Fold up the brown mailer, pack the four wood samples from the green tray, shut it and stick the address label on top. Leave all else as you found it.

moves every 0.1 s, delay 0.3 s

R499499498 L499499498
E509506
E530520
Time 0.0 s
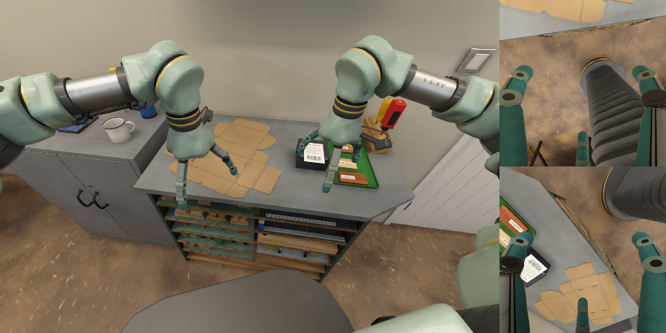C545 R550591346500600500403500476142t500418647i571541647m429541647e612546316 L470589333500600500597500524142t500582647i571459647m429459647e407537303 E486545

R499498499 E551534
E558539
R499498499 E543529
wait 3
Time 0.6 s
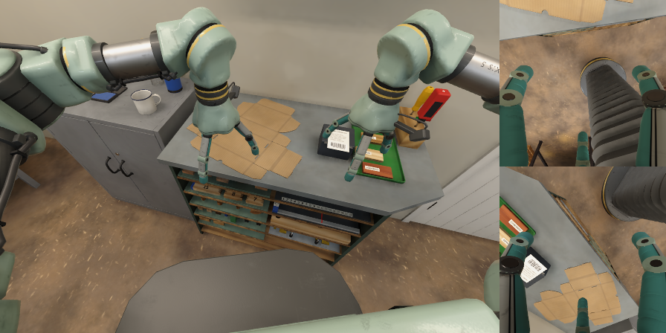C551 R568589338500600500400500492142t500418647i571541647m429541647e624544299 L487588338500600500600500508142t500582647i571459647m429459647e420536318 E495551

hold
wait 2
B501501499
B505505491
B513514476
B524524459
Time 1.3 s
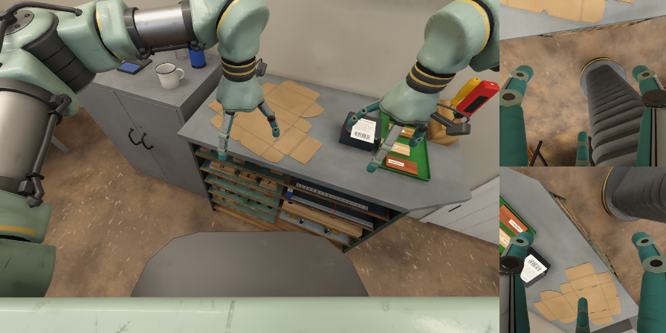C555 R576588333500600500400500500142t500418647i571541647m429541647e629543289 L496587340500600500600500500142t500582647i571459647m429459647e427535325 E500554

B533532445
B540538435
B543541429
B544541428
B541538433
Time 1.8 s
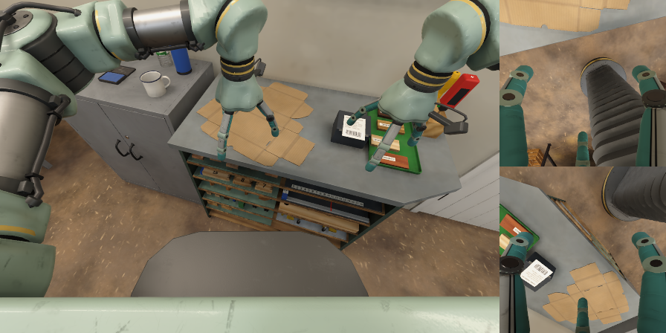C554 R575588334500600500400500500142t500418647i571541647m429541647e627543292 L495586341500600500600500500142t500582647i571459647m429459647e425535327 E500554

L504497496 B535533442
B526526455
B517517471
hold
hold
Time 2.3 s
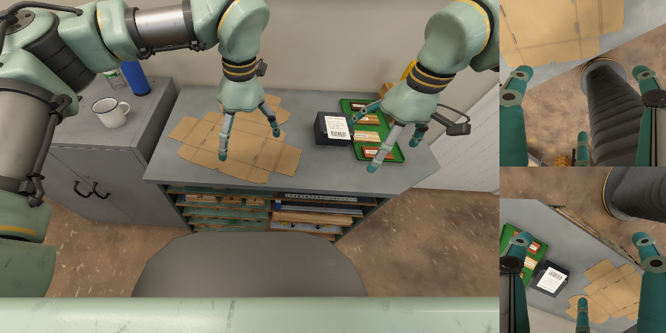C555 R577588332500600500400500500142t500418647i571541647m429541647e631543288 L496587340500600499600500500142t500582647i571459647m429459647e428535324 E500554

hold
hold
hold
hold
hold
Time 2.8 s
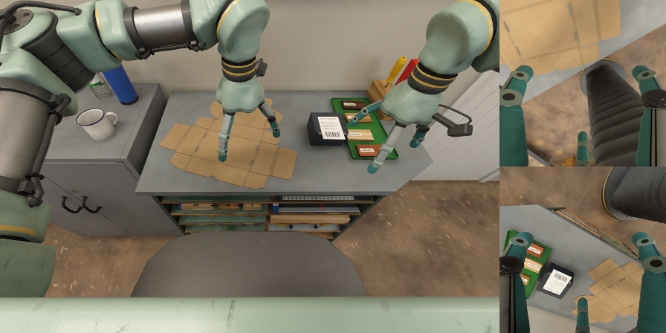C554 R576587332500600500400500500142t500418647i571541647m429541647e630543289 L496586339500600500600500500142t500582647i571459647m429459647e427534325 E500554

hold
hold
hold
hold
hold
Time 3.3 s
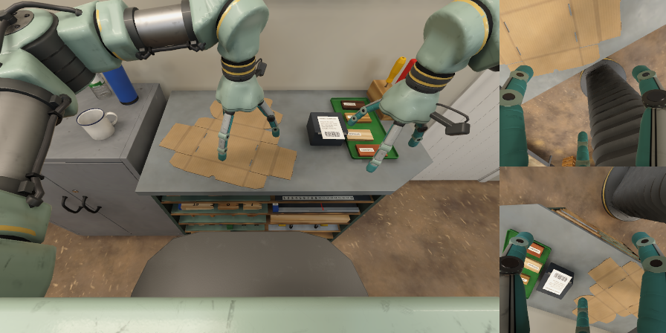C555 R576588333500600500400500500142t500418647i571541647m429541647e629543289 L496587340500600500600500500142t500582647i571459647m429459647e427535325 E500554

hold
hold
hold
hold
L500499496499499499500
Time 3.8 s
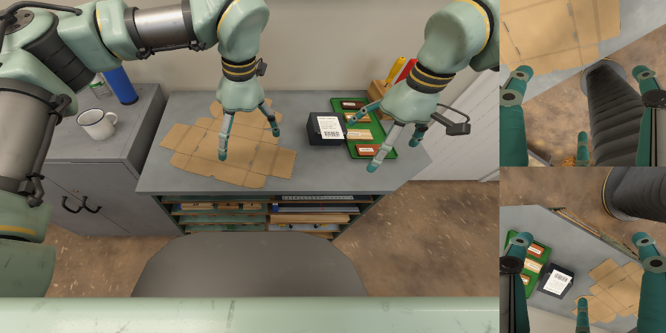C554 R576588333500600500400500500142t500418647i571541647m429541647e629543289 L496587340500600500600500500142t500582647i571459647m429459647e427535325 E500554

L501499495498499497500e498502500
L502500493497498496500e495501499
L502501491496497494500e494502499
L503501488494495493500e491502498
L504500485492494491500e489504498
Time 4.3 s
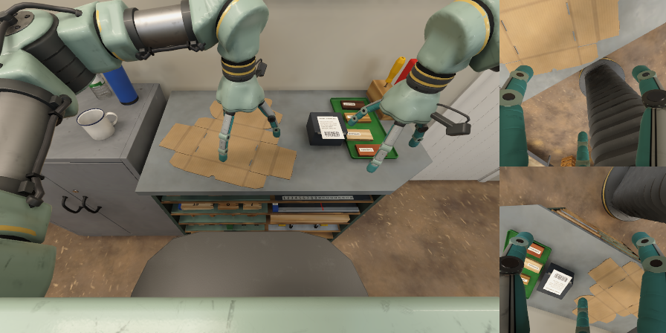C554 R576588333500600500400500500142t500418647i571541647m429541647e629543289 L496587339501600499600499501142t500582647i571459647m429459647e427535325 E500554

L506499482490492489500e489505498
L508498479488491488500e485506497
L509496477487489486500e483506496
L511494475485487485500e481506495
L512491473482485484500e481508495
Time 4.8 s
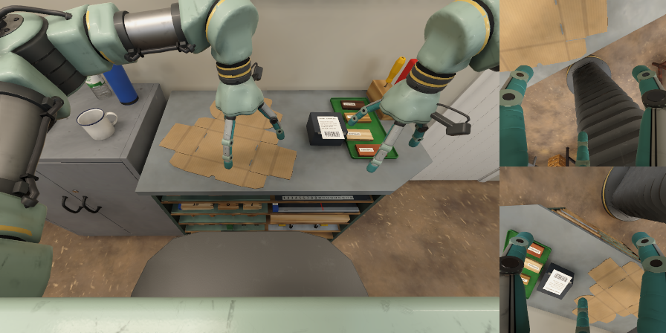C555 R576588333500600500400500500142t500418647i571541647m429541647e629543289 L498587334512599490599489509142t500582647i571459647m429459647e423536325 E500554

L514486472479483483500e479508494
L515482471476481482500e478508493
L516476472474478481500e477508492
L515472473471476481500e473510490
L515466476468474481500e473509489
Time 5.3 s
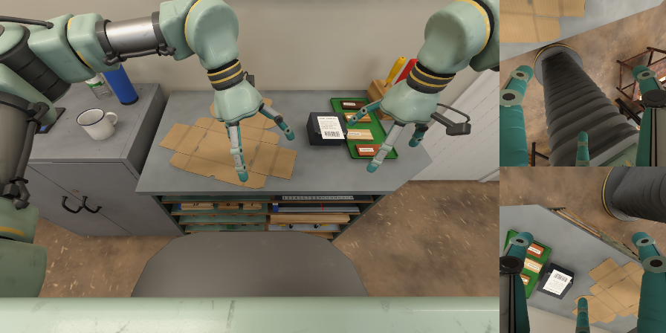C555 R576588333500600500400500500142t500418647i571541647m429541647e629543289 L504584324535590473591474531142t500582647i571459647m429459647e416538323 E500554

L514460480464472482500e472510488
L513456486461470482500e472511487
L511452492458469483500e472510486
L508449500455468484500e472510485
L503449508452468485500e472512484
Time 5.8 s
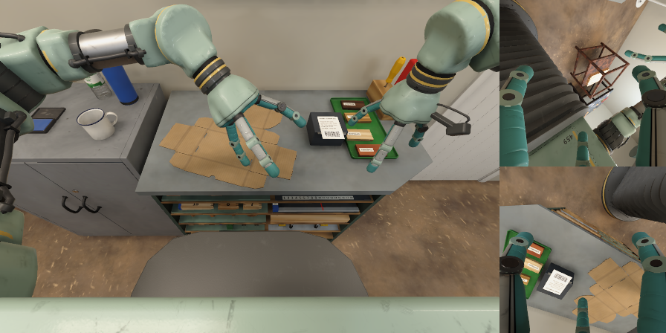C554 R576588333500600500400500500142t500418647i571541647m429541647e629543289 L511572315566563459568474569142t500582647i571459647m429459647e406540319 E500554

L499450517449467485500e473512483
L493453526447467486500e471512481
L488459534445466486500e472512480
L482466540443467487500
L476475545442467487500
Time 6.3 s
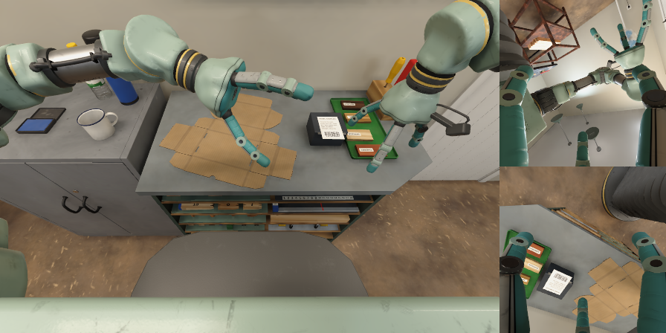C554 R576588333500600500400500500142t500418647i571541647m429541647e629543289 L515552317592523467529517594142t500582647i571459647m429459647e395543313 E500554

L471485548441468488500
L465495549441468489500
L461506548441469489500
L457516545442470489500
L455526540444470490500
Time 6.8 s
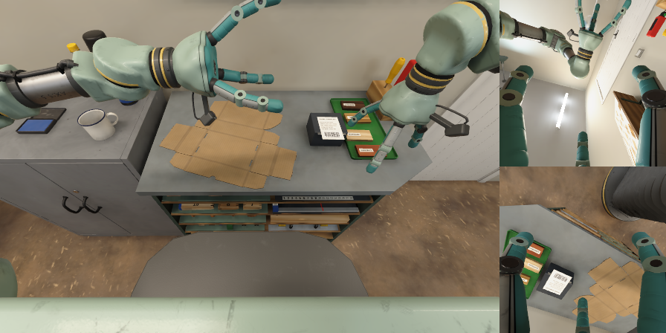C554 R576588333500600500400500500142t500418647i571541647m429541647e630544289 L508541334600495506500578562142t500582647i571459647m429459647e385548305 E500554

L453534533445471491500e480507477
L452541526447472492500e481507477
L452547517449473492500e482507477
L453549509451474493500e484505478
L455550501454474494500
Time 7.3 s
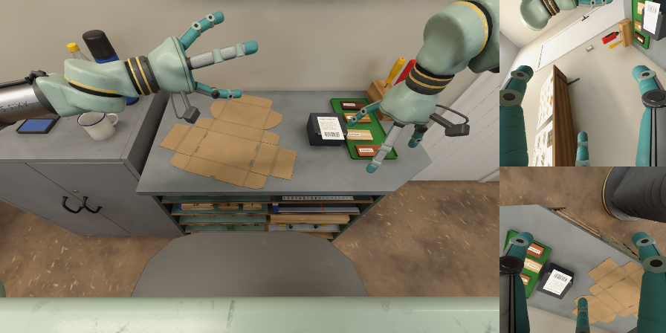C554 R576588333500600500400500500142t500418647i571541647m429541647e630544289 L491548352588503547502600491142t500582647i571459647m429459647e376549296 E500554

L457550494457476496500
L460548488460477497500
L462546484463479498500e491500484
L465542481466481498500e492501485
L468538478470483499500e492502485
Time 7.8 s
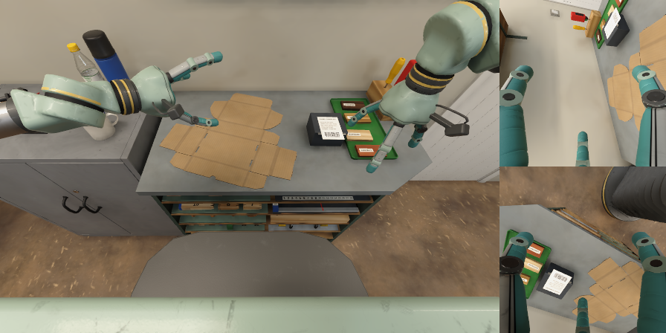C554 R576588333500600500400500500142t500418647i571541647m429541647e630544289 L473569356570532564523574437142t500582647i571459647m429459647e369552287 E500554

L472533477473485500500e493502487
L476528477476486500500
L480524478480488501500
L483520480483490501500
L486516483486492501500
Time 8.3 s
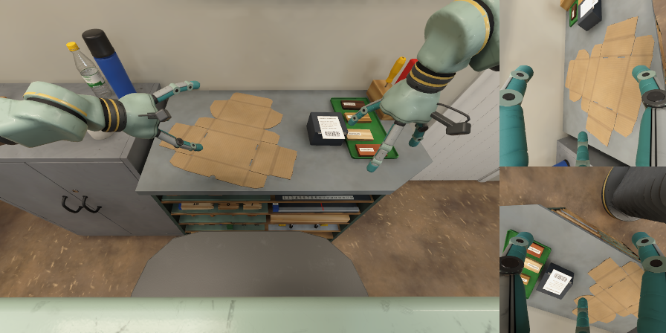C554 R576587333500600500400500500142t500418647i571541647m429541647e630543289 L459585349556557560542542420142t500582647i571459647m429459647e365551280 E500554

L490511487490494500500
L493507491493496500500
L496503494
hold
hold
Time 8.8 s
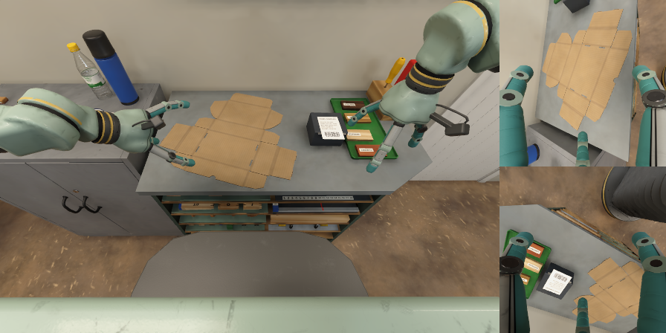C554 R576588333500600500400500500142t500418647i571541647m429541647e630544289 L453593342549569553552526419142t500582647i571459647m429459647e363551276 E500554

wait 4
L501498498
hold
hold
hold
L500498499
hold
R499499498500499501500
R497500498500497502500
R494501497500494503500
R492501496499492505500
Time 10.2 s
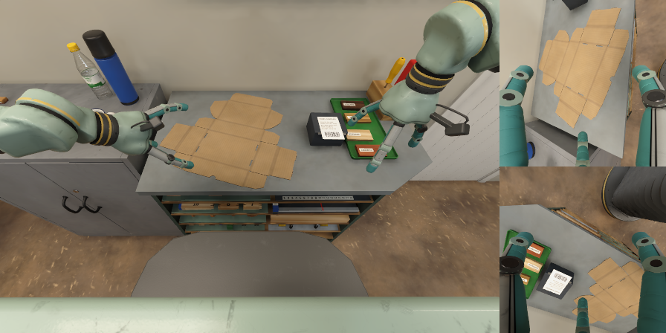C554 R576588333500600500400500500142t500418647i571541647m429541647e630544289 L453593341548571552553524419142t500582647i571459647m429459647e363551275 E500554

R489502495499489506500e500501500
R486502494499487508500e501501499
R482502493499485510500e501501499
R479502491500483512500e501500498
R476502490500481514500e501501498
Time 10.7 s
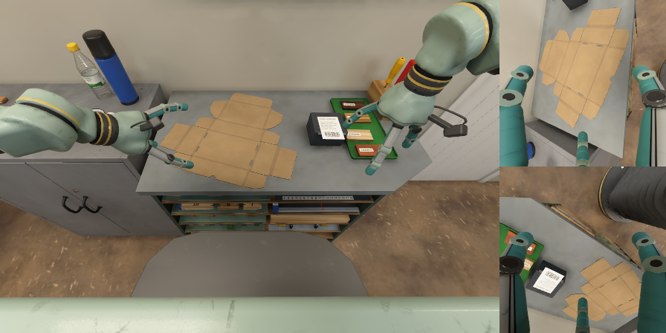C554 R573589332495600499401494491142t500418647i571541647m429541647e630544289 L453593341548571552553524419142t500582647i571459647m429459647e363551275 E500554

R473501488500480516500e501502498
R469499487501479519500e501503498
R466497486501479521500e502503497
R463494485502479523500e503506497
R461491484503479526500e502505497 Le501500502
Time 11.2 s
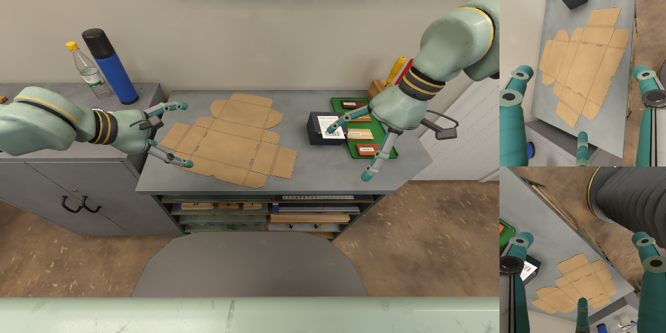C554 R564589329479598495408478468142t500418647i571541647m429541647e631544288 L453592341548571552553524419142t500582647i571459647m429459647e363551275 E500554

R459486484504480528500e503506496
R457483484506482530500e503505495
R456478485506484532500e503505495 Le501501502
R457472487508487534500e503505494
R458467490508490535500e504506495
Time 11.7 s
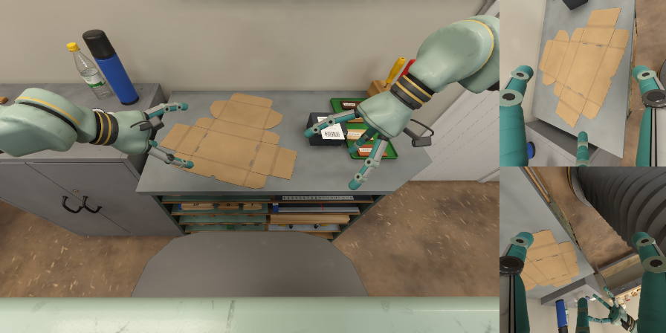C554 R549587323451586488432454443142t500418647i571541647m429541647e632546287 L453593341548571552553524419142t500582647i571459647m429459647e363551275 E500554

R461462495509494536500e504506495
R464458500509498536500e504505495
R469457506510503536500e504505494
R474456513510508535500e505506493
R481456520509513533500e505505493
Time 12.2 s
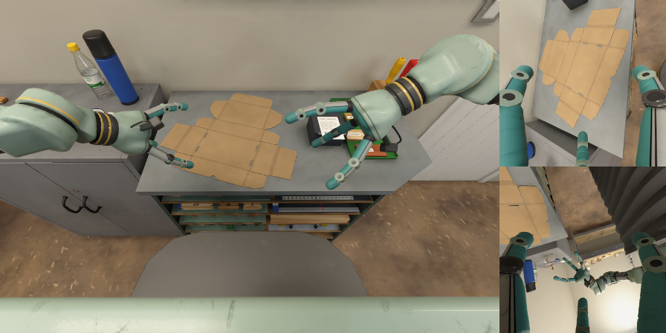C554 R531575319420558486467438429142t500418647i571541647m429541647e633548284 L453593341548571552553524419142t500582647i571459647m429459647e363551275 E500554

R488458527508518530500e504506493
R496463534506523526500e504505493
R503469540503526522500e504506493
R509477544499529519500e504504494
R515486546494530515500
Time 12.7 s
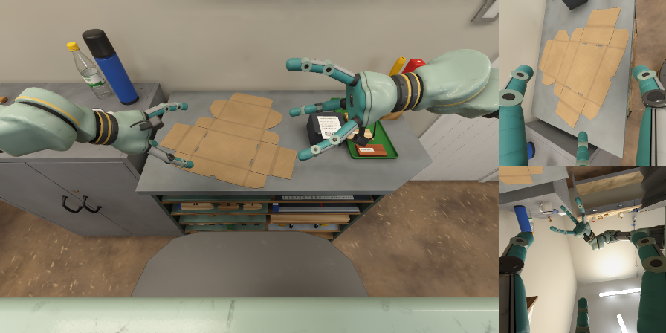C554 R522557327402519502486437424142t500418647i571541647m429541647e635549281 L453593341548571552553524419142t500582647i571459647m429459647e363551276 E500554

R520495547488530512500
R523503546482529510500
R525510543477528509500
R525516539473526509500e499500501
R524521533469524509500e499501502
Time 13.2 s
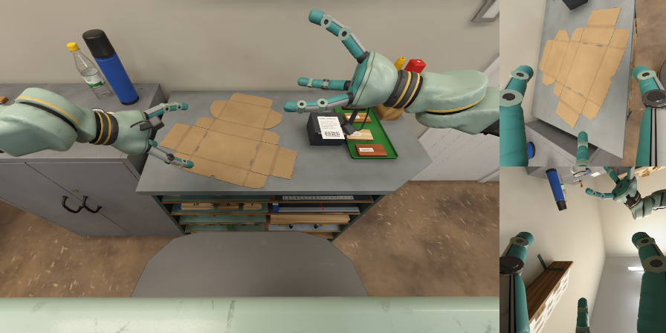C554 R526550345408499539473429435142t500418647i571541647m429541647e636551279 L453593341548571552553524419142t500582647i571459647m429459647e363551276 E500554

R522525528465522510500e497502505
R520529522462520511500e498500505
R517531517461518512500e496500507
R515533511460517513500e498498506
R512533505460516513500e495499508
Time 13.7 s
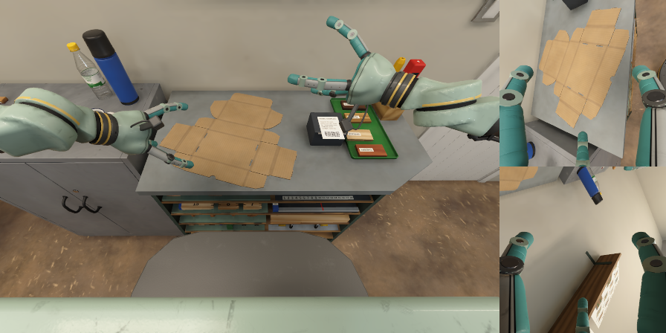C554 R536557360425509565469408477142t500418647i571541647m429541647e636551279 L453593341548571552553524419142t500582647i571459647m429459647e363551276 E500554

R510533499461515512500e496500507
R508532494462514511500e495499508
R506532490463513510500e495499508
R504531486464511509500e495499508
R503528483466510507500e496500507
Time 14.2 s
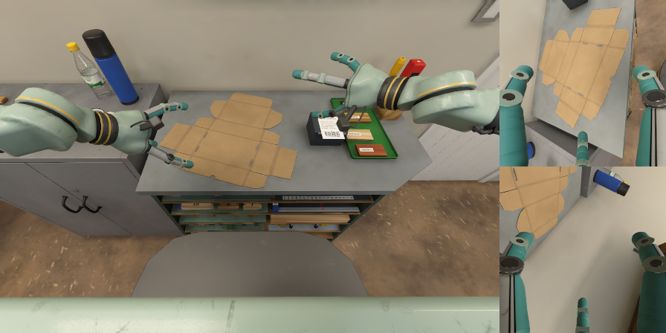C554 R542571364436534569486407532142t500418647i571541647m429541647e635551280 L453593341548571552553524419142t500582647i571459647m429459647e363551275 E500554

R501525480468509506500
R500522478470508505500
R499520476471507505500
R499517476473506504500
R498514476476505504500e497499505
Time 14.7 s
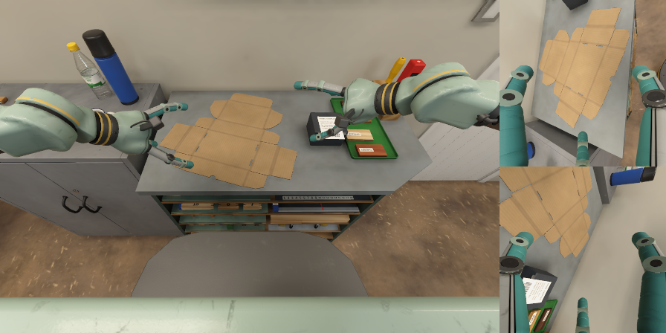C554 R544584359441557557502431572142t500418647i571541647m429541647e634551282 L453593341548571552553524419142t500582647i571459647m429459647e363551275 E500554

R497511477478504503500e497502505
R497510478480504502500
R498507480482503502500
R498506482485502502500
R499504484487502501500
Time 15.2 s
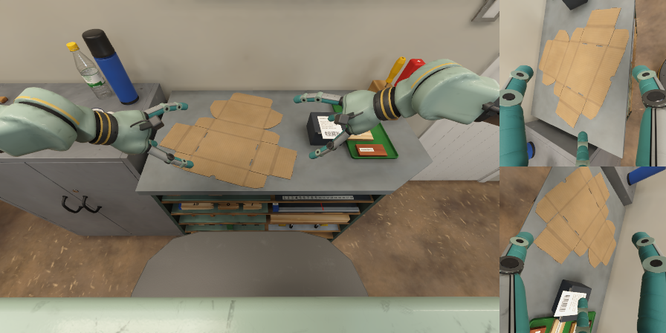C554 R543590350441570540512459590142t500418647i571541647m429541647e634549283 L453593341548571552553524419142t500582647i571459647m429459647e363551276 E500554

R498503486489501501500
R499501489492501501500
R499501492494501501500
hold
hold
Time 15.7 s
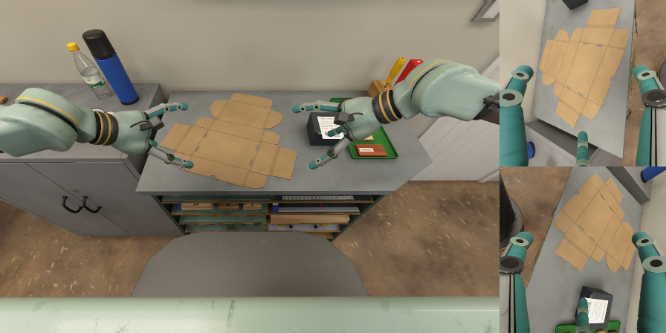C554 R542593343441576527515477596142t500418647i571541647m429541647e633549284 L453593341548571552553524419142t500582647i571459647m429459647e363551276 E500554

R500499498
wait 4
R500498498
R500497497
hold
R500498498
hold
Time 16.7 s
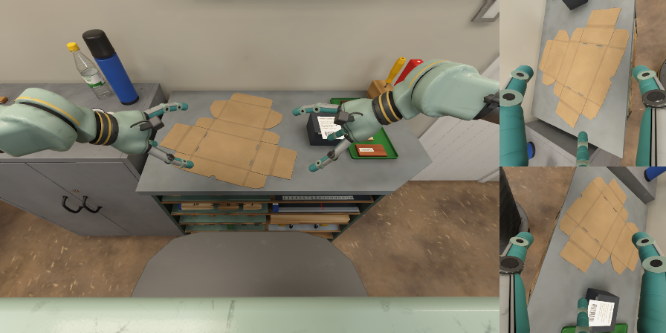C554 R542594342440576525516481597142t500418647i571541647m429541647e633549284 L453593341548571552553524419142t500582647i571459647m429459647e363551275 E500554

hold
R494513515t500507500i494496500m506496500 L500507518t500492500i493504500m507504500
R488528532t500512500i490494500m510494500 L500515537t500488500i490506500m511506500
R482541546t500511500i490494500m510494500 L500523554t500489500i490506500m510506500
R480546553t500509499i491495499m509495499 L500526562t500491500i491505500m509505500
R479547554500500499500t500506500i491495500m509495500 L500527564t500494500i490505500m509505500
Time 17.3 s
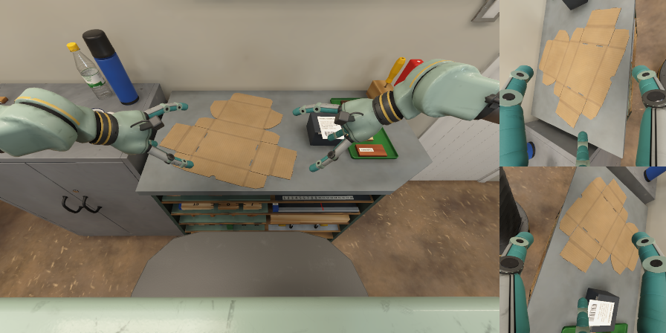C554 R542594342440576525516481597142t500419647i570540647m430540647e633549285 L453593342548571552553524419142t500580647i570460647m430460647e363551276 E500554

R479547552t500505500i496498500m504498500 L500526563t500495500i496502500m504502500
R479547551t500506500i496498500m504498500 L500525561t500495500i497502500m503502500
R481545548t500501500i497498500m503498500 L499525561t500499500i498502500m503502500
R486533536501500500500t500506501i485491500m515491500 L499526562t500494501i485509500m515509500
Rt500502500i498499500m502499500 L500526563t500498500i498501500m502501500
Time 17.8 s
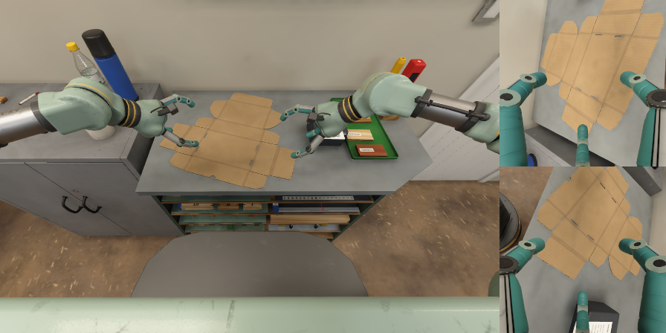C555 R535611361441577524516482597112t500434647i555532647m445532647e621558299 L453603364548571552553524418111t500565647i554468647m445468647e371556288 E500554

R497506508t500503500i496498500m504498500 L500526563i497501500m503501500
Ri506504499m494504499 L500525562t500500499i506497499m494497499
Ri504502500m496502500 L500525562
L500524559
L500518543i501499500
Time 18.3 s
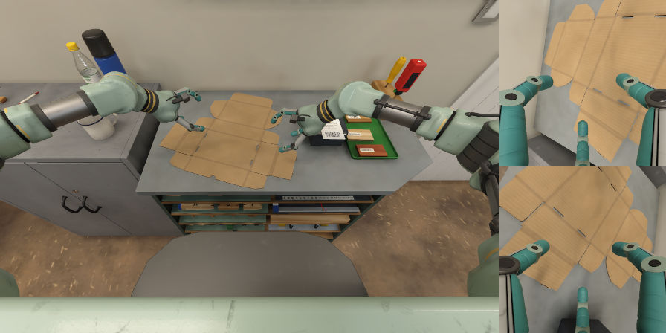C555 R530623374441577524515482597098t500440647i548528647m452528647e611566307 L453614389548571551553523418099t500561647i548472647m452472647e383563301 E500554

L500511524
hold
hold
hold
hold
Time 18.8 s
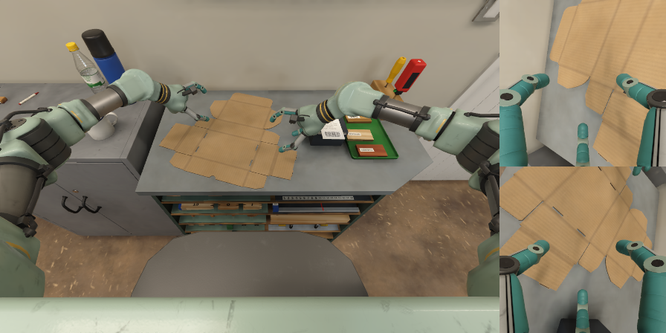C555 R529623374441577524516481597104t500440647i552530647m448530647e610567307 L452623409548571552553524418104t500560647i552470646m448470646e400570312 E500554

R499516499 L501515500
R499532498 L501531500
R498540497 L501539499
R498536496 L500536498
R498527496 L499527497
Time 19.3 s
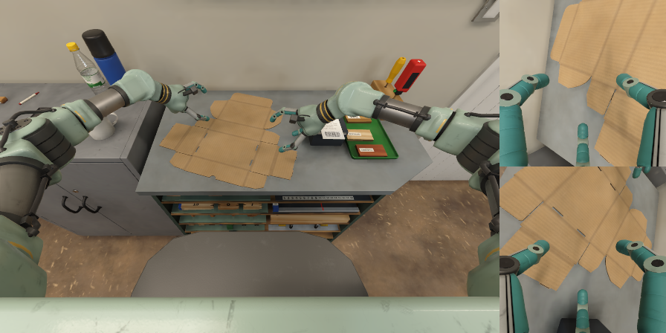C555 R529623375441577524516481597104t500440647i552530647m448530647e610567307 L452624410548571552553524419104t500560647i552470647m448470646e401571313 E500554

R500519495 L500518495501499501500
R504511491501498500500 L502510486501497501500e493501496
R508505488501497500500 L505504476500496501500
R512502484500495500500 L507500468500494500500
R513500481500494500500 L509500463500494500500
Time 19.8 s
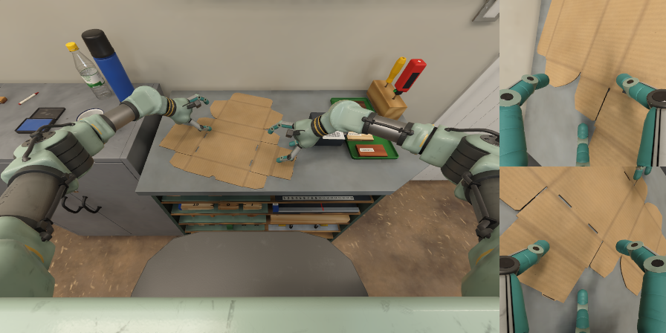C555 R529637373441577524516481597104t500440647i552530647m448530647e608575306 L452637410548571552553524419104t500560647i552470647m448470646e405579312 E500554

R514500481499494500500 L511500461500494499500m499501501
R514500481499494500500m496499500 L512500460499494499500
R514500481499493500500 L512499461499494499500
R514500480500493500500m495498499 L511500461499494499500m498502500
R514500480500493500500 L511500461500493499500m498503500
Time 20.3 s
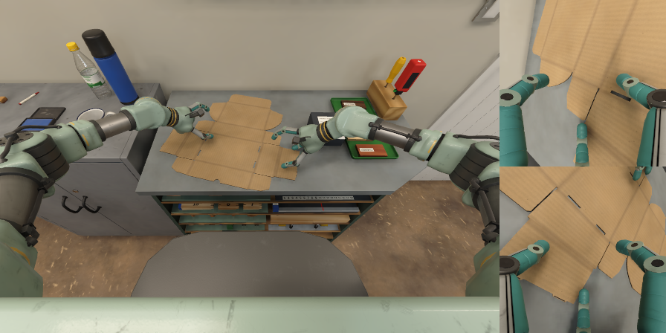C555 R533638369439577522510480598103t500440647i552530647m451531647e612575303 L454638400543571556558526423104t500560647i552470647m449469646e396575308 E500554

R514500480499494500500m495497499 L511500461500493499500m497504500
R514500481499494500500 L510499462500493499500
R514500481499494501500m495497500 L510499463500493499500e492512487
R514500480499493501500 L509500463499493500500m497504500e494512488
R514500480499493501500 L510500463499493500500m496504500e496513489
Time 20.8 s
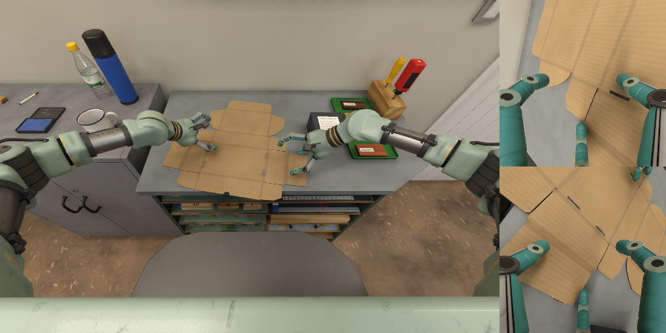C554 R538638362438577516501480598104t500440647i552530647m449531646e617575298 L458638386539571559564525428104t500560647i552470647m450468647e388577302 E500554

R514500480499493500500 L510500462499493500500e497514489
R514500481499494500500 L510500462500493499500
R514500481499494500500 L510500462500493499500
R513500481499494500500m496497501 L509501464500494499500
R510501483 L509501471
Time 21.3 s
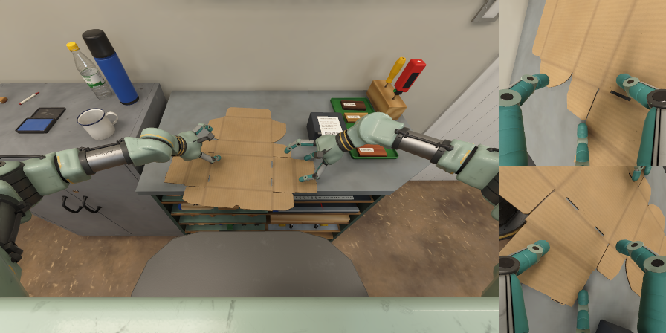C554 R543638355437577511493480598104t500440647i552530647m448531646e622575294 L462638372533571562570525433104t500560647i552470647m449470647e385582296 E500554

R505501485m496496501 L507501479499497500500
R502501489 L505500488
hold
Rm496495500
L501501498m497503499
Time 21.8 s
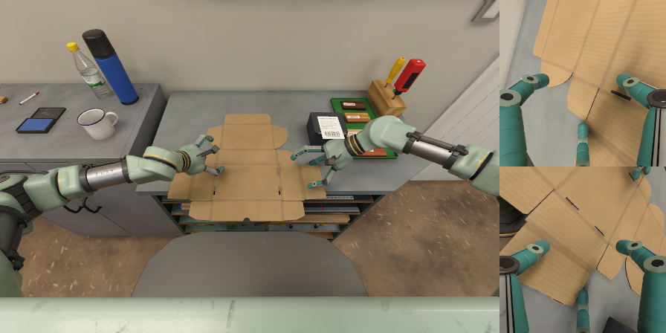C554 R548638349436577507486480597104t500440647i552530647m448531647e625574290 L465638360529570565575525439104t500560647i552470647m448470647e385587293 E500554

hold
hold
R501496501502494503500m496495499 L499500501498507502500
R502491502505489506500m496494499 L499499503496514504500
R506490495508485508500 L497498505494520506500
R510492485510484509500m500499500 L497497506494523507500m499501501e496466515
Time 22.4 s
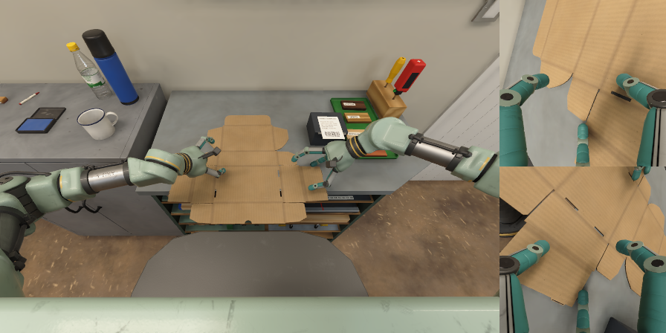C554 R548638348436577507486480597105t500440647i552530647m448531647e626574289 L466638359529571565575525439104t500560647i552470647m447470646e385588293 E500554

R514498475510484509500m503504501 L497495506494524507500m500499501
R514503472509486508500 L498493504494524507500
R510508478506490505500m503503500 L499491502494524507500m502498500
R505511486504494503500 L499490501494524507500m502498500
R501508492507498501500 L499490501494525507500
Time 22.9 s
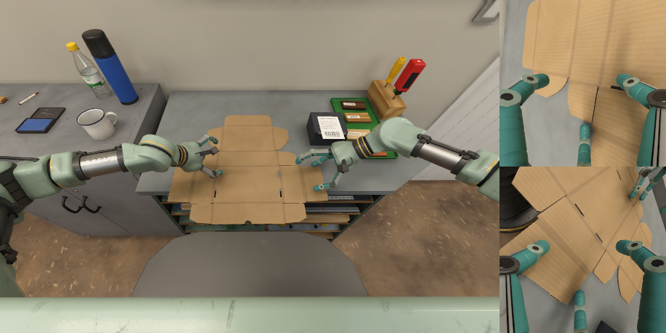C555 R551636345429570502472469591105t500440647i552530647m445527646e628576284 L466638360537577552557526422105t500560647i552470647m445473646e383579296 E500554

R500504494511499500500 L498490500494525508500m501499500
R500501493516500500500 L498488498494525508500
R500501492518500500500t500499500m499500500 L497486494494524508500
R500500492519500500500 L496485492494524507500
R500500493518500500500 L495485491494524506500
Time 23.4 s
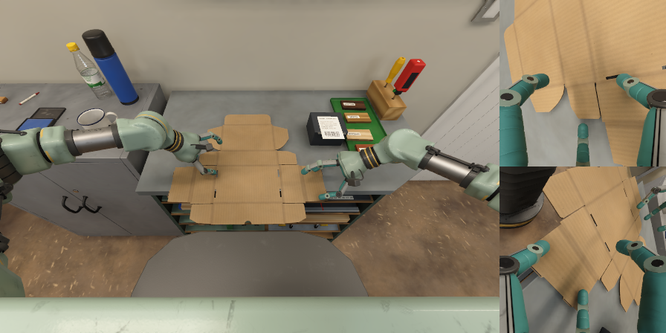C554 R553638339426567502466459585103t500441647i552530647m449530646e630578279 L465635361543584532526523406104t500560647i552470647m447470647e384567302 E500554

R499501495514500500500t500498500m498498501 L491489493496520500500
Rt500497500 L487493495498514493500
L481497498500507485500
R499502500m497498500 L477500500501503479500
Rt500497500 L474502502502501476500
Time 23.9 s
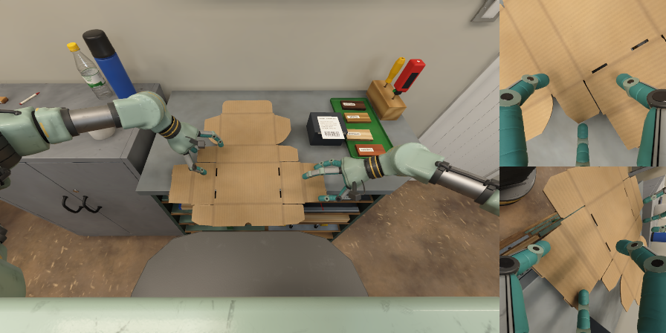C554 R553637337426565517466442574103t500442647i552530647m449531646e634578272 L464630358542590513494517402104t500560647i552470647m448470647e387561306 E500554

L473503503503500474500
Rt500496500 L473503503503499474500
L475503503503499474500
L480503504504499475500
L488503507506500475500
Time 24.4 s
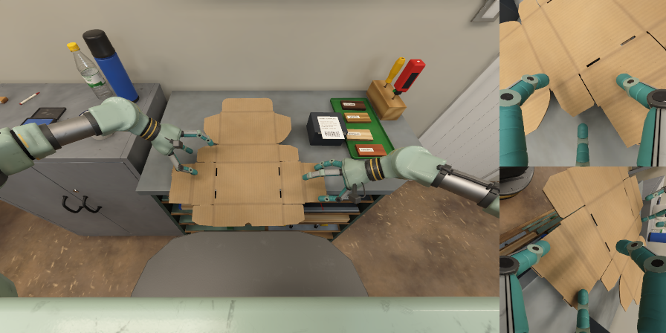C554 R553637337426565518466440572103t500441647i552530647m449530647e635578271 L456630358564576510492519402104t500560647i552470647m448470647e379569296 E500554

Rm497498500 L499503510509502476500e515542493
Rt500496500 L510503514512503477500e525547499
Rm496499499 L516504516513504477500e534549504
L518504515513503478500e538547507
L514503510509502484500e530534506
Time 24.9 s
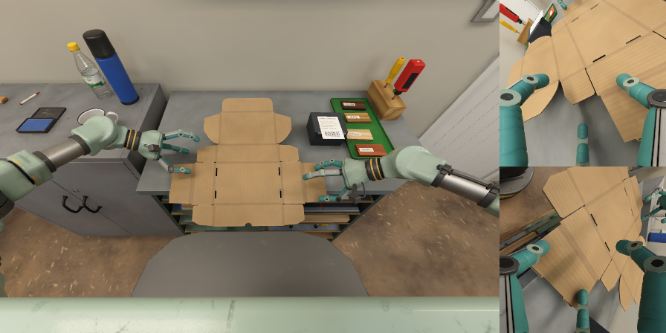C554 R553637337426565518466440572103t500441647i552530647m449530647e635578271 L450631360585550513500526403104t500560647i552470647m448470647e378582288 E500554

hold
Rt500496500 L503500502
L501499500501500499500
L500499500
hold
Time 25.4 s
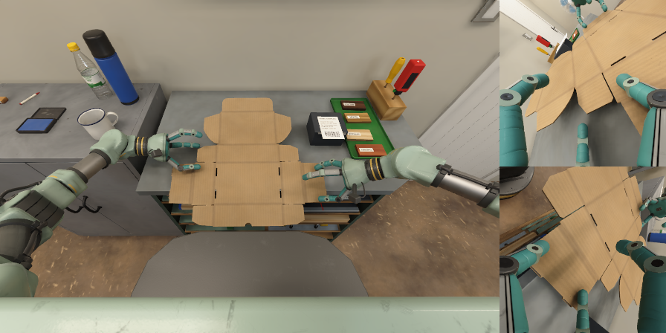C554 R553637337426564518466440572104t500440647i552530647m449530646e635578271 L456632365596525515504539408104t500560647i552470647m448470647e389597289 E500554

L502499500500501500500
L512498500500505500500
Rm495500500 L523498501500510500500e525505521
L533497501501515500500e537506528
L538498502501517500500e545506531
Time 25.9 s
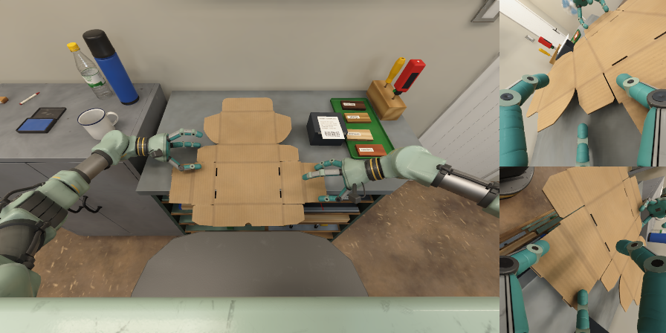C554 R553637337426564518466440572104t500440647i552530647m449530646e635578271 L456632366596524515504540408104t500560647i552470647m448470647e389598290 E500554

L539497502501517500500e548503534
R500503500 L538498501501517500500e550499533
R500505502496500500500 L528501499505513501500e540502523
R500508504490500500500 L517505497510509501500e528507511
R500510506486500500500t500495500 L507508495513505500500e517512500
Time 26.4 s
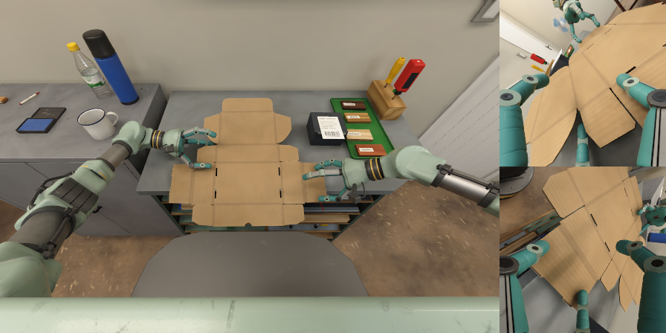C554 R553637337426564518466440572104t500440647i552530647m448530646e635578271 L468631366597524497487541410104t500560647i552470647m448470647e401599299 E500554

R500512507483500500500 L503510494515504499500e512514495
R499514507483500500500 L501509495516503499500e509513494
R499515507483500500500 L502509495516503499500m501500500e506511495
R499514504488499500500t500494500 L502507497512502500500
R499513502m492497501 L502504498m504500501
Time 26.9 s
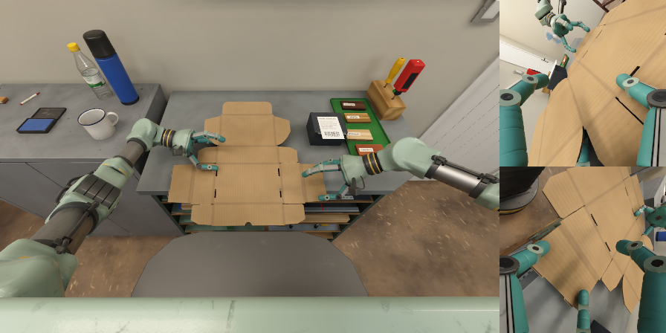C554 R553638339426566509466451581103t500441647i552530647m449531646e633578275 L474634365596525489477552418104t500560647i552470647m447470646e412602303 E500554

Lm505499501
R499512499t500494500 Lt500503500m506499501
Rm491497501 L502500500502501500500t500504500m507499501
Rm491497500
Lt500505500m508499501
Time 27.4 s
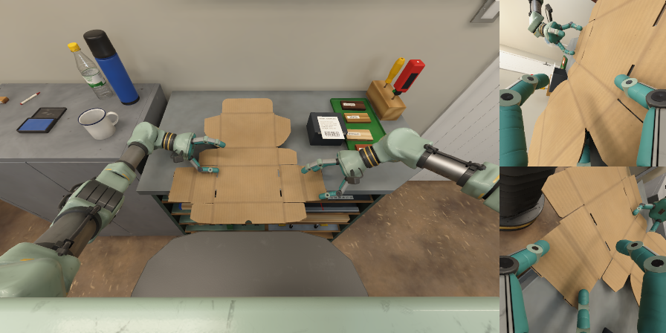C554 R554638341425567500467463587103t500440647i552530647m450531647e630579282 L474636364596526490476561424104t500558647i552470647m444471646e413605302 E500554

Rm490498500
L502499499504501500500t500506500m509498501
L502496495513504499500
L503492490524506498500m509498500
Rm489498499 L503490486532509497500t500506499
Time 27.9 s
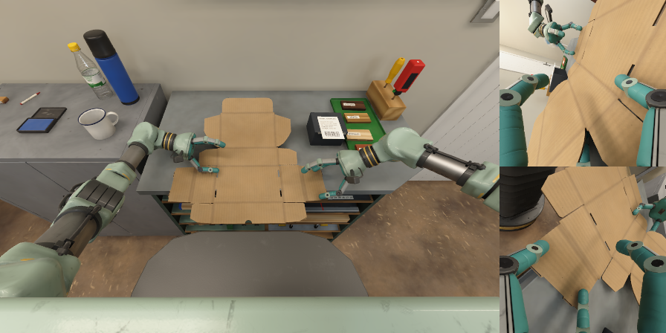C554 R554638341426567500467463587103t500440647i552530647m450530647e629579282 L474636364596525490476561424104t500558647i552470647m446471647e414605302 E500554

L503490484537510496500t500507499
L503491483539511496500m507497500
Rm489498499 L502492482539511496500t500508499m506497500
R499512498501499500500m489498499 L501494481539511496500t500509499
L500496480539511496500m505497500
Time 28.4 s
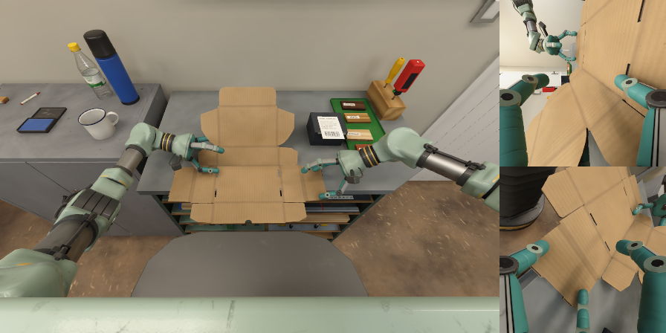C554 R554638341426567500467463587104t500440647i552530647m449530647e629579282 L474633361596525490473582449101t500558647i552470647m449471647e411608298 E500554

L500498480539511496500m504497500
Rm488498499 L499499480539510497500
L498500479535510499500t500509499m503497500
L496500478530510504500m502497500
L493499477519508514500t500509500
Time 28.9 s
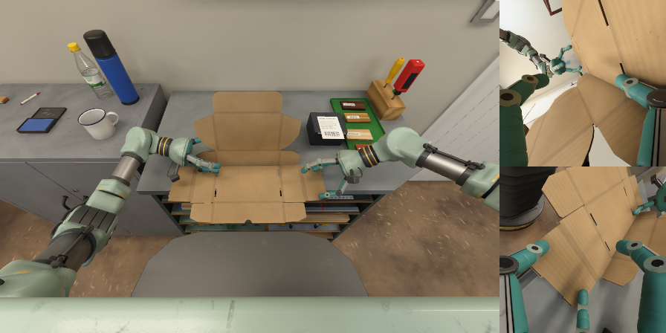C554 R553638341426567499466464587104t500440647i552530647m449530647e629579282 L474631353596525490474597498102t500559646i552470647m450470646e409614291 E500554

R500512498m487498499 L490498476508506524500m501498500
L488497474500504532500
L488497474497503536500
L488501479503504535500t500504499m502500500
Rm486498499 L489506486512506532500t500501499m503502501e485483508
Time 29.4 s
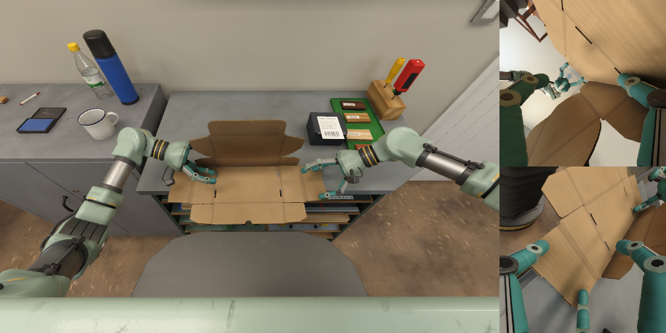C554 R553638341426567499466464587104t500440647i552530647m449530647e629579282 L472631345590541489463588529106t500563647i552470647m449469646e405616284 E500554

L490510491519509529500t500495500e493490505
L490512494522512527500t500494500m504504501e498495504
L491510496519513524500t500494501m504505501e500494507
Rm485498499 L492509498515514522500
L492507499512514519500m504505500
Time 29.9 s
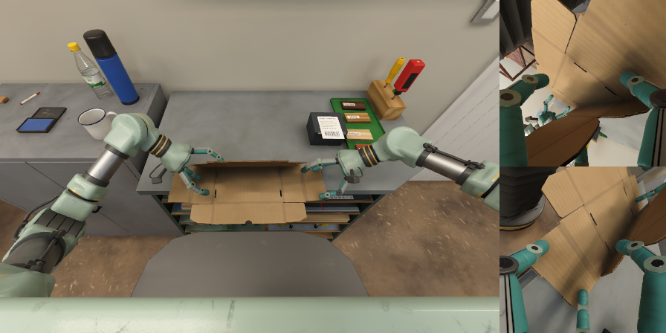C554 R553638341426567499466464587104t500440647i552530647m449530647e629579282 L467633339563577491432561541109t500564646i552470647m447466647e396608286 E500554

L493506500510514518500m504505500
Rm485498498 L494505500507510513500
Lm508506501
Rm484498498 L498504499
Lm512507502
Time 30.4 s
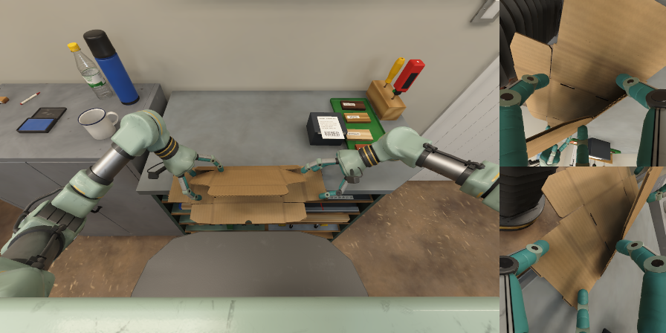C554 R553638341426567499466463587104t500440647i552530647m449530647e629579282 L463636338539592499429531563107t500560647i552470647m444468646e396605289 E500554

Lm514508502
Lm515508502
Rm484499498 L500503499m516508502
Rt500495500 L501501499496496496500m517508501
Rm483499498 L501499500491489489500m517508501
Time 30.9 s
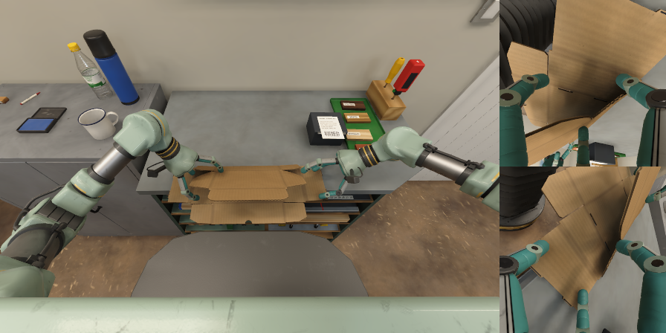C554 R553638341426567499466463587104t500440647i552530647m449530647e629579283 L462637339536593500430527566108t500560647i552470647m442468646e396604290 E500554

L502496501486484482500m517508501
L503494503482481479500m514506501
L504491505479481478500e499506492
L505490506477482478500m506501500
Rm482499498 L506488508475482479500m502500500
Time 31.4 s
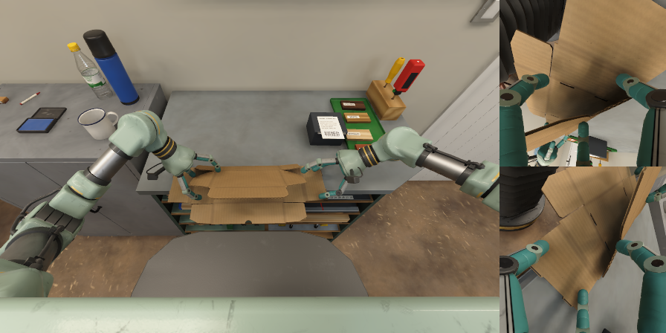C554 R553638341426567499466463587104t500440646i552530647m449530647e629579282 L463636338546589497427540555100t500560647i552470647m452474647e395605288 E500554

L507487510474482481500m500498500
L508485514473481484500m498497500
L509483519473480487500m496496499
L509485526473478492500m495496499
L509489532473476497500m495496499
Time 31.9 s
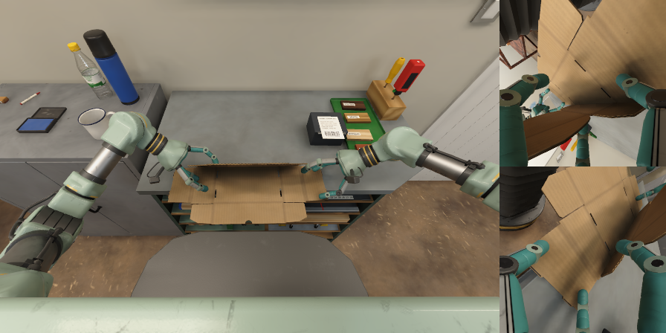C554 R553638341426567499466463586104t500440646i552530647m449530647e629579282 L466632341571569486433572519097t500560647i552470647m457475648e395606287 E500554

L495495532475476503500m495497499
Rm481499498 L475500527476478507500m496498500
Rt500496501 L455497518478480509500m497500500
Rm481500498 L445491508479481510500
Rm481500497 L453488502483486508500
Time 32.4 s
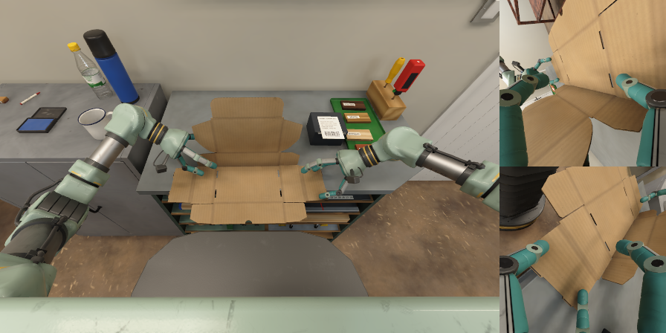C554 R553638341426567499466463586104t500440646i552530647m449530647e629579282 L468627351580559487440575474103t500560647i552470647m450470646e397603293 E500554

L471490500489491505500
hold
Rt500495500m481500497
L500499500
hold
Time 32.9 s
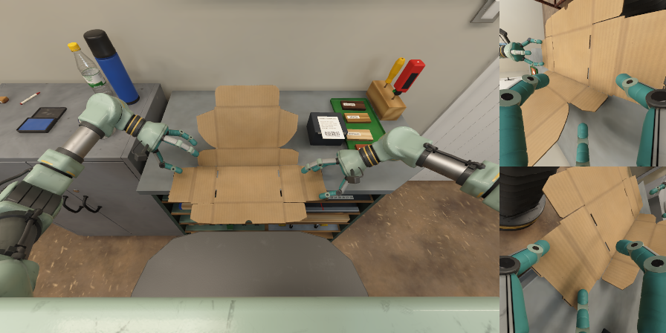C554 R554638341426567499465463586104t500440647i552530647m449530647e629579282 L451625354576564488441560445104t500560647i552470647m448470646e389593294 E500554

Rm480500496
Rt500495499
hold
L501500501
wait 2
Rm480500497
L501500500
hold
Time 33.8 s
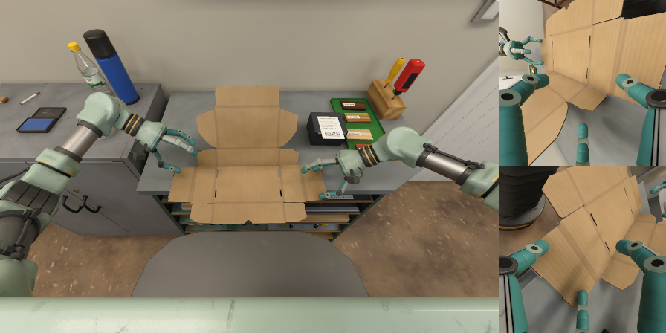C554 R553638341426567499465463586104t500440646i552530647m448530646e629579282 L451625354576564488441559444104t500560647i552470647m448470646e389593294 E500554

hold
R500506498t500495501 L500501501499498501500t500494500i495503500m505503500
R500500498 L499503502497497502500t500488500i489506500m511506500
R499494498 L498504503495495503500m511506500
R497489498501500500500t500502500i497499500m495498500 L497504503495495503500i490506500m511506500
R491489500502497496500t500513500i490495500m510495501 L496504502495494503500t500496499i491506500m509505500
R484491501504494491500m513497501e493490517 L496504502495494503500t500497500i496503500m504502500
R476493501506491487500t500510500i490494500m513497501 L495504502495494503500t500496500i496503500m504502500
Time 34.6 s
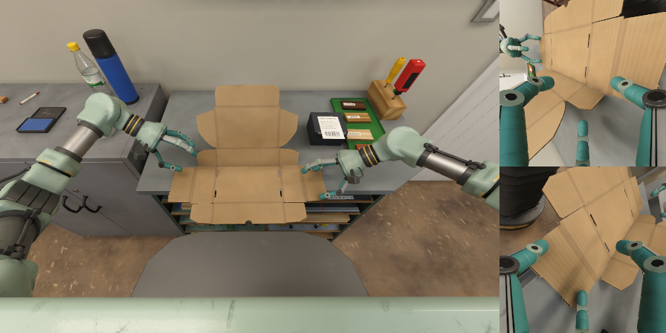C554 R553638340426567499465463586107t500438647i552530647m446529646e629578281 L450626354575565488442557442085t500550647i544474647m456475646e389592293 E500554

R473495502508490485500i490494500m511496500 L495505502494494503500t500495500
R472497502508489485500i490494500m510495500 L495505502494495502500t500495500
R472498502508489485500t500503500i490494500m510495500 L496505502494495502500t500497499i496502499m503502499
R473498502508489484500t500509500i495497500m511494500 L497505502495495503500t500492499i489506498m511506498
R474498502509489484500t500512500i495497500m506497500 L497505502495494503500t500498500i497501500m503502500
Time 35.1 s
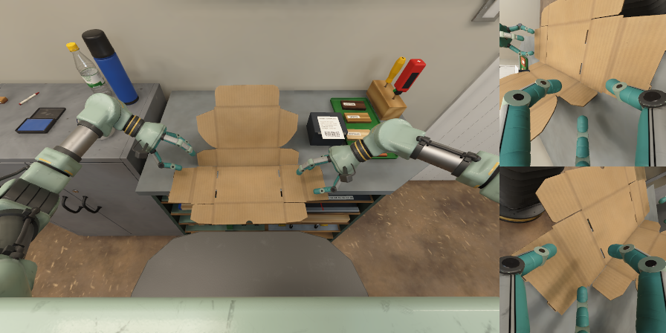C554 R547635340434575497455463581082t500451647i540523647m455525647e627575286 L448628355573567489445550433069t500544647i536480647m464479647e388592293 E500554

R473498502509489484500t500512500m505497500 L496505502495494503500t500500501i502498501m498499501
R473499502508489484500t500506500m504498500 L496505502495494503500
R471500502507489484500t500505498i493496498m508496498 L499506502495494503500
R469501503505490483500t500501500i500500499m502499500 L503508502495495503500
R467503503504491482500t500501500i501500500 L507509502494495503500i501500500
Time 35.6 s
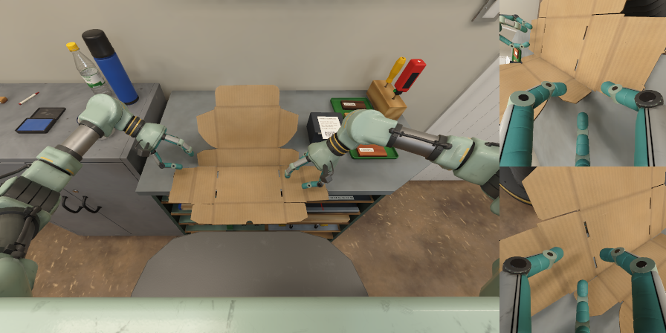C555 R537635341451587498436466569058t500462647i530518647m468518647e619573297 L447631357572569489448543426057t500538646i531482646m469482646e388591294 E500554

R466504503503492481500 L509510502494494503500
R466506503503493481500 L510511501494494503500
R465506503502493481500 L511511501495495503500
R465507503502493480500 L514508500497496502500e512508506
R467507503502494481500 L518504499
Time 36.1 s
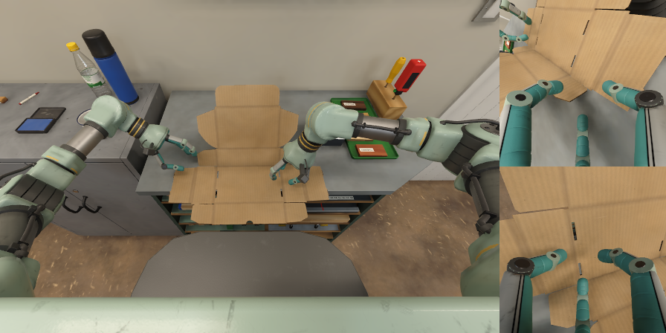C555 R526637342472596498421478557051t500466647i529517646m471517647e604569311 L448634358570571489453535419063t500540647i534480647m466480647e390591295 E500554

R476510502502495486500 L522501499
R487514501 L522500498
R496517499 L517500498
R500518498
R501513498 L509501495
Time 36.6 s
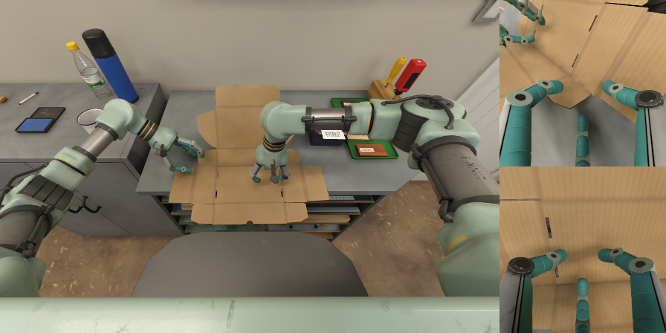C555 R514640344497600500413498549052t500466647i529517647m471517647e581565323 L454637358569572490456530415063t500540647i535480647m466480647e394594296 E500554

Ri500501500 L509501489
L509493475
Rm499501500 L510481461
L521474454501499499500
Ri500502501 L536474456504498498500
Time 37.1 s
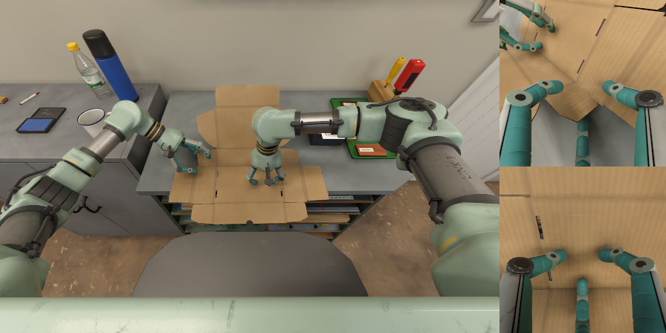C554 R512644345500600501412499548052t500466646i529516646m471516646e578567324 L458638358569572490456530415063t500540647i535480647m466480647e395595297 E500554

Rm499502501 L553484469507497497500
L561495484510495496500e518526494
Ri500502502 L557505501509490495500
L548511514506484495500m503500499
R501510498 L541512523503479496500m503500499
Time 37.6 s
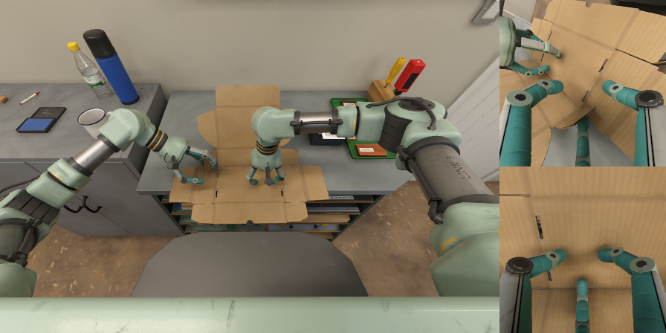C554 R513644345500600500412500548052t500466646i529516646m471516646e578567325 L468631344569572494458533416065t500540647i535480647m463480647e388596289 E500554

Rt500501501i500503502m499503502 L535510524501479496500
L513500507501489497500
L487491487503501497500
L463490481504512498500
L451495485505517498500m499499501
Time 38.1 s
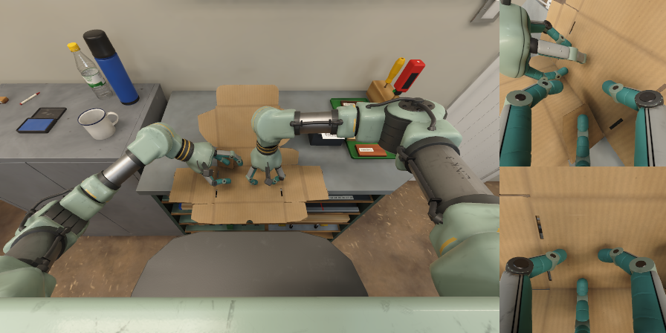C554 R512644345500600500412500548052t500466646i529516646m471516646e577568325 L486634348572568513477542412063t500540647i535480647m466481646e398607289 E500554

L447499493505519498500
Ri500504502m498504501 L450500496505519498500
L464500498504514499500m499500500
hold
hold
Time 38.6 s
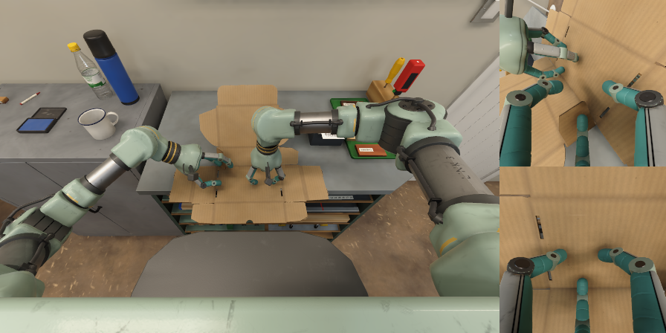C554 R513644346500600501412500548051t500466647i529516646m471516647e578568325 L476633344575565509470547417063t500540647i535480647m466480646e390604284 E500554

L498499499500501500500
Rt500501500i501505502
Rm498505501
hold
Ri501505501 L500500488503498500500e495506486
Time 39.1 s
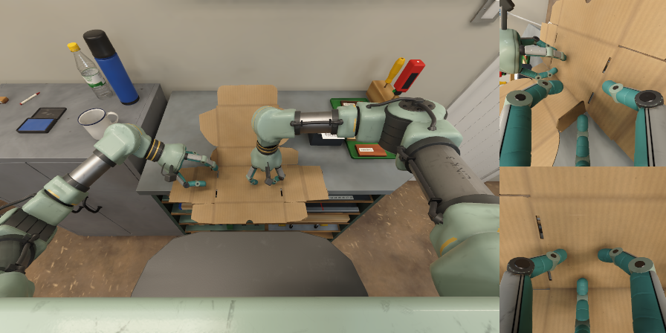C554 R512644345500600500412500548051t500466647i529516647m471516647e578568325 L467633344577564502460550423064t500540647i535480647m465480647e386601282 E500554

L498501468509496500500e484509463
Ri501506501 L500502449514493501500e475510442
Rm498504501 L504501437517492501500e474510430
L514501435518491500500
Ri501506502 L525501438519492500500
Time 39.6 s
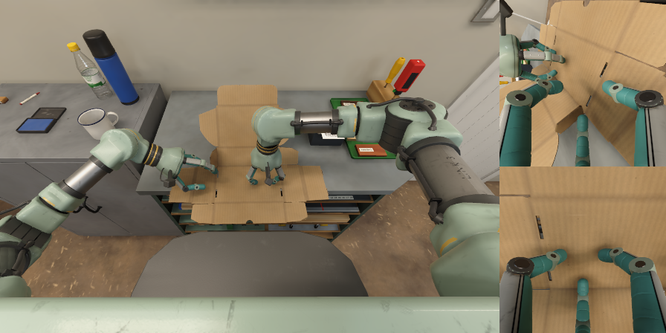C554 R512644345500600500412500548052t500466647i529516646m471518646e578567324 L466633339577564507462553424064t500540647i535480647m465480647e384602278 E500554

Rt500501500 L536499439519492499500
Rm498502501 L543495439519492499500e527541434
L537506450516492499500
L525530469
Ri501507502 L511540492
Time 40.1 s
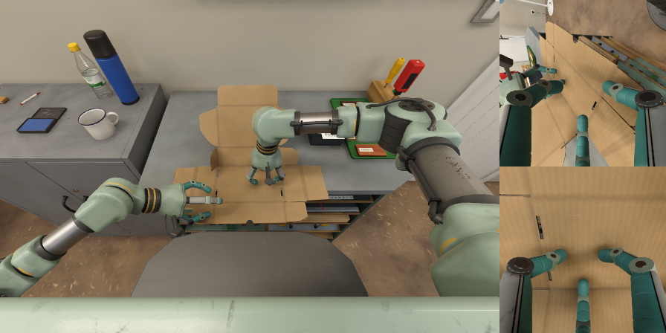C554 R513644346500600500412500548053t500466646i529516646m470519646e578568325 L473635316574560530469570435064t500540647i535480647m465480647e379608253 E500554

Rm499501501 L504532509
L500513521
Rm499500501 L500498527
Rm499500502 L499484522501498500500
L497469512502493498500
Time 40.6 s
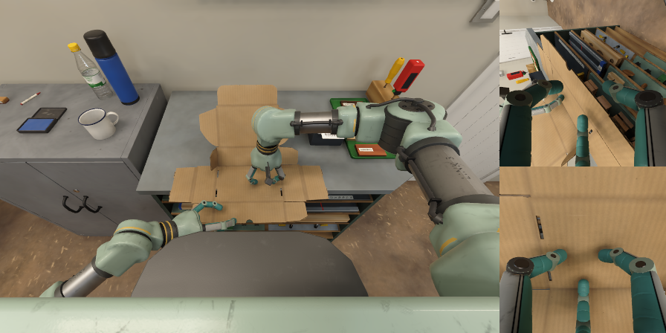C554 R512644346500600501412499548053t500466646i529517646m470519646e577568325 L481644308572555541474577442064t500540647i535480647m465480647e388619235 E500554

Rm499499502 L498458508503492500500
Ri502507502 L499454513502493504500t500499499
L504460523499499510500t500497499e508499559
L507470531495507515500t500495499e507488585
Rt500502501m500499501 L509481537493514517500t500492499e507477595
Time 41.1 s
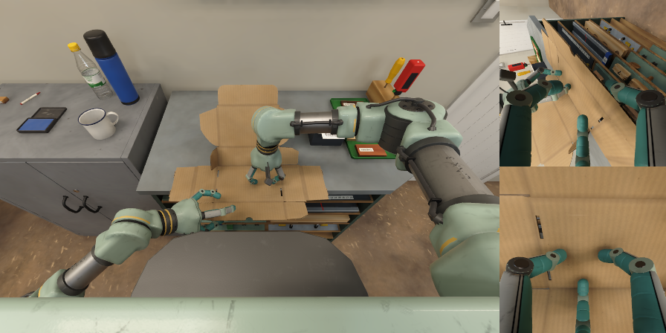C554 R512644346500600501412499548053t500466646i529517646m470518647e578568325 L480635314570554546477578442066t500543647i535480647m465480647e389620240 E500554

L510488542494520518500t500491499e508469594
Ri504505503 L509497548496521516500t500490498e513470581
Ri505504502m502498500 L509507556498519514500t500490498e521477567
Ri506503502 L502509533502516508500t500492499
Rt500499500 L492503492508513500500t500494499
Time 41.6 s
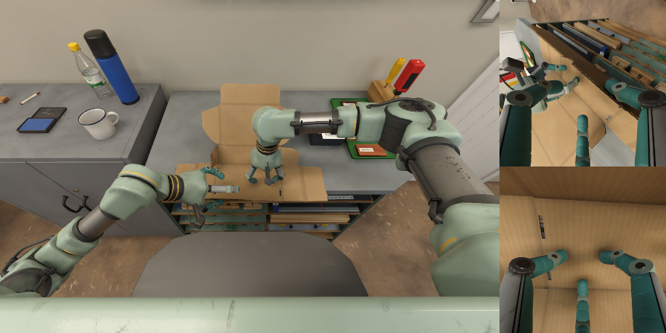C554 R512643346500600501412499548052t500468647i527519647m468518647e578568325 L483627326564569534456569442066t500543647i535480647m465480647e392616268 E500554

Ri507502502m503497500 L481501453514512493500
Rm503497500 L473506431517512488500t500497500e456508406
Rt500499500i507502502m503497500 L461512437516512487500t500501501
Rt500498500i507502502 L446514458512512486500t500503501e449474414
Ri508501502 L435511484509511487500t500505501e454462437
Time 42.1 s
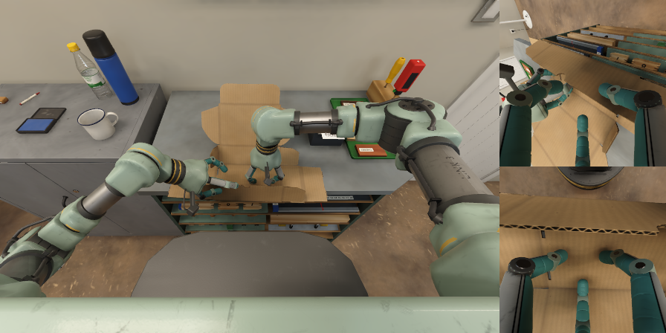C554 R512644346499600501413499548052t500467647i528519647m469518647e577567324 L481628328566570527443570457060t500534645i535480647m465480647e391611276 E500554

Rm504497499 L451499516505508490500t500505501e474473481
Rt500498501 L479485543e498491523
L511478555502504497500
Ri509501502m503498500 L533478553501505498500
Ri509500502 L547484537499509498500
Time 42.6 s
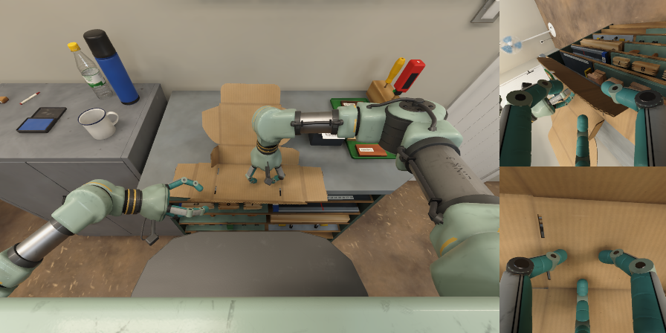C554 R512644346499600501412498548052t500466646i528518646m470517647e578568325 L463631317580554524451584475063t500539647i535480647m465480647e374604246 E500554

Rm501500500 L556491520499513497500
Ri510500502 L555498502498517497500
Ri510499503 L550503490498519498500
Rm500501501 L544507478498521499500
Rt500497502 L536508473499521499500
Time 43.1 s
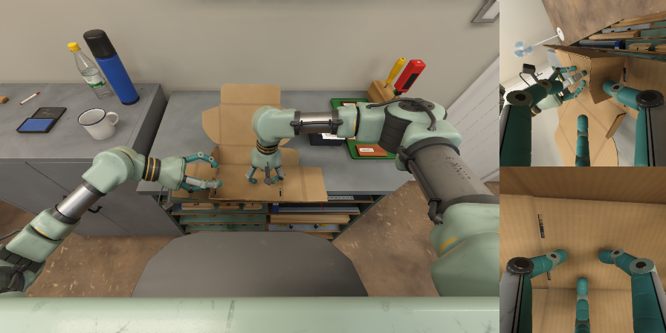C554 R512644346499600501413499549050t500467646i528518646m472515646e578568324 L476626333585551516452585480064t500541647i535480647m465480647e383608266 E500554

Ri511499503m499501501 L509502488500514500500
Ri511498503 L478494509502505502500t500499499e492490506
Rm498502500 L451492516504497503500
Ri510498502 L440494510505493503500
Rm498502500 L452497501504494502500t500501500
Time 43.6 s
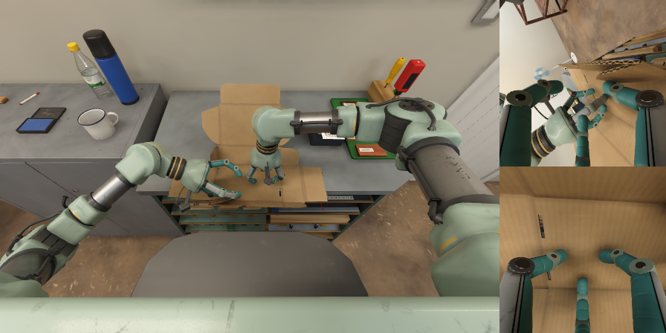C554 R512644346499600501413499549050t500467647i529518647m472516647e577568324 L488628326586550494450586491064t500540647i535480647m465480647e393611277 E500554

L471499498
Rt500496501i506500502m499500500 Lt500501501
hold
Ri503500502
hold
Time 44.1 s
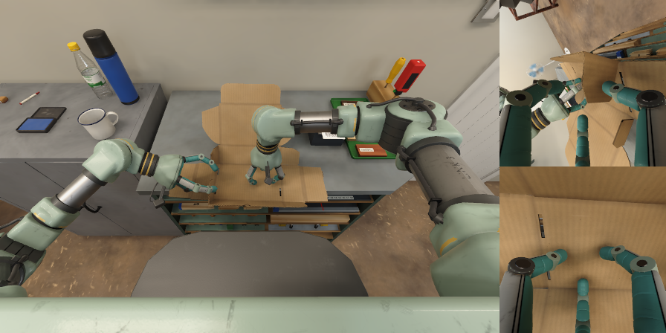C554 R512643346499600500412499548054t500467647i533516647m471517647e578568324 L471626330585552502448585492064t500540646i535480647m465480647e383605271 E500554

Ri502501502
Ri501501502
Rt500496501i500501502 L497497500497497501500
Ri499501502m501500500 L490495500492492502500
L482493502487488504500
Ri499502501 L478493505484485505500
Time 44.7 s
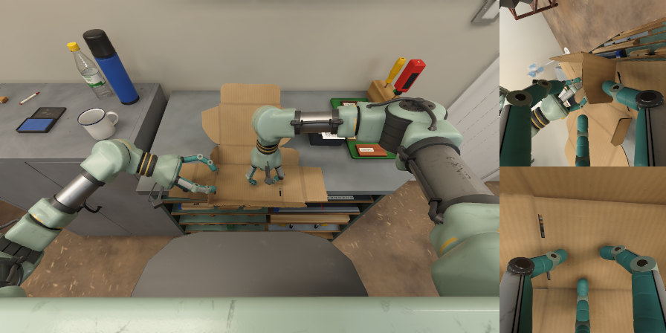C554 R512643346499600500412499548054t500467647i534516647m470517647e578568324 L470626330585552502448585492064t500540647i535480647m465480647e382605270 E500554

Ri498502501 L478495510482484505500
L481499515482484505500
Ri498502501m501499500 L484502520482484505500
Ri497502501 L487504522482484505500
L488505523482483505500
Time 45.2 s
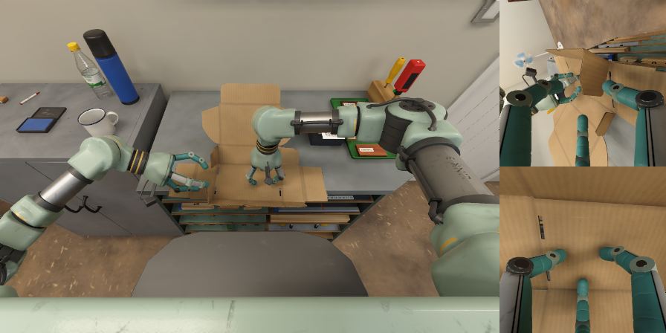C554 R512643346499600500412499548054t500465647i532517647m470517647e578568324 L464624331582557505447580472064t500540647i535480647m465480647e378599270 E500554

Ri496502501 L489505524482483505500
L489506524482483505500
Rt500498501i495502501 L489506524482484505500
R504511498500501499500 L489506524482484505500
L489505524482484505500
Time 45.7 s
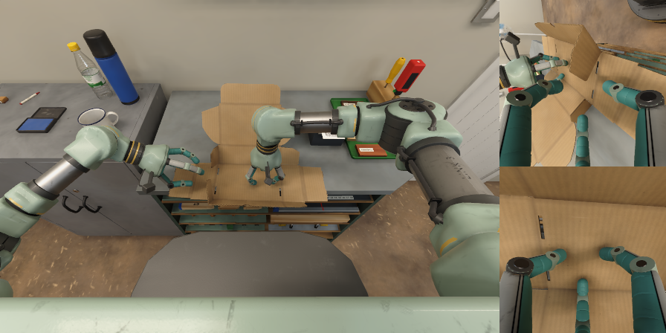C554 R512643345499600500412499548054t500465647i532517647m470517647e578568324 L458626339577564508452566442064t500540647i535480647m465480647e377595275 E500554

Ri494502500 L489505524482483505500
L489505524482483505500
Ri493502500 L489506524482483505500
Rm502499500 L489507524482484505500
Rt500498501i492503500 L490510522483485504500
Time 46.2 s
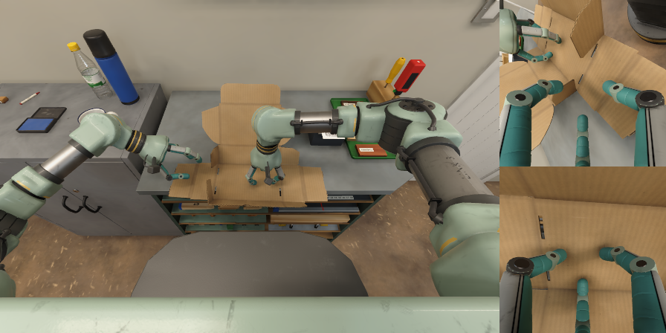C554 R512643345499600500412499548054t500466647i532517647m470517646e578568324 L453629349571570508463546419064t500540647i535480647m465480647e379591282 E500554

L492515518486488504500
Ri492503500 L494520512490492503500
Rt500498501i493502500 L497524506
L498522498498498501500
L499515491
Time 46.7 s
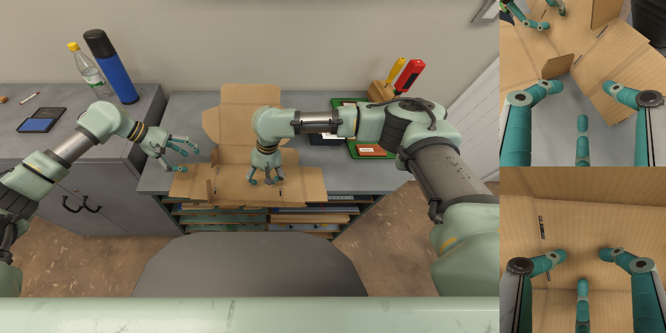C554 R512643345499600500412499548053t500466647i530517647m470517646e578568324 L449633358565575505480524405064t500540647i535480647m465480647e383588290 E500554

Ri497500501 L498507486
Rt500499501m502498501 L498501483
Ri498500501 L499500481
L499500481
Ri499499500 L498499486
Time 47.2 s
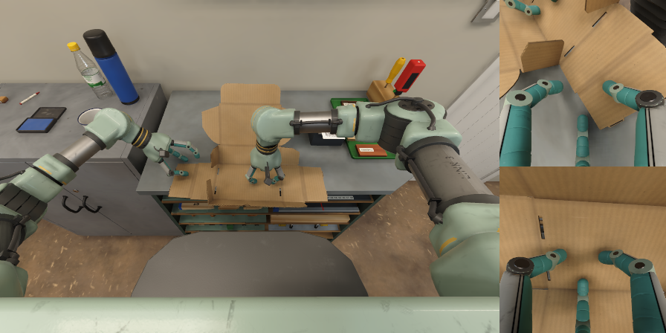C554 R512643345500600500412500548052t500466647i527518646m471517646e578567324 L447640357564577504483519403064t500540647i535480647m465480647e384590289 E500554

Ri499500500 L498498494m500505500
Ri499500500m500499500 L498493500502502500500m501506500
Ri499500500 L499485503508507499500m501507500
L499479501513511498500m501508500
Rt500500501i500500501 L498477497517514497500m502507499
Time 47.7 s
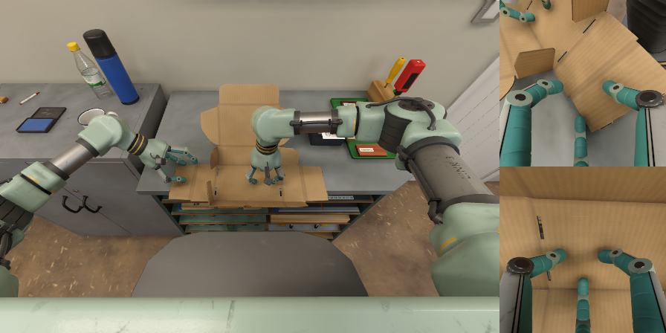C554 R512643345500600500412500548051t500465647i528517647m472517647e578567324 L446640352564577504483520403066t500540647i535480647m465475647e380590285 E500554

Rt500501500m499498501 L496482491519515497500m501501500
L492490485519516497500m500498500
Ri501500501 L490497480519516497500m500497500
Rm498498501 L487501477519516497500
L487503475519516497500
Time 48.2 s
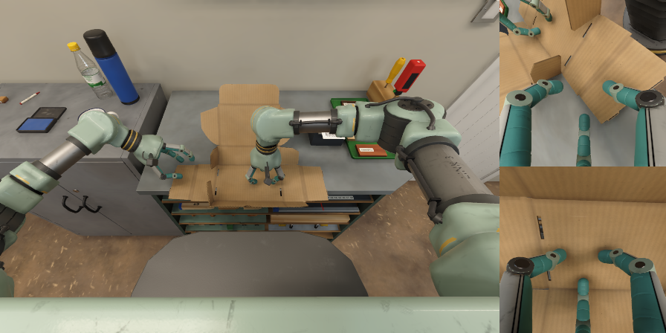C554 R512643345500600500412500548051t500465647i528517646m472517646e577567325 L445634352567574508471535411063t500540647i535480647m466483647e378589283 E500554

Ri502500501 L487504475519516497500e490508469
L487504475519516497500
Rt500502500m497498501 L487504475519516497500
L489503479516514497500
Ri503500501 L493502486511509498500
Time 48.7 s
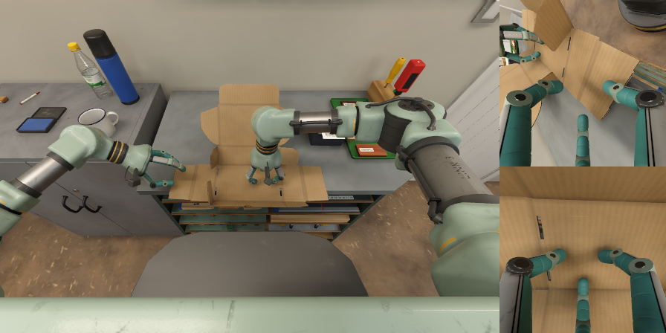C554 R512644346500600500412500548051t500465647i528517646m472517646e578567325 L441634343572569511456557430063t500540647i535480647m466481647e373590271 E500554

Rm496498501
hold
hold
Rt500503500i504500502
Rm495497501
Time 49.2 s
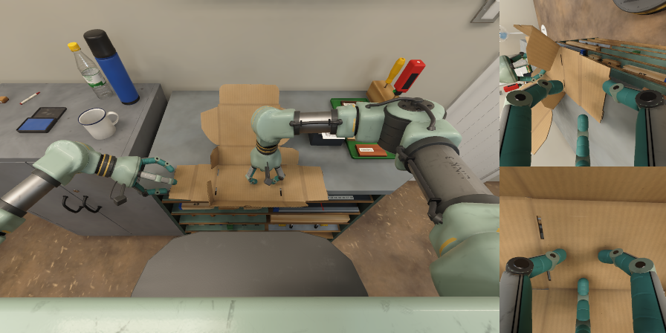C554 R512644346500600501412500548051t500465647i528517646m472517646e578568325 L437635336576564512449570450063t500540647i535480647m466481647e370592263 E500554

L499501495502502500500
Ri505500502 L494505485507506500500
L490509476512510499500
L487511471516513499500
Ri505499502m496499501 L485511468517514498500
Rt500504500i506499502 L485510467517514498500
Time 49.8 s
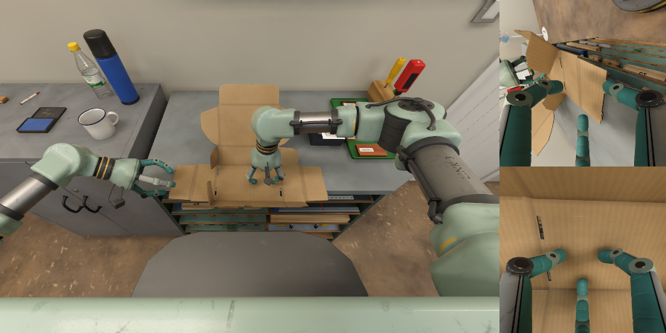C554 R512644346500600500413500548052t500465647i528517646m471516646e578568325 L436636334576563512447572455063t500540647i535480647m466481647e370592261 E500554

Rm497500501 L485512467516513498500
L486517469515512499500
L486530478512510499500
Ri507499502m498501501 L487548490
L496550499
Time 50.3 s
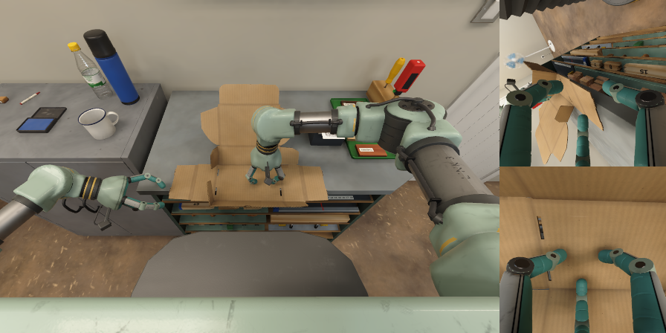C554 R512644346500600500413500549052t500466647i528517646m469516646e578568325 L430641322580559512444581482063t500540647i535480647m466481647e367592249 E500554

L512536502
L527515501
Rm499502502 L535499499
Ri507498502 L531484500502503501500
Ri508498502 L517470502507509501500
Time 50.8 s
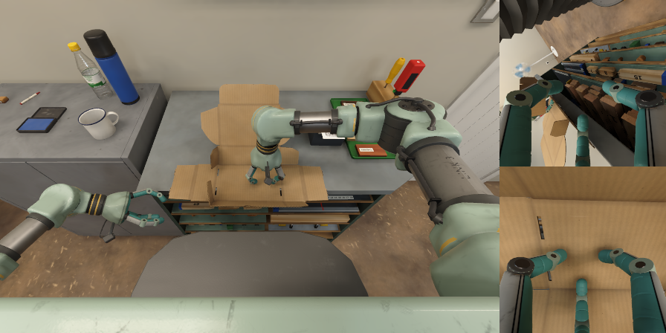C554 R513644346500600500413500549052t500466647i529517646m470516646e578568325 L428656319582557511444582493063t500540647i535480647m466481647e372600246 E500554

L507459509511514501500
Rm498503501 L503454519514518501500
Rt500502500 L508454530514519501500m499499500
L514455540513518501500
Rm498504501 L520457549509513500500m499498500
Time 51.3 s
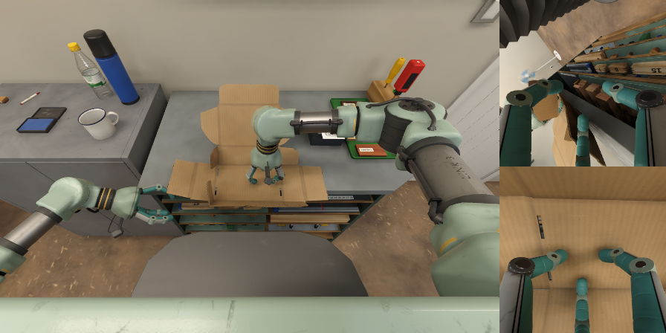C554 R512644346500600501413499549051t500467647i529517647m471515647e578568325 L436648320582557508443582504063t500540647i535480647m466481647e372600248 E500554

L525460557506508500500
L531463550499501500500
Rt500501500m498505501 L539465534492495500500
L547468516486490503500
L555471505485488506500
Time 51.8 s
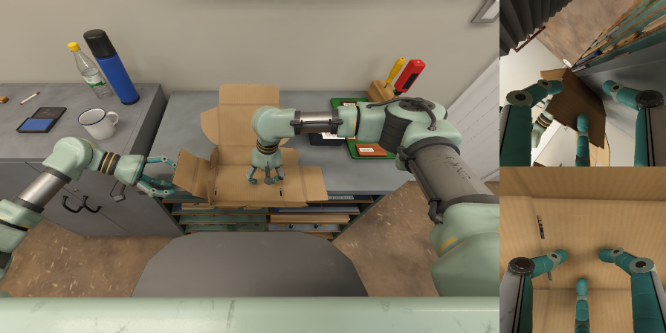C554 R513644346500600500413499549051t500467647i529517647m471516647e578568325 L442632336582557500445580525063t500540647i535480647m466480646e375599266 E500554

L561477500487489511500m498498501
Rm498505501 L564483499491492516500
Ri507498502 L569493498494495520500
Rt500501500 L575502499497497523500e546495556
Rt500501500 L550502499499498522500m498499500
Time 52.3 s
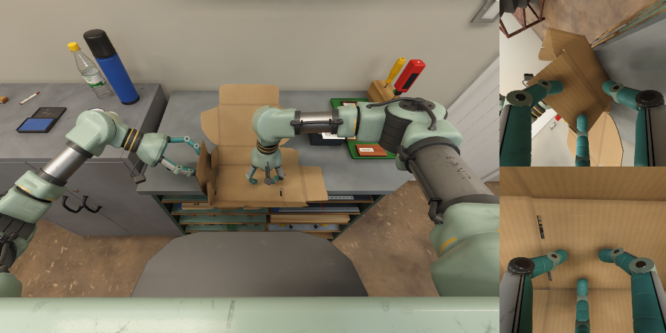C554 R513644346499600500413499549052t500467647i529517647m470517646e578568324 L460621342578562500438578506064t500540647i535480647m466480646e381596280 E500554

Rt500500499 L499491500500499519500
Rt500499500 L450485500500499515500
L422488500500499512500
Ri506498502m498503502 L429491499498497509500
L456490499496492508500
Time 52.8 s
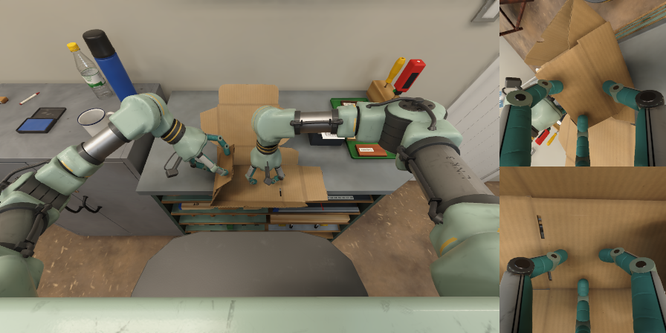C554 R512644346499600500413499549052t500467646i530517646m471518646e577567324 L476620342558581500419558501065t500540647i535480647m465479647e392591297 E500554

L483487500494487507500m501500500
Rt500500501 L499485501492483507500m501501500
Ri506499502 L504485501491482507500
Rm498502501 L505486500491481507500m501501500
L504487500491481507500i500499500
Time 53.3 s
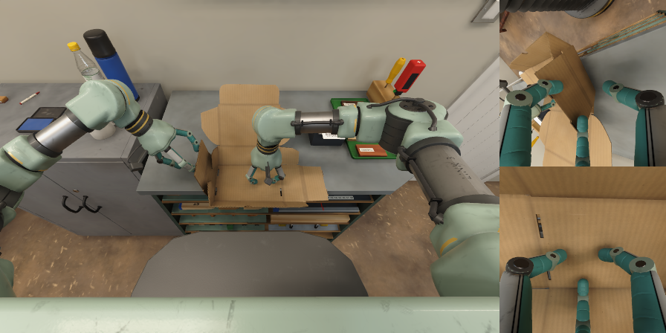C554 R513644346499600501413499549053t500466646i530516646m470518647e578568324 L456616342548588501413548491065t500540647i535481647m464479647e381580292 E500554

Ri505499502m498501501 L504487500491481507500
L504486501491481506500
L504486500491481506500e508485514
Rt500499501m499500501 L503488500493484505500
hold
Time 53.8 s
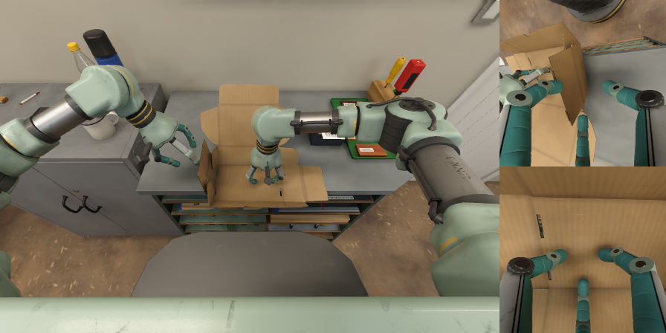C554 R512643346499600501413499549053t500466647i530517647m470518647e578568324 L457611342540592501414537464064t500540647i534480647m465480647e381573297 E500554

L502496500498495502500
Ri505500502
hold
Rm499499501
hold
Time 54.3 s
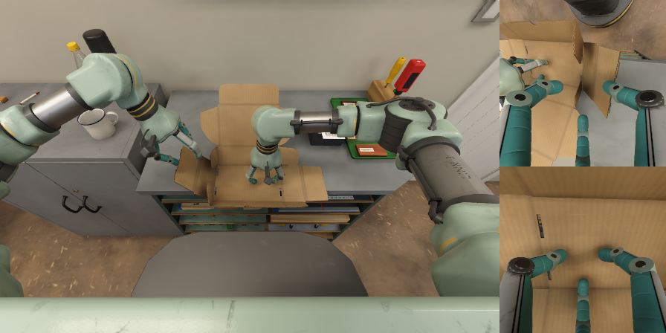C554 R512643346499600501413499549053t500466647i530516647m470518647e578567324 L457608342535594500420530448064t500540647i535480647m465480647e383568300 E500554

Ri504500502
hold
hold
R503511496m499498500
Rt500498500i504501501 L502498499
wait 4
R507500496t500499501m500498501 L522503499497493500500
R513490496499501501500t500493501i509505502m495500501 L542507498495487500500
R524487495499505505500t500491501i510505502m493501501 L561510497493481500500
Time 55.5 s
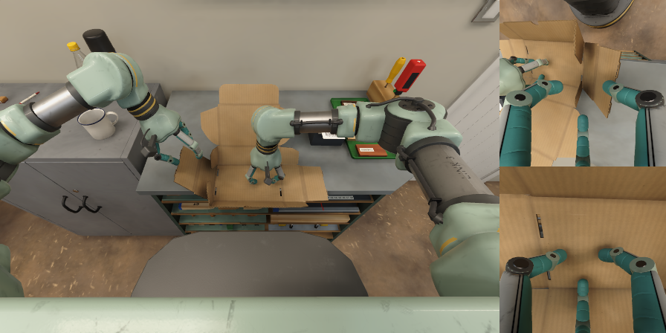C554 R512643346499600501412499548053t500466646i530516646m470518646e578567324 L458608342535594500420530448064t500540647i535480647m465480647e383568300 E500554

R533486495498509511500t500494500i510505501 L568512497493479501500
R540488494498513516500t500499499i500501499m498502499 L567518496493478500500
R543491493498514518500i497499498 L560527496493479499500
R543492494498515519500i495498499 L546542497493482497500e535535510
R542492496497515519500t500501500m501501500 L531554498494485496500e524547497
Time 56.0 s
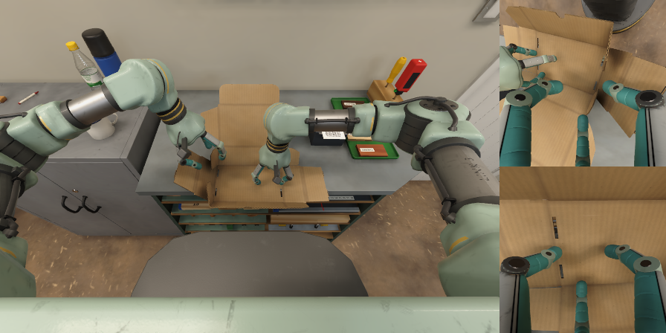C555 R519641344494600499415495553069t500458647i539522648m464519647e585566321 L475611341534594500431525432064t500540647i535480647m465480647e392568307 E500554

R539492501496514519500 L518563500495488495500
R536492507494512519500 L510565500496489494500
R530492512492510520500 L505559500
R526492516490508520500 L502548499
R522493518489507521500 L500531499
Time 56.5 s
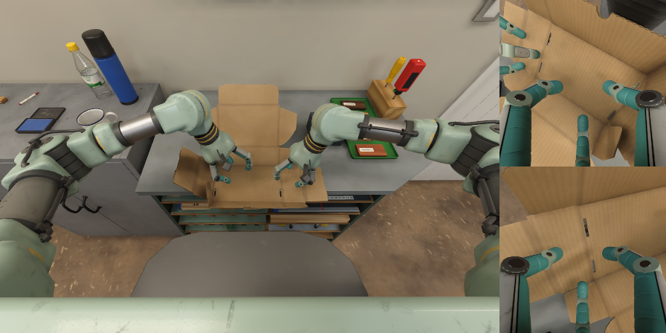C555 R533638343469595499431478569064t500460646i535520647m465520647e609569308 L489629341538593499449520416064t500540647i535480647m465480647e404580311 E500554

R520492520489507521500
R521491521489507521500
R521492524490507520500
R517506531492505515500
R507522535 Lt500503501m499502501
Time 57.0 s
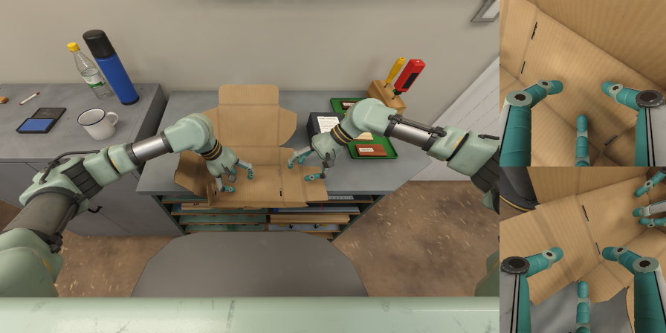C554 R543635350444582491446471579064t500460646i534520647m466520647e617572300 L491642342541591500454520413063t500538646i535480647m466479646e405592308 E500554

R484523528
R465512512 Lt500503502m498503501
R465488487 Lt500503502
R475469466501500499500 Lm498502502
R476461457503501500500 Lt500503502
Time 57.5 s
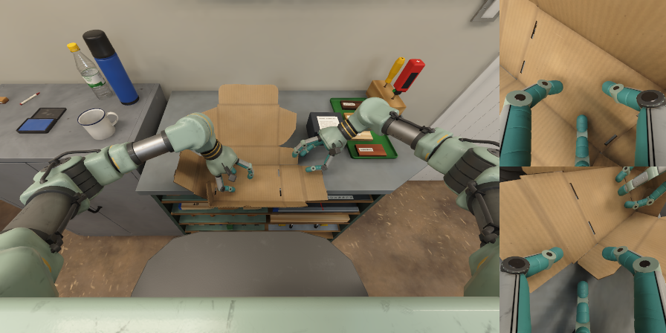C554 R545639361431571488455471584064t500460646i534520647m466520647e611579303 L490642342540592500455520413063t500539646i535480647m466479646e406591308 E500554

R466463459505502501500 Lm497502502
R449478472508503503500e505496497
R440493486510505505500e492506505
R443506500509510505500e485514508
R451514510506516505500m503501499 Lt500504502m496503501
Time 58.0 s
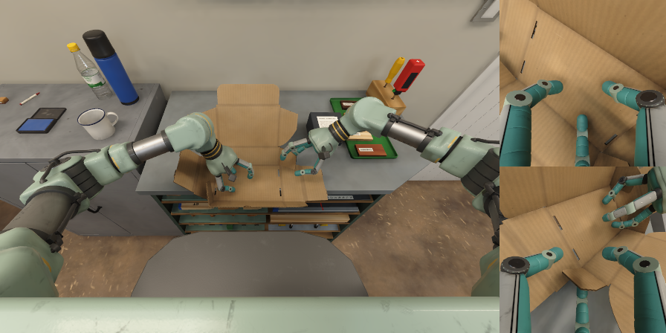C554 R533629350431572491456468584065t500460646i534520647m463520647e615576301 L490642342540592500454520413063t500539646i535480647m466480646e405591308 E500554

R458518518502521504500
R465515520501521504500m502501500
R487501506501511504500
R514487490503499503500
R537485484504488502500
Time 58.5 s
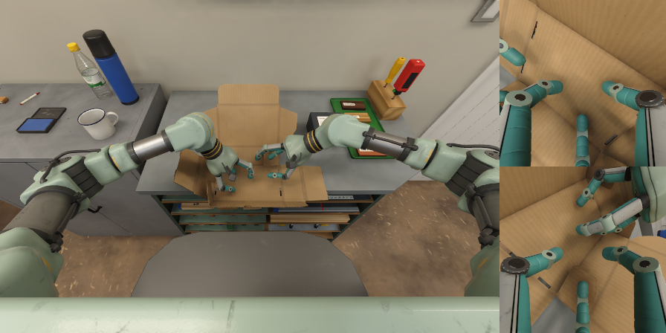C554 R513632352428568510473459587063t500460646i534520647m466520646e611580303 L491641342540592500454520413063t500539647i535480647m466480646e406591308 E500554

R549491488505483502500m499501500 Lt500504502m495502502
R552498494505481502500
R549501497505481502500m498500500
R535501498504486502500 Lt500505501m495503501
R520500498
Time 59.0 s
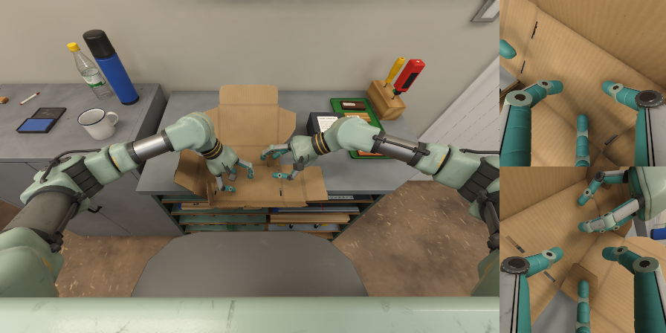C554 R521630350425566509470454584063t500460646i534520647m467520646e615580299 L491641343540592500454520413063t500539647i535480647m466480647e406591308 E500554

Lm494502501
hold
hold
hold
hold
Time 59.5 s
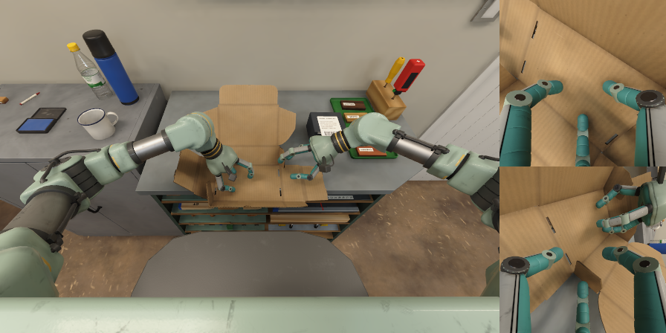C554 R532630349423564501460450577064t500460646i534520647m466520646e620580294 L491641343540592500454520413063t500540647i535480647m466481647e406591308 E500554

Lm493501501
R498499501
hold
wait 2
Lm493501501
hold
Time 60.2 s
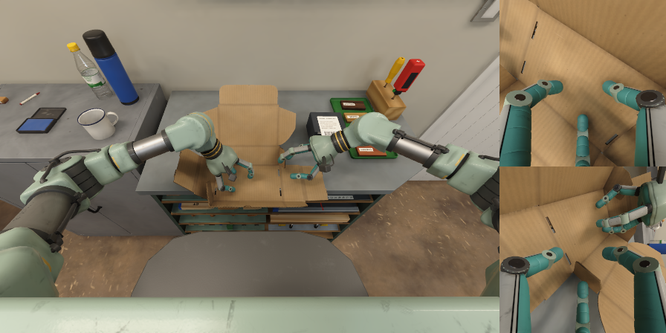C554 R531630349423564501460450577064t500460646i534520647m466520646e620580294 L491641342540592500454520413063t500540646i535480647m466480646e406591308 E500554

Lm492501501
hold
R502499495504498500500
R507499485510496500500
R511499474517494501500
R514499467521493501500
R515498465523492502500 Lm492500502
R516498465524492502500
R516498465524492502500
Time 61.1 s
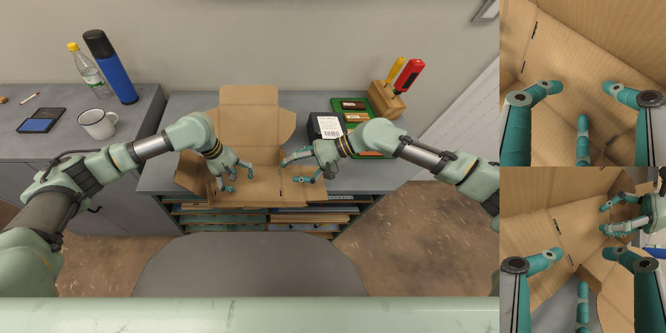C554 R534630344423563505457442569064t500460646i534520647m466520646e623580290 L491641342540592499454520413063t500540646i535480647m466480646e406591308 E500554

R516498464524492501500 Lt500505502m491500502
R516497464524492501500
R518495464524492502500
R516502462520493502500
R513518459
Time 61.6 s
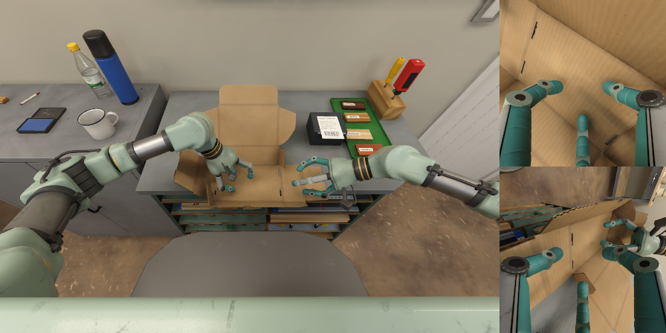C554 R540629331420558516452423543064t500460646i534520647m466520646e633580273 L491641343540592500454520413063t500540646i535480647m466480646e406591308 E500554

R497525464
R473520477e495512503
R463500499501500500500
R471478524
R478466539500499500500 Lm490500501
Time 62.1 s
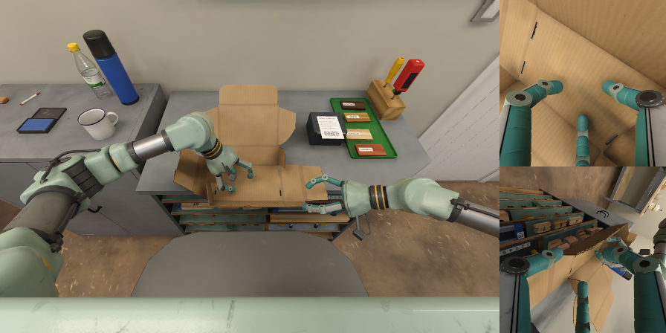C554 R544634317418553522452415523064t500460646i534520647m465520646e639578258 L490641343540592500454520414063t500540647i535480647m466480647e406591309 E500554

R475463542500497500500
R461470534499493501500
R448480521498489503500
R444493507498485503500
R448503495498481503500t500502500
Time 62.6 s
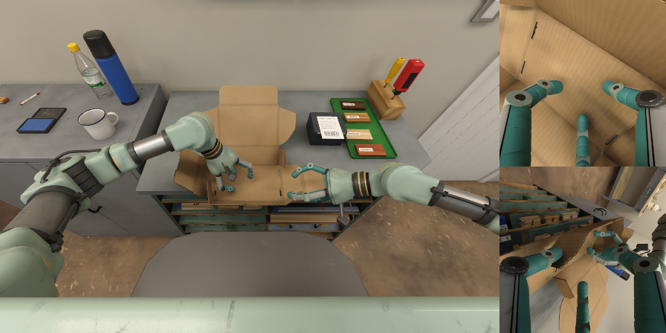C554 R533626326417552521451415521065t500459647i534520647m465520646e635581268 L491642343540592499454520414063t500540647i535480647m466480646e406591309 E500554

R455511485498479502500
R460517478498478501500t500502500
R479511484499483500500 Lm490499502
R509496501502492499500
R539487513504501498500 Lm489499502
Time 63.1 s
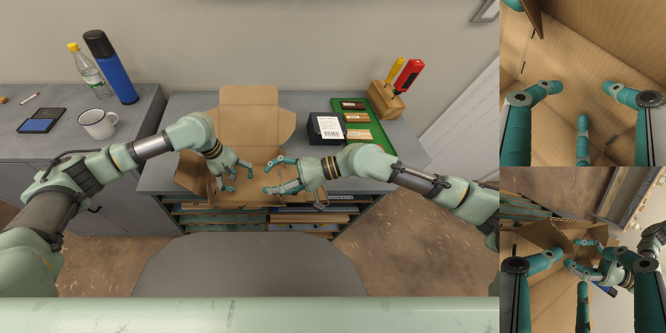C554 R514625327413550501450414513064t500460647i534520647m465520646e623588284 L491641343540592499454520414063t500540647i535480647m466480646e406591308 E500554

R559489512505506497500
R559494505501508498500
R548496500493508499500t500499500 Lt500505501
R535495501485508501500
R527495504479508502500
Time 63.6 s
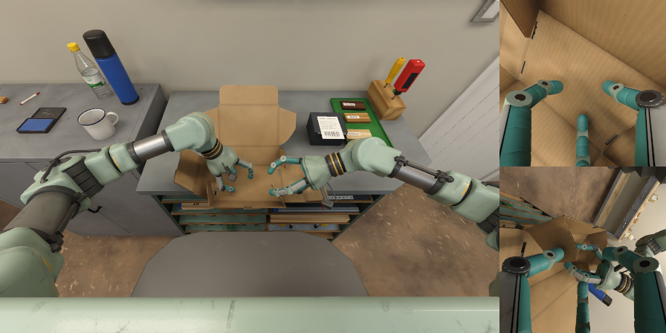C554 R522625327415552496448415507063t500461647i534520647m465520646e623588284 L491641342540592499454520414063t500540647i535480647m466480646e406591308 E500554

R519498509477508502500
R512501515477508502500
R504504519477508502500e490500518
R498506522477508502500
R494507523476508502500 Lm488499502
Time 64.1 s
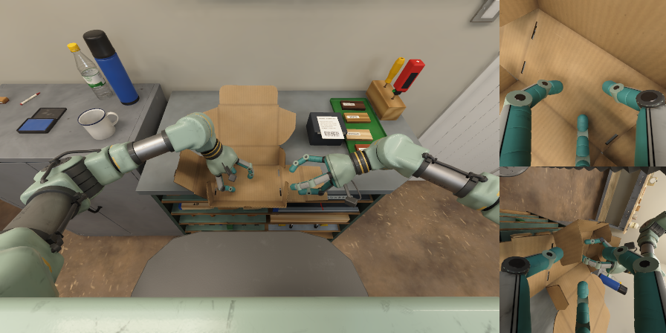C554 R535623328413550495451418530064t500460647i534520647m465520646e630582278 L491642343540592500454520414063t500540646i535480647m466480646e406591308 E500554

R492508523476508502500 Lt500504502
R492508522476508502500
R492509522477508502500
R492509522477508502500e478513519
R492509523477508502500e476516517
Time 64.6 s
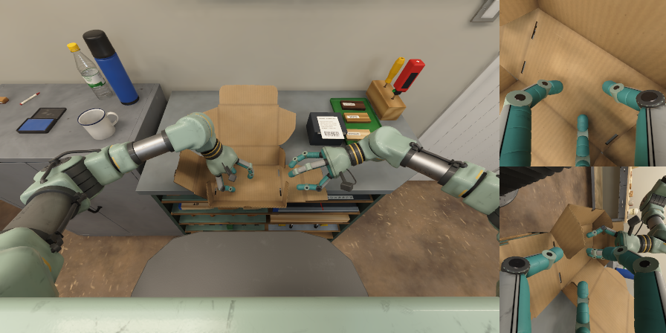C554 R534626336411545489458431559064t500460647i534520647m465520646e625583285 L491641343540592500454520414063t500540646i535480647m466480647e406591308 E500554

R493507519481507502500e479516513
Lm488498501
R497501506494503501500
Lm487498501
R499500500499500500500
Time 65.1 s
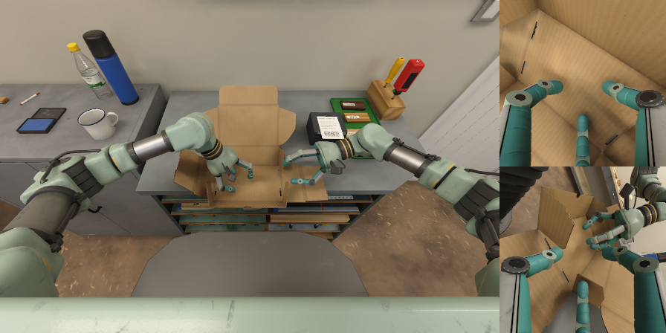C554 R532629344409538486467451580064t500460647i534520647m466520646e617588292 L491642342540592500454520414063t500540647i535480647m466480647e406591308 E500554

hold
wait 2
Rt500496501i503502501m497502501 Lm487499502
Rt500478502i519511501m481511502
Rt500454496i538522496m461523496 Lt500505501
Rt500444486i552530485m447531485
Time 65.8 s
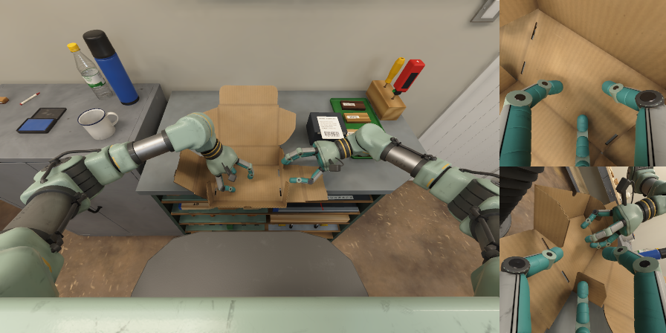C554 R531630345408537485468454583064t500460647i534520647m465520646e615590293 L491642342540592499454520414063t500539647i535480647m466480646e406591308 E500554

Rt500453480i545526480m458524482
Rt500473484m473515483
Rt500487490
Rt500492493
hold
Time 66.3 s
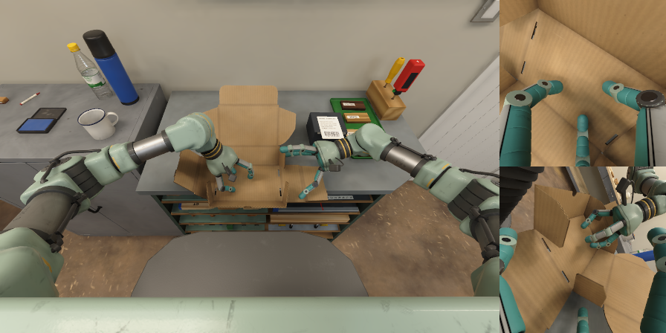C554 R531630345408537485468453583142t500400635i588551635m413551635e615590293 L491642342540592500454520414063t500540646i535480647m466480646e406591308 E500554

R496500500
R487503500e492509502 Lm486499502
R476506501e485515504
R466505502
R466502501501500500500 Lt500504502m486498502
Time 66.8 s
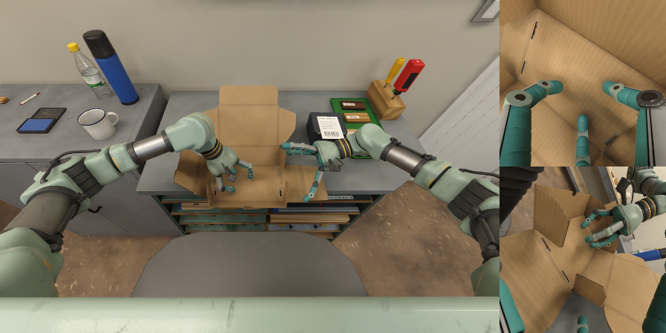C554 R531630345408537486468453583142t500391627i595555629m406554630e615590293 L491642342540592500454520414063t500540646i535480647m466480646e406591308 E500554

R478498493503499500500
R492495483505498501500
R503494475507498501500
R504494474507499501500m499501499
R498496483505503501500
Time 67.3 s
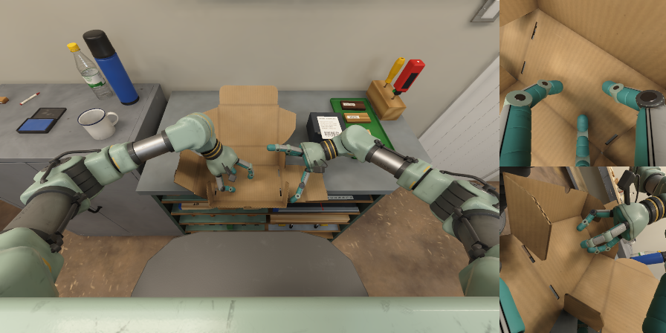C554 R521631345408538486468452582142t500391627i595555629m406554630e610594294 L491642342540592500454520414063t500539646i535480647m466480646e406591308 E500554

R491498493502508501500
R486500499501512500500m499501499
R485499501500512500500t500506505i494497504
R490497502499509500500t500512510i488493509m501500501 Lt500505502
R495494503498505500500
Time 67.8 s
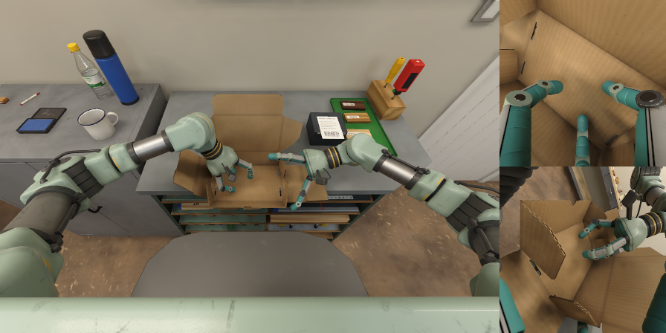C554 R521630338408537491471446579142t500391627i595555629m404555628e615595288 L491642342540592500454520414063t500539646i535480647m466480646e406591308 E500554

R498492504497502500500t500506505i490494508 Lm485499502
R499491505497501500500t500501500i500500499m507497506
R500491506497500500500t500502501i497498502m512494510
R500492505497500500500t500506503i493496504m515492512
R500491505497500500500i493496504m512494509 Lm485498502
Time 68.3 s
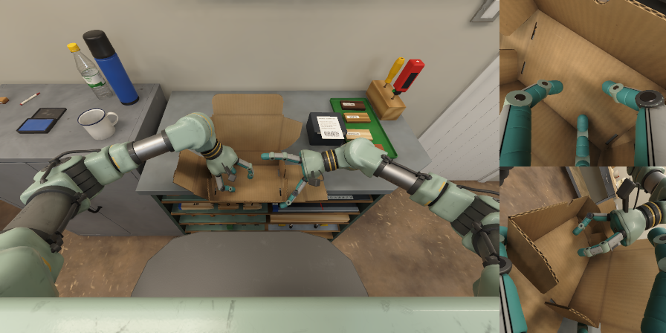C554 R518629339407538500479448583142t500400635i582548639m403556627e617595286 L491642343540592500454520414063t500539647i535480647m466480647e406591308 E500554

R499491504497500500500t500511506i490494504m512494508
R499491505497500500500t500511506i492496503
R499492504497500500500t500510505i494497502
Rt500513508i493496505m511494506 Lt500505501
R500497502t500509506i498498503m508495504
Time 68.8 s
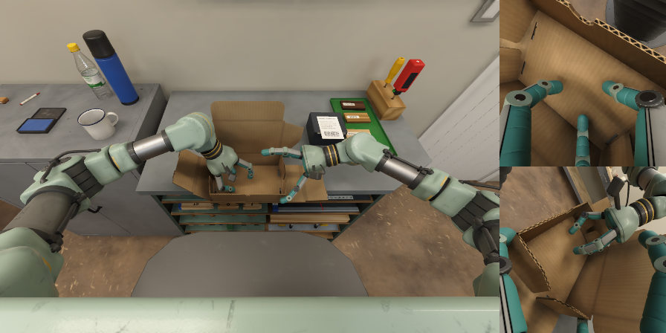C554 R519626341407538499479452585142t500405637i574543642m414549636e617593288 L491642342540592500454520414063t500539647i535480647m466480647e406591308 E500554

R501500501t500506504i501500501m505497503
R501501501i504502499m501499501
Rt500504502i504503498m500499501
Rt500503502i504503498
Rt500502501i503502498
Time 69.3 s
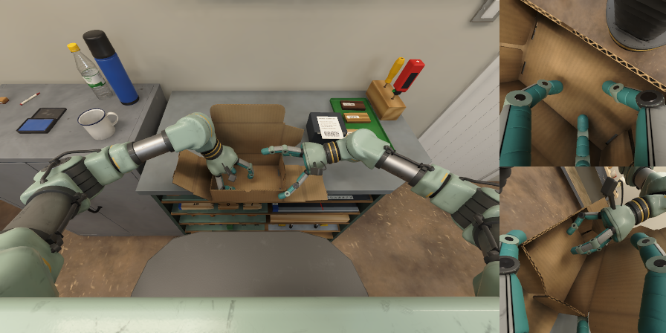C554 R519625342407537498479454586142t500411643i570540646m419547639e617592289 L491642343540592500454520414063t500540646i535480647m466480647e406591308 E500554

Ri503502499
Rm500499500
Rt500502501
Ri501500499 L498508498
L498497498
L497481498501500500500t500496501i496503500m499502501
L491461498503501501500m503502500
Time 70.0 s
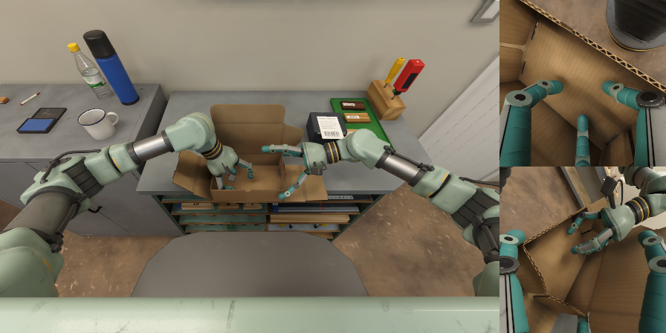C554 R519625342407537498479454586142t500410642i576544643m418548639e617592289 L491642343540592500454520414063t500539646i535480647m466480647e406591308 E500554

L486441498507503502500t500494499i496503500m510504499
L484430496509504503500t500493499i495503500m507502499
L486426495511503503500t500494499i495502500m506502499e485455510
L492425496513501502500t500498499i497501499
L500426498514500500500t500489496i485508494m516509494
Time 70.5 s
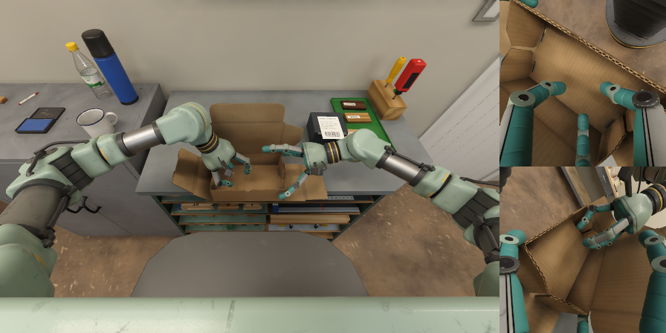C555 R519625341407538498479454586142t500411642i576544643m418548638e617592287 L488631341539592503452523415055t500536647i531483647m468482647e403585308 E500554

L507427499515499499500t500499500i499501500m503502500
L517433500516498499500t500493499i492505498m508505498
L535449501516498499500t500504503i506497503m495497503
L552468502516498499500e548482527
R500499499 L565485504516498499500e560497528
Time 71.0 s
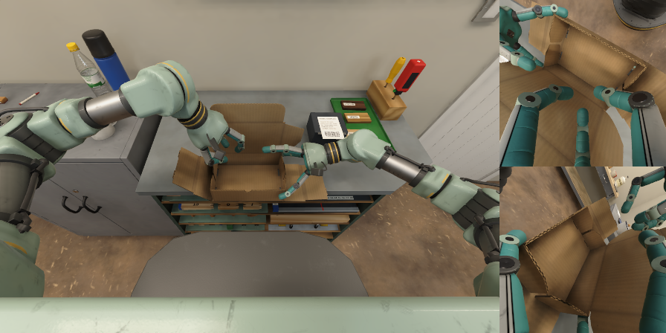C554 R519625341407538498479454586142t500411643i576544643m417548638e617592288 L487603342538591519451537421035t500527645i521488645m479488645e399568313 E500554

L568495507516498499500t500502500e566506525
L561499516514498499500
L549501526511498499500
L530501537
R499499499500500500500 L515502544
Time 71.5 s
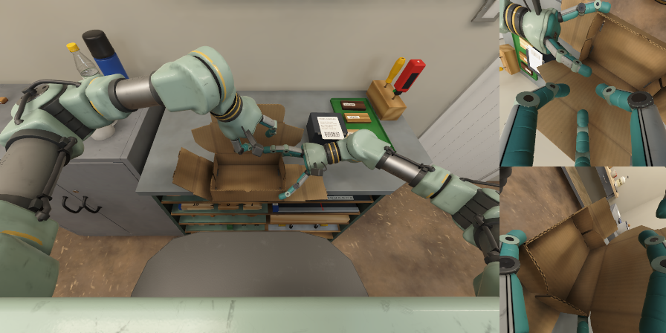C554 R519625341407538498479454586142t500411643i576544643m417548638e617592287 L507593344537584539453553429043t500530647i526485647m475485647e415560322 E500554

L504505549
L500510551
L499516553m499499500
L499515543500502500500
Rt500504502i498499502m508493507 L497503509499506500500
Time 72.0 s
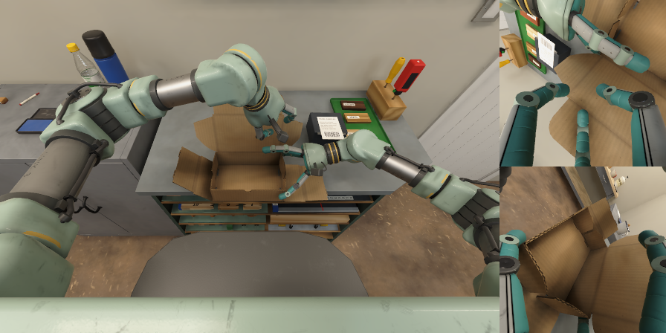C554 R519625342407538498479454586142t500411642i576544643m415551636e617592287 L518594360537581545455558433044t500530647i526485647m475486647e428563325 E500554

Rt500507503i493496503m513489509 L493488474497510501500
Rt500511504i488493505m517486511 L481480450496513501500e471490496
Rt500511505i489494505m517486511 L467480443496514502500m497499500
Rt500507503i495498502m511490508 L450489450495515502500
R498498499t500503501i502502499m506493504 L438498459495516503500
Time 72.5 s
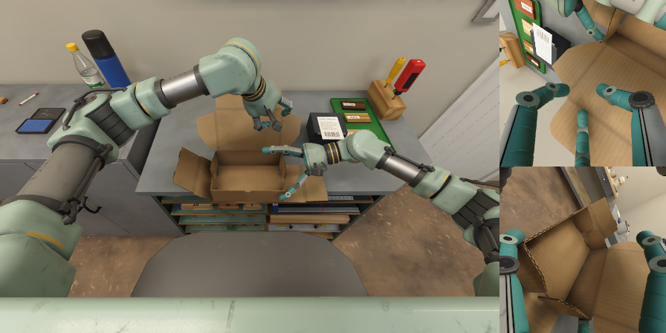C555 R519625341407537498479454586142t500410642i573542645m415552636e617592287 L517596366540582541450557435043t500530647i526485647m475486646e429567325 E500554

Rt500501501i506504498m503495503 L430508470495516503500
Rt500501501i507504497m501495502 L427514477495516503500e435514465
Ri506503497m500497501 L425518482495516503500e439518461
Rt500502501i505502498 L425520484494516502500m501500500e442515458
Rm501498501 L425521485494515503500e447512457
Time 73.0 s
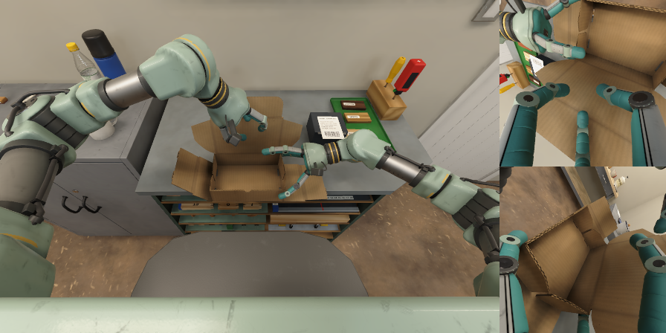C554 R519625341407537498479454586142t500412643i569540646m420548639e617592287 L498594350544585528436552443045t500530647i526485647m473484646e409564319 E500554

Ri503501499m500498501 L426521486495515502500m501501500
L427520486495515503500
Rt500501500i501501499m501499500 L428522486496516502500
L430524488497517502500
L434528490500518499500
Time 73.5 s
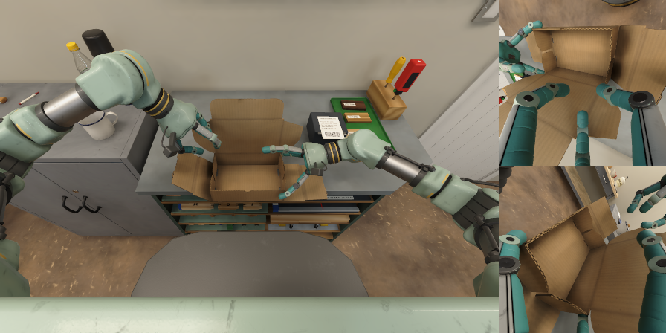C554 R519625341407537498479454586142t500411643i575543644m418548639e617592287 L469602344545588513424546454044t500530647i526485647m474485646e387569303 E500554

L442531494505520495500
L450535497510523491500
L457537499513524488500
L464536501514523488500
L476525501511516491500
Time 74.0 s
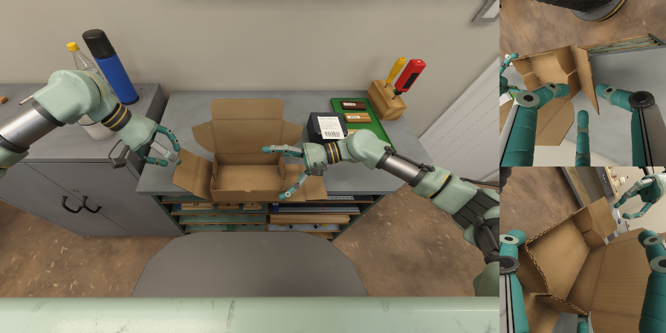C554 R520625341407538498479454586142t500411642i576544643m418548638e617592288 L444613340548588501416547472044t500530647i526485647m474485646e373572287 E500554

L487514500
hold
hold
hold
hold
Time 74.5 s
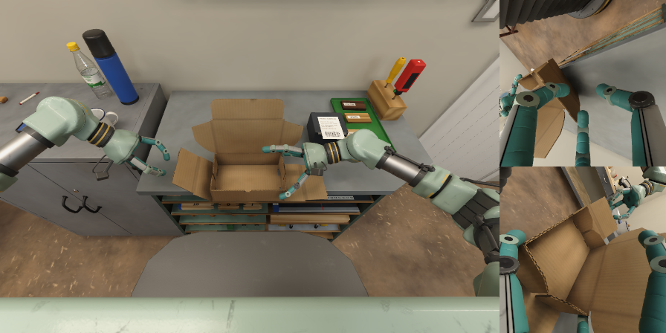C554 R520625342407538498479454586142t500411642i576544643m418548638e618592288 L433623341559581501419559499044t500530647i526485647m474485646e370579276 E500554

L510505500500500495500
L519512500500500490500
L527522500500500484500
L529526499500499481500
L535511499500499478500
L541492499500499476500
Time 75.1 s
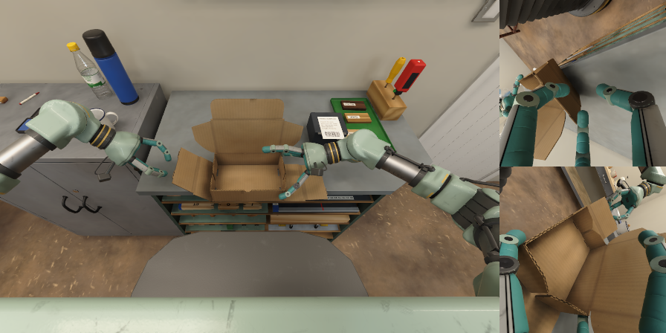C554 R520625342407538498479454586142t500411642i576544643m418548638e617592288 L435625341562578501422562500044t500530647i526485647m474485646e370581276 E500554

L549480499500500476500
L553480499500500476500
L555488499501500478500
L553496499500500481500
L543502499500500493500
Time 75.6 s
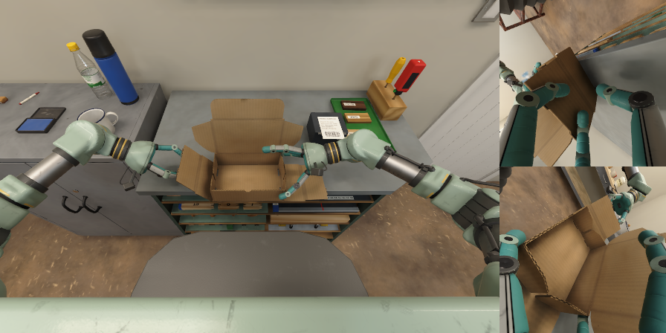C554 R520625341407538498479454586142t500411642i576544643m418548638e617592288 L450627341582558501442582499044t500530647i526485647m474485646e375591275 E500554

L532503499500500507500
L521503499500500518500
L515501499501500522500
L509501499500499518500
hold
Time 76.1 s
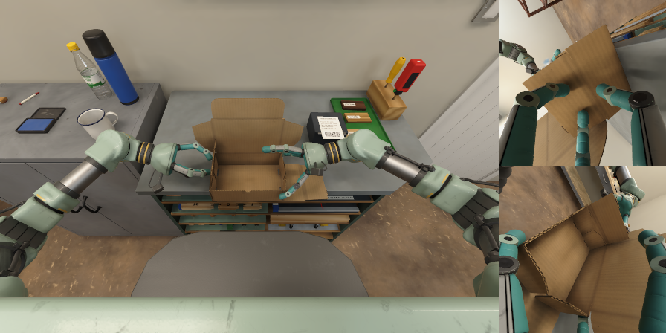C554 R520625342407538498479454586142t500410642i576544643m417548638e617592288 L468625341591542500458591499044t500530647i526485647m474485646e383601278 E500554

hold
Lm500500501
hold
hold
L503502499500500507500
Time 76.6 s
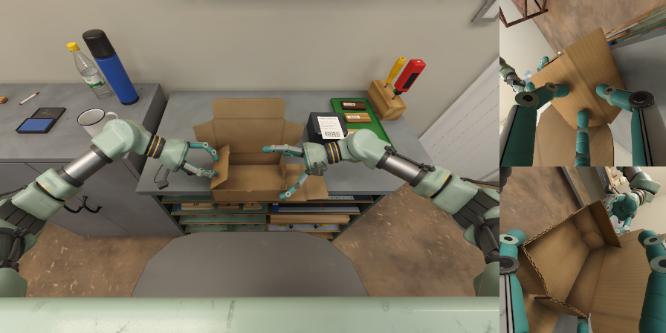C554 R520625342407538498479454586142t500410642i576544643m417548637e617592288 L471626341581559501441581499044t500530647i526485646m474485646e383595284 E500554

L506503500500500514500
L509503500500501519500
L509503500500500522500
L510503501500500522500
L509503501500500523500i499501500
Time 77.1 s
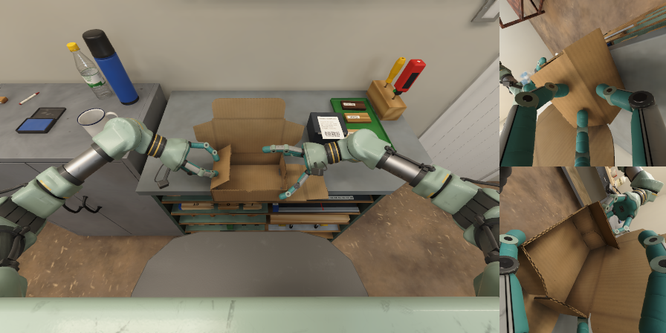C554 R520625342407538498479454586142t500410642i576544643m416549637e617592288 L472626342578563501437578499044t500530647i526484647m474485647e383594285 E500554

L508504501500500523500
L507507500500500525500
L506509500500500526500m498499501
L506510500500500526500m497499501
L506510500500500526500
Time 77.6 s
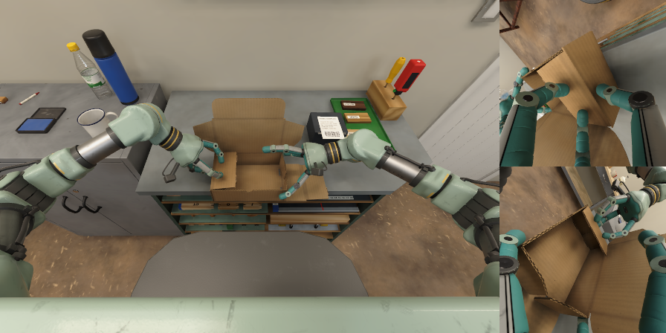C554 R520625342407538498479454586142t500410642i576544643m416549637e617592288 L475628342557582501418557499043t500530647i526485647m475485646e388587296 E500554

L505510501500500526500t500499500m498500500
L503513501500500522500
L502517501500500518500m499501500
L500520501500500514500
L500522501500500513500
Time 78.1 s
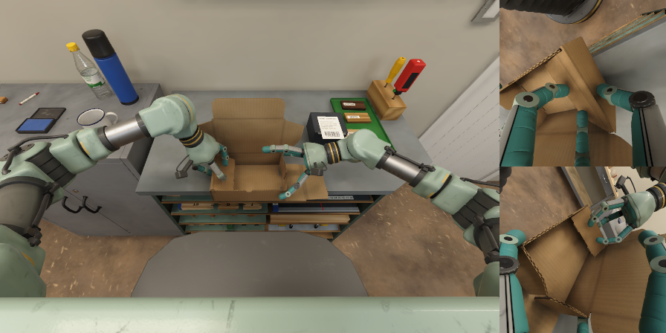C554 R519625342407538498479454586142t500410642i576544643m417549637e617592288 L476631342528596500404528499045t500531647i525484647m473484647e398580309 E500554

L499522501500500512500t500498499e522508508
L500521501500500511500t500498499i501502500m500502499
L500515500500500508500m501502499
Lt500498500
Li500502500
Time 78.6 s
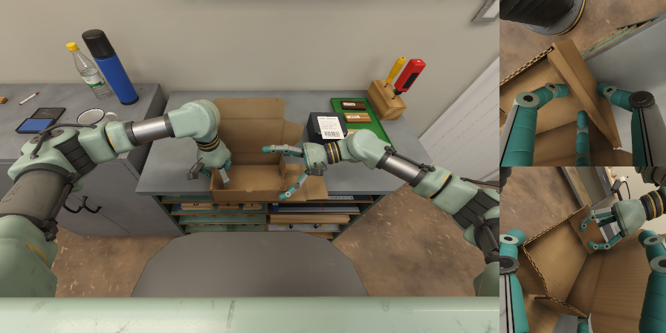C554 R519625341407538498479454586142t500410642i576544643m417549637e617592287 L477638343507600500400507499045t500531647i526484647m473484647e408578315 E500554

Lt500500501i496503500m503502500
Lt500501500i495502500m504502500
Li495502500
Li495503499m504502500
Li495503500m504502501
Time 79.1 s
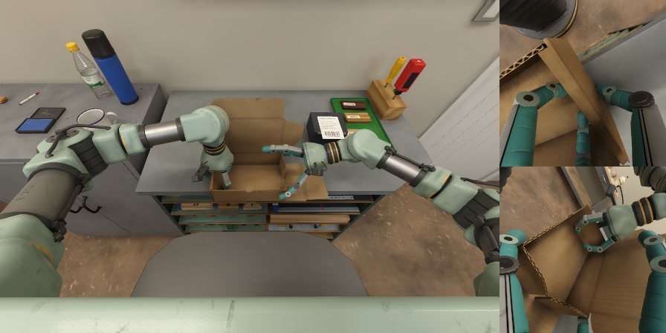C554 R519625341407538498479454586142t500410642i576544643m417549637e617592287 L477642343500600500400500499044t500530647i526486647m474485646e412580316 E500554

Li495503500m504502500
Li495503500m505503500
Li494504499m505503499
Li494504499m505503500
Li494504499m505503500
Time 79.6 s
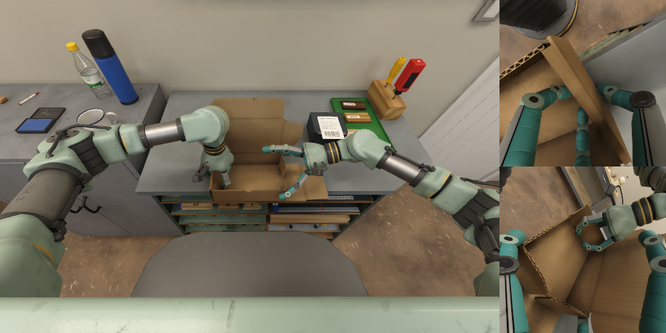C554 R519625341407537498479454586142t500411642i576544643m417549637e617592287 L477642343500600500400500499037t500532647i520488647m479487647e412580316 E500554

Lm505503500
Li495504500m505504500
Li495504499m506504499
Li495504499m506504499
Li494504499m506504499
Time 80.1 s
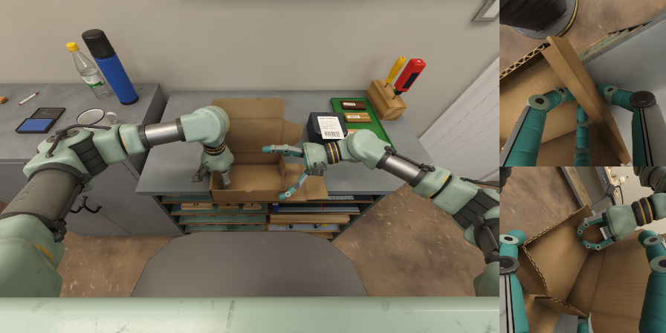C554 R519625341407537498479454586142t500411642i576544643m417549637e617592287 L477642343500600500400500499029t500532647i514491647m484490647e412580316 E500554

L499499499m505504499
Li495504500m505504500
Li495504499m505504499
Lt500495498i494504496m506504496
Lt500486495i484510488m516510488
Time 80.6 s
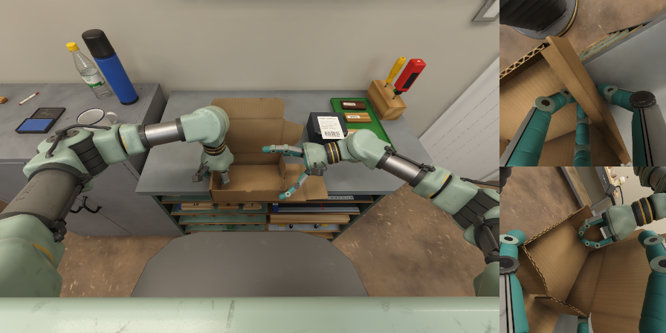C554 R519625341407537498479454586142t500411642i576544643m417549637e617592287 L477642343500600500400500499019t500532647i509494647m491494647e412580316 E500554

Lt500477491i475515478m525514478
Lt500476490i473515476m527514476
Lt500480491i473511478m527511478
Lm527510479
L500498498
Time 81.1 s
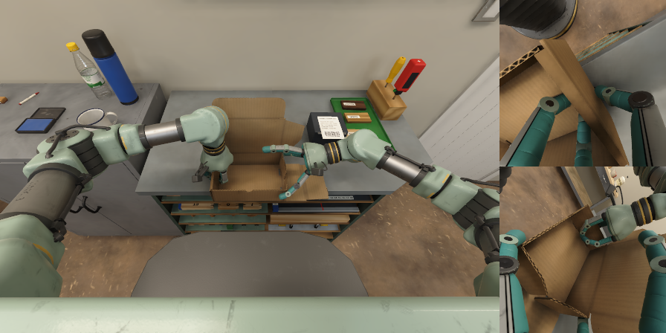C555 R520625341407538498479454586142t500410642i576544643m417549637e617592287 L476643343500600500400500499007t500525644i505501644m495501644e412580316 E500554

hold
L499498499
hold
L500498499
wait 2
L499498499
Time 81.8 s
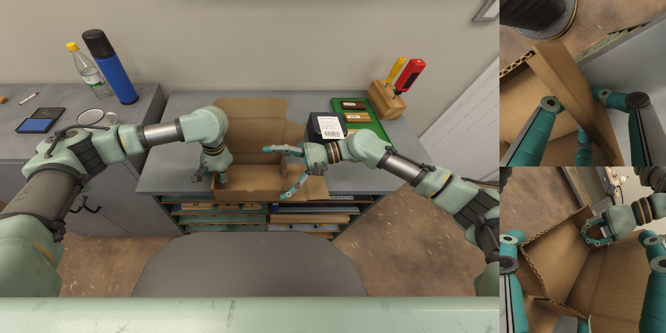C555 R520625341407538498479454586142t500410642i576544643m416549637e617592287 L476643343500600500400500499006t500522644i505502644m495502644e411580315 E500554

L497498499
L496498499
L495499498
Li473511478
L497499499
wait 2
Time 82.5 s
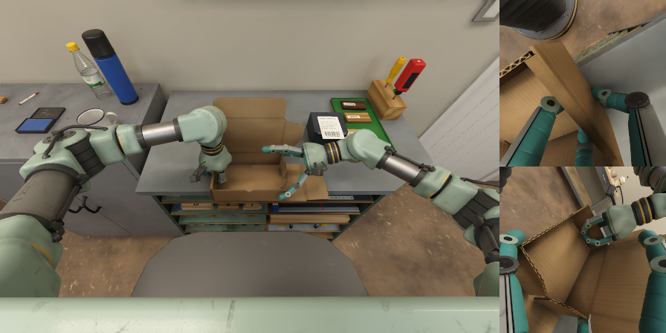C555 R519625341407537498479454586142t500410642i576544643m417549637e617592287 L475642343500600500400500500005t500521644i505502644m495502644e410580315 E500554

hold
Rt500501501m501498502
Rm500499500
Rt500499499i501500499m499500499
Rt500498498i502501498m498501498
Rt500496497i504502497m497502497
Rt500495497i505503497m496503497
Rt500491493i509506493m493503496
Ri508505494m496501498
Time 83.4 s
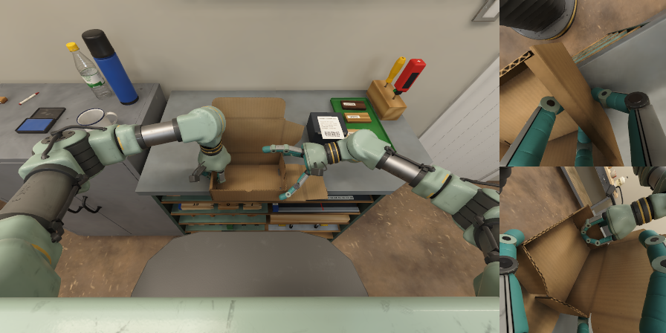C554 R519625341407537498479454586142t500409641i577544642m415550636e617592287 L475643343500600500400500499005t500521644i505502644m495501644e410580315 E500554

Rt500495496m500499500
Rm503498502
R501498499
R508496499
R516493499
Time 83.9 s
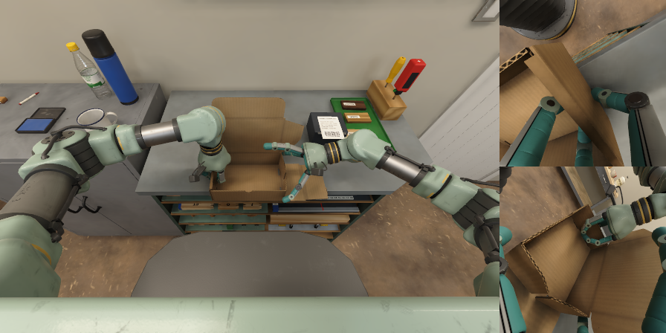C555 R519625341407537498479454586142t500399634i587550635m412551633e617592287 L475643343500600500400500499005t500521644i505502644m495502644e410580315 E500554

R523491499
R525489498501500500500t500505504i497498502m504498503
R524489494505498496500t500512509i491494507m510494508 L500498505
R520488489509497492500t500512509i491494508m510494508 L499499511
R516487484513495488500t500512508i490494508m511493508 L499498517
R512486480515495487500t500511505i490494507m510494507 L499499520
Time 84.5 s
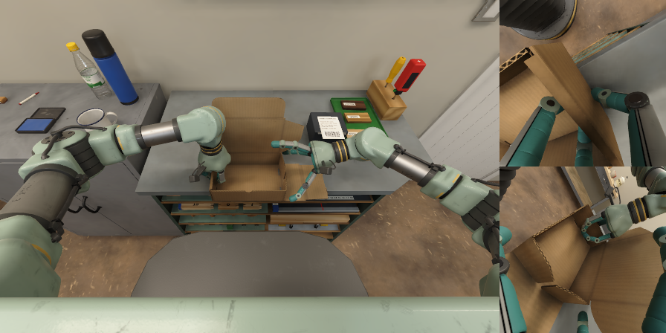C555 R525623341407538498479453586142t500400635i587550635m413551634e620590285 L475643343500600500400500499005t500521644i505502644m495502644e410580315 E500554

R508486478516495486500t500510503i488494505m510494505 L499498520
R503485478516495486500t500508502i489494503m509495503e515475494 L499499519m527512478
R498485477516494486500i491495501m509495501 L499498514
R493484479515494486500t500503500i490494500m511494500
R486487480514495485500t500504500i490494500m510494500
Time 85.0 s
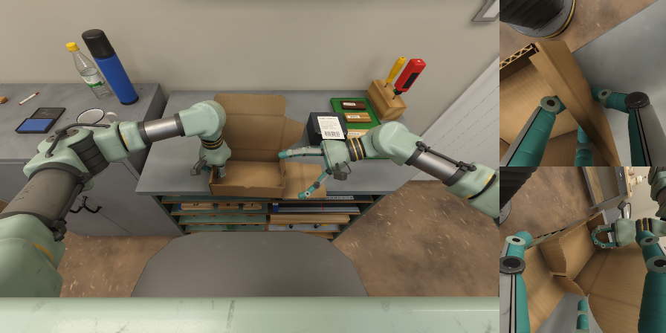C555 R532619336413550500468444577142t500419646i572541646m428542645e627582281 L475643349500600499400500500005t500521644i505502644m495501644e412580316 E500554

R480490484513496484500t500509500i490494500m510494500
R475494489512497483500t500510500i490494500m510494500
R472497494511498482500t500509500i490494500m511494500
R470498497510499481500t500508500i490494500m510494500
R470499499510500481500t500508500i496498500m504498500
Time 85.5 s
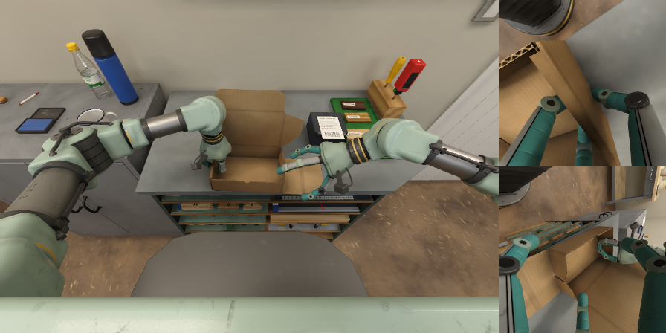C554 R530615329424565506452438562120t500427647i556533647m443533647e630574282 L474643353500600500400500500005t500521644i505502644m495501644e414579317 E500554

R469500500510500481500t500508500i496498500m504498500
R469500500511500481500t500509500
R469500500511500481500t500506500i499500500m501500500
R470500499511500481500t500504500i490494499m510494499
R470501499510500481500t500500499i499499500m501499500
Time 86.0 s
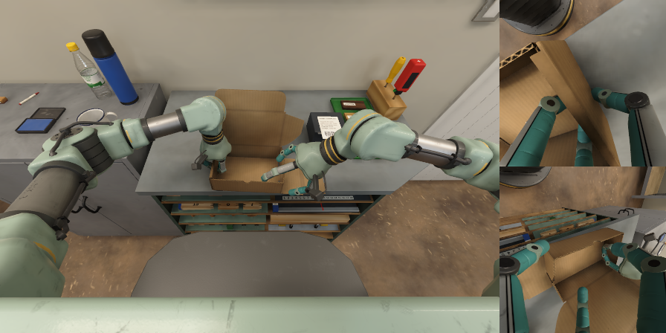C555 R520615328442580515436444553094t500441647i546526647m454527647e620572296 L475643353500600500400500500005t500521644i505502644m495501644e414579317 E500554

R469502498510500481500t500503499
R463503496508500481500
R457505492507501481500t500503500
R449507488504502481500
R444509485503502482500
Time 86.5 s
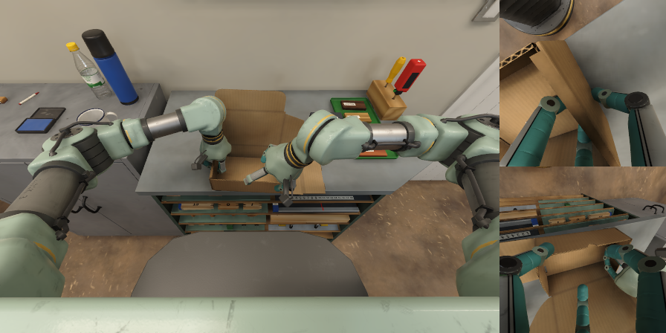C555 R509616328464590526423456546083t500447646i541524647m458524646e600567314 L475643353500600500400500500005t500521644i505502644m495501644e414579317 E500554

R440511483502503482500
R440514484501503483500e397485507
R443519493501502487500e413503498
R449523503500501492500
R465519507500500496500
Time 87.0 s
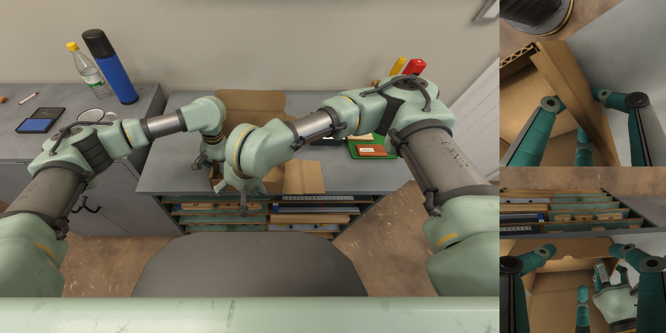C555 R491620325487594532415473545084t500450646i543525647m457525647e564557327 L475643353500600500400500500005t500521644i505502644m495501644e414579317 E500554

R481512505
hold
hold
hold
hold
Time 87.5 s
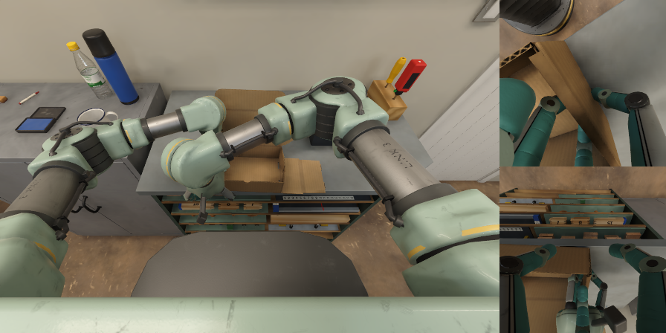C555 R474627325500595532413484546084t500450646i543525647m457525647e540559326 L475643353501600500400501500005t500521644i505502644m495501644e415579317 E500554

hold
hold
R502498499
R503498498
hold
hold
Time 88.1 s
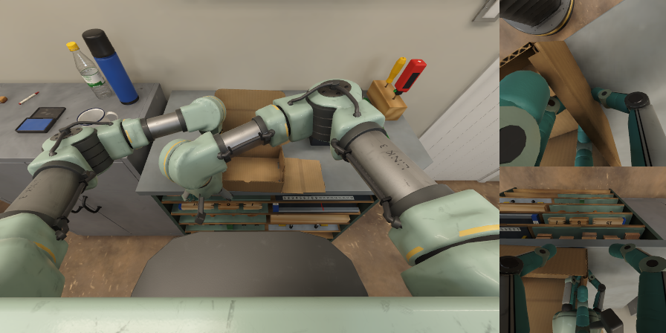C555 R473628325500595532413484546084t500450646i543525647m457525647e539560326 L475643353501600500400501500005t500521644i505502644m495501644e415579317 E500554

hold
R501498499
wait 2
R500500499 L500498498500500497500t500484492i474511480m526511480
R498501498 L500497499500500495500t500485493i475510481m525510481
R497503497 Li475510482m524510482
R496504497 L500498499500500497500t500486494m523509483
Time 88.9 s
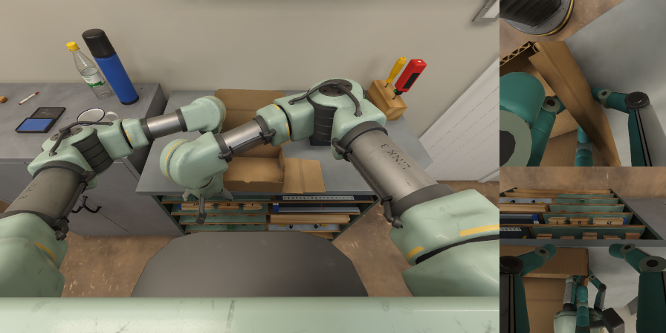C555 R473627325500595532413484546084t500450646i543525647m457525647e539560326 L475643353500600500400500500005t500521644i505502644m495501644e415579317 E500554

R497507496 Li476509483
R499509495
R501512494
R501513494
R501516494
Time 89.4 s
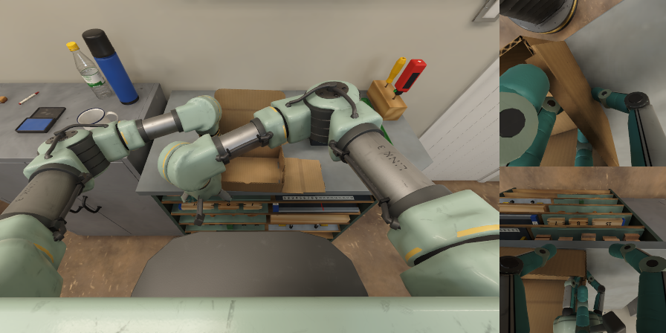C555 R472629324500595533413484546084t500450646i543525647m457525647e538561326 L475642353505600500400505500005t500521644i505502645m495501645e413580315 E500554

R502517494m505498501 Lm524510483
R502516495m508497502
Rm511496503
Rm514495503
Rm517495503 Li476510482
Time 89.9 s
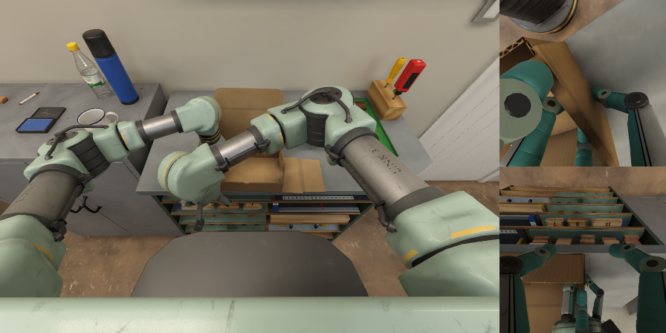C554 R471632323499593536413482545089t500450646i543525647m449528645e536563326 L474643354505600500400505499005t500521644i505501645m495501645e412581316 E500554

Rm520494503
Rm522493503
Rm524492503
Rm525492502
R503510499m527491502 Lt500484492i473512479m527512479
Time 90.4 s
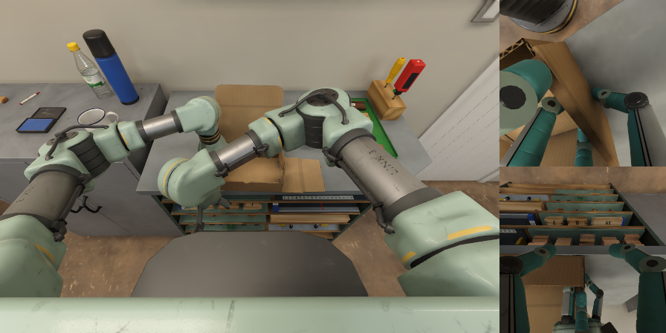C554 R471633323499592538413480545091t500450646i543525647m446528645e535563326 L474643354505600500400505500005t500521644i505501645m495501646e412581316 E500554

R503504500m528491501 Lt500482491i471513476m529513476
R503496501m529491501 Lt500481491
R502489501m529490500 Lm530513475
R503482500493501500500t500503500i497498500m515495500
R517475495494502502500t500505500i496498500m508496498e520485505 Li470513475
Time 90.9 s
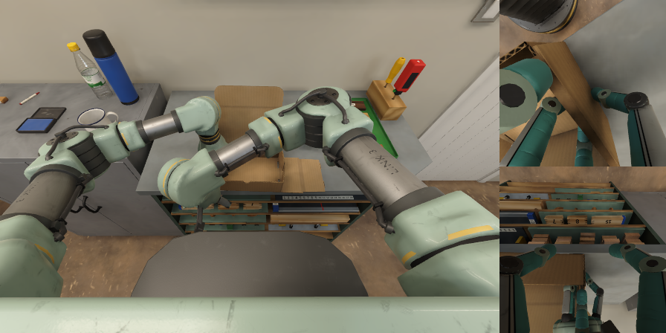C554 R471632323499592539413480545089t500450646i543525647m450528647e535563326 L474643354505600500400505500005t500521644i505501645m495501646e412581316 E500554

R534469493496503504500i496498500m503496498e539480508 L501498498
R553468497498503509500t500505500i496498500m499498499e567487508 L501498492
R564474503499501514500t500505500i496498500e592502503 L502498486
R570479509499499518500t500505500i496497500 L501498481
R572484510500497519500t500504500i494496499m506496499 L501498478
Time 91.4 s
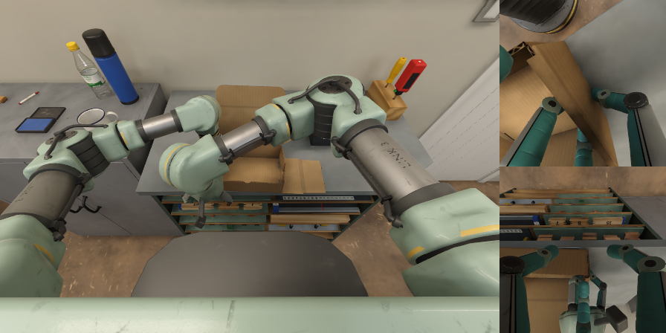C555 R475626323499594533414482548072t500454646i540523647m466521647e541557327 L475642353506600500400506499004t500521644i505501646m495501646e413580315 E500554

R572488506501494519500t500501500i498499500m499500500 L501499477
R571493498502490519500m499500500 L500499476
R570498491502487519500 L500499476
R570501486502486518500 L500499477t500485493i475511481m525511481
R569505485502485518500 L499498483500500501500t500494498i490505494m510505494
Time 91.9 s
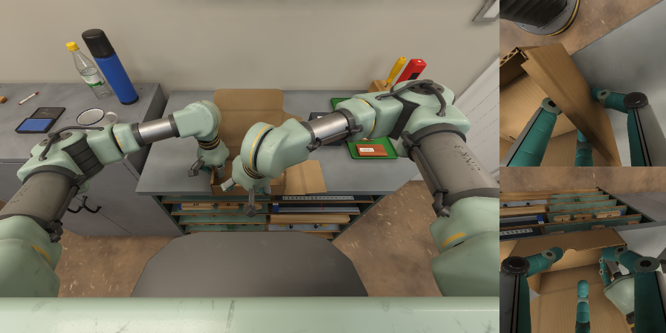C555 R499618325478592532419465547061t500460646i534519646m468518646e579561324 L475642347505600500400505499004t500520644i505501646m495501646e409580314 E500554

R568508486503485518500 L498499490500499502500t500501500i501500500m499500500
R563511491503485517500 Lt500502500i502499500m499499500
R558514497503486516500 L497499498500499503500t500503499i503499499m498499499
R552516502503487515500 L497499499t500503499i503498499m497498499
R549518505503488515500e525492448 L496499500501499503500t500512501i514491500m486490500
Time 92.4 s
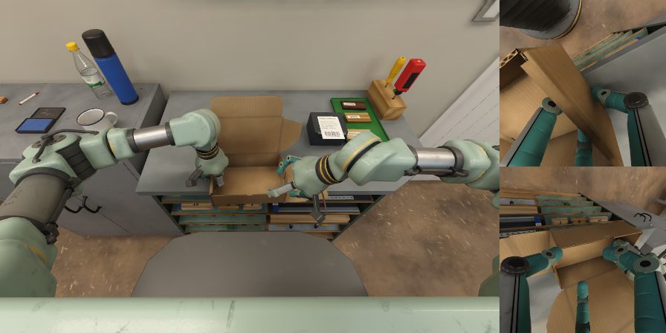C554 R525618321451583526423444532064t500460646i535520647m466520646e623571294 L474642340505600500400505499006t500522645i505500646m494500646e406580313 E500554

R547519507503489514500e516501458 L495500500501499503500t500512502i517488501m484488501
R547521508503489514500e509510467 L496491499t500508502i514489501
R549522508504488514500e504518473 L498475499t500500501
R546521506504489514500 L500458499t500496500
R533513504503492511500 L503444500t500494500m499498500e502461513
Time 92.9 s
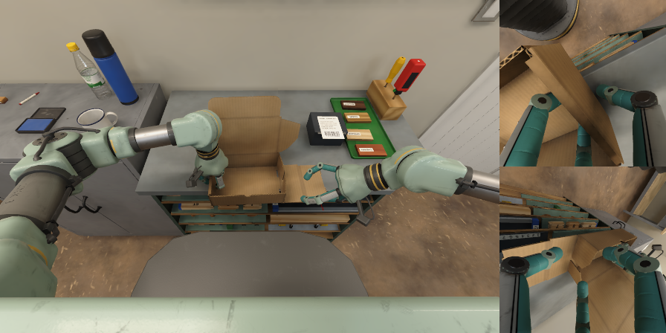C554 R545625321431570517432429518064t500460646i535520647m466520646e639567267 L473642340501600500400501498029t500533645i516493646m484493646e407579314 E500554

L500442499t500494500m500499500e500460511
L488456495
R500499499501499501500 L476475491
L476489491
hold
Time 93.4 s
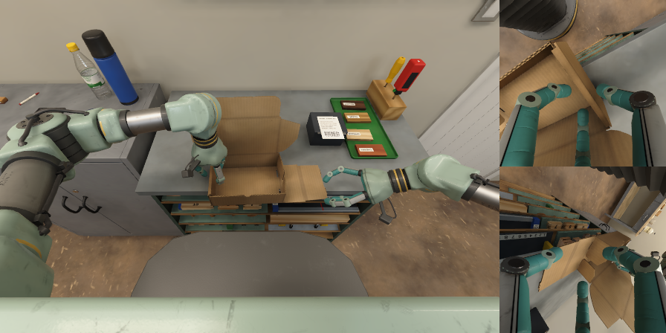C554 R560632323419558510443418508064t500460646i535520647m466520646e640572259 L473628340500600501400500497040t500530646i524487647m476487647e406569317 E500554

hold
hold
hold
hold
hold
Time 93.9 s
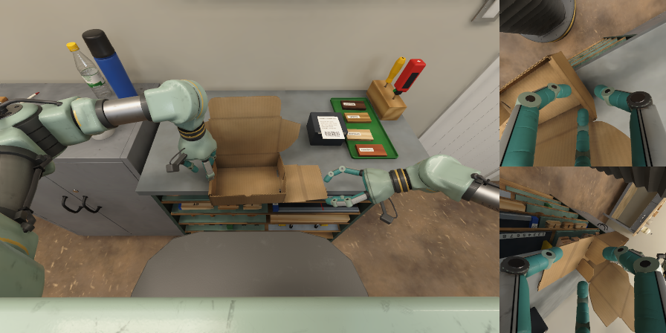C554 R561632324419557510443418507064t500460646i535520647m466520646e640572259 L467622338500600501400500497039t500527646i524487647m476487647e401564315 E500554

hold
R497498498 L497500498
R497498498
hold
hold
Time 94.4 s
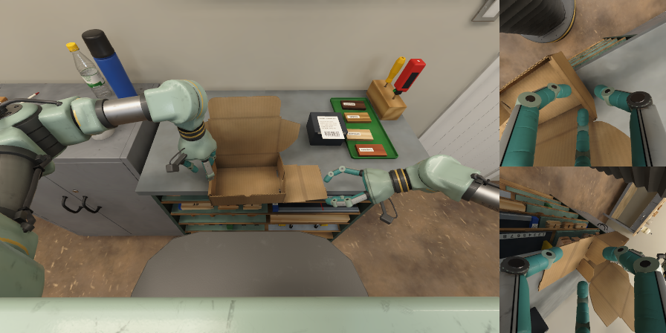C554 R561632323419557510443418507064t500460646i535520647m466520646e640572259 L467622338500600501400500497039t500527646i524487647m476487647e401564315 E500554

hold
R510509495500499500500 L501502499499499500500
R522520490500498500500 L502506499499497500500
R532530486500497500500 L503511499
R535536486500497500500 L502514499
R529549491 L500516499
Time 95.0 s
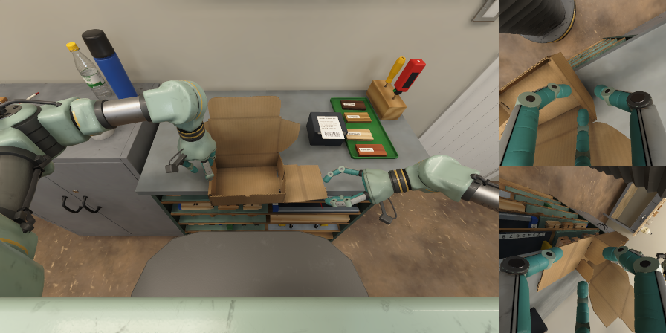C554 R561632323418557510443418507064t500460646i535520647m466520646e640573259 L467622338500600501400500497039t500527646i524487647m476487647e400564315 E500554

R518560496 L499516499
R498550499 L498513498
R481529499 Li499499501
R468506498 Lm500498501
R465492498501499499500 Li499498502
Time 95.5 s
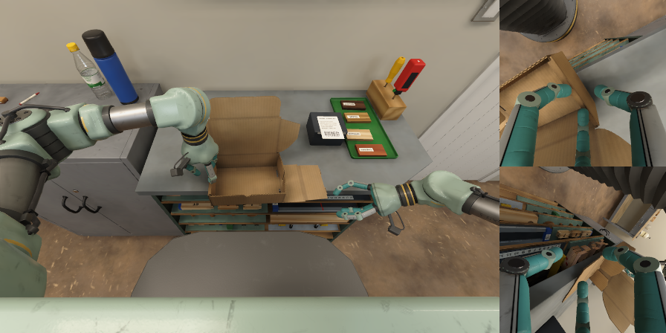C554 R572648320418557507444418505064t500460646i535520647m466520646e638578257 L468626338500600500400500495038t500527646i524487646m477488646e401567315 E500554

R475477500505494499500 Lm500497502
R488464504509488499500e504484509
R495456514513483499500e502485515 Li498497502
R494453523514481500500m500502500 Li498497502m500496502
R488454535513481500500 Li498496503m500496503
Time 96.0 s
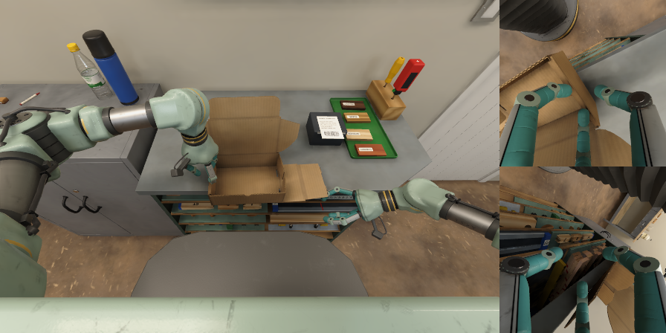C554 R563654320418557507443418503064t500460646i535520647m465519646e635584260 L468627339501600500400501495038t500527646i524488645m476488645e401568315 E500554

R481456543511484500500m500502501 Lm500495503
R475458552508489500500 Li498495503m500494503
R469461554503495500500m499501501 Li498494503
R465466540497501500500 Lm500493503
R462470522491506499500 Li498493502m500492502
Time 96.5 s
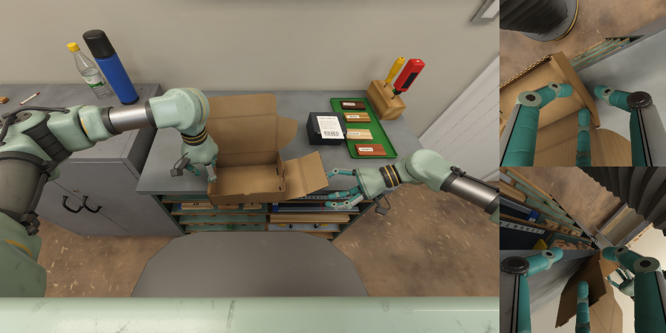C554 R560637329418557498445420477064t500460646i535520647m466520646e634580269 L468626339501600500400501495037t500527646i524489646m477489646e401568315 E500554

R460475507487509499500 Li498493502
R457477501486510499500m498502500e492491518 Li497493502m499492502
R451479499487509499500 Li497493502m499492502
R445482498490508499500
R443497497494505495500m498502499
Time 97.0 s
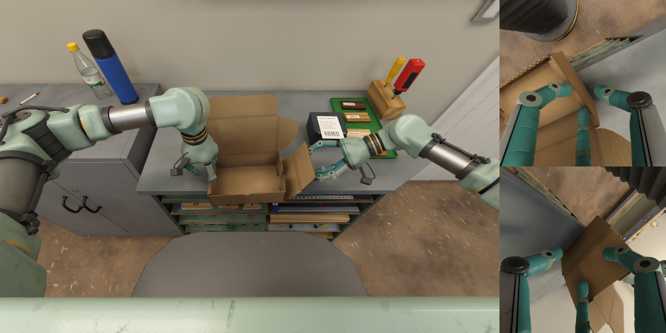C554 R548624342418557495445419480064t500460646i535520647m466519647e627580283 L468626339501600500400501495037t500527646i524488647m477488646e401567315 E500554

R446511496497503491500
R461515497499501491500
R477511498
Rm500499500
Rm501499500 Lm499494502
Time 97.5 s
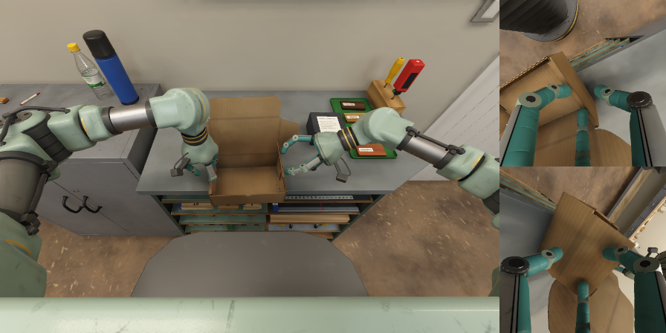C554 R528621342420560496440420496065t500460646i535520647m465521646e622580292 L468626339501600500400501495039t500527646i523486647m477486647e401568315 E500554

Li498495502
hold
R498500500500500499500
R497502500500500494500t500501500
R496503500501500488500
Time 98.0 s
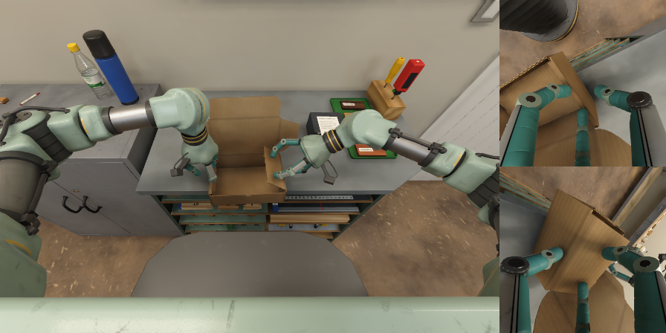C554 R523624341423564496436423496065t500460646i534519646m465521646e618580295 L468626339501600500400501495039t500527646i523486647m477486647e401568315 E500554

R495504501501500483500i501502500 Li498496502
R494504501501500480500i501502501m501499501
R494504501501501479500
R495504501501501479500
R495504501501501479500m500498500
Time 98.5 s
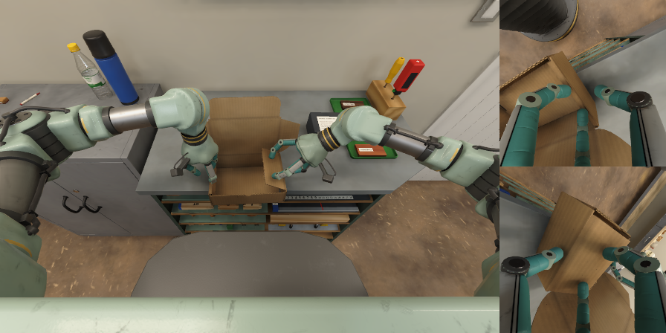C554 R522625341431572496428431496065t500460646i534520646m465521646e617578298 L468626339501600500400501495039t500527646i523486647m477486647e401568315 E500554

R495505501501500479500i500499500
R495510502501500478500t500499500m499497500 Lm499495502
R495515502502500477500
R495519503502500476500i499498499
R495521503502500476500t500504500i496497499m503496500
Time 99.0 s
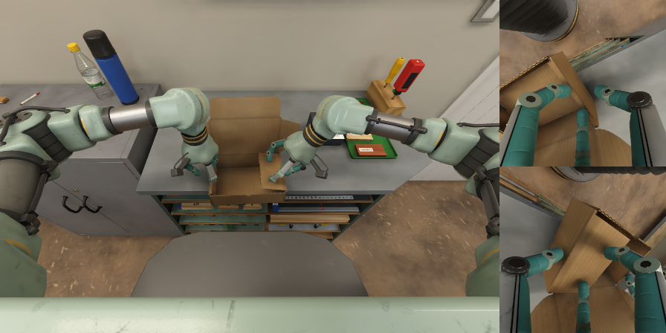C554 R521627341453588497412453495065t500461646i536522647m466521647e610570307 L468626339501600500400501495039t500527646i523486647m477486647e401568315 E500554

R496522503501500478500i495497499m504497500
R497523502501500480500t500505500 Li498497501
R498525502501500481500t500505500i496498500m504497500
R498525501501500483500t500505500i497498500m504497500
R500518501501500488500t500505500i497497500m504497500
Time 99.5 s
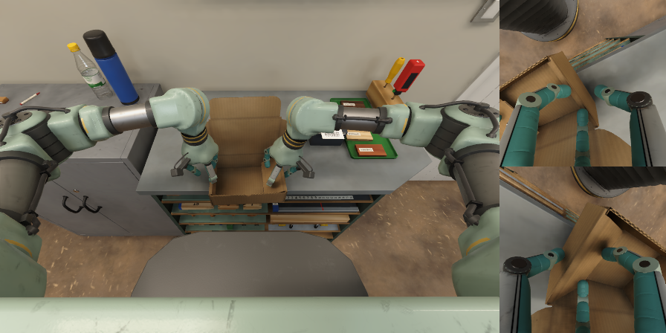C554 R520635342482598499402482495058t500463646i533519646m469519646e597565317 L468626339501600500400501495039t500527646i523486647m477486647e401568315 E500554

R501510500t500499500i497497500m504497500
R503504500i497497500m504497500
R503501500i496498500m504497500
R504500500i496498500m504497500 Li498498501m499496501
R504500500i496497500m504496500
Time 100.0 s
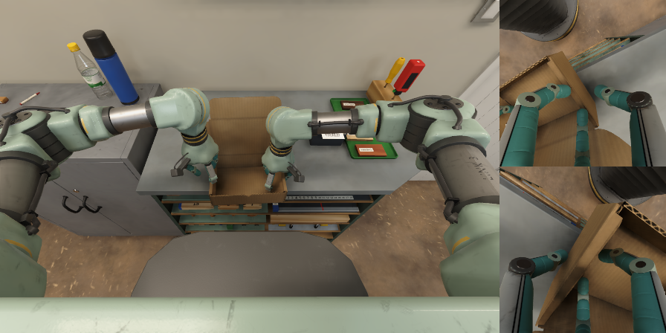C554 R521642343499600500400499494049t500467647i529517646m473516647e586565322 L468626339501600500400501495039t500527646i524486647m477486647e402568315 E500554

R504500500i496497500m505496500
R504499500i496497500m505496499 Li498499502m499496502
R504500500i496497500m506495499
R505500500i495496500m506495499
R505500501i495495499m506494499 Lm499497502
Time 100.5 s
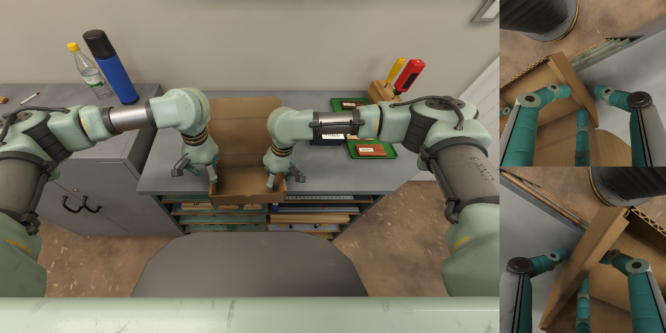C554 R522642343499600500400499494046t500465647i525516647m476515648e587565322 L468627338501600500400501495039t500527646i523486646m477486646e401568315 E500554

R506500500i494494499m506494499
R506501501i494494498m507493498
R507501500i494494499m507493498
R507501501i493493498m508492498
R508501500 Li499499502
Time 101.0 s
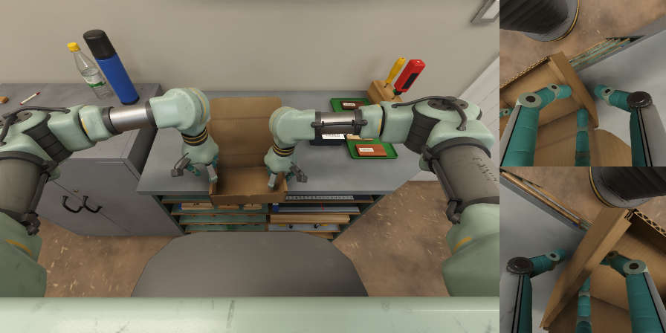C554 R523642343499600500400499494043t500465647i523516648m479516649e588565322 L468627338501600500400501495038t500527646i523486646m477486646e402568315 E500554

R508502501i493492498m508491498 Lm499497502
R508502501i493491498m509490497 Lm499498502
R508502501m509489497 Li499500502
Ri492490498m510488497
Li500500502
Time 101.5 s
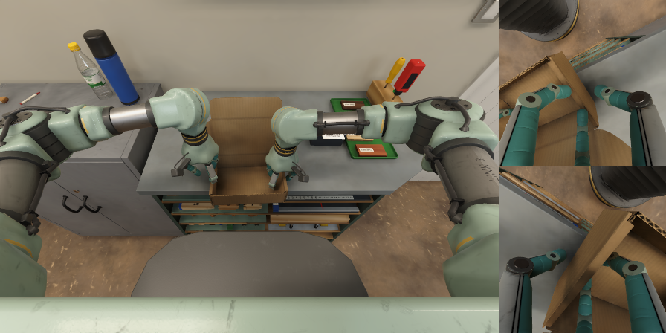C554 R524642343498600500400498494044t500466647i522518649m480518650e589565321 L469626339502600500400502495039t500527646i523486646m476486646e402568315 E500554

Ri491489497m510487496 Lm499498502
R507503500i490488497m511487496
Rm512486496
Ri490488497 Lm499499502
Ri490488497m512486496 Lm498499502
Ri489488496m512486495 Li501501502
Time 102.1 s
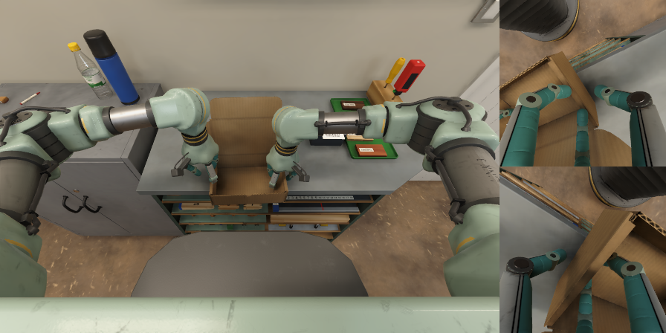C554 R524642343498600500400498494043t500466647i521518650m481518651e590565321 L469626339502600500400502495038t500527646i523486647m477486647e402568315 E500554

Ri489488496m512486495 Lm498500502
Ri489488496
Ri491489497m506490496 Lm497502502
Ri491489497 Li504502502
Ri491489497 Lm496503502
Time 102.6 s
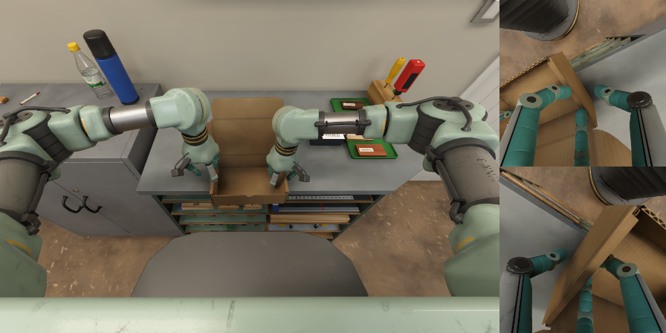C554 R524642343498600500400498494034t500466646i516515650m487514650e590565321 L469626339502600501400502495038t500527646i521486647m478484647e402568315 E500554

Ri491488497 Li505502502m496504502
Rt500509498i484485490m516485490
Rt500519494i474479480m527479481 Li506503502m495505501
Rt500525490i467475470m534475471 Li507503502m495506501
Rt500518492i472478473m528478474 Li507503502
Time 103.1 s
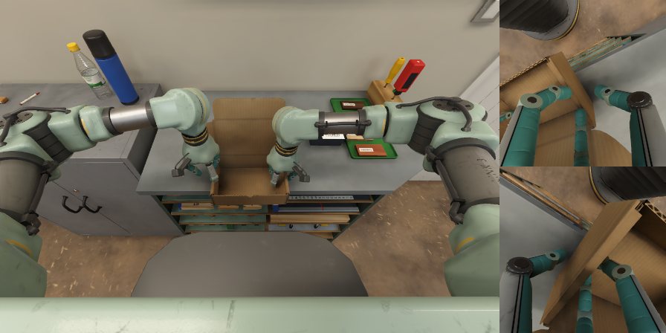C554 R524642343498600500400498494030t500466647i512513650m489512650e590565321 L469626339502600501400502495038t500527646i521485647m478483647e402568315 E500554

Rt500517493i470481475m529481475 Li508503502m495507501
Rt500513495i471486477
L495509498i509502502m494506502
Rt500514494i470486476m529486476 L494500498
Ri470486475 L495489496499499502500t500504500i514499502m489504502
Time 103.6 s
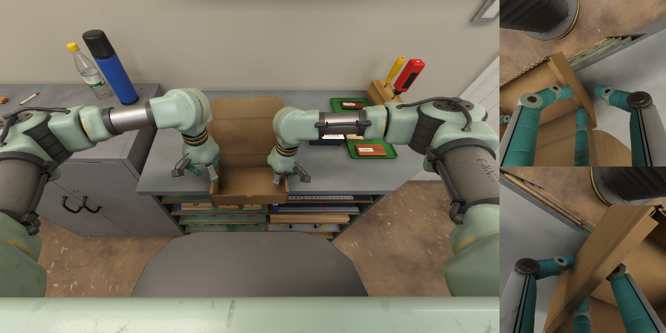C554 R525642343499600500400499494004t500480642i506500645m496500644e589565321 L469627338502600501400502495037t500527646i521487646m478485646e401568315 E500554

R500500502500501499500m530486475 L504485490502494498500t500513500i522493501m480499501
R499499503t500515493m530486475 L518483482505489493500t500520500i528486499m476489499e499497500
R499498503500502500500i469486475 L529484476508485489500t500518500i514488499m486486499e502502500
R499498504 L534486473509483488500i503493499m495490499e504507501
R499498505500502500500 L536488472510482487500m501495499
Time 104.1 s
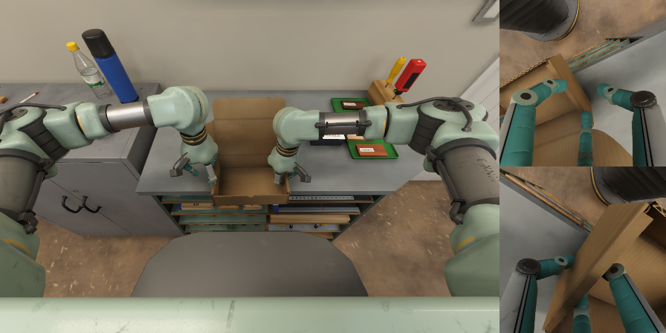C555 R526643342500600500400500495004t500479643i506499646m496499645e590565320 L469624336502600501400502492059t500535647i537485648m465488648e401566314 E500554

R498498505500502500500t500516492i469486474 L537489472510482487500
R499499504 L536490473510482486500i498500500m501499500
L537490473509482486500
R500499500 L539492472509483488500
L543494472508484492500
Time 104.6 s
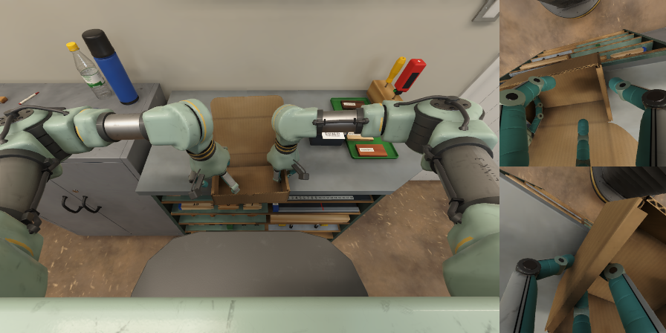C554 R525642345500600500400500497005t500479644i506499646m496499646e588564321 L482619327516597516406520472084t500550646i544475647m456476646e403567315 E500554

L551500474506488500500e574492527
L560506477504492509500e599483529
L566510479502495515500e615477523
L569514482502496518500e617478513
L565520492501497515500e600494500
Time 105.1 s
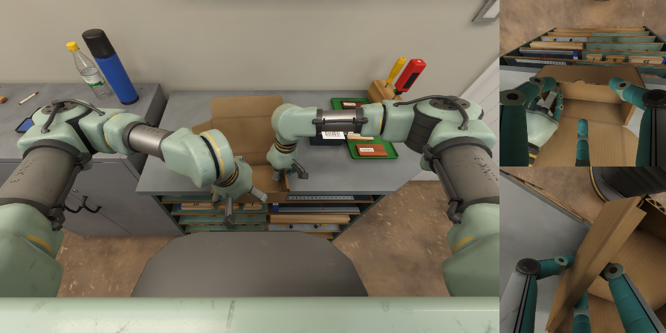C554 R525642345500600500400500498005t500479644i506499646m496499646e588564321 L499618318521593530416533456084t500550646i544475647m457475647e417567322 E500554

L558525502501498511500e574511493
L540521506
hold
hold
hold
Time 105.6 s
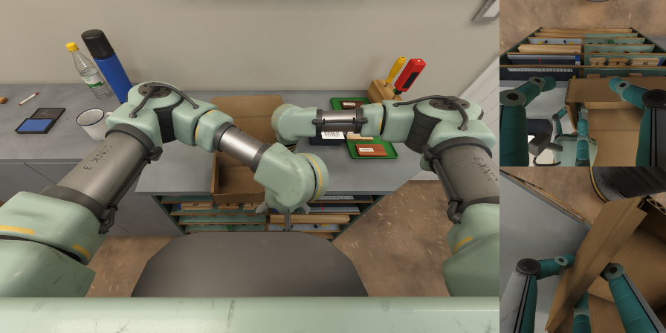C555 R524642345500600500400500498005t500479644i506499646m496499646e587564321 L522625315501595532414517452084t500550646i544475647m457475647e457561327 E500554

hold
hold
hold
hold
R500499499 L500498499
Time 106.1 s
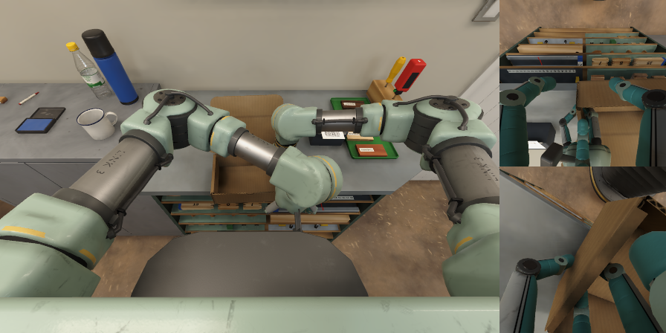C555 R525642345500600500400500498005t500479644i506499646m496499646e588564321 L526627316500595532413516453084t500550646i544475647m457475647e463564325 E500554

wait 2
R500499499
B506503500
B517507500
B529511500
B538515501
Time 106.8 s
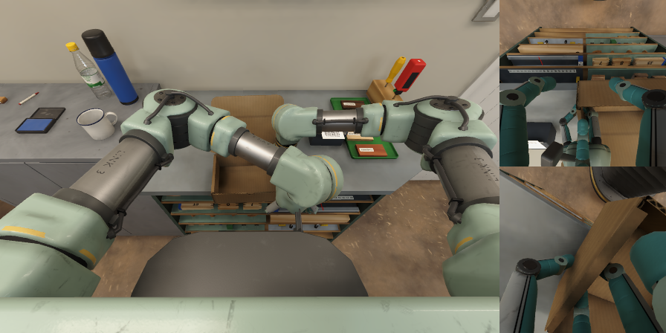C554 R525642345500600500400500498005t500479644i506499646m496499646e588564320 L527627316500595532413516453084t500550646i544475647m457475647e463564325 E500554

B543518501
Ri468487474 B545518501
B541516500
Rm529486475 B534513501
B523510500
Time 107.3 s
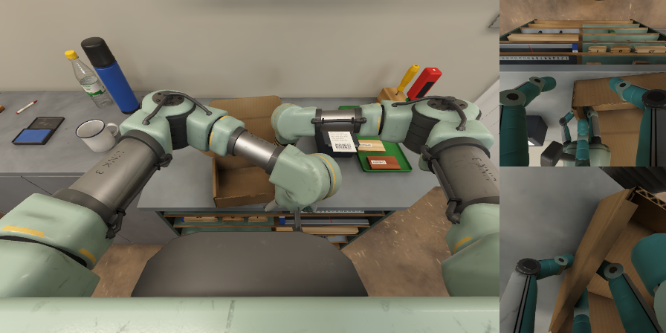C555 R524643346500600499400500498005t500479644i507498646m497499645e588565318 L526628317500595532414516452084t500550646i544475647m457475647e463565323 E500554

B511505500
hold
hold
hold
hold
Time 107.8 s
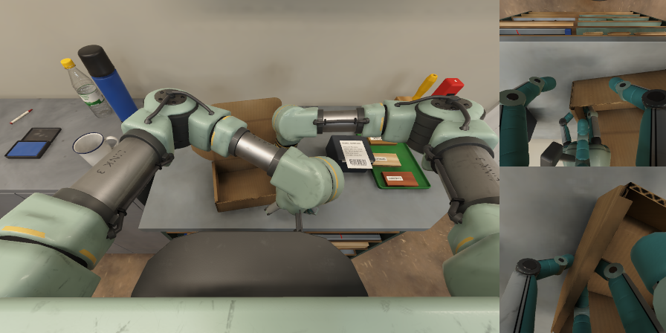C555 R525643344500600500400500498005t500479644i507498647m497499646e589564318 L527627314500595532413516453084t500550646i544475647m457475647e464564323 E500554

hold
hold
L499499499
hold
hold
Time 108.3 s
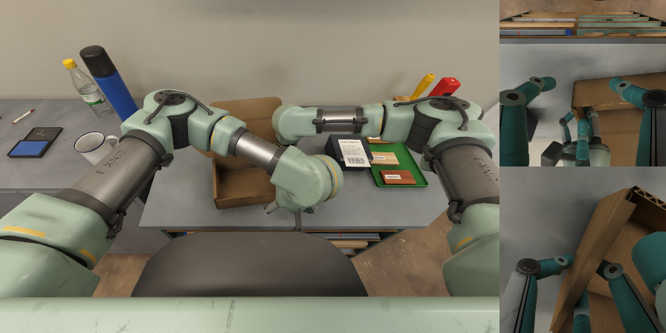C555 R525643345500600500400500498005t500479644i507498647m497499646e588565320 L526627316500595532413516453084t500550646i544475647m457475647e463564325 E500554

hold
hold
hold
hold
R500498499500500505500 L503500498500496500500
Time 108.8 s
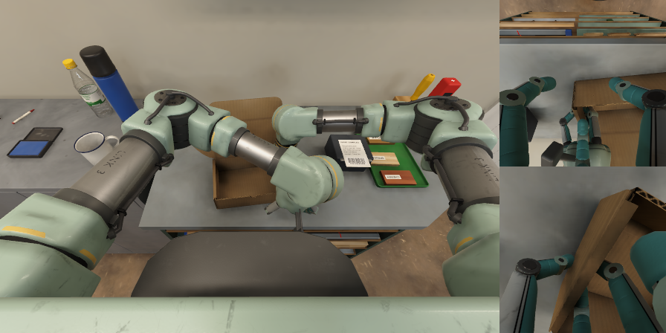C554 R525643345500600500400500498005t500479644i507498647m497499646e588565321 L527627316500595532413516453084t500550646i544475647m457475647e463564325 E500554

R501497499499500509500t500515493i469488475m528487476 L508502496500493500500
R501498499499500509500t500514494i470488477m527487478 L512503495501490500500
R501498499i471489478m526488479 L514504495501489500500
Rt500513494 L510506495501491500500
Ri472489479m526488480 L505509495
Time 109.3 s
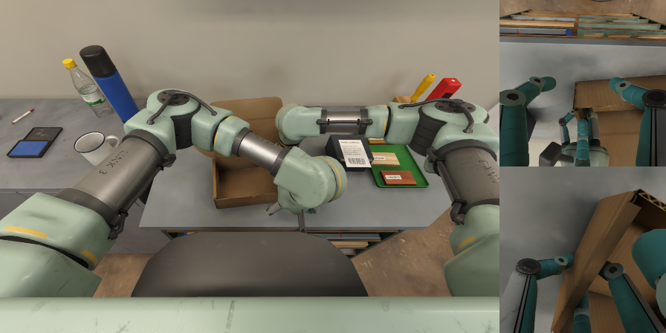C555 R525642345495600499400495498005t500479644i507498647m497499646e590565319 L528628315499595532415516449084t500550646i544475647m457475647e465564325 E500554

Rt500512495m525488480 L501512494
L500513494
L499515494499500500500
Ri472489480 L499517494m504502501
L499516496m507503501
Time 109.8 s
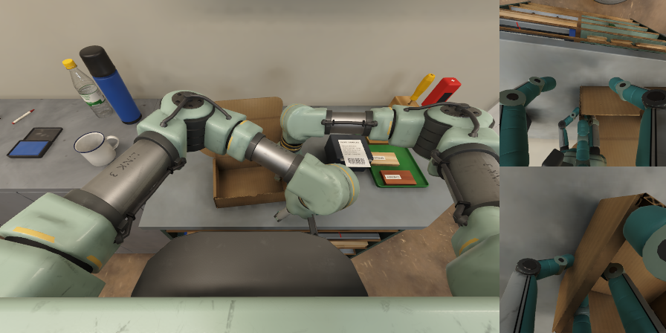C554 R525642345491600499400491498005t500479644i507498647m497499646e592567318 L531631314496594533420517442086t500550646i544475647m454474646e471564324 E500554

Lm510504502
Lm514505503
Lm517506503
Lm519507503
Lm522508503
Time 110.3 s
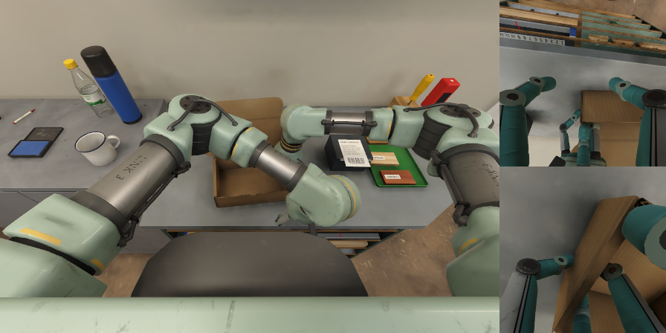C554 R525643346491600499400491498005t500479644i506498647m497499646e592567319 L532633313496593537420519443091t500550646i544475647m446471644e474565323 E500554

Rt500514494i470488476m528487477 L497508500m523508503e488517500
Rt500516492i468487473m530486474 L496502501m525508503
Rt500517492i467486472m531485473 L496494502m526509503
L497487503m527509502
Rt500517492 L494480501t500496500i496502500m514504501
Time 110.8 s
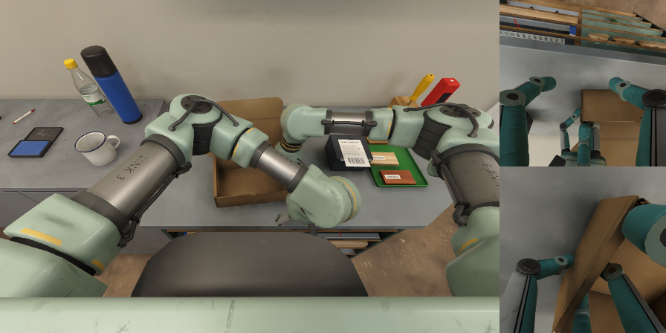C554 R525643346491600499400491498005t500479644i506498647m497499646e592567319 L532633314495592538420520443090t500550646i544475647m448472645e474565323 E500554

R499498499500502500500 L480473494495501497500t500495500m510505499
R499498499500504500500 L461467490497501494500i496502500m502503498e456479513
R499498498500506500500 L442468492500502489500t500495500i496502500m499502499e428488515
R499498499500506500500 L430473498501503485500t500499500i499501500m500501499e404501511
R499499499500507500500 L424479504501504482500t500496499i494504499m505503498e385517501
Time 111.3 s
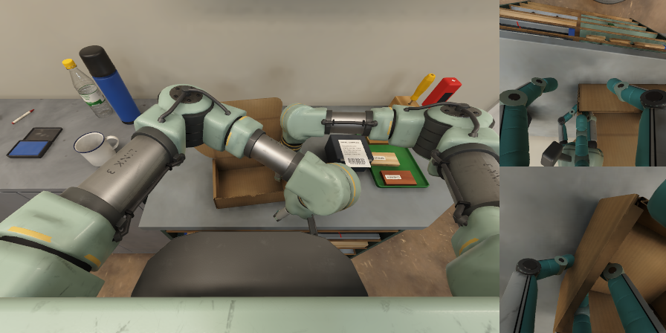C555 R525642345491600499400491498005t500479644i507498647m497499647e592567318 L529627313496594533420517442073t500546647i541476647m465478648e471561324 E500554

R499499500500507500500 L423481507501505481500t500499500i497502500m499500500e373526487
R500499500500507500500 L425482507498510485500t500497500i496502500m502502500e371525473
R500498500501506499500t500513495i473489481m524488481 L428481506495515491500t500500501i500500501m496498501e376518462
R501498499501502498500t500504499i490496495m509496495 L430481505493520496500i501499500e386508453
R501498499501498496500t500499500i501500500m499500500 L431481505492522498500t500501500e397502445
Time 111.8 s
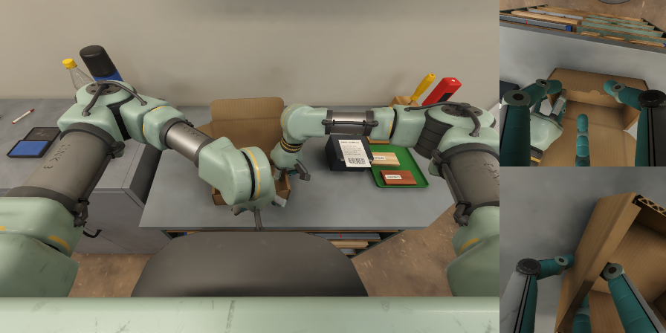C555 R525642345491600499401491507004t500479644i507498647m497499646e593566318 L504617314518593533423534446065t500542646i536480646m467481646e437561327 E500554

R501499499500495495500t500498500i502501500m498501500 L432481506491524498500e408496440
R501499499500494495500t500497499i502501499m497501499 L433480506491524498500e421492439
R501499499500494495500t500497500i503501499m497501499 L433480506491525498500
R502496499500494495500t500486502i513510499m485509500 L437481505491524498500
R502481499i514512499m480513499 L454485503494518498500
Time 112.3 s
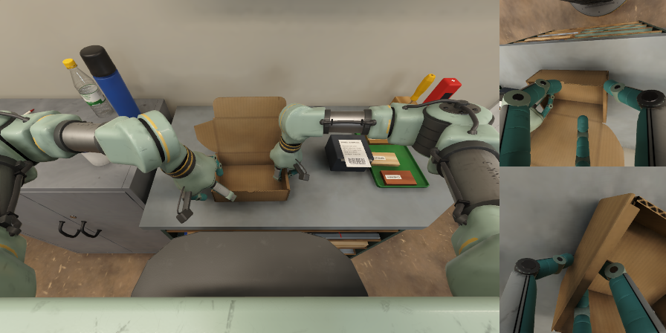C554 R526642346494600500400494507009t500477644i509500648m495501647e592565319 L477611316530594517413534464068t500542647i537479647m464479647e394564310 E500554

R501463499501497497500t500490502i512511499m484511500 L474490501
R498445501t500499501i506507500
R499439501t500503500
R511453494500500500500t500505500
R526471483499500501500t500496500i508505500m493505500 L501499499500500501500
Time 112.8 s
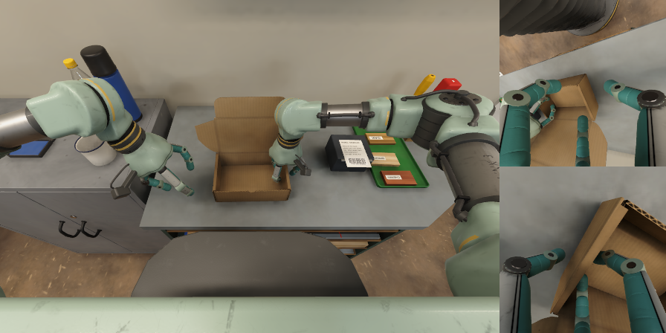C554 R526636346500600500400500501042t500463646i522511646m478512646e590561321 L458605317535594500408535482068t500542646i537479647m464479647e374560291 E500554

R533477467499503507500t500486500i515509500m485509500
R532473455499506513500t500485500i516510500m484510500
R528466447498509518500t500492500
R526463444498510521500t500498500
R526462444498511521500
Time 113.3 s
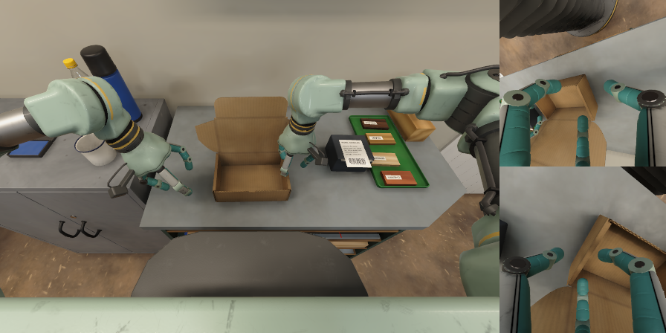C555 R532621341497600500400497502061t500458647i532518647m468518647e597550318 L458605317535594500408534483068t500542646i537479647m464479647e374560291 E500554

R524464447498510521500
R518473461498508515500
R510484477
hold
hold
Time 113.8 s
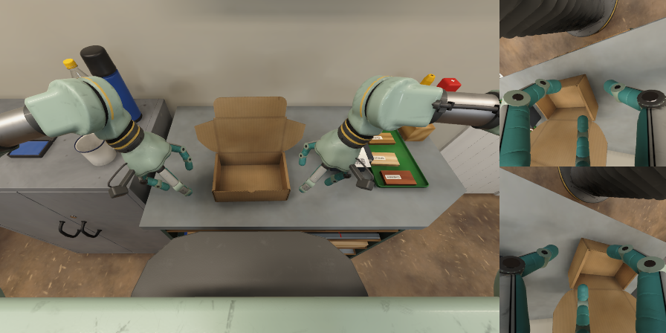C554 R541607321471596501406471515078t500453646i540523647m460524646e622547299 L458605317534594500407534483068t500542646i537479647m464479647e373560291 E500554

hold
R500499499
hold
B498494506
B496485515
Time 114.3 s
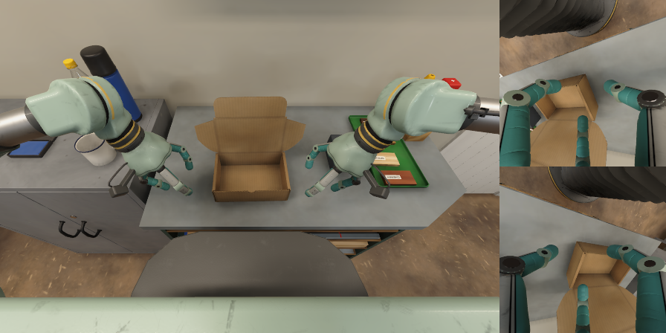C554 R543605317466594500408467518078t500453646i540523647m460524646e628547291 L458605317534594500407534483068t500542646i537479647m464479647e373560291 E500554

B493473528
B490462538
B488452547
B486444555
B485439562
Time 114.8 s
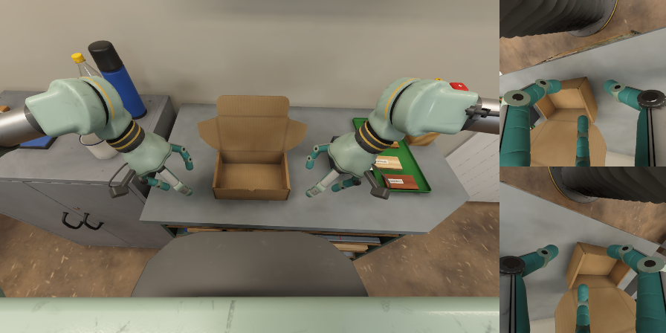C555 R544605317467594500407467518078t500453646i540523647m460524646e630547289 L459605317535594500408534483068t500542646i537479647m464479647e375560293 E500554

B484435566
B485433568
B485432568
B485434566
B485438561
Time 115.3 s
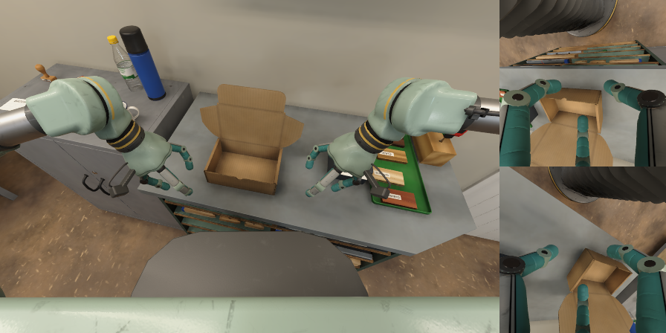C554 R543605317466594500407467518078t500453646i540523647m460524646e627547290 L458605318534594500407534483068t500542646i537479647m464479647e372560296 E500554

B487445555
B488453547
B490462538
B493473528
B496484517
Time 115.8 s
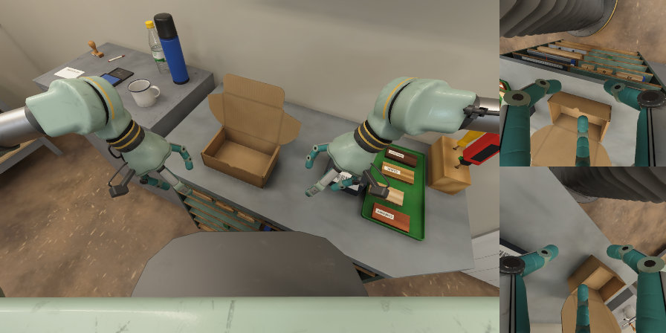C554 R542605318466594500408466518078t500453646i540523647m460524646e625547291 L457605318534594500407534483068t500542646i537479647m464479647e371560295 E500554

hold
hold
hold
hold
hold
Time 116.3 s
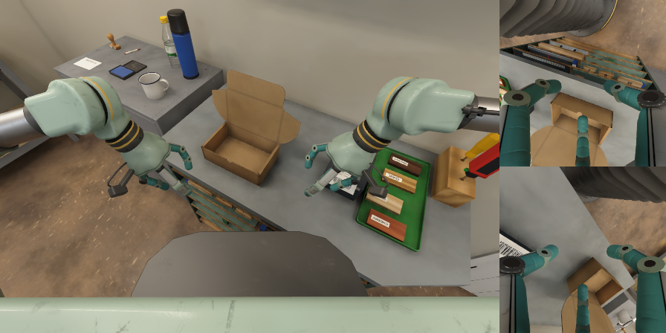C554 R542605317466594500408467518078t500453646i540523647m460524646e627547293 L457605318534594500407534483068t500542646i537479647m464479647e372560291 E500554

hold
hold
hold
hold
hold
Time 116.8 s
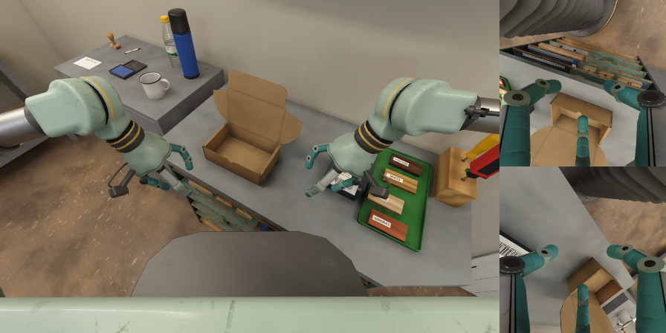C554 R543605317466594500408467518078t500453646i540523647m460524646e628547292 L458605317534594500407534483068t500542646i537479647m464479647e373560291 E500554

E486500
E458500
E425500
E400500
E394500
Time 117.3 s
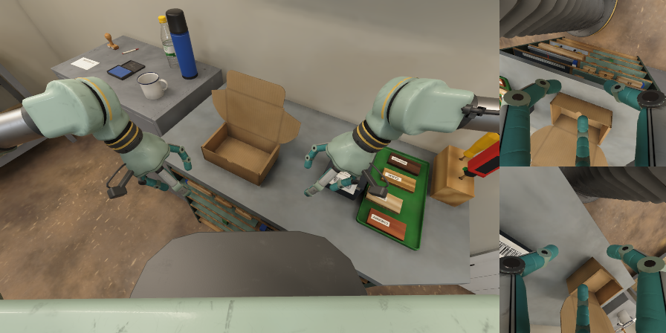C554 R541605318466594500407467516078t500453646i540523647m460524646e627547294 L456605316534594501408534481068t500542646i537479647m464479647e372560288 E499554

E410500
E442500
hold
hold
hold
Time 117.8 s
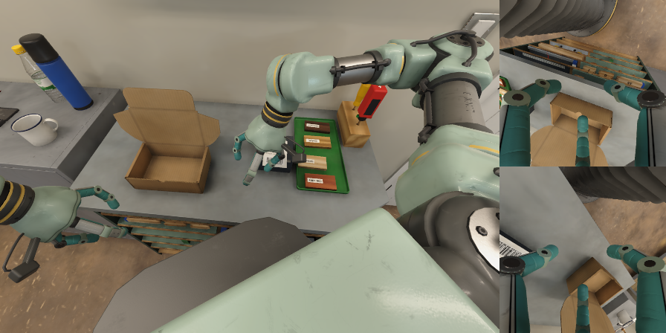C554 R498605327470594484410467472078t500453646i540523647m460524646e586547345 L423605287530594516426534441068t500542646i537479647m464479647e361560224 E472554

hold
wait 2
R518502510501503498500t500501500i500499500m501499500
R536505520502506495500
R552508530503509493500
R559509533503510492500
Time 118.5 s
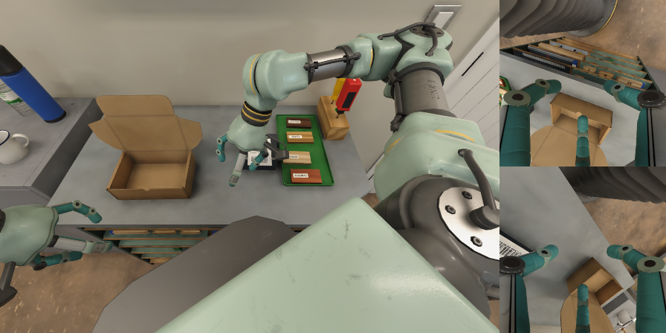C554 R492605327471594482412467467078t500453646i540523647m460524646e578547350 L420605282529594518430534437068t500542646i537479647m464479647e362560215 E468554

R560509534503511491500
R560509534503511491500
R559509535503511491500
R559510535503510491500
R558512535503511490500
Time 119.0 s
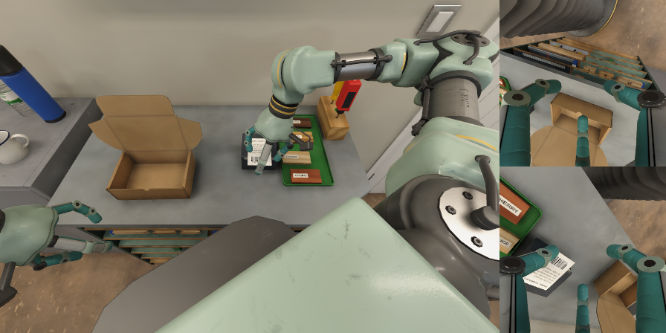C554 R511609339478597489406476477076t500454646i540523647m460523646e593548343 L420605282529594518430534437068t500542646i537479647m464479647e362560215 E468554

R557516535504511490500
R552523536504511490500
R546531537504510491500
R537540537504510491500
R529544535503510491500
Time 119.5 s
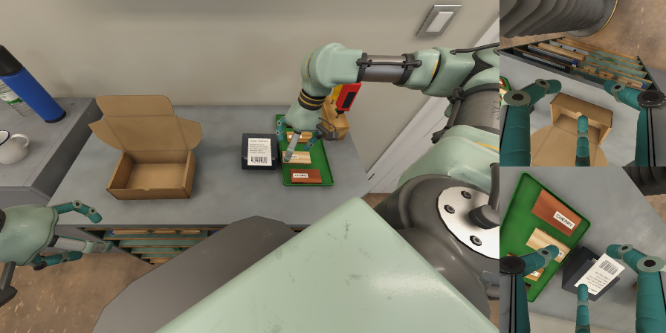C554 R534614353489599495401488490076t500454646i540523647m460523646e606549333 L420605282529594518430534437068t500542646i537479647m464479647e362560215 E468554

R519535525
R511521514502504496500
hold
hold
R500499498
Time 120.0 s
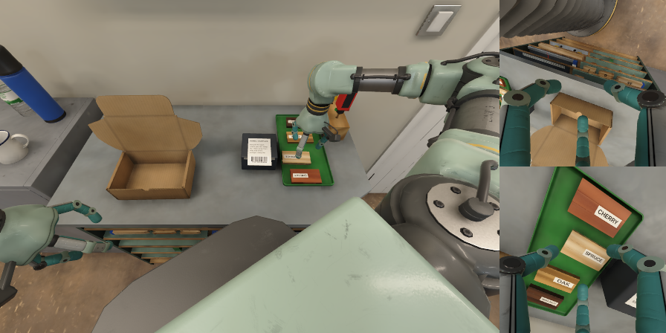C554 R547628366499600499400499502076t500454646i540523647m460523646e607552332 L420605282529594518430534437068t500542646i537479647m464479647e362560215 E468554

hold
R499501499
R499514499500501500500
R500529498
R500537498
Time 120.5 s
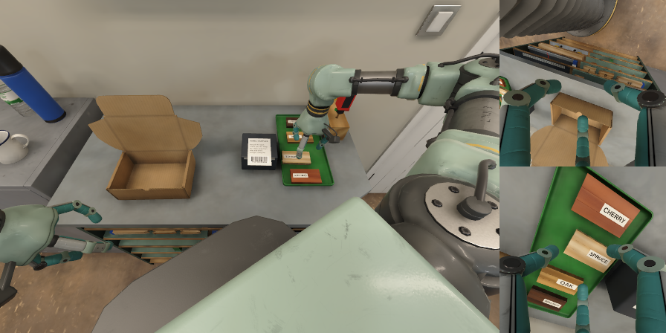C554 R548630367500600500400500503076t500454646i540523647m460523646e606553332 L420605282529594518430534437068t500542646i537479647m464479647e362560215 E468554

R500537497500501500500e490509508
R501526498
hold
hold
Rt500504500i496498500m504498500
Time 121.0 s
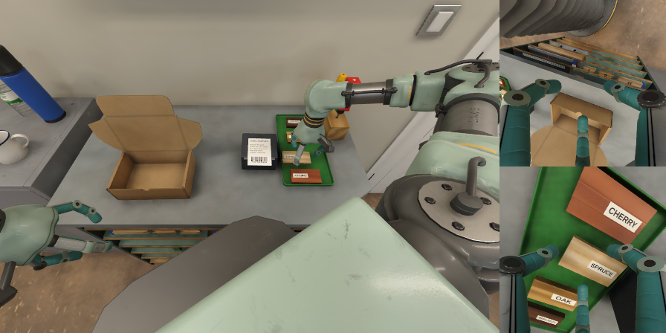C554 R547641367500600500400500504076t500454646i540523647m460523646e605555334 L420605282529594518430534437068t500542646i537479647m464479647e362560215 E468554

Rt500512500i490495500m510494500
Rt500504499i495497499m505497499
Rt500508499i488493498m511494498
Rt500512497i482490495m517491495
R500499499t500514497i482490495m517490495
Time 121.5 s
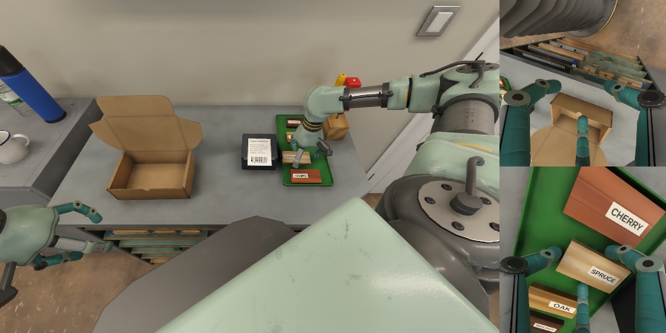C554 R547643367500600500400500504065t500461647i536521647m465520647e604556335 L420605282529594518430534437068t500542646i537479647m464479647e362560215 E468554

Ri482491495m517491495
hold
Ri481494495m518495495
hold
hold
R500480499i482495495
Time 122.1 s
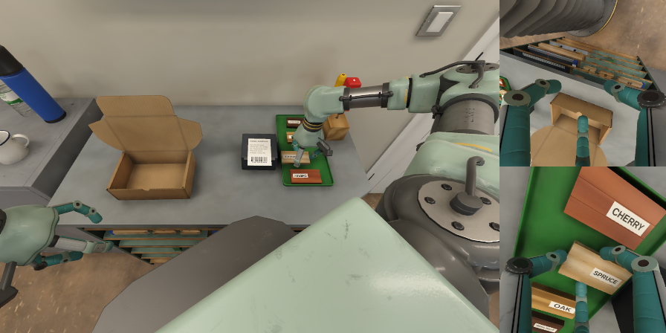C554 R548644367500600500400500504054t500467645i533516646m468516646e604556334 L420605282529594518430534437068t500542646i537479647m464479647e362560215 E468554

R499460499
R498438498501499500500t500507498i481494495m519496495
R494426494
R477430489500498500500i480494494
R456442483
R434462480i480495494m520496494e457487535 Le500502501
R420479477e441489543
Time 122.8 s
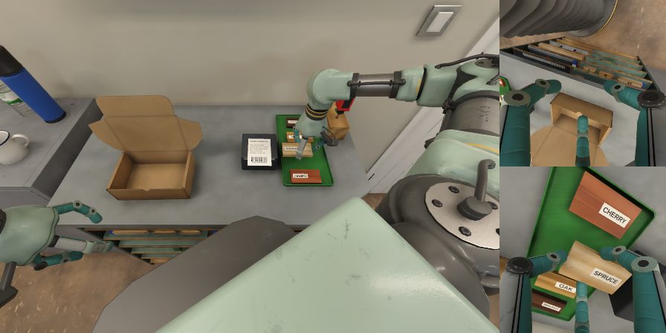C554 R547629366500600500400500504054t500468645i533517646m468516646e607552332 L420605282529594518430534437068t500542646i537479647m464479647e362560215 E468554

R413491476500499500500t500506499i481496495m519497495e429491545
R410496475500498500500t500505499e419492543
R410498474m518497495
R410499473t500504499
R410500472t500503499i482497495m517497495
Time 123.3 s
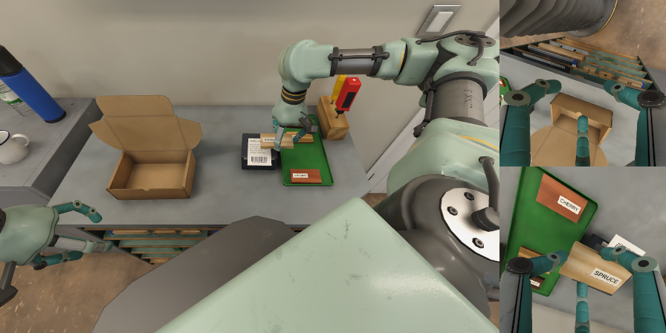C554 R524614360500600500400500502054t500468645i533518646m468517646e592547343 L420605282529594518430534437068t500542646i537479647m464479647e362560215 E468554

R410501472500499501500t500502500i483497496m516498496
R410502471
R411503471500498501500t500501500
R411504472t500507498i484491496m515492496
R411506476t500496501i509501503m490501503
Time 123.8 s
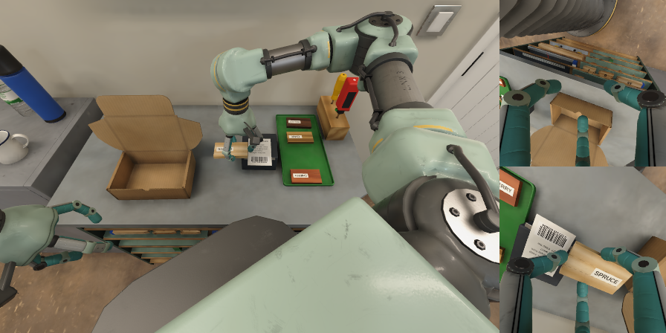C554 R489614350500600500400500501055t500468645i533518646m468518646e558544356 L420605282529594518430534437068t500542646i537479647m464479647e362560215 E468554

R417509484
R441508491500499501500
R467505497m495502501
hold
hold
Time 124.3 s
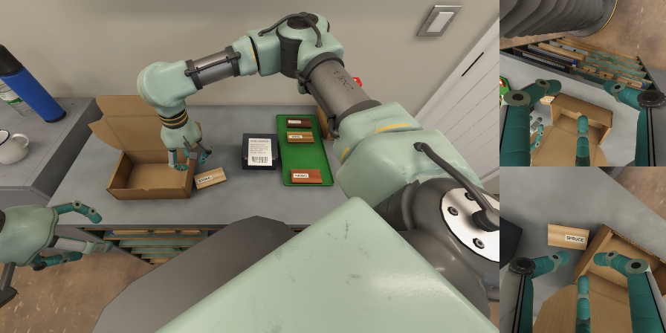C554 R455617341500600500400500499044t500468646i525515646m475515645e523545354 L420605282529594518430534437068t500542646i537479647m464479647e362560215 E468554

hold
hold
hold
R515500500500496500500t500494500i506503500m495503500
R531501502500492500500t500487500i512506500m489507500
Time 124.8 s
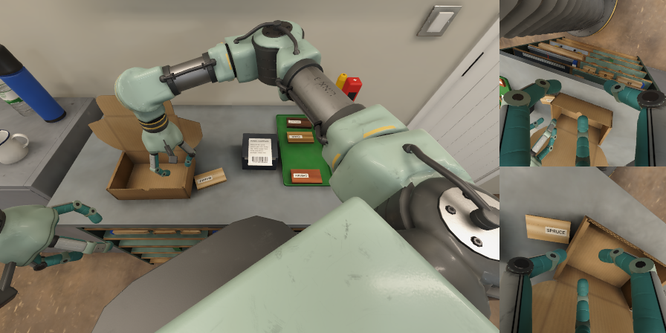C554 R446618340500600500400500498053t500466646i529517647m470517646e515547352 L420605282529594518430534437068t500542646i537479647m464479647e362560215 E468554

R545502503500488500500i511506500
R550503504500487500500
R549508505500486500500
R544515506500486500500
R536525508500486500500
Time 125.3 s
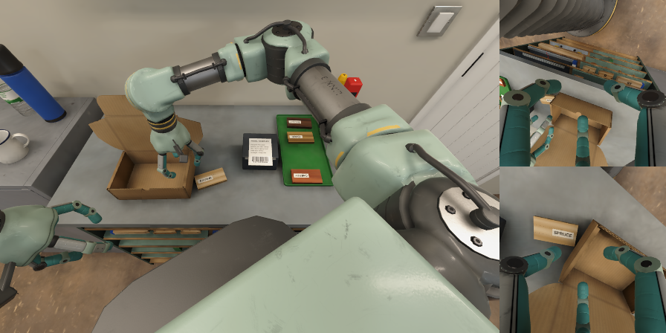C554 R453619341500600500400500492072t500455646i538522647m462522646e522547354 L420605282529594518430534437068t500542646i537479647m464479647e363560215 E468554

R527534509500487500500
R518541510500487499500
R512543509500487499500
R508539507
R505532504501494500500
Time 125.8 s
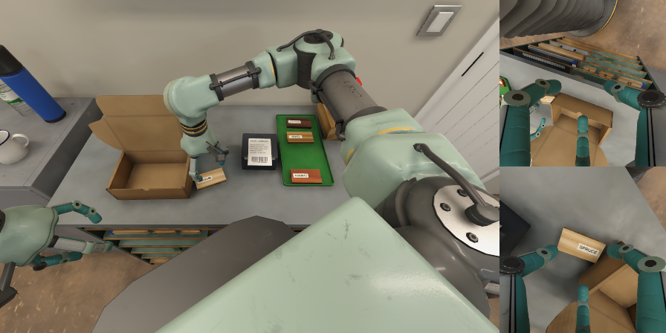C554 R468625344499600500404499474078t500453646i541523647m460524646e537553356 L420605282529594518430534437068t500542646i537479647m464479647e362560215 E468554

R503526502
R501522501
R501515501
hold
hold
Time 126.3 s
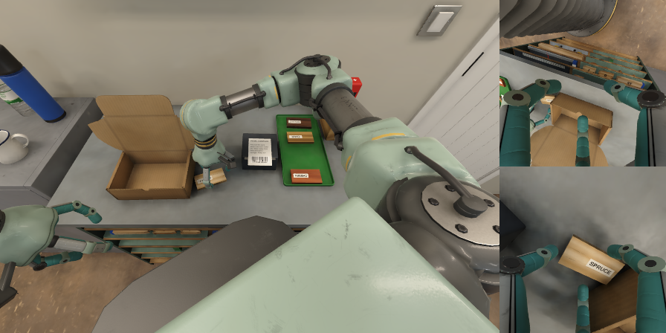C554 R471640346500600500407500463078t500453646i541523647m460524646e539564355 L420605282529594518430534437068t500542646i537479647m464479647e362560215 E468554

R501500499t500504500i496498500m503498500
Rt500512500i490494500m510494500
Rt500512500
Rt500501500i498499500m502499500
Rt500505499i491495498m508495498
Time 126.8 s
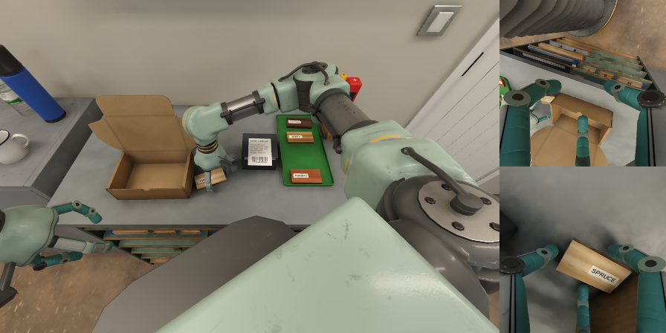C554 R471644347500600500407500462078t500453646i541523647m460524646e539567355 L420605282529594518430534437068t500542646i537479647m464479647e362560215 E468554

R501500500500500500500t500511497i484491496m515491496
Rt500516495i479488493m520488493
Rt500514496m519490494
hold
Rt500507498i480494494m520495494
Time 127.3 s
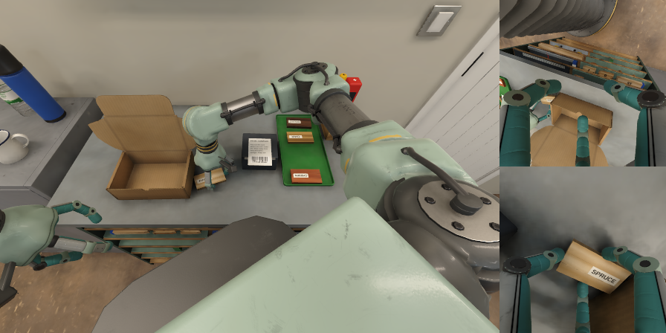C554 R471644347500600500407500462059t500464646i534519646m468518646e539567355 L420605282529594518430534437068t500542646i537479647m464479647e362560215 E468554

Rt500503499i482497495m517498495
Rt500499500i484500497m515500497
Rt500498501i486501498m513502498
R502497499500501500500t500497501i488502498m512503498
R505489499500503500500t500499500i490498498m509499498
R508478498500506500500i491498498m508498498
R508462497500508500500t500501500i490497498m510496498
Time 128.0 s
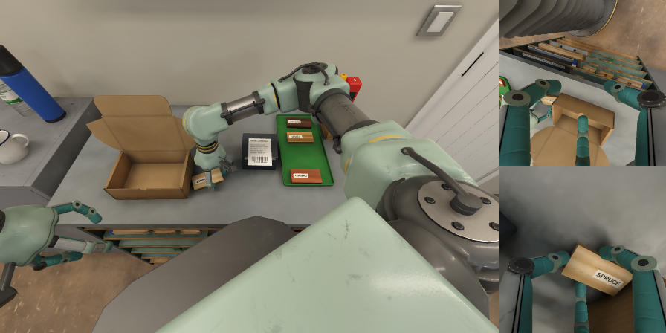C554 R471644347500600500407500462052t500470644i533515646m468515646e539567355 L420605282529594518430534437068t500542646i537479647m464479647e362560215 E468554

R507458495500508500500t500503500i487496497m512496497
R504468496t500503499m513496496
Rt500501499i488497497m511497497
Rt500499500i490498498m509499498
Rt500498500i491499498m508500498
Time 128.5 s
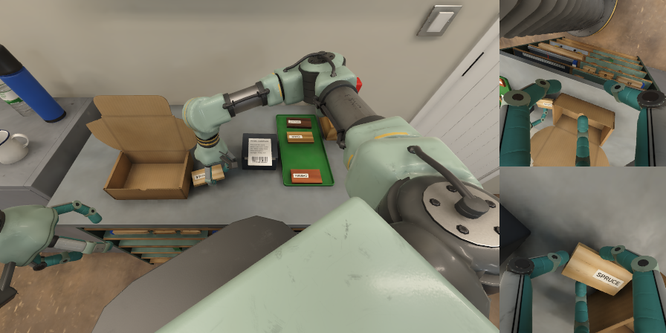C554 R473636346500600500405500469052t500470645i533515646m468515646e541560356 L420605282529594518430534437068t500542646i537479647m464479647e362560215 E468554

R501498499
Rm509499498
Rt500502500i488497497m512498497
Rt500505499i486496496m514496496
R501499500t500505499i484495496m516495496
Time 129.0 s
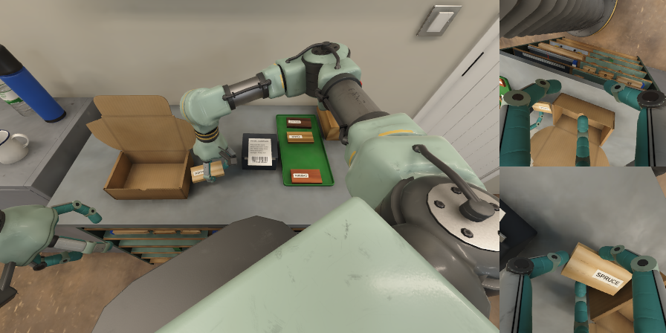C554 R474632346500600500404500471053t500469644i533515646m467514646e542557356 L420605282529594518430534437068t500542646i537479647m464479647e362560215 E468554

R501498500t500503499i486496496m514496496
R501485497500502500500t500501500i488498497m512498497
R501469494500505500500t500499500i490499498m510499498
R493459491500507500500i491499498
R481459490500508500500t500499500m509500498
R464470489500508500500m509499498
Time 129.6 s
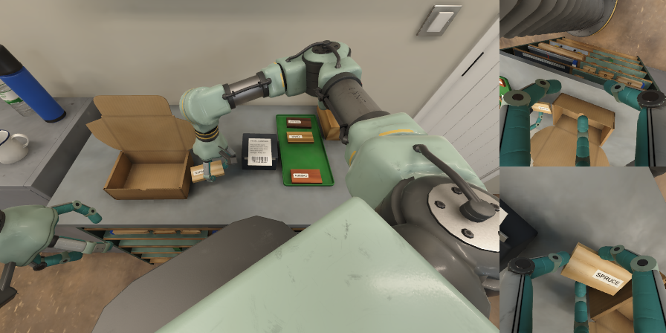C554 R474630345500600500404500472051t500471644i533514646m468514646e542557356 L420605282529594518430534437068t500542646i537479647m464479647e362560215 E468554

R451481491500508500500t500501500i489498498m511498498
R442491492500508500500t500502500i488498497m512498497
R438497493500509500500
R438502496500509501500t500501500
R439506500501509501500i490498498m510499498
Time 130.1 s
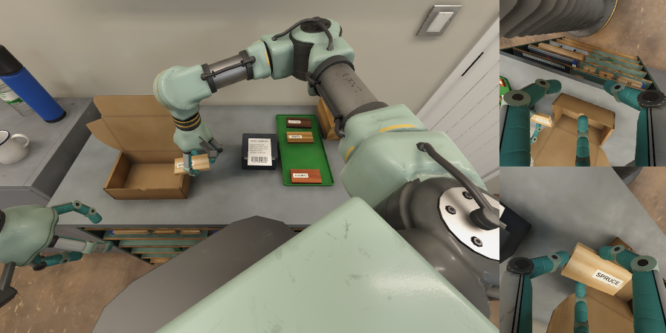C554 R463618342500600500402500482052t500470644i533515646m468514646e533547356 L420605282529594518430534437068t500542646i537479647m464479647e362560215 E468554

R440511504501509501500t500499500i491499498
R441513506501508501500m509499498
R455511506500506501500t500499500
R473506503
Ri490499498m510499498
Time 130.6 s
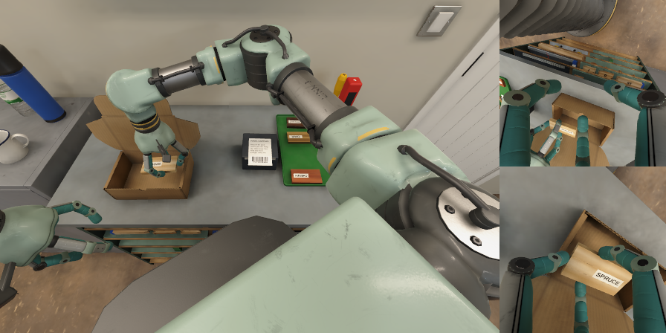C554 R439620342501600500400501494052t500470645i533515646m468514646e510548350 L420605282529594518430534437068t500542646i537479647m464479647e362560215 E468554

Rt500501500i489498498
Rm511498498
hold
hold
Ri491499498m509499498
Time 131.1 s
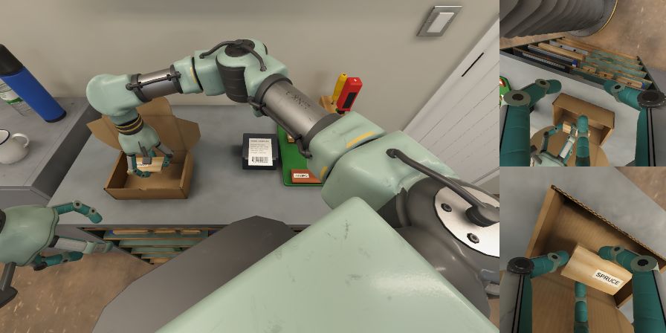C554 R429623343500600500400500498052t500470645i533515646m468514646e499551344 L420605282529594518430534437068t500542646i537479647m464479647e363560215 E468554

Rt500499500
Rt500498500i492500498m508500498
R502498500m507500499
Rt500499500m508500498
Rt500503499i488497497m512497497
Rt500507499i484495496m516495496
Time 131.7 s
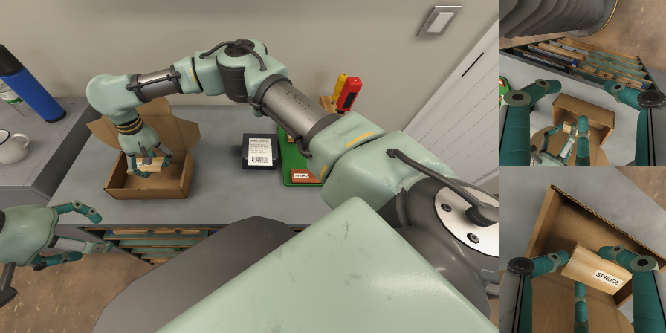C554 R429623343500600500400500498053t500469645i533515646m467514646e499551345 L420605282529594518430534437068t500542646i537479647m464479647e363560215 E468554

Rt500507498m516495495
Rt500503499i485496496m515496496
Rt500499500i489498498m511498498
Rt500498500i491499498m509499498
R502499500m509500498
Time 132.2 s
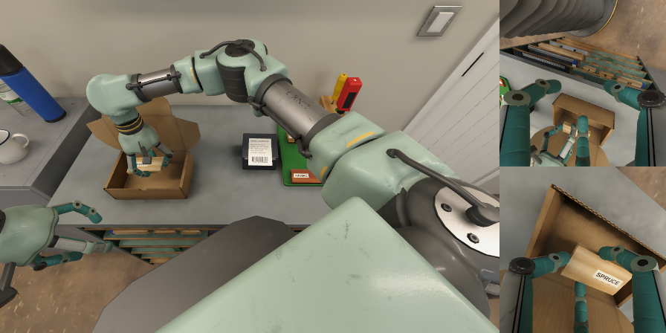C554 R429623343500600500400500498050t500472644i533515646m468514646e499551345 L420605282529594518430534437068t500542646i537479647m464479647e363560215 E468554

hold
Rt500501500i490498498m510499498
Rt500503500i487497497m513497497
hold
Rt500502500i488497497
Rt500499500i490498498m511498498
Rt500498500i491499498m509499498
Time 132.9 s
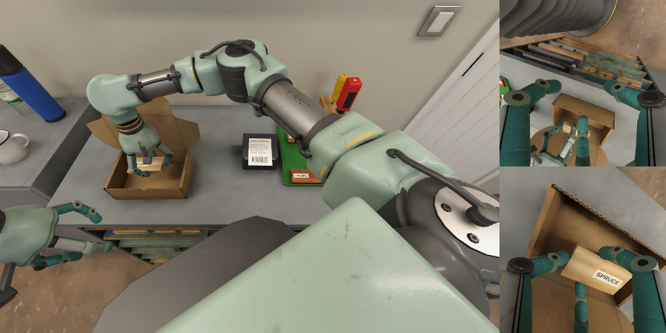C554 R429623343500600500400500498052t500470644i533515646m467514646e499551345 L420605282529594518430534437068t500542646i537479647m464479647e363560215 E468554

Ri492500498m508500498 L502499500
R503498500i492500499 L503499501
Ri491499498m509499498
Rt500503499i488497497m512497497
Rt500504499i486496497m514496497
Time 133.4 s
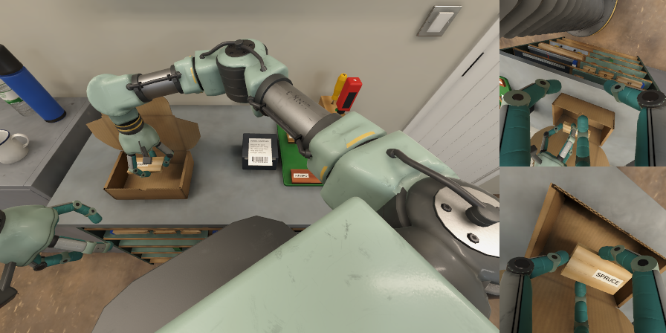C554 R429623343500600500400500498053t500469645i533515646m467514646e499551345 L420605282529594518430534437068t500542646i537479647m464479647e363560215 E468554

hold
Rt500502500i487497497m513497497
Rt500499500i489498497m511499497
R501499499i491499498m509499498 L501498499
R500499498t500498500i492500498m508500498 L500498499
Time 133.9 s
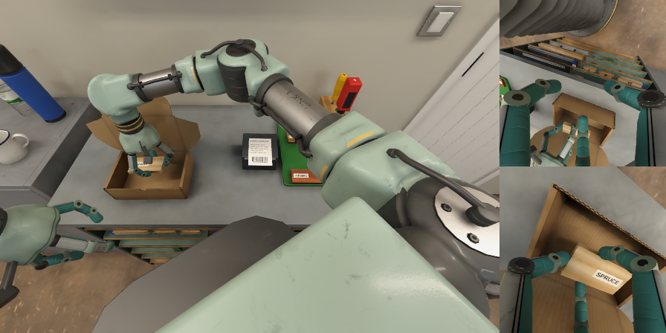C554 R430623343500600500400500498051t500471644i533515646m468514646e500551345 L421605282529594518430534437068t500542646i537479647m464479647e363560216 E468554

Ri492499498
Rt500501500i490498498m510498498
Rt500504500i487496497m513497497
R502498500t500505499i485495496m515496496 L502499499
hold
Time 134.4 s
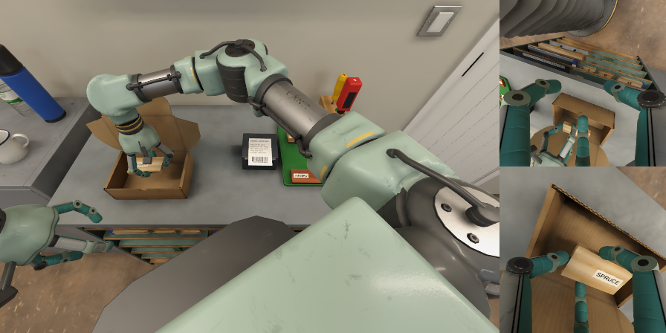C554 R429623343500600500400500498053t500469644i533515646m467514646e499551345 L420605282529594518430534437068t500542646i537479647m464479647e363560216 E468554

Rt500501499i488497497m512497497
Rt500498500i491499498m509499498
Rt500497501i492500499m508500499
hold
Rt500500501i490499498m509499498
Rt500502500m510498498
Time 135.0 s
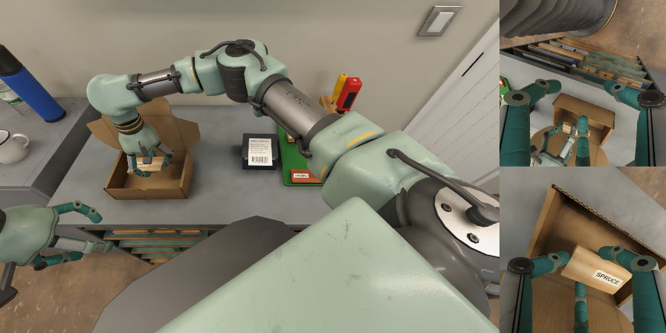C554 R429623343500600500400500498052t500470644i533515646m468514646e499551345 L420605282529594518430534437068t500542646i537479647m464479647e363560215 E468554

hold
Rt500496502i497502501m503502501
Ri496502501m503503501
Rt500496501i495503500m504503500
Ri494501500m505502500
Ri494501499m506501499
Ri493500499m507500499
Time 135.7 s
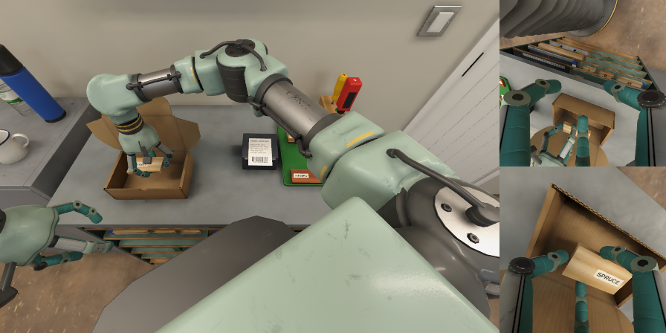C554 R429623343500600500400500498056t500467647i534517647m467516647e499551345 L420605282529594518430534437068t500542646i537479647m464479647e363560215 E468554

hold
Ri492499498m508499498
R502508499i492498498m509499498
R503524499i491498498
R504541499m510498498
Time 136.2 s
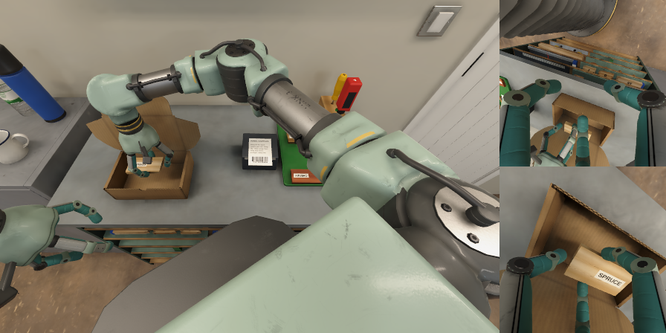C554 R429623343500600500400500498058t500466647i533519647m467519647e499551345 L420605282529594518430534437068t500542646i537479647m464479647e363560215 E468554

R504552500i490498498
R504549500i489497498m511498498
R503539500
R503525499i488497497m512497497
R502513499
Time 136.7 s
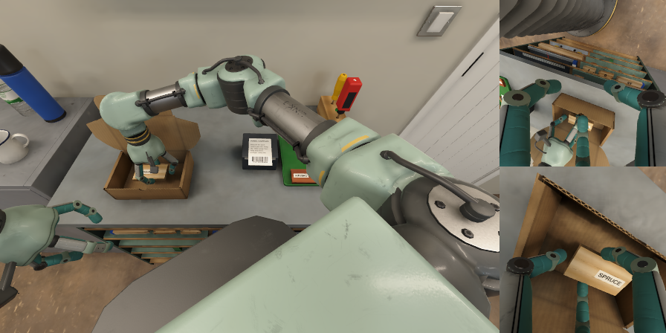C554 R430635343500600500400500498057t500466647i533519647m467519647e499558344 L420605282529594518430534437068t500542646i537479647m464479647e363560215 E468554

Ri487497497m513497497
Rm514497497
hold
Ri486498497m515497497
hold
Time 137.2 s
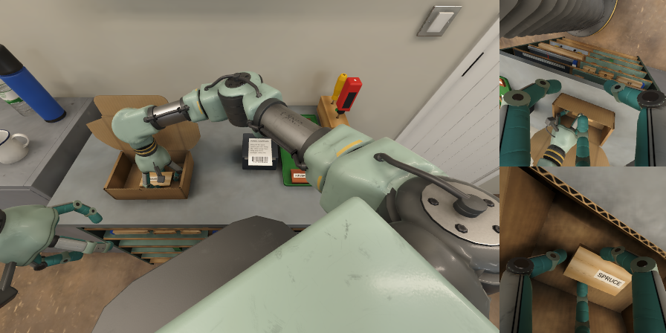C554 R430643343500600500400500498056t500466647i532517647m467518647e499565343 L420605282529594518430534437068t500542646i537479647m464479647e363560216 E468554

Rt500492500i493502497m508502497
Ri493503497m507503497
Ri494504497m506503497
Rt500497500i494503498m505503498
Rt500498500i495502499m505501499
Rt500498500i496501499m504501499
R502493499i497500500m504500500
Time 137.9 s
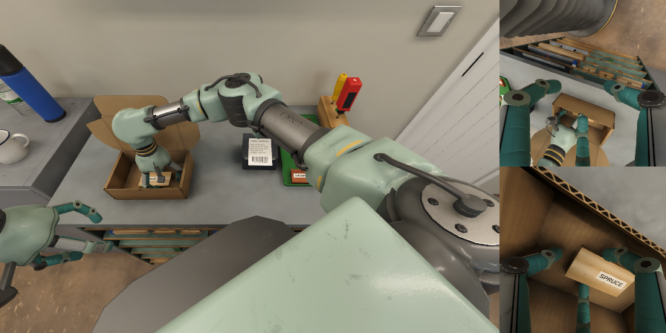C554 R430644343500600500400500498064t500459646i533521646m467521645e499566342 L420605282529594518430534437068t500542646i537479647m464479647e363560215 E468554

R501484499t500498500m503500500
R501468499t500491500i505503501m495504501
R502450498t500489500i510506501m489506501
R512441494500503500500i512506500m487507500
R528439488500509500500i510503500m490503500
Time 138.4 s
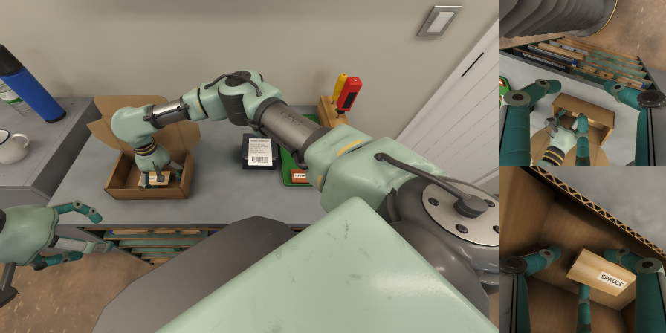C554 R430641343500600500400500498067t500457646i534523646m467522646e499565343 L420605282529594518430534437068t500542646i537479647m464479647e363560215 E468554

R547448483500515500500i505500500m495500500
R563460482500520500500
R573472491500523500500
R577482507499524500500
R577489524499525499500
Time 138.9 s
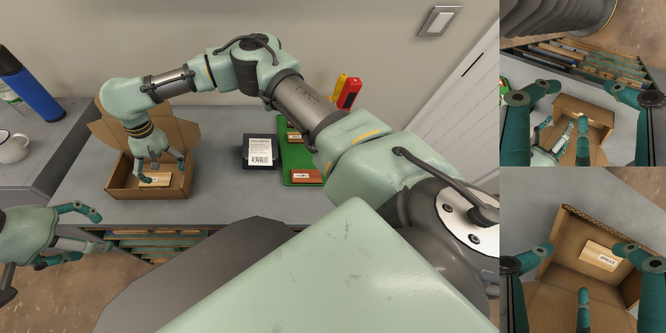C554 R438621340499600501400499507092t500446646i546527646m454528646e506550348 L420605282529594518430534437068t500542646i537479647m464479647e363560215 E468554

R575493536499525499500
R574495542499525499500
R572495544500525500500
R572496544500525500500
R572496544500525500500
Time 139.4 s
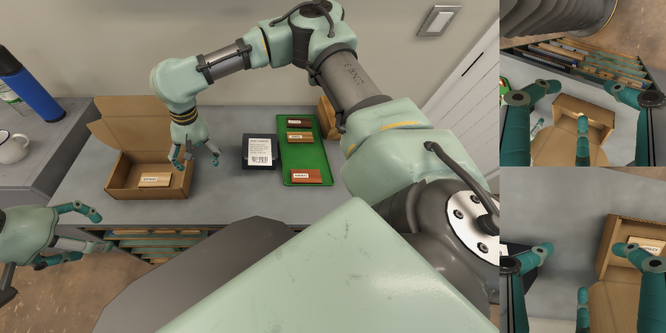C554 R466615345500600500408500538092t500446646i546527647m453527647e531540355 L420605282529594518430534437068t500542646i537479647m464479647e362560215 E468554

R573497543500525500500
R574498542500525499500
R574498541500525499500
R574498541500525499500
R574499540500525500500
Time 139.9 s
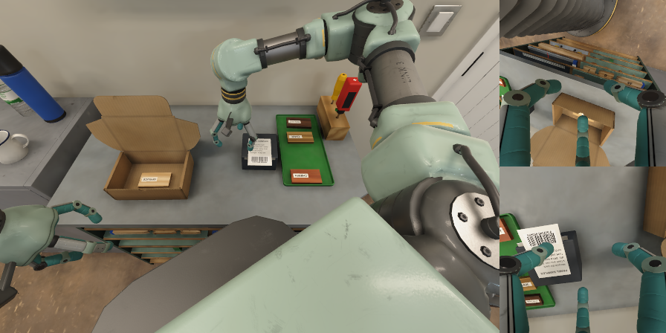C554 R493614363499600500425499567092t500446646i546527647m453527647e560539355 L420605282529594518430534437068t500542646i537479647m464479647e362560215 E468554

R574499540500525500500
R574499539500525500500
R574499539500525499500
R571504538501525499500
R566514536501525499500
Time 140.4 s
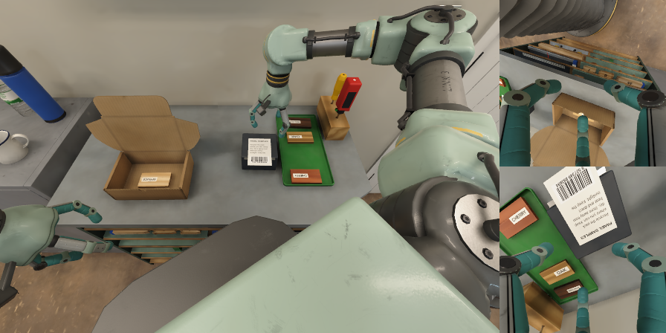C554 R521614379499600500452500587092t500446646i546527647m453527647e582541348 L420605282529594518430534437068t500542646i537479647m464479647e362560215 E468554

R553529530501525500500
R536544522500525500500
R520545513500521500500
R509532506
R502516501501507499500
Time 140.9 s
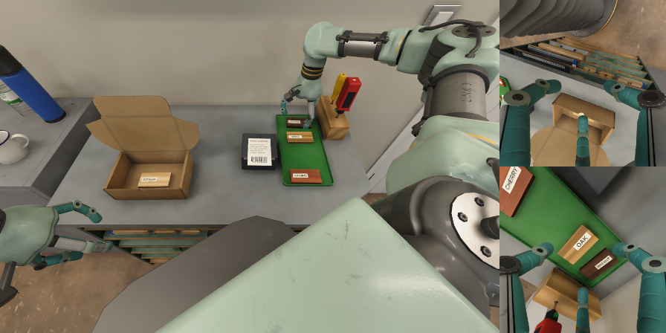C554 R546619393500600500483500599092t500446646i546527647m453527647e593544342 L420605282529594518430534437068t500542646i537479647m464479647e362560215 E468554

R500504499
hold
hold
hold
hold
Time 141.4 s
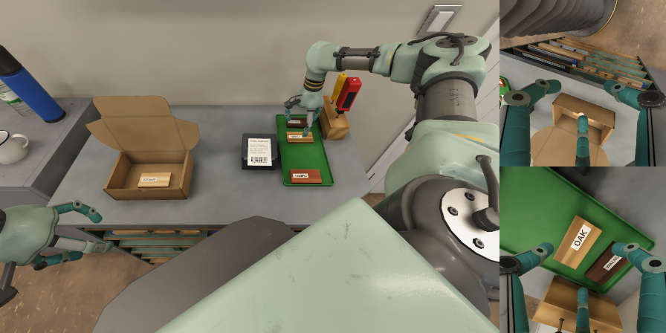C554 R550630396500600500499500600092t500446646i546527647m453527647e592549343 L420605282529594518430534437068t500542646i537479647m464479647e362560215 E468554

hold
R498498498
hold
R498498498
hold
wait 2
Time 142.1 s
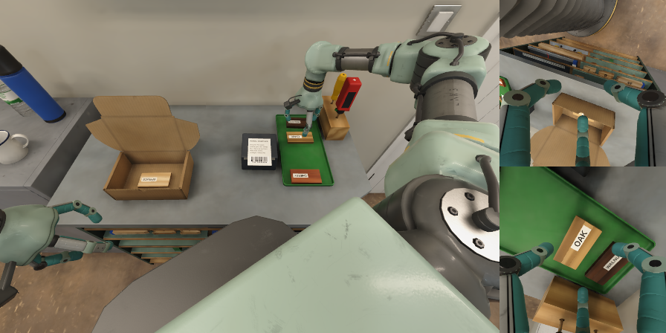C554 R550630396500600500499500600092t500446646i546527647m453527647e592549343 L420605282529594518430534437068t500542646i537479647m464479647e362560215 E468554

R500514498
R500529497e492508504
R500539496
R500538497
R500526498
hold
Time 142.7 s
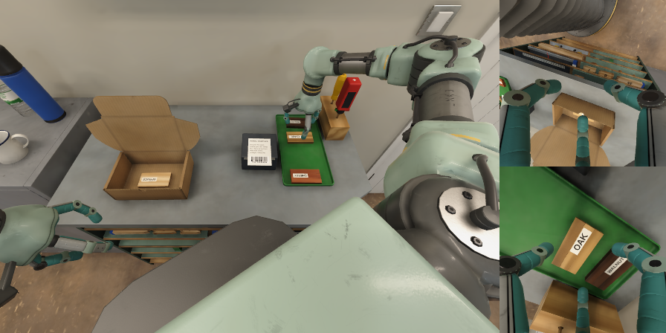C554 R549635395500600500499500600092t500446646i546527647m453527647e591550344 L420605282529594518430534437068t500542646i537479647m464479647e362560215 E468554

hold
Rt500505500i496498500m504498500
Rt500512500i490494500m510494500
Rt500512500m510494500
Rt500512500i490493500m510494500
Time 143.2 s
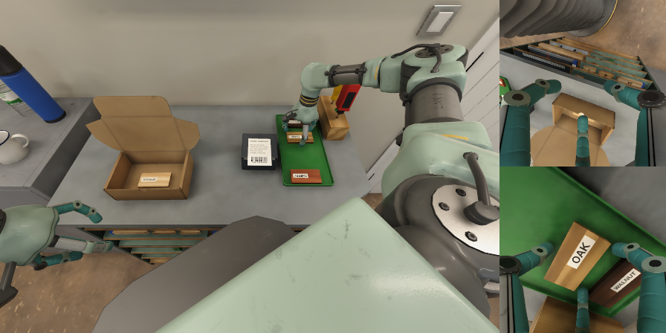C554 R549643395500600500499500600092t500446646i546527646m453527647e589553345 L420605282529594518430534437068t500542646i537479647m464479647e362560215 E468554

Rt500501500i490494500
Rt500501500i499499500m501499500
Rt500507499i494495499m506495499
Rt500515497i490492497m512491497
Rt500518496i485489496m516488495
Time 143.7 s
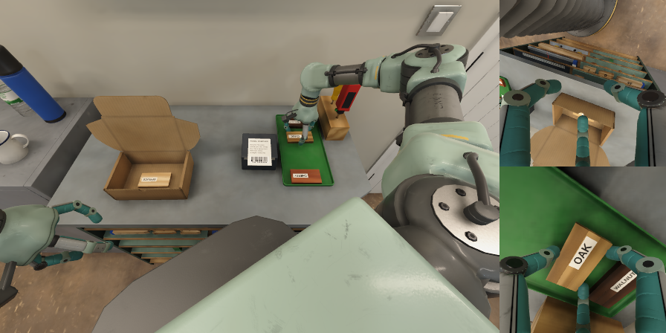C554 R549643395500600500499500600071t500455647i536522647m464523647e589553345 L420605282529594518430534437068t500542646i537479647m464479647e362560215 E468554

hold
Rt500520495i489488496m510487496
Rt500518496i493487497m507486497
Ri494486497m506486497
Ri495486497m505485497
hold
R500496499
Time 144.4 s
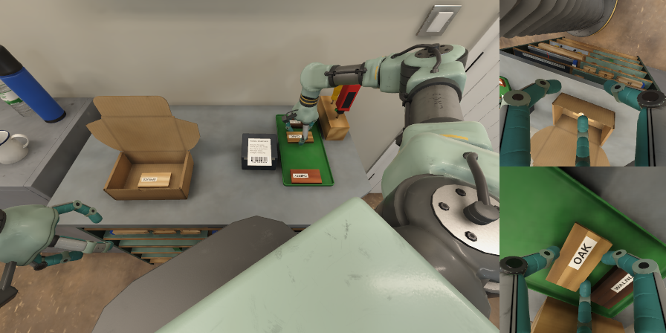C554 R549643395500600500499500600060t500456647i529521645m472521645e589553345 L420605282529594518430534437068t500542646i537479647m464479647e362560215 E468554

R500481498t500519496i496486497m504485497
R500462498
R499441497i497486498m503485498
R495430494
R481431487i499486498m502485498
R463440477500500500500
R444458468
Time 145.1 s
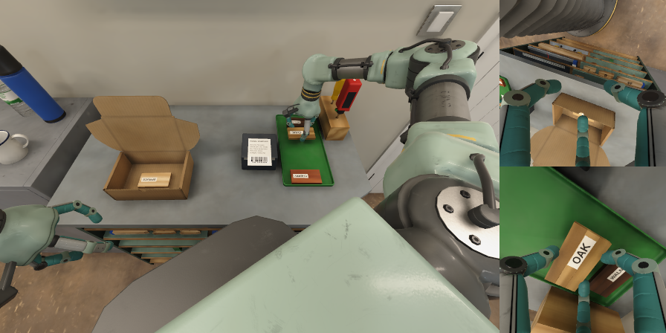C554 R549635395500600500499500600060t500455647i529520645m471519645e591550343 L420605282529594518430534437068t500542646i537479647m464479647e362560215 E468554

R431476462e471481515
R425489459
R422495457
R421498456
R420498455
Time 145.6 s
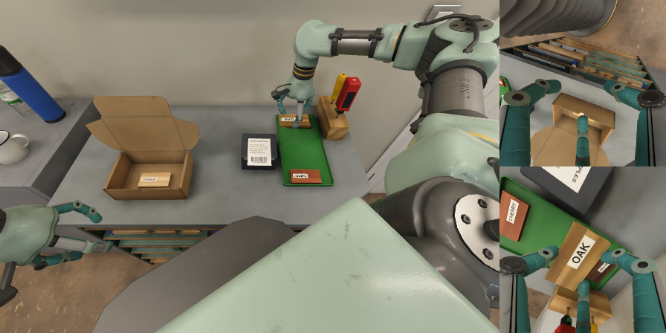C554 R535615387500600500499500600061t500455647i529519645m471519646e590542344 L420605282529594518430534437068t500542646i537479647m464479647e362560215 E468554

R421499455
R421499455
R422500454
R422501453
R423502452
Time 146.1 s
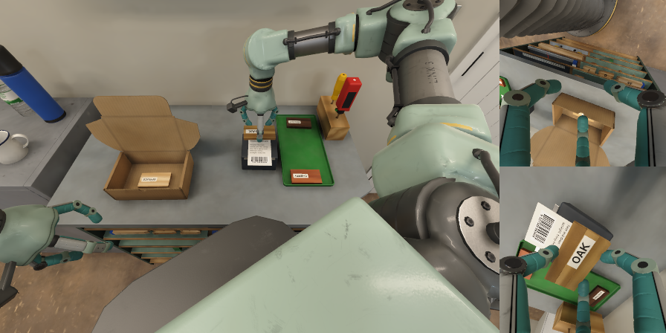C554 R505614371501600500499500600061t500455647i529519645m471519646e570536352 L420605282529594518430534437068t500542646i537479647m464479647e362560215 E468554

R423502452
R423502452
R423503455
R423505464
R423508475
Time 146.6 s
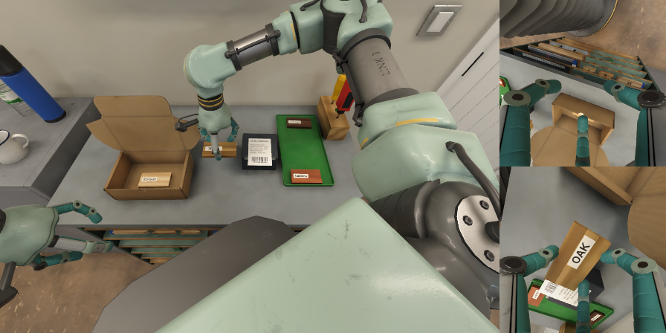C554 R475615354501600500499500600061t500455647i529519645m471519646e542533355 L420605282529594518430534437068t500542646i537479647m464479647e362560215 E468554

R426510490
R428512503
R431514512
R436514516
R454510513
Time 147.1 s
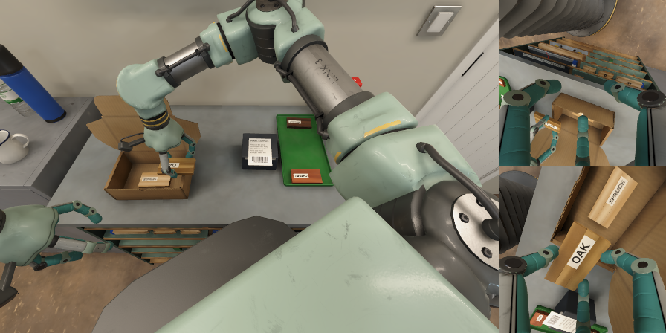C554 R445617341501600500499500600061t500455647i529519645m471519646e511535349 L420605282529594518430534437068t500542646i537479647m464479647e363560215 E468554

hold
R492501503
hold
hold
hold
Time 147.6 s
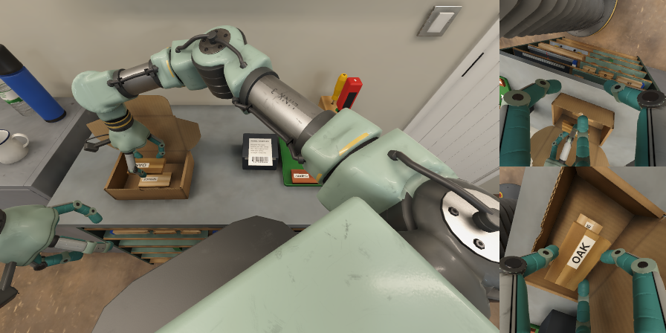C554 R423622345501600500499500600061t500455647i529519645m471519646e491545339 L420605282529594518430534437068t500542646i537479647m464479647e363560215 E468554

R501499500
hold
R501506499
R503520499
R504534499
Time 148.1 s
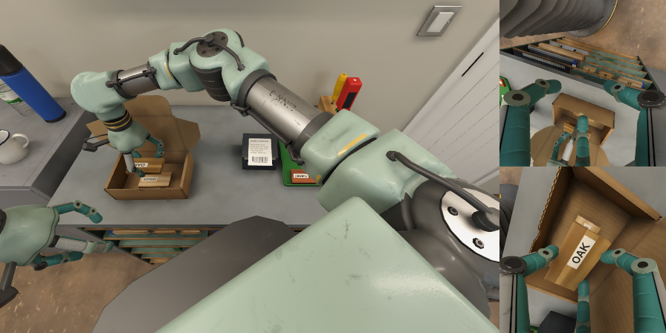C554 R422623346500600500499500600061t500455647i529519645m471519646e490546338 L420605282529594518430534437068t500542646i537479647m464479647e363560215 E468554

R504543499500499500500
R503541499
R502534499
R502522499t500511498i498495499m502495499
R502512499t500501500i499500500m501500500
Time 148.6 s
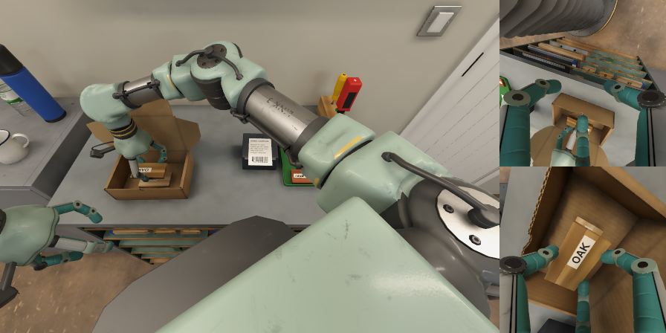C554 R422631346501600500499500600061t500455647i529519645m471519646e489551338 L420605282529594518430534437068t500542646i537479647m464479647e363560216 E468554

Rt500499500i501501500m499501500
Rt500497500i503501500m497501500
Rt500497500i504501500m496501500
Rt500493500i512505500m488505500
Ri512505501m488505501
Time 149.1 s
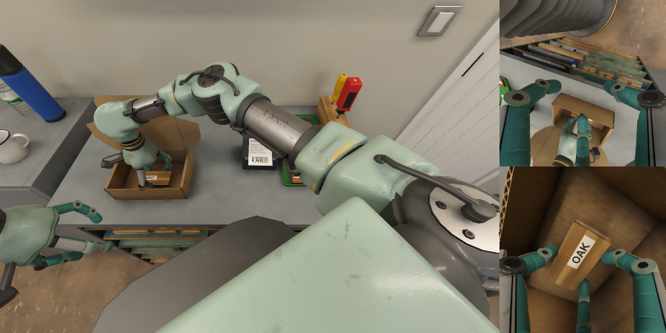C554 R422641346501600500498500600063t500453647i529520646m471520646e489558337 L420605282529594518430534437068t500542646i537479647m464479647e363560215 E468554

Rt500498500i510503501
Rt500503500
Rm498500500
R502486499
R502463499
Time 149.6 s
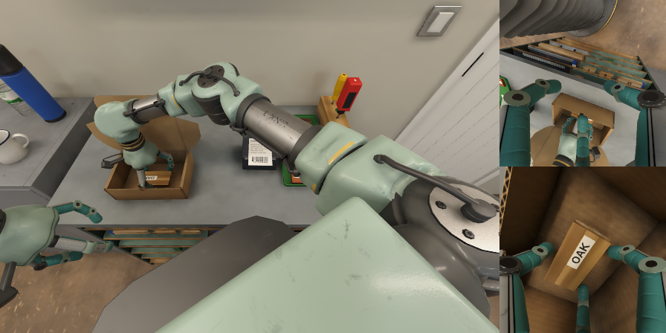C554 R422641346501600500498500600084t500446647i541525646m459525647e489558337 L420605282529594518430534437068t500542646i537479647m464479647e363560215 E468554

R508443496
R519432492500498501500
R536440486500495500500
R555456479500492500500
R571473478500489500500
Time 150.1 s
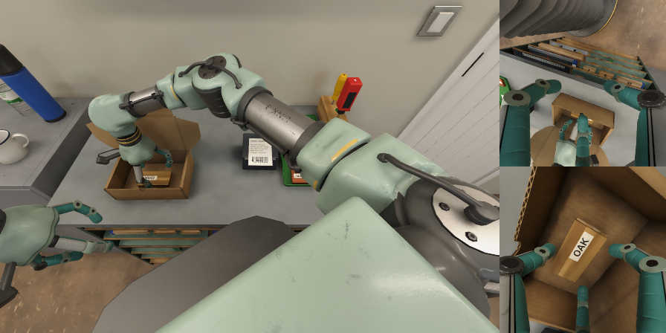C554 R422633345500600500498500600084t500450647i543524647m457525647e490553338 L420605282529594518430534437068t500542646i537479647m464479647e363560215 E468554

R583484485499486500500
R588490500499485499500
R587493521499484499500
R583496538499484499500
R580496550500484499500
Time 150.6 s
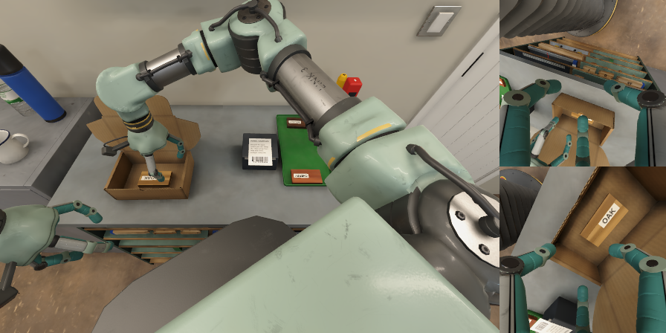C554 R442617339499600501487499599084t500450647i543524647m457525647e509537349 L420605282529594518430534437068t500542646i537479647m464479647e363560216 E468554

R578497555500484499500
R577496557500484500500
R577496557500484500500
R578497556500484500500
R578497555500484499500
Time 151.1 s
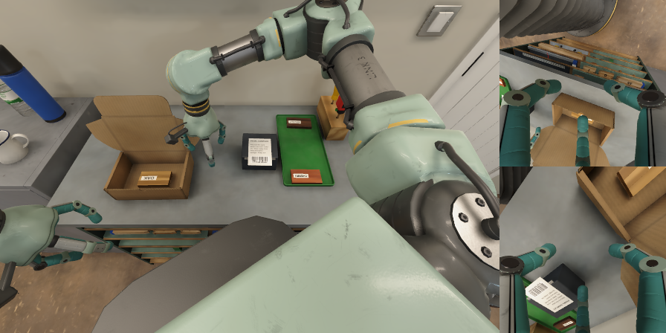C554 R473615352500600500467500594084t500450647i543524647m457525647e541536356 L420605282529594518430534437068t500542646i537479647m464479647e362560215 E468554

R579498554500484499500
R579499554500484499500
R579499553500484500500
R579499553501484500500
R579499552501484500500
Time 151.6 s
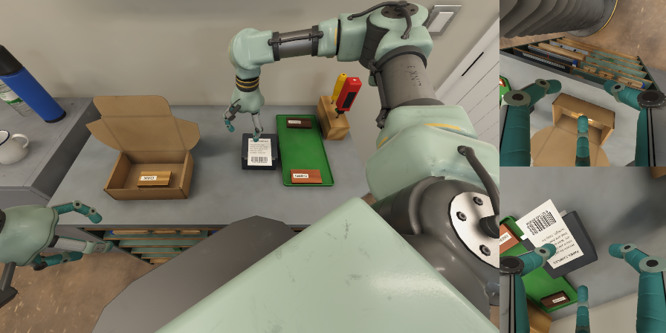C554 R502614374500600500447500585084t500450647i543524647m457525647e568541353 L420605282529594518430534437068t500542646i537479647m464479647e362560215 E468554

R578502552501484499500
R575509551501484499500
R567523545501484499500
R550541534501484500500
R531548522501485500500
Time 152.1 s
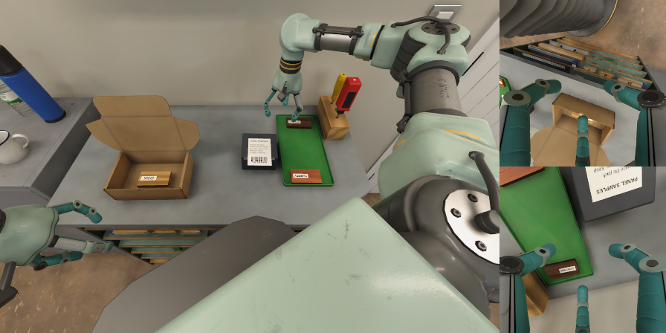C554 R532614395499600500431500572084t500450647i543524647m457525647e584546348 L420605282529594518430534437068t500542646i537479647m464479647e362560215 E468554

R515538511
hold
hold
R500500499
hold
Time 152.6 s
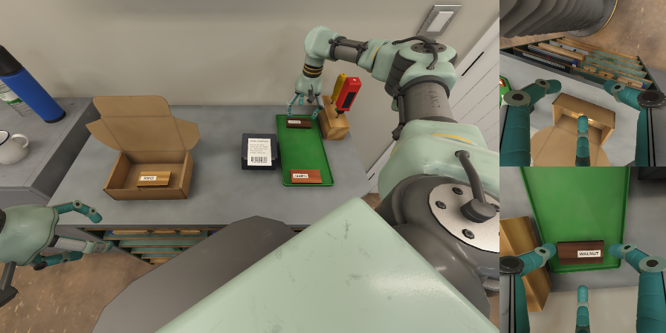C554 R550628409499600500418500557084t500450647i543524647m457525647e583554347 L420605282529594518430534437068t500542646i537479647m464479647e362560215 E468554

hold
R500514498e493504503
R500529498
R500539497
R500538498
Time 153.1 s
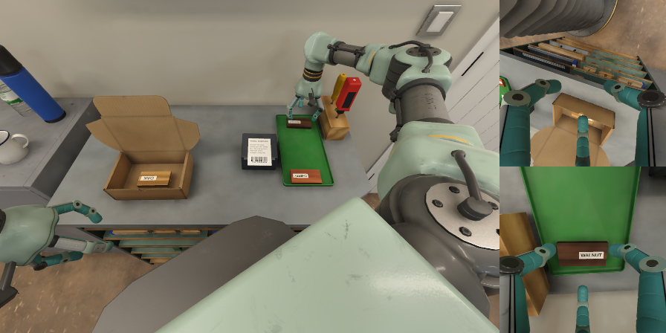C554 R551630409500600500417499556084t500450647i543524647m457525647e583555348 L420605282529594518430534437068t500542646i537479647m464479647e362560215 E468554

R500526498
hold
hold
Rt500504500i496498500m504498500
Rt500512500i489494500m510494500
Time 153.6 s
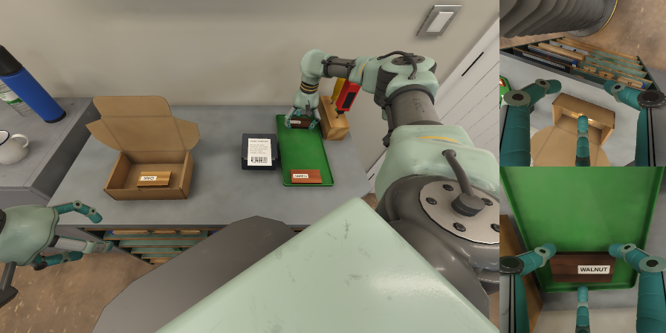C554 R551642409500600500417500556084t500450647i543524647m457525647e581560348 L420605282529594518430534437068t500542646i537479647m464479647e362560215 E468554

Rt500512500m510494500
Rt500512500i490494500m510494500
Rt500502499i497499499m506497499
Rt500506498i490497498m514492497
R500500499t500511496i483494495m521488494
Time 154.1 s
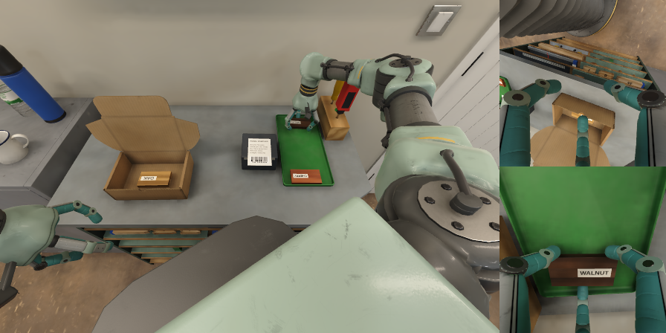C554 R551643409499600500417499556071t500457647i537521647m461523647e580561348 L420605282529594518430534437068t500542646i537479647m464479647e362560215 E468554

Ri482495495m522487493
Rt500514496i482496495m523486493
Rt500513497i484500497
Ri484501497m522486494
Rt500511498i484502497
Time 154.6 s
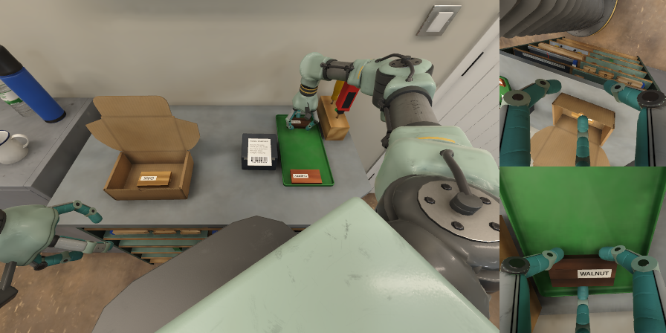C554 R551643409500600501417499556063t500462646i532514645m461523647e580561348 L420605282529594518430534437068t500542646i537479647m464479647e362560215 E468554

Rt500510498i484503497m523485494
hold
Ri484503496
R500496499
R500480499499499500500i484504496
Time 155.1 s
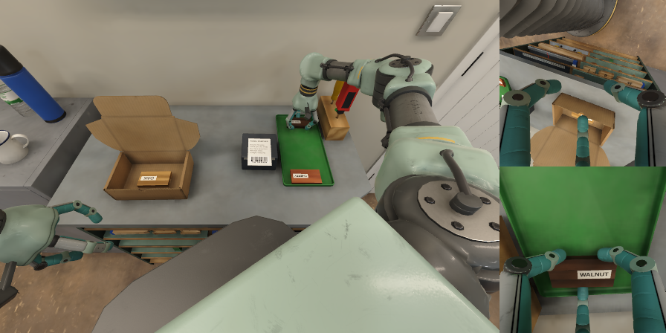C554 R551643409500600501417499556061t500465646i530515645m460523647e580561348 L420605282529594518430534437068t500542646i537479647m464479647e362560215 E468554

R500460499
R499438498500499500500t500510497i487493495m526486493
R499423496500499500500
R495415492
R487414487500499500500i488499497m525485493e506462497
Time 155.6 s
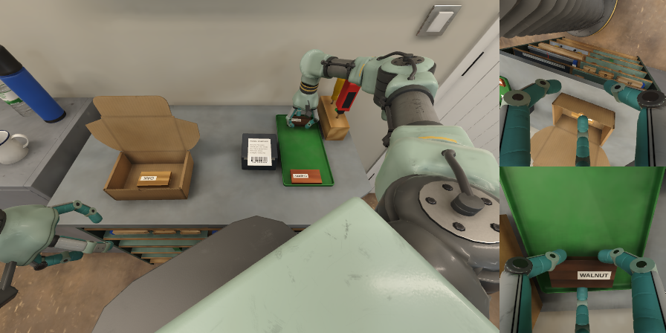C554 R551640409500600500417500555061t500466646i528517645m458523647e581559348 L420605282529594518430534437068t500542646i537479647m464479647e362560215 E468554

R469428475
R450448463500499499500i488503498m523484494
R435470452500498499500
R427485447i487504497m523483493
R423494444
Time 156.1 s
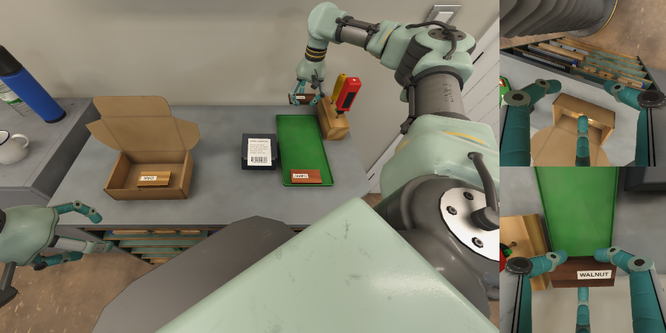C554 R547610406499600500416499554057t500467645i528510644m460524647e586546346 L420605282529594518430534437068t500542646i537479647m464479647e362560215 E468554

R422498444
R422498443499499501500
R422498443
R422499443i488504497m524483493
R423500442500499500500e438486513
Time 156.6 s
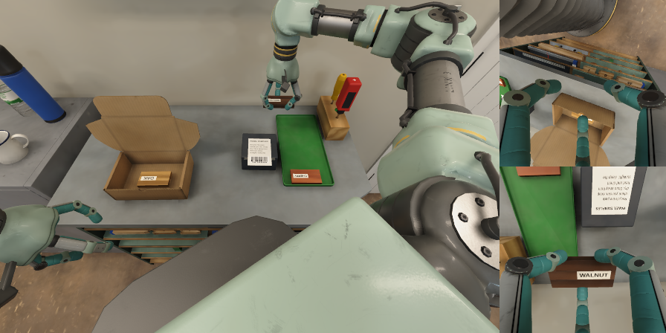C554 R521603388501600501415500553057t500467645i527511644m459523647e580540349 L420605282529594518430534437068t500542646i537479647m464479647e362560215 E468554

R424501441500499500500
R425501440500498500500
R425501440i488505498
R425502440
R425503441
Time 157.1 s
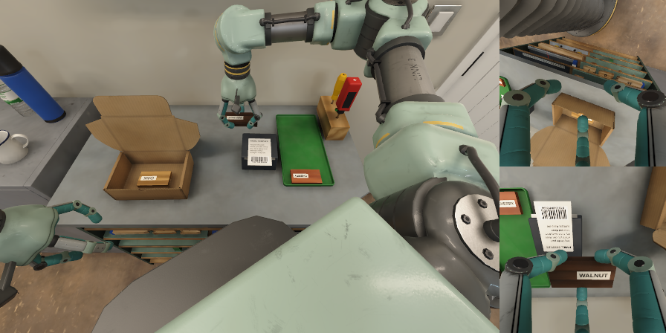C554 R490603366500600501414500552057t500467645i527512644m458522647e560535354 L420605282529594518430534437068t500542646i537479647m464479647e362560215 E468554

R425505444499499501500i490497497m527487494
R425512455
R426520467500498501500
R429529484
R432535496i488501497m523484494
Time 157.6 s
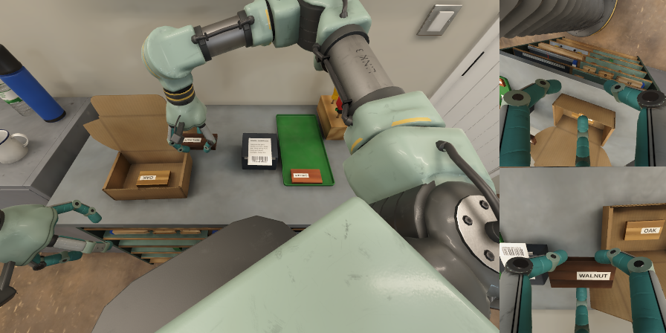C554 R461604344501600501414500551057t500467645i526512644m458522647e530531354 L420605282529594518430534437068t500542646i537479647m464479647e362560215 E468554

R435538505500499501500
R440538509
R458528508500499501500i487502497m522483494
R477516505
hold
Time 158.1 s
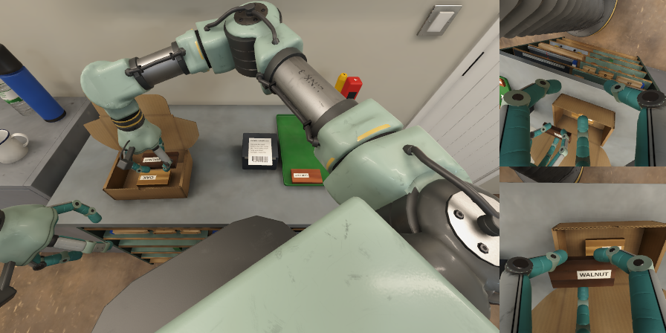C554 R433615337501600500413501549057t500467645i528510644m460524647e502540346 L420605282529594518430534437068t500542646i537479647m464479647e363560216 E468554

hold
hold
Ri488503497m524484493
hold
hold
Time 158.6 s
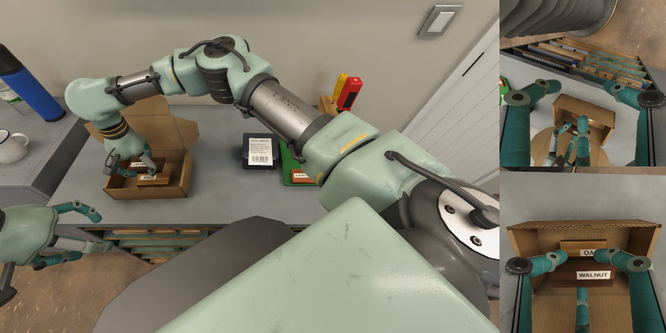C554 R422622339500600500412500548057t500467645i527510644m459523647e492548340 L420605282529594518430534437068t500542646i537479647m464479647e363560216 E468554

R502499500
R503499500
hold
hold
hold
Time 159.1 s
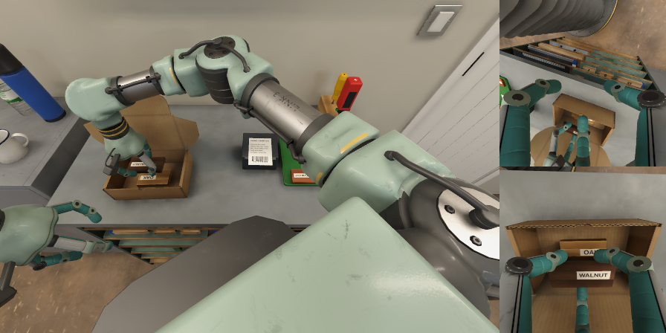C554 R422622339500600500412500548057t500467645i526511644m459523647e492548340 L420605282529594518430534437068t500542646i537479647m464479647e363560216 E468554

Ri488503497m523483493
hold
hold
R501522499500499500500
R500543499500498500500i491498497m527487493
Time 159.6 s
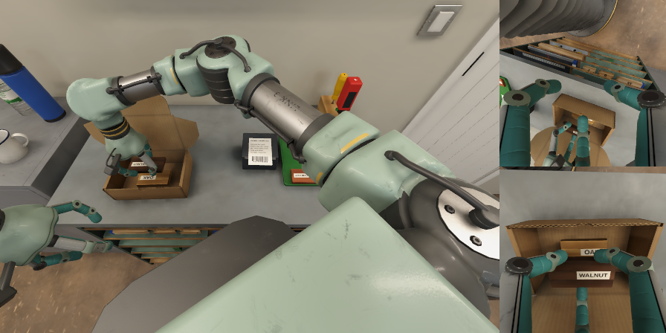C554 R423622339500600500412500548057t500467645i526511644m458522647e492548340 L420605282529594518430534437068t500542646i537479647m464479647e363560216 E468554

R500549499
R501539499m526487493
R501521499t500502499i497502499m519489496
Rt500491501i508508502m506496499
Rt500484502i516513503m498500500
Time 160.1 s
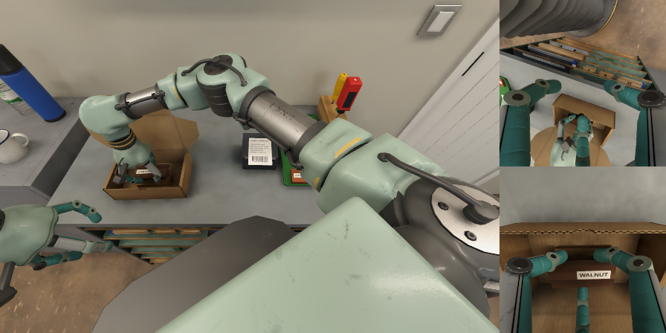C554 R422633339500600500412500547056t500467645i527509644m460524647e491555339 L420605282529594518430534437068t500542646i537479647m464479647e363560216 E468554

Rt500484501i516514502m496501499
Rt500487501i513513501m496502500
Rt500495500i504507500
Rt500499500i500503500
R502495499t500498500i501502500m497502500
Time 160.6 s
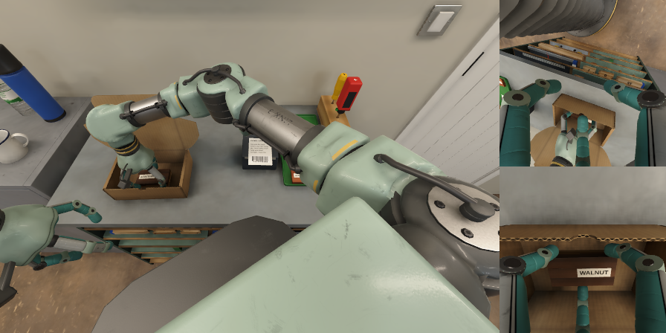C554 R422637339500600500412500547080t500452647i542521647m458524646e490559338 L420605282529594518430534437068t500542646i537479647m464479647e363560216 E468554

R503475499
R507453499t500498500
R522439498500503500500
R541440496500507500500
R564455494500513500500
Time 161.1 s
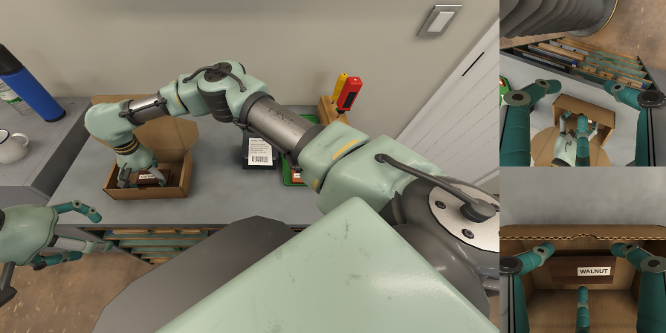C554 R422635339500600500412500547090t500447647i546526647m455526647e491558338 L420605282529594518430534437068t500542646i537479647m464479647e363560216 E468554

R582471495500517500500
R593484499500520500500
R598490504499521500500
R598493511499521499500
R598494516499522499500
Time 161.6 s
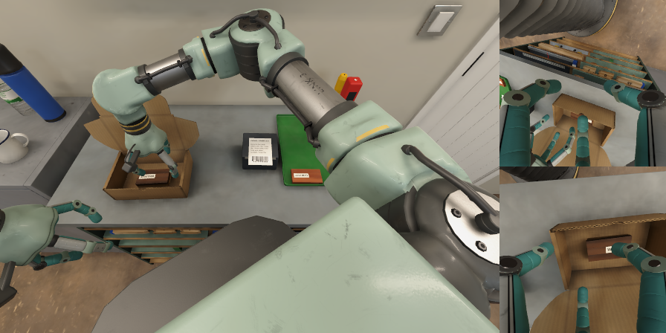C554 R441616338499600501418499558091t500446647i546527647m454527647e506541348 L420605282529594518430534437068t500542646i537479647m464479647e363560216 E468554

R597495519499522499500
R597496520499522500500
R596497521500521500500
R596498521500521500500
R596498521500522499500
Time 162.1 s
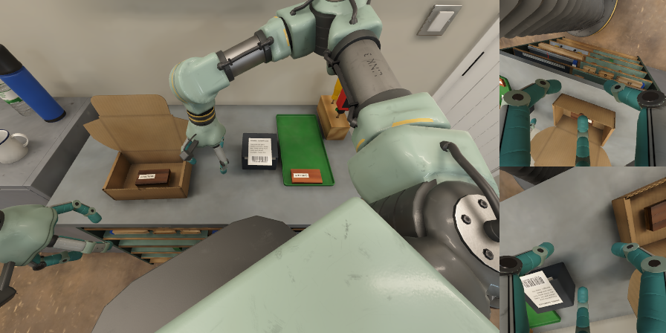C554 R477614343500600500438499578091t500446647i546527647m454527647e540534355 L420605282529594518430534437068t500542646i537479647m464479647e362560215 E468554

R596498520500522499500
R595499520500522499500
R594501520500521499500
R590510519500521499500
R582522518499521499500
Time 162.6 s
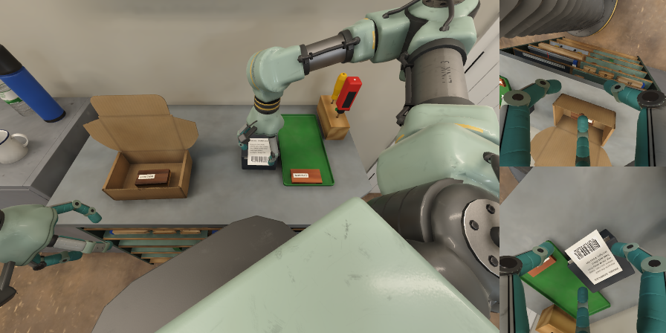C554 R514613352499600501463499593091t500446647i546527647m454527647e579535349 L420605282529594518430534437068t500542646i537479647m464479647e362560215 E468554

R561541515500521500500
R540553511500520499500
R521546506500515499500
hold
hold
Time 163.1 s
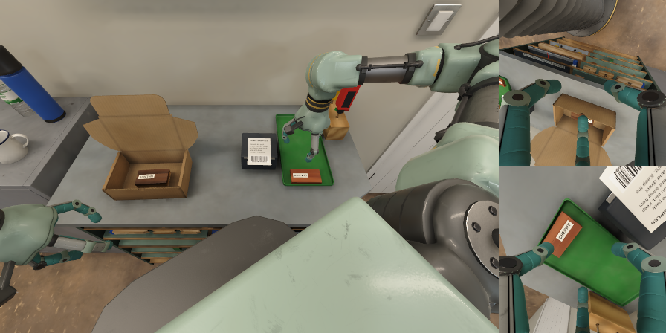C554 R545621359499600500490500600091t500446647i546527647m454527647e606544332 L420605282529594518430534437068t500542646i537479647m464479647e361560216 E468554

hold
hold
R500499498
R500501499
R500514498
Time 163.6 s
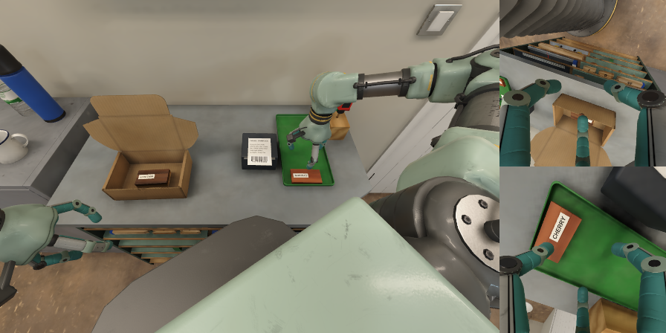C554 R548631361500600500501500600091t500446647i546527647m454527647e608548331 L420605282529594518430534437068t500542646i537479647m464479647e362560215 E468554

R500527496
R500530496
R500524497
R500513503
R500505508
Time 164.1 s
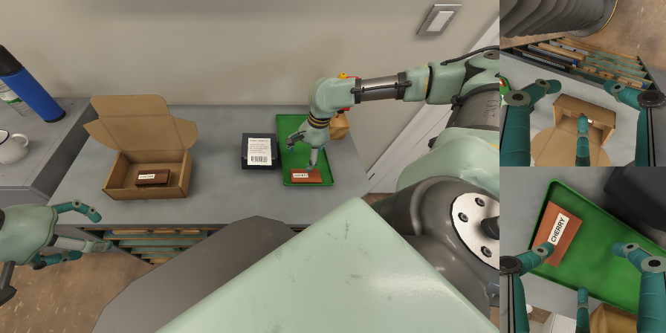C554 R548636360500600500501500600091t500446647i546527647m454527647e607548332 L420605282529594518430534437068t500542646i537479647m464479647e362560216 E468554

R500501512
R500500514
R500499516
R500498515t500502500
R500489508
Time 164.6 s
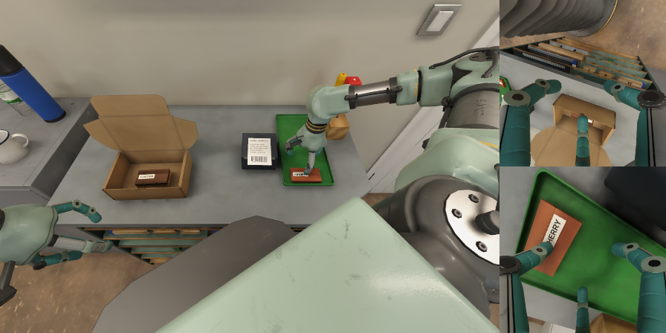C554 R548640362500600499501501600092t500445647i546527647m454527647e605550334 L420605282529594518430534437068t500542646i537479647m464479647e362560216 E468554

R500481496t500502500
R500477477
R500480463
R500487465
hold
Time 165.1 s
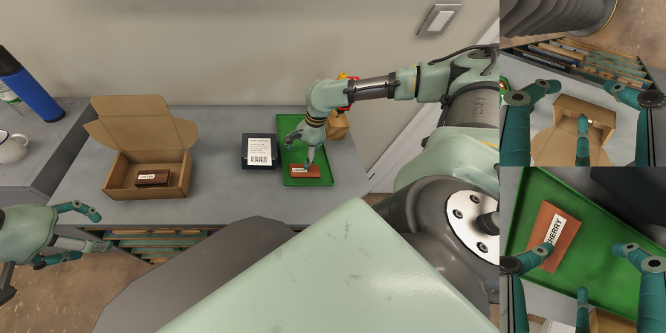C554 R548638365500600500501500600091t500447647i546527647m454527647e604549334 L420605282529594518430534437068t500542646i537479647m464479647e362560215 E468554

R500497490
R500499497500500500500
hold
hold
R500508497
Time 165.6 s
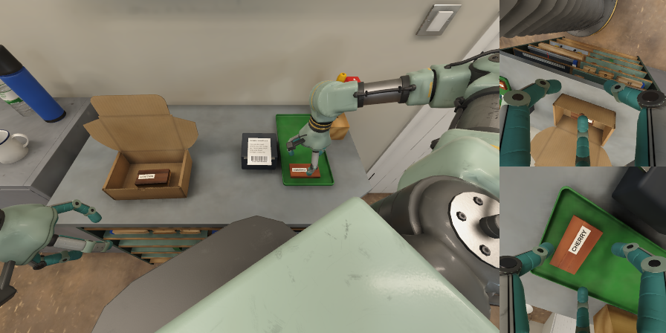C554 R548634357500600500501500600090t500447647i546527647m454527647e608549331 L420605283529594518430534437068t500542646i537479647m464479647e362560216 E468554

R499517496500499500500
R499524496
R499525498
R500518498
hold
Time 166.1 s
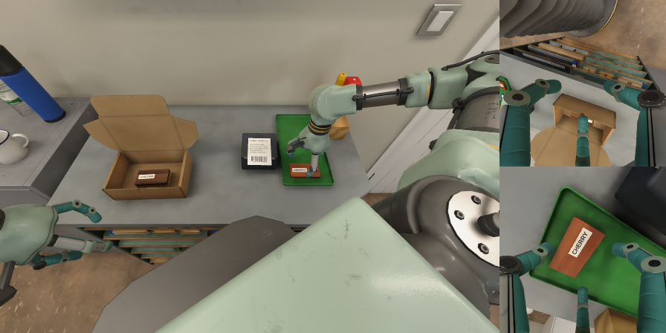C554 R548637356500600500500500600090t500447647i546527647m454527647e608550331 L420605282529594518430534437068t500542646i537479647m464479647e362560216 E468554

hold
Rt500504500i497498500m504498500
Rt500512500i490494500m510494500
Rm510494500
Rt500512500i490494500m510494500
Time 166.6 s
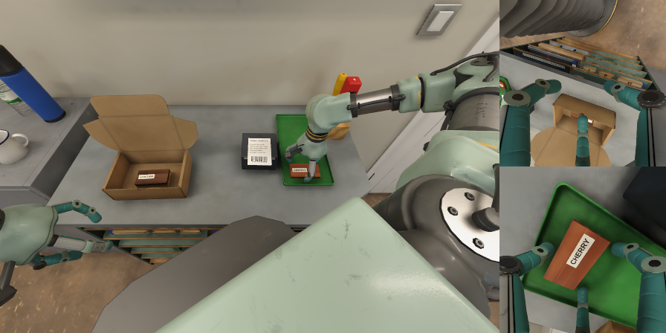C554 R548643356500600500500500600091t500447647i546527647m454527647e606551332 L420605282529594518430534437068t500542646i537479647m464479647e362560216 E468554

Rt500499500i490494500m499500500
Rt500503499i497498499m502498499
Rt500509498i492494498m509493498
R501500499t500516497i486491496m517490496
Rt500517496i483489495m518489495
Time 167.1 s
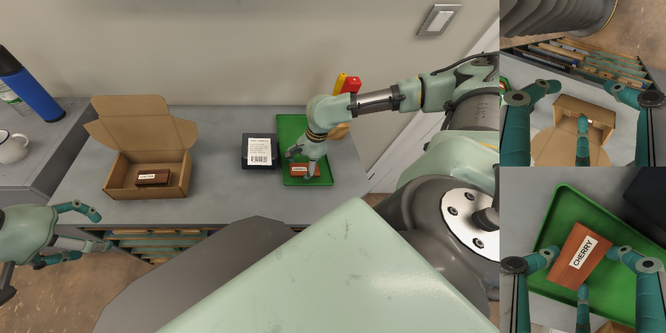C554 R548643356500600500500500600072t500455647i536522647m462523647e606551332 L420605282529594518430534437068t500542646i537479647m464479647e362560216 E468554

Rt500519496i485488496m514488496
Rt500520496i492488497m507488497
Rt500519496i497487498m503488498
Ri498486498m502487498
hold
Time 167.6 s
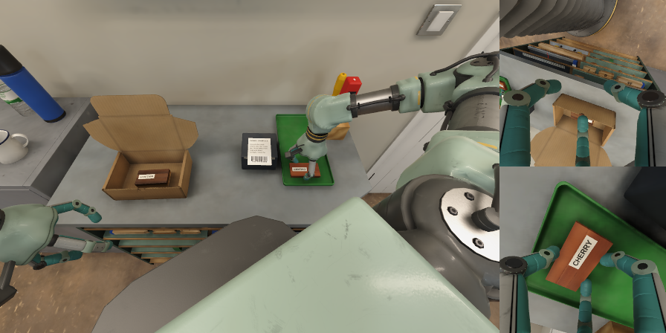C554 R548643356500600500500500600056t500456647i525521644m475521644e606551333 L420605282529594518430534437068t500542646i537479647m464479647e362560216 E468554

Ri499485498m501486498
R500496499
R500481499
R500462499i500485498m500486499
R499441498i492491497m508490497
R495429496
R479431491500499500500
R459441488
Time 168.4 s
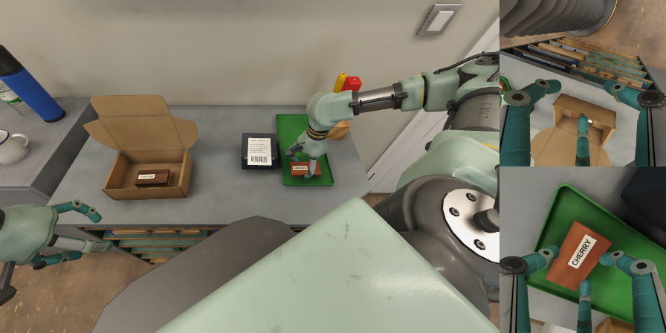C554 R548639356500600500500500600057t500455647i526519645m475519645e608550331 L420605282529594518430534437068t500542646i537479647m464479647e362560215 E468554

R437460485
R423477484
R414490482
R411496481500499500500e412480549
R411498481e407482542
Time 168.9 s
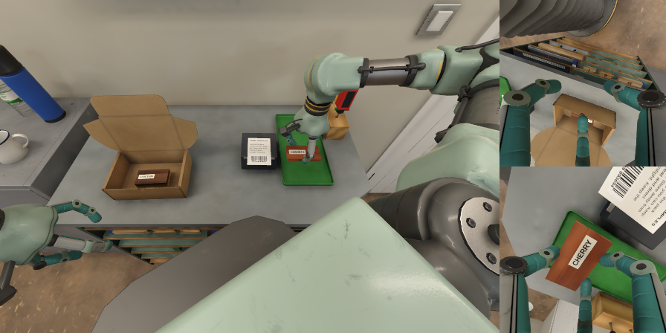C554 R538616353500600500499500600056t500456647i524521645m475520645e605544334 L420605283529594518430534437068t500542646i537479647m464479647e361560216 E468554

R411499481e405485534
R411500481i494489497
R411501481
R410501481500499501500
R410502481
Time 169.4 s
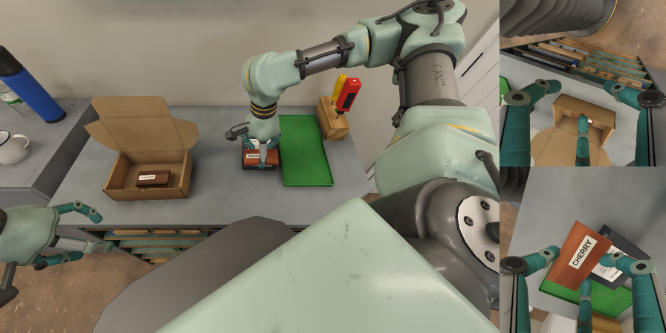C554 R506614347501600500498500600056t500456647i524521645m475520645e573537351 L420606282529594518430534437068t500542646i537479647m464479647e362560215 E468554

R411503481
R412503484
R415505490500499501500
R418508498
R424511507
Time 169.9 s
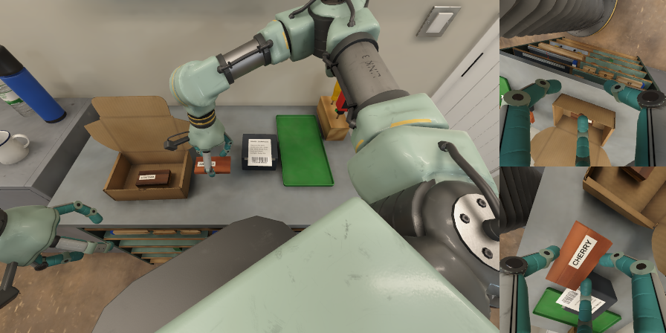C554 R471616340501600500498500600056t500456647i524521645m475520645e536535355 L420606282529594518430534437068t500542646i537479647m464479647e362560215 E468554

R428513515
R431514520
R436514522501499501500
R455510517
R476505510
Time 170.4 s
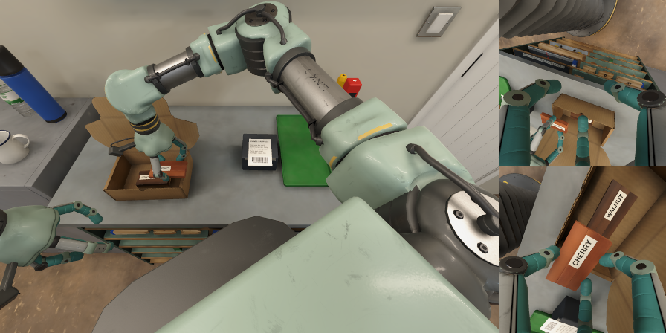C554 R439619340501600500497500600056t500456647i524521645m475520645e506540348 L420606282529594518430534437068t500542646i537479647m464479647e363560215 E468554

hold
hold
Ri495488497m507488496
hold
hold
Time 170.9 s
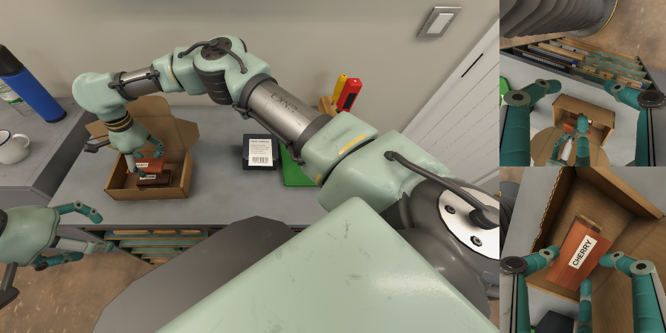C554 R422623346501600500496500600056t500456647i524521645m475520645e491548339 L421606282529594518430534437068t500542646i537479647m464479647e363560216 E468554

Ri493490497m507490497
R501508499
R501526499
R501537499
R501536499
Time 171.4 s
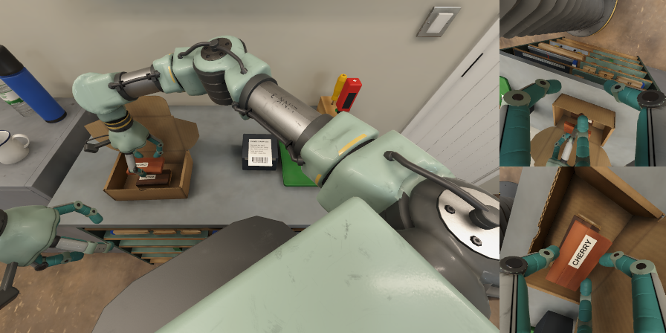C554 R422623346500600500496500600056t500456647i525520645m476520645e491548339 L420606282529594518430534437068t500542646i537479647m464479647e363560215 E468554

R502525499t500510499i497495499m503494499
R502513499t500499500i499500500m501500500
Rt500498500i501501500m499501500
Rt500498500i503501500m497501500
Rt500497500i504501500m496501500
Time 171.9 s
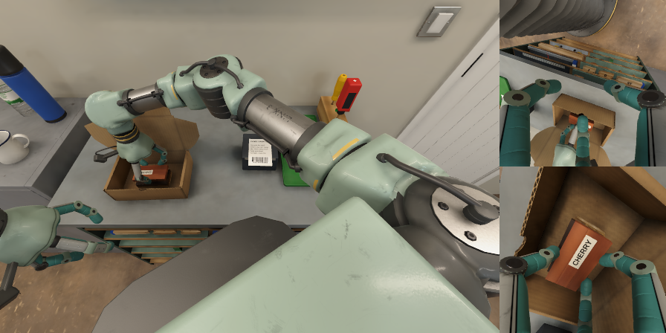C554 R422634346500600500496500600056t500456647i524521645m476521645e489556338 L420606282529594518430534437068t500542646i537479647m464479647e363560215 E468554

Rt500493500i513505501m487505501
Ri514504501m486504501
Rt500498499i512502501m487502501
Rt500503500i507500501
Rt500504500i504499501m496499501
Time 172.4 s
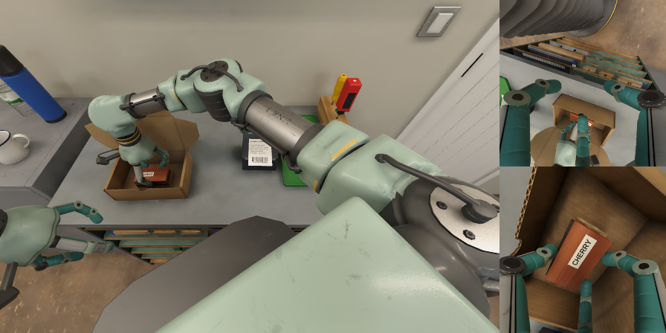C554 R422636346500600500496500600066t500451647i529523645m471523645e489557338 L420606282529594518430534437068t500542646i537479647m464479647e363560215 E468554

R502493499500496501500t500501500i504500500m496501500
R502483499501489502500
R503473499501482504500i502501500m498501500
R505467499502477505500
R508466497502475505500
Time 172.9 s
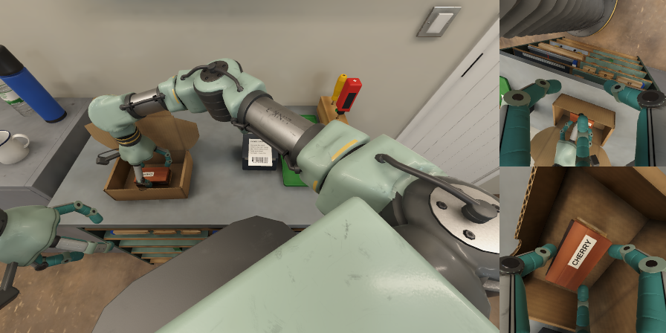C554 R422636346500600500495500600082t500451647i542525647m458525646e490557338 L420606282529594518430534437068t500542646i537479647m464479647e363560215 E468554

R513467495502475505500
R518472493502475505500
R523476491502475505500
R528481489502475505500
R531485488502475505500
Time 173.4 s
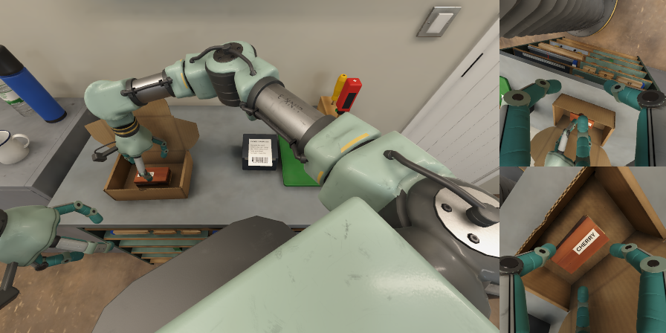C554 R423625345494600502468496595086t500450647i544525647m456526646e496551343 L420606282529594518430534437068t500542646i537479647m464479647e363560215 E468554

R532488487502475505500
R533491487502475505500
R533492487502475505500
R533493487502475504500
R533492487502475504500
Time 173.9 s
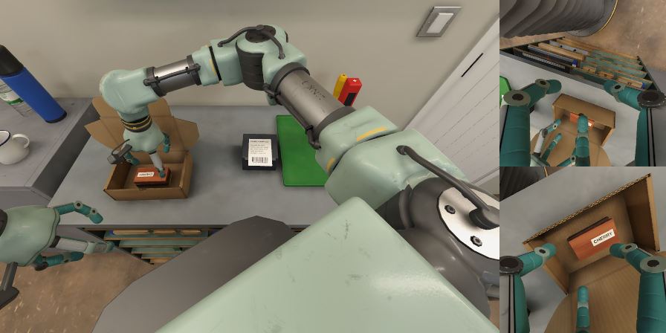C554 R432618342487599502439490579086t500450647i544526647m456526646e510547350 L420606282529594518430534437068t500542646i537479647m464479647e363560215 E468554

R533492487502475505500
R533492487502474505500
R534493487502475505500
R533492487502475505500
R533493487502475505500
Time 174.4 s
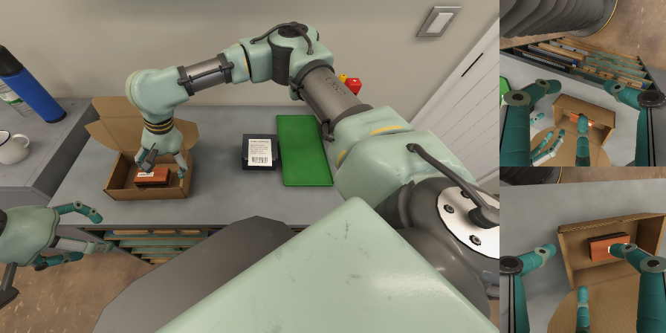C554 R444615337480598499417484554086t500450647i544526647m456526646e524548354 L420606282529594518430534437068t500542646i537479647m464479647e362560215 E468554

R533492487502475505500
R533492487502475504500
R533492487502475504500
R532493487502475504500e534509500
R532493488502475505500e533512498
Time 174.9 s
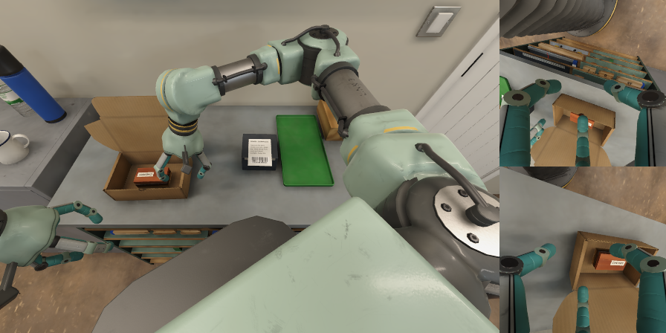C554 R456613332474596494406476523086t500450647i544526647m456526646e538551357 L420606282529594518430534437068t500542646i537479647m464479647e362560215 E468554

R532493488501475505500e533511497
R533492488502475505500
R533492487502474505500
R528493489502478504500
R518495492
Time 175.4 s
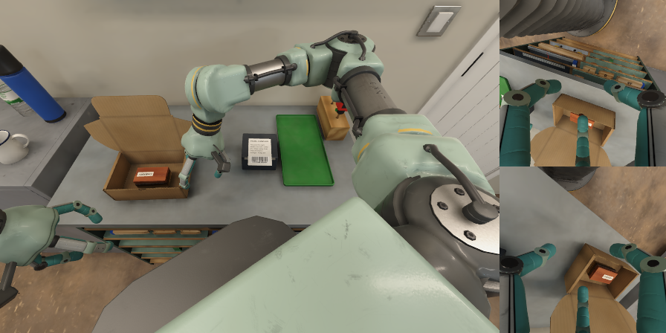C554 R468610327472595488405470490086t500450647i544526647m456526646e552553356 L420605282529594518430534437068t500542646i537479647m464479647e362560215 E468554

hold
hold
hold
hold
hold
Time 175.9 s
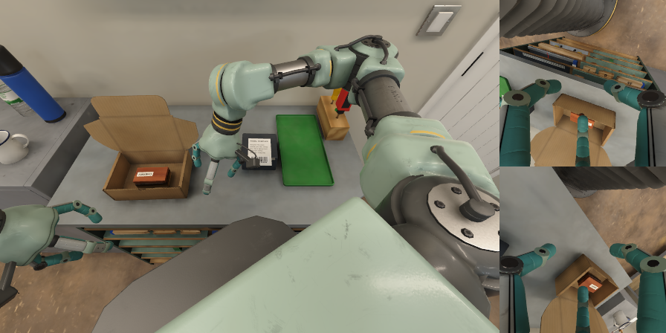C554 R477608323471594482412466466086t500450647i544526647m456526646e561554355 L420605282529594518430534437068t500542646i537479647m464479647e362560215 E468554

hold
R501499499
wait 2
B501502498
B503510490
B506521479
B510533467
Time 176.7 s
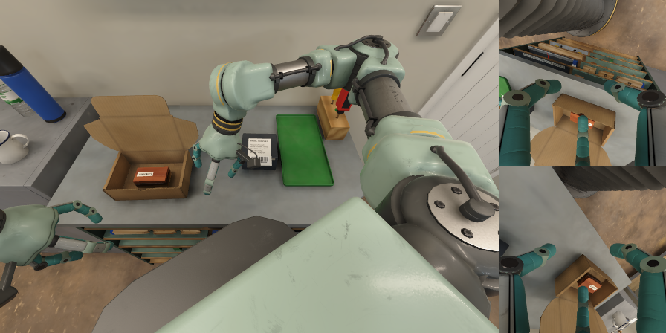C554 R477608323471594482412466466086t500450647i544526647m456526646e561554355 L420605282529594518430534437068t500542646i537479647m464479647e362560215 E468554

B514542458
B518551449
B520557443
B522561438
B522563435
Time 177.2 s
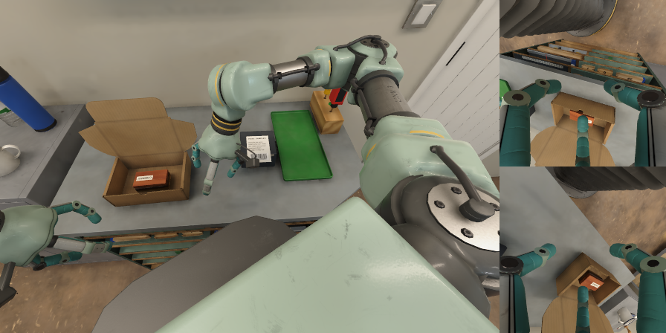C554 R476608323471594482412466466086t500450647i544526647m456526646e559554355 L419605282529594518430534437068t500542646i537479647m464479647e360560214 E468554

R502499499 B523564434
B522562436
B521559440
B518553446
B516546454
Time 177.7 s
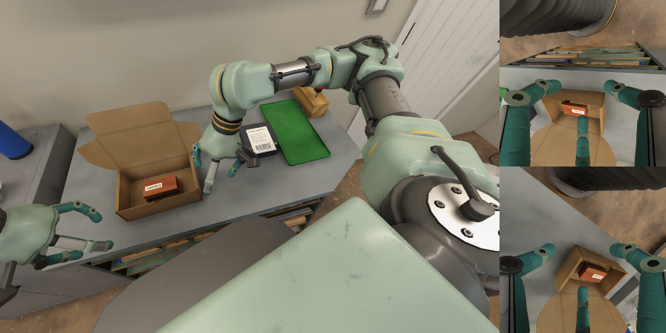C554 R477608324471594482412466466086t500450647i544526647m456526646e561554355 L420605283529594518430534437068t500542646i537479647m464479647e362560216 E468554

B512536463
B508526474
B504515485
hold
hold
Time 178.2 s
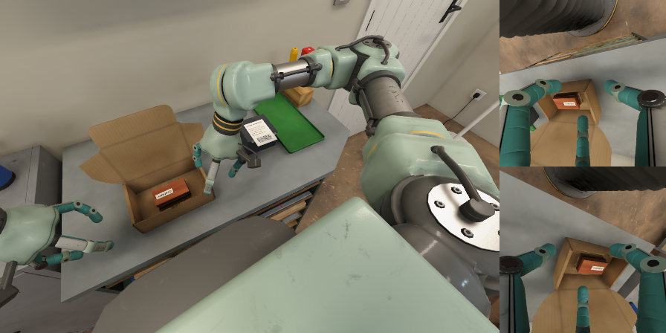C554 R478608323471594482412467466086t500450647i544526647m456526646e564554356 L421605283530594518431534437068t500542646i537479647m464479647e364560216 E468554

hold
hold
hold
R499499499 E502500
E517500
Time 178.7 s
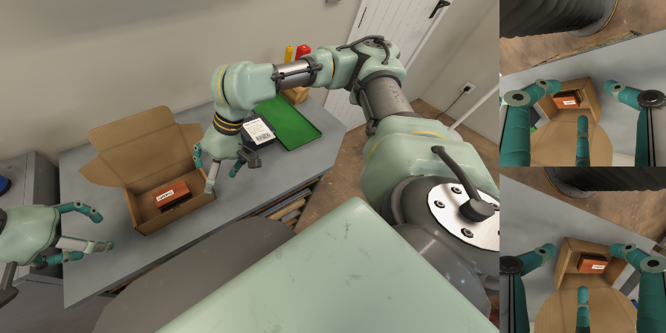C554 R478608323471594482412466466086t500450647i544526647m456526646e561554355 L420605282529594518430534437068t500542646i537479647m464479647e362560216 E468554

E546500
E578500
E601500
E605500
E587500
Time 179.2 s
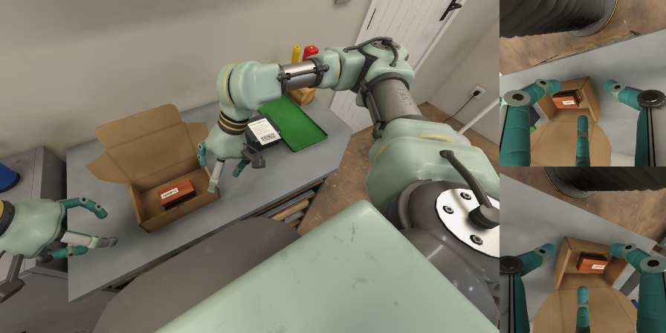C554 R483608324470594484410466471086t500450647i544526647m456526646e569554351 L423605287530594516427534441068t500542646i537479647m464479647e362560223 E471554

E555500
hold
hold
hold
hold
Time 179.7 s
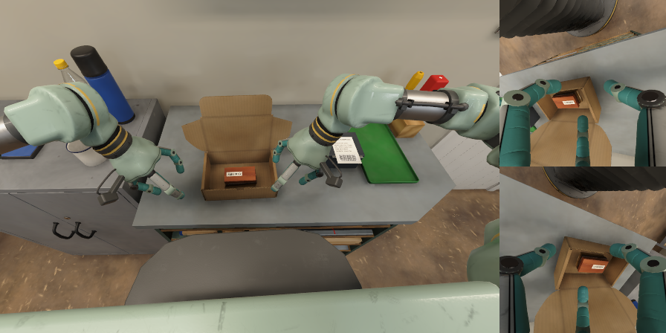C554 R526608323466594499407466514086t500450647i544526647m456526646e614554308 L455605316534594501408534480068t500542646i537479647m464479647e372560287 E498554

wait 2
R490507512501498501500t500505500i496497500m504497500 L496503514499499493500
R481515526502495501500 L492508530499498487500
R473523538503493501500t500505500i496497500m504497500 L486513544498497481500
R472526542503492501500t500505500i496498500m504497500 L484515551499497478500
R487529536503493502500t500501500i499500500m501500500 L482516553499497477500
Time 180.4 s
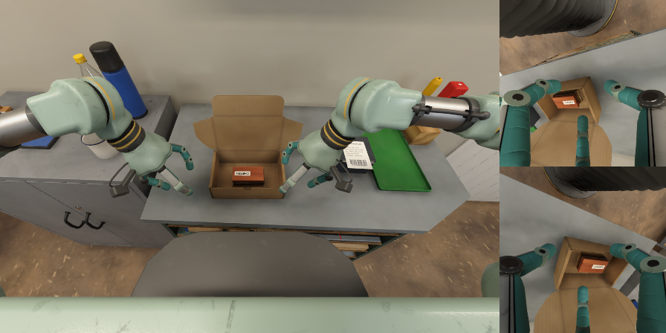C554 R528608322466594500408466517084t500450647i543525647m456525646e616555304 L458605318535594500408535483068t500542646i537479647m464479647e373560291 E500554

R507530527503493502500t500505499i494497499m506497499 L483516552500497477500
R529530515503493502500t500502500i498499500m503499500 L483516551499496477500
R542528506504493502500t500505499i494496499m506496499 L484516551499496479500
R537523501t500500501i500500501m500500501 L486512556500497484500
R523519499502497501500t500499500 L493508558
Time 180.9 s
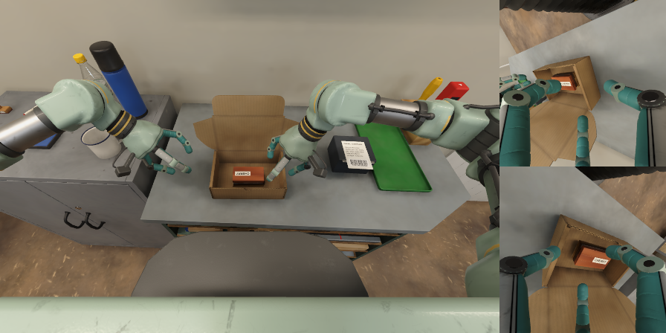C555 R521618336464593500407464507072t500457647i538522647m462522646e609563310 L454611336560580498421558479068t500542646i537479647m464479647e372570285 E500554

R511519499 L511503541
R505520499t500499500 L528500518
R503515499 L530499501
hold
Ri499497500
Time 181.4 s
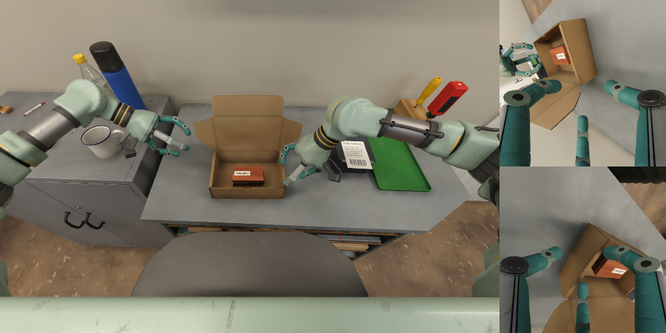C554 R532628338462593500407462500068t500458646i536521647m464521647e615570303 L449615358575567500435572476068t500542646i537479647m464479647e379577292 E500554

Ri499495500m499496500
Ri499494501m499495501
Ri499493501m499494501
R500511498i498492502m498494501
Ri498491502m498493501
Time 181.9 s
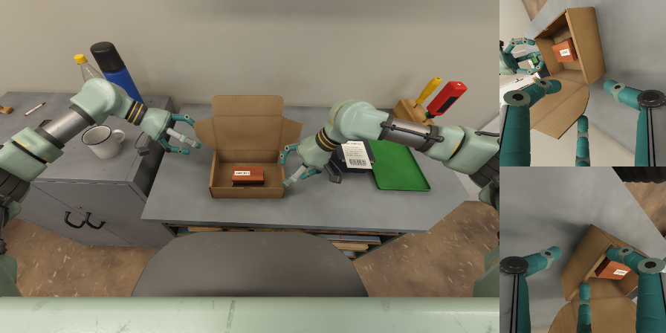C554 R533629339460592501408460500071t500458647i537525645m464525646e616571302 L457615359574567500435572476068t500542646i537479647m464479647e382579296 E500554

Rm498493502
Ri498490502m498492502 L500499501
hold
Ri498490501m497492501
Ri498490501m497492501 L501499500
Ri497489501m497492501
Rm496491501
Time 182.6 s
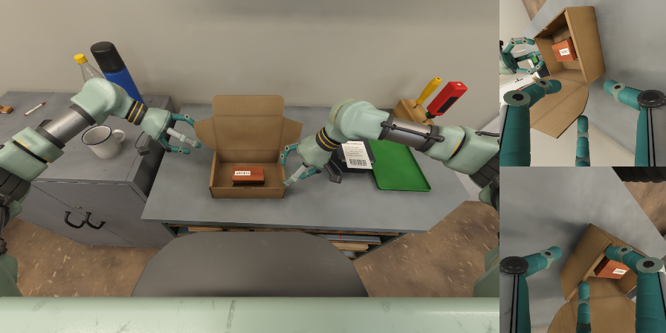C554 R533629339459591500409459500070t500458647i537523647m465523647e616571302 L457615359574567500435572476068t500542646i537479647m464479647e382579296 E500554

Ri497489501
Ri497489501 L501499496
L502498490
Ri498489500m496492500 L502498482
L502497477
Ri498488500 L503497474
L506497474
L506498478m502500500
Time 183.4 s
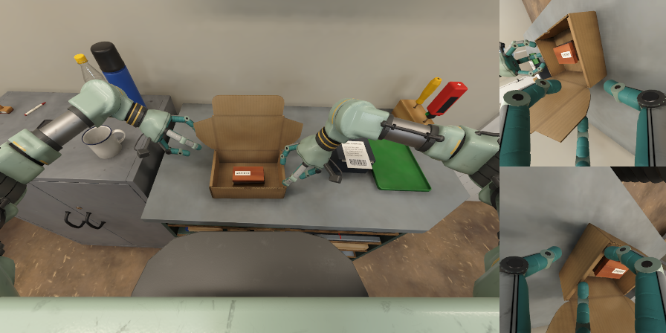C554 R532628339459591500409459500068t500458647i537522647m464521647e616571302 L457615356574567500435572476068t500542646i537479647m463479647e381579294 E500554

L506498485
Rm496493501 Lm504500499
Lm505500499
Lm506500499
Ri497490500m495494501
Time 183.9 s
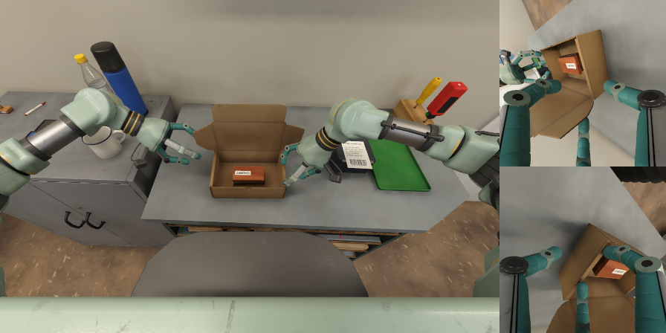C554 R532628339459591500409459500068t500458647i537521646m464520646e616571302 L459614348574567501435572476070t500542646i537479647m460479647e377578289 E500554

Lm507500499
L500500499
Rm495495501 L499503500
Ri497491500 L500504496m507500500
L504503488
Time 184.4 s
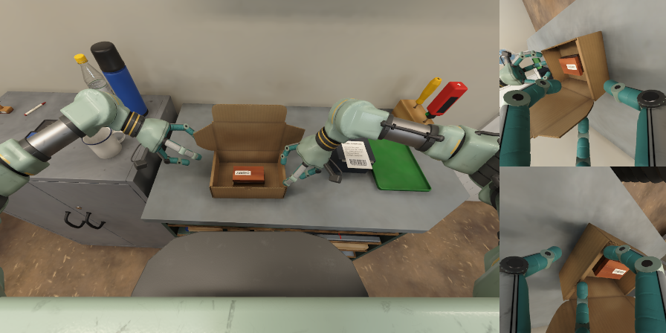C554 R532628339459591500409459500068t500458647i537520646m464520646e616571302 L459614347574567501435572476069t500542646i537479647m462479646e376578289 E500554

Rm495495501 L510501482
Ri497491501 L515501479
L516501482
Rm495496501
hold
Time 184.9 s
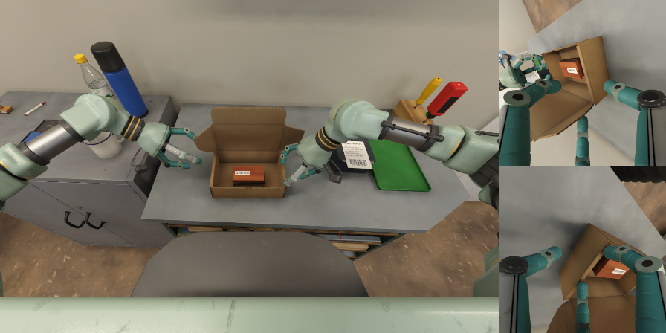C554 R532628339459591500409459500068t500458647i537520646m464520646e616571302 L460615344574567501435572476068t500542646i537479647m464479647e376579287 E500554

Rm495496502 L503499497
hold
Ri497491501 L502499499m505500499
hold
Rm494496501 L503500499499499500500
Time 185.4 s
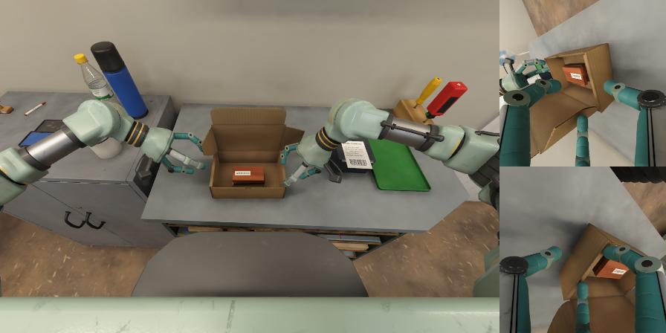C554 R532628339459591500409459500068t500458647i537521647m464521646e616571302 L463616341574567501435572476068t500542646i537479647m464479647e375579286 E500554

L506500495498492500500m503499499
L512500492497484500500
L524498493496478500500m502499500
L536496497496476500500
L545493501496475499500
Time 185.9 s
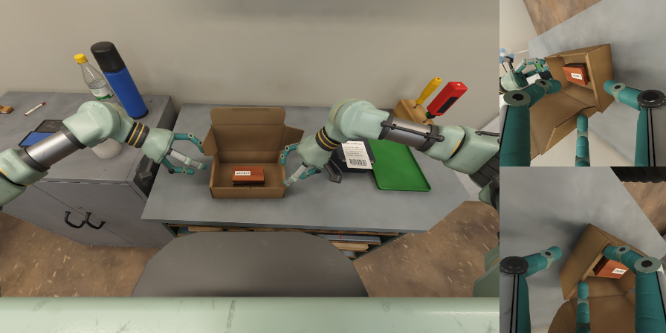C554 R532628339459591500409459500068t500458647i536521647m464521647e616571302 L463616340574567503436572473067t500542646i537479647m466479646e375579286 E500554

Rm494495501 L549491506496475498500m501500501
Ri498490500 L549493512495474497500m499499501
L545495518494474496500
L536496525493474496500m499498500
L528496531493475496500
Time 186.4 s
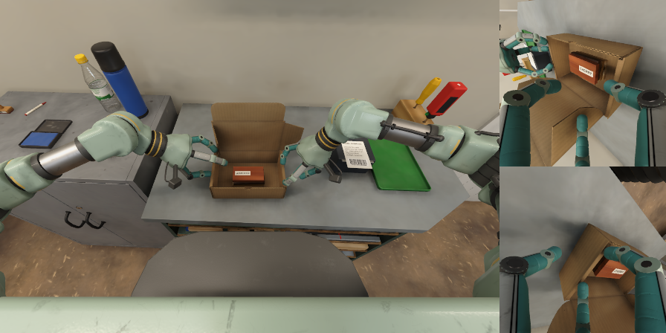C554 R532628339459591500409459500068t500458647i536522647m463521647e616571303 L477615340570567523449570450066t500542646i537479647m466480646e377581288 E500554

Rm494495500 L522495533492475496500m498498500
L519495531493476496500
Ri499490500 L513496522495483497500m497498501
L507497513497490498500
Ri499489500 L503498506
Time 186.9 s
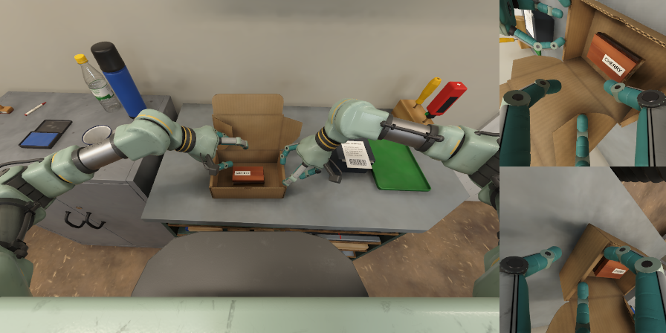C554 R532628339459591500409459500069t500458647i536522646m463521647e616571303 L489613351563567539473566430067t500542646i537479647m466480646e388586298 E500554

Rm494494501 Lm498496500
Lm497496500
L499499498501502500500
Ri499489501m495494502 L494498487503508501500m497495501
L486497476505516503500m497495501
L477497470507521504500
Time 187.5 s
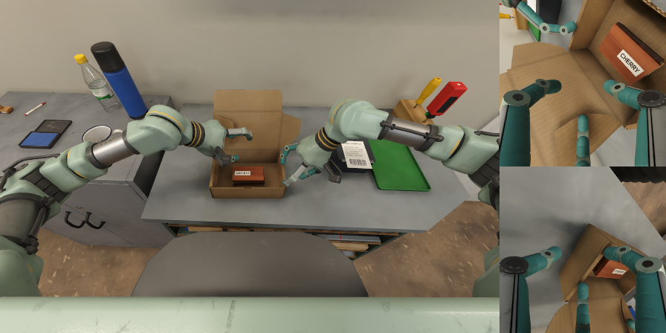C554 R532628339459591500409459500069t500458647i536521646m463521646e616571303 L491612355560567544483564425067t500542646i537479647m465481646e394588302 E500554

L469498472508524504500
Rm494494501 L462501481508525504500
L457503490508526504500m498499500
L454504495508526504500m499500500
Ri499488500 L457503497508524503500m499501500
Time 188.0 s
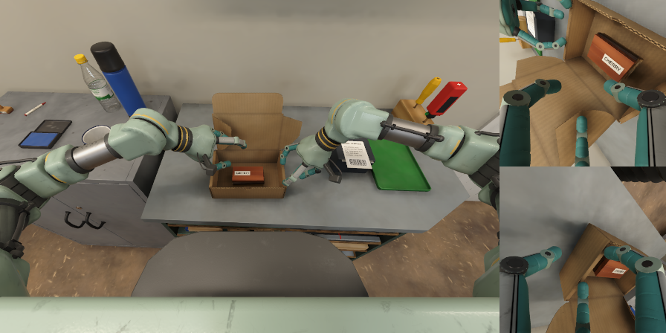C554 R532628339459591500409459500068t500458647i536522646m464521647e616571302 L486612347565567537468568434069t500542646i537479647m463477647e385584296 E500554

L469502498506517502500m501502499
hold
Lm502502500
Rm493495501 Lm501501500
hold
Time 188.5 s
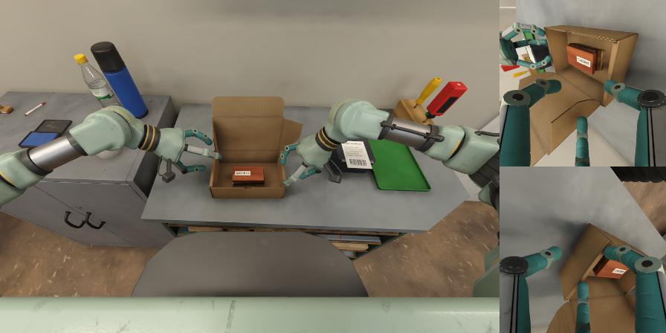C554 R532628339459591500409459500068t500458647i537521646m464521647e616571302 L470613344571567522447572455070t500542646i537479647m462477647e374577286 E500554

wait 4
L502500500
Ri499489501
hold
hold
R503512499 L501500500500501501500
R504502499 L498502498501506505500
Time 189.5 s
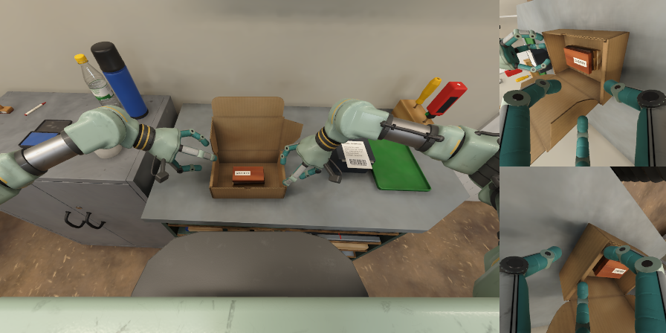C554 R532628339459591500409459500068t500458647i536521646m464521647e616571302 L468613344572567520445572458068t500542646i537479647m464479647e374577286 E500554

R506492499500500497500 L495506495502511511500
R514486502498503503500m493495500 L493509493503515515500
R523482505496505510500i499494499m499499500 L494511491503517517500
R530478506495508516500i500506499m504504499 L495512491503517518500
R534479506494509519500i501509499m506505499 L498513491503517518500
R534480509494509521500i501508500 L500514492503518518500
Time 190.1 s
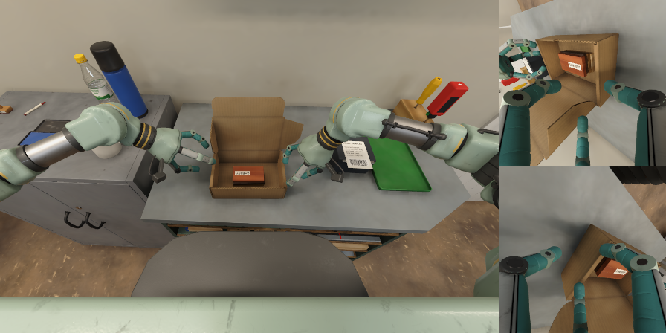C554 R534627339460592499408460501068t500458647i536512647m458516647e617570301 L467615342567572515436568464068t500542646i537479647m464479646e374576286 E500554

R532480513494509521500i501505500 L502515495504518518500
R525479520494509521500 L505516497504518518500
R518479528494509520500 L506517498503517517500
R512486541496507515500 L505516499502512512500
R505495549 L502515498501507507500
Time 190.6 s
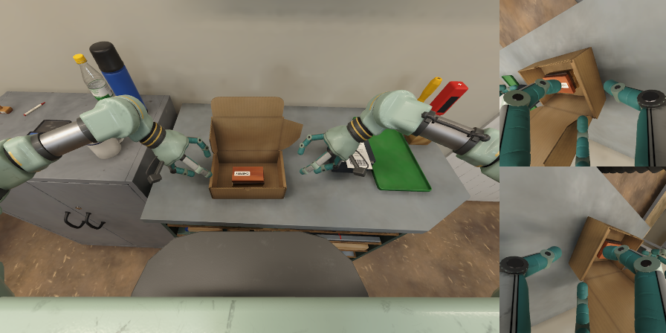C554 R545620342440580498421440514068t500458647i536520647m463521646e626569290 L465621339551586504415551484068t500542646i537479647m464479646e379573294 E500554

R487499537 L499517498
R470500517 L497519498
R469499501 L497515499
hold
R491499498 Li498504501m499503501
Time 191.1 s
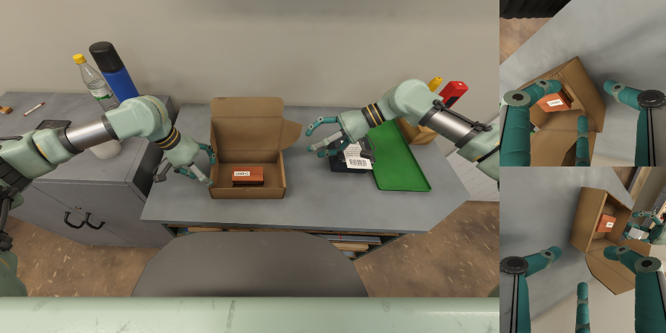C554 R549615357426567499435428524068t500458647i536521647m463521646e623572293 L466628338538593500407538499068t500542646i537479647m464479646e384574300 E500554

R497500500 L500512498m500505501
Li498507501m500506501
hold
Li498508502m499507502
Li497508502m499507502
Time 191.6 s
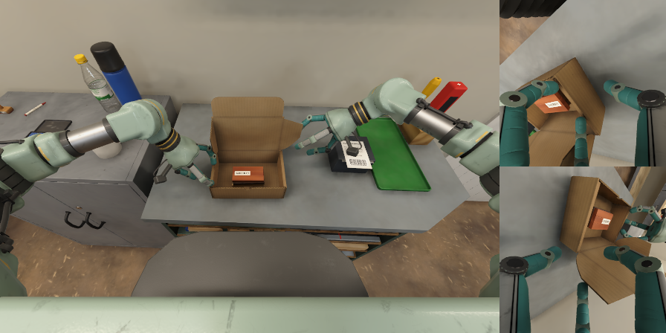C554 R541615358426567500435428524068t500458647i536521647m463521646e620573297 L466629339539592501408539500071t500542646i537475646m464475646e384575300 E500554

Li497509502m499508502
R500500501 Li497509501
Li497510501m499508501
Lm499509501
Li497510501
R499499500 Li497510501
Li497510501m499509501
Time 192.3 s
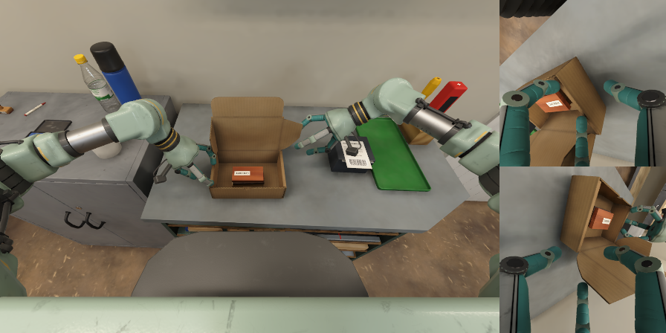C554 R541615358426567500435428524068t500458647i536521647m463521646e620573297 L466629339540592501408540500070t500542646i537477646m464477647e384575300 E500554

Li497510501
R499499496 Li497511500
R498498489
R498498482 Lm499509500
R498498477
R497498474 Li496511500
R494498474
R493498478 Lm499508500
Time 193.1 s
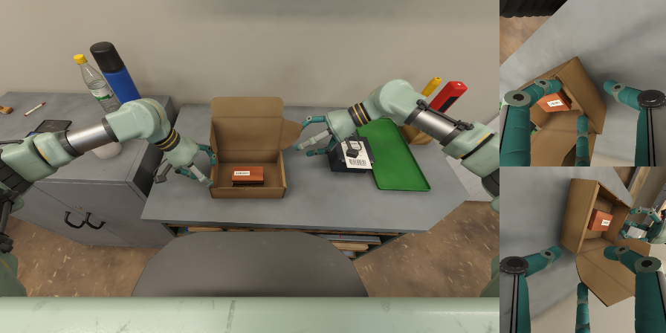C554 R541615356426567500435428524068t500458647i536521647m463521646e621573296 L466628339540591500409540500068t500542646i537478647m464479647e384575300 E500554

R494498485m503500500
hold
Rm505501500
Rm506501500
Rm507501500
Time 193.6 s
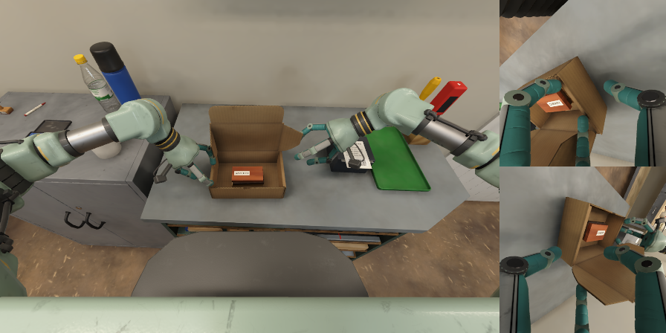C554 R539615347426567500435428524070t500458647i536521647m460520646e625573291 L466628339540591500409540500068t500542646i537479647m464479646e384575300 E500554

Li496510500
Rm507501500
hold
R498501498500501500500
R497504495500504500500m506501500 Lm498507501
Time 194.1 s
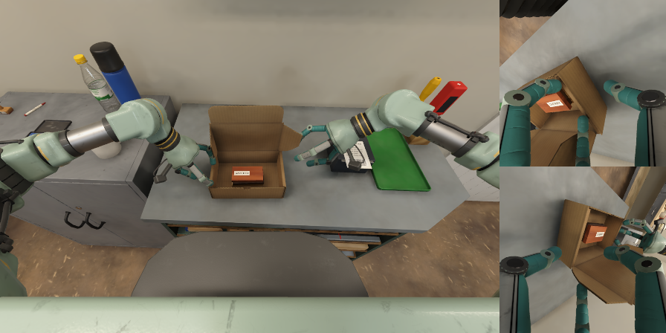C554 R539614346426567500435428524069t500458647i536521647m462521647e625573290 L466628339540591500409540500068t500542646i537479647m464479646e384575300 E500554

R492506489500508500500
R482505481499511500500 Li495510500
R470501477498515500500
R460497481497519501500m504500499 Lm499506501
R453494490496522501500m503500499
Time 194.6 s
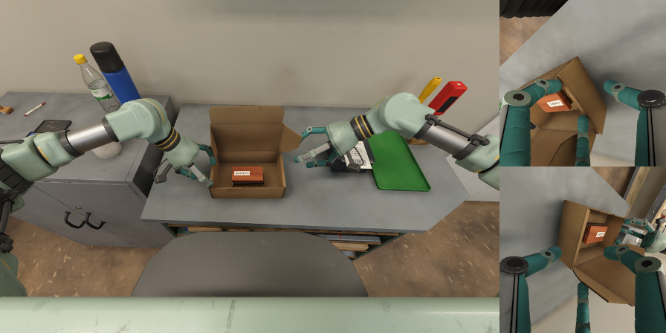C554 R539615345426567503436428526068t500458647i536521647m464521647e626573289 L466628339540591500409540500068t500542646i537479647m464479646e384575300 E500554

R449491499495523502500 Li496509500
R449491507495524502500m501501500
R451493514494525503500m500501500
R457495520494525504500m500502500
R466496527493525505500m499502500
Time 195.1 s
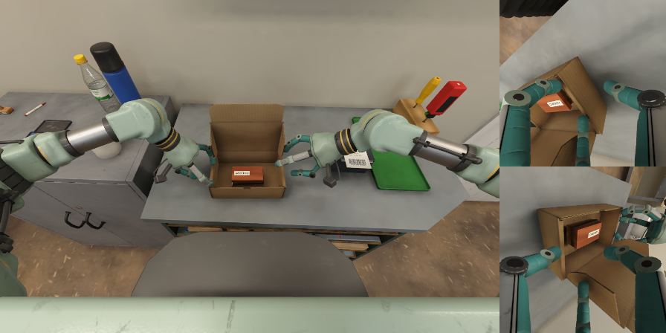C554 R526615341428567518445429544066t500458647i536521647m467520646e625574290 L466628339540592500408540500068t500542646i536479647m463479647e384575300 E500554

R474496530492525505500
R479495532492525505500m498502500
R482496529493522504500m498503500
R487497520495515503500m497503501
R493498511498508501500
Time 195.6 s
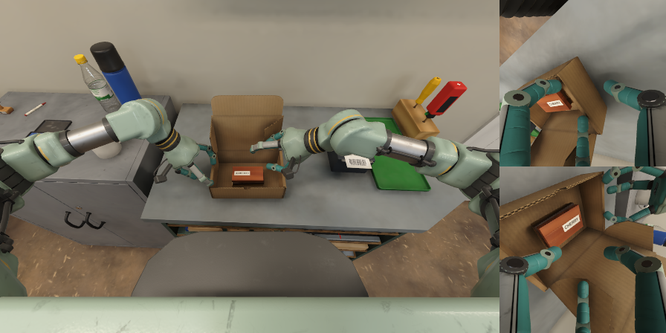C554 R511613348434567535466432565066t500458647i536521647m466520646e614579301 L466628339540592500408540500068t500542646i537479647m463479647e384575300 E500554

Rm497503501
R499499502500501500500
hold
R502499496501497499500m497504501
R508497485503490498500m496505501
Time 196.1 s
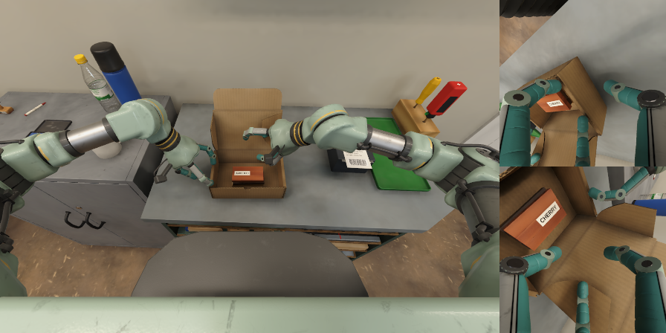C554 R507612356439567543482436574067t500458647i536521647m465520646e607581306 L466629339540591500409540500068t500542646i536479647m463479647e384575300 E500554

R516496475506483497500
R526496471507478497500
R533499474508475496500
R540502483508474496500
R544504491508474496500m498501500 Li495510499
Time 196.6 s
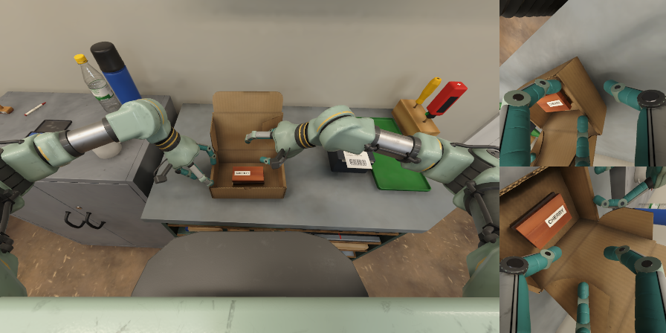C554 R509612351437567540474433570069t500458647i536521647m463522647e610580304 L466629339540591500409540500068t500542646i537478647m463479647e384575300 E500554

R546504497508474496500m499500500
R541503498507477497500 Lm500506500
R528501499505484498500m501498500
Rm502498500
Li495511500m500506501
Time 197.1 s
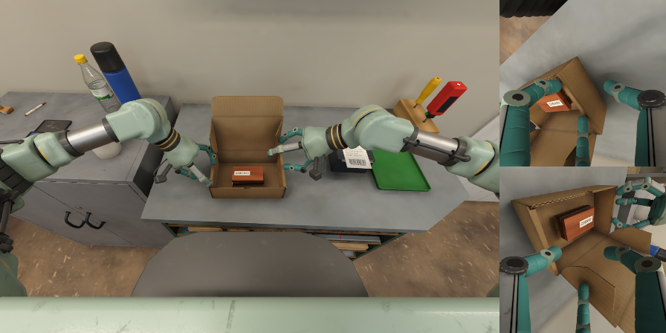C554 R525613345430567524450429550070t500458647i536521647m462524647e623573293 L466629339540592501408540500068t500542646i537479646m463479647e384575300 E500554

hold
hold
hold
R504500498495502504500 L496502499
R509501495489504507500 L493490500
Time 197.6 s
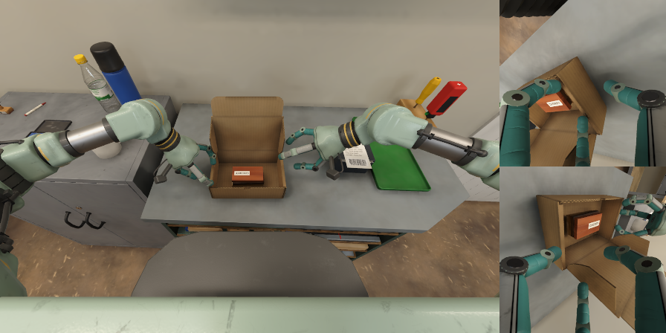C554 R530613345428567519444428542069t500458647i536521647m463522647e627571290 L466629339540592500408540500068t500542646i537479646m463479646e384575300 E500554

R512503493485505511500 L481477509501503503500i495511500
R511504490483506512500 L469463519503507502500
R507506487482506513500 L464451528505510501500i500497500m501498500
R503508486482506512500 L466447534506512501500i503492500m500495499
R497510488482506513500 L480446540506512504500i504491500
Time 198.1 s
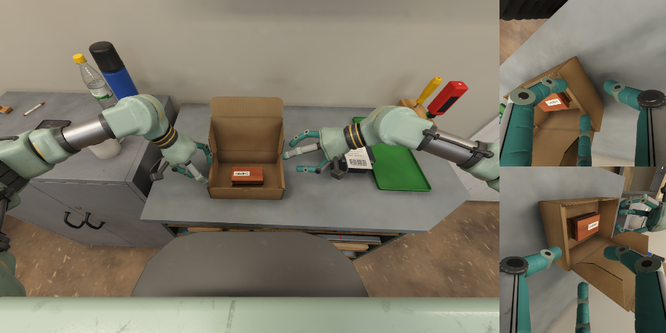C555 R533614343424563514451430551069t500458647i536521647m463522647e628571286 L463626340538592500408538501062t500542646i533488646m463484647e383573299 E500554

R493511491482506512500 L495446546507511507500
R488511497481506512500 L512448550509511510500i502497500
R484511502480505511500 L524450550510511511500m500499500
R481509506480504511500 L530452549510511511500
R481508508481504510500e481516518 L533453548510510511500
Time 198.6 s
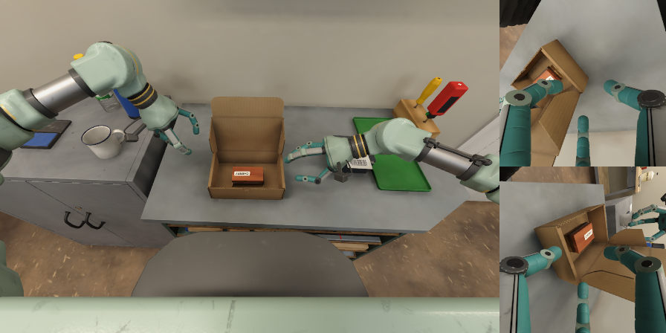C554 R533617339415553507467438571069t500458647i536521647m463522647e630575283 L454606355534594502407533517067t500542646i536480646m463480646e384561303 E500554

R485509507486503507500 L537455546510510512500
R491512504 L542458543510510512500
R495514503497501502500 L552464534508510512500
R498515501 L561471524506509511500
R499512500 L568480512503507511500
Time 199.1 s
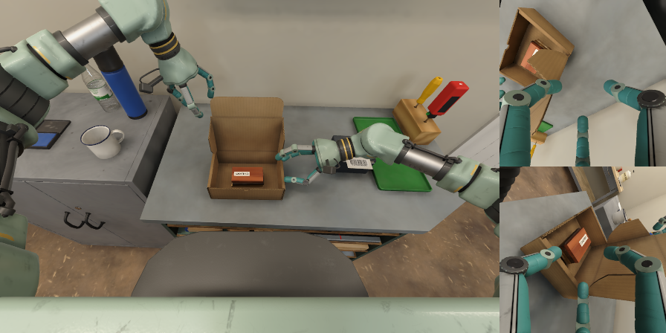C555 R526621341409542500478453586069t500458647i536521647m463522647e624581286 L465588374521597510407516534068t500542646i536479646m464479646e403548317 E500554

R499511500t500497501m499498500 L574489503502506511500
Rt500494502m497498500 L577496497501506511500
Rt500492502m496497500 L572499494501506510500i500498500
Rt500491502m496496500 L553499494501504507500
Rt500490502m495496500
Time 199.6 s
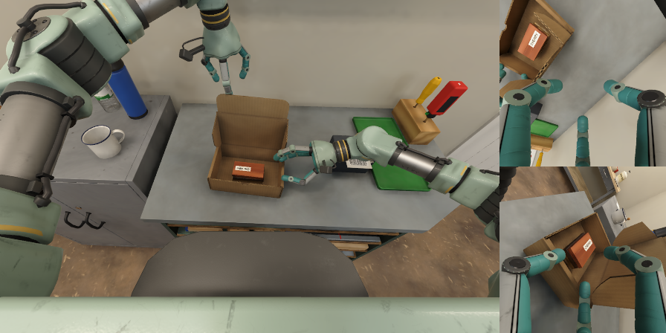C554 R525623342408540499480455587064t500464645i536521647m466524647e622584288 L489579383507599514411500545067t500542646i536480646m464479646e432537327 E500554

Rt500489502m494496500 L511500498
Rt500488502m493495500 L501499499500500500500
Rt500487502
Rt500486502m492496500
Rt500485502m492496500
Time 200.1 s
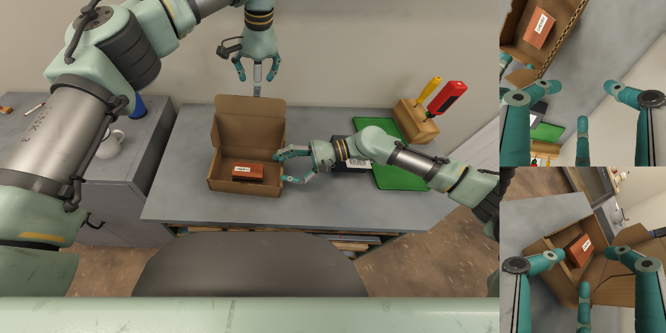C554 R524623342408539499480455587064t500463646i536521647m467522646e621585289 L505579381500599514413493549068t500542646i536479646m464479646e452534328 E500554

Rt500485502m491496500 L501499494500502500500
Rt500484502 L501500487500505500500
Rt500484502m490497501 L501499479500508500500
Rt500483502 L501499475500509500500
Rm489497501 L501500472499509500500
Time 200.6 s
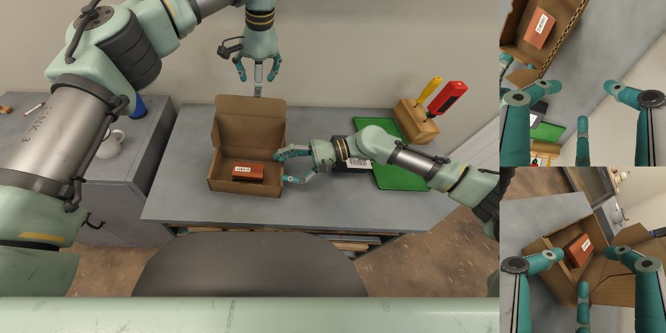C554 R525623343408539499480455587064t500461646i536521647m466520646e621584289 L506579380500599514413493550068t500542646i536479646m464479646e453534328 E500554

Rt500482502 L500501470497507500500
Rt500482501m488498500 L499507469494505500500
Rt500481501 L497514469491503501500
Rm488499500 L496523473487501502500i503499501
Rt500480501i500505500m488499500 L496532478483501502500i505498501
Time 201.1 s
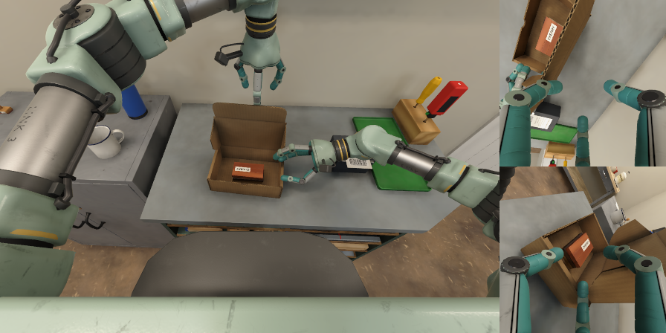C554 R525623343408539499480455587064t500461646i537519647m466520646e621584289 L506579371501599513419493559067t500542646i535480646m464479646e447534328 E500554

Rt500479501m487499500 L497538487480500502500i506497501
Ri500507500 L499541496479500503500i506497501
Ri501508500 L499540502478500503500
Rt500478502i501508500m487499501 L500538504477500503500i507497502
Ri501508500m486500501 L499529503481500502500
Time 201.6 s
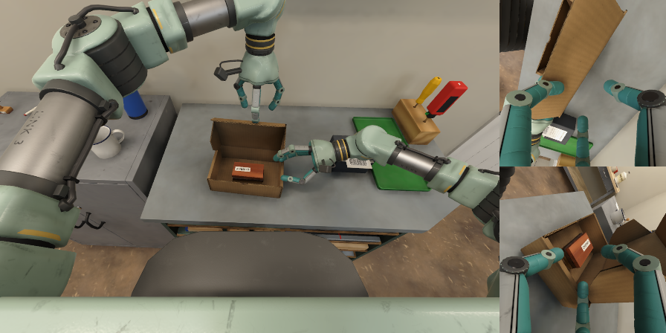C554 R525623343408539500480454586063t500461646i536517647m465520646e621584289 L505588362499600493420504560066t500542646i533481646m464479646e446537329 E500554

L499519501
Rt500479501 L499509500495500501500
Li499500500
Ri500502500m486501501 Li498501500
Li497501500
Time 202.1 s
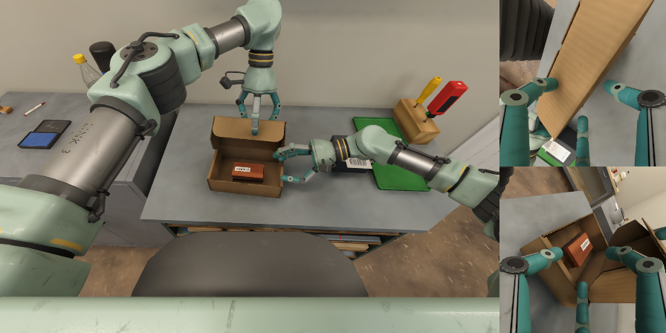C554 R524623343408539500480454587067t500460646i537523647m465520646e621584289 L505599362496595468420516558071t500542646i541477647m464479646e460545328 E500554

Ri499501500 Li496502500
R502511496502501501500m485501500 Li495502500
R504510495505504504500i499500500 Li494503500
R505509493507507507500m485502500 Li494503500
R506509492509510509500i500499500m487501500 Li494503500
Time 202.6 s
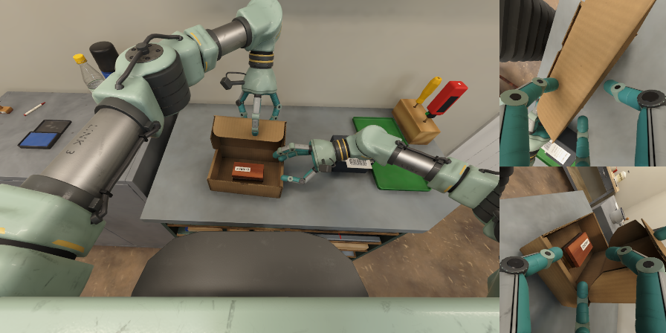C554 R525623343408539500481454587067t500460646i537524647m464520647e621584289 L506600362496594467420516558071t500542646i541477647m464479646e462546328 E500554

R507509492510511510500t500481501i500498500e504530464 Li493503500
R507508492511511511500t500496501i497496499m502498499e501535461
R507508492513511510500t500504500i492494498m510496498e497538459
R506507492514509510500t500508499i488492497m517493497e492540460 Li496504499
R506505495516508509500t500494501i503501501m503501500e488541461
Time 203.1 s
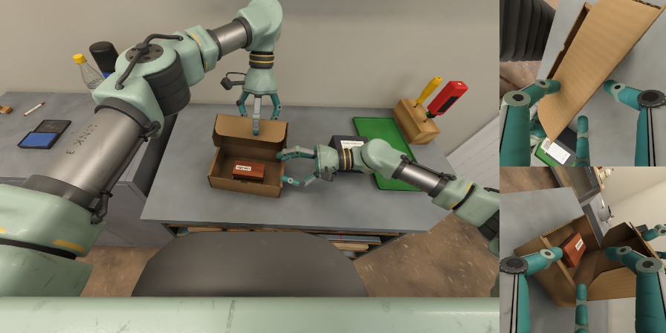C554 R526622342405527512495446584072t500459646i536523647m457522647e623590281 L506600362496594467420516558069t500542646i537477647m464479646e462546328 E500554

R505502496517508510500t500489502e483542462
R504500495517508509500t500485503e479542463 L497504496502500500500
R504501493517507509500t500485503e474542463 L496507489504500499500i497504500
R503502494514506507500t500485502e476534470 L495511483507500499500
R502503495t500484502e482523480 L494513479508500499500i498503500
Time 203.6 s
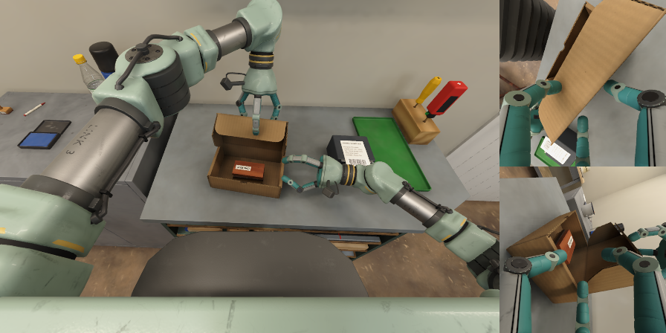C554 R528622340404510526513433573060t500466645i534520646m465520646e621604266 L505600362496594467420516558067t500542646i535479646m464479646e462546328 E500554

R500503497501503500500t500484502e493509491 L495511481507500499500i498503500
R498504499493502495500t500483501e504496502 L496508487
R497505501487501492500t500482501e513484511
R496505502484501490500t500481501 Li498504499
R496506502483501489500t500481501
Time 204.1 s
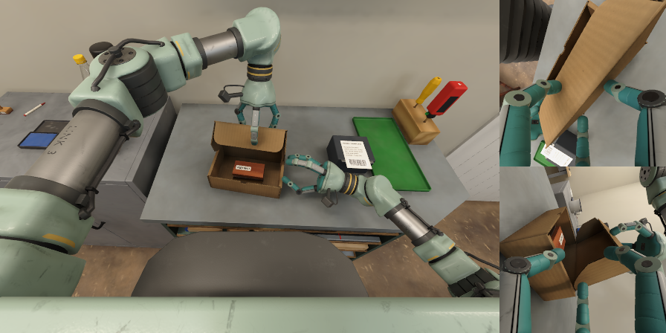C554 R530622339406499533523426563065t500463646i536521647m464521646e614615256 L505604356496597475420512559068t500542646i536479647m464479646e451547329 E500554

R496506502483501488500t500480501 L498502499
R497506501486501490500t500479501 L497504495504499499500t500498500
R498506499491500493500t500478502 L496506487509499499500i497503499m502501500
L495509482515499498500t500495499i493504499m506503499
Rt500478502 L495511479518500497500t500494499i491505499m507504499
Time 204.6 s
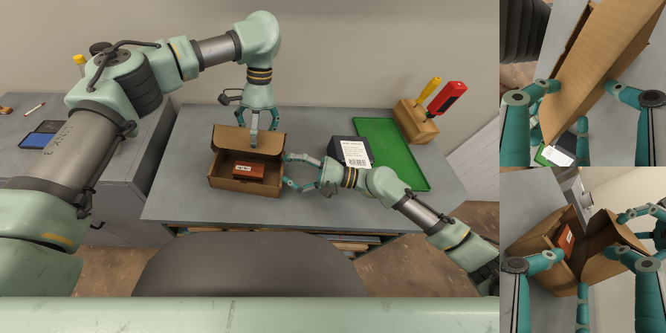C554 R529622341407516533517439577066t500462645i536521647m464521646e621606262 L504604355496597476420512559069t500543646i538479647m464479646e448548329 E500554

R498507496t500478501 L496509483515500497500m506504499
Rt500477501
L499503494t500496500i493505499m502500500
L500501497502499499500t500497500i495503499m501499500
L500501498t500498500i496503499m499498500
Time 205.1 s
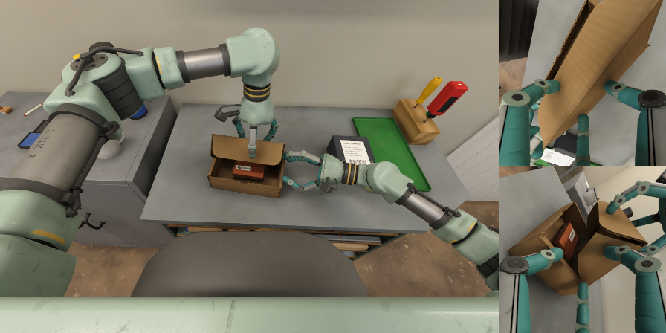C554 R529622341408521532515443581067t500461646i536521647m464521646e623602265 L504607350499600494421502561065t500542646i537478647m468483646e439550329 E500554

Lt500498500i497502500
Lt500499500i497502500m498497501
Li498501500m498498501
Rt500476501 L499504497504501499500
L499508493510504498500e493513499
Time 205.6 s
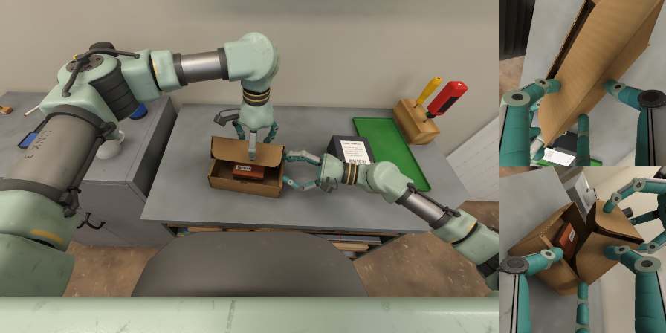C554 R529622341408521532516444581067t500461646i536521647m464521646e623602265 L504608349499600497421501561066t500543647i538479647m467482646e437550328 E500554

L499512489517505497500t500498500i496502500e485520497
Ri500501500 L498516486522505497500t500498500m501500500
L497518484524503496500
L496521483525502496500m501499500
Ri503503500 L496524482525501495500t500501500i499500500m499497500
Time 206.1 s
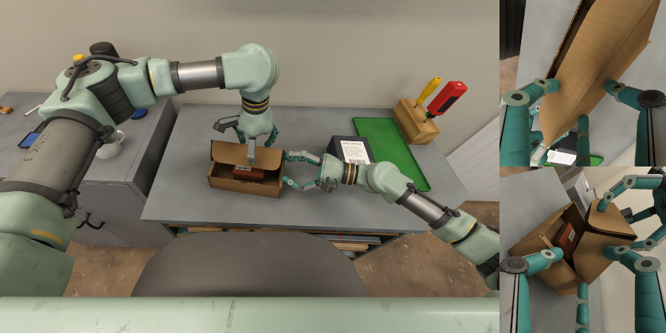C554 R529623342408521532516444581066t500460646i536520646m464521646e623602265 L504610347501600507423496563068t500542647i538478647m465481647e435553328 E500554

Ri504504501 L496527483525500495500m498496500
Rt500477500 L497523486520500495500i498501500
Rt500477500i501500500 L498514491514500497500m499496500
Ri500499500 L499506496507500498500
Li496503500m501496500
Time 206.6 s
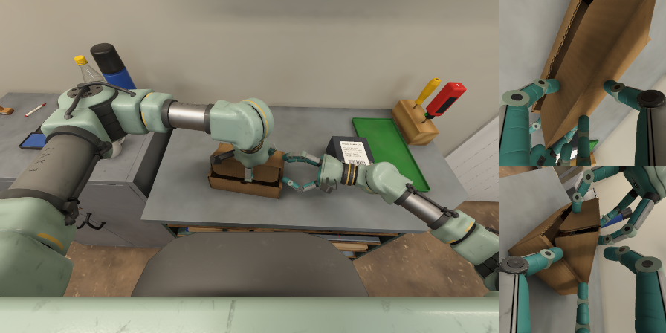C554 R529623342408521532516444581067t500460646i536521646m464521646e623602265 L503619342506592538423480561069t500542647i539477647m463481646e429562327 E500554

Li495503500
Rt500478501 Lm502497501
Rt500480501 Li494503499
R498502495t500502502i492496500m508496500 L500499500497500501500m503498500
R499493495t500508501i490494500m510494500 L500499500491500502500i493503499m503498500
R511488497500503498500t500509501i490494500m510494500 L500498501486500503500m504498500
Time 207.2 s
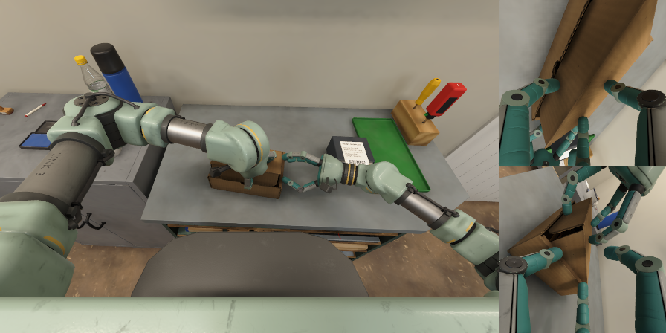C554 R529623342408521532515444581068t500459645i537521646m464521646e623602265 L503621340509588546423477559071t500542647i539478647m462479647e429566326 E500554

R529483500500510499500t500511500i490494500m510494500 L500498500482500503500i493504499
R545486499499518500500t500512500i490494500m510494500 L500498499481500504500i492504499
R552492494498524500500t500502499i497499499m502499499 L500497499481500504500m505498500
R553497488498529501500t500506498i491495497m509495497 L500501497479500504500
R551500481498531501500t500501500i499500500m501499500 L499507496477501504500m506498500
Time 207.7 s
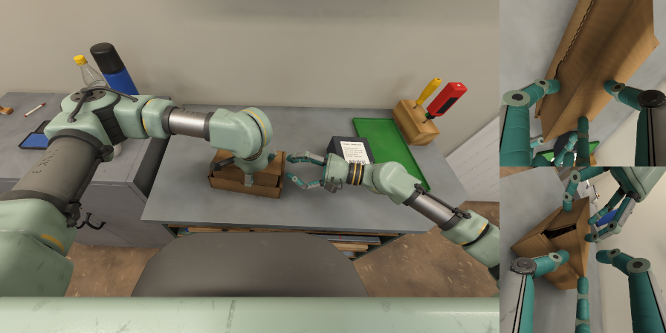C554 R534621341410523536518444581041t500471646i525514647m475514646e626599263 L503621340506594533423483562070t500542647i537479647m462479647e429564326 E500554

R548503474497532501500t500507499i493496498m507496498 L499514495476501504500e512510501
R546504470497533501500t500510497i489494495m511494495 L499520495476501504500i498501499m506498500e514517500
R544505467497533501500t500499500i500500501m500500501 L499520496480500504500e514516500
R544506467497533501500t500502499i496498499m504498499 Li499501500
R544506467497533501500t500495502i506503503m494503503 L497498498i503499501
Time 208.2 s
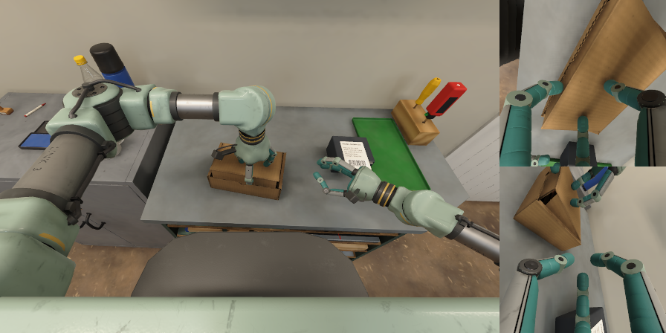C554 R554620336429524567548447570025t500479645i517510645m483510645e636587245 L502623339501600506424497565066t500542647i534480646m463479647e431561327 E500554

R545507467497533501500t500503500i498499499m502499499 L492483499i504498501m501500500
R544508476497533501500t500506498i493496497m507496497 L484475505499496499500m500501500
R544511491497533501500t500508497i490494495m510494495 L474476512500489497500m497502500
R537513511497534501500t500496502i505503503m495503503 L466482518501482496500m496502500
R525515530496534501500 L461486522501477495500m497501500
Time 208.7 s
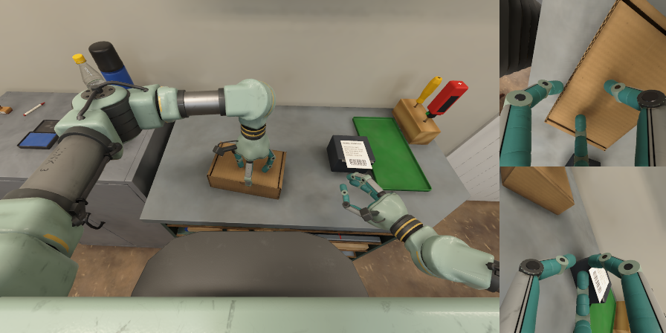C554 R572622325463527589574450545019t500481645i514508644m486508644e642575233 L501624338498600492424504565065t500542647i535480647m468477647e434563327 E500554

R512513532496527500500 L460488524501476494500
R502509523497517500500 L460488524501475494500
L460488523501475494500
L460488522502475495500
L467490518502480496500
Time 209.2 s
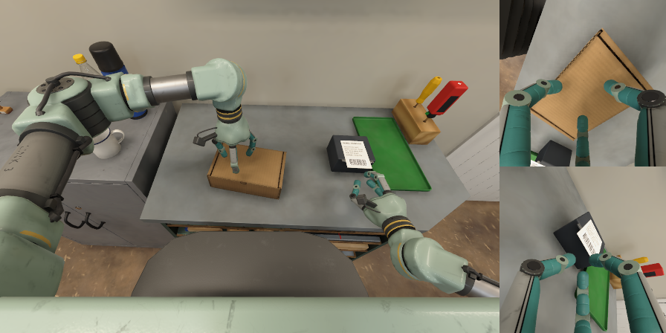C554 R586627331502530595587452513024t500479646i517510646m483510646e636589230 L489617346506600493411509544067t500542647i536479647m464479647e421558325 E500554

hold
L489496505
R500498500 L496498501500498499500
hold
L499499499
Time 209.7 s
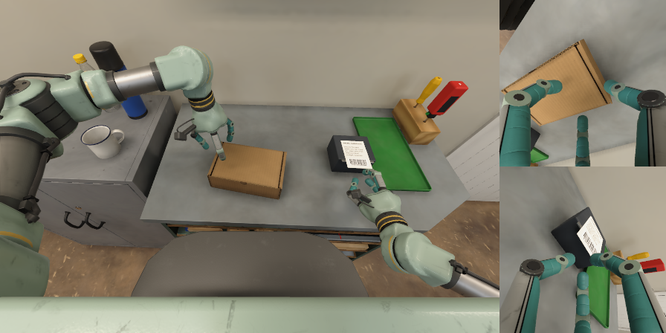C554 R586628333506531595587452510026t500479647i518510647m482510647e633595231 L477614353513599497403513519067t500542647i536479647m464479647e408556320 E500554

R499498499
hold
hold
R498498498 L498499498
L497499498
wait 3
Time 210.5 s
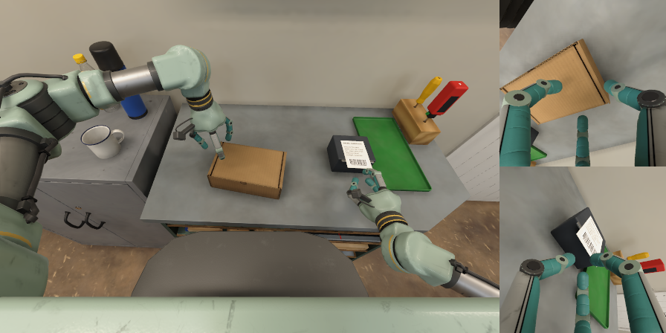C554 R586628333506531595587452510026t500479647i518510647m482510647e633595231 L477614354514599497403514518067t500542647i536479647m464479647e407556320 E500554

hold
R500500507
R501501516500499500500
R501502523
R501502525
R501501523
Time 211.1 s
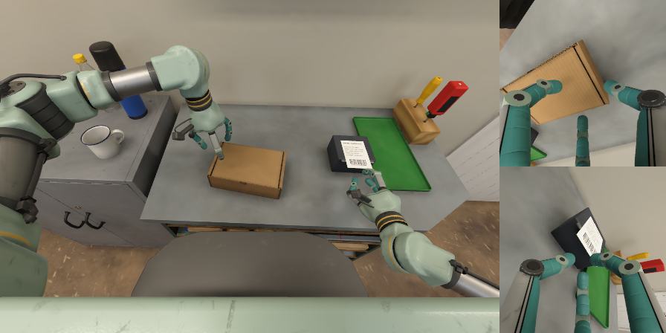C554 R585628333506531595587452510026t500479647i518510647m482510647e633595232 L476614353514599497403514518067t500542647i536479647m464479647e407556320 E500554

R501500520
R500499513
R500498507
hold
Rt500504500i496498500m503498500
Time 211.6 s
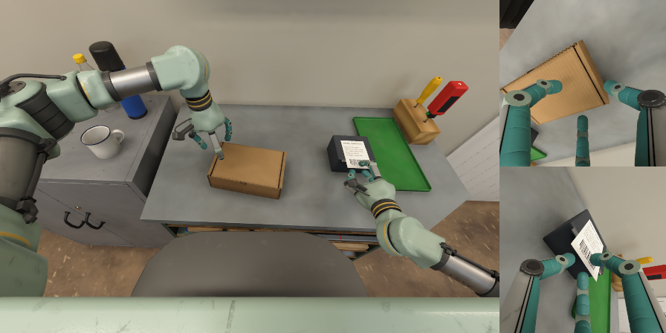C554 R586629342506531595587452510026t500479647i518510647m482510647e632597237 L476614353514599497403514518067t500542647i536479647m464479647e407556320 E500554

Rt500505500i496497500m504497500
Rt500505500i495497500m504497500
Rt500505500i495497500m505497500
Rt500505500i495497500m505498500
Rt500505500i495497500m505498500
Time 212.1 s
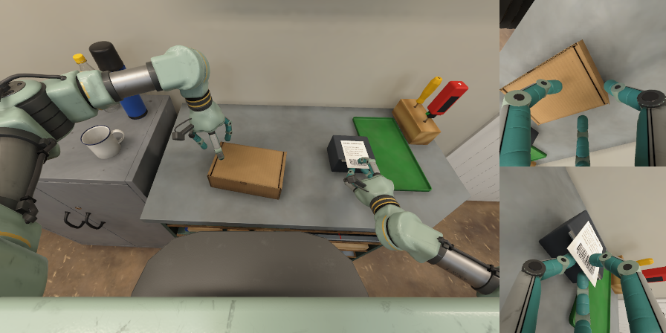C554 R586629344505531595587452511021t500482647i516509647m484509647e631598239 L476614353514599497403514518067t500542647i536479647m464479647e407556320 E500554

Rt500505500i495497500m505497500
Rt500505500i495497500m505497500
Rt500505500i499500499m505497500
Rt500501499i497498498m504498499
Rt500507496i490494494m508496495
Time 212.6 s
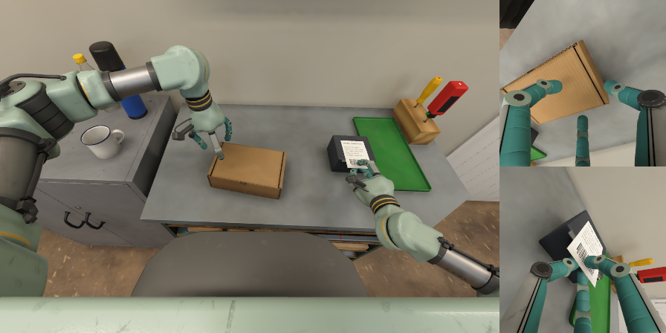C554 R586629344505531595587452511006t500489647i509505647m490506647e631598239 L476614353514599497403514518067t500542647i536479647m464479647e407556320 E500554

Rt500511493i483490489m514492489
hold
Ri483490490m513493491
Rt500511494i482490489m515492490
Rt500513493i480489487m517491488
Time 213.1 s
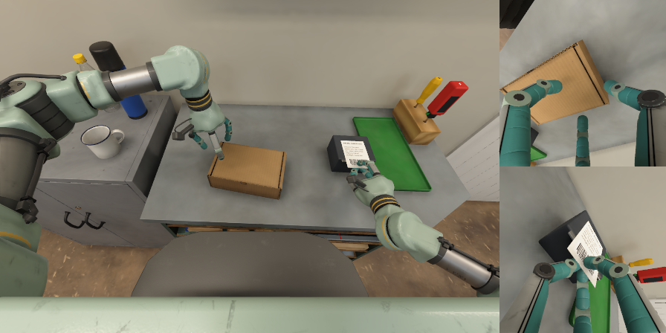C554 R586629344506531595587452511000t500492646i508505647m494503646e631598239 L476614353514599497403514518067t500542647i536479647m464479647e407556320 E500554

Rt500514492i478488485m518490487
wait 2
R499489496 L499498499500501500500t500492500i493504500m507504500
R499478494500499500500 L500498500500502500500t500488500i490506500m510506500
R500466491500495500500 Lt500488500i490506500m510506500
R499457487500489500500 Lt500488500i490506500m511506500
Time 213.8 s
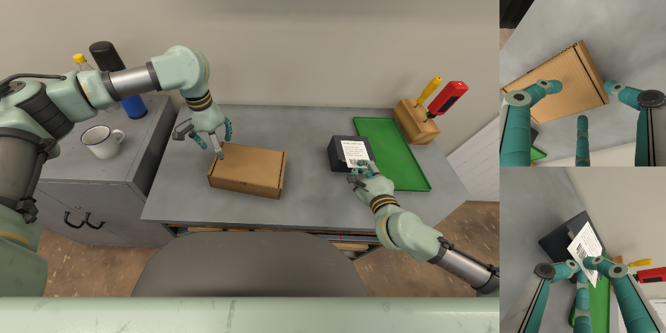C554 R586629344506531595587452510000t500493645i507504647m495503646e631598239 L476614353514599497403514518067t500542647i536479647m464479647e407556320 E500554

R496451486500482500500t500509495i485491490m513493492 Lt500488500i490506500m511506500
R488451487500475500500 L499499499t500494498i492504497m508505497
R471460493500471500500 Lt500498500i498501500m502502500
R456471500500470500500 Lt500496499i495503498m505503498
R452483505500474500500 Lt500487496i486508494m514508494
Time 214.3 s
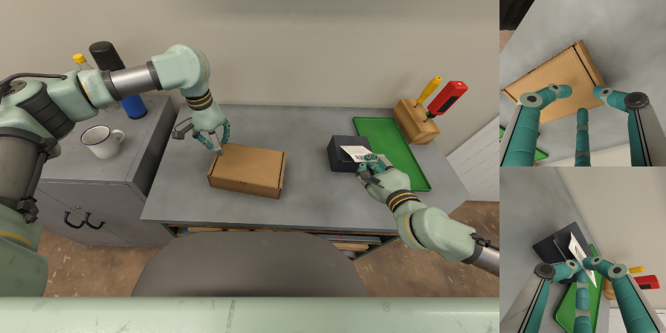C554 R586616341494531595586452521000t500493645i507504647m495503646e639584240 L476614353514599497403514520032t500523647i521488647m479488647e407556320 E500554

R457490506500478500500 Lt500499500i499500500m501500500
R462494506500482500500 Lt500493497i491505496m509505496
R465496506500483500500 Lt500506503i506496504m493496504
R466497506500484500500
R467498507500484500500
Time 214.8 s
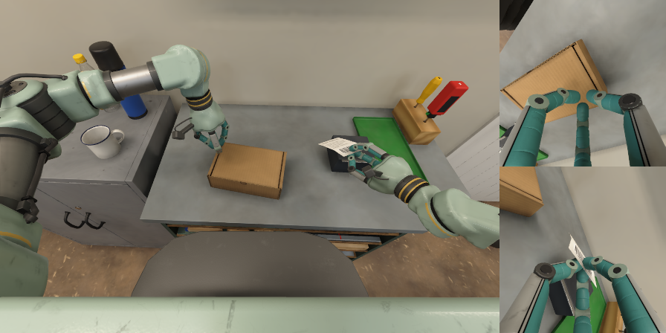C554 R570607342462531587573452549000t500493645i507504647m494503646e643570244 L476614354514599497403514520013t500516644i512493643m488493643e407556320 E500554

R467498507500485500500 Lt500502501
R467498507500485500500
R463498508500483500500
R458498509500480500500 Li501500500
R452498510500478500500
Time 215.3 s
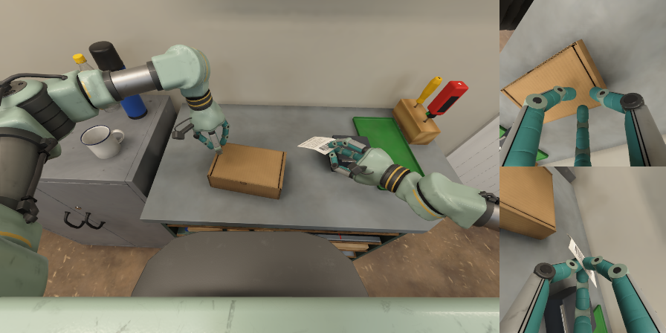C554 R557607344445531577562453563000t500493645i507504647m494503646e642570254 L476614354514599497403514520023t500520647i517490646m483490646e407556320 E500554

R446499511500475499500
R439500510500472499500t500510495m514493491
R434502507500470499500t500509495m513493492
R432504503500469499500t500511494i483490488m515492490e462506560
R432507497500469500500t500509495i485491490m513493492e459517553
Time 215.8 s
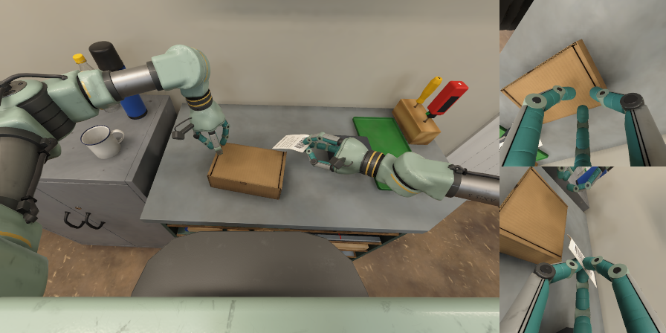C554 R539606348426531560543453577000t500493645i507504647m494503646e637566271 L476614353514599497403514520024t500520647i517490646m483490647e407556320 E500554

R437509493500471499500e459526544
R455508492500479499500e469523530
R474504494e481515517
hold
hold
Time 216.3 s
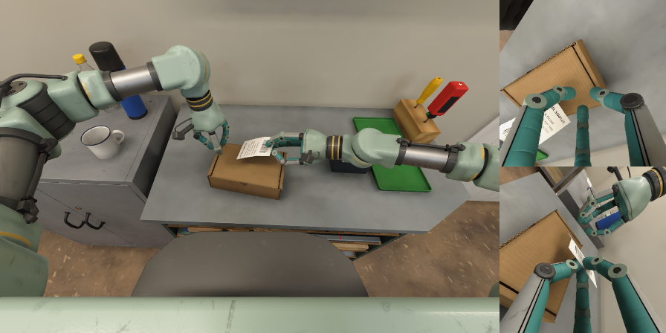C555 R513609347408531526509452588000t500493646i507504647m494503646e624568292 L476614353514599497403514520024t500520647i517490646m483490647e407556319 E500554

hold
hold
R499511499
R499522498500501500500e494525495 L501500499
R501529497e494534490 L512503496501501503500
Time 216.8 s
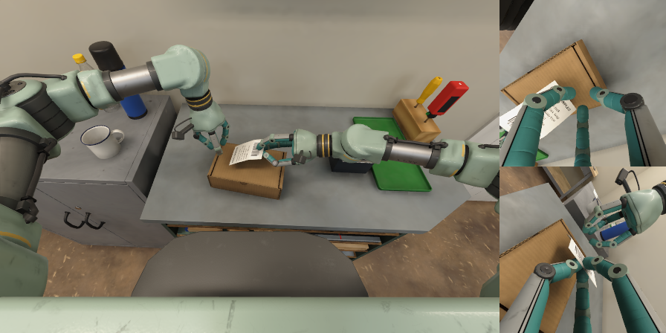C554 R509610346407531519502452588000t500493646i507504647m494503646e620571296 L476614353514599497403514520024t500520647i517490646m483490647e407556319 E500554

R504529497e495535487 L525507493501501505500
R508526497e497532485 L536510491502501507500
R509522497e498528485 L541513490502500508500
R507515497 L541519490502500509500
L537524490502500508500
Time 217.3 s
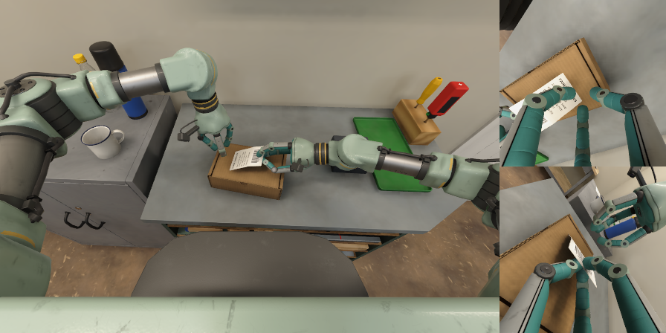C555 R510618346407531520503452588000t500493646i507504647m494503646e619579294 L480616352511599497403511521024t500520647i517490646m483490647e410556321 E500554

L525524492
Rm512493492 L513520495501500503500
Rt500504497i491495494m507497495 L504516497
Rt500494500i502501498m496503499 L501513499
Rt500488501i509506500m489507501 L500510499
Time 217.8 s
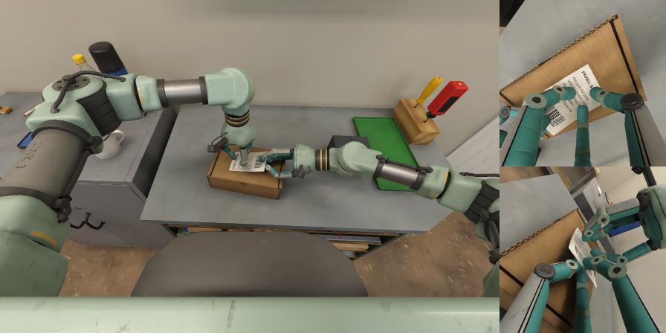C555 R512624345407531520503452588000t500493646i507504647m494503646e618586290 L494624349501600500402501521024t500520647i517490646m483490647e426558326 E500554

Rt500487502i511507500m489508502
Rt500487503i511507501m490508503 Li500499501
Ri505503500m494507502 Lm497499502
Rt500498500i501500500m498502500
Rt500501500
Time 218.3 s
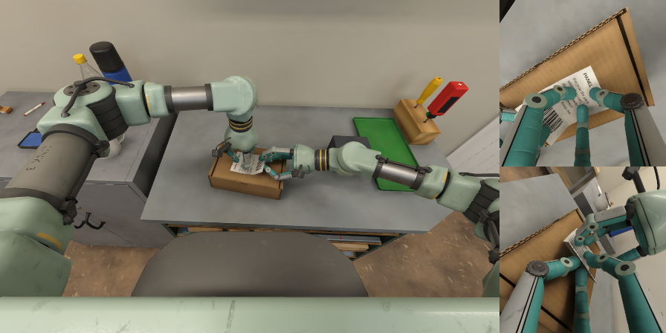C554 R512624346407531520503452588017t500483646i515509646m486507646e619586290 L495627350500600500402500521022t500519646i517491646m485490645e429560326 E500554

Li501498501m496498502
Rt500501500 Lt500501501
R500499500 Lm495498503
R500499501 Lt500502501
hold
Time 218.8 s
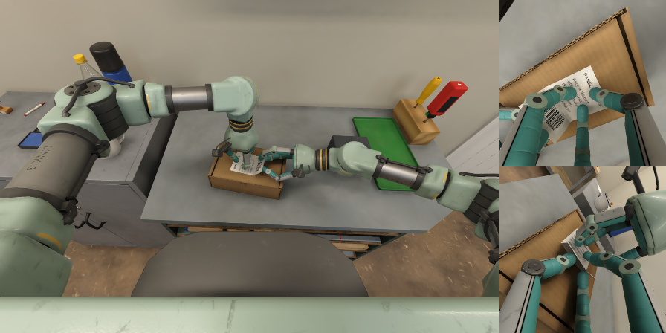C554 R512624346407531520503452588024t500480647i518510646m483510646e619586290 L495627350500600500402500521022t500519646i517491646m485491646e429560327 E500554

Lt500502501m494498503
R499499500 Li501498501m494497503
L498505498m493497503
hold
Lm492496503
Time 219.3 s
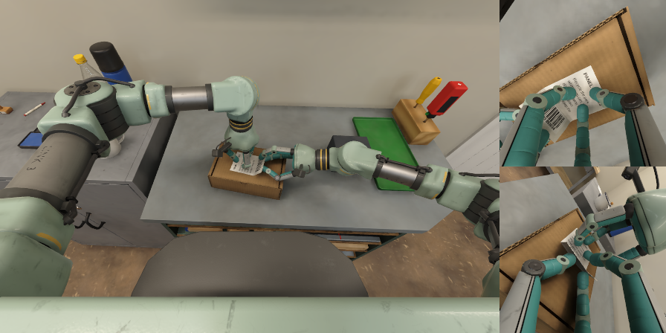C554 R512624346407531520503452588024t500480647i517510646m483510646e618587290 L495627350500600501402500521022t500520646i517490646m485491646e429560327 E500554

hold
L498504498e501509499
R503499498 Lm491496503
R509498497 Lt500502502m491496504
R515498496 Lm491495504
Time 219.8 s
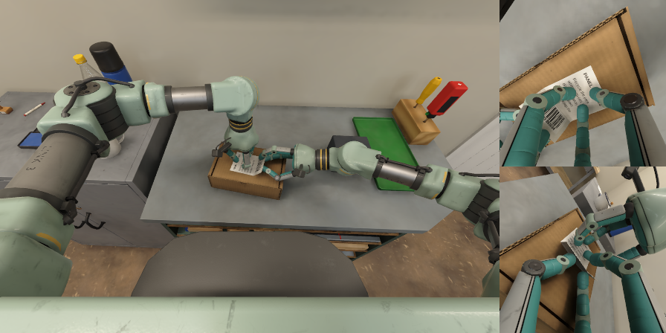C554 R512624346407531520503452588024t500480647i517510646m483510646e618587290 L495627350500600501402500521022t500520646i517490647m484491646e429560327 E500554

R519497495
R527497493 Lt500503501m491496503
R538495491e518501473 Li500501500
R544498490
R542506490 Li500501499m492496503
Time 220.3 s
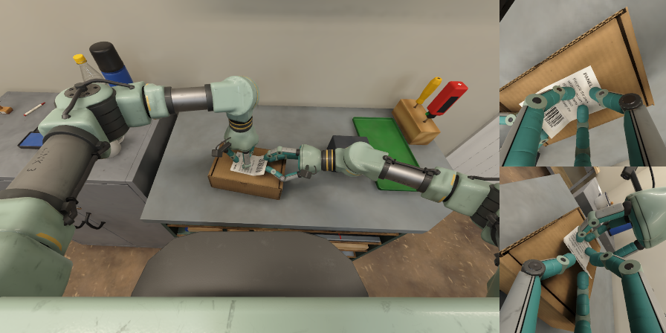C554 R517623345407531520503452588024t500480647i517510646m483510646e621586288 L495627350500600501402500521024t500519647i517489647m483490647e428561326 E500554

R530516492e506514477
R513525496e495522486
R502525499e490524493 Lm493495503
R497517500
Lt500502500
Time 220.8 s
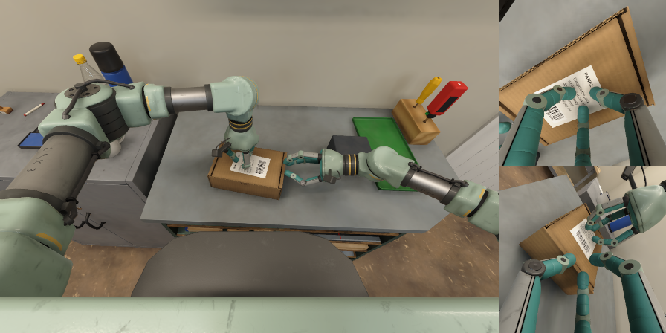C554 R531625342407531520503452588024t500480647i517510646m483510646e627587277 L495627350500600501402500521024t500520647i517490646m482490647e428561326 E500554

hold
R499500499
hold
hold
L504505497
L510505496
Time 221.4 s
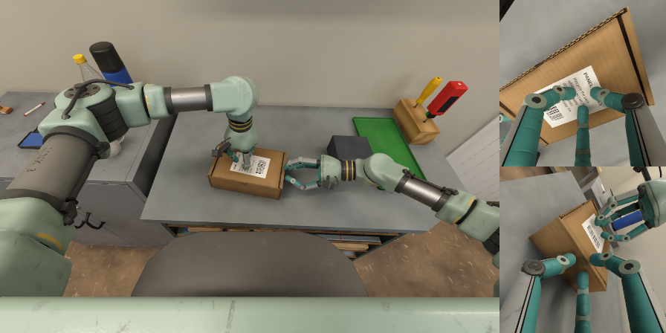C554 R531631342407531520503452588024t500480647i517510646m483510646e625593275 L495627350500600501402500521025t500521647i517490646m482490646e428562326 E500554

L516504495m494495504
L520505494t500497499i497501499m501499500
L522505493t500492497i493504497m507502497
L522504493t500489496i489506495m511503495
L522504492
L521502493t500496499i495503498
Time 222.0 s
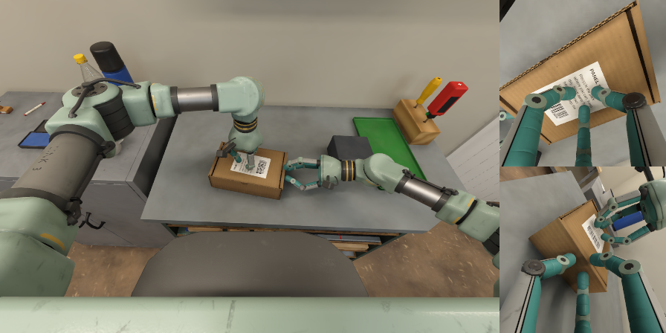C554 R531631342407531520503452588024t500480647i517510646m483510646e625593275 L499627349500600501402500520025t500523647i517490646m482493646e432561327 E500554

L522503493t500508504i509495504m492495504
L521502493t500510505
L515496494t500511505i509495504
R502497499 L508491496m496498502
R514489495 L503486497t500502502
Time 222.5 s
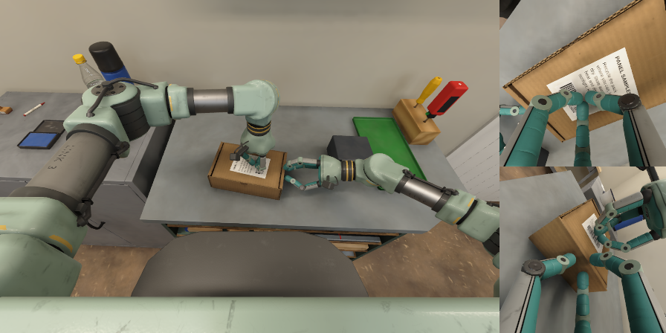C554 R531631342407531520503452588024t500480647i517510646m483510646e625593275 L507628347499600500402499521006t500513643i508495643m491495642e439561328 E500554

R527478489 L496479499t500500501
R537470483e523480474 L480469502499500495500t500497499
R541465478e525476470 L463463504498500490500t500496498
R543465476e523478467 L445464507497500486500t500496498
R540466477e521477468 L433470508497500484500
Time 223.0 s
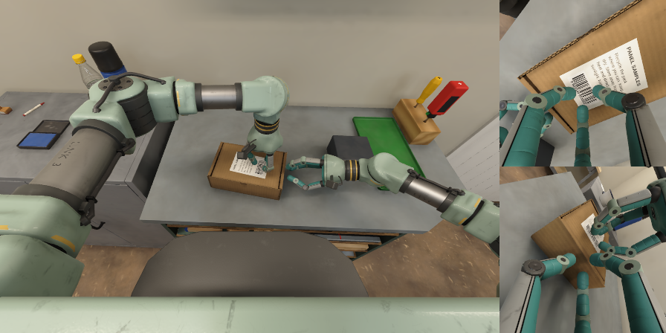C555 R534629341407531520503452588024t500480647i517510646m483510646e627591272 L510624346500600500402500521027t500525649i517490646m483490647e442558327 E500554

R529474483e513485478 L427477508497500484500
L426482507497500484500
L425485506496500484500
L425485507496500484500
L425486506496501484500
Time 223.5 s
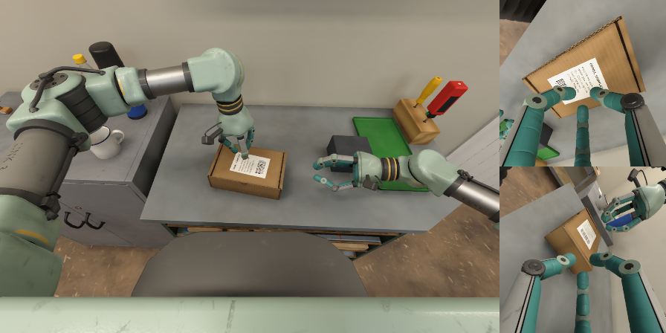C554 R550617333407531521503452588024t500480647i517510646m483510646e636581260 L492612349516599497403516520024t500520647i517490646m483490647e417556324 E500554

L428486506497500485500
L447490504498500489500
L468493502
R500499499
hold
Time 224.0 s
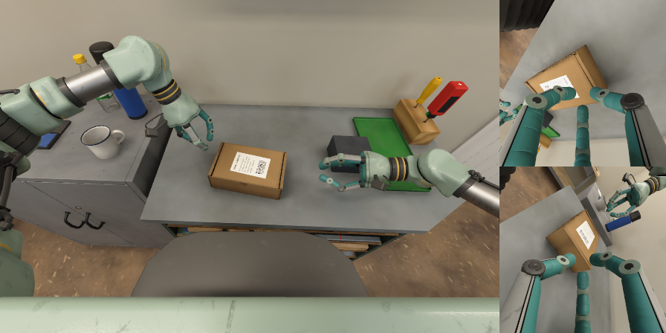C554 R552615332407531520503452588024t500480647i517510646m483510646e637580258 L464607352536593492409537519024t500520647i517490646m483490647e391560309 E500554

L500499499
hold
hold
hold
R499498498
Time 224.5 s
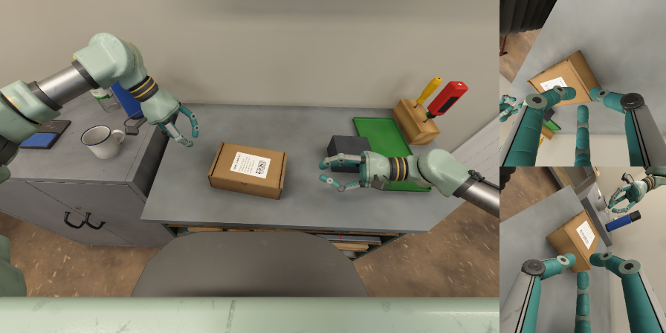C554 R552615332407531520503452588024t500480647i517510646m483510646e637581259 L457605352541591491411542519024t500520647i517490646m483490647e386560305 E500554

hold
hold
R500499498
hold
hold
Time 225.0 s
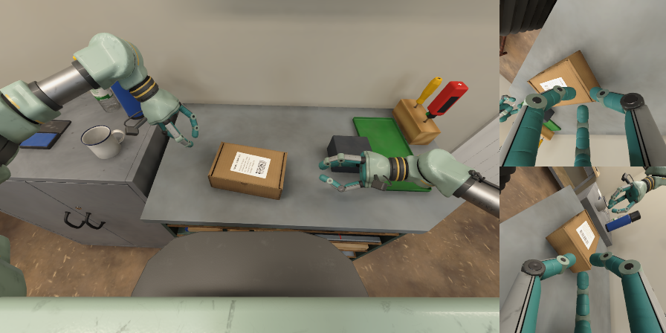C554 R552615332407531520503452588024t500480647i517510646m483510646e637580259 L457605352541591491411542519024t500520647i517490646m483490647e386560305 E500554

hold
hold
hold
hold
hold
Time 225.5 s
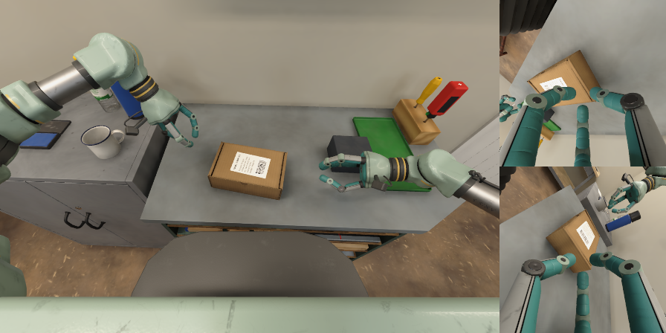C554 R552615332407531520503452588024t500480647i517510646m483510646e638580258 L457605352541591491411542519024t500520647i517490646m483490647e386560305 E500554

done
